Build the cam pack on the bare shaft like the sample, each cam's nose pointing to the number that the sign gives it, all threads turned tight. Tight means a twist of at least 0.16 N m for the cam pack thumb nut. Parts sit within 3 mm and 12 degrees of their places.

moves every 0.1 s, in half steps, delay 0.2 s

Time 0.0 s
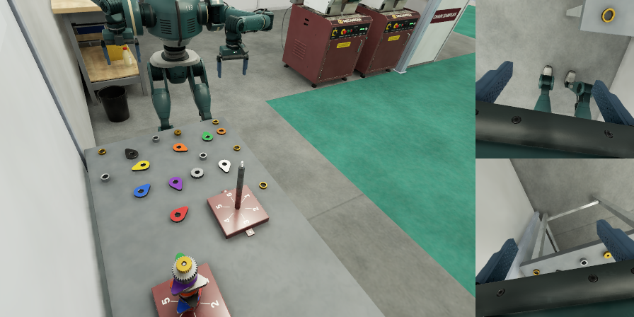C543 R387630527500600500594500535110e327560570 L501643538500600500406499466110e539601602

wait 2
R496498497500502500500
R491494496499508498500
R487490491497512495500
R480488488495518494500
R474486484496522493500e481502521
R469482482495526491500
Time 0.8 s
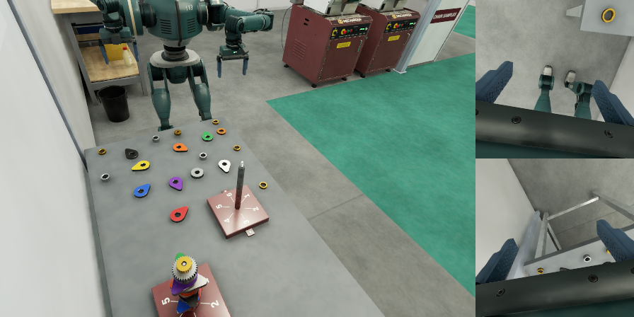C543 R384629525503600498596497527110e324561572 L501643538500600500406499466110e539601602

R466480481495530489500
R461480481495534487500
R456478480497538486500e466516531
R452478480498542483500e465518533
R452480482499544480500e462526535
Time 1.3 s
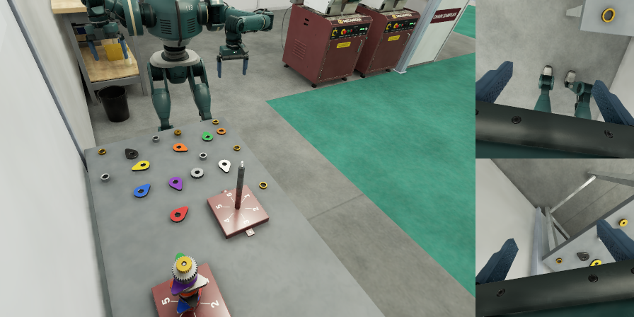C543 R375623520513599492599487499110e316564579 L501643538500600500406499466110e539601602

R451484482499544476500e461536533
R451488482501546475500
R455492482503546474500
R457496481505546470500
R464500482508544467500e466560517
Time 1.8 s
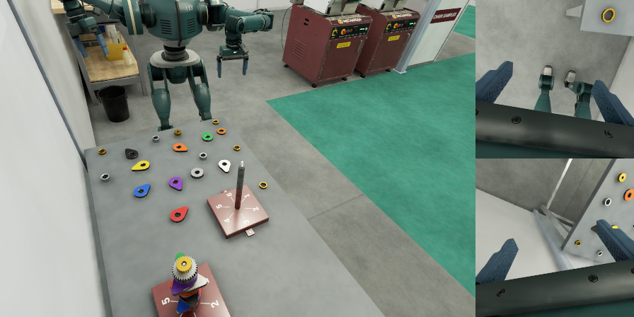C543 R362619515529594484585467459110e305573587 L501643538499600500406499466110e539601602

R470504481510542466500e470564511
R479508481514540466500e475566504
R489512479516538465500e482564496
R500514478519534466500e487566488
R512514476520532465500e494566479
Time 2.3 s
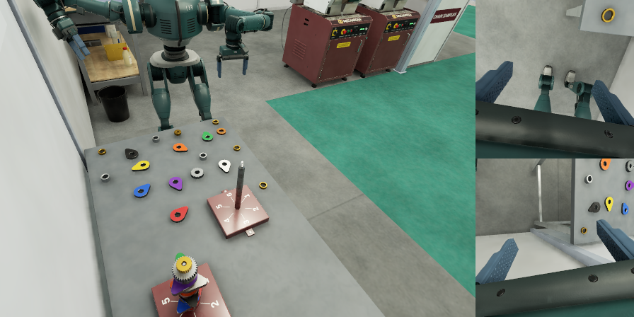C543 R355620510550583478550451428110e298590590 L501643538500600500406499466110e539601602

R524512472521528467500e499562471
R535508471522524469500e504556464
R544504471524520472500
R553502471525516474500
R560496472524512477500e522530451 Le498500501
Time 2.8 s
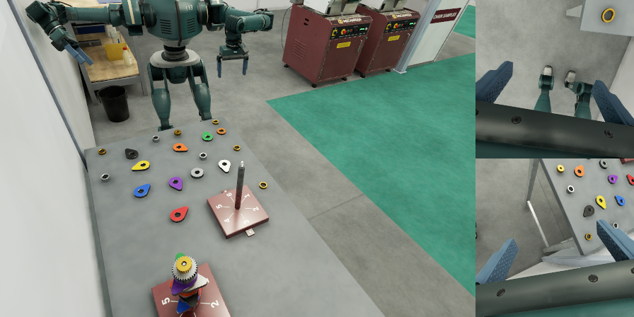C543 R361622503568570479515458411110e299606582 L501643538500600500406499466110e539601602

R565488474522510482500e526516449 Le498500501
R571482475521510485500e527506448
R572478479521508489500e531504446
R571474482521506492500e534494447
R569470485518506495500e534486451
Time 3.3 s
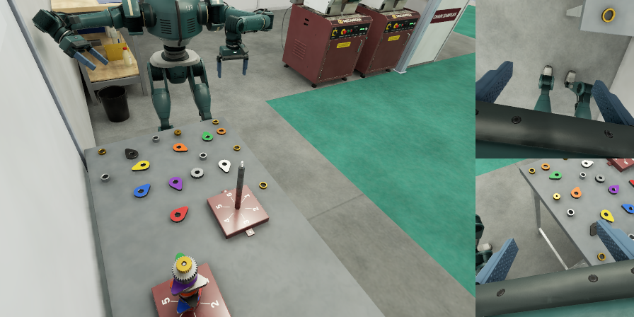C543 R378620496577562486501477403110e306611568 L501643538500600500406499466110e539601602

R567468486517506498500e536476455 Le501498502
R562468489514506502500e536470461
R556466492513506503500e533468468
R551464494511508504500e532468470
R546464494510508506500e532460475
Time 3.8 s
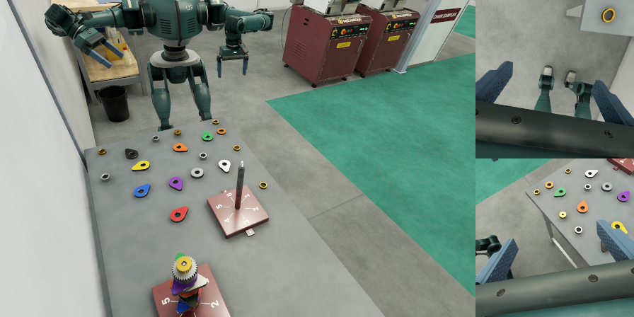C543 R395611493578562492496492400110e316604556 L501643538500600500406499466110e539601602

R540466495508508507500e529460481
R535468498505508506500e526460485
R530470498504508507500e523466488
R526472498503508505500e521468492
R520476499503508505500e514472497
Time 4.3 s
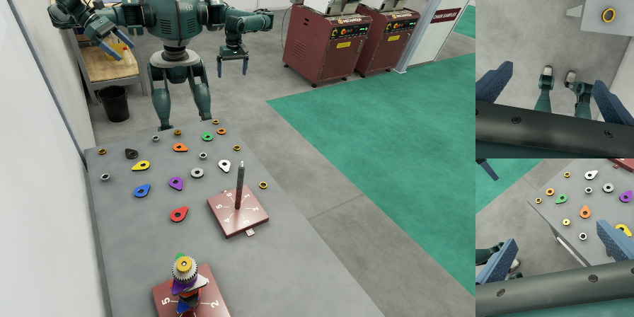C543 R406603492573567491489499401110e323594551 L501643538500600500406499466110e539601602

R515478499502508504500e513474498
R511484499500506504500e512480496
R508488498e510484497
R506492499501502502500
hold
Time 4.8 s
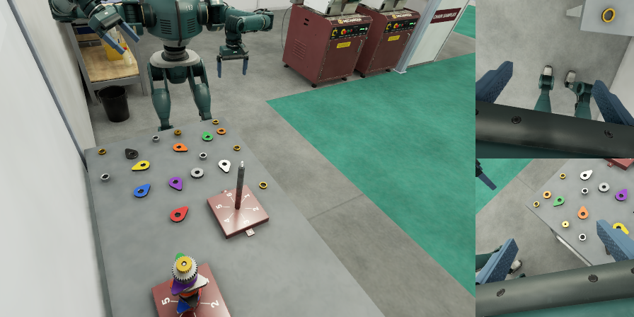C543 R410598492570570488483500401110e327588550 L501643538500600500406499466110e539601602

R500498500
hold
hold
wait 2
B501502499
B503504497
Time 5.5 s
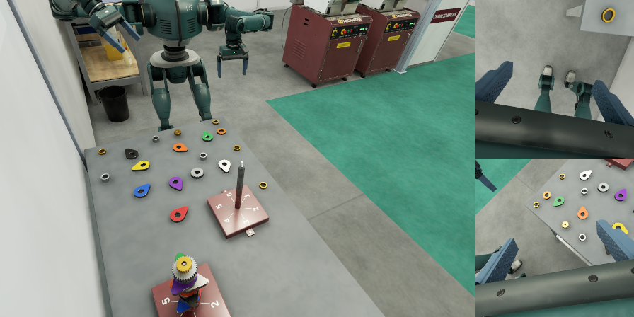C543 R410597491570571488483500401110e327588550 L501643538500600500406499466110e539601602

B505507496
B506509494
B507512493
B509514491
B511516490
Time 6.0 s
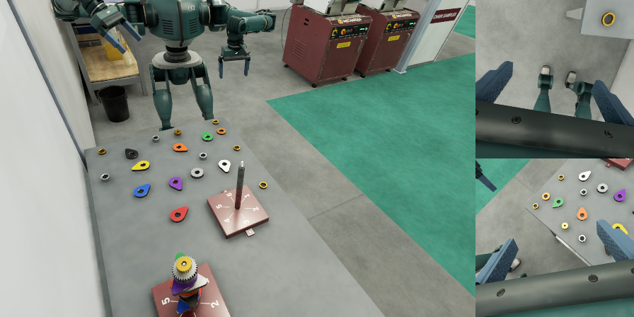C543 R412597491570571487481500402110e330588551 L503643535500600500405500468110e542601599

B512518488
B514521487
B515523486
B516525485
B518527483
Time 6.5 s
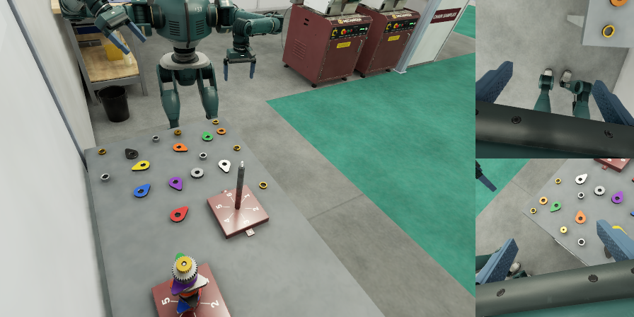C543 R417597488569571484477500403110e338588552 L510643529500600500404499472110e552601591

B519528482
B520530481
B521532480
B523534479
B524535478
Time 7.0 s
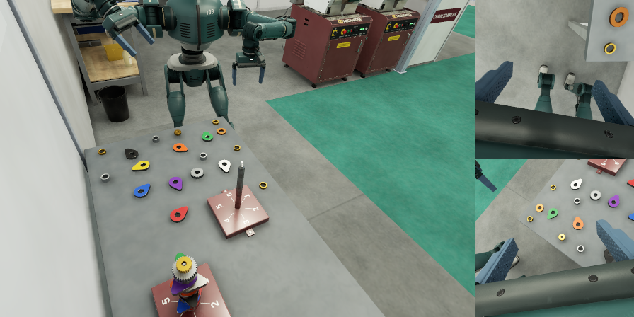C543 R424597484568570479470500404110e350588553 L520643519500600500402500478110e566601578

B524536477
B525537477
B526538476
B526539475
B526539475
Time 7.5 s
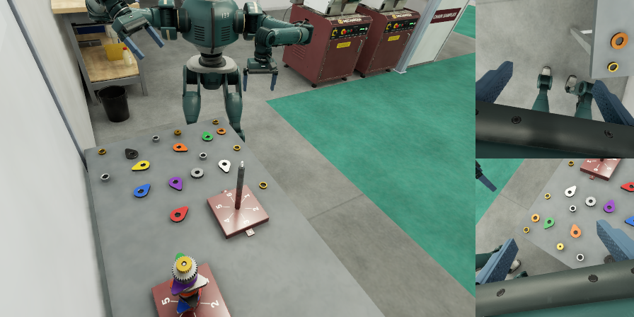C543 R434597478566570474463500407110e365588553 L532643504500600500401499487110e583601559

B527540475
B528540475
B528540474
B528541474
B527541474
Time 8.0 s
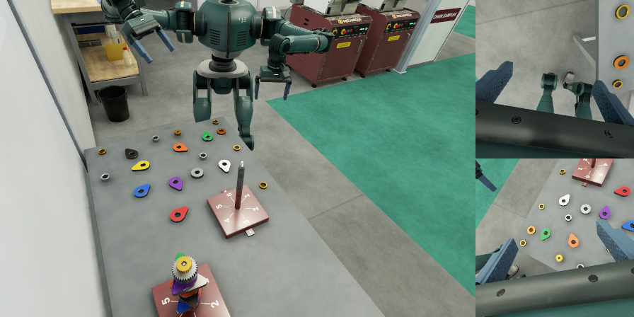C543 R443597471563571468454500411110e381588552 L543643488499600500400499496110e599601538

B527541474
B527540475
B527540475
B527539475
B526539476
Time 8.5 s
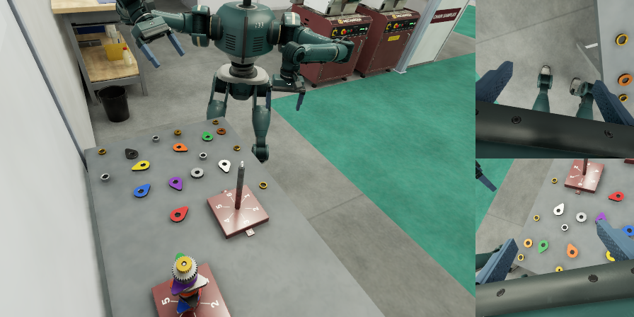C543 R451597463560571462446500416110e398588549 L553643470499600500400499505110e613601515

R500500500 B526538476
B525537477
B524535478
B522534479
B522532479
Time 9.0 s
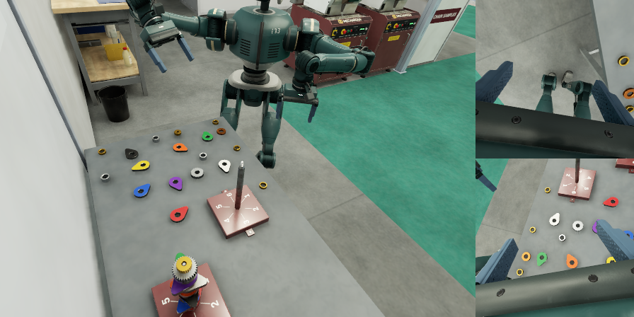C543 R459597454556571457439500421110e413588545 L560643453499600500401499514110e624601492

B521531480
B520529481
B518528483
B517526484
B516524485
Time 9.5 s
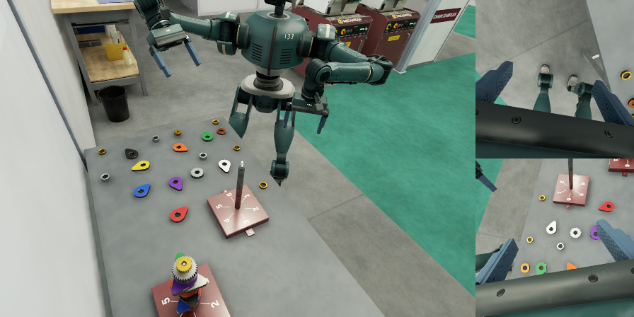C543 R464597447553571453433500425110e425588541 L565643438499600500402499521110e632601473

B515522486
B513520487
B511518489
B510515491
B509513492
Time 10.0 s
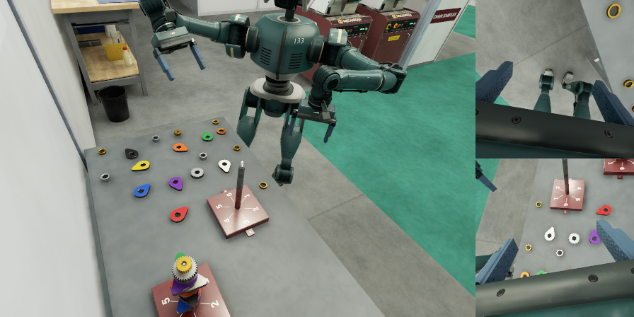C543 R468597442550571450430500429110e433588538 L568643428499600500403499526110e636601459

B507510493
B505508495
B503506497
hold
B502502498
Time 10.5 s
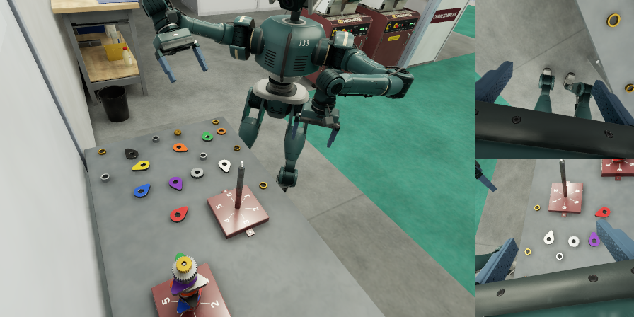C543 R469597439549571449428500430110e437588536 L569643423499600500404499528110e638601453

B505504496
B509508493
B515513489
B520517484
B525522480
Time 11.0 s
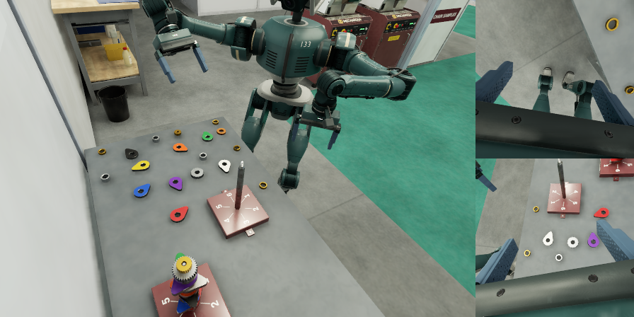C543 R469597437548570448427500432110e438588534 L569643419499600500405500530110e638601447

B529525477
B534528474
B537531471
B540534469
B542535467
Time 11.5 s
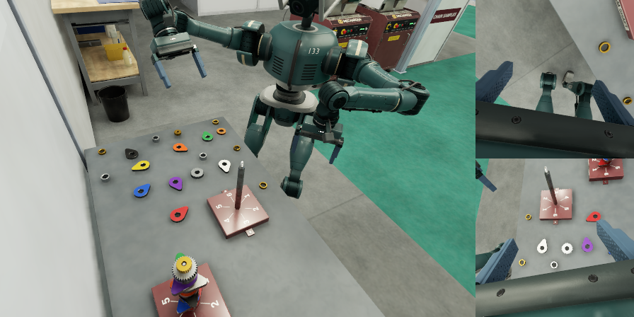C543 R467597427544570444421500439110e445588526 L565643400499600500408500538110e637601422

B543536466
B544537465
B544538465
B545538465
B544536466
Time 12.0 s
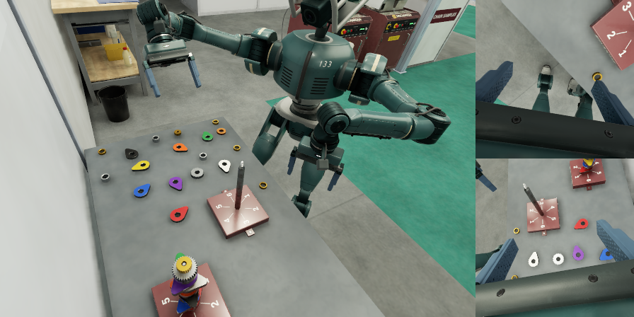C543 R463597413536570439414500449110e454588514 L557643374499600500413500549110e631601387

B542534467
B539532469
B536531472
B532528475
B528524478
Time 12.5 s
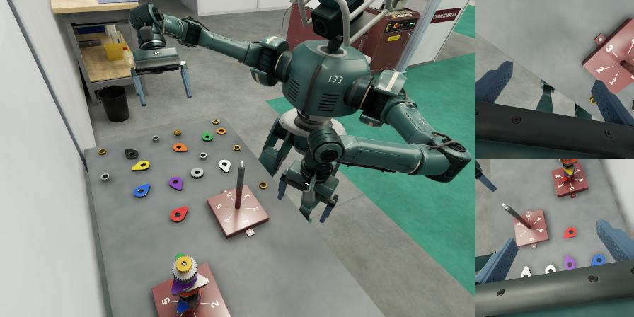C543 R458597400529571435409500459110e460588501 L546643350499600500419499559110e621601355

B523520481
B518516485
B513512489
B508507493
hold
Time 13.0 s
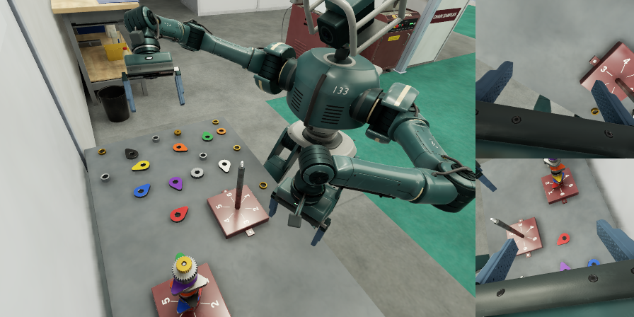C543 R454597393525571434406500465110e463588494 L539643338499600500423499564110e614601337

hold
hold
hold
hold
hold
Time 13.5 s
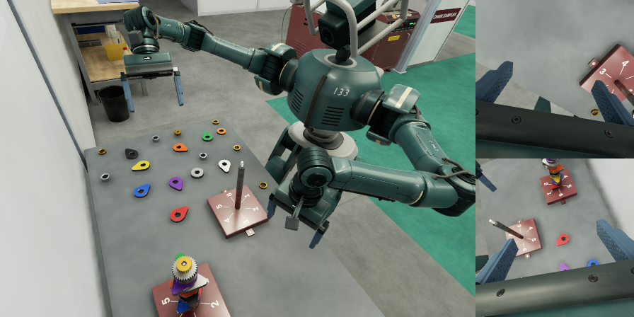C543 R454597393524571433406500466110e463588494 L539643337499600500424499565110e614601336

R502502504 L504500500
R509516522 L525500501
R518532545 L550500501
R525546568 L576500504
R531556579 L594500504
R534564584 L603500504
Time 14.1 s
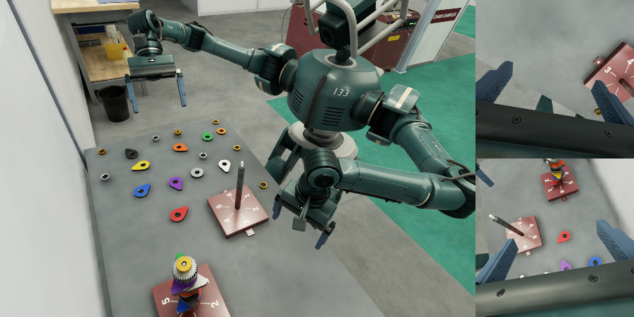C543 R456601399524571433406500466110e464592504 L546643337499600500424499565110e623601335

R535564583 L603498504
R533562582 L603500504
R533564582500498500493 L606500505
R535564583 L606500505
R535564583502498499491 L605500503
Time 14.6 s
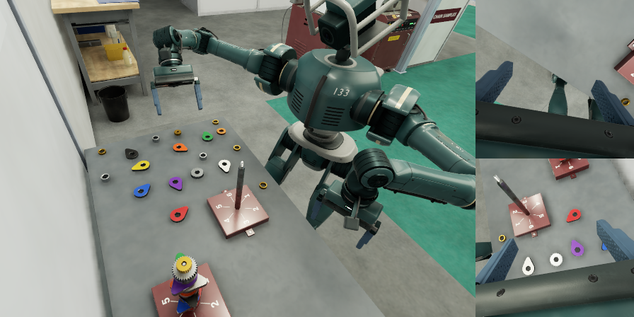C543 R465618421524570433406500466109e472605528 L573643338499600500424499565110e650604339

R533564582 L603500504
R533566582502500499493e575544572 L603500504
R535566583 L603500504
R535564583500500500493 L605500503
R535566583 L603500504
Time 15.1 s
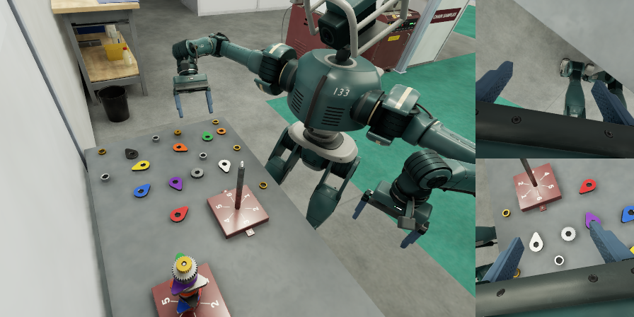C543 R474635442524571433406500466089e491616548 L600643339499600500424499565110e676606354

R534564581501498497492e599532549 L596498503e564516573
R533566582e604532541 L575500502
R534566581502500499493e605524530 L555500501
R534566579e607514524 L530500501
R534568579500500500493
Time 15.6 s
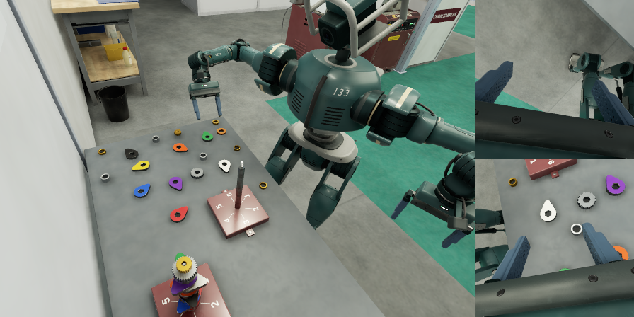C543 R483652464524570433406500466070e518624560 L624643340499600500424499565110e691609371

R533568578e590478513
R531568574e566446511
R525560559502498499500e539442510
R516548541e516458505
R508526521e505482502
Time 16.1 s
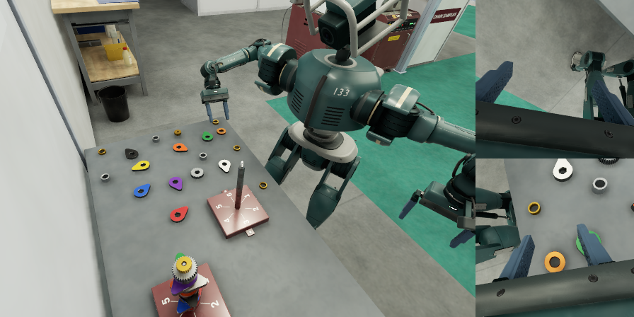C543 R492670484524570433406500466060e539617564 L626643340499600500424499565110e692609372

R502510508e500496500
Re498496501
hold
R499500498
R499502498
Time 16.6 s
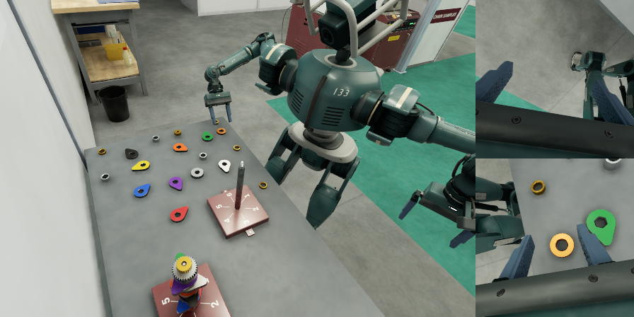C543 R493675488524571433406500466060e539614564 L626643340499600500424500565110e692609372

R498518496e487496500
R496536493e472482503
R497542495e462476501
R498538496e466482499
R499530498e472488498
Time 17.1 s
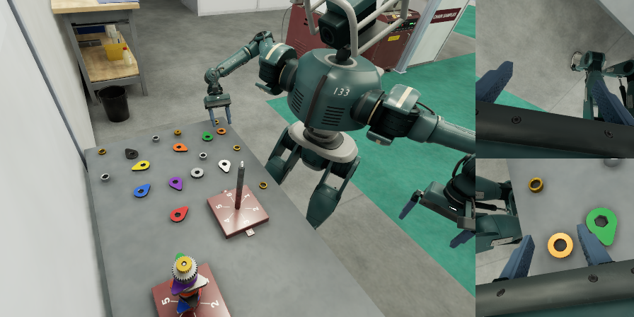C543 R493680487524571434406500466060e534612564 L626643340499600500424500565110e692609372

R500522500e482488500
R500512500e488494499
R500504500
hold
R500500500500500500476
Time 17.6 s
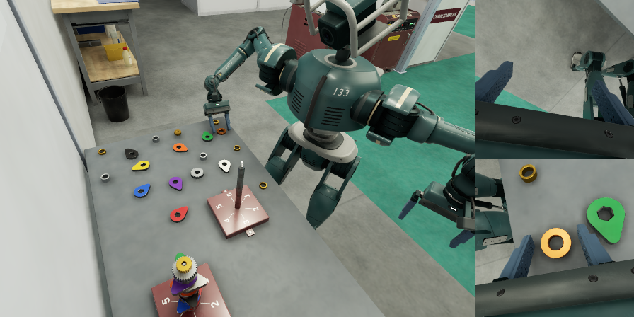C543 R492686487524571434406500466060e530610564 L626643340499600500424500565110e692609372

hold
hold
hold
hold
hold
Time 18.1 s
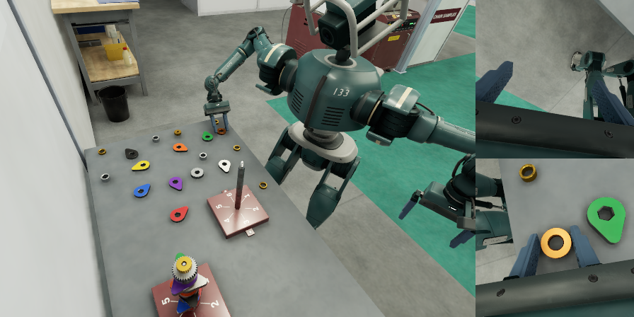C543 R492686487524571434406500466041e530610564 L626643340499600500424500565110e692609372

R500500500500500500492
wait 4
R496474488e490472498 Le498500501
R493450472501502502500e482460496
R491436446e476466497
R489432425500504500500
R490434413500504500500
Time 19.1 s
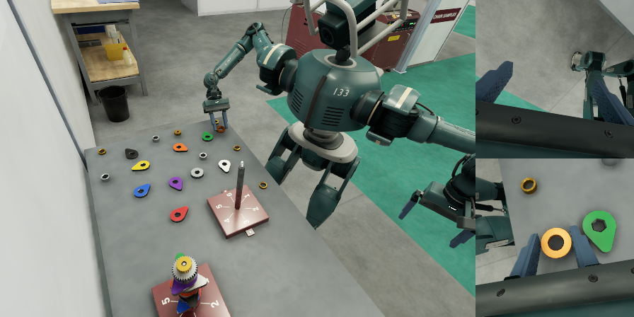C543 R491677481523571434406500467041e526604563 L626643340499600500424500565110e692609372

R494438409 L500500500
R497438405501502502500
R499440406501504502500
R504438406
R507438407500504500500
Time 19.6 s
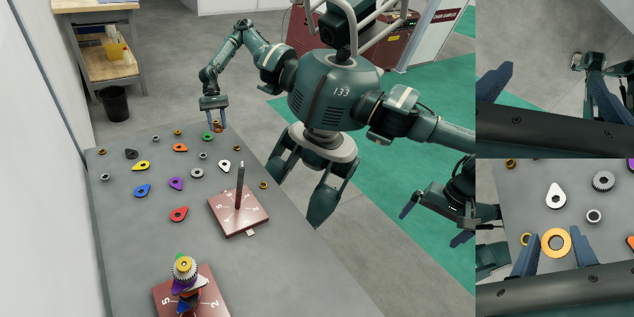C543 R490661457521572434405500469041e509601558 L626643340499600500424500565110e692609372

R510440405500506500500
R513440406
R517440406498504501500
R520440407498506501500
R523440408
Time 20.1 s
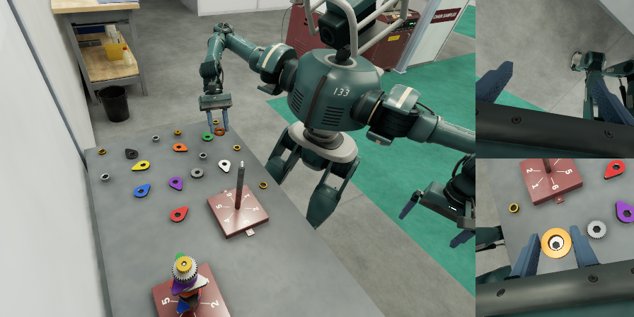C543 R493645432519573434404499471041e485605543 L626643340499600500424500565110e692609372

R524442407499506498500
R528444405499506498500e427510373 Le502500499
R531446406498508501500
R533448405498508501500
R535454406497506499500
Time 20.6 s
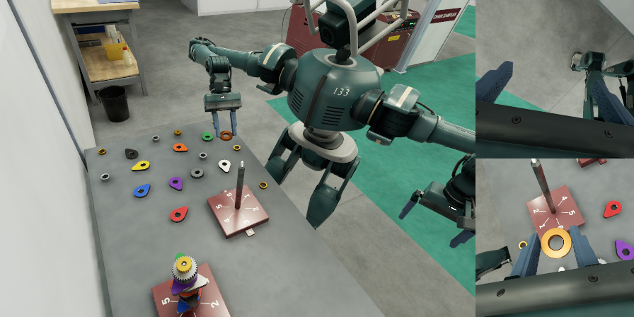C543 R500630408516572433403499476041e464609512 L626643340499600500424500565110e692609372

R536460403497506499500
R535472406497508499500e496476381
R529488420497506499500
R519502441498504501500
R509504469498502501500
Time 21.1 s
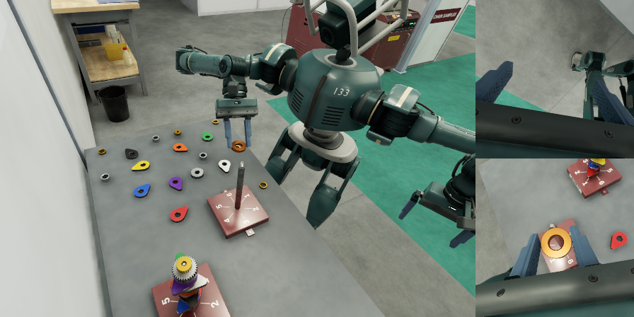C543 R509621384513571431402500482041e461605480 L626643340499600500424500565110e692610372

R504502489
R500500500
hold
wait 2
R502512499
R503526496499500498500
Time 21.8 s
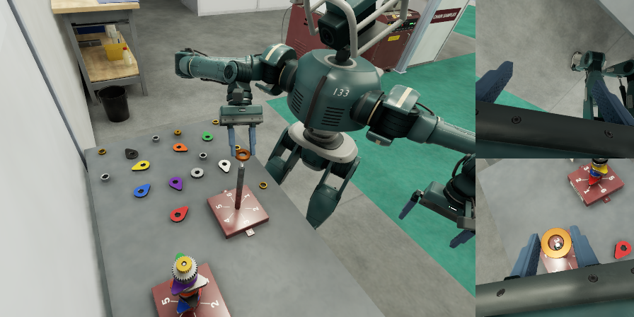C543 R510622380512571430401500483041e461605475 L626643340499600500424500565110e692610372

R503536496
R500540500
R501544502
R500548500
R500566500
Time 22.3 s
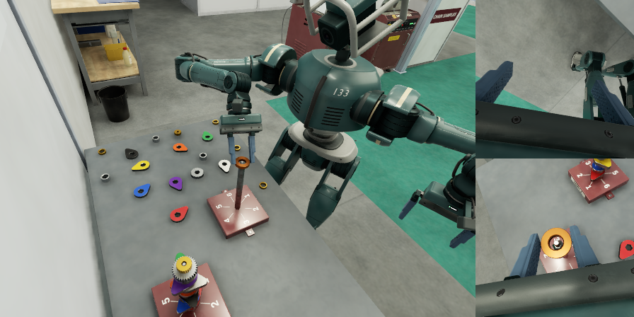C543 R510631379512571430401500483041e461610476 L626643340499600500424500565110e692610372

R500586500
R501602502
R501612502e506552512
R500614500e508550512
R500612500e509548509
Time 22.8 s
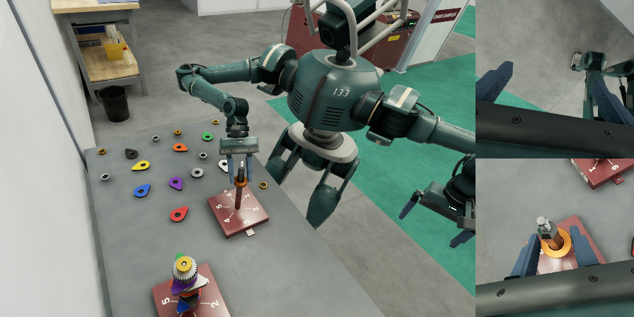C543 R510654379512571430401500483041e462622479 L626643340499600500424500565110e692610372

R501598502e511548508
R501578502
R500552500
R500534500500498500513
R500516500
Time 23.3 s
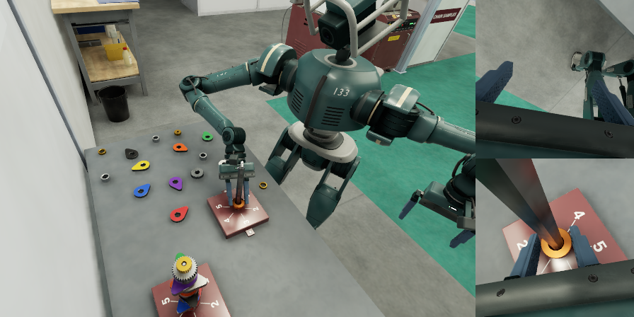C543 R510677379512571430401500483041e464633480 L626643340499600500424500565110e692610372

hold
hold
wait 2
R490484521500502500506
R476466541500506500509
R446458548500516500500
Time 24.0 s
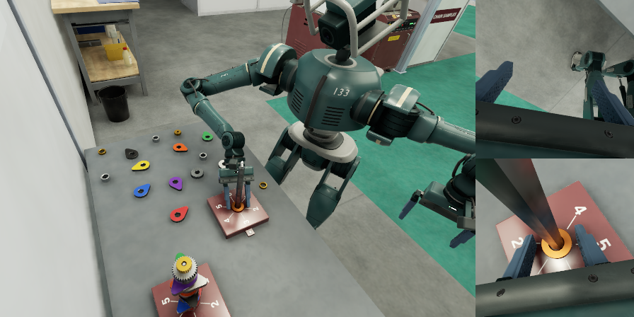C543 R510679379513571430402500482054e464633482 L626643340499600500424500565110e692610372

R419464539500526500503
R402478514498532501500e497474542
R395490488498536501500
R392498465500538500500
R395504452500540500500
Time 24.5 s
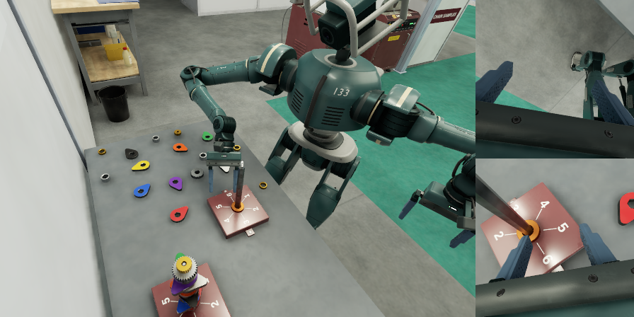C543 R492671387498570429400500502066e463626495 L626643340499600500424500565110e692610372

R399508446500538500500
R406512447500532500500e501506448
R425520458501524502500
R450526472501516502500
R478520487
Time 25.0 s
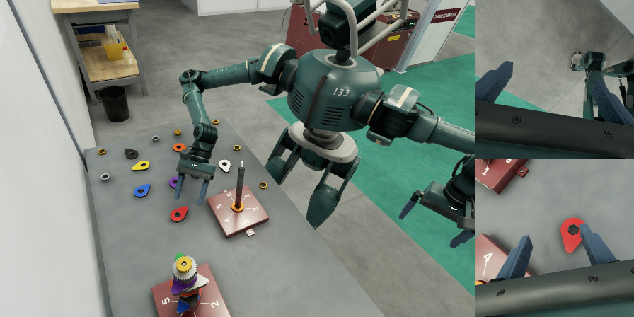C543 R465673375476571433406500534066e463629483 L626643340499600500424500565110e692610372

R493506495500502500500
hold
hold
R501516502500502500500
R501532502
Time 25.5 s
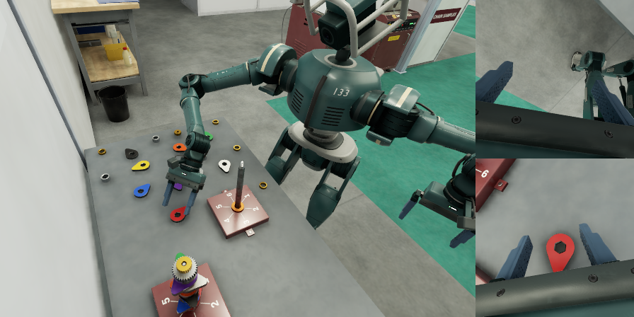C543 R461676372473571435408500539066e463630481 L626643340499600500424500565110e692610372

R501538502
R500532500
R500528500
R500522500
hold
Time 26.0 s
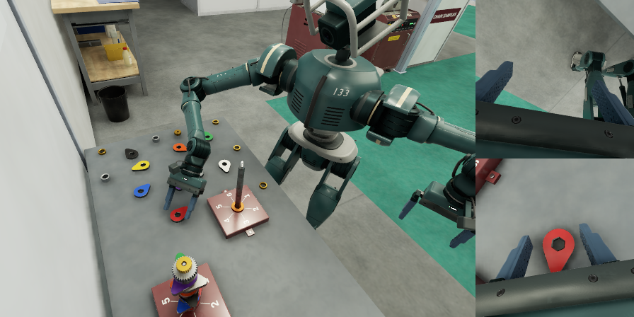C543 R461683373472571435408500540066e464634481 L626643340499600500424500565110e692610372

R500504500
hold
R500500500500502500476
hold
R500500500500500500500
hold
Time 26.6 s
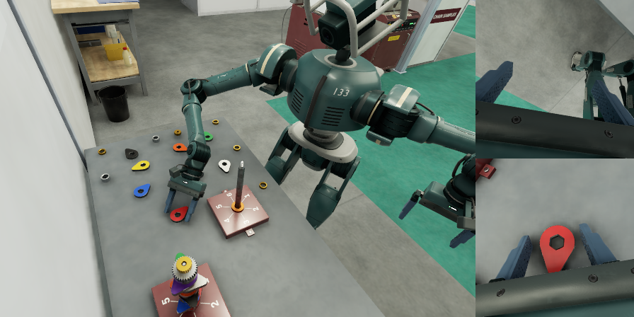C543 R461686373472571435408500540061e465635481 L626643340499600500424500565110e692610372

hold
hold
R500500500500500500492
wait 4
R503472501
R507440501
R519410502e487458505
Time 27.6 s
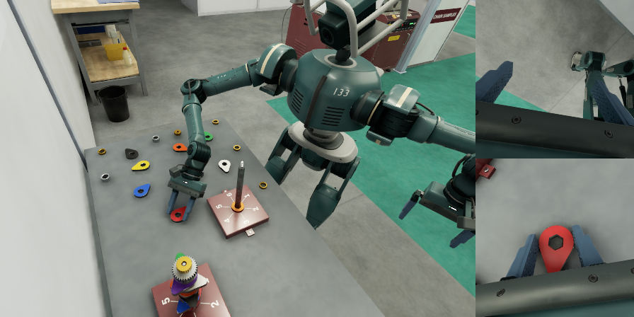C543 R461684373472571436408500540047e465634481 L626643340499600500424500565110e692610372

R532398506500498500500
R542394508
R549396509500496500500
R556400508
R558400509500496500500
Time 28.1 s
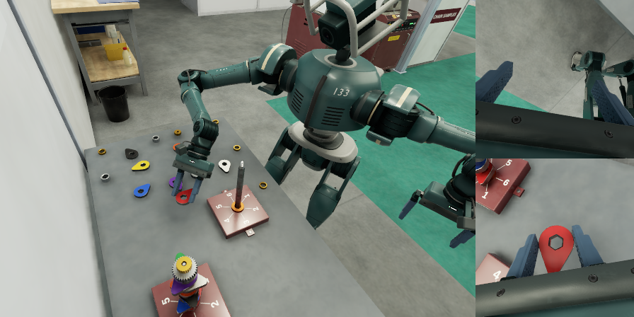C543 R469659374473571435408500538047e462624481 L626643340499600500424500565110e692610372

R563402509e496458475
R566406511500496500500e500454469
R573412510500496500500e499456467
R580418511500494500500e502458461
R589434511500494500500e508464449
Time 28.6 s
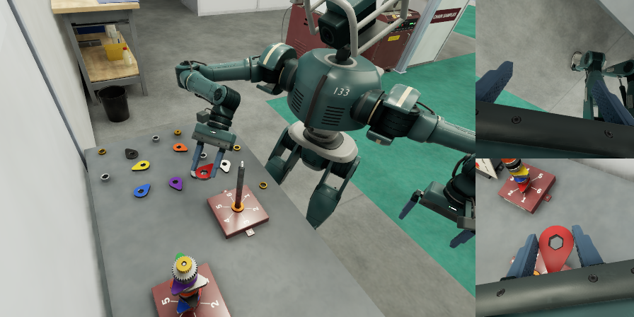C543 R486634377475571434406500535047e461613474 L626643340499600500424500565110e692610372

R593448511500494500500e511464447
R581480510
R562500507500498500500
R533508503499498498500
R512504501
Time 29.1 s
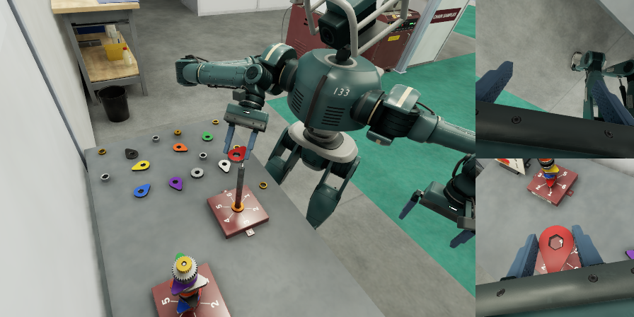C543 R508624380478571433405499531047e464606462 L626643340499600500424500565110e692609372

hold
R500500500
R500500500
R501512497
R502524495
R502534495
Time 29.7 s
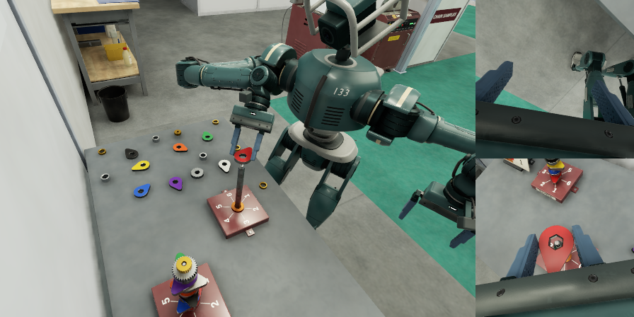C543 R509625380478571433405500531047e464607461 L626643340499600500424500565110e692609372

R499536498
R498544501
R500552500
R501570502
R501588502e500544513
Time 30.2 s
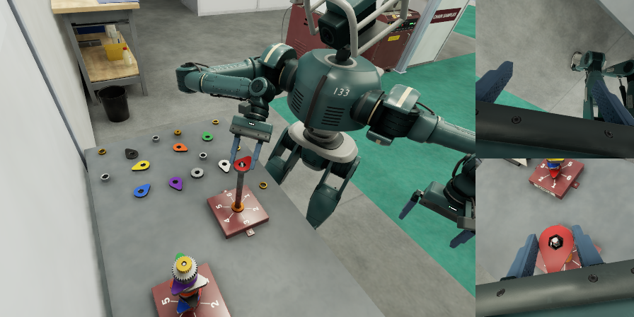C543 R509635379478571433405500531047e464613462 L626643340499600500424500565110e692609372

R500598500e503550514
R500600500e506552512
R500600500e507552514
R501598502e509550513
R501578502
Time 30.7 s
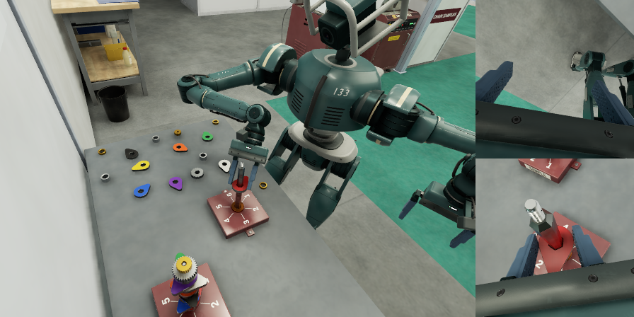C543 R509659379478571433405500531047e465627465 L626643340499600500424500565110e692610372

R501560502
R500540500
R500528500500500500512
R500512500
hold
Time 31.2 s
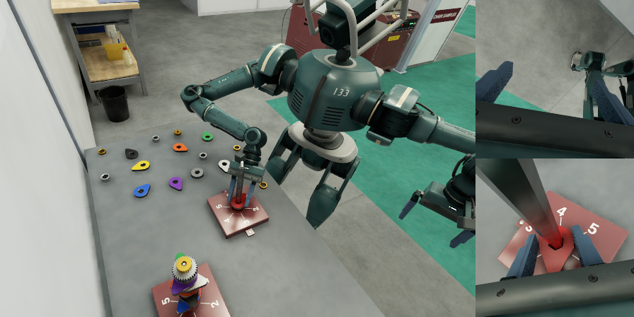C543 R509676379478571433405500531048e467635467 L626643340499600500424500565110e692610372

R500500500
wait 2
R509484518500498500500
R516468537500492500500
R525462550501482502500
R533468553501470502500e481468543
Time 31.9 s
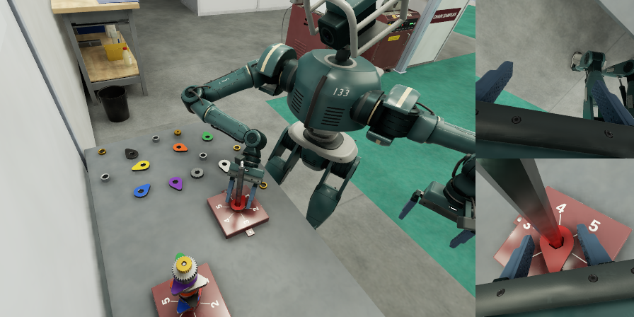C543 R511675382479571432405500530059e466634470 L626643340499600500424500565110e692610372

R535478547500464500500
R533488539500464500500
R532496533502464499500
R531500529502464499497
R530502528500464500500
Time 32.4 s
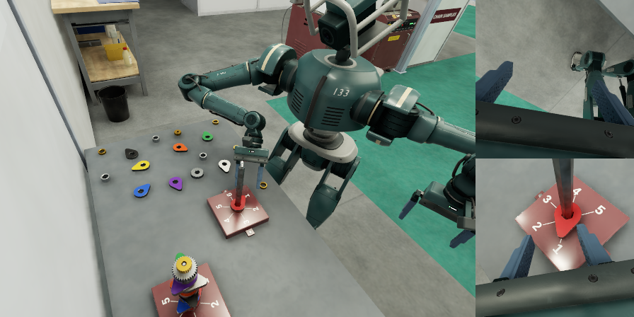C543 R519669394498571429400499503059e462627482 L626643340499600500424500565110e692610372

R529504526500464500496
R529508526502464499500e495478530
R529510526502462499497e497476524
R527510527500462500500e497476521
R527512527500464500497
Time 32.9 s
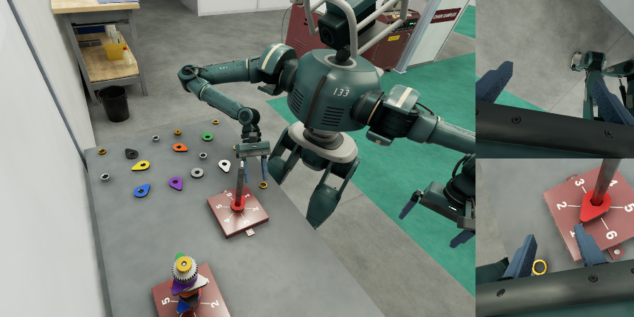C543 R527670401521571433405500470050e461622490 L626643340499600500424500565110e692610372

R526514525502464499500
R525518523502466499500
R519522520500472500500
R514526515500480500500
R509518509500488500500
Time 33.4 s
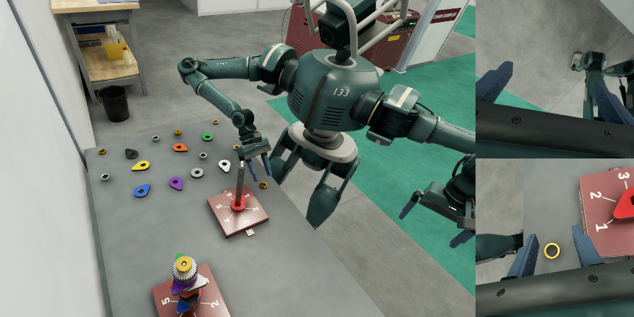C543 R534673407541571443419500441047e461619492 L626643340499600500424500565110e692610372

hold
hold
hold
R500516500
R503532501
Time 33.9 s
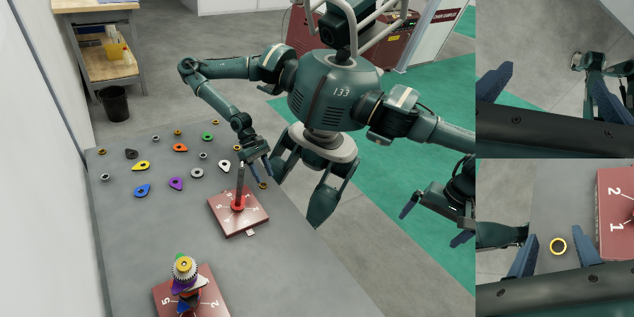C543 R535676409545570446423500436047e461619492 L626643340499600500424500565110e692610372

R503536501502502499500
R502532499
R500528500e503510492
R501522502
R500512500
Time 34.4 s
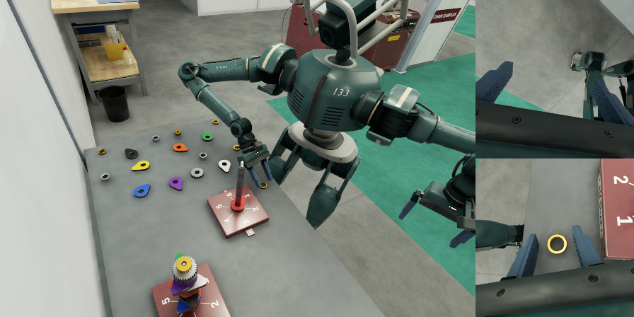C543 R535683409545571446423500436047e462624491 L626643340499600500424500565110e692610372

hold
hold
R500498500501500502476
hold
hold
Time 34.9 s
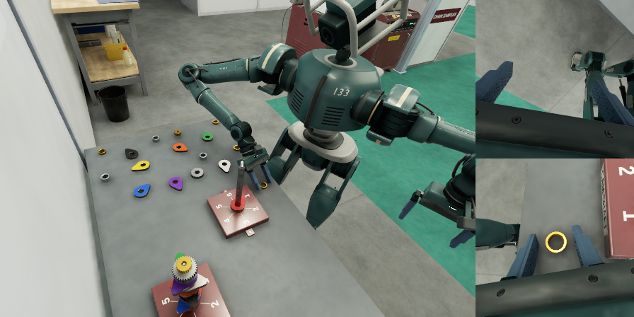C543 R536686409545571446423500436047e462624490 L626643340499600500424500565110e692610372

hold
hold
hold
R500500500499500498492
hold
R500502500500500500500
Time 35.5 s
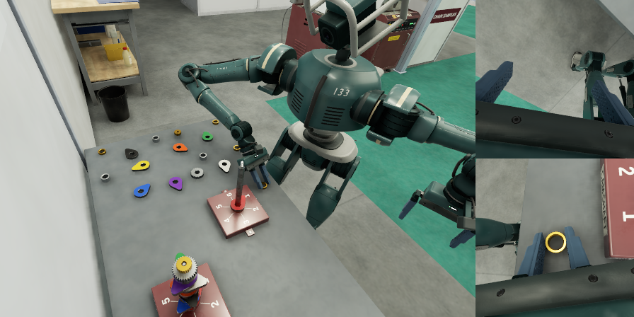C543 R536685409545571446423500436028e462624490 L626643340499600500424500565110e692610372

hold
hold
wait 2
R497476499
R494448496500504500500
R487424488498510501500
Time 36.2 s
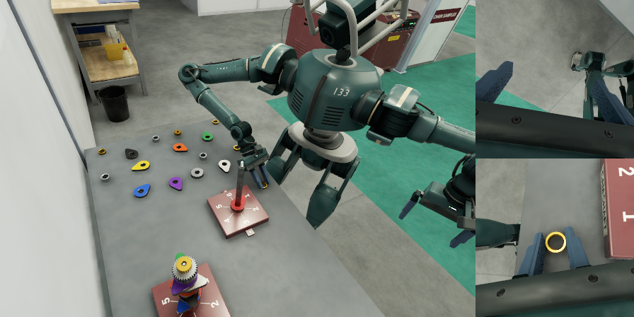C543 R536685409545571446423500436028e462623491 L626643340499600500424500565110e692610372

R479412481500514500500e496454504
R471404474500520500500e495448503
R468404472500526500500e496452502
R466408468500528500500e497458495
R462406465500530500500e501456488
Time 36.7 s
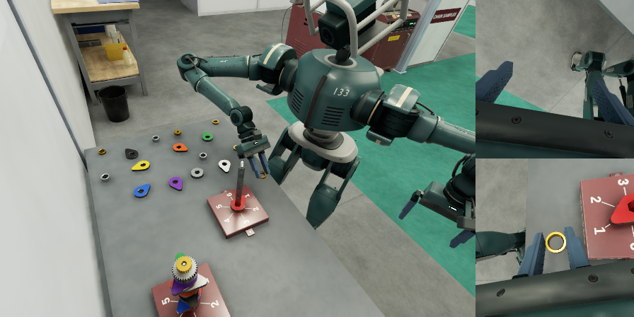C543 R530664405538571441416500446028e460612492 L626643340499600500424500565110e692610372

R463410463500532500500e500458482
R464410460498534501500e501454475
R462412456498534501500e504448469
R462416452500534500500
R459422447500534500500
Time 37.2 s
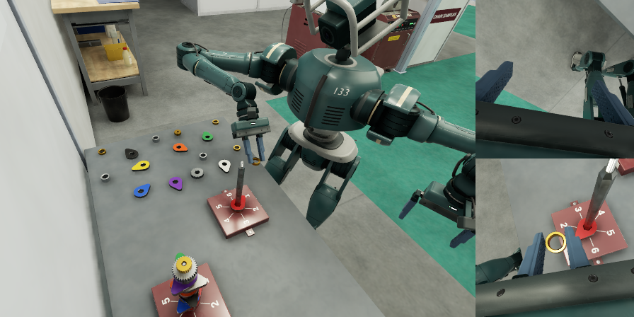C543 R521640395519571433404500472028e461600487 L626643340499600500424500565110e692609372

R460436444498532501500
R463462449498524501500
R470486459498514501500
R482500478500506500500
R494502492
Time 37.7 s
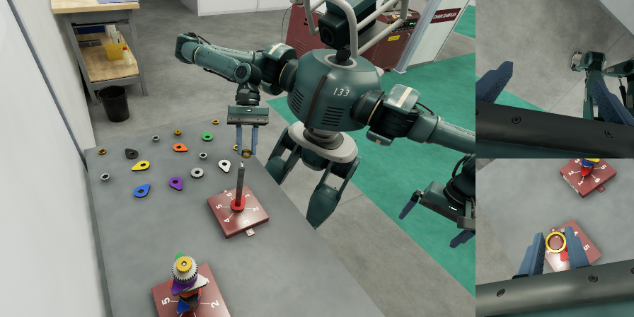C543 R511624382501571430400500498028e462592477 L626643340499600500424500565110e692610372

hold
R500500500498500501500
hold
hold
R504514498
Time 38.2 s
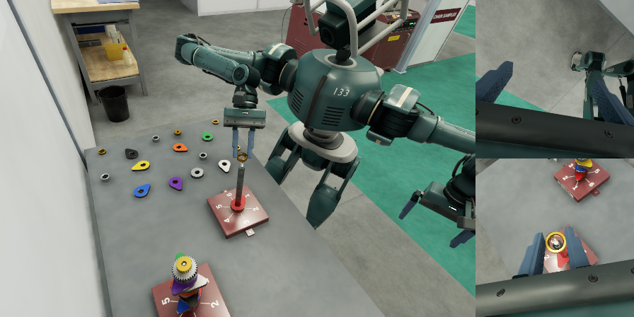C543 R509625380500571429400500500028e462593476 L626643340499600500424500565110e692610372

R504530496
R504540496
R501544497
R500554500e497518499
R500568500
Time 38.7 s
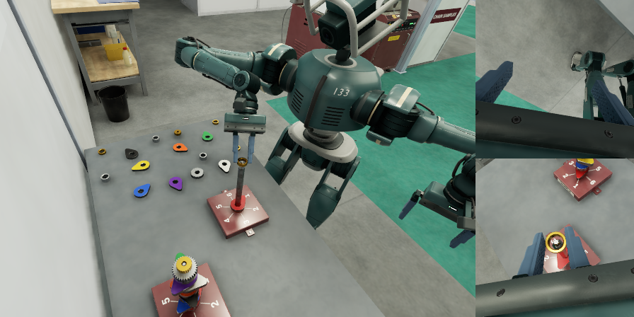C543 R510631379500571429400500500028e462596475 L626643340499600500424500565110e692610372

R501590502
R500606500
R500614500
R500610500e502564495
R501594502e503550496
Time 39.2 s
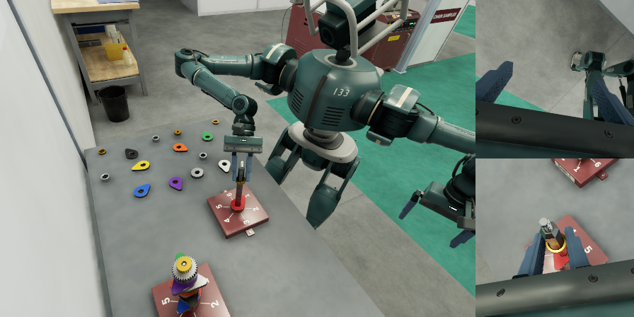C543 R510653379500571430400500500028e461609474 L626643340499600500424500565110e692610372

R501576502e504542498
R500554500
R500534500500500500513
R500516500
hold
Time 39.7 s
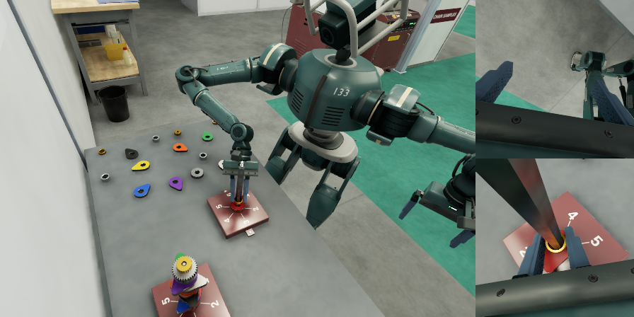C543 R510674379500571429400500500028e462620473 L626643340499600500424500565110e692609372

hold
hold
hold
R492484520500502500513
R480470539500506500519
R453466553497514499500
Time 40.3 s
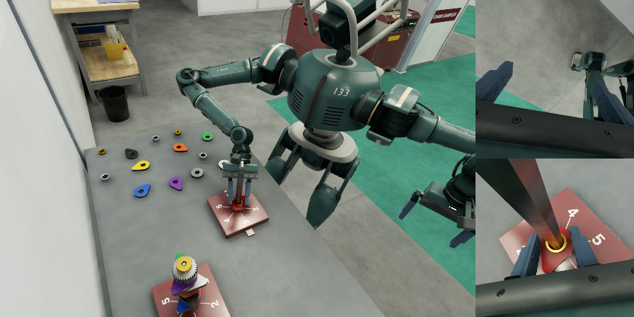C543 R510675379500571430400500500041e462620475 L626643340499600500424500565110e692609372

R426472553497524499514e492476585
R405482546500530500500e498480580
R395490536500532500500e503484568
R389498525500534500500e505492554
R388502519500536500500e504494538
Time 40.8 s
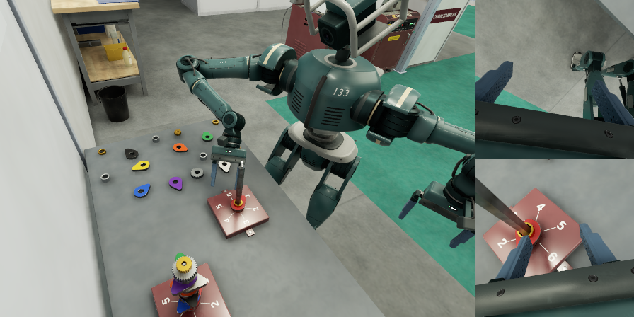C543 R493668392487570430402500519066e461615494 L626643340499600500424499565110e692610372

R389504511500536500500e502496526
R390504509500536500500e501496515
R388504505500536500500
R387506503501536502500
R388510501501536502500
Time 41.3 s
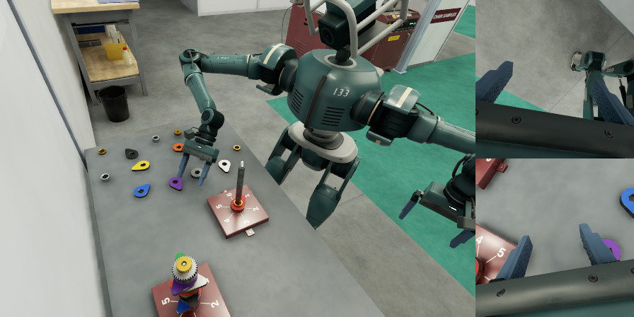C543 R464668396466570438413501549066e462614500 L626643340499600500424500565110e692610372

R390512500500536500500
R394516500500536500500e496502471
R402518501502534499500
R421524500500528500500
R445526501500520500500
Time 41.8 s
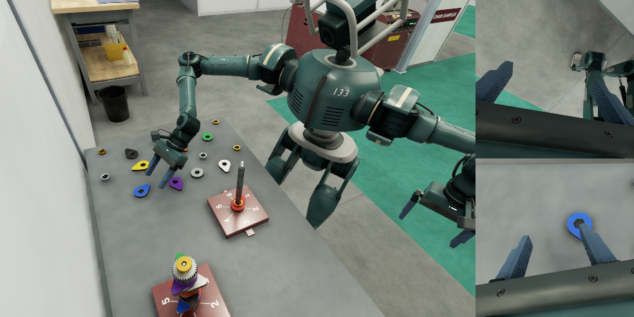C543 R434672396448571452433501574066e461615494 L626643340499600500424500565110e692609372

R473516500
hold
hold
R501500502
hold
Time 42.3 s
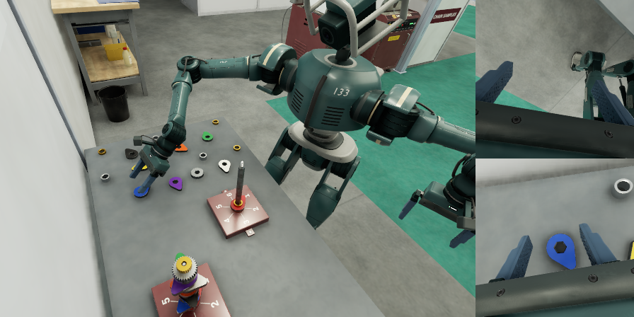C543 R424676396443571459442501582066e461617490 L626643340499600500424500565110e692609372

R500510500501502502500
R500526500
R501538502501502502500
R501538502500502500500
R502530499
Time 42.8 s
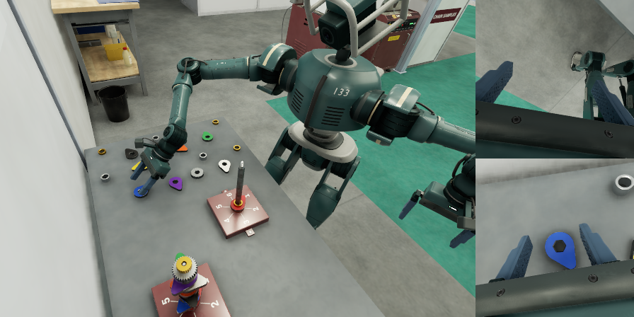C543 R424680396441571460443499582066e461619489 L626643340499600500424500565110e692609372

R500526500
R500518500
hold
hold
R500500500500500500476
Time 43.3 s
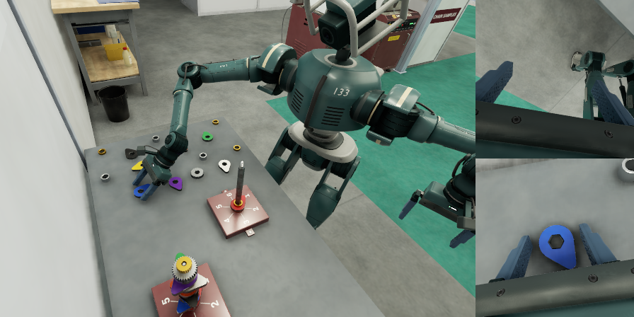C543 R425686396441571460444500583066e461622488 L626643340499600500424500565110e692609372

hold
hold
hold
hold
hold
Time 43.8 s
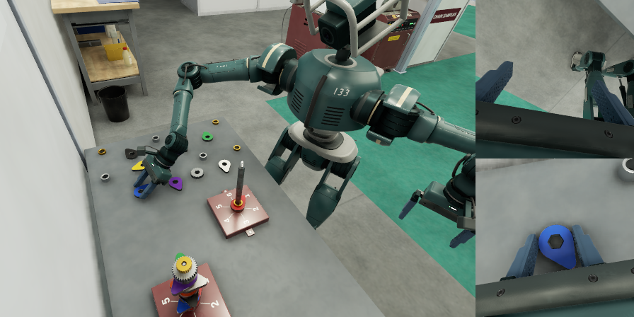C543 R424686397441571461444500583047e461622488 L626643340499600500424500565110e692609372

R500500500500500500492
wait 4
R507474496500494500500e497482508
R515450495500484500500e497472520
R522438491500474500500e498468530
R530446489500466500500e499472534
R534452487500462500500e500472531
R536458486500460500500
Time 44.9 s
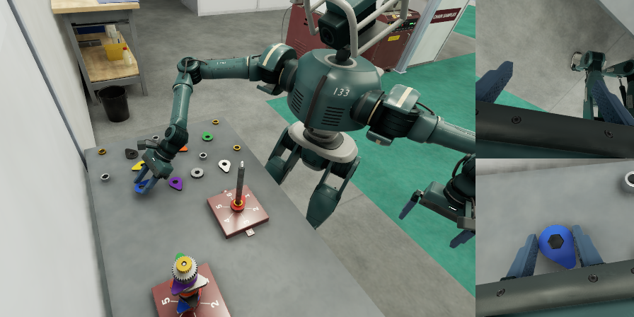C543 R428677395447571453433500574047e461616493 L626643340499600500424500565110e692610372

R536462486501460497500
R535466489502462499500
R537466488500462500500
R538466490500460500500
R538468490500460500500
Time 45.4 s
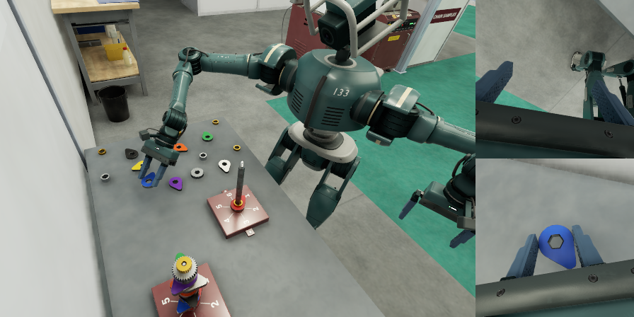C543 R438666392467571438411500546047e461611499 L626643340499600500424500565110e692610372

R538468490500460500500
R538468490502460499500
R536470491502460499500
R538472492500460500500
R538470492500460500500
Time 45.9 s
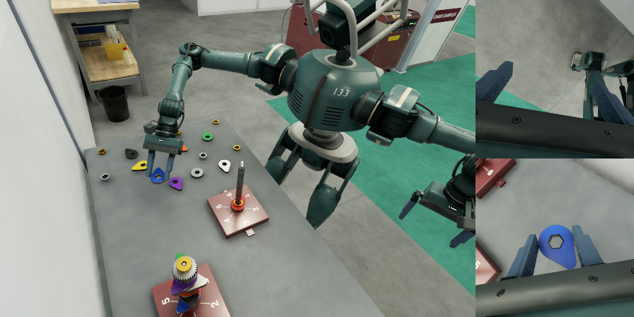C543 R447658389491571430401500512047e461608501 L626643340499600500424500565110e692610372

R539472494500460500500
R539472494500460500500
R539472494500460500500
R538472492502460499500
R537474493502462499500
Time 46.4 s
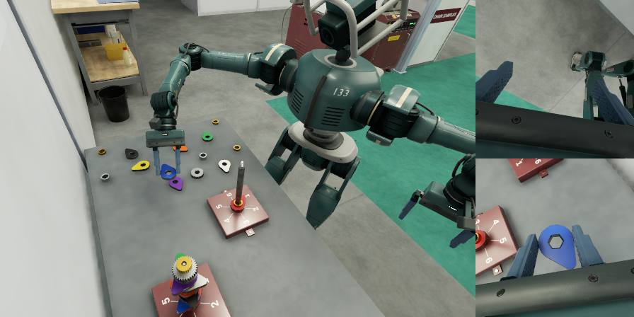C543 R457650387516571431403500477047e461608498 L626643340499600500424500565110e692610372

R538474494500462500500e498494474
R537474497500460500500e498492470
R537472497500460500500
R536474495500460500500
R536474495500462500500
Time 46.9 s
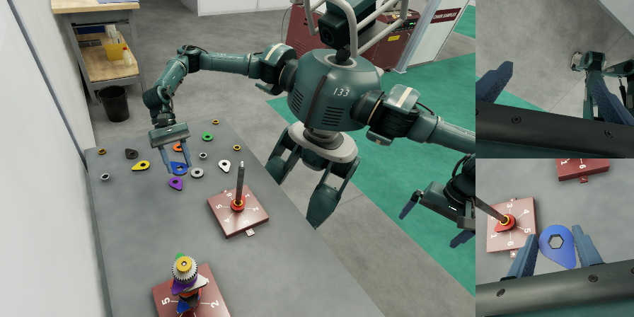C543 R467643386539571442417500444047e460607490 L626643340499600500424500565110e692610372

R537476497500462500500
R537476497500462500500
R536476495500462500500
R536476495500460500500
R537476497502460499500
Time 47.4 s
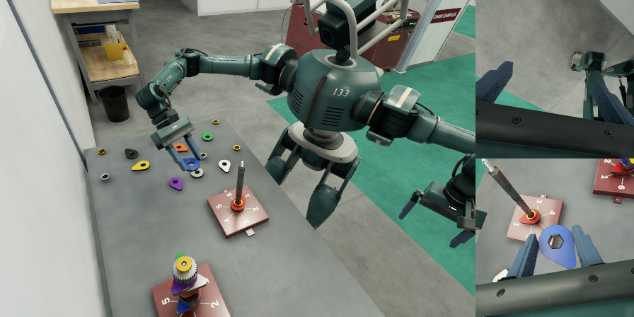C543 R477637385557571459442500419047e461606478 L626643340499600500424500565110e692610372

R535478498502462499500
R535478498500462500500
R535480498500462500500
R537480497500462500500
R534482496500462500500e519482445
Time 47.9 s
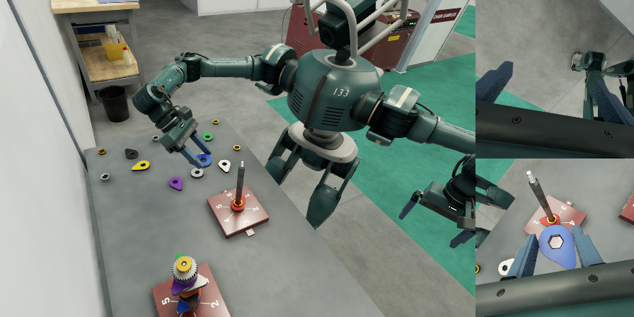C543 R486631384568571482474500403047e463604465 L626643340499600500424500565110e692610372

R534482496500460500500
R534482496502460499500
R537484497502462499500
R537486497500462500500
R534486496500462500500
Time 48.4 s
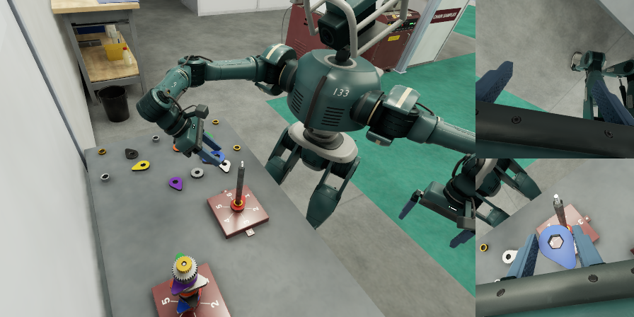C543 R495627383570571507510500401047e470601450 L626643340499600500424500565110e692610372

R536488495500462500500e535480446
R540492495502462499500e540466451
R540494495502462499500e545454457
R538500494500470500500e539458467
R533504494500480500500e529474478
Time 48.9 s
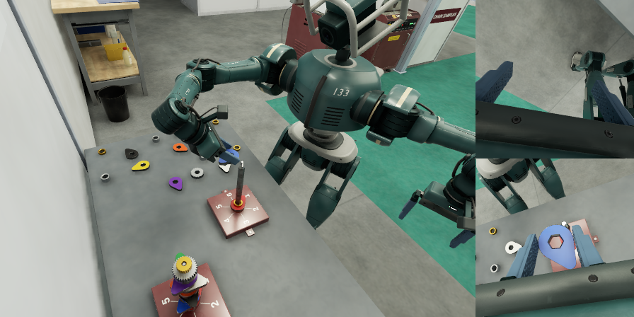C543 R505624382563571532544501410047e480594437 L626643340499600500424500565110e692610372

R519506497499490498500e514490488
hold
R500500500500500500500
hold
R502502499
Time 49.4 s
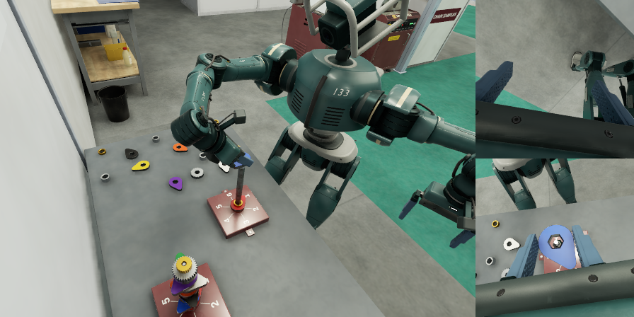C543 R511625381559570539555500417047e483590434 L626643340499600500424500565110e692610372

R502512504500498500500
R503526505
R503536505
R501540502
R500550500
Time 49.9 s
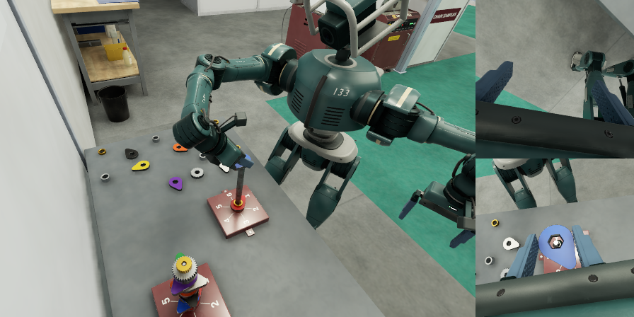C543 R511628382559571540556500417047e482593435 L626643340499600500424500565110e692610372

R500562500
R500584500
R500600500
R500608500e500548496
R500606500e505546488
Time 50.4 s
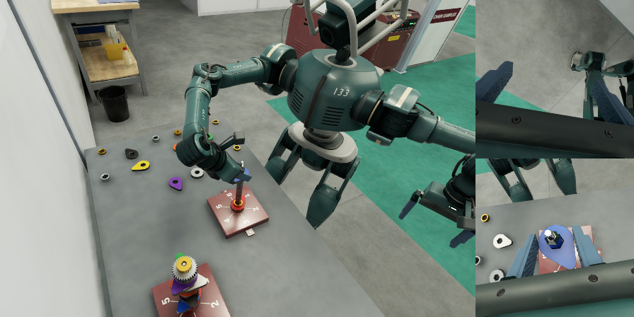C543 R512646382559571540556500417047e481602434 L626643340499600500424500565110e692610372

R500590500
R500572500
R500548500
R500530500500500500512
R500514500
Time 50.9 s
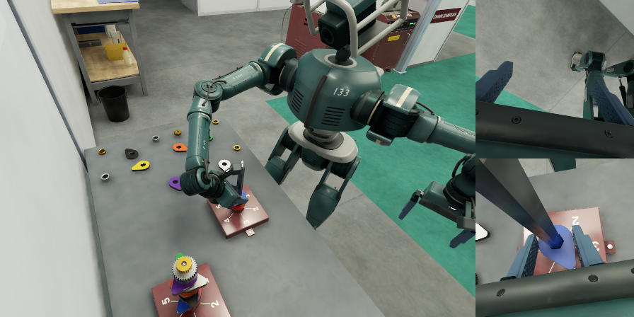C543 R512670382559570540556500417047e482613432 L626643340499600500424500565110e692609372

hold
hold
hold
hold
R478482496500502500500
R455466496500506500500
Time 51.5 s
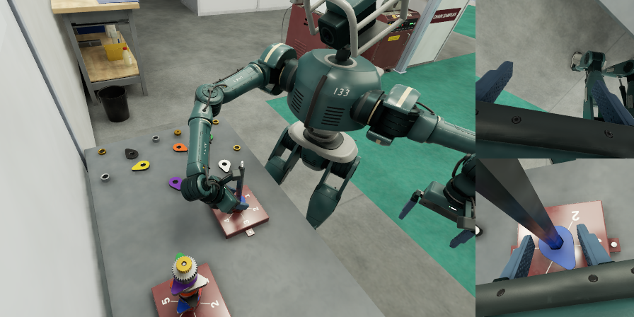C543 R512672382559570540556500417059e483614432 L626643340499600500424500565110e692609372

R436462519497516499500
R427472551499524498500
R429484576500530500500
R442494588502530499500e430480618
R452500596502530499500e444484627
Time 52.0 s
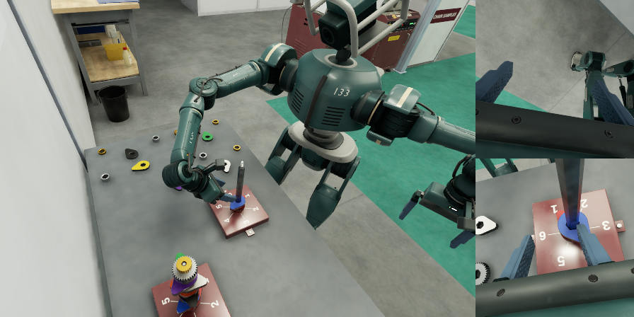C543 R497665388564570531544500410059e471610446 L626643340499600500424499565110e692609372

R459504600501530497496e454488631 Le503496501
R462510602500530500500
R465512603500530500492
R469514603500530500500
R471518602500532500495
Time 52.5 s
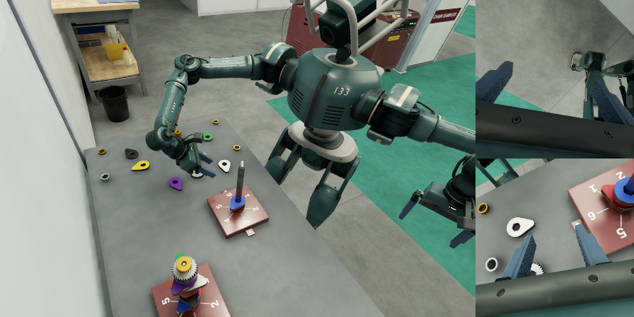C543 R486666414570570513518500402052e460607481 L626643340499600500424499565110e692609372

R473524601500532500500
R474530594500532500500
R479534573501526502500
R485534550501520502500
R493522526
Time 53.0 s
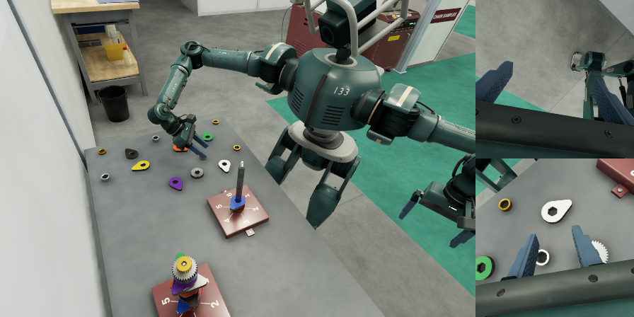C543 R479672440570570492489499401046e465609512 L626643340499600500424499565110e692609372

hold
hold
hold
R501516497502500499500
R502530495
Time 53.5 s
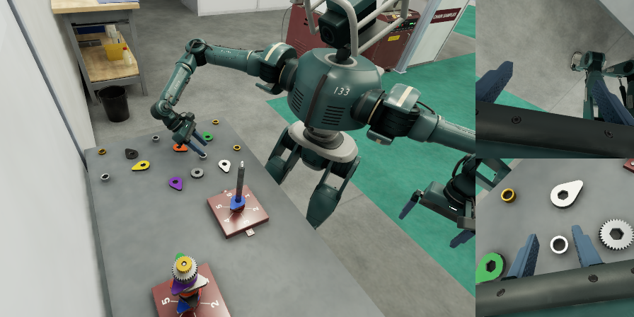C543 R477676444569571488483500401046e466610516 L626643340499600500424500565110e692609372

R501534497
R500530500
R500528500
R500524500
hold
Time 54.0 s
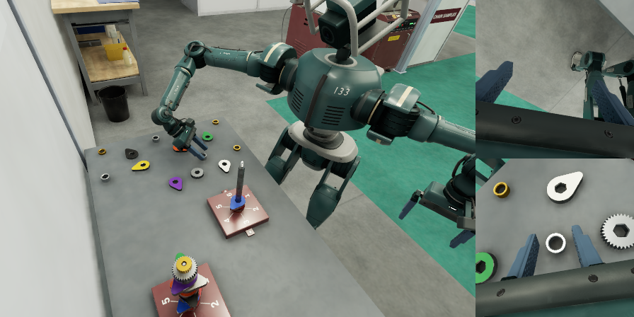C543 R477683444570571488483501402046e465612512 L626643340499600500424500565110e692609372

R500504500
hold
R500500500500500500477
hold
hold
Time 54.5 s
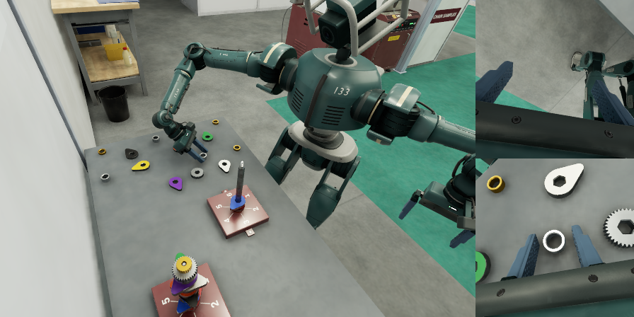C543 R477685444570571488483500402043e465613512 L626643340499600500424500565110e692609372

hold
R500500500500500500492
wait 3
R504472494500502500500
R506440486e502480513
R514416470498506501500e501476511
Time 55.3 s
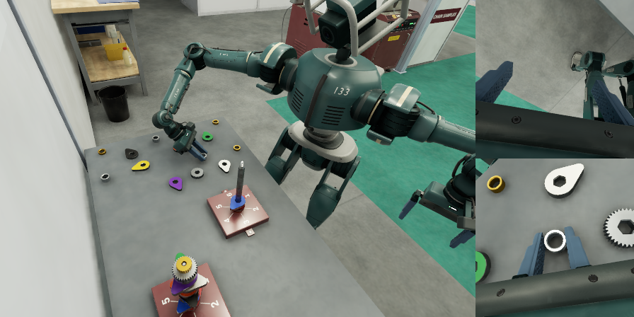C543 R478685444570571488483501402028e465612512 L626643340499600500424500565110e692609372

R523408457500508500500e502478504
R529408443500510500500e497478490
R535412433499512498500
R539416426499512498500
R538420425500514500500
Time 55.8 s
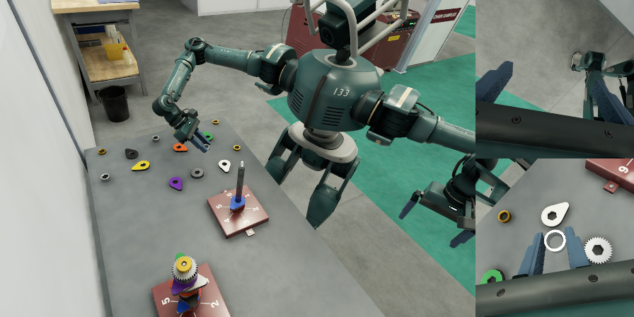C543 R483663433568571483476500403028e464606512 L626643340499600500424500565110e692609372

R539426422498514501500
R542428418498514501500
R542430418500514500500e493462445
R542430416500516500500
R544434415499516498500
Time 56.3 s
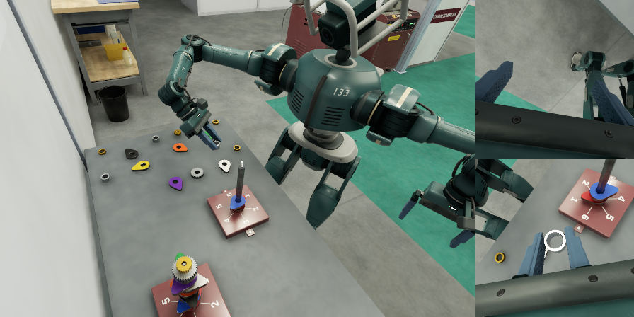C543 R493643413566571475465500406028e462599499 L626643340499600500424500565110e692609372

R545438412497514499500
R544444410498514501500
R545454412498512501500e512460427
R539474426500510500500
R529492443500506500500
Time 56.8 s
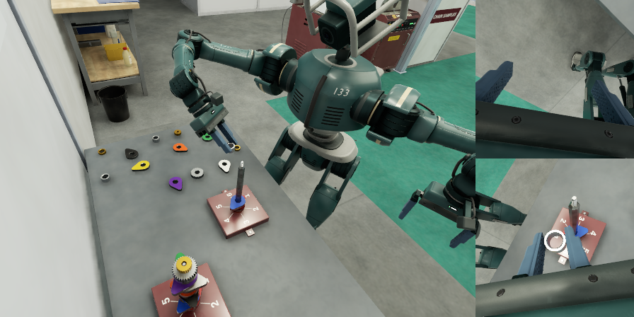C543 R505626390562571467453500412028e463589480 L626643340499600500424500565110e692609372

R515502468
hold
hold
hold
hold
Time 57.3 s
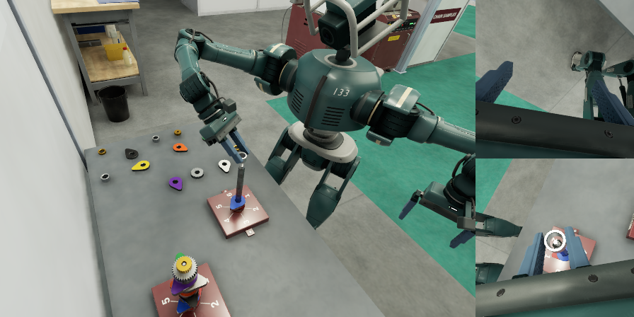C543 R510624380561571465450500414028e464587473 L626643340499600500424500565110e692609372

hold
R504512500
R509526500
R507536501
R503540501
R500548500
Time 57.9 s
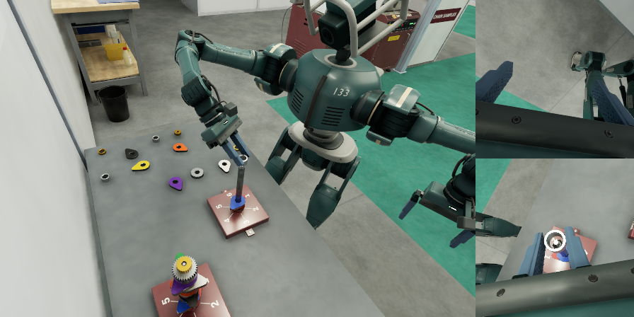C543 R512629380561571465450500413028e464589473 L626643340499600500424500565110e692609372

R500558500
R500578500e495526498
R498596501
R501604502
R500604500
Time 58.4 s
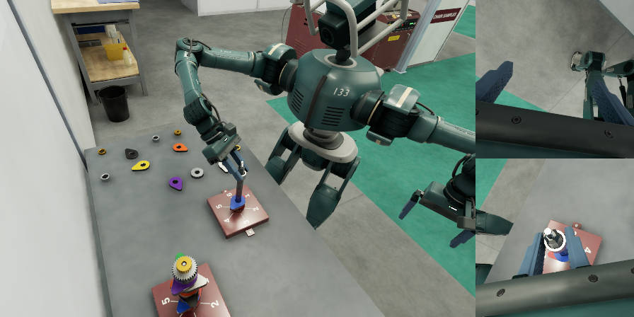C543 R512647380561571465450500414028e463596472 L626643340499600500424500565110e692609372

R500586500
R500570500498500501500
R500546500
R500530500500500500513
R500514500
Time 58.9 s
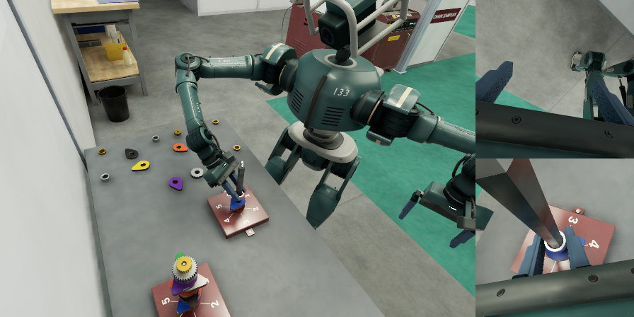C543 R512668380561571464450500414028e462607469 L626643340499600500424500565110e692609372

hold
hold
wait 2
R480484513500502500522e497484520
R456472524500504500533
R429468536500506500500
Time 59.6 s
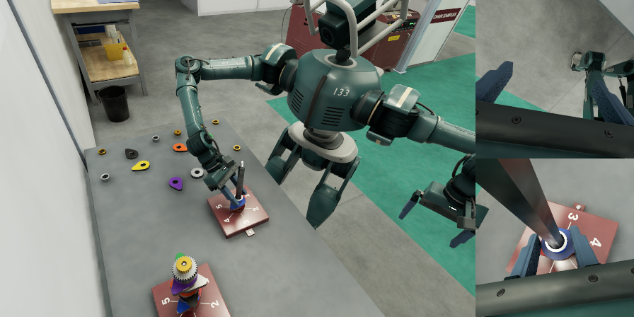C543 R511669380561571464450500414041e462607470 L626643340499600500424500565110e692610372

R414476546500508500533
R404484549500510500500
R402492550500512500500
R402500550502512499500e500502554
R402504550502514499500e502500548
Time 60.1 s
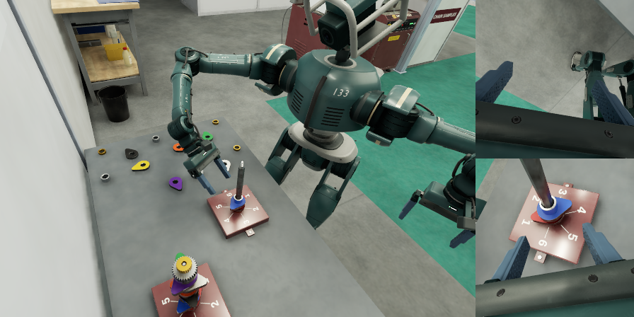C543 R491663391558571460443499417083e460606487 L626643340499600500424499565110e692610372

R401508548500514500500
R402512550500514500500
R401512548500514500500
R401512548500514500500
R401514548500514500500
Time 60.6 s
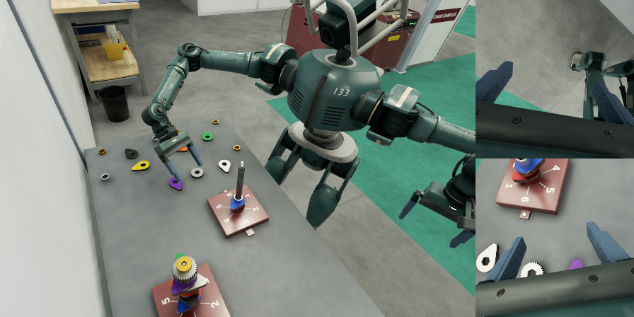C543 R464665404553571453433500425084e461608498 L626643340499600500424499565110e692609372

R401518548500514500500
R403518547500516500500e499506498
R403520547501516502500e496506488
R405520546501514502500e499510480
R410524543500512500500
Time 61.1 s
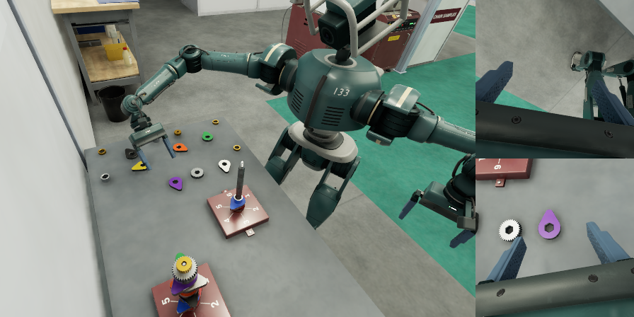C543 R438669417546570446424500435084e461611499 L626643340499600500424500565110e692610372

R428528534500510500500
R450532525500508500500
R474518511
hold
R499500498501502502500
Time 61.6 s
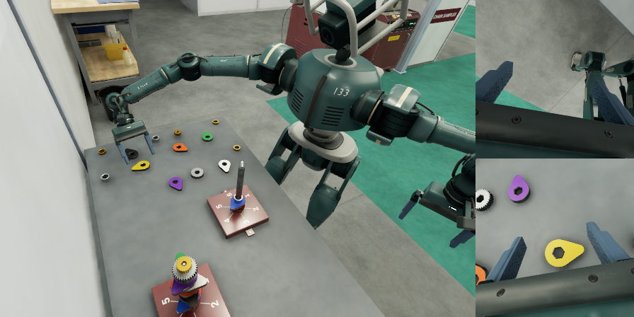C543 R419676427541570442418500442084e461616491 L626643340499600500424500565110e692609372

hold
hold
R498516501
R496532502502502499500
R497540499
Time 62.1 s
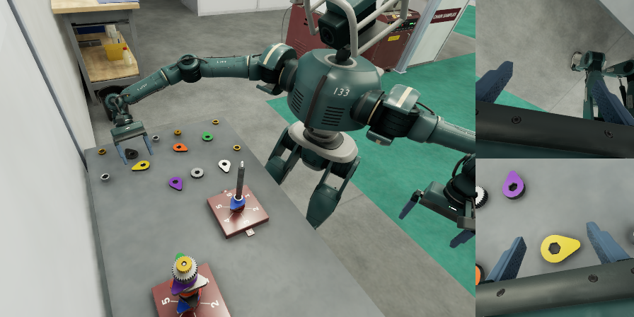C543 R419676426540571442418499443084e461617491 L626643340499600500424500565110e692609372

R499534498
R500528500
R500522500
R500514500
hold
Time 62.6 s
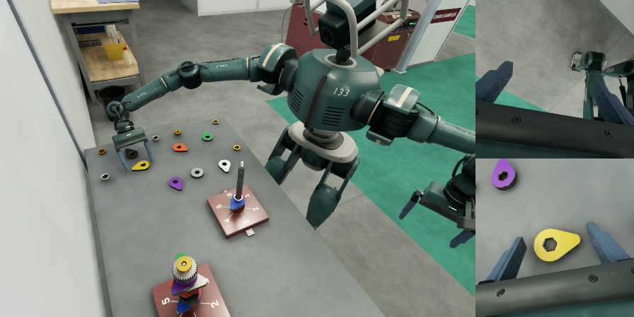C543 R418685427540571442417500444084e461622487 L626643340499600500424500565110e692609372

hold
R500500500500500500478
R500500500
hold
hold
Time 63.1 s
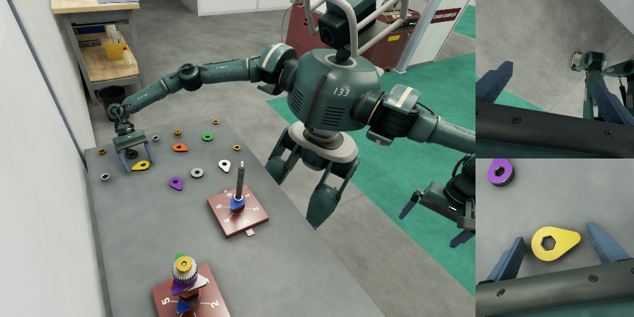C543 R418686427540571442417500444077e461622487 L626643340499600500424500565110e692609372

hold
hold
R500500500500500500492
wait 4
R506472499500504500500
R515444499500510500500
R526428498500518500500
R539432494500526500500
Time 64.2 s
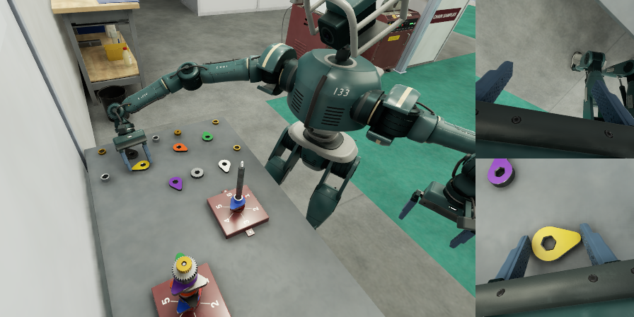C543 R419683426539571441416500445067e461618494 L626643340499600500424500565110e692609372

R551434490500530500500
R560434485498534501500
R568434479498538501500
R571438475500540500500
R571444473499540498500
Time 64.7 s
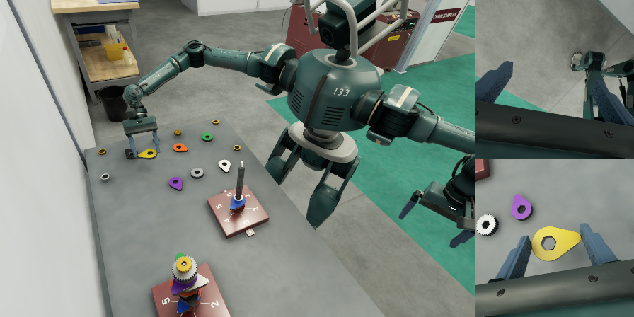C543 R431665424521571433405499469067e467608519 L626643340499600500424500565110e692609372

R570448471499540498500
R570448471499540498500
R570448469500540500500
R570450465498540501500
R569452463497540499500
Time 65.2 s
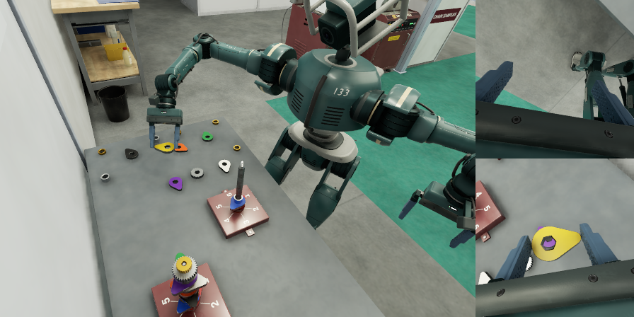C543 R450650417496571430400500505067e472607527 L626643340499600500424500565110e692609372

R569452463497540499500e478468453
R568454461497542499500
R570454460498542501500
R573458458499542498500
R572460457497540499500
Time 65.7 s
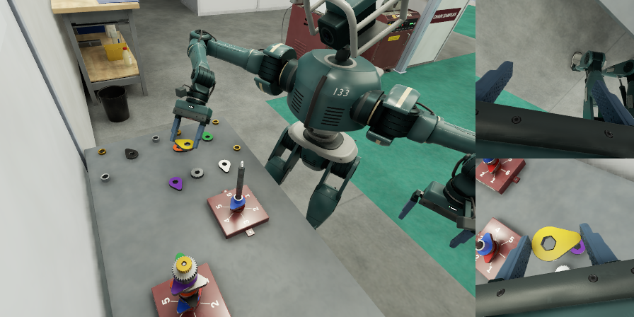C543 R468638407472570435408500540067e465599512 L626643340499600500424500565110e692610372

R571460455497540499500
R573462454498540501500e517426343
R575466453500540500500e535428343
R578470451500540500500e554438345
R580476450499540498500e567456354
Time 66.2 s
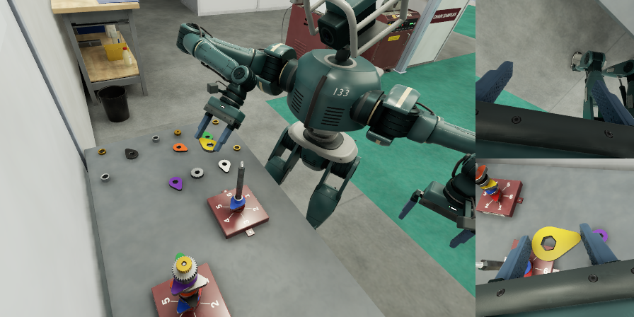C543 R488628395450570449429500570067e466581474 L626643340499600500424500565110e692609372

R578484454497534499500e575458379
R566496462498524501500e574458411
R545502473498516501500e555470445
R520504487
hold
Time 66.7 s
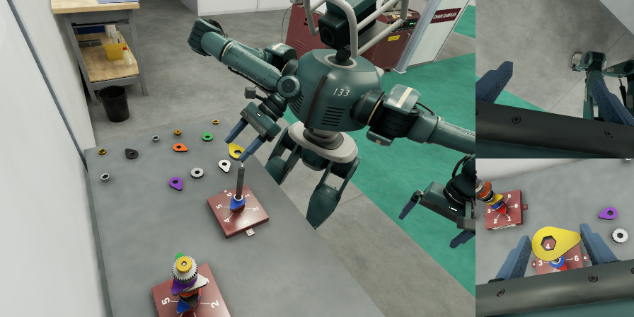C543 R506624384437570466452500588067e484570446 L626643340499600500424500565110e692609372

hold
hold
R499512498
R498524496
R498534496
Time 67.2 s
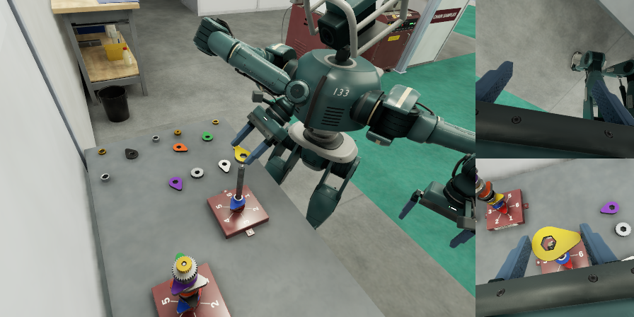C543 R508625383437571467454500589067e484571445 L626643340499600500424500565110e692610372

R499536498
R500542500
R500550500
R500568500
R500586500
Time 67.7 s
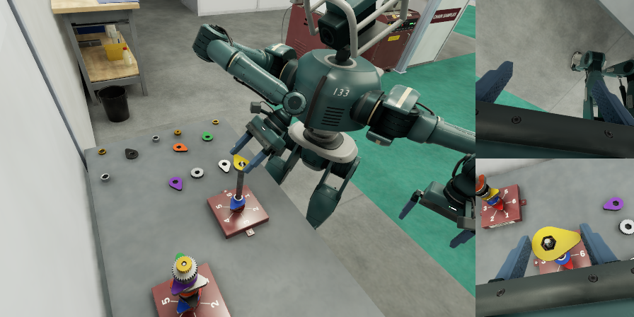C543 R507635383437570467454500589067e483576442 L626643340499600500424500565110e692610372

R500594500e502544470
R500592500e505544470
R500576500
R501558502
R501538502
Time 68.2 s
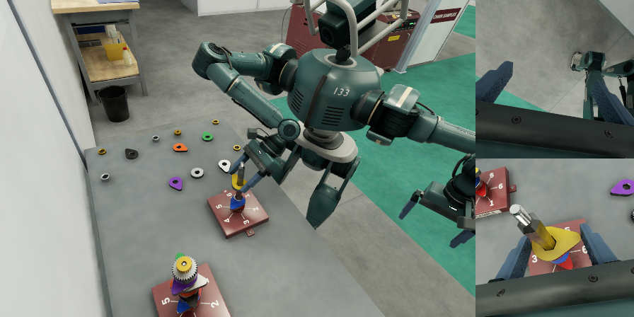C543 R507657383437571467454500589067e484588435 L626643340499600500424500565110e692609372

R502526499502498499513
R500514500
R500504500500500500500
hold
hold
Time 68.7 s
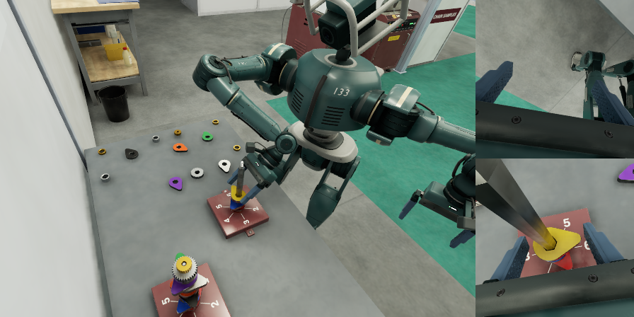C543 R507665383438571467453500588080e484592433 L626643340499600500424500565110e692609372

hold
R514488518502500499500
R523476537503502496500
R499470559504502491500
R462472571507502487500e447472576
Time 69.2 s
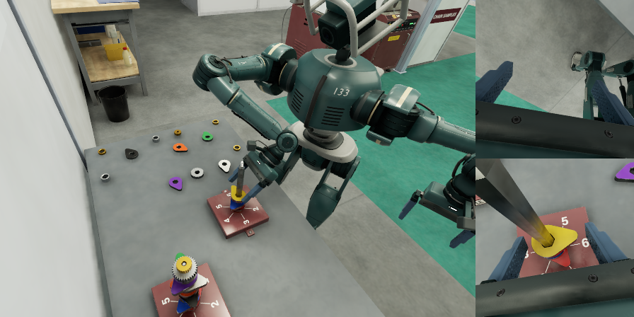C543 R510663386438572468454500589080e484590434 L626643340499600500424499565110e692609372

R432482573507502487500e433472606
R402484581508510494500
R499498507498500501493e501498497 B500500500
B500499499
R511496499496514509500 B500499500
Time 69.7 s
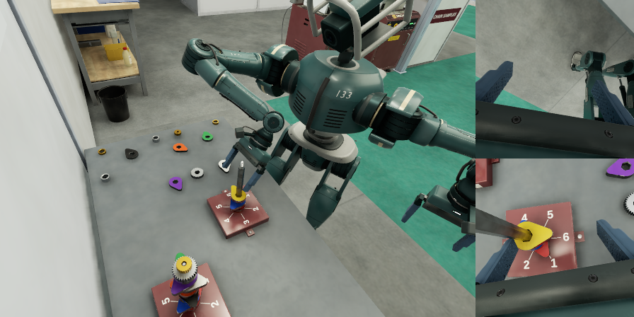C543 R506660393453581465443503582110e473587450 L627644339499600500424499565110e692610372

R510496502
hold
R501498506498508501503
R520492517503506501500
R532486537505506497500
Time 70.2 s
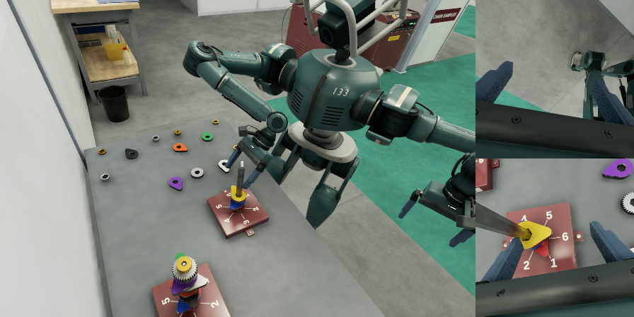C543 R507660394448578466448502585096e475587446 L626643340499600500424500565110e692610372

R520482566509508491500e492486520
R492484585512512485500e468484561
R452492583511512486500e450494600
R423500568507512487500e444506627
R404504553504512491500
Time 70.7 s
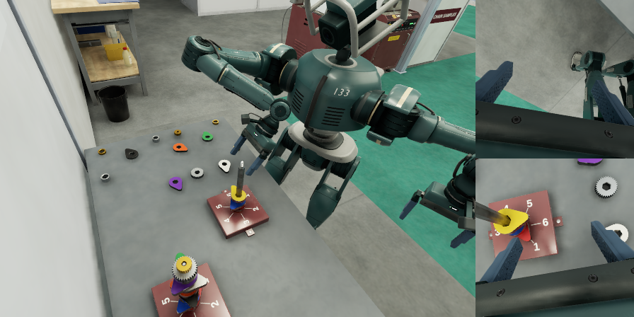C543 R508656410453585476455500589096e471585455 L627643340499600500424499565110e692610372

R397506545504510496495
R395506540504510498500
R394506534502508499495
R392506530500508500500e501524603
R392508530500508500495
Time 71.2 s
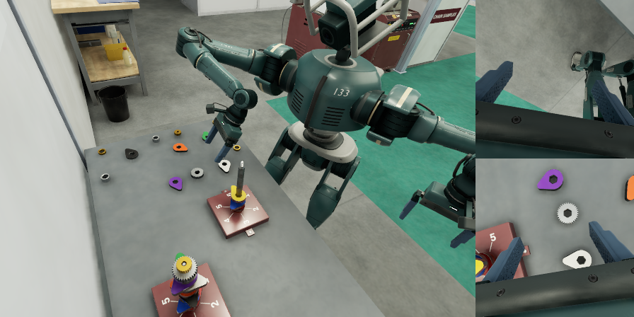C543 R481658422455588482463499593086e462591490 L627643340499600500424499565110e692610372

R393508527501508502500
R393510527501508502495
R393510523499508503500
R393510523499508503495
R393512523499506503500e508510529
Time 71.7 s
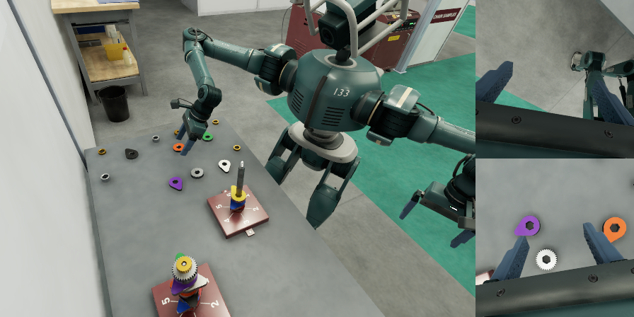C543 R453660429454587485469500595076e464598509 L627643340499600500424499565110e692610372

R393512523499506503495
R392512521499506503500
R392514521499508503495
R392514521499508503500
R394514520499506503496
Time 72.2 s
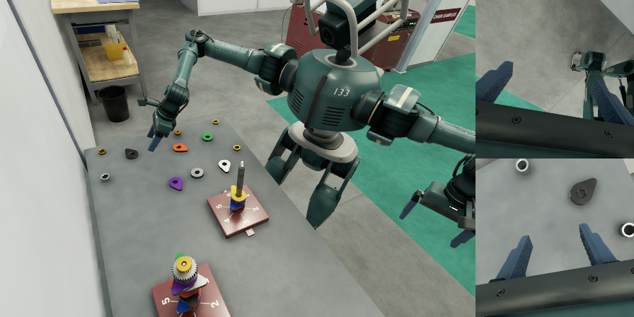C543 R424664435451586488475500597061e465601513 L627643340499600500424500565110e692609372

R395516522499506503500e492496475
R395518522499506503495
R394518520499508503500
R396522521500508500495
R401524521500506500500
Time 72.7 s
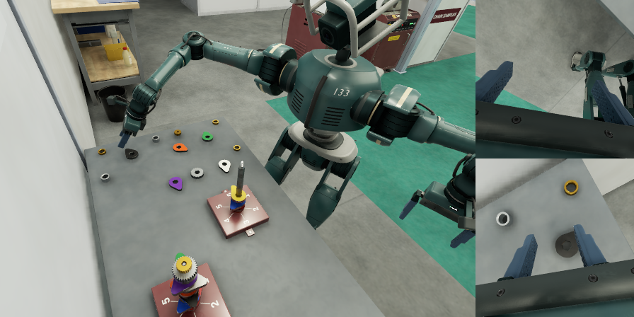C543 R395668441449585491482500598052e463601506 L627643340499600500424500565110e692610372

R407528520500506500500
R425530516500506500500
R449528510499504498500
R477518503
hold
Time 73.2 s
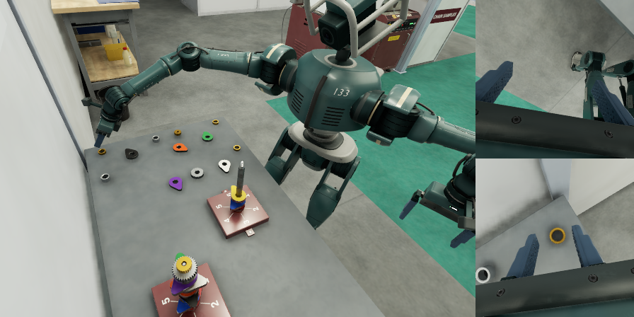C543 R374675447449586494487500599047e460607492 L627643340499600500424500565110e692610372

hold
hold
R501518497500496500500
R504536494499494498500
R504542494501494497500
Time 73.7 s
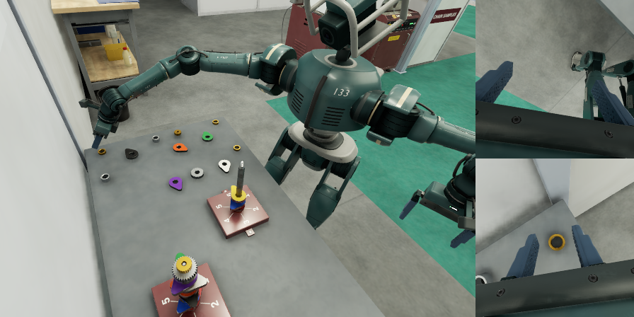C543 R373677447449586493486500599047e460609491 L627643340499600500424500565110e692610372

R504534496
R503528496500498500500
R500524500
R500514500
R500504500
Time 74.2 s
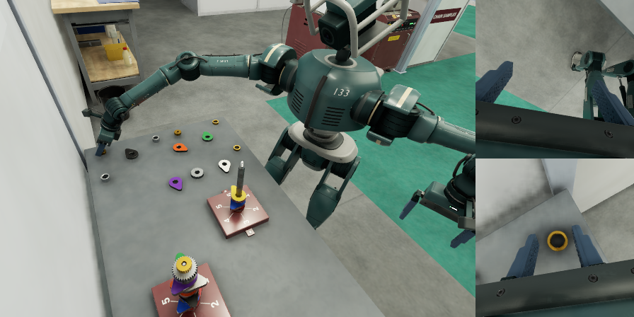C543 R373686446451587492483500599047e460613488 L627643340499600500424500565110e692610372

hold
R500500500500500500476
hold
hold
hold
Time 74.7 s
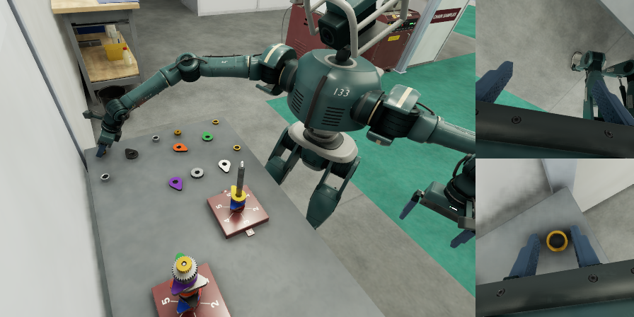C543 R373687446451586492483500599034e460613488 L627643340499600500424500565110e692610372

hold
hold
R500500500500500500492
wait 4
R511476495
R525452487
R549438477e503450541
R571442468501500502500e505452545
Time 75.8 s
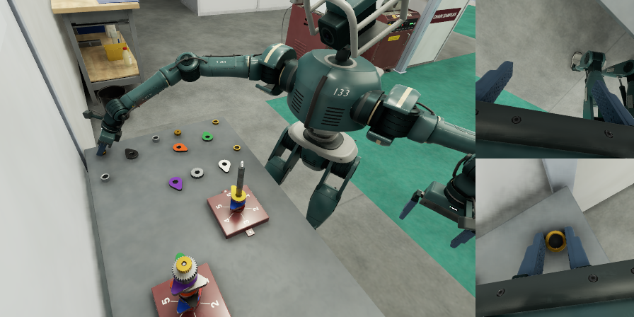C543 R375684445450586492483500599028e460610491 L627643340499600500424500565110e692610372

R584448462499502503500e506456539
R588454457e506472530
R592456456e506476521
R594460455
R594462455
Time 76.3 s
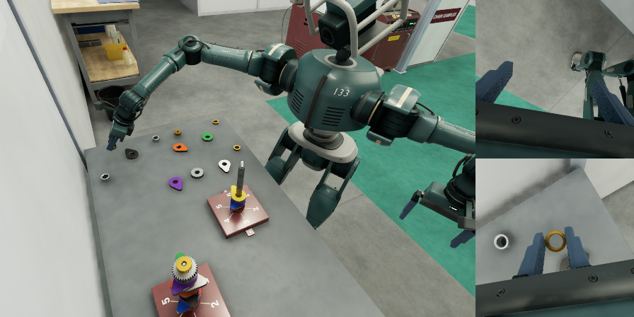C543 R395670436449586492484500599028e462600501 L627643340499600500424500565110e692610372

R594462455500502500500
R594462455
R593462453e500476478
R594464455e501472470
R594462455500500500500e501472466
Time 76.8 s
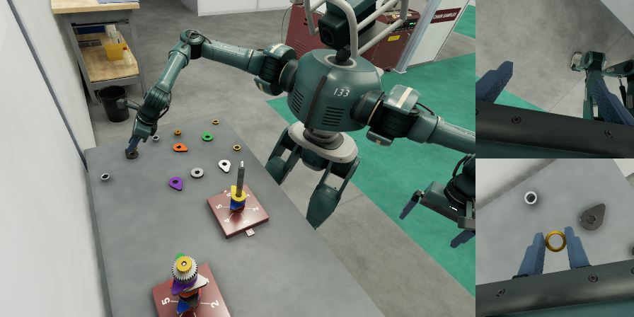C543 R419659424449586492484500599028e462595499 L627643340499600500424500565110e692610372

R592462456e502472459
R593460453e503468453
R594462455e507466447
R594460455
R592460456 L500500500
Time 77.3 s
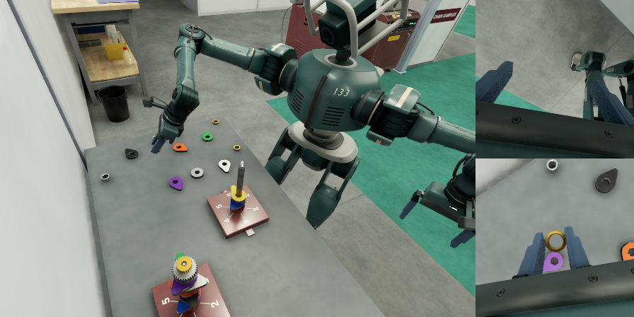C543 R444649412449586492484500599028e463587488 L627643340499600500424500565110e692610372

R591460454
R593460453
R594460455e528462432
R594460455499500498500e534460431
R594460455
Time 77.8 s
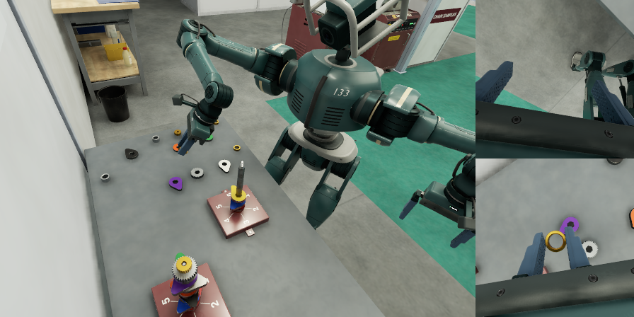C543 R469638400449586492484500599028e468578470 L627643340499600500424500565110e692610372

R591460454499498498500
R593462453
R592466456
R590472457500498500500
R576484464
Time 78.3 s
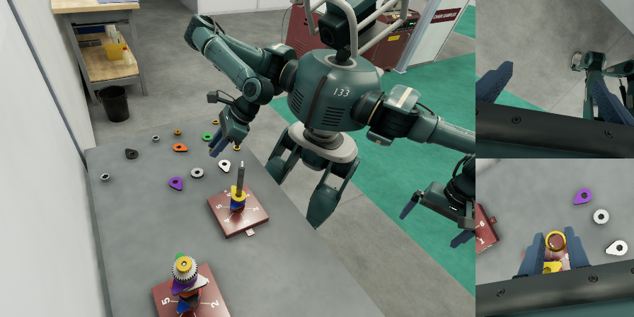C543 R493628388450586492484500599028e480570452 L627643340499600500424500565110e692610372

R555494472
R530500485
hold
hold
hold
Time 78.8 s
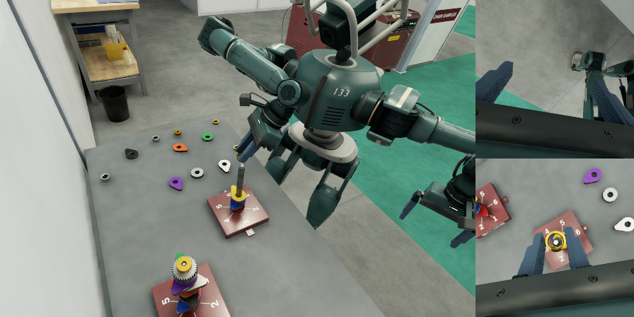C543 R508625381450586492483500598028e488569442 L627643340499600500424500565110e692610372

hold
R501516497e502500499
R501530497
R501538497
R500542500499498498500
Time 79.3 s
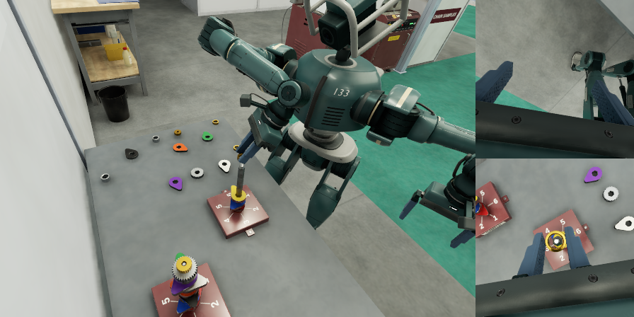C543 R508627381450586492483500599028e488569442 L627643340499600500424500565110e692610372

R500556500
R500570500
R500590500
R500602500
R500596500
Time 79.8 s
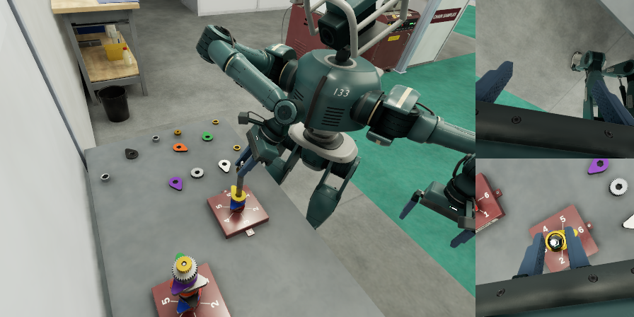C543 R508642381451587491482500598028e486577438 L627643340499600500424500565110e692610372

R500576500
R500550500
R500532500498500501513
R500516500
R500504500500500500500
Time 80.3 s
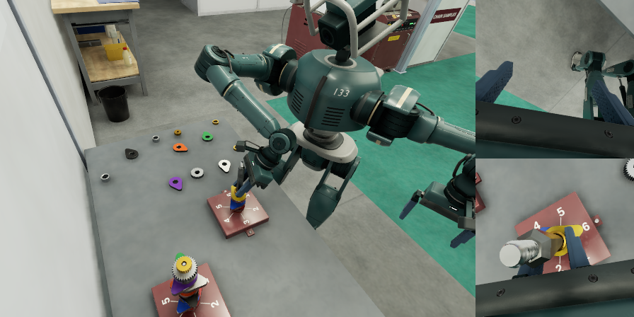C543 R508662381451587491482500598028e486586433 L627643340499600500424500565110e692610372

hold
hold
R500500500
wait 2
R521488510500500500513
R540476522502504499519e517476494
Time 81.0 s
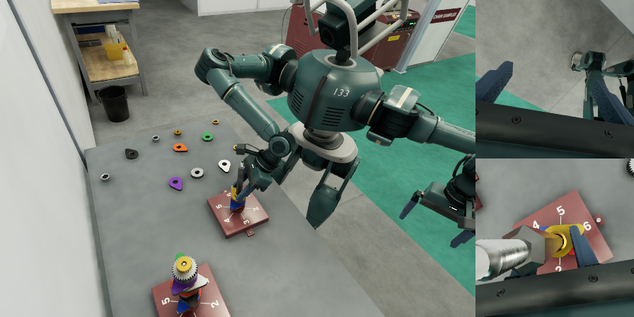C543 R508663381451587491482500598041e486586433 L627643340499600500424500565110e692610372

R546466551502510499500
R533466578500516500516
R496476594499522498500
R464484597501524497500
R436492591501524497500
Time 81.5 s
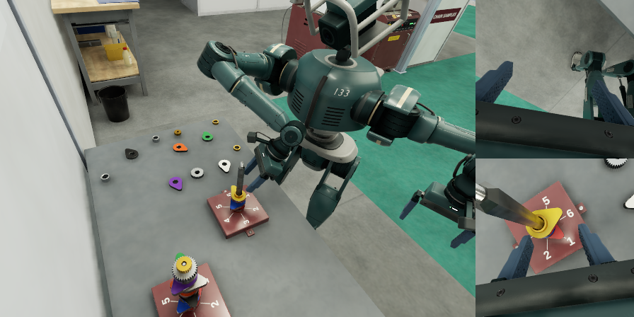C543 R516657393450587495490500600065e485580437 L627643340499600500424499565110e692610372

R423498582501524497500
R411502572502522499500
R406504563502520499500
R405504555502518499500e459508600
R402506550500518500500e468510597
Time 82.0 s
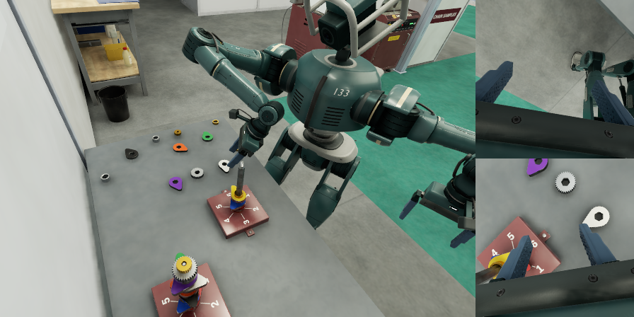C543 R498655414452588505511500599065e470581460 L627643340499600500424499565110e692610372

R399508544500516500500e476516590
R397510541500516500500
R397510536501516502500
R398512534501514502500
R397514532501514502500
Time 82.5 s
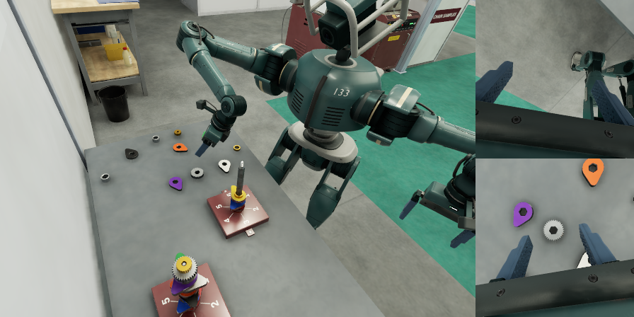C543 R472658426455588512526500597065e464585484 L627643340499600500424499565110e692610372

R396514530501514502500e494534550
R397514527501514502500e495534538
R396518526501512502500e497524526
R395520524501512502500e497528515
R395522524501514502500e496532509
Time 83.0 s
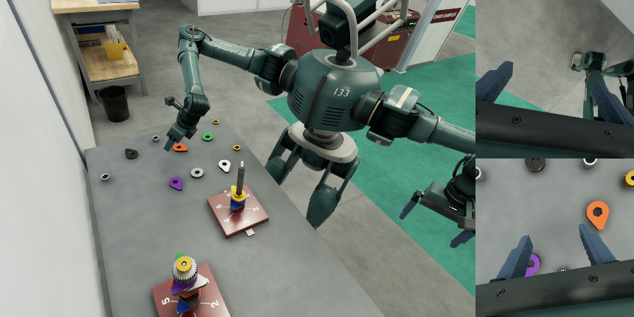C543 R444661434456588519538499592065e462593496 L627643340499600500424499565110e692609372

R397526523499514503500
R399530522499512503500
R402534523499512503500
R410538521501514502500
R430538517501512502500
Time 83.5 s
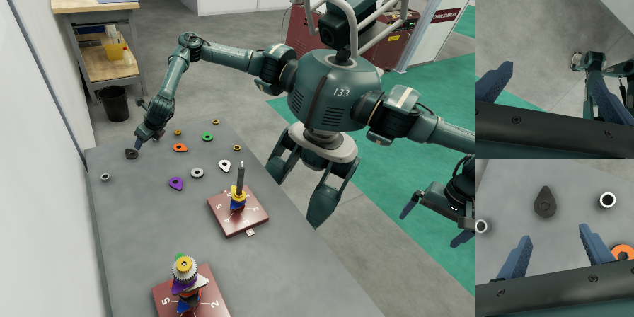C543 R417669441457587525549499587065e461600495 L627643340499600500424499565110e692610372

R454536512
R479522506499502503500
R494508501
hold
hold
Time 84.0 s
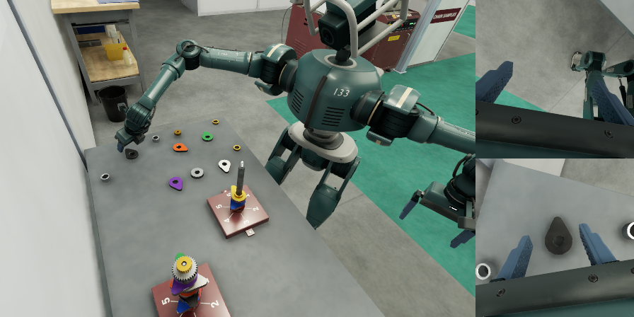C543 R403677445458586528555500583065e460603491 L627643340499600500424500565110e692610372

hold
hold
hold
R501500497
hold
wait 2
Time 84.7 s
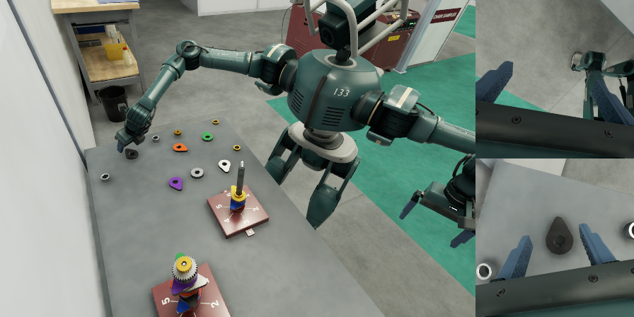C543 R404677445458586528555500583065e460603491 L627643340499600500424500565110e692610372

R501516502499500498500
R501534502
R501540502
R500534500500502500500e500506487
R502528499
R502522499
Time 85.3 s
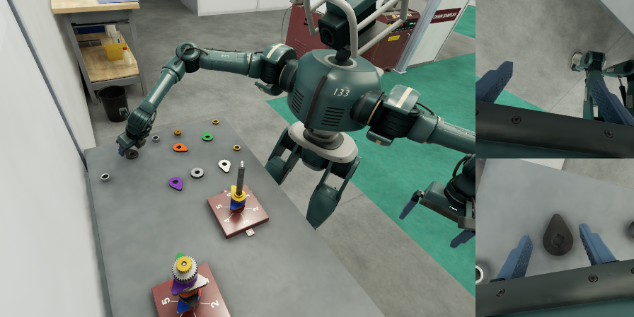C543 R404683445459587528556500583065e460606489 L627643340499600500424500565110e692610372

R501514502
hold
hold
R500500500500500500476
hold
hold
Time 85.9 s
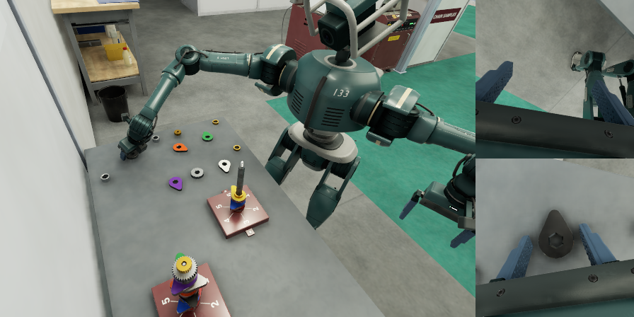C543 R404687445459587528556500583065e460607488 L627643340499600500424500565110e692610372

hold
hold
hold
R500498500500500500492
hold
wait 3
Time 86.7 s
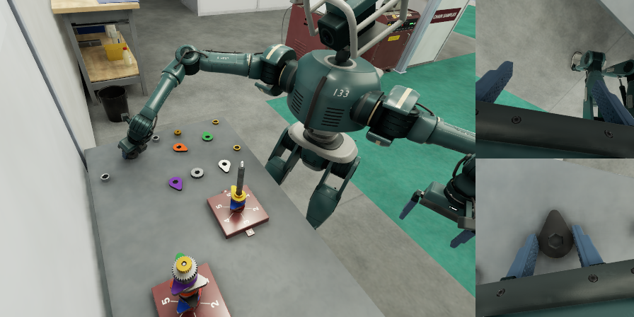C543 R404687445459587528556500583047e460607488 L627643340499600500424500565110e692610372

R498498501
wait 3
R508474494500494500500
R516448487500486500500
R529434478498476501500
R540438473500468500500
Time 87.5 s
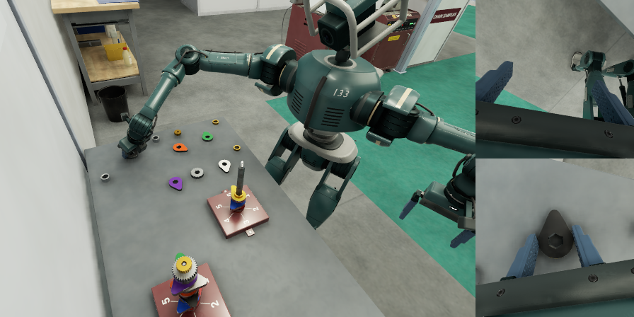C543 R405683444458587527554500584047e460604491 L627643340499600500424500565110e692610372

R545444468500462500500
R545452466502462499500
R545458466502462499500
R546462468500462500500
R545464468499462498500
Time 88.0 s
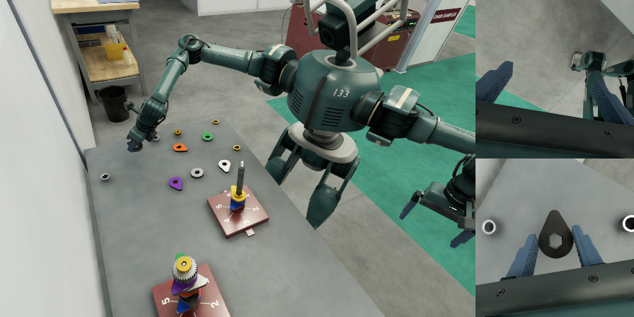C543 R415669437452587513525500597047e462599499 L627643340499600500424500565110e692610372

R544464467499462498500e505484513
R545466466502462499500
R548466467500462500500
R548468467500462500500
R546468468500462500500
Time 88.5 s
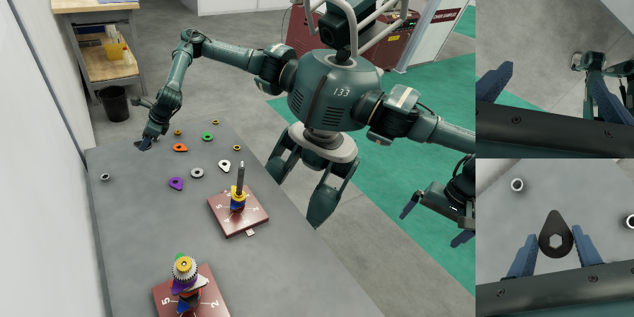C543 R427659428451587495490500600047e463596504 L627643340499600500424500565110e692609372

R546470468500462500500
R546470468499462498500
R549470468502462499500
R549470468502462499500
R548472467500462500500e503486496
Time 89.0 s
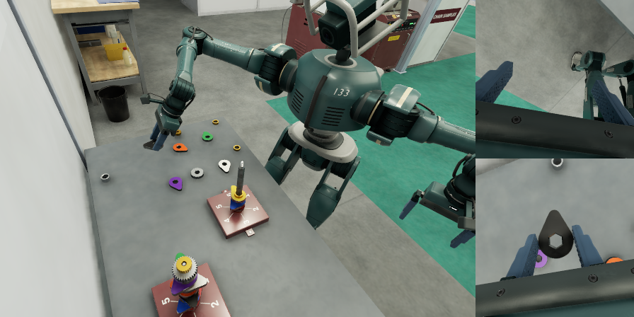C543 R440651419456587478457500590047e464595506 L627643340499600500424500565110e692609372

R548472467499462498500e503484496
R549472468500462500500
R550472470500462500500
R550474470500462500500
R549474468500462500500
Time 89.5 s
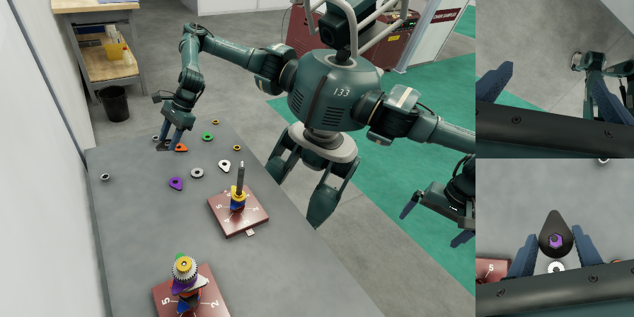C543 R453644411465587465428500570047e464592505 L627643340499600500424500565110e692609372

R549474468500462500500
R550476470499462498500
R550476470499462498500
R550476470500462500500e501484479
R553476471502462499500e501482475
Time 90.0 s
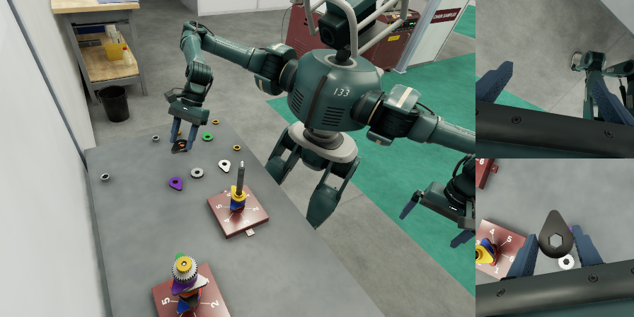C543 R466637403480587455409500541047e464590501 L627643340499600500424500565110e692609372

R553476471502462499500e501484475
R551478472500462500500e501486475
R551478472500462500500
R553478471500460500500
R553482471499460498500
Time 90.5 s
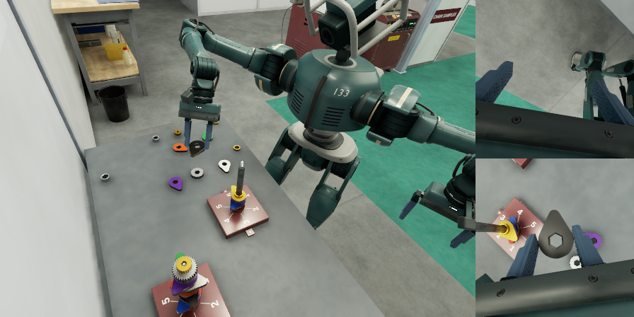C543 R480631395497587451400500507047e464585494 L627643340499600500424500565110e692610372

R553484471499462498500
R554482473500462500500
R555482472500462500500
R557486471500462500500
R559490470500462500500
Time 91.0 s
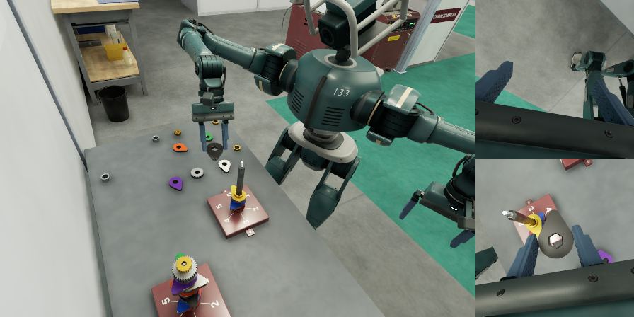C543 R494626388514587453404500471047e464584484 L627643340499600500424500565110e692610372

R559494470500464500500e508492449
R554500473499472498500
R545506477499480498500
R527506486
hold
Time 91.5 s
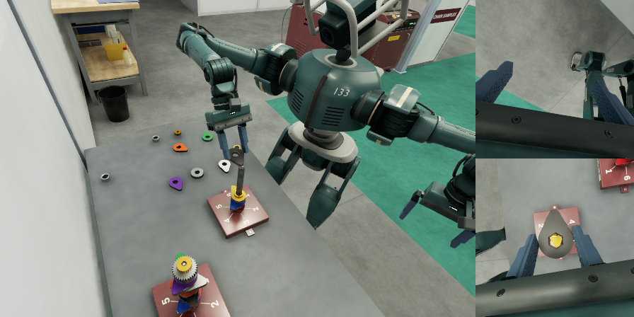C543 R508624380528587459417500444047e466583471 L627643340499600500424500565110e692609372

R500498500500500500500
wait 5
R498500501
hold
hold
hold
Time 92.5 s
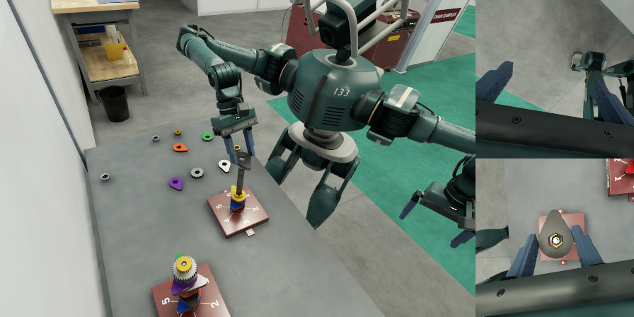C543 R510625379529587460419500442047e466583470 L627643340499600500424500565110e692609372

R504514503
R506528504498500501500
R505536502
R503540501
R500550500
R500562500
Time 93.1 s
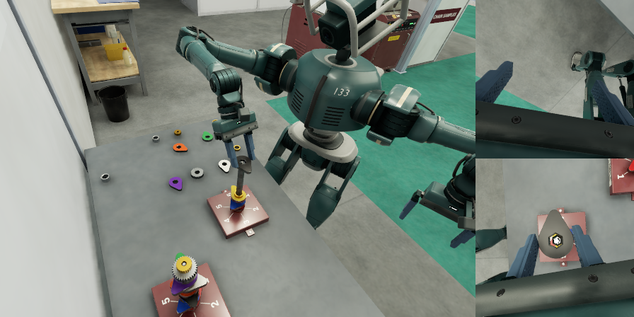C543 R511631380529587459419500442047e465586470 L627643340499600500424500565110e692609372

R501584502e495528494
R501596502e495532491
R501592502
R501574502
R501550502
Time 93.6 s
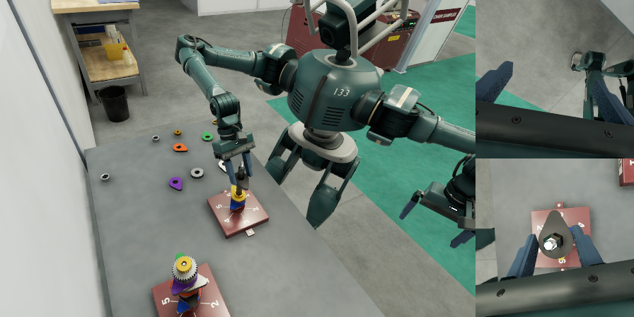C543 R511651380529587459419500442047e464594469 L627643340499600500424500565110e692610372

R501532502501500502512
R503514501
R503504501502498499500
hold
hold
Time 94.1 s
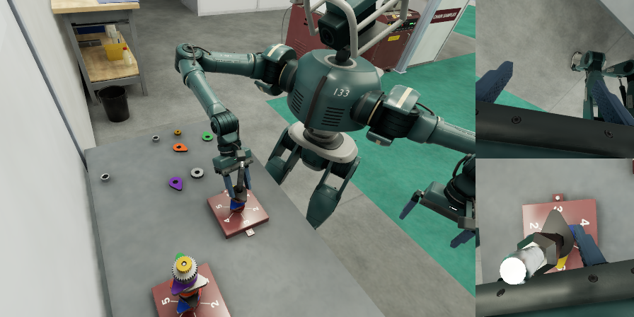C543 R512661380528587459419499442059e463597467 L627643340499600500424500565110e692610372

hold
hold
R489486522500498500500
R482474548497494499500
R482476579496486496500
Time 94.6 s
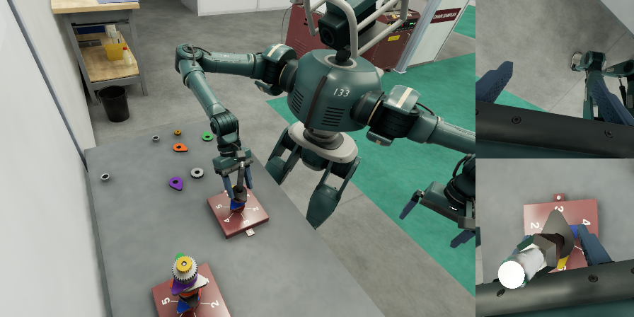C543 R511660381529587460419500441059e463597469 L627643340499600500424499565110e692610372

R488490600495478494500
R497506609494472492500
R502516611493470490500e506530614
R505524612493468490500e516530611
R508530613495466489496e523530607
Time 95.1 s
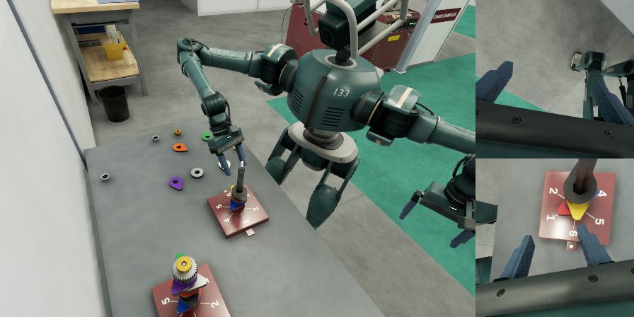C543 R508659406541583461432499427059e461603497 L627643340499600500424499565110e692610372

R510534612495464489500
R509534610495464489495
R508534613496466488500
R508534613496466488496
R507534611497466490500
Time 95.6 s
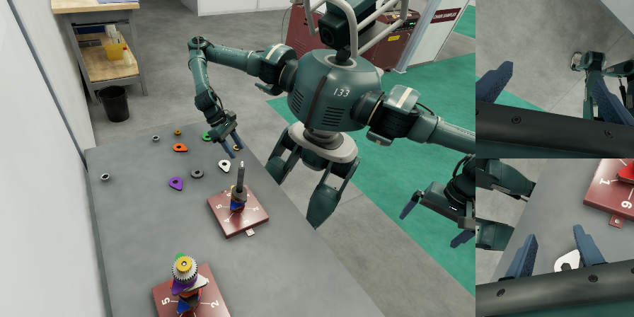C543 R510667435558576472457499410050e470610524 L627643340499600500424499565110e692610372

R507532606499466489500
R505532585500472491500
R503530559500482496500
R500520531501490497500
R499508512502496499500
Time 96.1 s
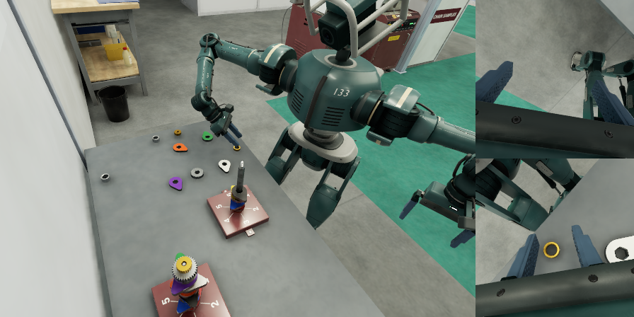C543 R511675459569571486481499402046e479611537 L627643340499600500424499565110e692610372

hold
hold
hold
hold
R501516497
R503530496
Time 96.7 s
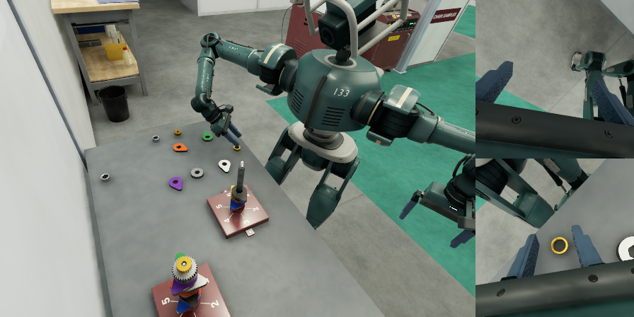C543 R511676461570571488482500402046e479611537 L627643340499600500424500565110e692610372

R504536498
R500532500
R500528500
R500522500
R500512500
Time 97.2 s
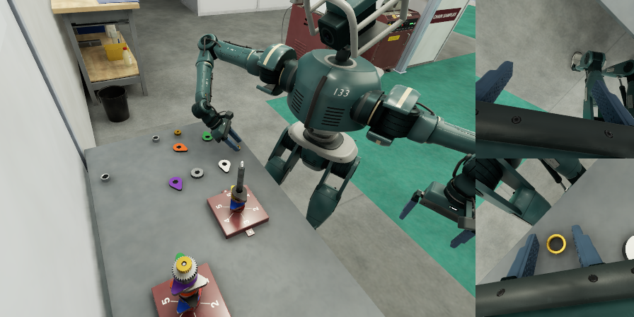C543 R512684460570570488482500402046e476611534 L627643340499600500424500565110e692610372

hold
hold
R500500500499498503477
hold
R500500500500500500500
hold
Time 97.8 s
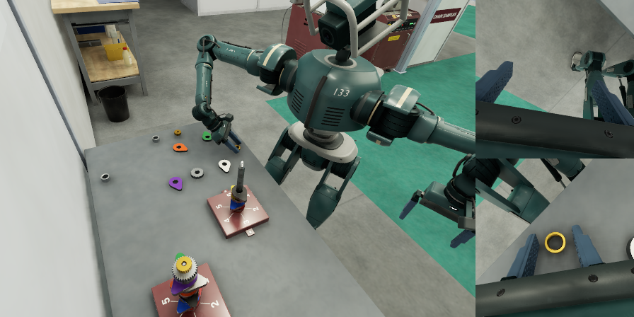C543 R512686460569571488483500401041e476612533 L627643340499600500424500565110e692610372

hold
R500500500500500500492
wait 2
R499474494
R499446485
R500422469
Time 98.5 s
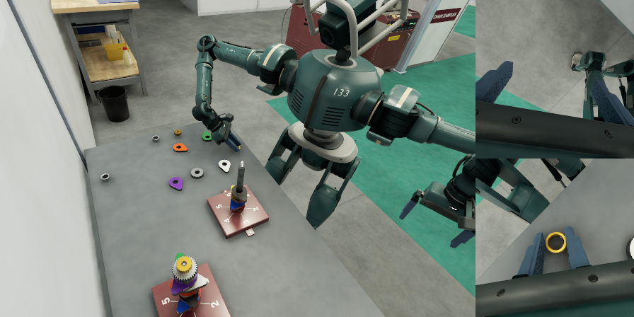C543 R512684460569571488483500402028e476611533 L627643340499600500424500565110e692610372

R500414451
R499414436
R500420426e459488442
R500424420e459480429 Le503494501
R500428417500502500500e463476422
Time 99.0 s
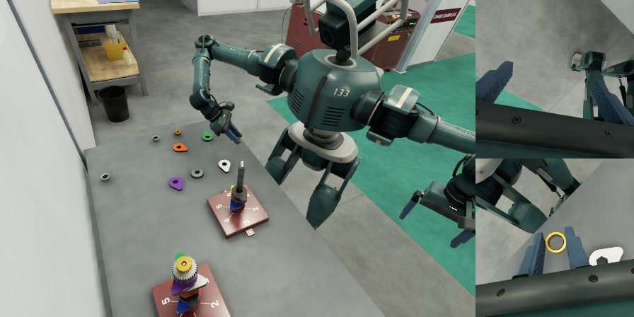C543 R512662446569571488483500401028e471610526 L627643340499600500424500565110e692609372

R499432413e466474419
R499436411
R499438411
R499438411
R499440409
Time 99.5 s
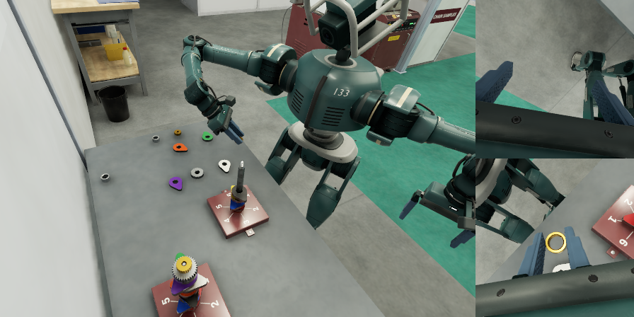C543 R511645424570571488483500401028e462603504 L627643340499600500424500565110e692610372

R499442406e496466408
R500444403e502466407
R500448403e509466408
R500456403e515476405
R499462406
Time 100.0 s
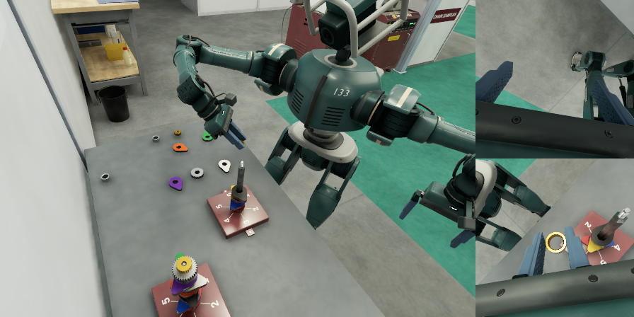C543 R511629399570571488483501401028e462594479 L627643340499600500424500565110e692610372

R500480420
R501496439
R501504466
hold
hold
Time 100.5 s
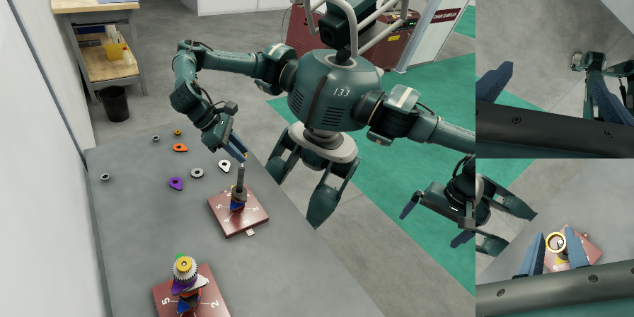C543 R511625380570570488483500401028e466592461 L627643340499600500424500565110e692610372

hold
R502514504
R504526504
R504536503
R500540500
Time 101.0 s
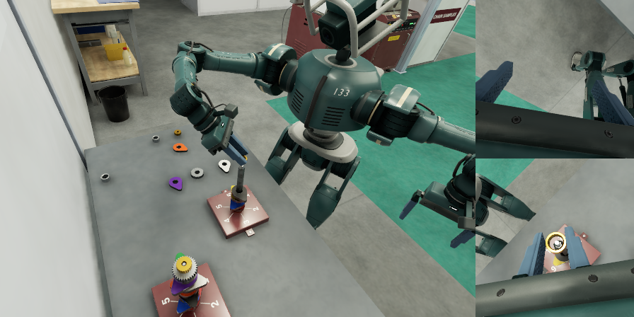C543 R512627381570570488483500402028e466594462 L627643340499600500424500565110e692610372

R500548500
R500556500e497518499
R500576500
R500590500
R501584502
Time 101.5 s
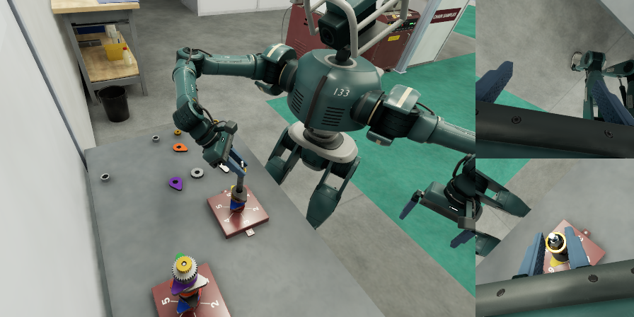C543 R512642381570571488482500402028e465599462 L627643340499600500424500565110e692610372

R501566502
R501544502
R501530502501498502513
R499514503
R500504500500500500500
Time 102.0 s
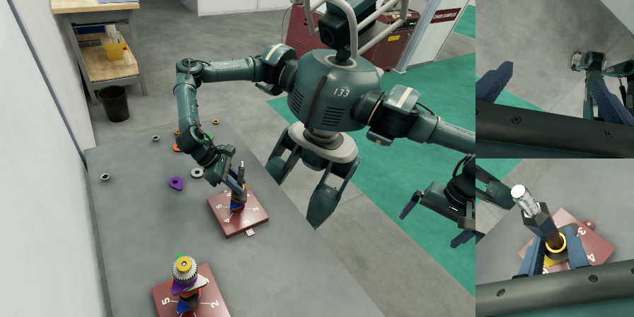C543 R512657381570571488483500402030e464607461 L627643340499600500424500565110e692610372

hold
hold
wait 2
R480486510500500500512
R457472522501500502519e492480529
R437472543500500504500e487478549
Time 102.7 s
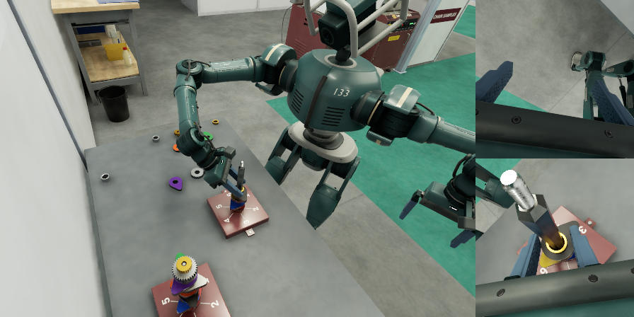C543 R512658381570571488483500401041e464607462 L627643340499600500424500565110e692610372

R428484561501498506513e485484564
R426498576503498505500e486492570
R429506581502498508500
R433514585502498508500
R435518584502496508500
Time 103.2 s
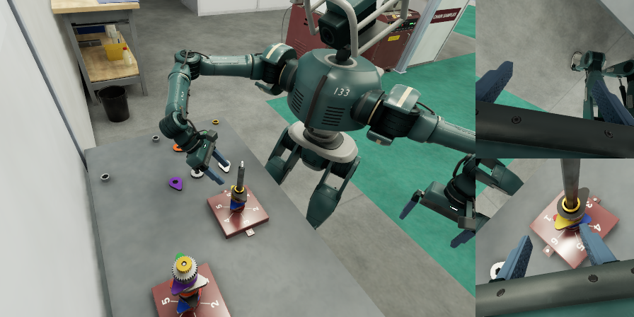C543 R494654395566574489483500401066e461604478 L627643340499600500424499565110e692610372

R436522586504496507500
R439524587502498508500
R441526586502498508500e507500566
R441528586502498508500
R441528586503498510500
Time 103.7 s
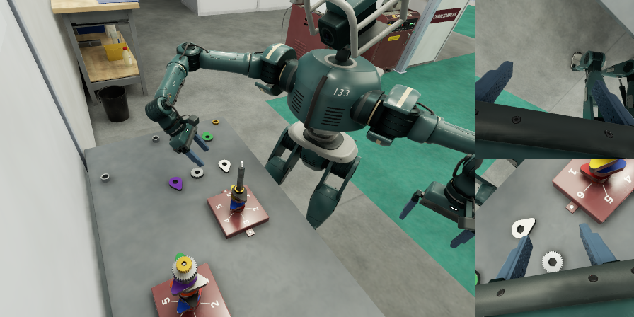C543 R478659418561579490485499401066e461605497 L627643340499600500424499565110e692610372

R441530586503498510500
R441532586502496508500
R442532585502498508500
R445534582502498508500
R449538580502498508500
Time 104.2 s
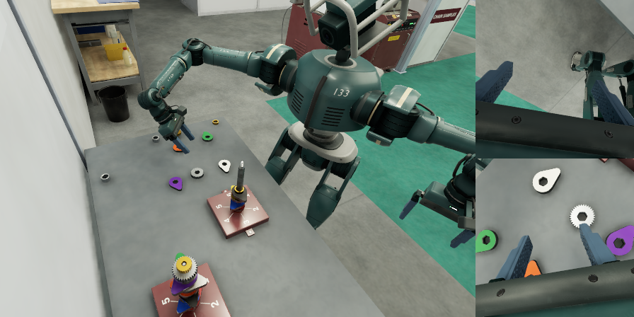C543 R462667441555583493487499401066e465608512 L627643340499600500424499565110e692610372

R458538564501498506500
R472534541502498504500
R485520519
R495508507501500502500
hold
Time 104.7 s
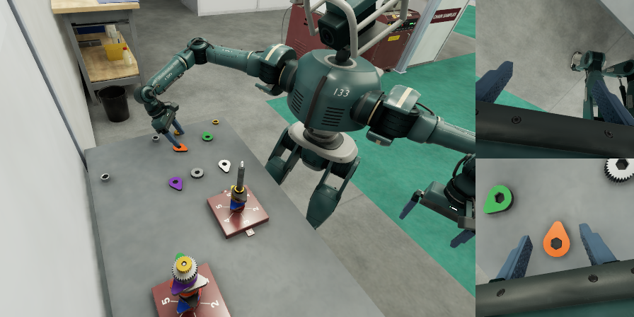C543 R451676457550586494489500401066e467610518 L627643340499600500424500565110e692610372

hold
hold
hold
R501516497
R503532496
R501538497e495500489
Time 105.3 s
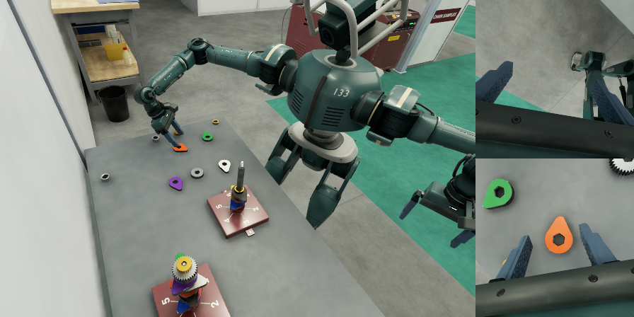C543 R451677457550587494489500401066e467610518 L627643340499600500424500565110e692610372

R501534497
R499528498
R501524502
R500512500
hold
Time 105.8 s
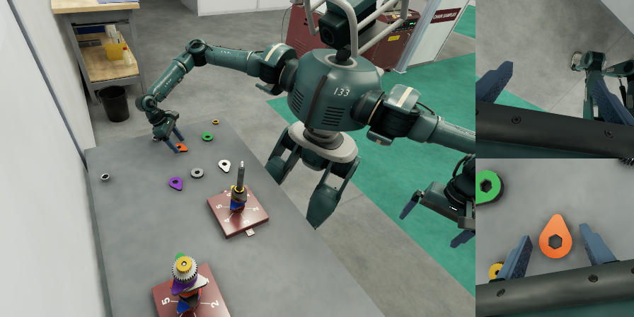C543 R451685457550587494488500401066e466611515 L627643340499600500424500565110e692609372

hold
R500500500500500500476
hold
hold
hold
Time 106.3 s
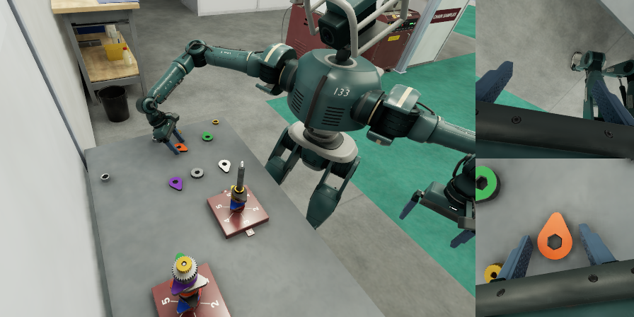C543 R451686457550587494488500401056e466611515 L627643340499600500424500565110e692609372

hold
hold
R500500500500500500492
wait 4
R505478493500508500500
R512454485501516502500
R518444478499526503500
R522448473498534501500
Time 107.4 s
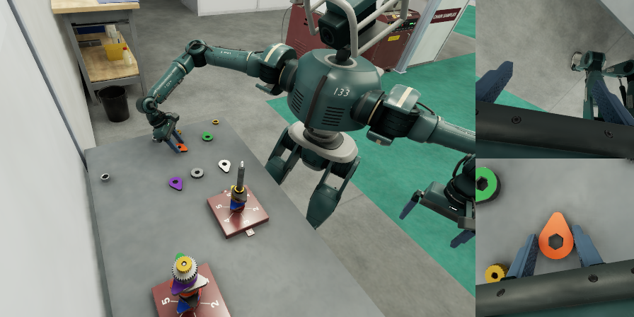C543 R452684456549587493485500401047e467610517 L627643340499600500424500565110e692610372

R525456469500538500500
R526460467500538500500
R526464467500538500500
R525466469500540500500
R524466468498540501500
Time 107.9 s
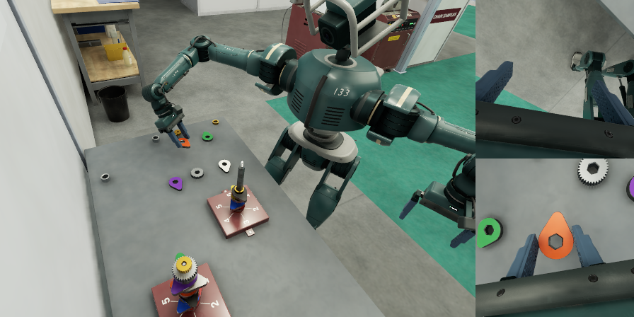C543 R458671448544587478455500411047e470609525 L627643340499600500424500565110e692609372

R522466469497538499500
R522468469499538498500
R522470469500538500500
R524468468500538500500
R524468468498540501500
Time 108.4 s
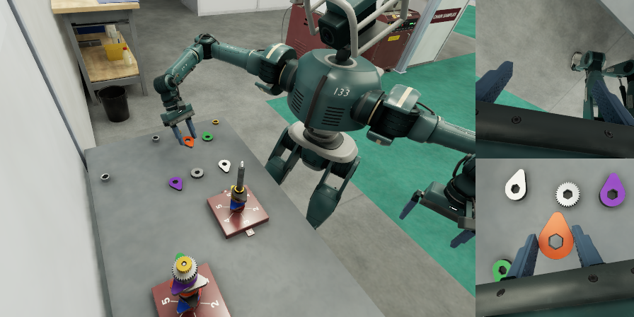C543 R464663440534587464427500432047e473609529 L627643340499600500424500565110e692609372

R523468466498540501500
R522468469499538498500
R522468469499538498500
R521468467500538500500
R523470466498540501500
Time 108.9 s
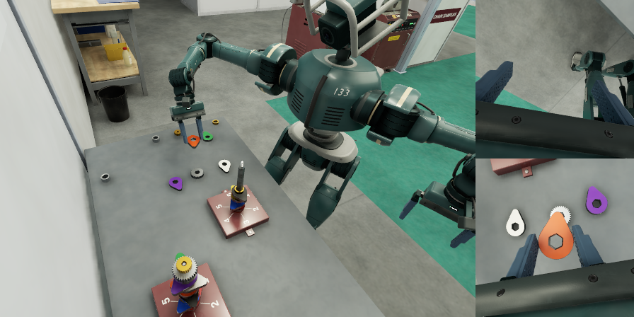C543 R470655432519587454408500461047e474608530 L627643340499600500424500565110e692609372

R523470466498540501500
R522470469497538499500
R522468469499538498500e483482466
R522470469500540500500e480472456
R523470466498540501500e478472448
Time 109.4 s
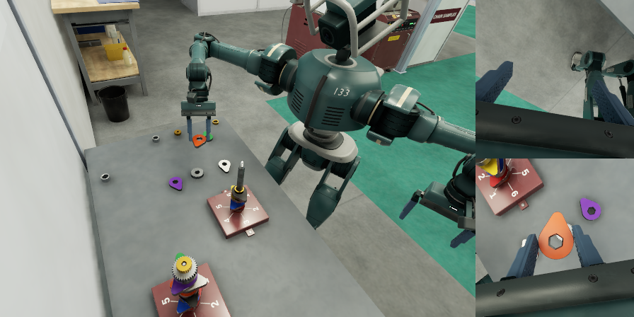C543 R476647423502586449400500495047e470605524 L627643340499600500424500565110e692609372

R523470466498540501500
R523470466497540499500
R523470466498540501500
R526472467500538500500
R526472467500538500500
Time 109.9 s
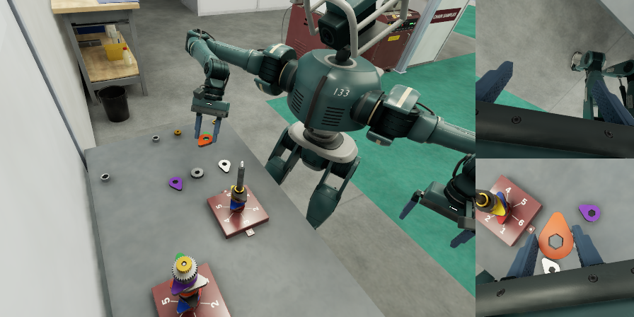C543 R483639414484586451405500530047e464598508 L627643340499600500424500565110e692610372

R525472465497538499500
R527472464497538499500
R527472464498540501500e510450410
R528474463500540500500e518448408
R528476463500538500500
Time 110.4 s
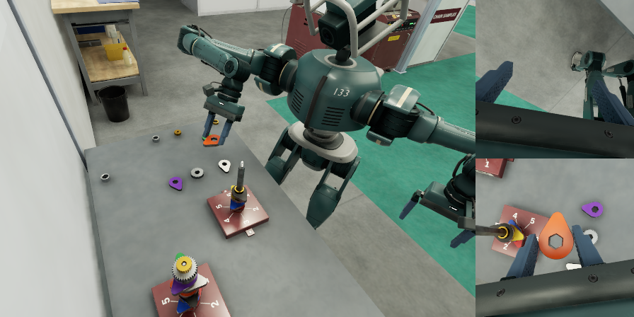C543 R490632405469586460421500561047e463586485 L627643340499600500424500565110e692610372

R530478462500538500500
R531480460498538501500
R532480457498538501500
R534482456499538498500
R536486452499538498500
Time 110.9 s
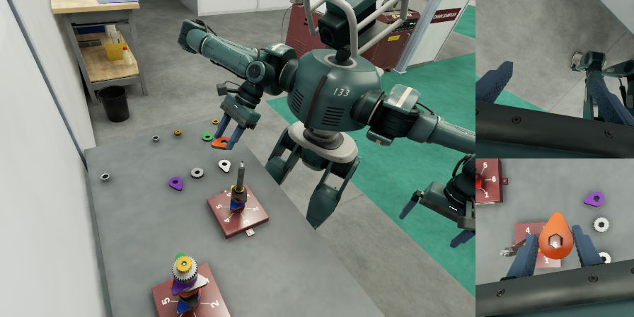C543 R497626395457586473447500585047e471577462 L627643340499600500424500565110e692610372

R540492451498536501500e560468425
R537500454498528501500e561466440
R531506460499518498500e548480453
R517506476499508498500
hold
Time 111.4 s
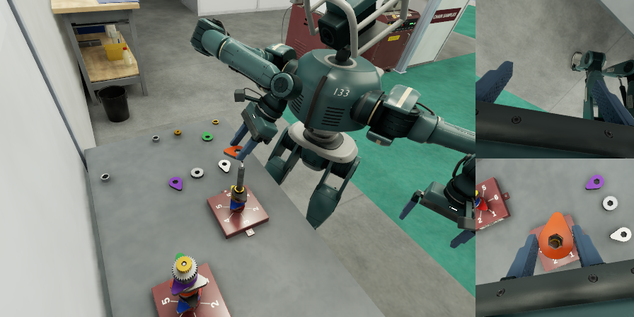C543 R507625383451586488475500597047e485570444 L627643340499600500424500565110e692610372

R501500502
R501500502500500500500
hold
R500502500
R500512500
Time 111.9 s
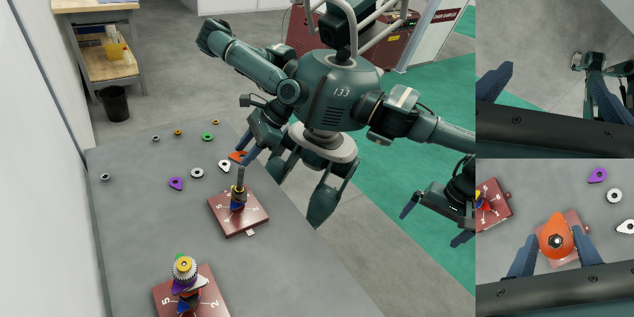C543 R508625381452587488477500597047e486570443 L627643340499600500424500565110e692610372

R500524500
R500532500503500501500
R500536500
R500544500500500500500
R500552500
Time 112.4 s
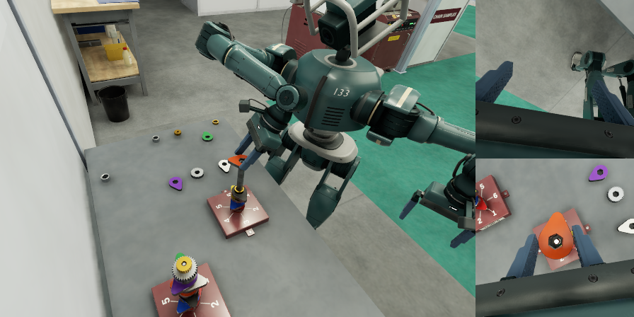C543 R508631381451587490477499597047e486573441 L627643340499600500424500565110e692610372

R500568500
R500582500
R500574500
R500558500
R500538500
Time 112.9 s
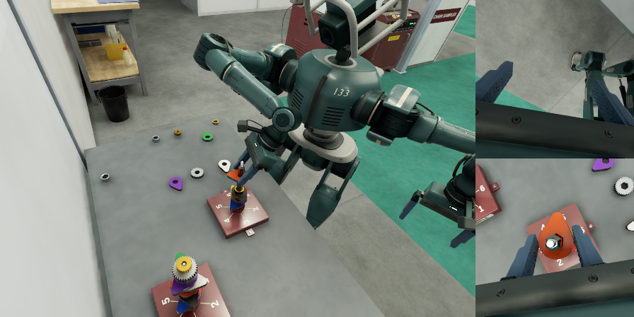C543 R508648381451587490478499597047e484581437 L627643340499600500424500565110e692610372

R500526500500500500512
R500512500
hold
hold
R500500500
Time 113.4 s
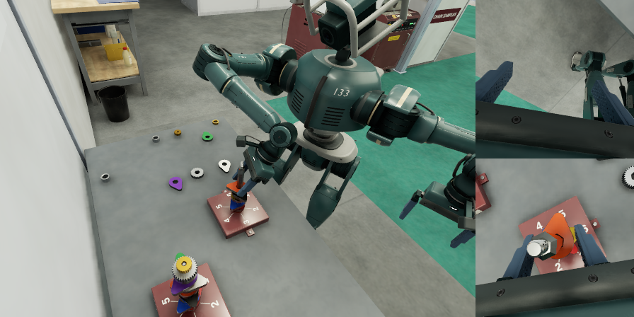C543 R508656381451587490478499598059e484585436 L627643340499600500424500565110e692610372

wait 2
R523488511
R544476525498500501500
R545462553497496504500e509466509
R528458578498494505500e495458530
R489464589499494507500e472462555
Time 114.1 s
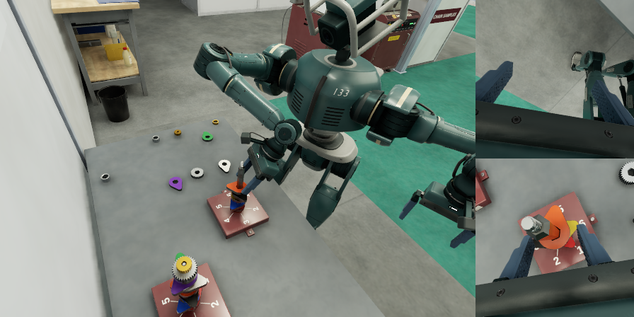C543 R514653384451586489478500597059e486581436 L627643340499600500424499565110e692610372

R450476586499492507500e454478577
R418486573499492507500e440490598
R402496559499492507500e440502607
R393504545499494507500
R389510534499494507497
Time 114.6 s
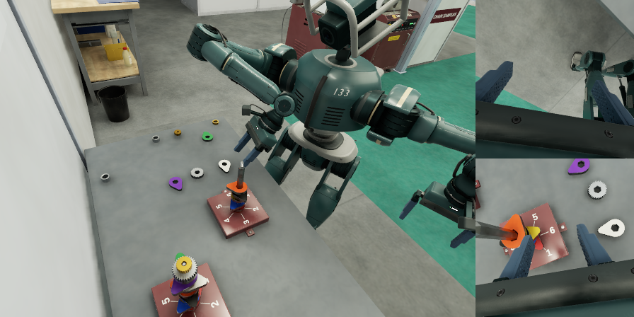C543 R504645405447583483470500596059e474576457 L627643340499600500424499565110e692610372

R389514525499494507500
R388518519499494507500
R387520512499494507500e480532589
R387522508498494505497e490530577
R388522505498494505500
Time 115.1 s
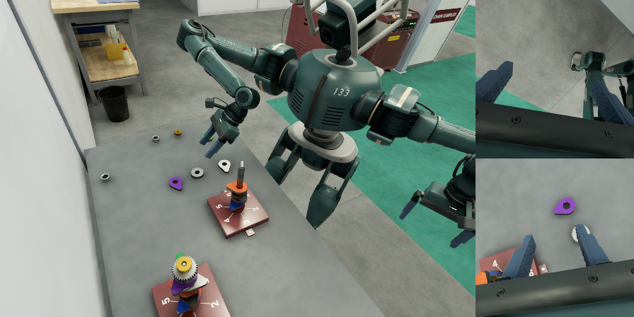C543 R475649412443579479465500594056e464584484 L627643340499600500424499565110e692609372

R389524502498494505500
R391528497498494505500e493544544
R390530495498494505500e495542534
R390530495497494504500e497530521
R392528494497494504496
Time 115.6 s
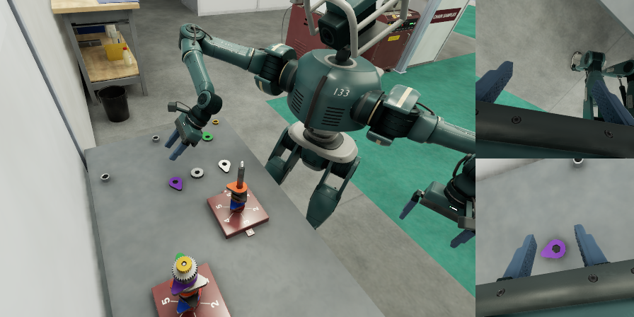C543 R446656413441576474460500591053e462594498 L627643340499600500424499565110e692610372

R393532492497494504500
R393534492497494504495
R392534490497494504500
R393536489497494504500
R396538490497494504500
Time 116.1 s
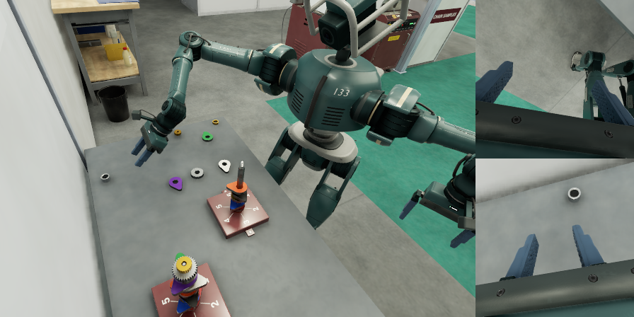C543 R417664412440574470455500589048e461599497 L627643340499600500424500565110e692610372

R402540492497494504500
R422538492497494504500
R447532493e496532471
R472518494
R492508497
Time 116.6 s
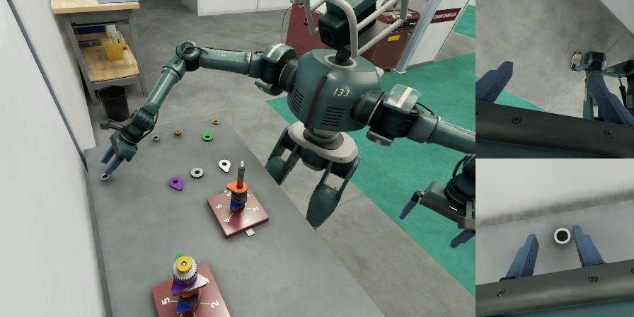C543 R392675411439571466450499587048e460606488 L627643340499600500424500565110e692610372

hold
hold
hold
hold
R499514498498498501500
R499530498
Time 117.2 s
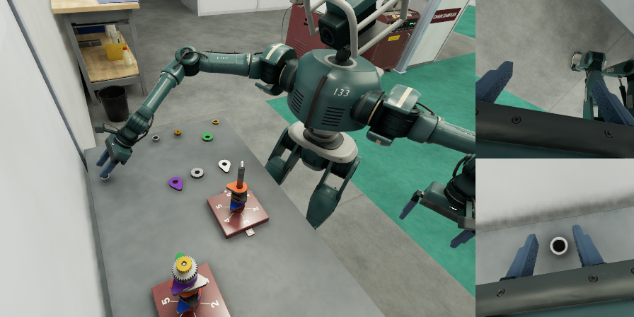C543 R390676410439571465450500587048e460607488 L627643340499600500424500565110e692610372

R500536500
R501532497
R500528500
R500522500
R500514500
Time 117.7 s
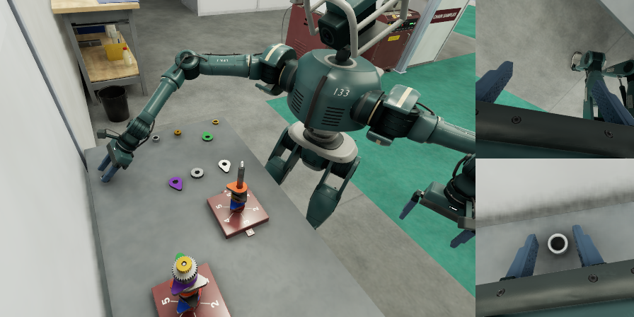C543 R390683410439570464450500586048e460611485 L627643340499600500424500565110e692610372

hold
hold
R500500500500500500475
hold
hold
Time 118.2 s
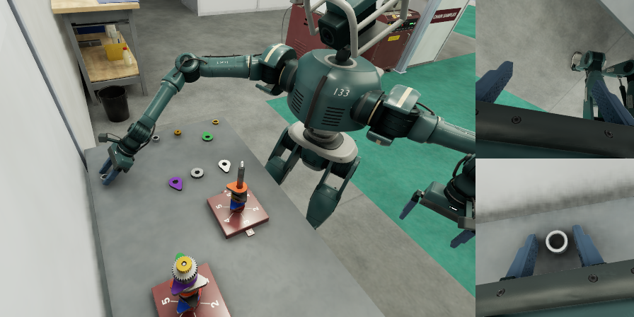C543 R390686410439570464450500586048e460612485 L627643340499600500424500565110e692610372

hold
hold
R500500500500500500492
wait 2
R508474498500498500500
R518448495500494500500
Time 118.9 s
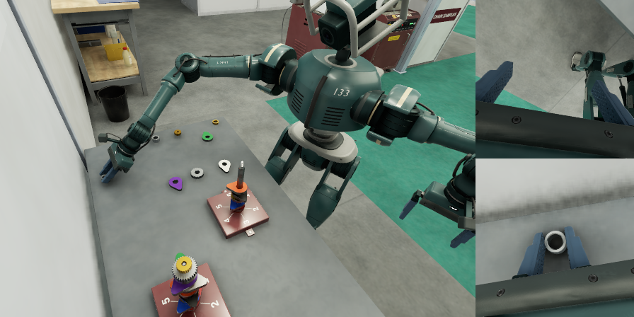C543 R390686410439570464450500586028e460612485 L627643340499600500424500565110e692610372

R539428489500488500500
R560426485500482500500e503462546
R575428480500476500500e506462546
R585434477502472499500
R590442474501472497500
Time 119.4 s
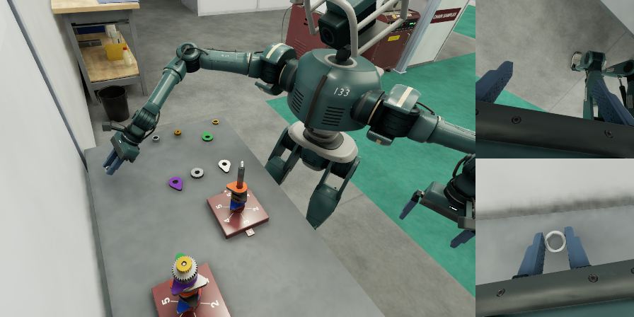C543 R402669407443570456439500579028e461604495 L627643340499600500424500565110e692609372

R592442474499472498500
R595446474500470500500
R596450473500468500500e507478523
R598452473502468499500e505480515
R599452474502470499500e505484509
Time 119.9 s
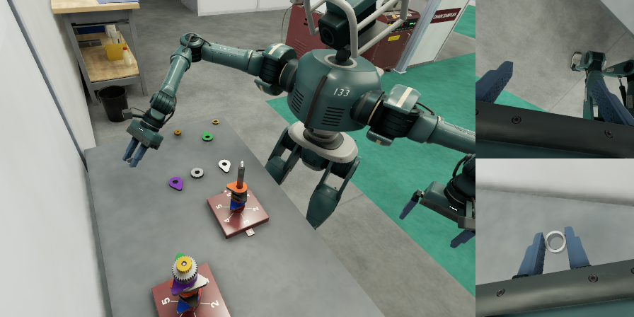C543 R426654400457570443420500560028e463599503 L627643340499600500424500565110e692610372

R599454474501470497500e504486507
R599454474499470498500e503484501
R599456474500468500500e502482495
R601458473500468500500e501482488
R601458473500470500500e501478484
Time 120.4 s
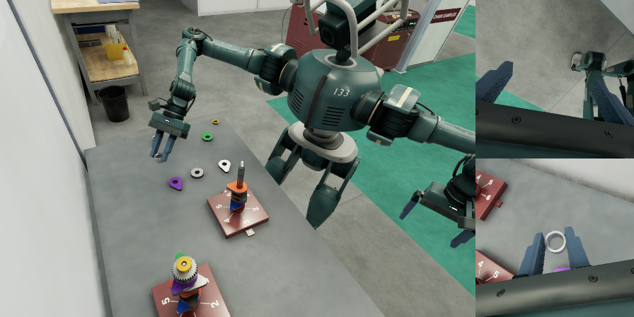C543 R453641393474570434407500536028e463595504 L627643340499600500424500565110e692609372

R602458475500470500500e501476479
R604460474499470498500e501474475
R604462474501468497500
R604464474502470499500
R605466476500470500500
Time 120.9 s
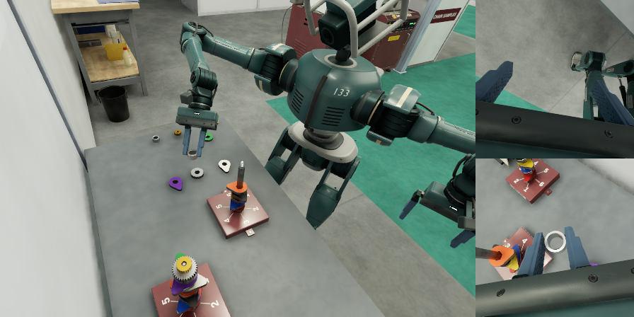C543 R480630387494570429400500509028e464588498 L627643340499600500424500565110e692610372

R603470477500472500500
R600476476500474500500e509466451
R584488480500480500500
R562500484499488498500
R532504493
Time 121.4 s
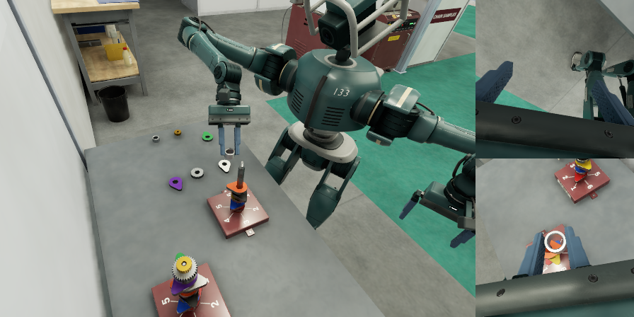C543 R506624381510571430401500485028e465581485 L627643340499600500424500565110e692610372

hold
hold
hold
R503510496
R505522493
R505532493499500503500
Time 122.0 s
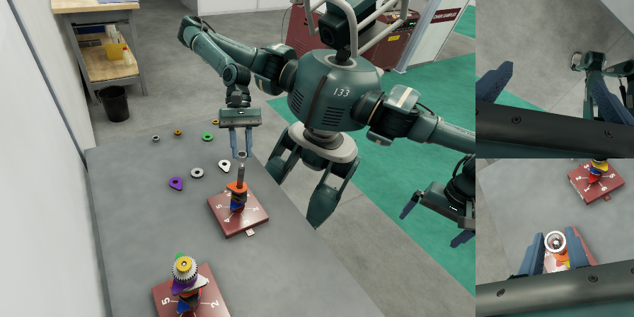C543 R510624380512570430401501483028e465581483 L627643340499600500424500565110e692610372

R501536497
R500540500500500500500
R498546501
R498562501e493524490
R500574500e494530483
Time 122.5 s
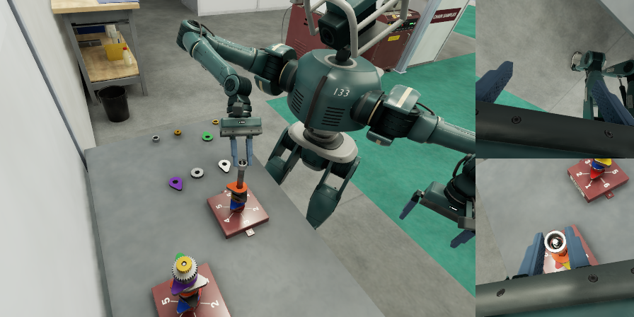C543 R511633379512570430401500483028e464585480 L627643340499600500424500565110e692610372

R503570501e491534487
R501556502e493532490
R500540500
R500526500500500500513
R500512500
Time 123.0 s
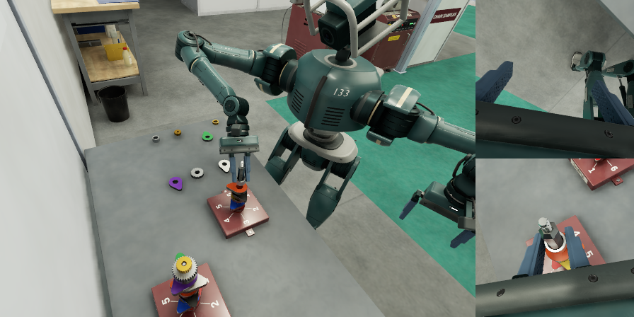C543 R511650379512571430401500483028e462592476 L627643340499600500424500565110e692610372

hold
hold
hold
hold
R497486520500498500513
R490476543503498501519
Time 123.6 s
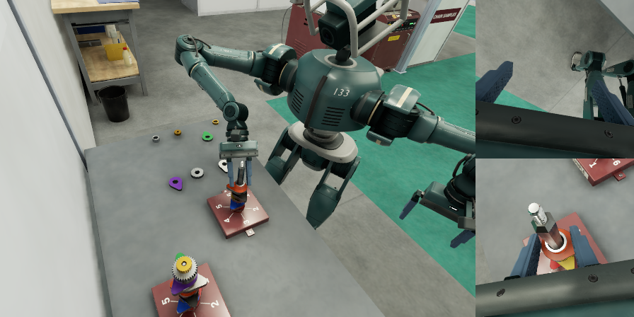C543 R511652379512571430401500483041e462593476 L627643340499600500424500565110e692610372

R484480571505496502500
R480496589510492502511e503492595
R479516596512490501500
R480532598513488503500
R479546596515486503500
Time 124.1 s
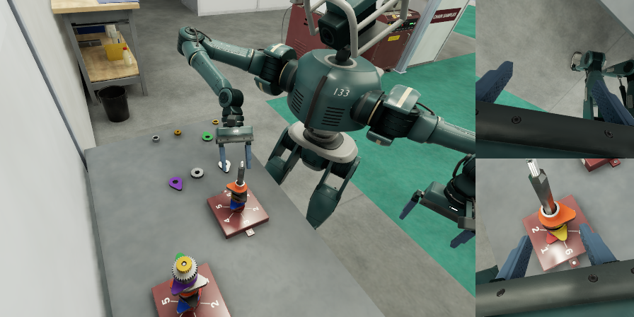C543 R507650397515574435402500478066e463592497 L627643340499600500424499565110e692610372

R481552590515486503500
R482558588515486503500
R480562584515488503500
R481564582515488503500
R482564574513488504500
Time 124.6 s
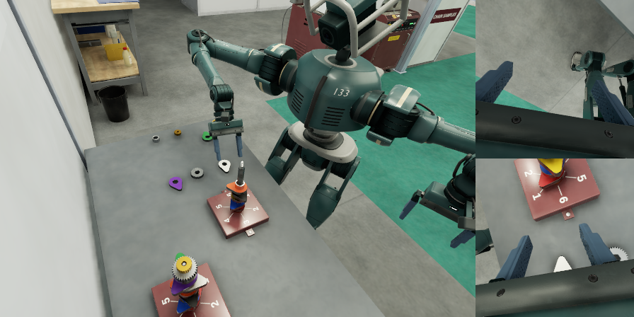C543 R501663421519582446406500467066e468604520 L627643340499600500424499565110e692610372

R488558556511490504500
R491546536506494504500
R495526516
hold
hold
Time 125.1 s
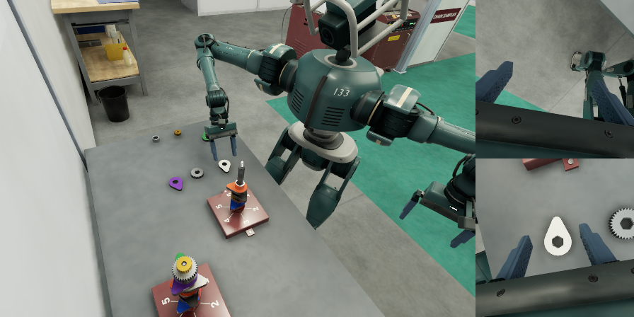C543 R498676433520586453408500460066e474610530 L627643340499600500424499565110e692610372

hold
hold
R502516499
R504532498503502501500
R504536498
R501532497e491508487 Le500498500
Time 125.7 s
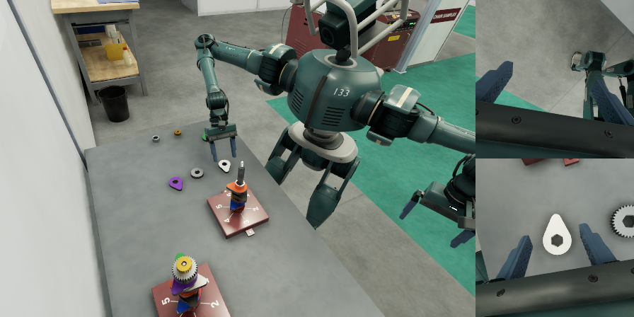C543 R499680433520587454408500461066e472609528 L627643340499600500424500565110e692610372

R500528500
R500522500
hold
R500504500
hold
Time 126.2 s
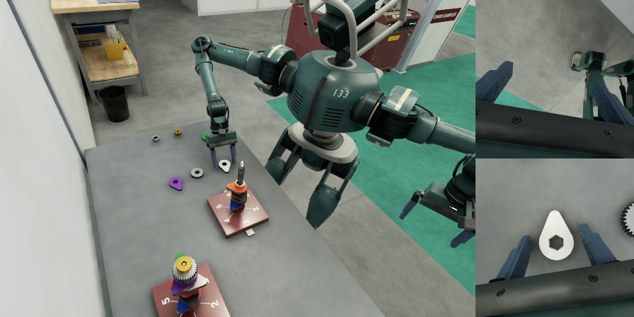C543 R499686433519587455408500461066e471611525 L627643340499600500424500565110e692609372

R500500500500502500476
hold
hold
hold
hold
hold
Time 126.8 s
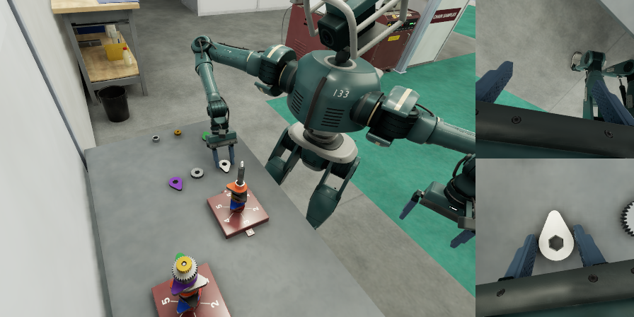C543 R499686433519587454408500462047e471611525 L627643340499600500424499565110e692610372

R500500500500500500492
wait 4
R500470496500494500500
R500440487500488500500
R502416472500476500500
R505404462499466498500
R504400455499462498500
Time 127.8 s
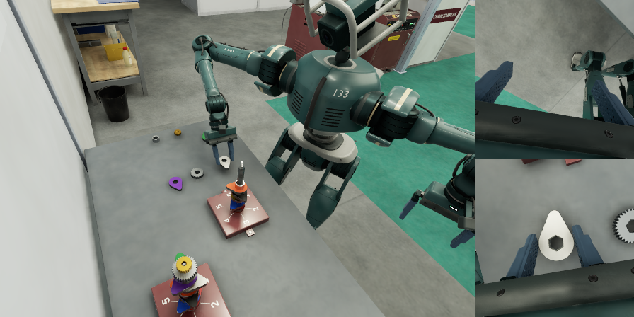C543 R499676430523587456411500454047e470609525 L627643340499600500424500565110e692610372

R506406454499460498500
R507410452500460500500
R508412449500460500500
R510416448500460500500
R510422450499462498500
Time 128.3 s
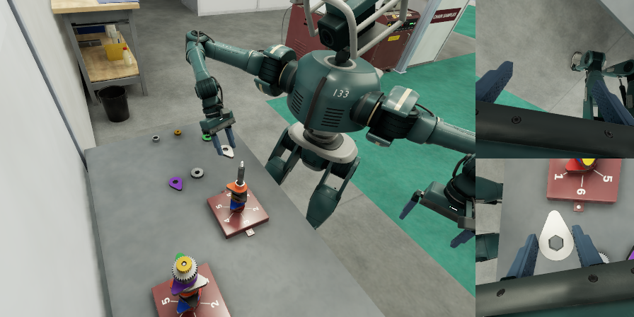C543 R500651418537587467434500425047e464599509 L627643340499600500424500565110e692609372

R512426449500460500500
R513432446500460500500
R517440444500462500500
R518448444500462500500
R522456442500460500500
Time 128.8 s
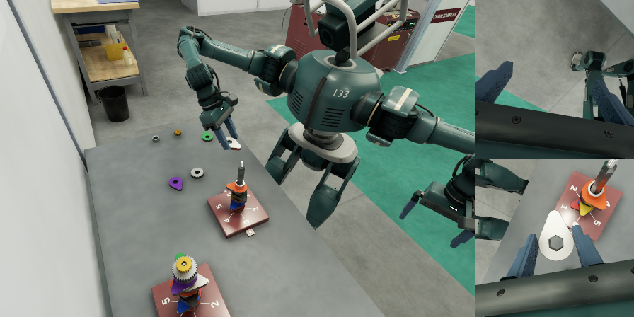C543 R504632404547587483465500406047e463590487 L627643340499600500424500565110e692609372

R523464439500460500500
R526474435500462500500e528482401
R526486433500464500500e535484401
R523500439500472500500e533498414
R518510448500480500500e526510433
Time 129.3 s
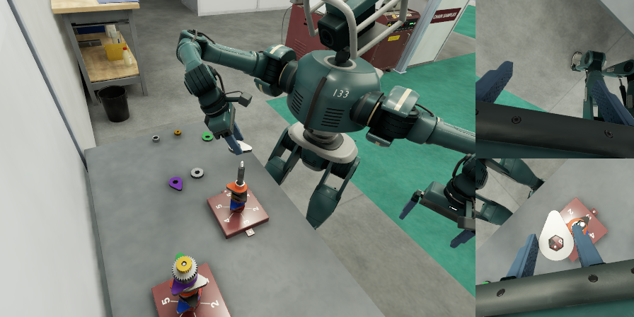C543 R510624388550587500500500400047e469585461 L627643340499600500424500565110e692610372

R510508470500490500500e516506465
hold
hold
R498500501
R500502500
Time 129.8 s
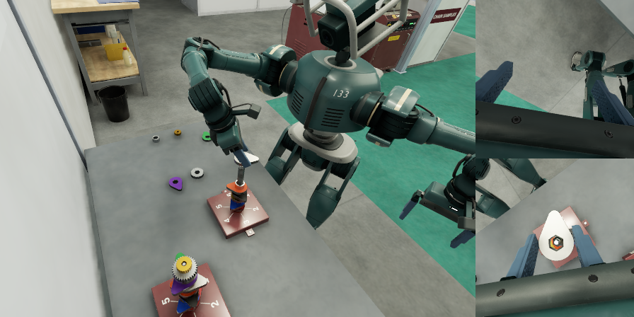C543 R512625381549587505510500400047e473586451 L627643340499600500424500565110e692610372

R500514500
R499526503
R499536503
R501540502
R500550500
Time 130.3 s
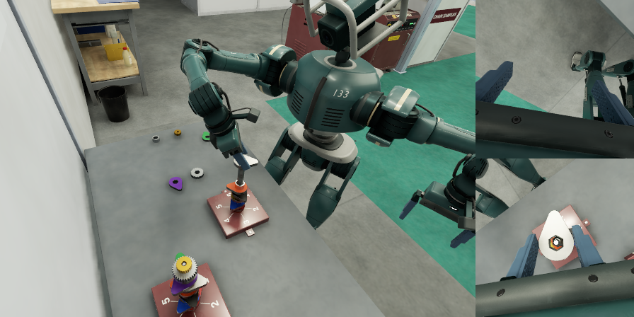C543 R512630381549587505509500400047e472588452 L627643340499600500424499565110e692610372

R498558501
R500562500
R500558500498500501500e494522501
R500546500e496514502
R498530501500500500512
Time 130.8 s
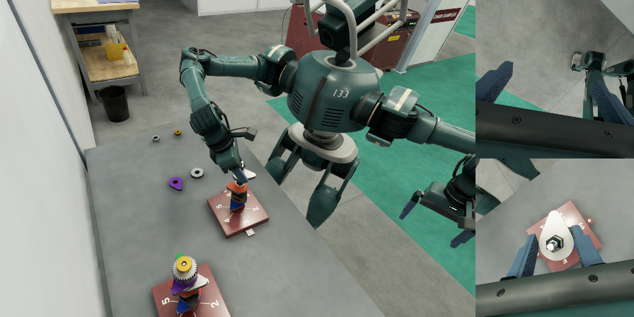C543 R512645381549587505509500400047e470595452 L627643340499600500424499565110e692609372

R500514500
hold
hold
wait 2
R478486505499502498500
R453474513498506496500
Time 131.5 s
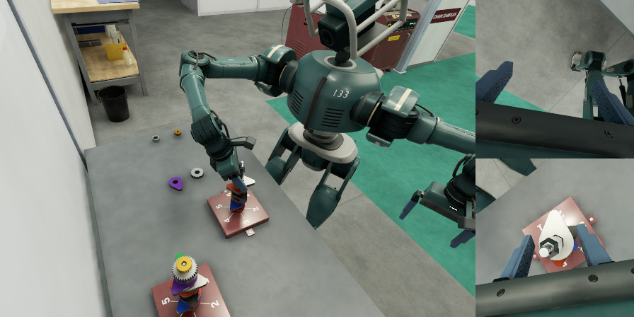C543 R512649381549587505509500400059e470596451 L627643340499600500424499565110e692610372

R439472540499514494500
R442482567501520488500
R453494589500522487500e466506614
R468508599501522488500
R478516603500520491500
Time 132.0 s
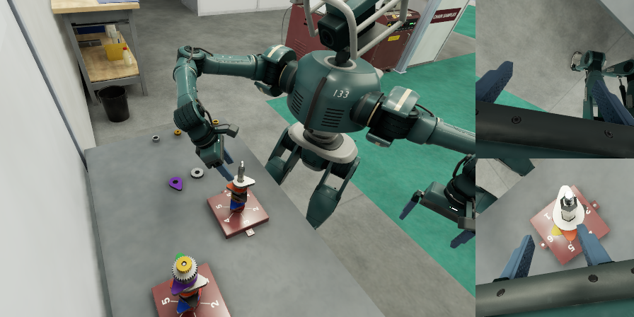C543 R500644391555584498498499400059e463597470 L627643340499600500424499565110e692610372

R484522605500520491500
R488524605500520491500
R490524604500518491497
R490526604498518492500
R491526606498518492500
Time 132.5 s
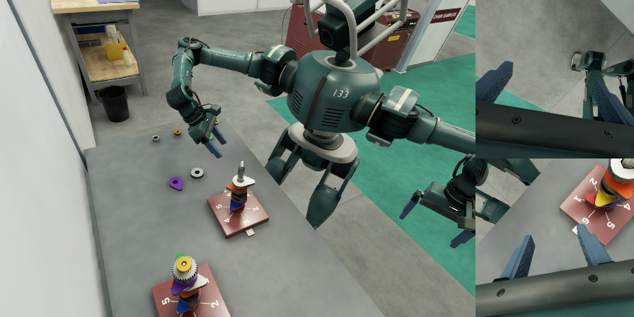C543 R495649419560579487479499402058e462603504 L627643340499600500424499565110e692610372

R493528605499518494500
R494528604500518496497
R493528605500518496500
R493530605500518496500
R493530605499518494500e593522590
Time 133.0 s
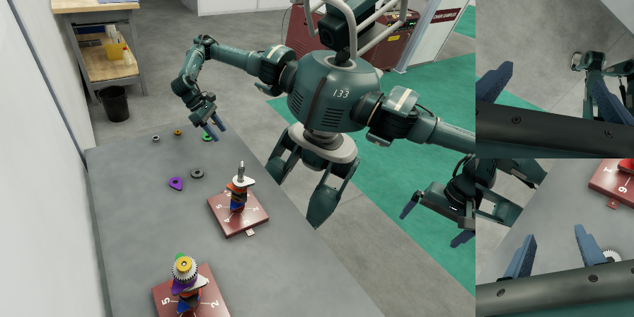C543 R493656446561575475462499407053e478611536 L627643340499600500424499565110e692610372

R492530603498520496497e602524581
R492530603498520496500e606520572
R492530603498522496500e602512556
R489532602501524497500e600508546
R488532600501524497496e595504537
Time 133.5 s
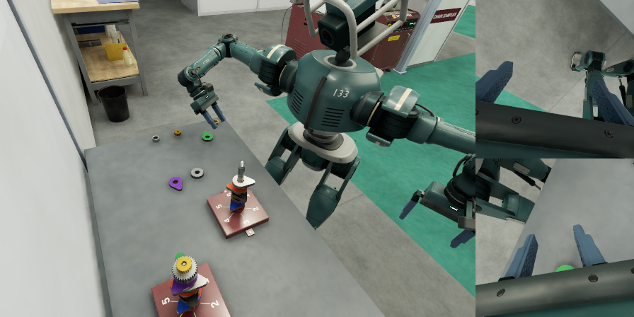C543 R491664473558572462446499416050e505616556 L627643340499600500424499565110e692609372

R486534601499526498500e584504525
R485536595499528498500e571504516
R486536574499524498500
R489532553500518500500
R493518526
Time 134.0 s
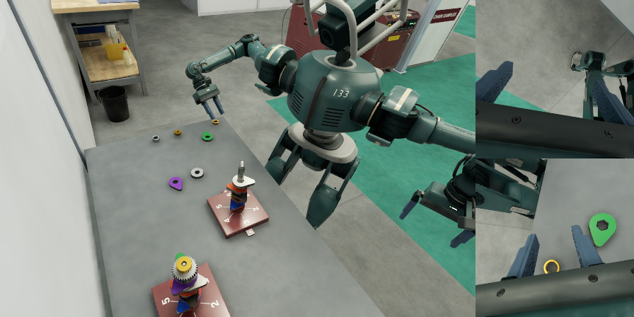C543 R487673499548571448427499431046e525617562 L627643340499600500424499565110e692609372

R497506508502504499500
hold
hold
hold
hold
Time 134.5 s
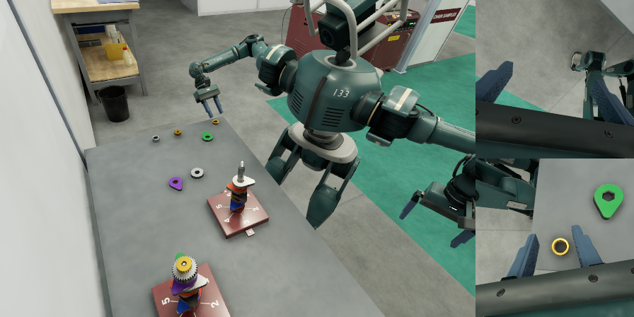C543 R486676504545571446423500436046e527617563 L627643340499600500424499565110e692609372

hold
R499500498
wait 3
R500516500
R498532501500498500500
R498536501
R498532501
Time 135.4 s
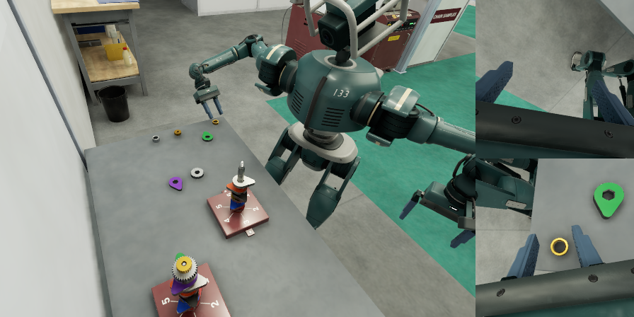C543 R486679504546570446423500436046e526618563 L627643340499600500424499565110e692609372

R500526500
R500522500
R500512500
hold
R500500500
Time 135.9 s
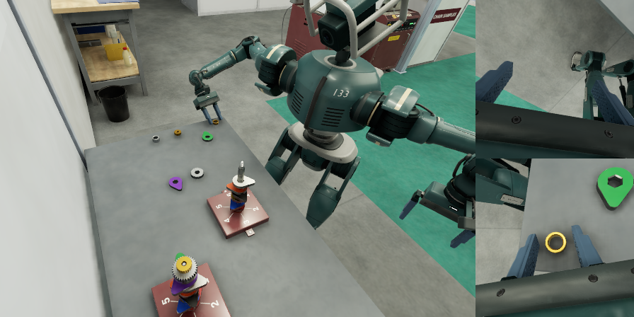C543 R486686504546570446424500435046e524619562 L627643340499600500424499565110e692609372

R500500500501500502477
Re504506500
R500500500500500500500
hold
hold
R500500500500500500492
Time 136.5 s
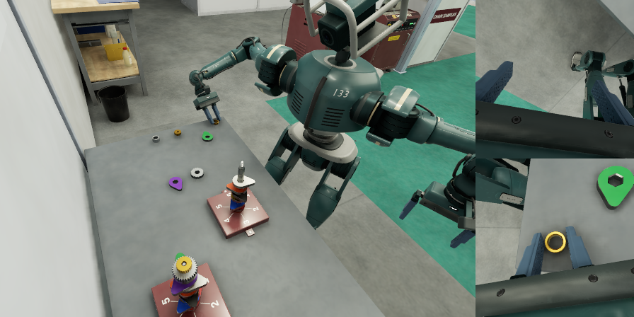C543 R486686504545571446424500435028e524620562 L627643340499600500424499565110e692609372

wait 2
R503474492
R505446479500500500504
R509428455
R513424433e496494500
R516428416
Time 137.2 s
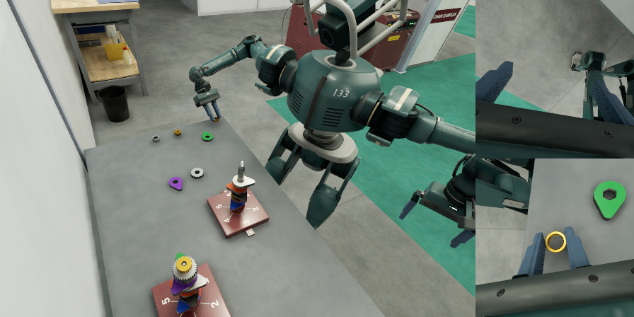C543 R487676499545571446424500435028e525617562 L627643340499600500424500565110e692609372

R518432408
R519438405
R518444403
R517448402
R519450401e426500473
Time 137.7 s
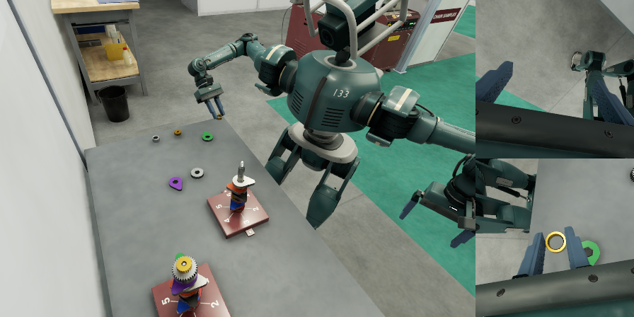C543 R491659476546571447424500435028e516615561 L627643340499600500424500565110e692609372

R521450400498502501500e422500466
R520452398e412492455
R517454397e405482445
R519456396e402484431
R521456395
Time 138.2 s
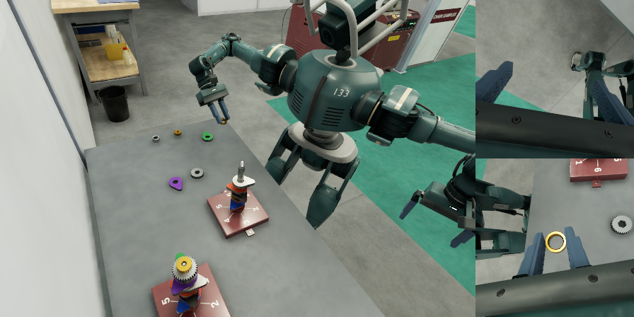C543 R497646449546571446424500435028e494613550 L627643340499600500424500565110e692609372

R519456396
R519458396
R518458394
R518460394499502503500
R518462394e451464386
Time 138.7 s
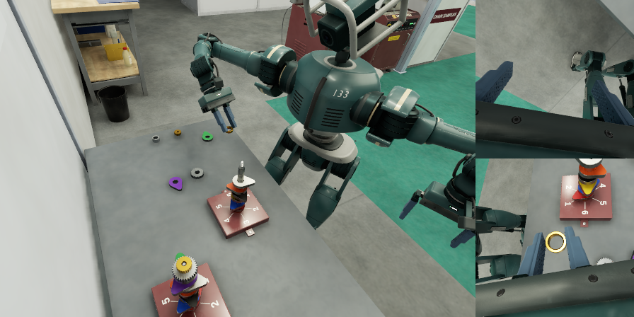C543 R502635422546571446424501435028e471607525 L627643340499600500424500565110e692610372

R520464393e464458384
R520466393
R518472394
R519478396
R516488413
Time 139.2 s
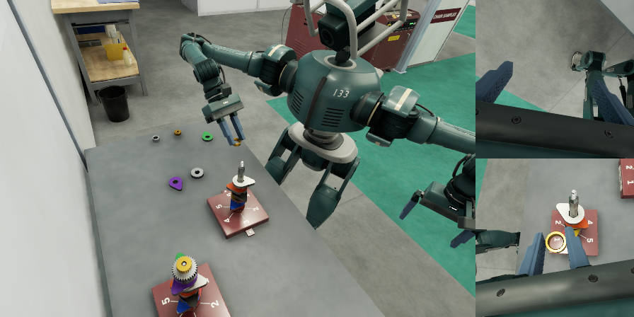C543 R508626394546571446424500435028e461598494 L627643340499600500424500565110e692609372

R510500436
R502504465
hold
hold
hold
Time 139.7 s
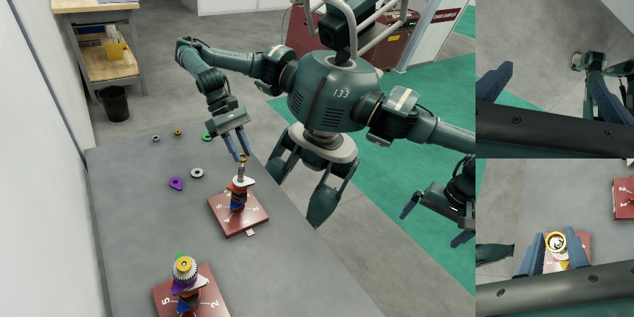C543 R511625380546571446424500436028e462596479 L627643340499600500424500565110e692609372

hold
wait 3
R502514499
R504526498
R504534498
R502538499e498510501
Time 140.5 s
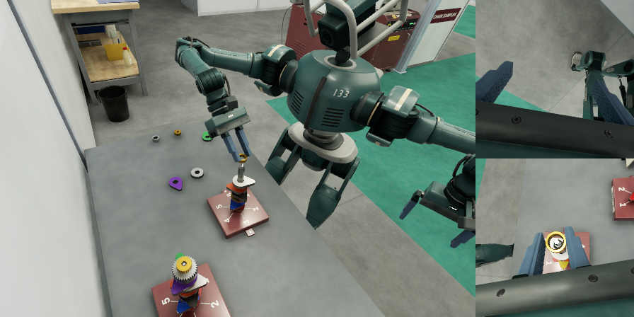C543 R511627380545571446423500436028e461597480 L627643340499600500424499565110e692609372

R500546500e498512501
R500550500e498514501
R500554500
R501552502
R501542502
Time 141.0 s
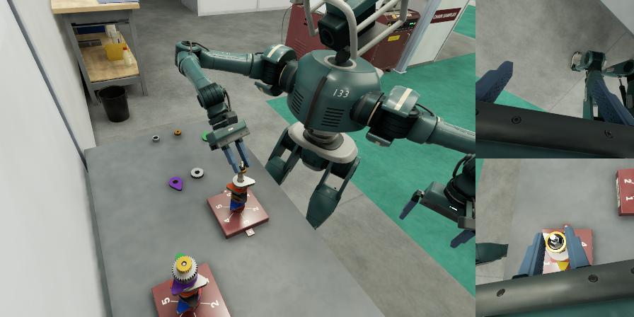C543 R511638380545571446423500436028e461601480 L627643340499600500424499565110e692610372

R500528500500500500513
R500514500
hold
hold
hold
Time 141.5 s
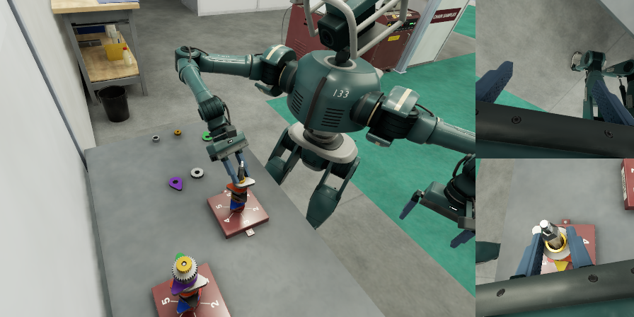C543 R511646380545571446423500436040e461604480 L627643340499600500424499565110e692610372

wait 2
R485486514500500500512
R466476531500498500519
R444482544
R427498551502498499512
R419518548
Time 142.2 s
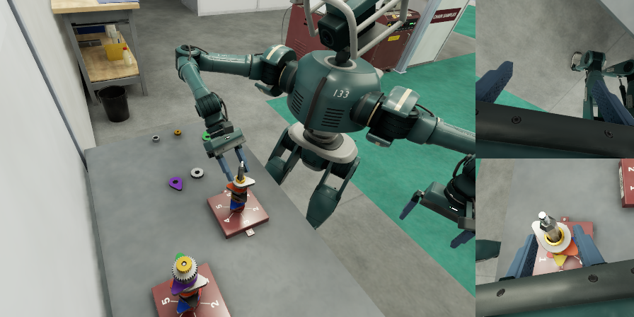C543 R506643384546571446424500435058e460604487 L627643340499600500424499565110e692610372

R417532544
R418544542500498500500
R419550539e505518536
R422554535500496500500e505516522
R422556533e504516516
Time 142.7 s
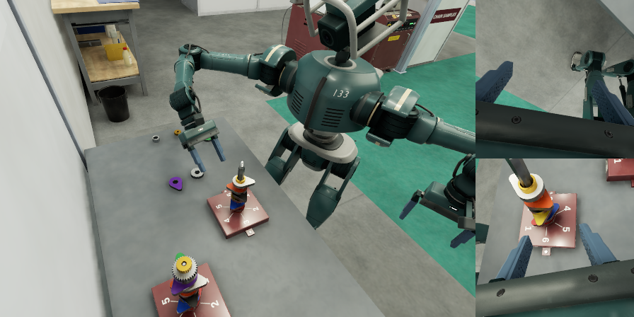C543 R485650396546571447425500434066e461610500 L627643340499600500424499565110e692610372

R424558532502498499500e503518510
R424560532500498500500e501520502
R428562530500498500500e500522496
R433562527500498500500e500520491
R450554521
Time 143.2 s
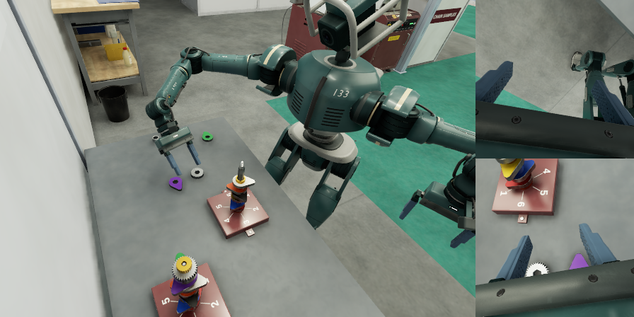C543 R465665404548571448426500433066e462615503 L627643340499600500424499565110e692609372

R469546514
R487526505
hold
hold
R500500500
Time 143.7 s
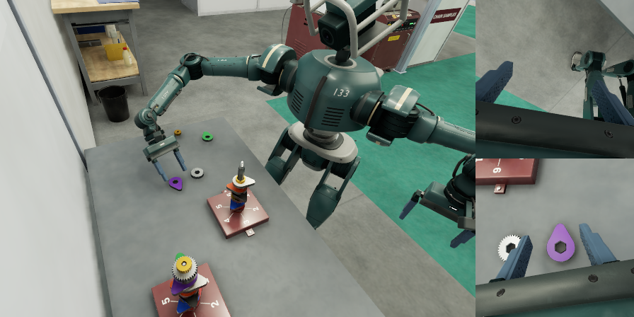C543 R455676408548570448427500432066e462618501 L627643340499600500424499565110e692609373

R498502501
R498516501
R499530498500502500500
R499536498
R500532500500502500500
R500526500
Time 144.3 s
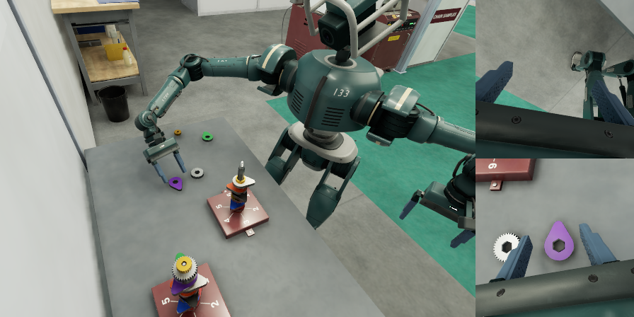C543 R455680408548571448426500433066e462620500 L627643340499600500424499565110e692609373

R500522500
R500512500
hold
R500500500
R500500500500500500476
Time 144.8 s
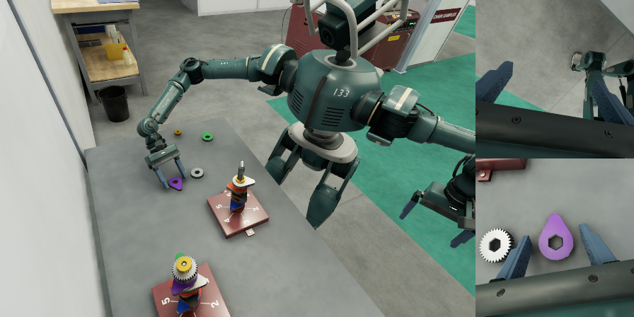C543 R455686408547571447426500433066e462622499 L627643340499600500424499565110e692609373

hold
hold
hold
hold
hold
R500500500501500502492
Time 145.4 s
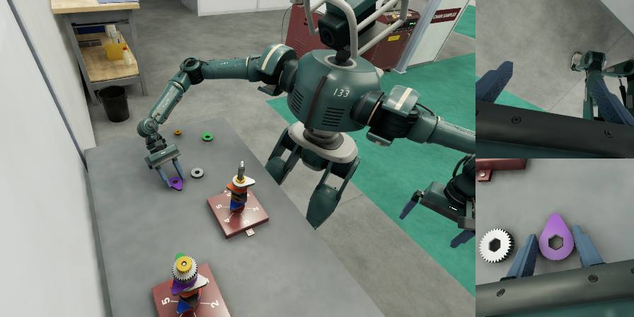C543 R455686408547571447426500433047e462622499 L627643340499600500424499565110e692609373

hold
hold
R504472498500504500500
R509444495500508500500
R520416487500516500500
R533406481500524500500
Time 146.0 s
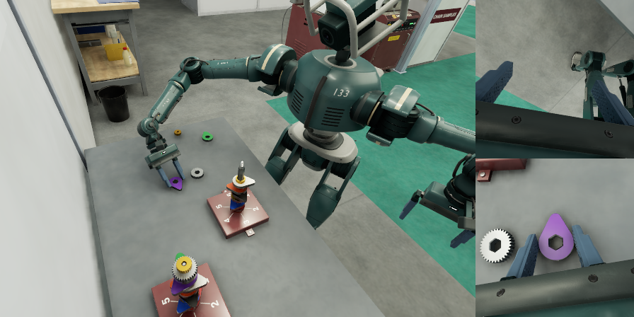C543 R455682408546571447424500435047e462619501 L627643340499600500424500565110e692609373

R541402475500532500500
R548406471500536500500
R552410469498538501500e505464520 Le500502500
R553416468497540499500
R553420468499540498500
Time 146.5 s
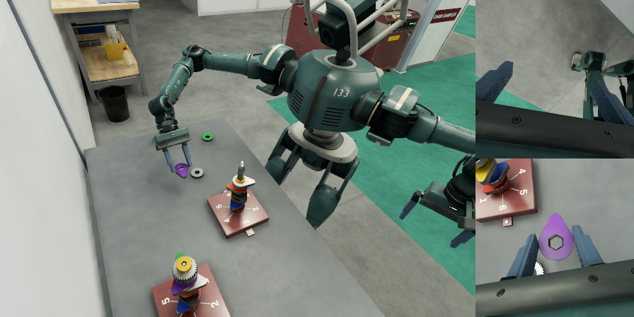C543 R465658402531572437410500456047e464610510 L627643340499600500424499565110e692609373

R555426467499540498500
R555428467499540498500
R555432467499540498500e493460454
R558436468500540500500
R560440467498540501500
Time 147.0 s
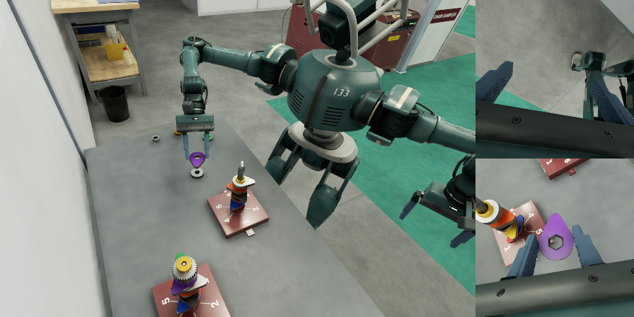C543 R480638394507571430401500490047e463602504 L627643340499600500424500565110e692609372

R562446468497540499500
R564454467497540499500
R570466466499538498500e519438387
R573478467499536498500e529440384
R564496472497528499500e533458398
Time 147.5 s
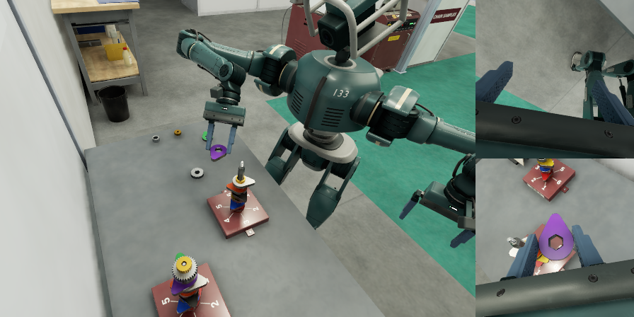C543 R497625386482571432403500525047e463588480 L627643340499600500424500565110e692610372

R550508479497518499500e528478423
R528510488
hold
R500500500500500500500
hold
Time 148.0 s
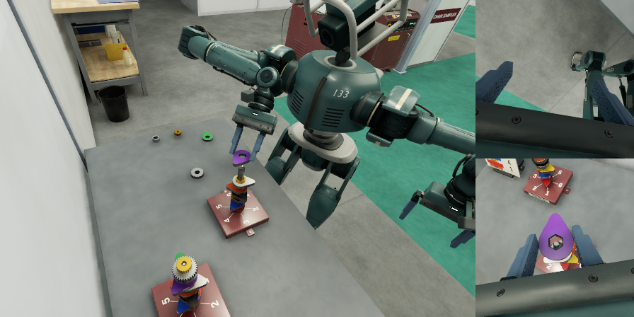C543 R509625380471571435409500541047e469582464 L627643340499600500424500565110e692610372

R500502500
R499512498
R499524498
R501530497
R502534499
R500538500
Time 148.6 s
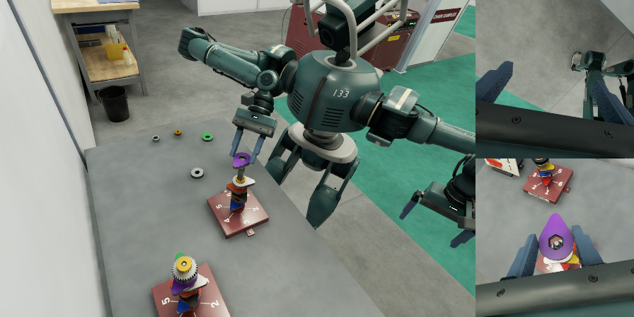C543 R509628379471571436409500541047e468584463 L627643340499600500424500565110e692610372

R500544500
R500544500e501516488
R501544502
R501534502
R500524500500500500512
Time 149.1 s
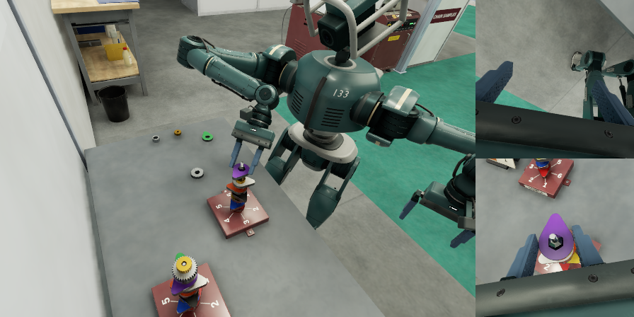C543 R509639379471571436409500542047e467589460 L627643340499600500424500565110e692610372

R500512500
hold
hold
hold
hold
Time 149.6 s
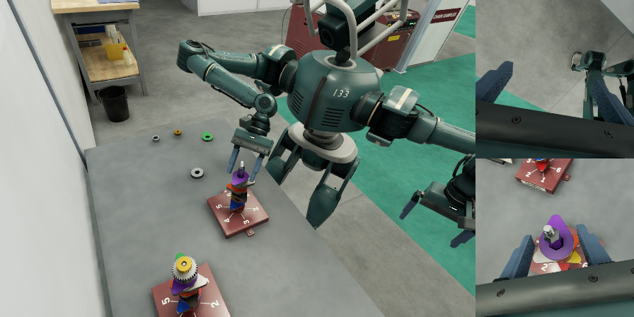C543 R509643379471571436409500542059e467591460 L627643340499600500424500565110e692610372

R505488522
R506476546500496500500
R485472568500486500500
R458478575502476499500
R434490574502470499500e479526679
R423500568500468500500
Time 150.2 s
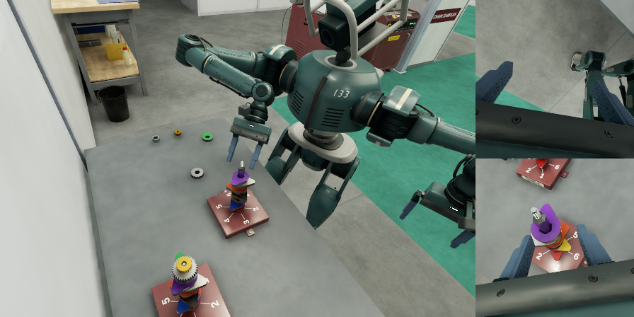C543 R506638392477571433406500533059e463591478 L627643340499600500424499565110e692610372

R418508564500468500500
R415512561503470501500
R414518560503472501500
R415522559503472501497
R417524562500472500500
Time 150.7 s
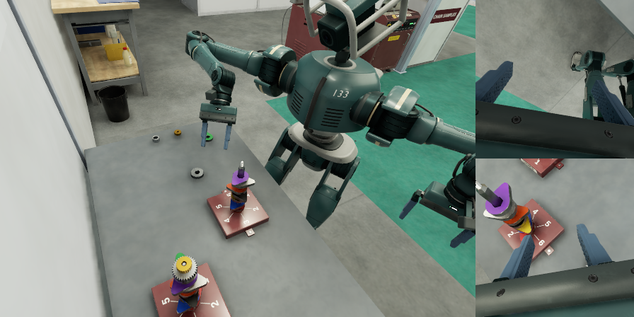C543 R485640409496571429400500506059e468604519 L627643340499600500424499565110e692610372

R420524563500472500495
R421526565501472502500
R423530564503472501500
R425532565502474499500
R426534567500474500497
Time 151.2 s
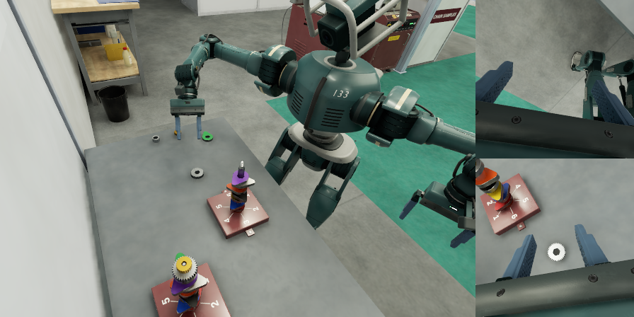C543 R463647425512571430402500482054e477611535 L627643340499600500424499565110e692610372

R428536570501474502500
R430538569501474502500
R432540570500474500500
R432544570500474500497
R433548572501474502500
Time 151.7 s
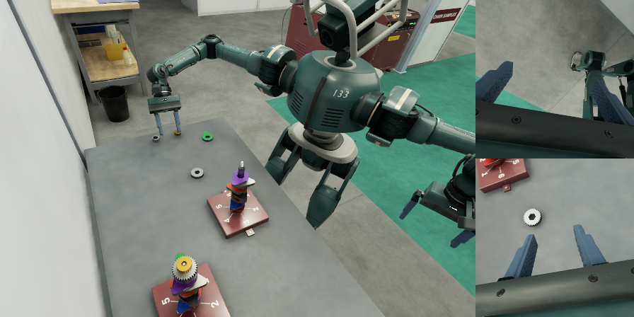C543 R444656443528571435408500461051e477611535 L627643340499600500424499565110e692610372

R438550572501476502500
R442554572500476500500e468494455
R448558569500476500500
R459552552501480502500
R473544536501486502500e476506456
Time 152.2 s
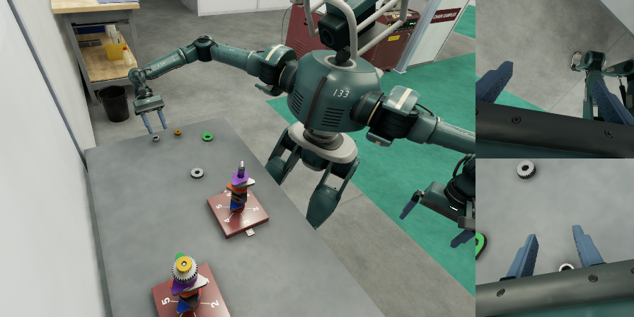C543 R428670462542570442419500441048e470610524 L627643340499600500424500565110e692609372

R487526518e485500474
hold
hold
hold
R499516503502500499500
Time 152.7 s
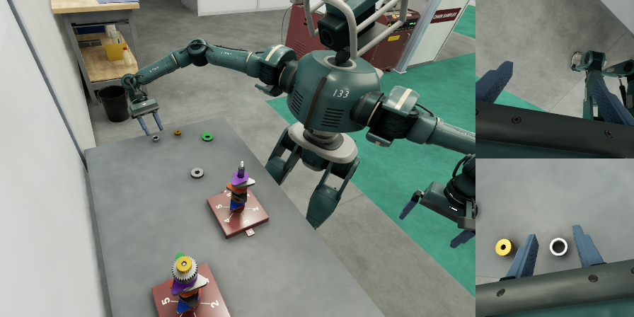C543 R425676467545571445423499436048e467611518 L627643340499600500424499565110e692610372

R499530503
R498536501502498499500
R498532501
R500528500
R500522500
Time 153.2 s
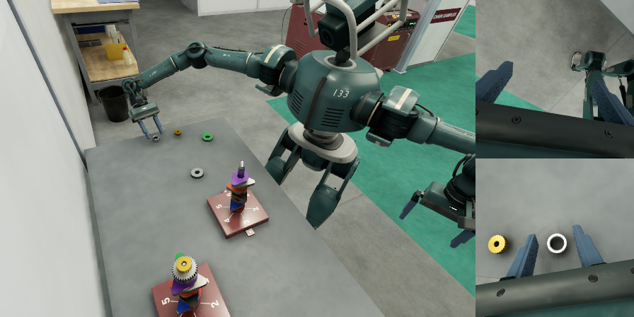C543 R424682467546571446424500436048e465613514 L627643340499600500424500565110e692610372

R500512500
R500504500
hold
R500500500500500500475
hold
hold
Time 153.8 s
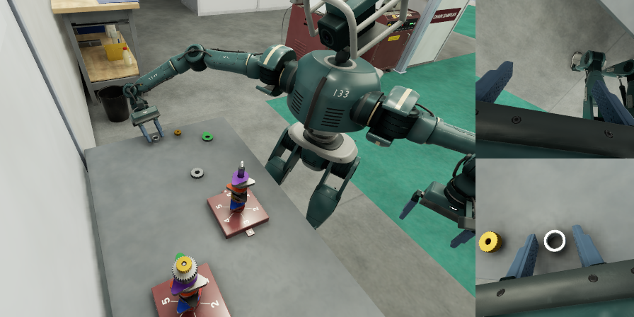C543 R424685467545571446424500436048e465615513 L627643340499600500424500565110e692610372

hold
hold
R500500500500500500492
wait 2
R506474495
R515448486
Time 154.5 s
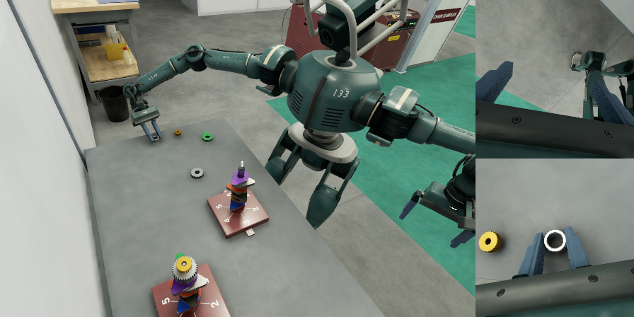C543 R424685467545571446423500436028e465615513 L627643340499600500424500565110e692610372

R529428469500502500500
R544424455500504500500
R556426442500504500500
R560434438500504500500
R563440434499504498500
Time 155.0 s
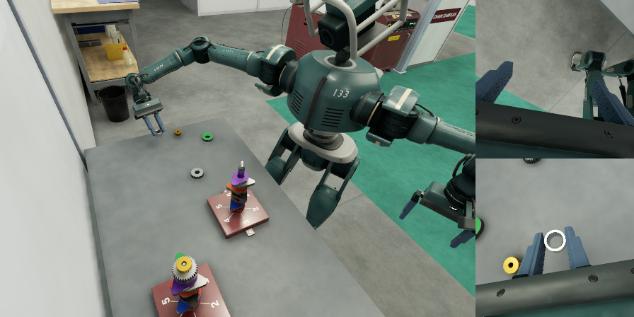C543 R433668458544571446422500437028e471610526 L627643340499600500424500565110e692610372

R567444433499504498500
R570446431500504500500
R569448429500504500500
R569450429498504501500
R569452429497504499500
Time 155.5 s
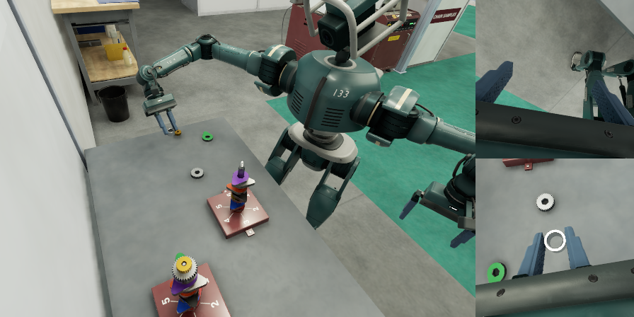C543 R451654440542572444420500440028e473609530 L627643340499600500424500565110e692610372

R569454429499504498500
R568454427500504500500
R570456426500506500500e484476468
R571456428e481472463
R571458428500504500500e479468455
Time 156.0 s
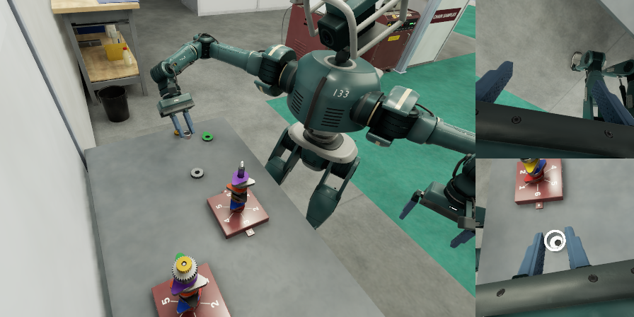C543 R470641421540571442418500443028e470606524 L627643340499600500424500565110e692610372

R571460428500504500500e479466446
R572460425498506501500e481460440
R572460425
R572462425500504500500
R572466425499506498500
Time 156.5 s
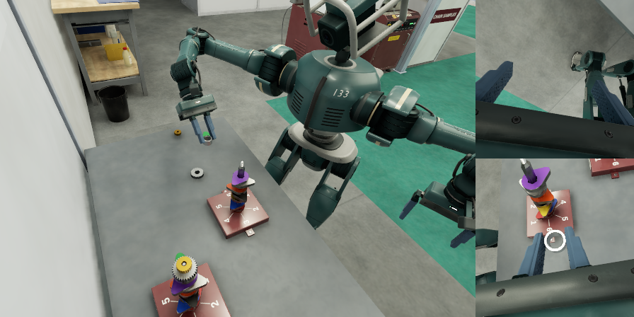C543 R489631402538571441416500446028e465596509 L627643340499600500424500565110e692610372

R572470425e500450420
R571476428498504501500
R559488439
R544498455
R524502477
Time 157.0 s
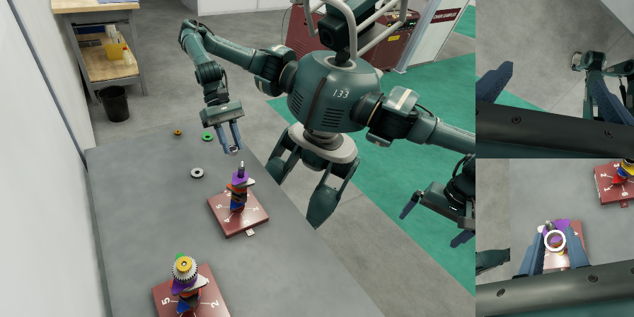C543 R507624383536572440414500449028e465584488 L627643340499600500424500565110e692610372

hold
hold
hold
R501514497
R504528496
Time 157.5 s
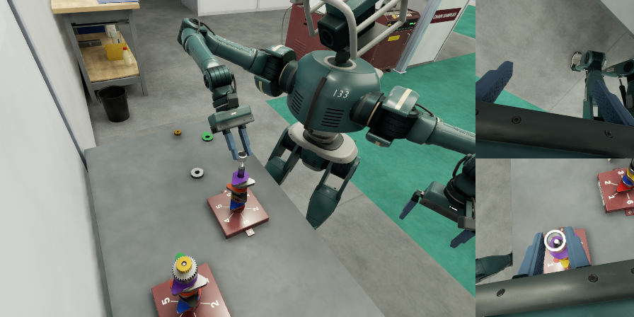C543 R510624380536571439414500449028e465583484 L627643340499600500424500565110e692610372

R504540496
R502542499
R500546500
R500548500
R500542500e497506495
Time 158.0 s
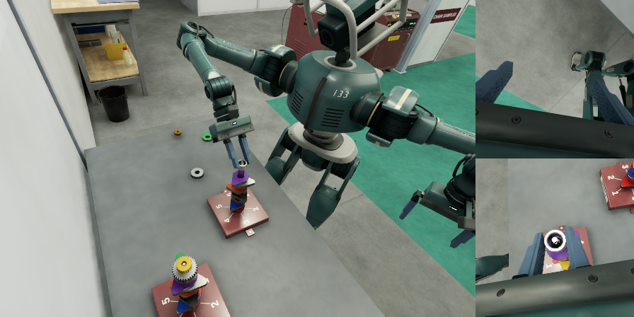C543 R511634379536571440414500449028e464586482 L627643340499600500424500565110e692610372

R501530502500500500513
R501514502
hold
hold
hold
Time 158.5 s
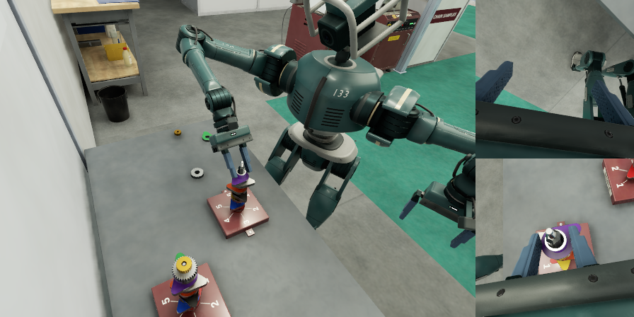C543 R511640380536571439414500449041e464587481 L627643340499600500424500565110e692610372

hold
R487490522500500500512
R475482548500502500519
R466488578
R463506595500500500512
R460524603
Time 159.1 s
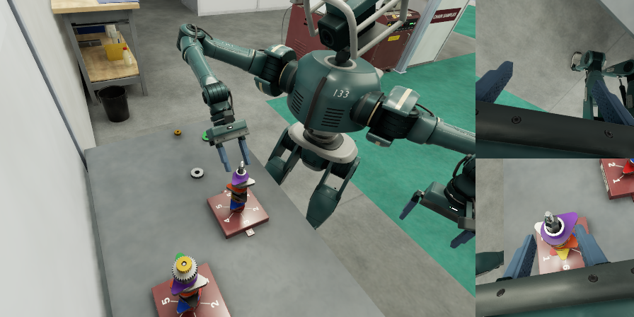C543 R506638389535571439413500450060e463589492 L627643340499600500424499565110e692610372

R461534605
R465540603
R466544600
R468544599
R468546601
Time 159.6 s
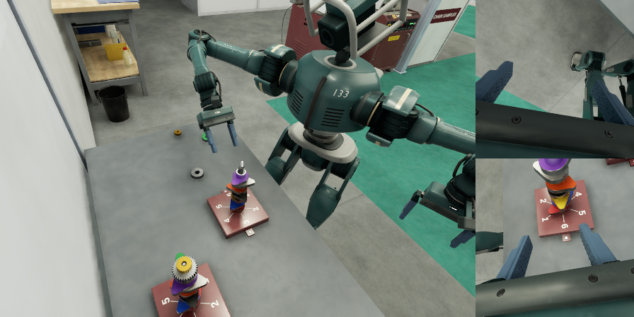C543 R496646415535571438413499450066e470605524 L627643340499600500424499565110e692610372

R468546601e578558593
R468546599e584558581
R469546599e586552568
R469548599502500499500e586540559
R468548601e585534549
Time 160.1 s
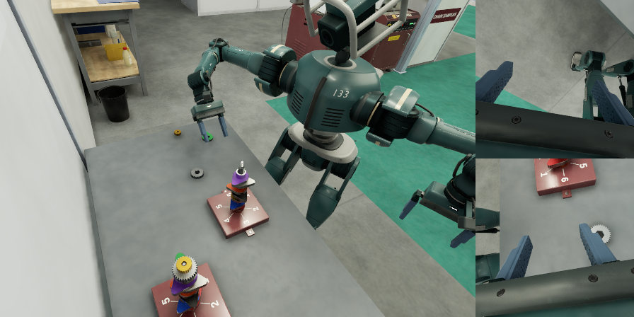C543 R488658442534571438413499450066e491620547 L627643340499600500424499565110e692610372

R468546601e580528538
R471548598499500498500e570522527
R474550594e557512520
R478548576e539510511
R486540552e523506506
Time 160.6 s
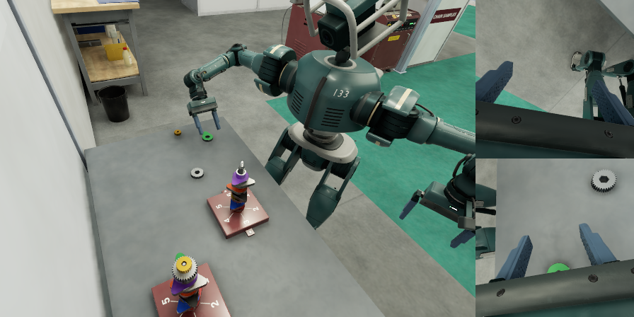C543 R480671468535570438413499451066e511627557 L627643340499600500424499565110e692610372

R491524527e510504502
hold
hold
hold
hold
R500516500502500499500
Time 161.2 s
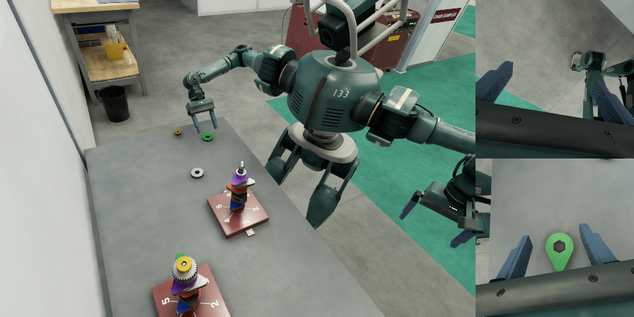C543 R478676475535570438413500451066e515628558 L627643340499600500424500565110e692610372

R502532499
R499536498
R500532500
R500526500
R500522500e499508498
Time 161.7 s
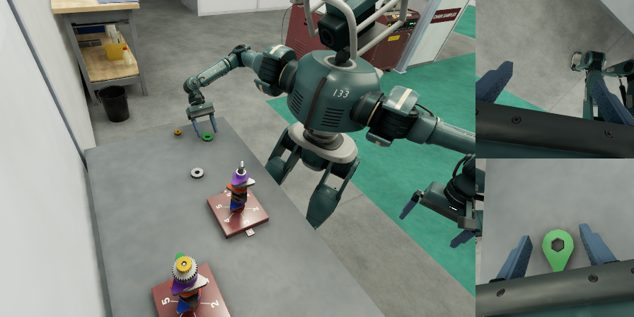C543 R478683474535571439413500451066e513628558 L627643340499600500424500565110e692610372

R500512500
hold
R500500500
R500500500500500500476
hold
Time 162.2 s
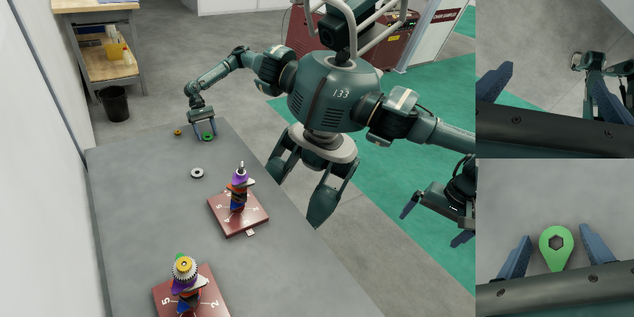C543 R479686474535571439413500451066e513629557 L627643340499600500424499565110e692610372

hold
hold
hold
hold
R500500500500500500492
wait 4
R503472492
R506444481
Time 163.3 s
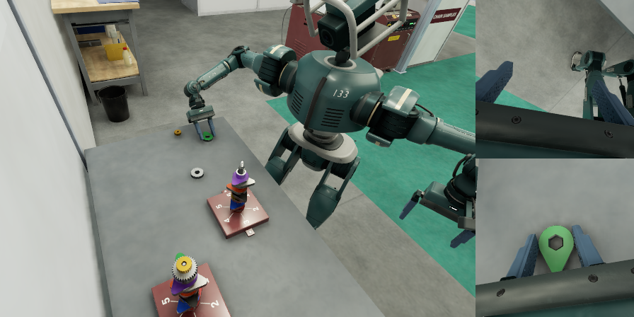C543 R479686474535571438413500451047e513629557 L627643340499600500424500565110e692610372

R513424460501498502500e487490497
R519416441e473492491
R523418426500496500500e453490483
R528424418e441484476
R528430414498498501500e433478469
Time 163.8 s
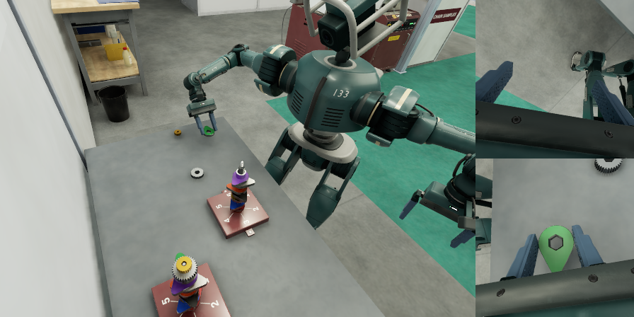C543 R482669465535571440413500450047e507626556 L627643340499600500424500565110e692610372

R530434413498498501500e426474461
R531436410e420468453
R532438408499496498500e414460441
R531442406
R531444406498498501500
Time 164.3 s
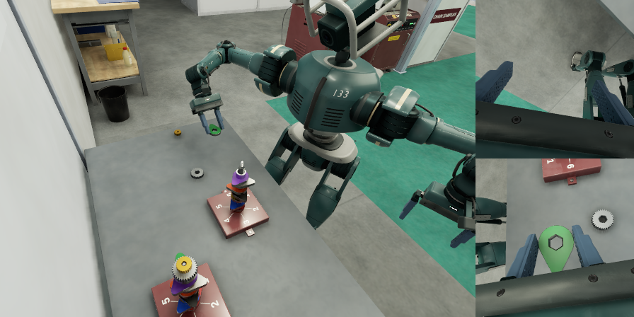C543 R490652442537571440415500447047e487618544 L627643340499600500424500565110e692610372

R531444406498498501500
R530444404498498501500
R529448402500498500500
R531450401500498500500e457430394
R531452401498498501500e472430391
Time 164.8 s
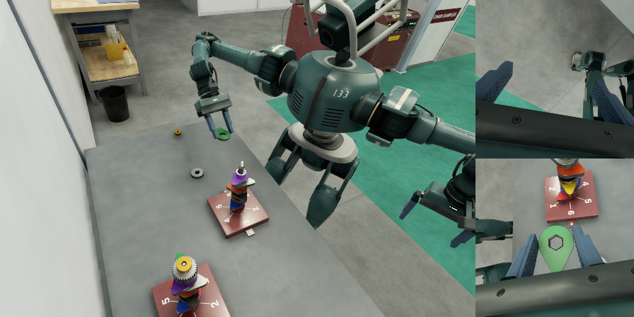C543 R498637417539571442417500445047e468602520 L627643340499600500424500565110e692610372

R531454401498498501500e481438393
R532460399498498501500e490446388
R530468400497498499500e499454393
R526484415
R518496437
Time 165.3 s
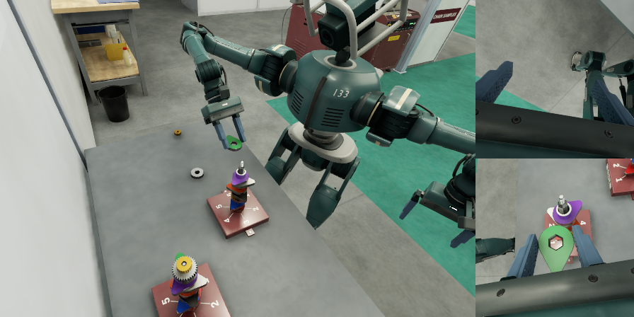C543 R507626391540572443418500443047e464586491 L627643340499600500424500565110e692610372

R508502467498500501500
hold
hold
hold
R502512499
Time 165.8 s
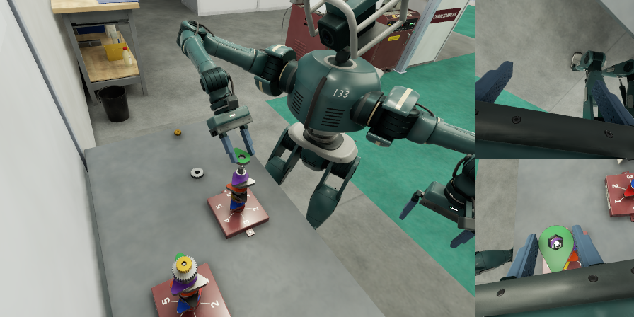C543 R511625380541571442418500442047e465584482 L627643340499600500424500565110e692610372

R504524498500498500500
R504532498
R502532499
R500532500
R500528500
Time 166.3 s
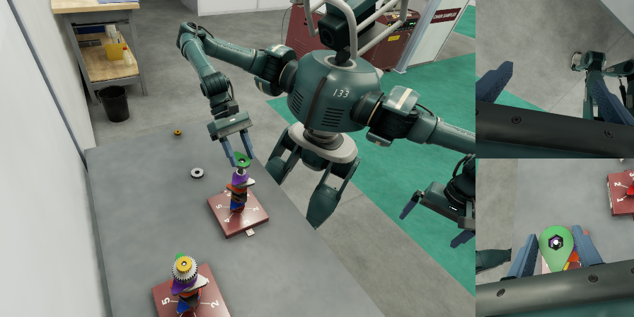C543 R511630379541571443419500441047e464586481 L627643340499600500424500565110e692610372

R499524503
R501520502500500500512
R500512500
hold
hold
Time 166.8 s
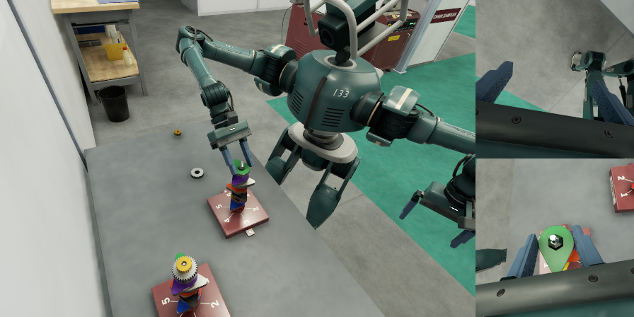C543 R511636379541571443419500442056e463588481 L627643340499600500424500565110e692610372

hold
hold
R487488518502500499503
R473480536502500499504
R456488554500498500500
R443508565e498526580
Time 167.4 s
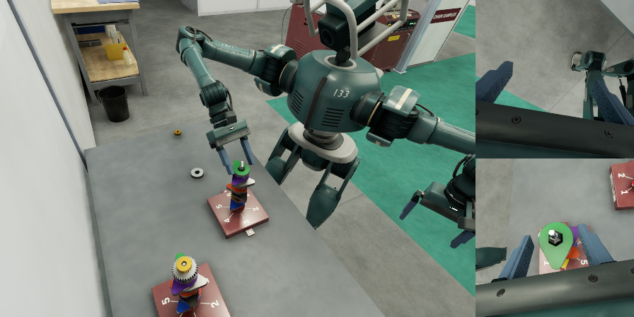C543 R508634383541571443419501442063e463589485 L627643340499600500424499565110e692610372

R440534568500496500500
R443548565
R445560559502496499500
R446566557502496499500
R449570555500496500500
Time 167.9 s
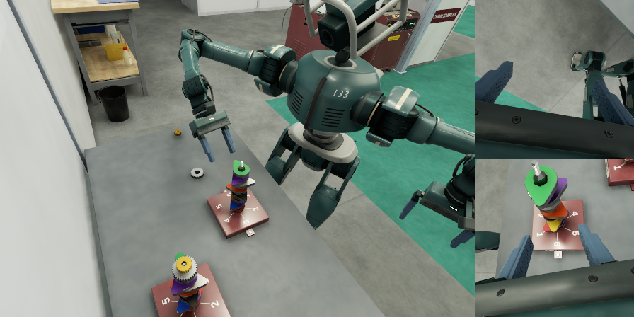C543 R494643399543571444420500439063e463599504 L627643340499600500424499565110e692610372

R450570552500496500500
R450572552502496499500
R451574549502496499500
R456574547500496500500
R459572543
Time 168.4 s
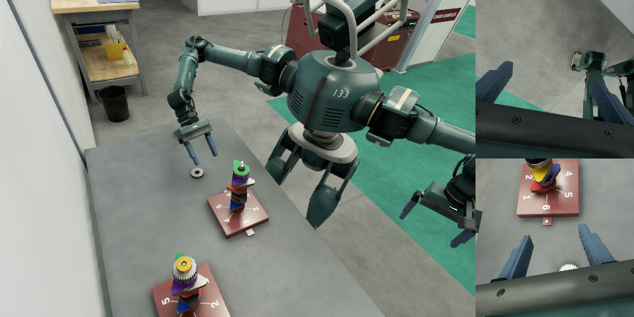C543 R480662413545571446423501437063e466608516 L627643340499600500424499565110e692610372

R469564531500498500500e501510506
R480550519e496504497
R491528509
R497510504501500502500
hold
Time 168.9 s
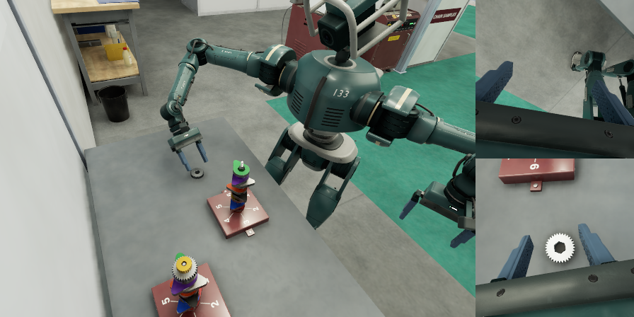C543 R473676421546571446424501435063e467610517 L627643340499600500424500565110e692610372

hold
hold
hold
R500498500
hold
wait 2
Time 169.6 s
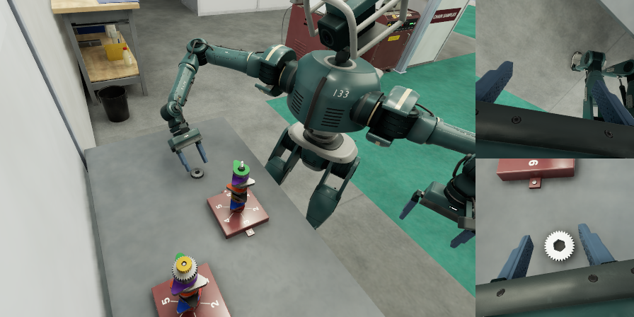C543 R473676421545571446424500435063e467610517 L627643340499600500424500565110e692610372

R501516497
R501530497499500498500
R501536497499502498500
R499532498
R500528500
R500522500
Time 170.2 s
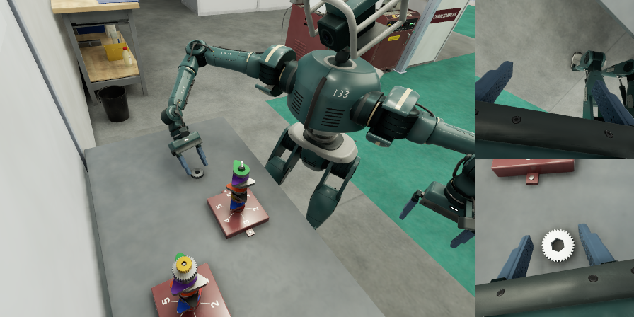C543 R473682420545571446423500436063e466612515 L627643340499600500424500565110e692610372

R500512500
hold
hold
R500500500500500500478
hold
hold
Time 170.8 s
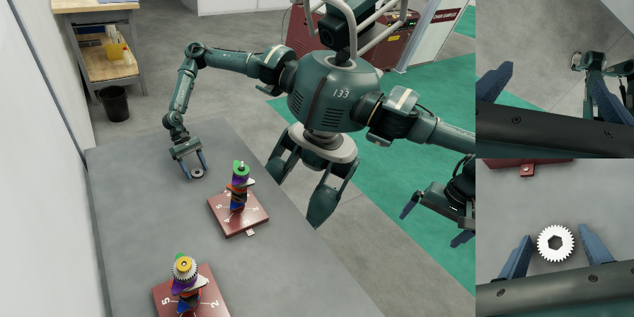C543 R473686420545571446423500436063e465613514 L627643340499600500424500565110e692610372

hold
hold
hold
R500500500500500500491
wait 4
R502476499
R506448495
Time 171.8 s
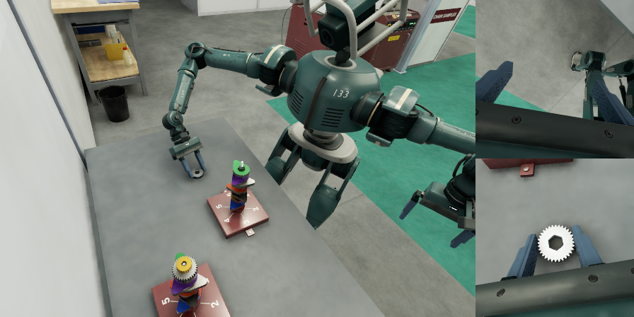C543 R473686420545571446423500436046e465613514 L627643340499600500424500565110e692610372

R516424483498504501500
R524412472498506501500
R531410464499508498500
R536412460499508498500e498474492
R540414455500508500500e494470483
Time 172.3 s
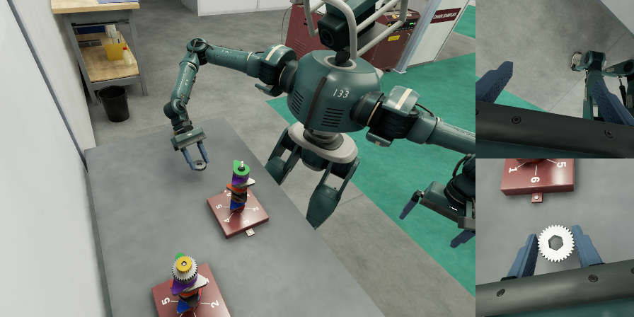C543 R478667415543570443421500439046e467609517 L627643340499600500424500565110e692610372

R541416452498510501500e493470477
R543420451500510500500
R544420451500510500500
R545422448500508500500
R547424447500510500500
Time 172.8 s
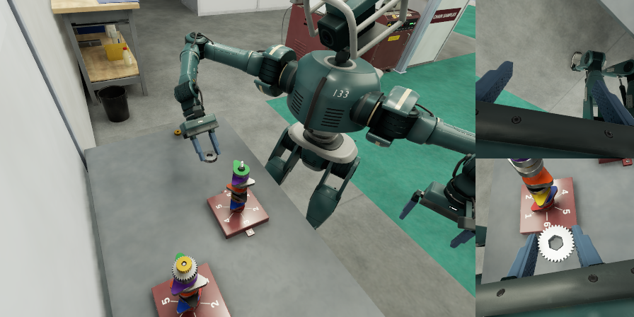C543 R489645403538570440416500446046e464601510 L627643340499600500424500565110e692610372

R548428444500508500500
R550432443500508500500e501444439
R552440440498508501500e505442435
R555454441498506501500e510444432
R550476448500504500500e510460436
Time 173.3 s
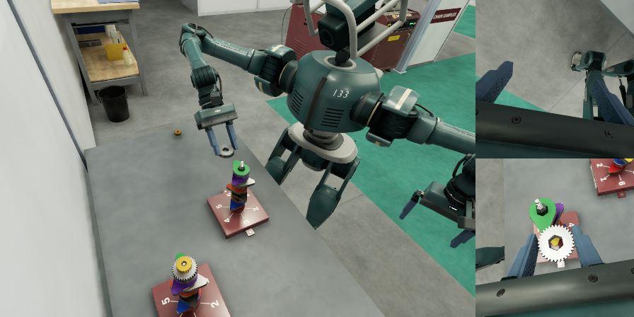C543 R502627388534571438412500452046e464587494 L627643340499600500424500565110e692610372

R536496461e509476451
R520504478
hold
hold
hold
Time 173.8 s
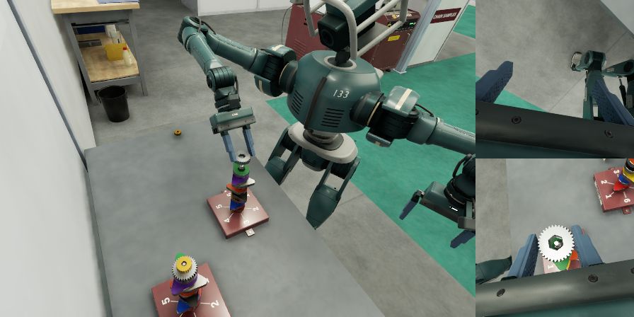C543 R511625379533571437411500453046e466581483 L627643340499600500424500565110e692610372

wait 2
R504510498
R505520497500502500500
R505530497
R502532499
R500530500
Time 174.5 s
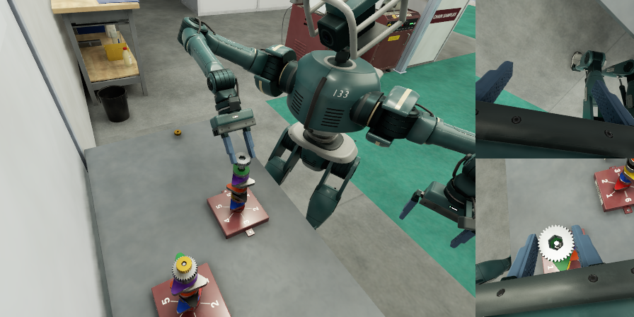C543 R511627379532571437411500454046e465582482 L627643340499600500424500565110e692610372

R500526500500500500512
R500516500
hold
hold
hold
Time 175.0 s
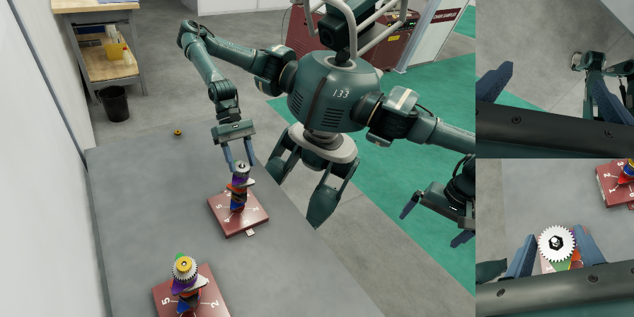C543 R511634379532571437411500454058e465584482 L627643340499600500424500565110e692610372

hold
R487490522
R470482547
R455488570499498498500
R445504582e498542602
R439520587e505550607
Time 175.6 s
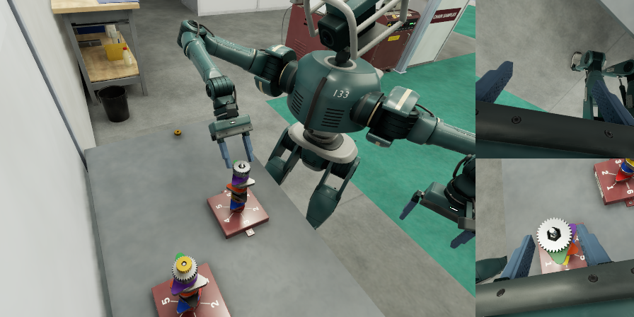C543 R507631385532571437411500454058e464587493 L627643340499600500424499565110e692610372

R439526587500498500500e514554603
R439534587e521560599
R441536586502496499500e528556591
R441540586e535548583
R441540584500498500497
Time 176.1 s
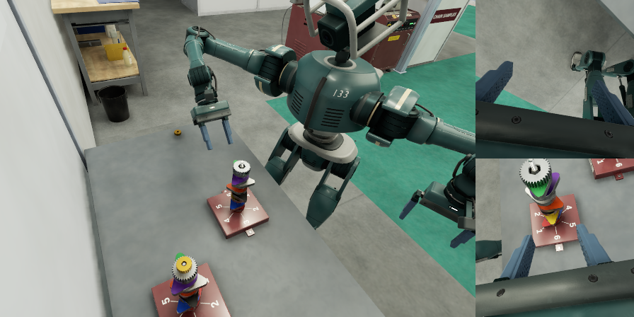C543 R491637408533570437412500453058e468602520 L627643340499600500424499565110e692610372

R441542584500498500500
R441544584
R444544584502498499500
R444542584
R444544584500498500500
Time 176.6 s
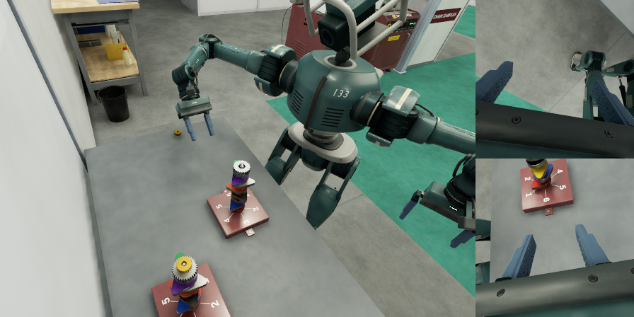C543 R476648430535570437413500451055e479613537 L627643340499600500424499565110e692610372

R444544584500498500496e537526533
R447544585
R447544585
R447546585503498501500
R449546584502498499497e513510509
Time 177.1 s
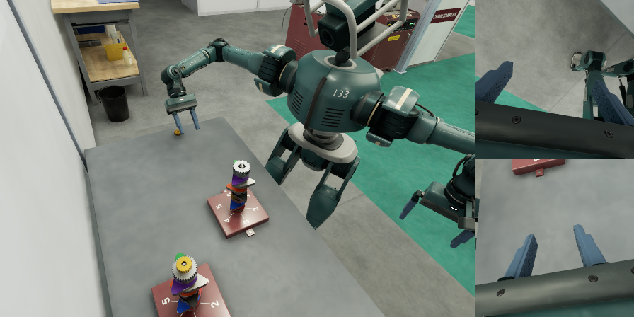C543 R461660453536569437413500450051e489619546 L627643340499600500424499565110e692610372

R450546583
R453546580
R464544566503500501500
R475538544
R487522522
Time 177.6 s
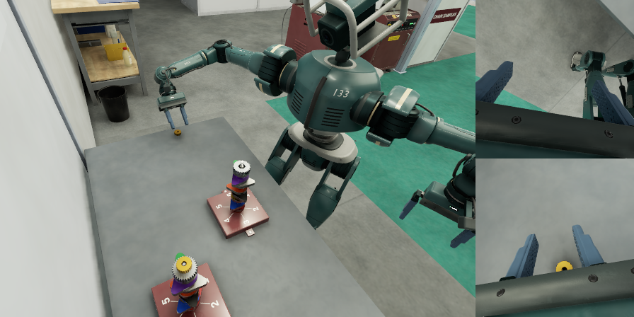C543 R448672475536570438413500450048e491620547 L627643340499600500424499565110e692610372

R495508507
hold
hold
R499512498
R497526499501502502500
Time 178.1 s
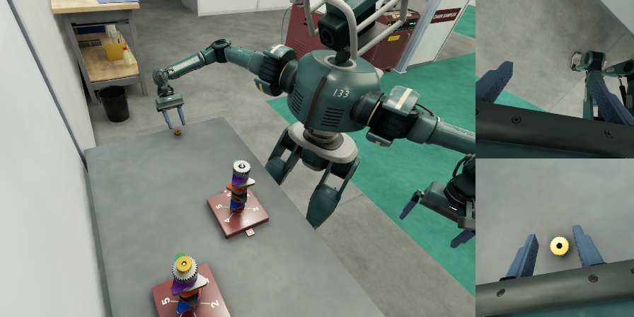C543 R446676479536570439414500450048e490619547 L627643340499600500424500565110e692610372

R497532499
R500530500
R502524499
R500520500
R500512500
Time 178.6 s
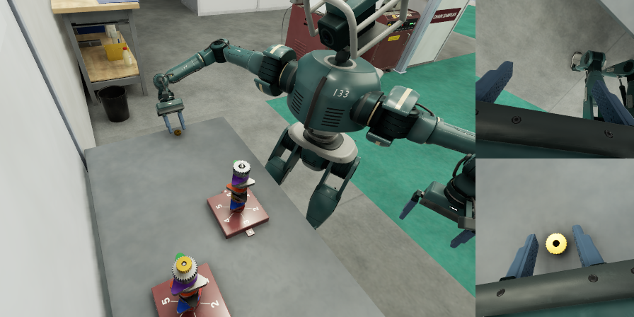C543 R445683479535571439413500451048e488619545 L627643340499600500424500565110e692610372

hold
hold
R500500500500500500477
hold
hold
hold
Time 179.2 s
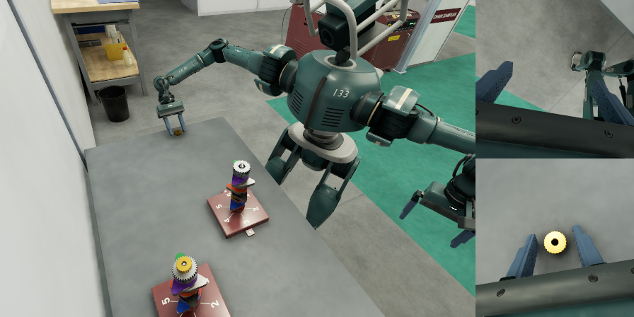C543 R445685479535571439413500451043e488618545 L627643340499600500424500565110e692610372

hold
R500500500500500500492
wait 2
R504472494
R510444484
R523426466
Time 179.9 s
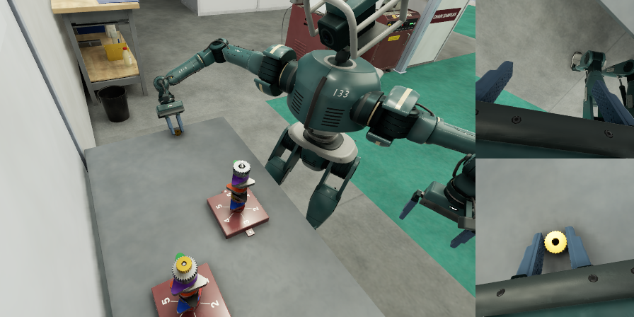C543 R446683478535571439413500451030e488618545 L627643340499600500424500565110e692610372

R536422448
R544424433
R548428426
R551434423
R551438420498500501500
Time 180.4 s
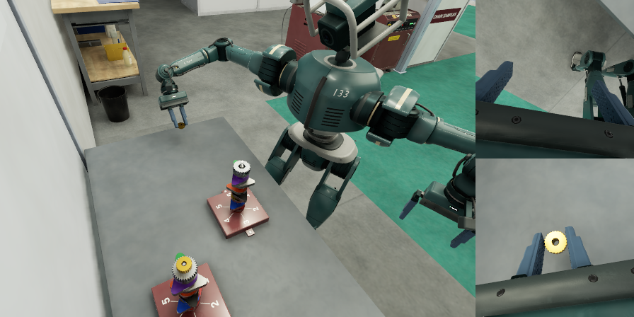C543 R455663464535571439413500450030e491618548 L627643340499600500424500565110e692610372

R553444419e477496480
R552446417
R554446416
R554446416
R556450416
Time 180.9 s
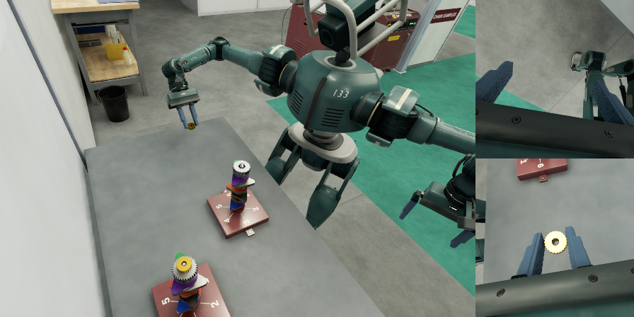C543 R469648443535571439413500450030e484615542 L627643340499600500424500565110e692610372

R556452416
R556452416
R556452416498500501500
R555454414e458454425
R557456413
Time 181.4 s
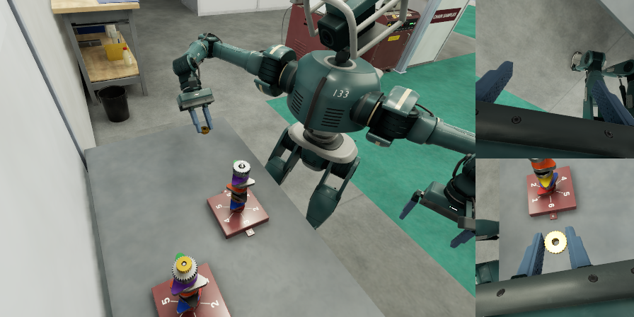C543 R484635421535571439413500450030e472607528 L627643340499600500424500565110e692610372

R557458413
R557462413500500500500
R557466413
R557472413e490450404
R548484426e497458419
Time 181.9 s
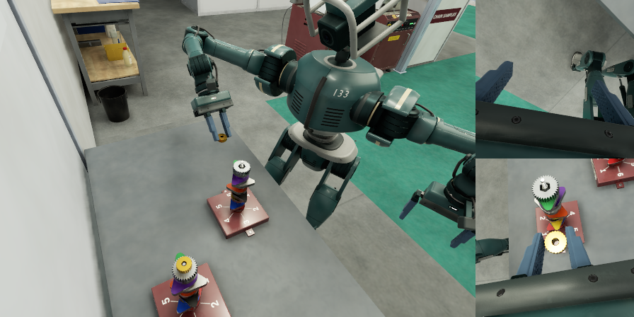C543 R499625398535571440414500450030e464594503 L627643340499600500424500565110e692610372

R534498447498500501500
R518504473
R505502493
hold
hold
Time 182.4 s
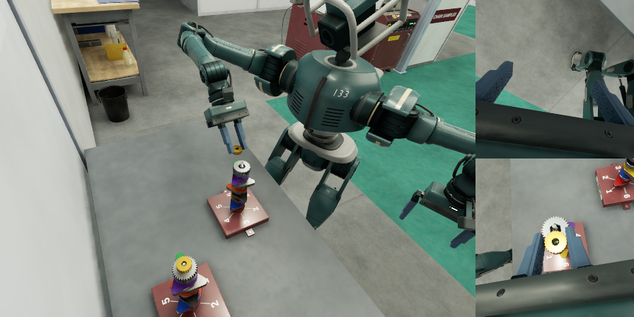C543 R507624386535571439414500450030e463587490 L627643340499600500424500565110e692610372

hold
R508502485
R519504470
R521508467
R516510474
R508512485
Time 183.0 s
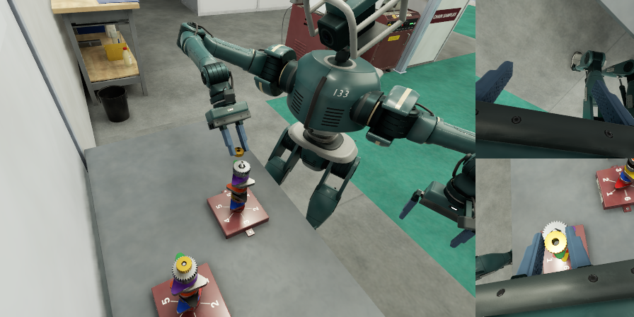C543 R509624382536571439414500449030e464586484 L627643340499600500424500565110e692610372

R504516494
R502516499
R500514500
R500508500
R500504500500500500515
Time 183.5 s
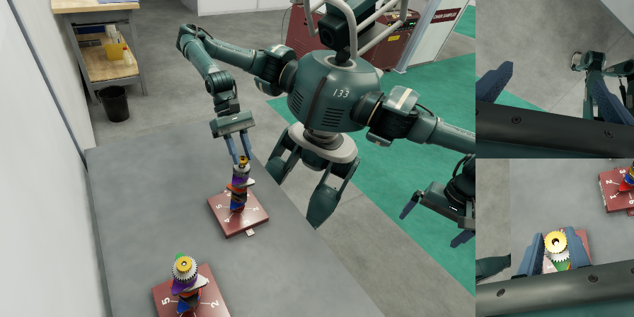C543 R511628379535571439414500450030e464587482 L627643340499600500424500565110e692610372

hold
hold
hold
hold
hold
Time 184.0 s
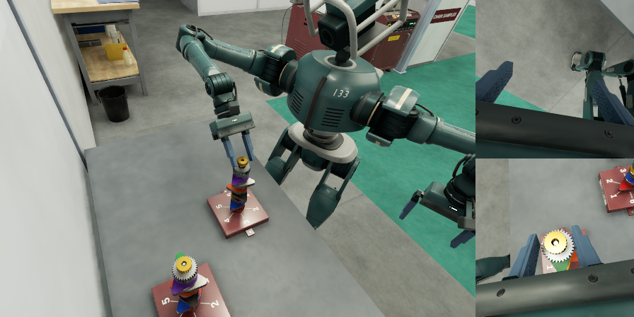C543 R511629379535571439414500450045e464587482 L627643340499600500424500565110e692610372

R501500502506494504500
R501502502515488508500
R501502502522484513500
R501502502525480519500
R500502504526478520500
R500504504526478520500e522470451
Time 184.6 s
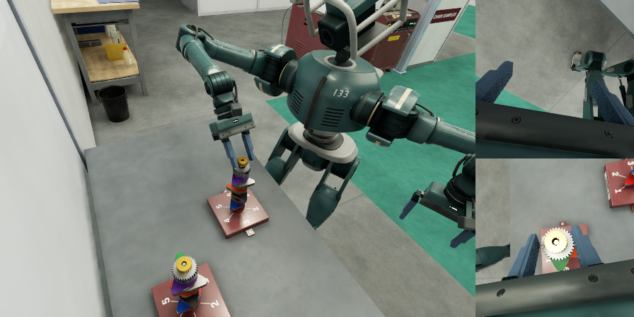C543 R511629379535580451419500442045e465584475 L627643340499600500424500565110e692610372

R499502503525478523500
R499500503523478524500
R496500502523480524500
R495502503522480525500
R496502502520478526500
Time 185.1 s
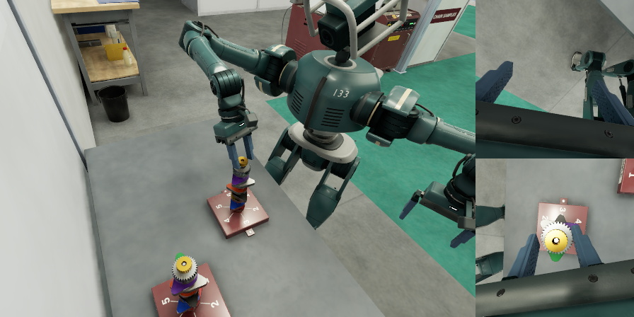C543 R511630380525594477432500426045e472577461 L627643340499600500424500565110e692610372

R496500502520478526500
R496498500518480527500
R496500500514482524500
R498500501510490515500
R498500501503496505500
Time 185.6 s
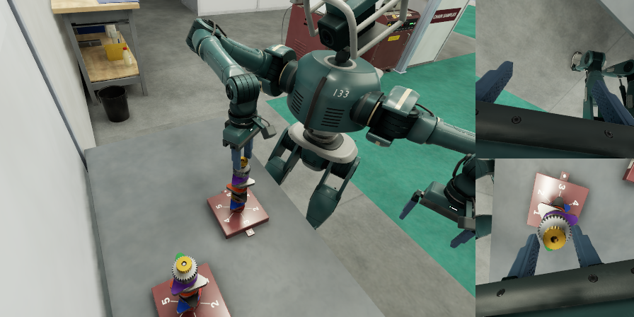C543 R510630381504600497448500415045e480572450 L627643340499600500424500565110e692610372

hold
hold
R500500500500500500495
hold
R502500499
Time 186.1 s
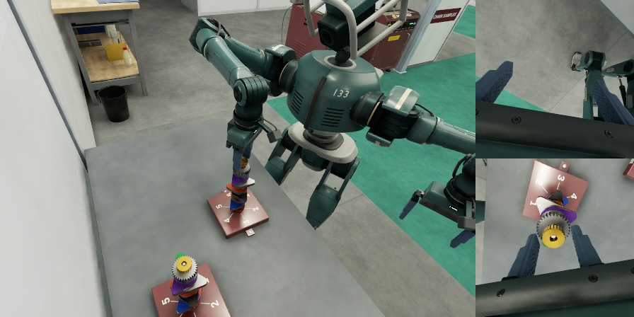C543 R510630381500600500451500413045e481572450 L627643340499600500424500565110e692610372

hold
R503500501500494500500
R501500502502460499500
R500502500502422499500e492514497
R499502498502402499500
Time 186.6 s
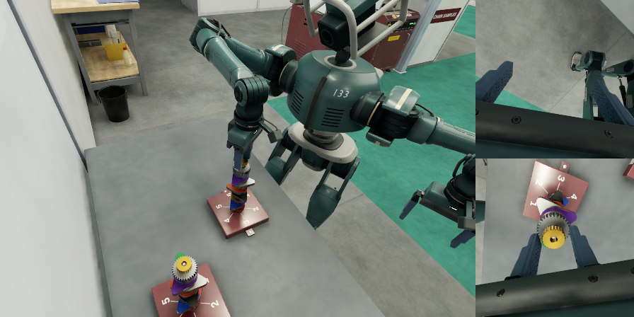C543 R510630381500600500455500411040e480572449 L627643340499600500424499565110e692610372

R500500500502398499500
R500500500502398499500
R500500500502398499500e494516496
R500500500502398499500
R500500500502400499500
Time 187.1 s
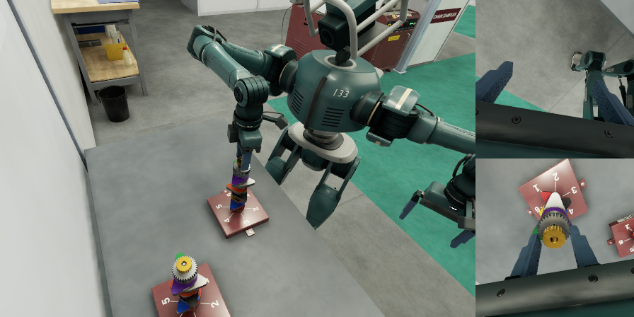C543 R510630381500600500540500408040e478578448 L627643340499600500424500565110e692610372

R500500500503398501500
R500500500503398501500
R500500500502398499500e496512497
R500500500502406499500
R500500500500440500500
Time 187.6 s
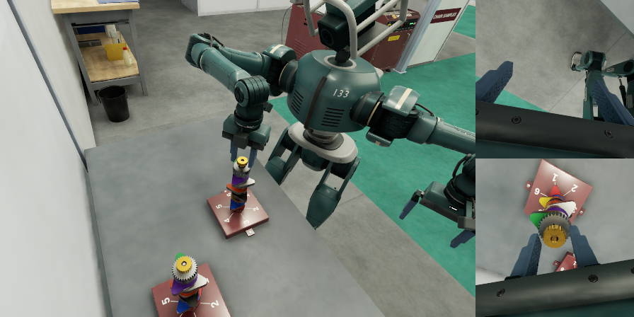C543 R510630381500600500597501477040e477582447 L627643340499600500424499565110e692610372

R502502499500476500500
R500500500
R500500500500500500485
hold
hold
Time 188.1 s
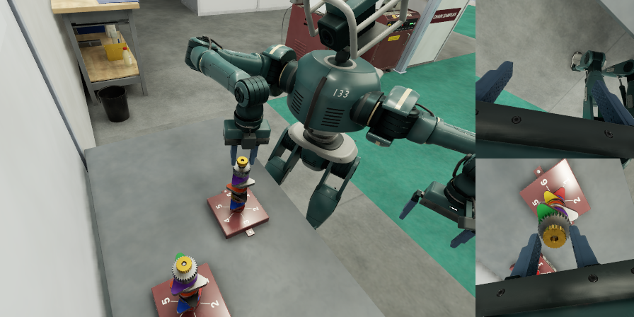C543 R510630381500600500599500513040e476584447 L627643340499600500424500565110e692610372

hold
R500500500500508500500
R500500500500546500493
R500500500498588501500
R500500500498610501500e507478505
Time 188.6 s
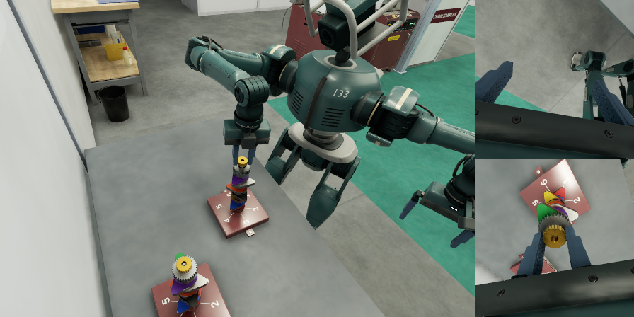C543 R510630381500600500600500508029e476583447 L627643340499600500424500565110e692610372

R500500500498614501500
R500500500498614501500
R500500500498614501500
R500500500496614502500e510474506
R500500500496614502500
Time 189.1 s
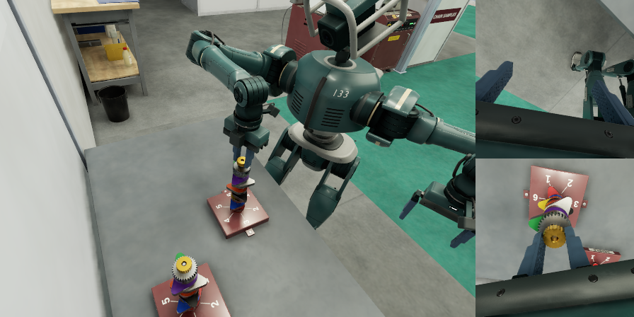C543 R510630381500600500561500421028e478578448 L627643340499600500424500565110e692610372

R502500499498614501500
R502500499498614501500e512476505
R501500497496616502500
R501500497496616502500
R499500498496614500500e514472506
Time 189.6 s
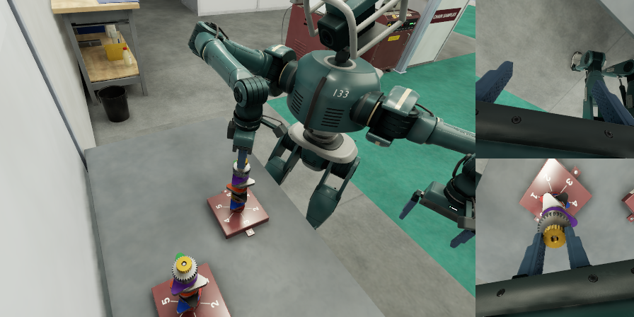C543 R510630381500600501463501407028e481572449 L627643340499600500424500565110e692610372

R499500498496614500500
R499500498496614502500
R499500498496614502500
R498500496496614502500e527468504
R498500496497614504500
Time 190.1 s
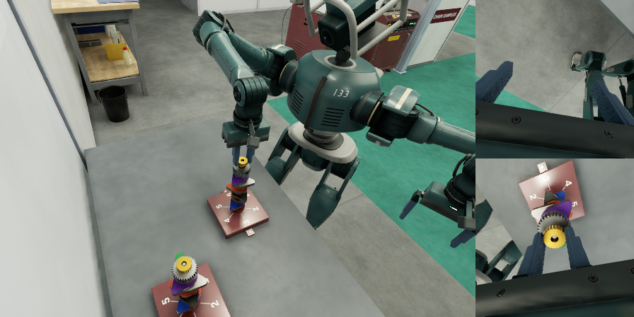C543 R510630381501600500401501485028e485565451 L627643340499600500424500565110e692610372

R496500497497614504500
R496500497496616502500
R496500497496616502500e532468502
R496498497498616501500
R496498497499616503500e524480499
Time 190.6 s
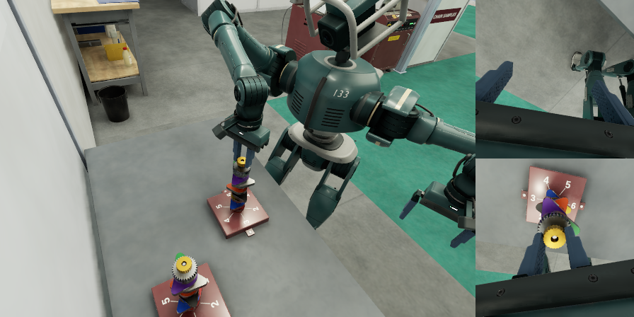C543 R510630381500600500437500577028e492558451 L627643340499600500424500565110e692610372

R496498500497614504500e509494500
R496498500496614502500e503498501
R496498500496614502500e503498501
R496498500498616501500
R496498500498608501500
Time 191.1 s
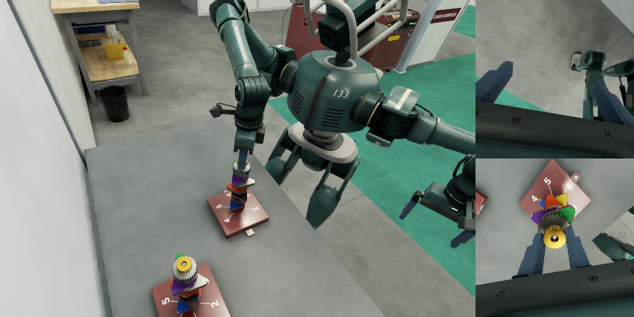C543 R511630381500600500534500594028e495555451 L627643340499600500424499565110e692610372

R496498500499568503500
R496498500499526503500
hold
hold
R496498500501500502512
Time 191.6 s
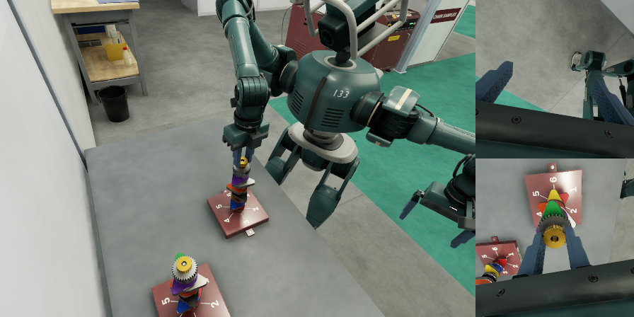C543 R510631381500600500583500556028e499552451 L627643340499600500424499565110e692610372

hold
hold
hold
hold
hold
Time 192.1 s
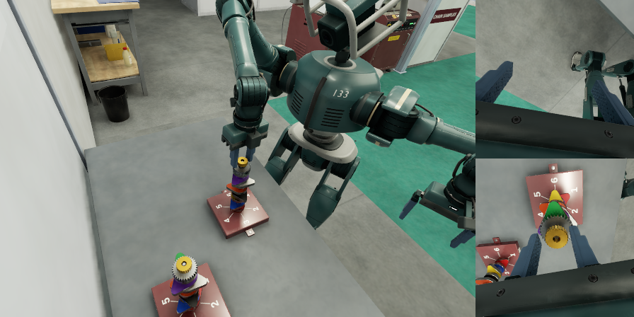C543 R510630381499600501583500556040e499552451 L627643340499600500424500565110e692610372

R503500501500492500500
R503502501500454500500
R500502500502414499500
R498500501502394499500
R500500500502392499500
R502500499502390499500
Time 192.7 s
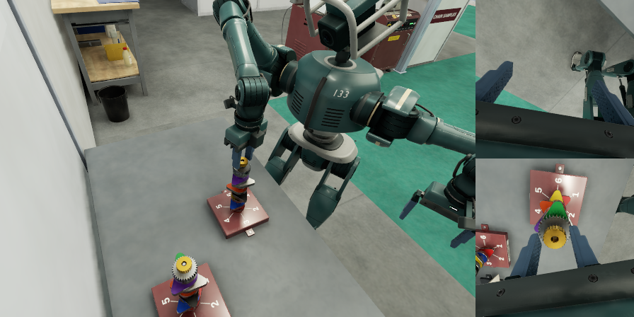C543 R510630381499600500553500585040e494556451 L627643340499600500424499565110e692610372

R502500499502390499500
R500500500502390499500
R500502500502390499500
R500502500502390499500e480524497
R500500500503388501500
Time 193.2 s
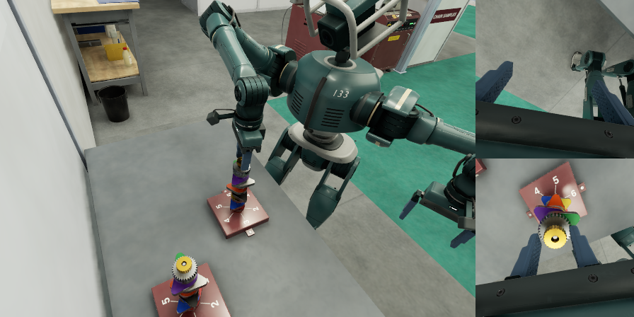C543 R510630381500600500458500591040e486564451 L627643340499600500424499565110e692610372

R502500499503390501500
R500500500502390499500
R500500500502390499500
R500500500502390499500e487522496
R500500500502388499500
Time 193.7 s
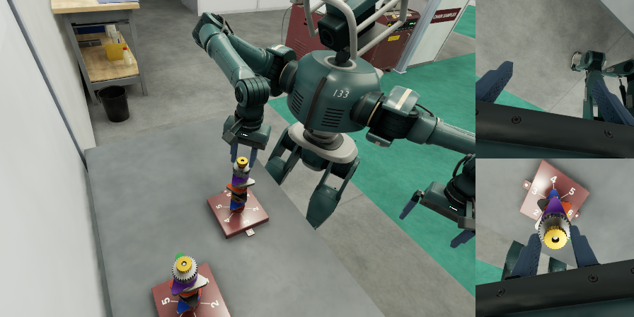C543 R510630381500600499401500513040e481571450 L627643340499600500424499565110e692610372

R500500500502390499500
R500502500503390501500
R500500500503390501500e495518494
R502500499502390499500
R500500500502390499500
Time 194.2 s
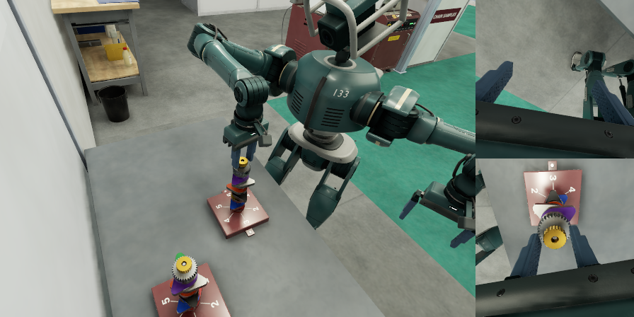C543 R510630381500600500436500423040e479577449 L627643340499600500424500565110e692610372

R500502500502388499500
R500500500504390500500
R502500499503390501500e496514493
R502500499502388499500
R500500500502390499500
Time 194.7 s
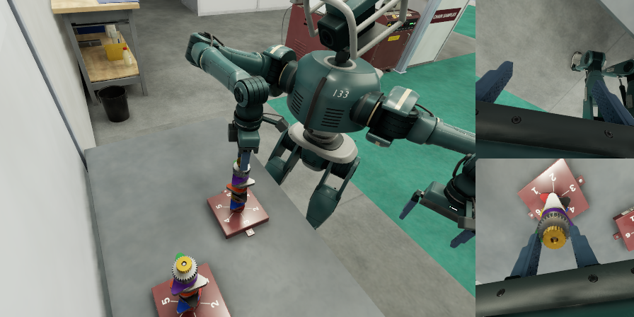C543 R510630381500600500530500405040e477582447 L627643340499600500424500565110e692610372

R498500501502390499500
R500500500502390499500e498512496
R500500500503396501500
R500500500503434501500
R500500500500474500500
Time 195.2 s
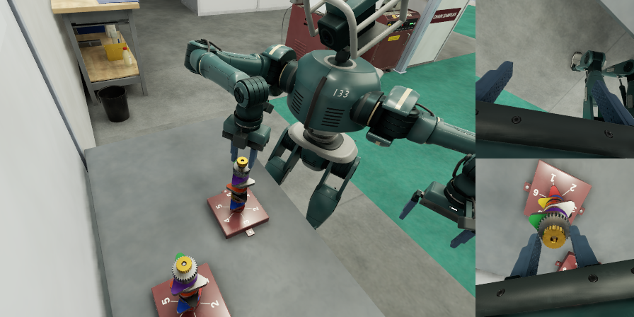C543 R510630381500600500596500474040e476586446 L627643340499600500424500565110e692610372

hold
R500500500500500500485
hold
hold
R503500501500500500493
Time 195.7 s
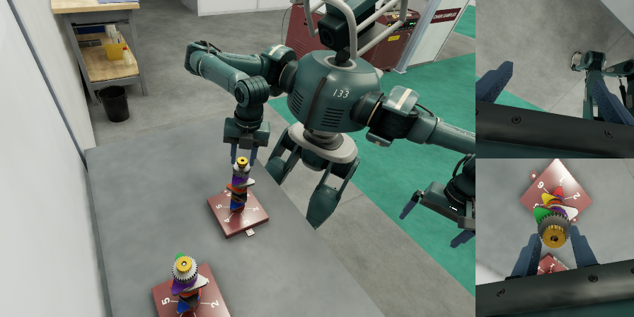C543 R510630381500600500600500494031e476587446 L627643340499600500424500565110e692610372

R503500501500508500500
R503502501500546500500
R503502501498588501500
R502500499498610501500
R502500499498614501500e505478506
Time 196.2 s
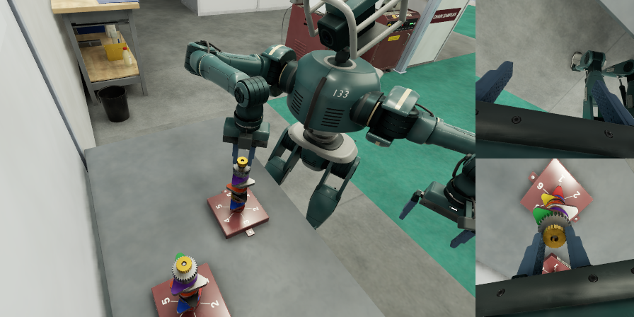C543 R510630381500600500596500472028e476586446 L627643340499600500424500565110e692610372

R502500499497616499500
R502500499496616500500
R502500499496616502500
R502500499498614501500e507476505
R502500499497614499500
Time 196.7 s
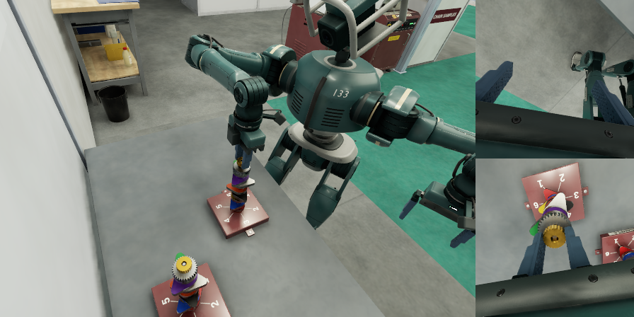C543 R510630381500600500526500403028e477581447 L627643340499600500424500565110e692610372

R504500498496616500500
R502500499496614502500
R501500497496614502500e512474505
R501500497496614502500
R501500497496614502500
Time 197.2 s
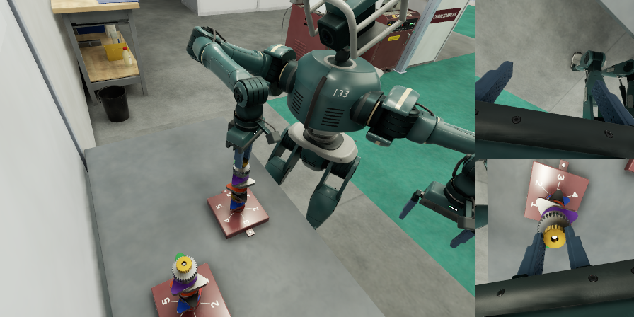C543 R510630381500600501430500429028e479575449 L627643340499600500424500565110e692610372

R501500497496614502500e514474506
R501500497496616502500
R501500497496614502500
R499500498496614502500e520470503
R499500498496616502500
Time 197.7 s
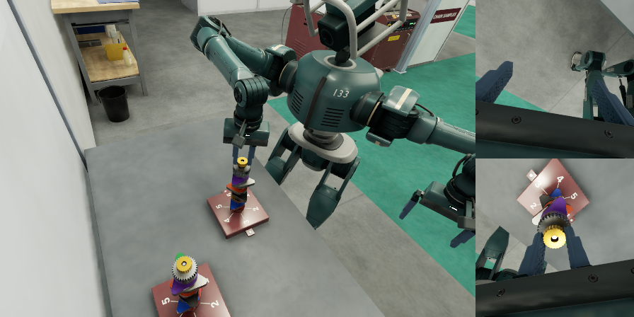C543 R510631381500600500403500524028e483569450 L627643340499600500424500565110e692610372

R499500498496614502500
R499500498498614501500
R499500498498614501500e528468502
R497500499498616501500
R497500499496614502500
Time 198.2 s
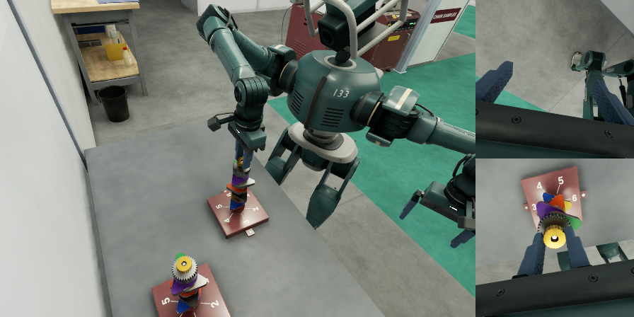C543 R510631381500600500472500596028e488561451 L627643340499600500424500565110e692610372

R497500499497614504500
R497500499499614503500
R498500501498614501500e541470502
R498500501496606502500
R498498501498570501500
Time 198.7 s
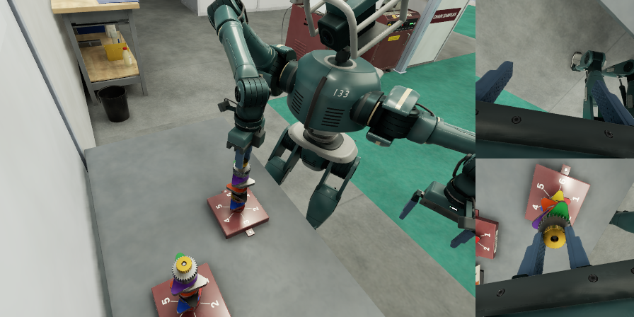C543 R510631381500600501568500573028e497554451 L627643340499600500424500565110e692610372

hold
hold
hold
R498498501501500502512
hold
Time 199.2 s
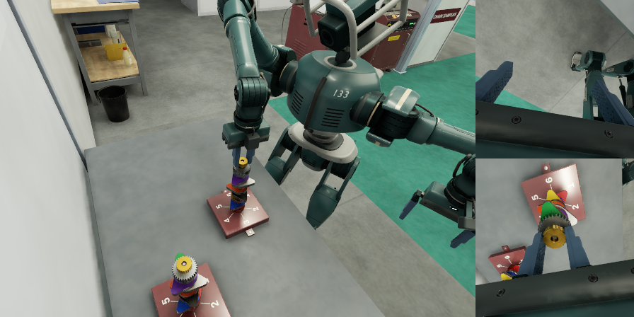C543 R510631381500600500592500540028e500552451 L627643340499600500424499565110e692610372

hold
hold
R500502500500474500500
R500502500500430500500
R500502500502398499500
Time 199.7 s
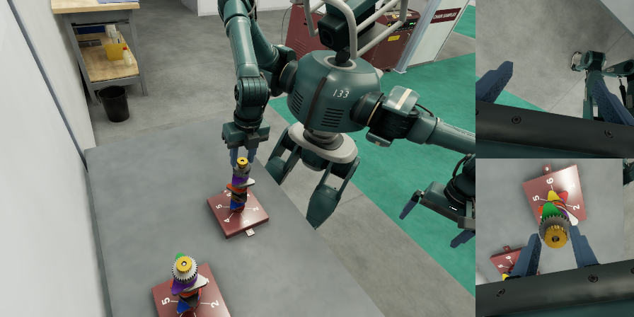C543 R510631381500600500591500541040e500552451 L627643340499600500424500565110e692610372

R500500500502388499500
R500500500502386499500
R500500500503386501500
R500500500503386501500
R502500499502386499500
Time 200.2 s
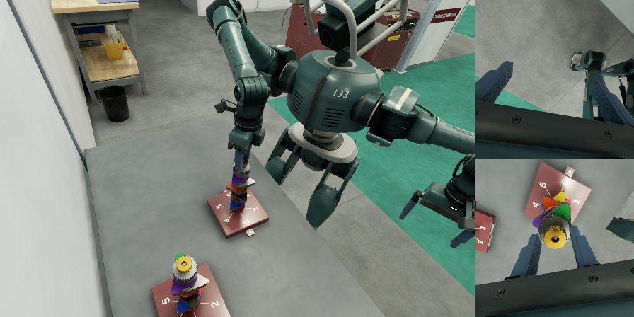C543 R510631381500600500522500598040e490559451 L627643340499600500424499565110e692610372

R500502500504386498500
R500502500502386499500e480524497
R500500500502386499500
R502500499502386499500
R500500500502386499500
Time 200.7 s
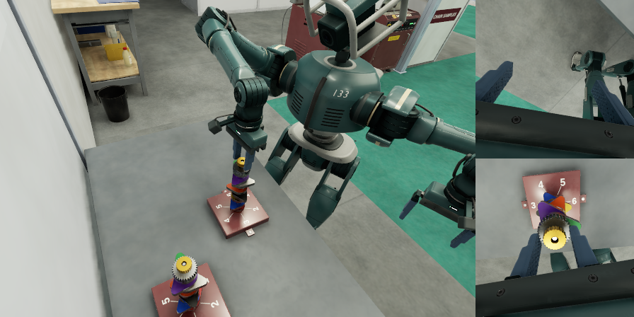C543 R510631381500600500427500569040e484567450 L627643340499600500424499565110e692610372

R500500500503386501500
R500500500503386501500
R502500499502386499500e489520496
R500500500502386499500
R500500500502386499500
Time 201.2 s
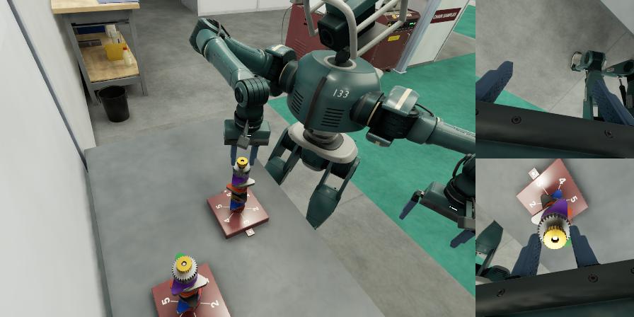C543 R510631381500600500404500472040e480574449 L627643340499600500424499565110e692610372

R500502500502386499500
R500500500502386499500
R500500500503386501500e495516494
R502500499503386501500
R502500499502386499500
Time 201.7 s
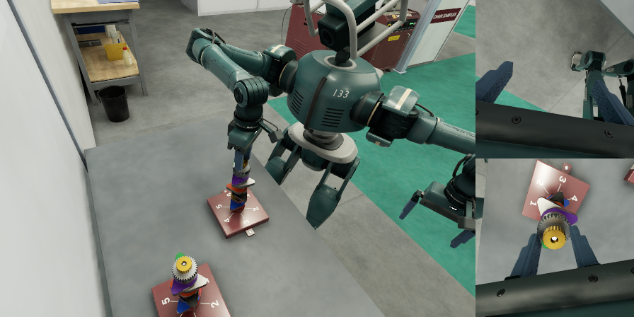C543 R510631381500600499475500403040e477580448 L627643340499600500424500565110e692610372

R500502500504386498500
R500500500503386501500
R500500500503384501500e498512496
R500500500502384499500
R500500500502386499500
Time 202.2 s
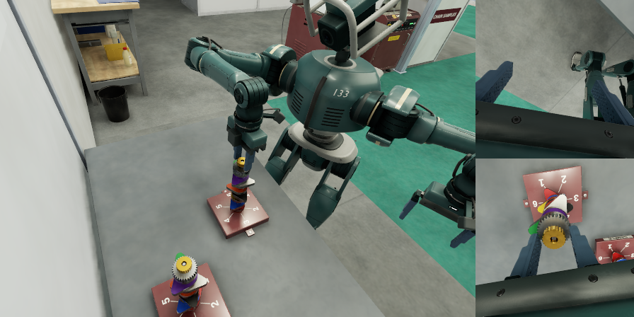C543 R510631381500600500570500429040e476585446 L627643340499600500424500565110e692610372

R500500500502412499500
R500500500503454501500
R500500500
hold
R500500500500500500485
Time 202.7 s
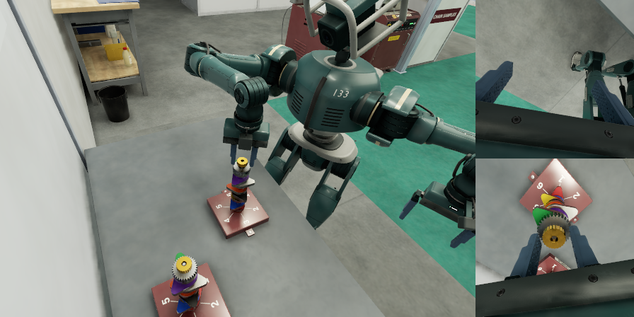C543 R510631381500600500600500493040e476587445 L627643340499600500424500565110e692610372

hold
hold
R502500499500500500491
R502500499498526501500
R502500499497570499500
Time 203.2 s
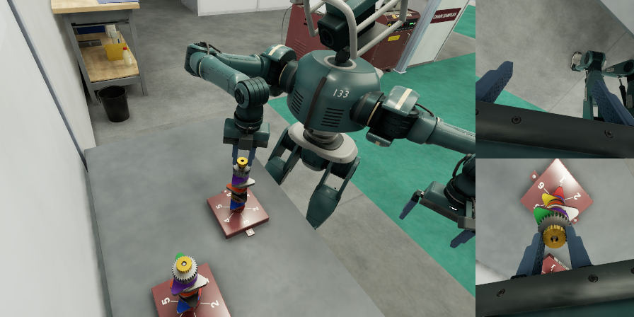C543 R510631381499600501600501493030e476587445 L627643340499600500424500565110e692610372

R502500499497602499500e502482508
R503500501498612501500
R503500501498614501500
R502500499497614499500
R502500499497614499500e505478506
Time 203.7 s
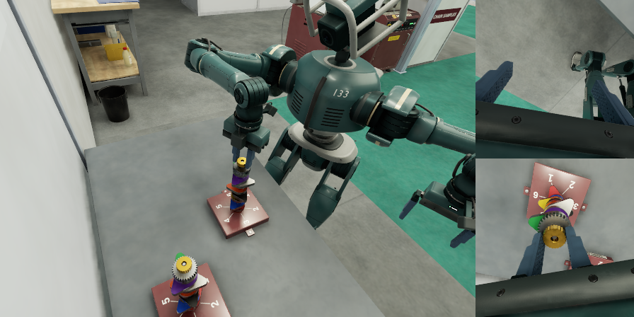C543 R510631381499600500569501428030e476584447 L627643340499600500424500565110e692610372

R502500499498614501500
R502500499496614502500
R502500499496614502500
R502500499496614500500e508476507
R502500499496616500500
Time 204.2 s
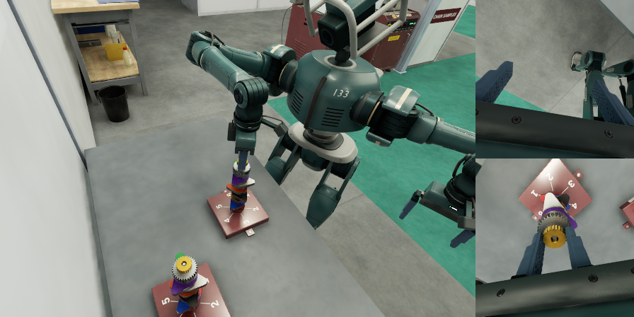C543 R510631381499600500474500404030e478579448 L627643340499600500424500565110e692610372

R501500497496616500500
R501500497498614501500
R501500497498614501500e515472503
R499500498496614502500
R500500500496616502500
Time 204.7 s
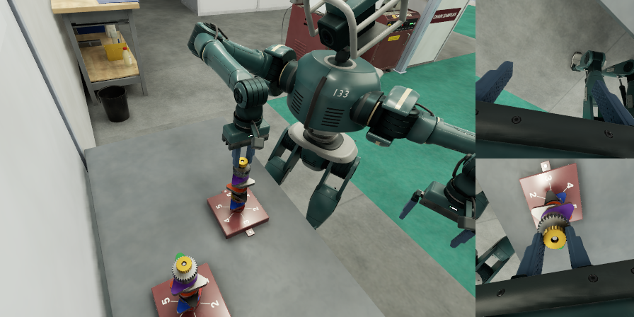C543 R510631381500600500403500474030e481573449 L627643340499600500424500565110e692610372

R501500502498614501500
R501500502498614501500
R501500502498614501500e522468504
R501500502498614501505
R501500502498614501500
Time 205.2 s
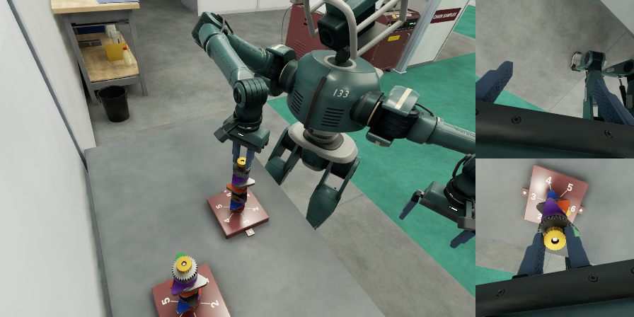C543 R510631381500600500429500570028e485566450 L627643340499600500424500565110e692610372

R503500501498614501500
R502498499498616501500
R502498499498614501500e534468501
R502498499496614502500
R502498499496614502500
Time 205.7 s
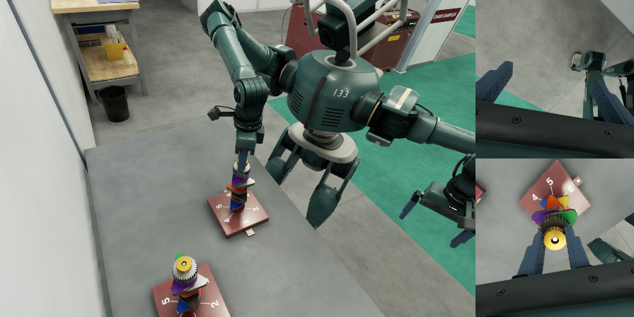C543 R510631381500600500524500597028e492558451 L627643340499600500424500565110e692610372

R502498499496614502500
R501498497498590501500
R499498498498546501500
hold
hold
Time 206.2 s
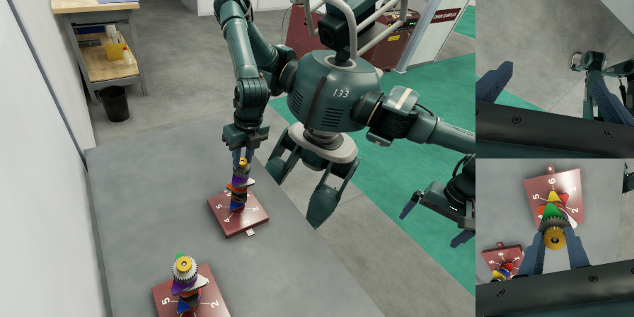C543 R510631381500600501591500540028e499552451 L627643340499600500424500565110e692610372

R499498498498500501512
hold
hold
hold
R500500500500492500500
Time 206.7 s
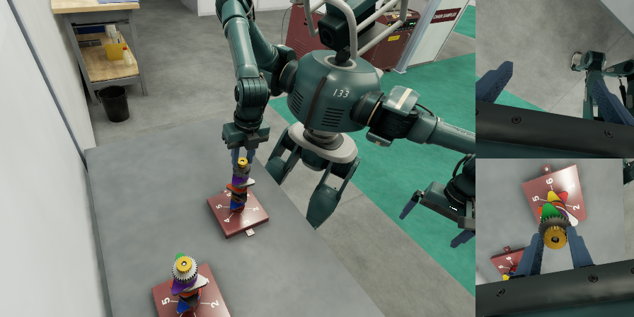C543 R510631381500600500592500538040e499552451 L627643340499600500424500565110e692610372

R500500500502456499500
R500502500502416499500
R500502500502396499500
R500502500502394499500
R500500500503394501500
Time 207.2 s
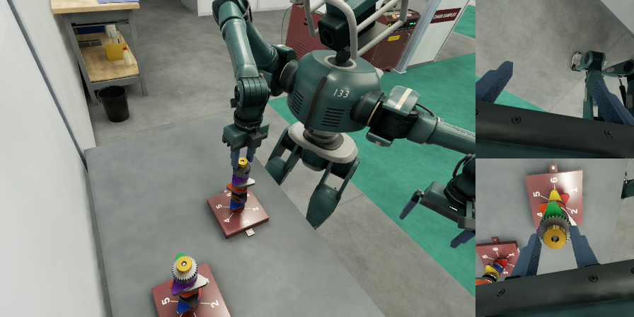C543 R510631381500600500570500572040e494556451 L627643340499600500424499565110e692610372

R500500500502394499500
R502500499502394499500e479524497
R500500500502394499500
R500500500503392501500
R500500500502392499500
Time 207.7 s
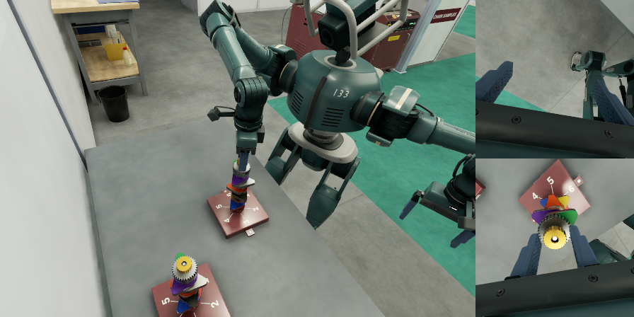C543 R510631381500600500481500598040e487563451 L627643340499600500424500565110e692610372

R500500500502394499500
R500502500502394499500
R502502499502394499500e488520495
R502500499502392499500
R502498499502392499500
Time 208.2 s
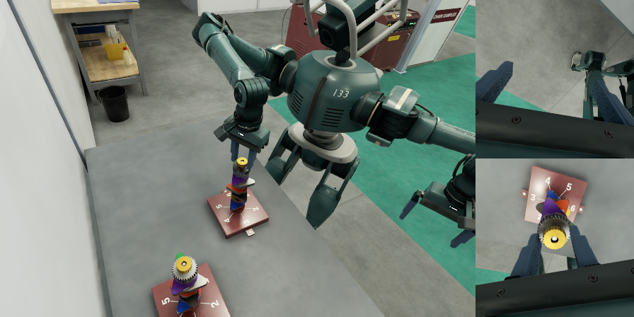C543 R510631381500600500408500539040e482570450 L627643340499600500424499565110e692610372

R500500500503394501500
R500502500502394499500
R500502500502392499500
R498500501502394499500e492516497
R500500500502394499500
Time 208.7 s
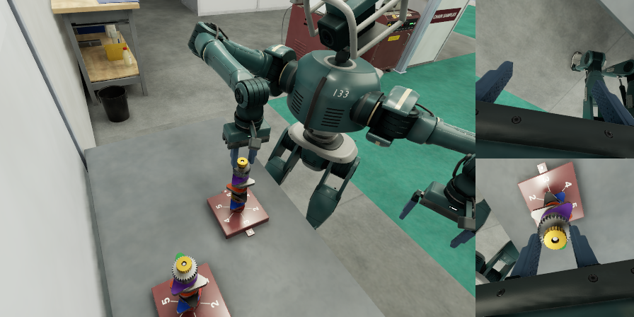C543 R510631381500600500416500446040e478577449 L627643340499600500424499565110e692610372

R500500500502394499500
R500502500503394501500
R500500500503392501500
R502500499502392499500
R502500499502392499500e496512497
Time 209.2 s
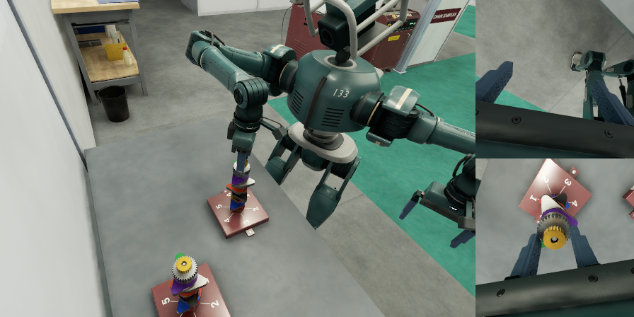C543 R510631381500600500497500400040e477582447 L627643340499600500424500565110e692610372

R500500500502392499500
R500498500502392499500
R500500500503394501500
R500502500503394501500
R500500500502400499500
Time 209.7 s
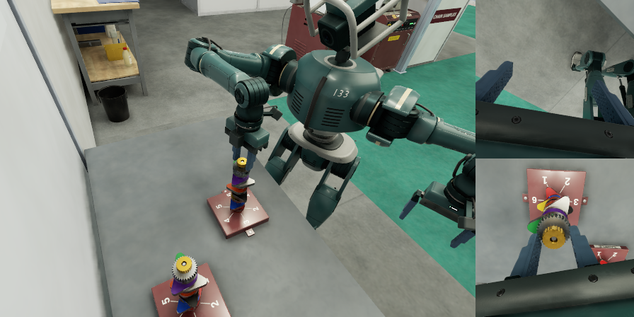C543 R510631381500600500581500441040e476586446 L627643340499600500424500565110e692610372

R500500500502436499500
R500500500500476500500
hold
R500500500500500500485
hold
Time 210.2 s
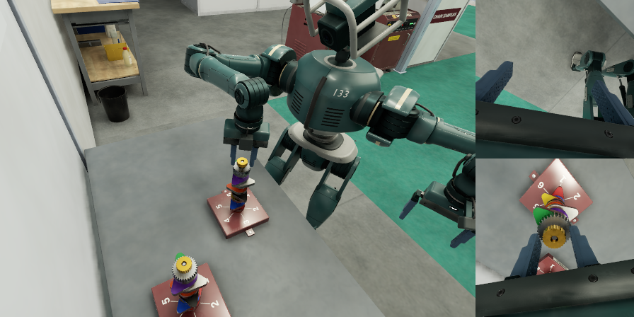C543 R510631381500600500600500495040e475588445 L627643340499600500424500565110e692610372

hold
hold
R502500499500508500491
R502500499500546500500e504486503
R502500499498588501500
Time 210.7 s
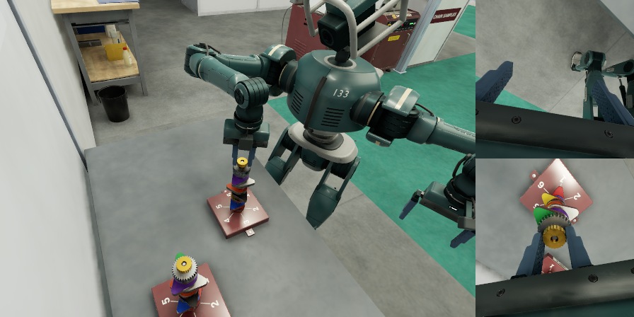C543 R510631381500600500600500494030e475588445 L627643340499600500424500565110e692610372

R502500499498610501500
R503500501498614501500
R503500501498614501500e505480506
R502500499496614500500
R502500499496614500500
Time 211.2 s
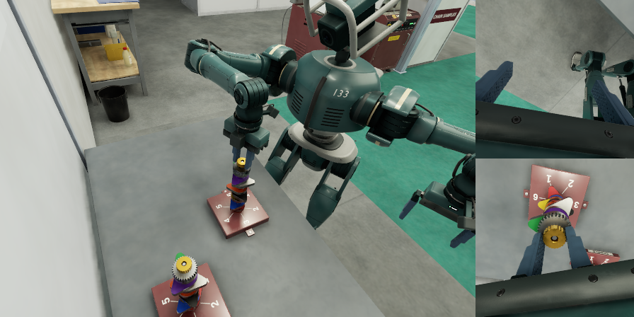C543 R510631381500600501563501422030e476584447 L627643340499600500424500565110e692610372

R502500499497614499500
R504500498497614499500e507476505
R504500498498614501500
R502500499496614502500
R502500499496616502500
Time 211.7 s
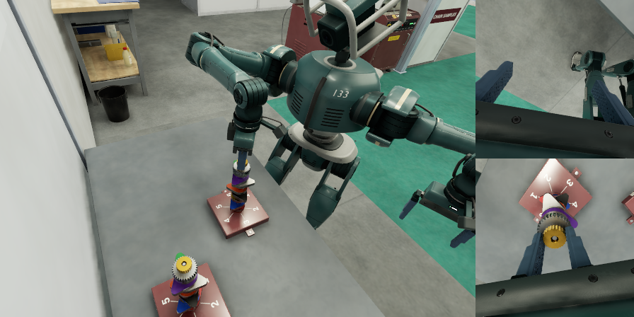C543 R510631381500600501465501406030e478578448 L627643340499600500424500565110e692610372

R501500497496616500500
R501500497496614502500e513472507
R501500497496614502500
R501500497496614502500
R499500498496614502500
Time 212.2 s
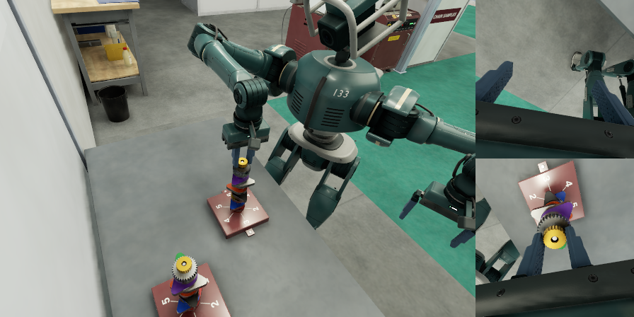C543 R510631381500600500402500482030e481572449 L627643340499600500424500565110e692610372

R499500498496614502500e518470504
R499500498498616501500
R499500498498616501500
R499500498498614501500
R499500498496614502500e527468504
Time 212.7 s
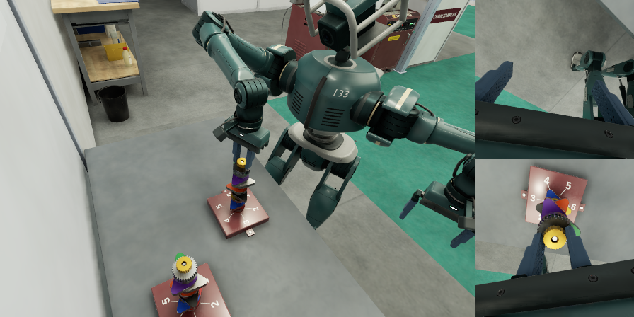C543 R510631381500600500435500576030e485566450 L627643340499600500424500565110e692610372

R499500498496614502500
R499500498498614501500
R497498499498614501500
R497498499496614502500
R498498501496616502500
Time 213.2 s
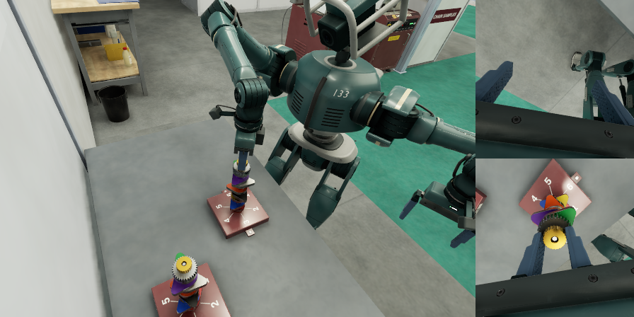C543 R510632381500600500532500595030e491558451 L627643340499600500424500565110e692610372

R498498501498608501500e540468500
R497498499498568501500
hold
R497498499501504502500
hold
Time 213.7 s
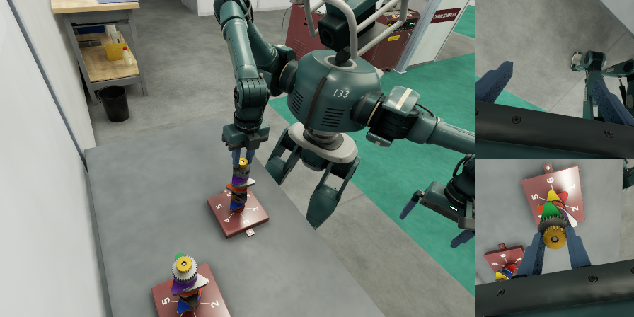C543 R510632381500600500591500541030e498553451 L627643340499600500424499565110e692610372

hold
R497498499498500501510
hold
hold
hold
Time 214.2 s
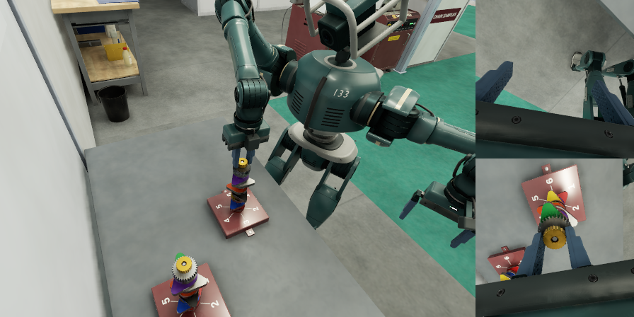C543 R510631381500600500592500540037e499553451 L627643340499600500424500565110e692610372

R503500501500490500500
R503500501502452499500
R500502500502412499500
R497502499502392499500
R500502500502386499500
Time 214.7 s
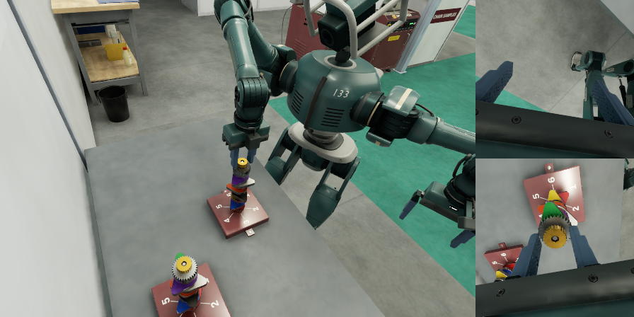C543 R510631381500600500580500560040e495555451 L627643340499600500424499565110e692610372

R502500499503386501500
R500500500503386501500
R500500500502386499500
R500502500502386499500
R500502500502386499500
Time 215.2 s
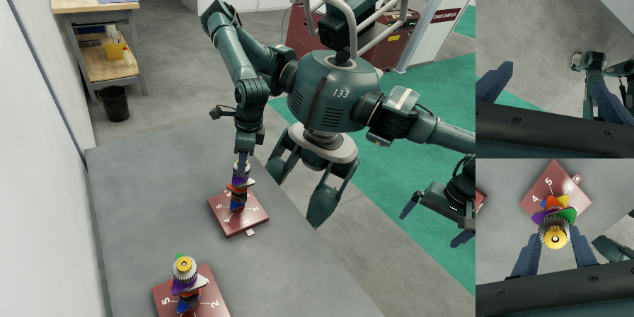C543 R510631381500600500490500599040e487563451 L627643340499600500424499565110e692610372

R502500499503386501500e483524497
R502500499502386499500
R500500500502386499500
R498500501502386499500
R500500500503386501500e489520496
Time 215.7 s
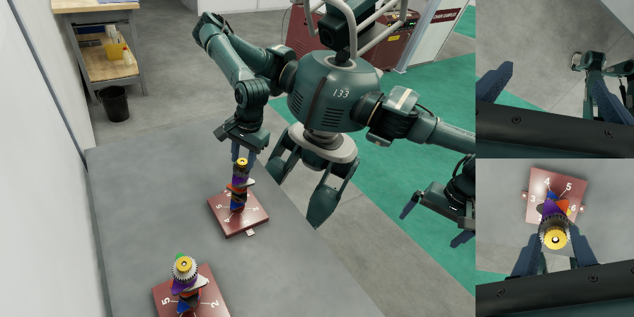C543 R510631381500600499409500542040e481571450 L627643340499600500424499565110e692610372

R502500499503386501500
R502500499502386499500
R500500500504386498500
R498500501504386498500
R500502500502386499500e494516496
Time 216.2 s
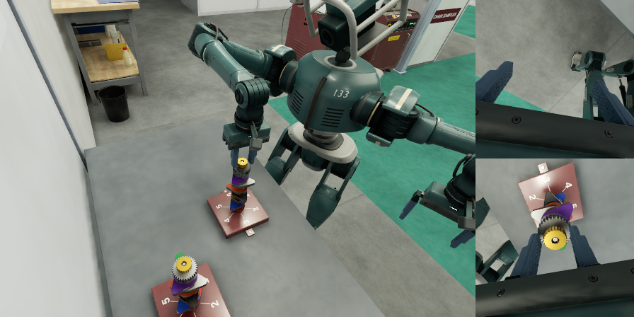C543 R510631381500600500418500443040e478577448 L627643340499600500424499565110e692610372

R502502499502394499500
R503500501501432502500
R500500500500474500500
R500500500500494500500
R500500500500500500483
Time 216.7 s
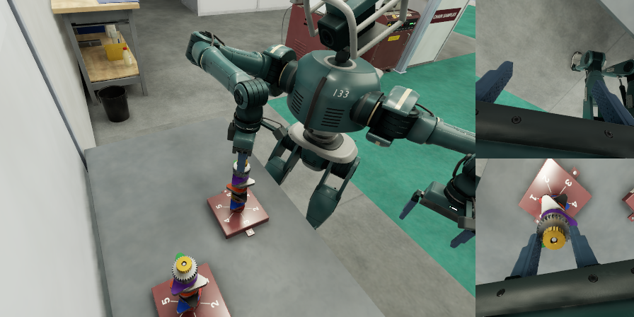C543 R510631381500600500485500401040e477580448 L627643340499600500424500565110e692610372

hold
hold
hold
R499500498500508500500
R499500498500544500500
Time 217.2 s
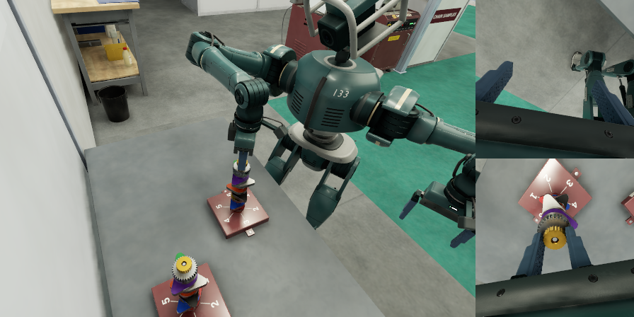C543 R510631381500600500486500401030e477580448 L627643340499600500424500565110e692610372

R499500498498582501490
R499500498498602501500
R500500500496608502500e508476507
R500500500496608502500
R500500500496606502500
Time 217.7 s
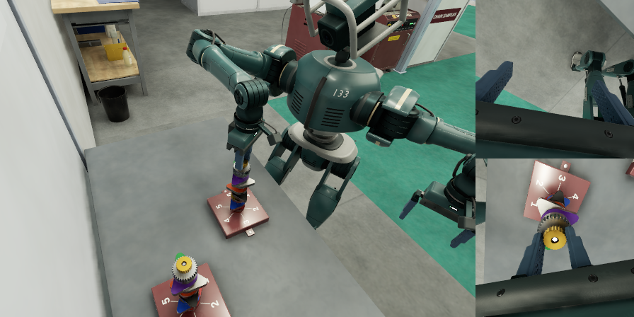C543 R510632381500600501433501425030e478577448 L627643340499600500424500565110e692610372

R500500500496608502500
R500500500496608502500e514472506
R500500500498608501500
R500500500498608501500
R500500500498608501500
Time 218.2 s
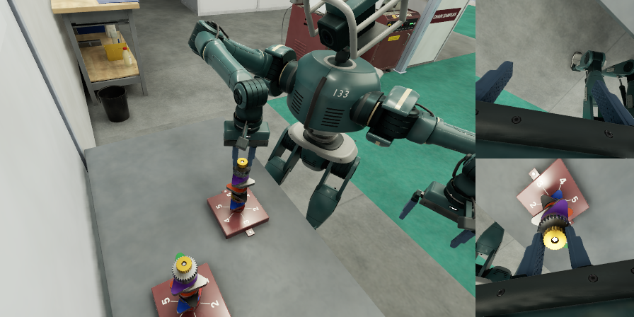C543 R510632381500600499401500513030e481571450 L627643340499600500424500565110e692610372

R500500500498608501500
R500500500498608501500e521470503
R500500500498608501500
R500500500498608501500
R500500500498600501500
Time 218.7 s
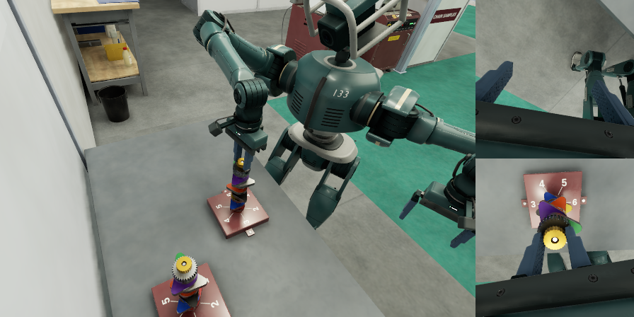C543 R510632381500600500455500589031e486564451 L627643340499600500424500565110e692610372

R500498500501564502500
R500498500501526502500
R499498498500506500500
hold
R500500500500508500500
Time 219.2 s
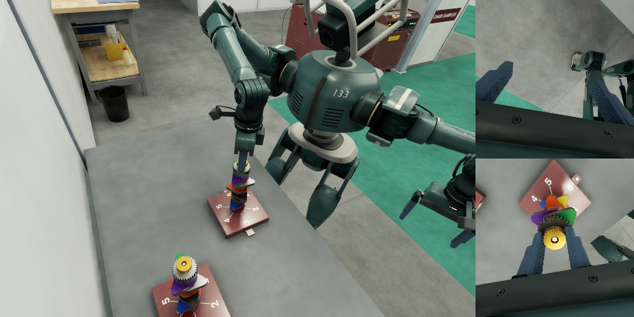C543 R510632381499600500511500599029e489561451 L627643340499600500424500565110e692610372

R500498500498546501500
R500498500498582501500e525474501
R500498500498566501490
R499500498500528500490
R499500498500506500490
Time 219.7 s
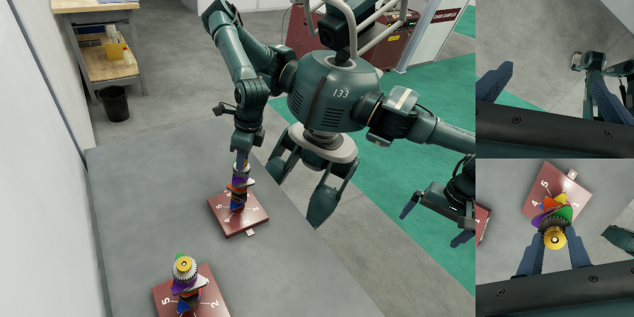C543 R510632381499600500545500589031e492558451 L627643340499600500424500565110e692610372

hold
hold
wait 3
R499500498498524501500
R500500500497568499500
R500500500497578499500
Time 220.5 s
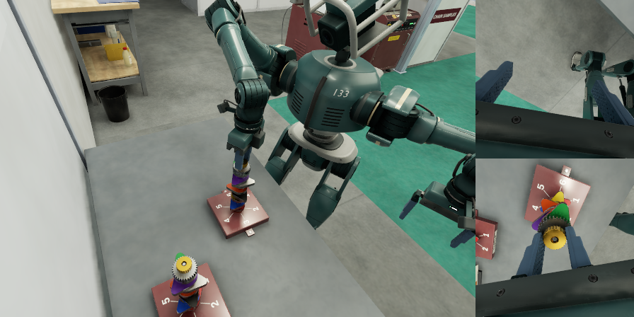C543 R510632381499600501552500586030e493557451 L627643340499600500424500565110e692610372

R499500498498544501500
hold
hold
R497498499500502500516
hold
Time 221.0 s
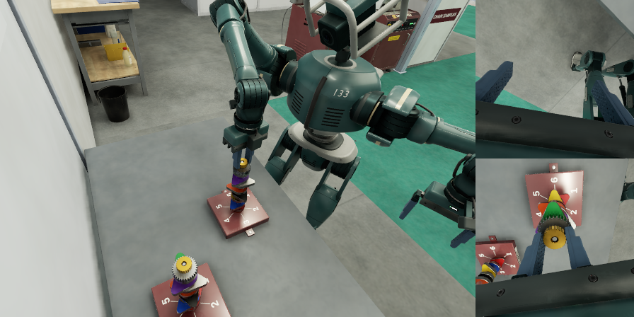C543 R510632381500600500580500560029e495555451 L627643340499600500424500565110e692610372

hold
R501502502
R501498502500500500535
R501478502
R499454503
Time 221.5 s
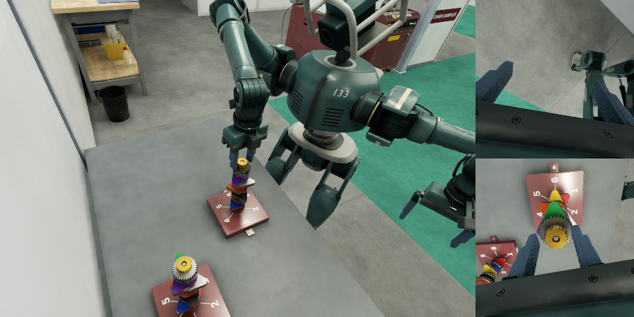C543 R510632381500600500581500559049e495555451 L627643340499600500424500565110e692610372

R484438513
R466436526
R447452545
R432472557
R425482560
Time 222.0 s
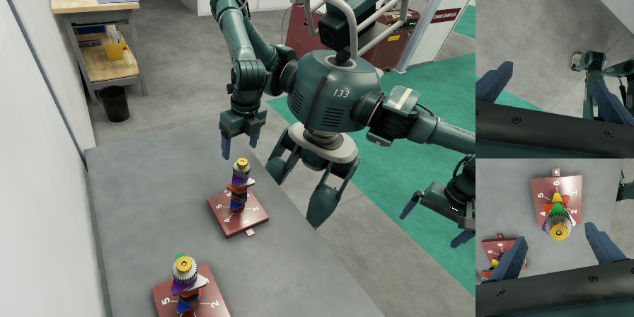C543 R505619385500600500581500559080e493552459 L627643340499600500424499565110e692610372

R430486556
R445488546
R461492533e474516533
R480496517e480516519
R494500505
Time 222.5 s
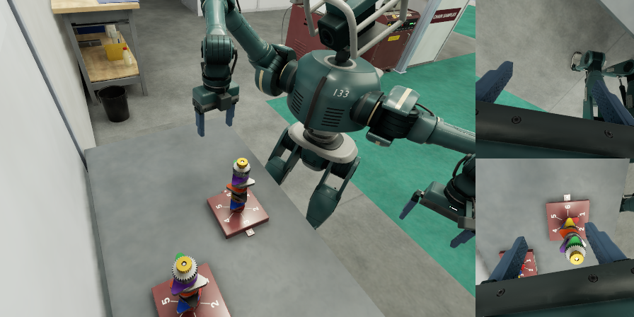C543 R489614398500600500581500559080e485554474 L627643340499600500424499565110e692610372

hold
hold
hold
hold
hold
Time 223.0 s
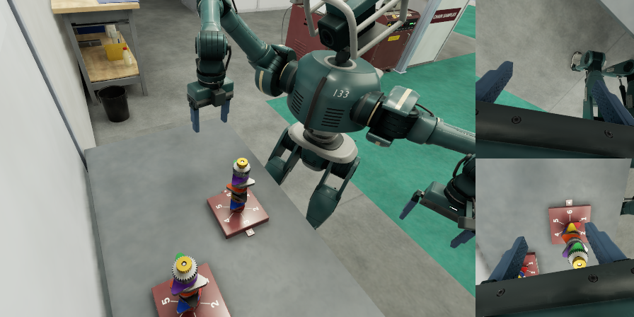C543 R487614400500600500581500559080e484555475 L627643340499600500424499565110e692610372

hold
hold
hold
hold
hold
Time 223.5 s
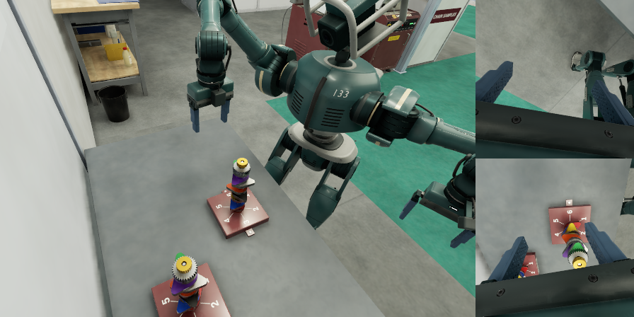C543 R487614400500600500581500559080e484555474 L627643340499600500424500565110e692610372

hold
hold
hold
hold
hold
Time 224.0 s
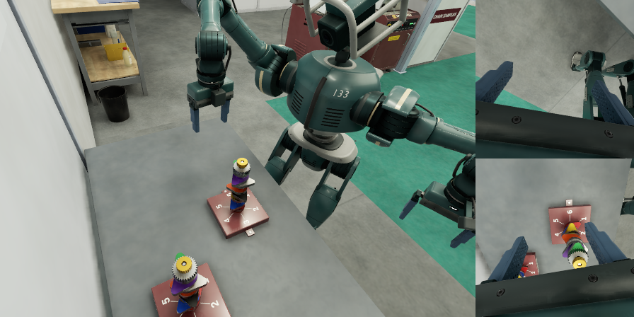C543 R487614400500600500581500559080e484555474 L627643340499600500424500565110e692610372

done
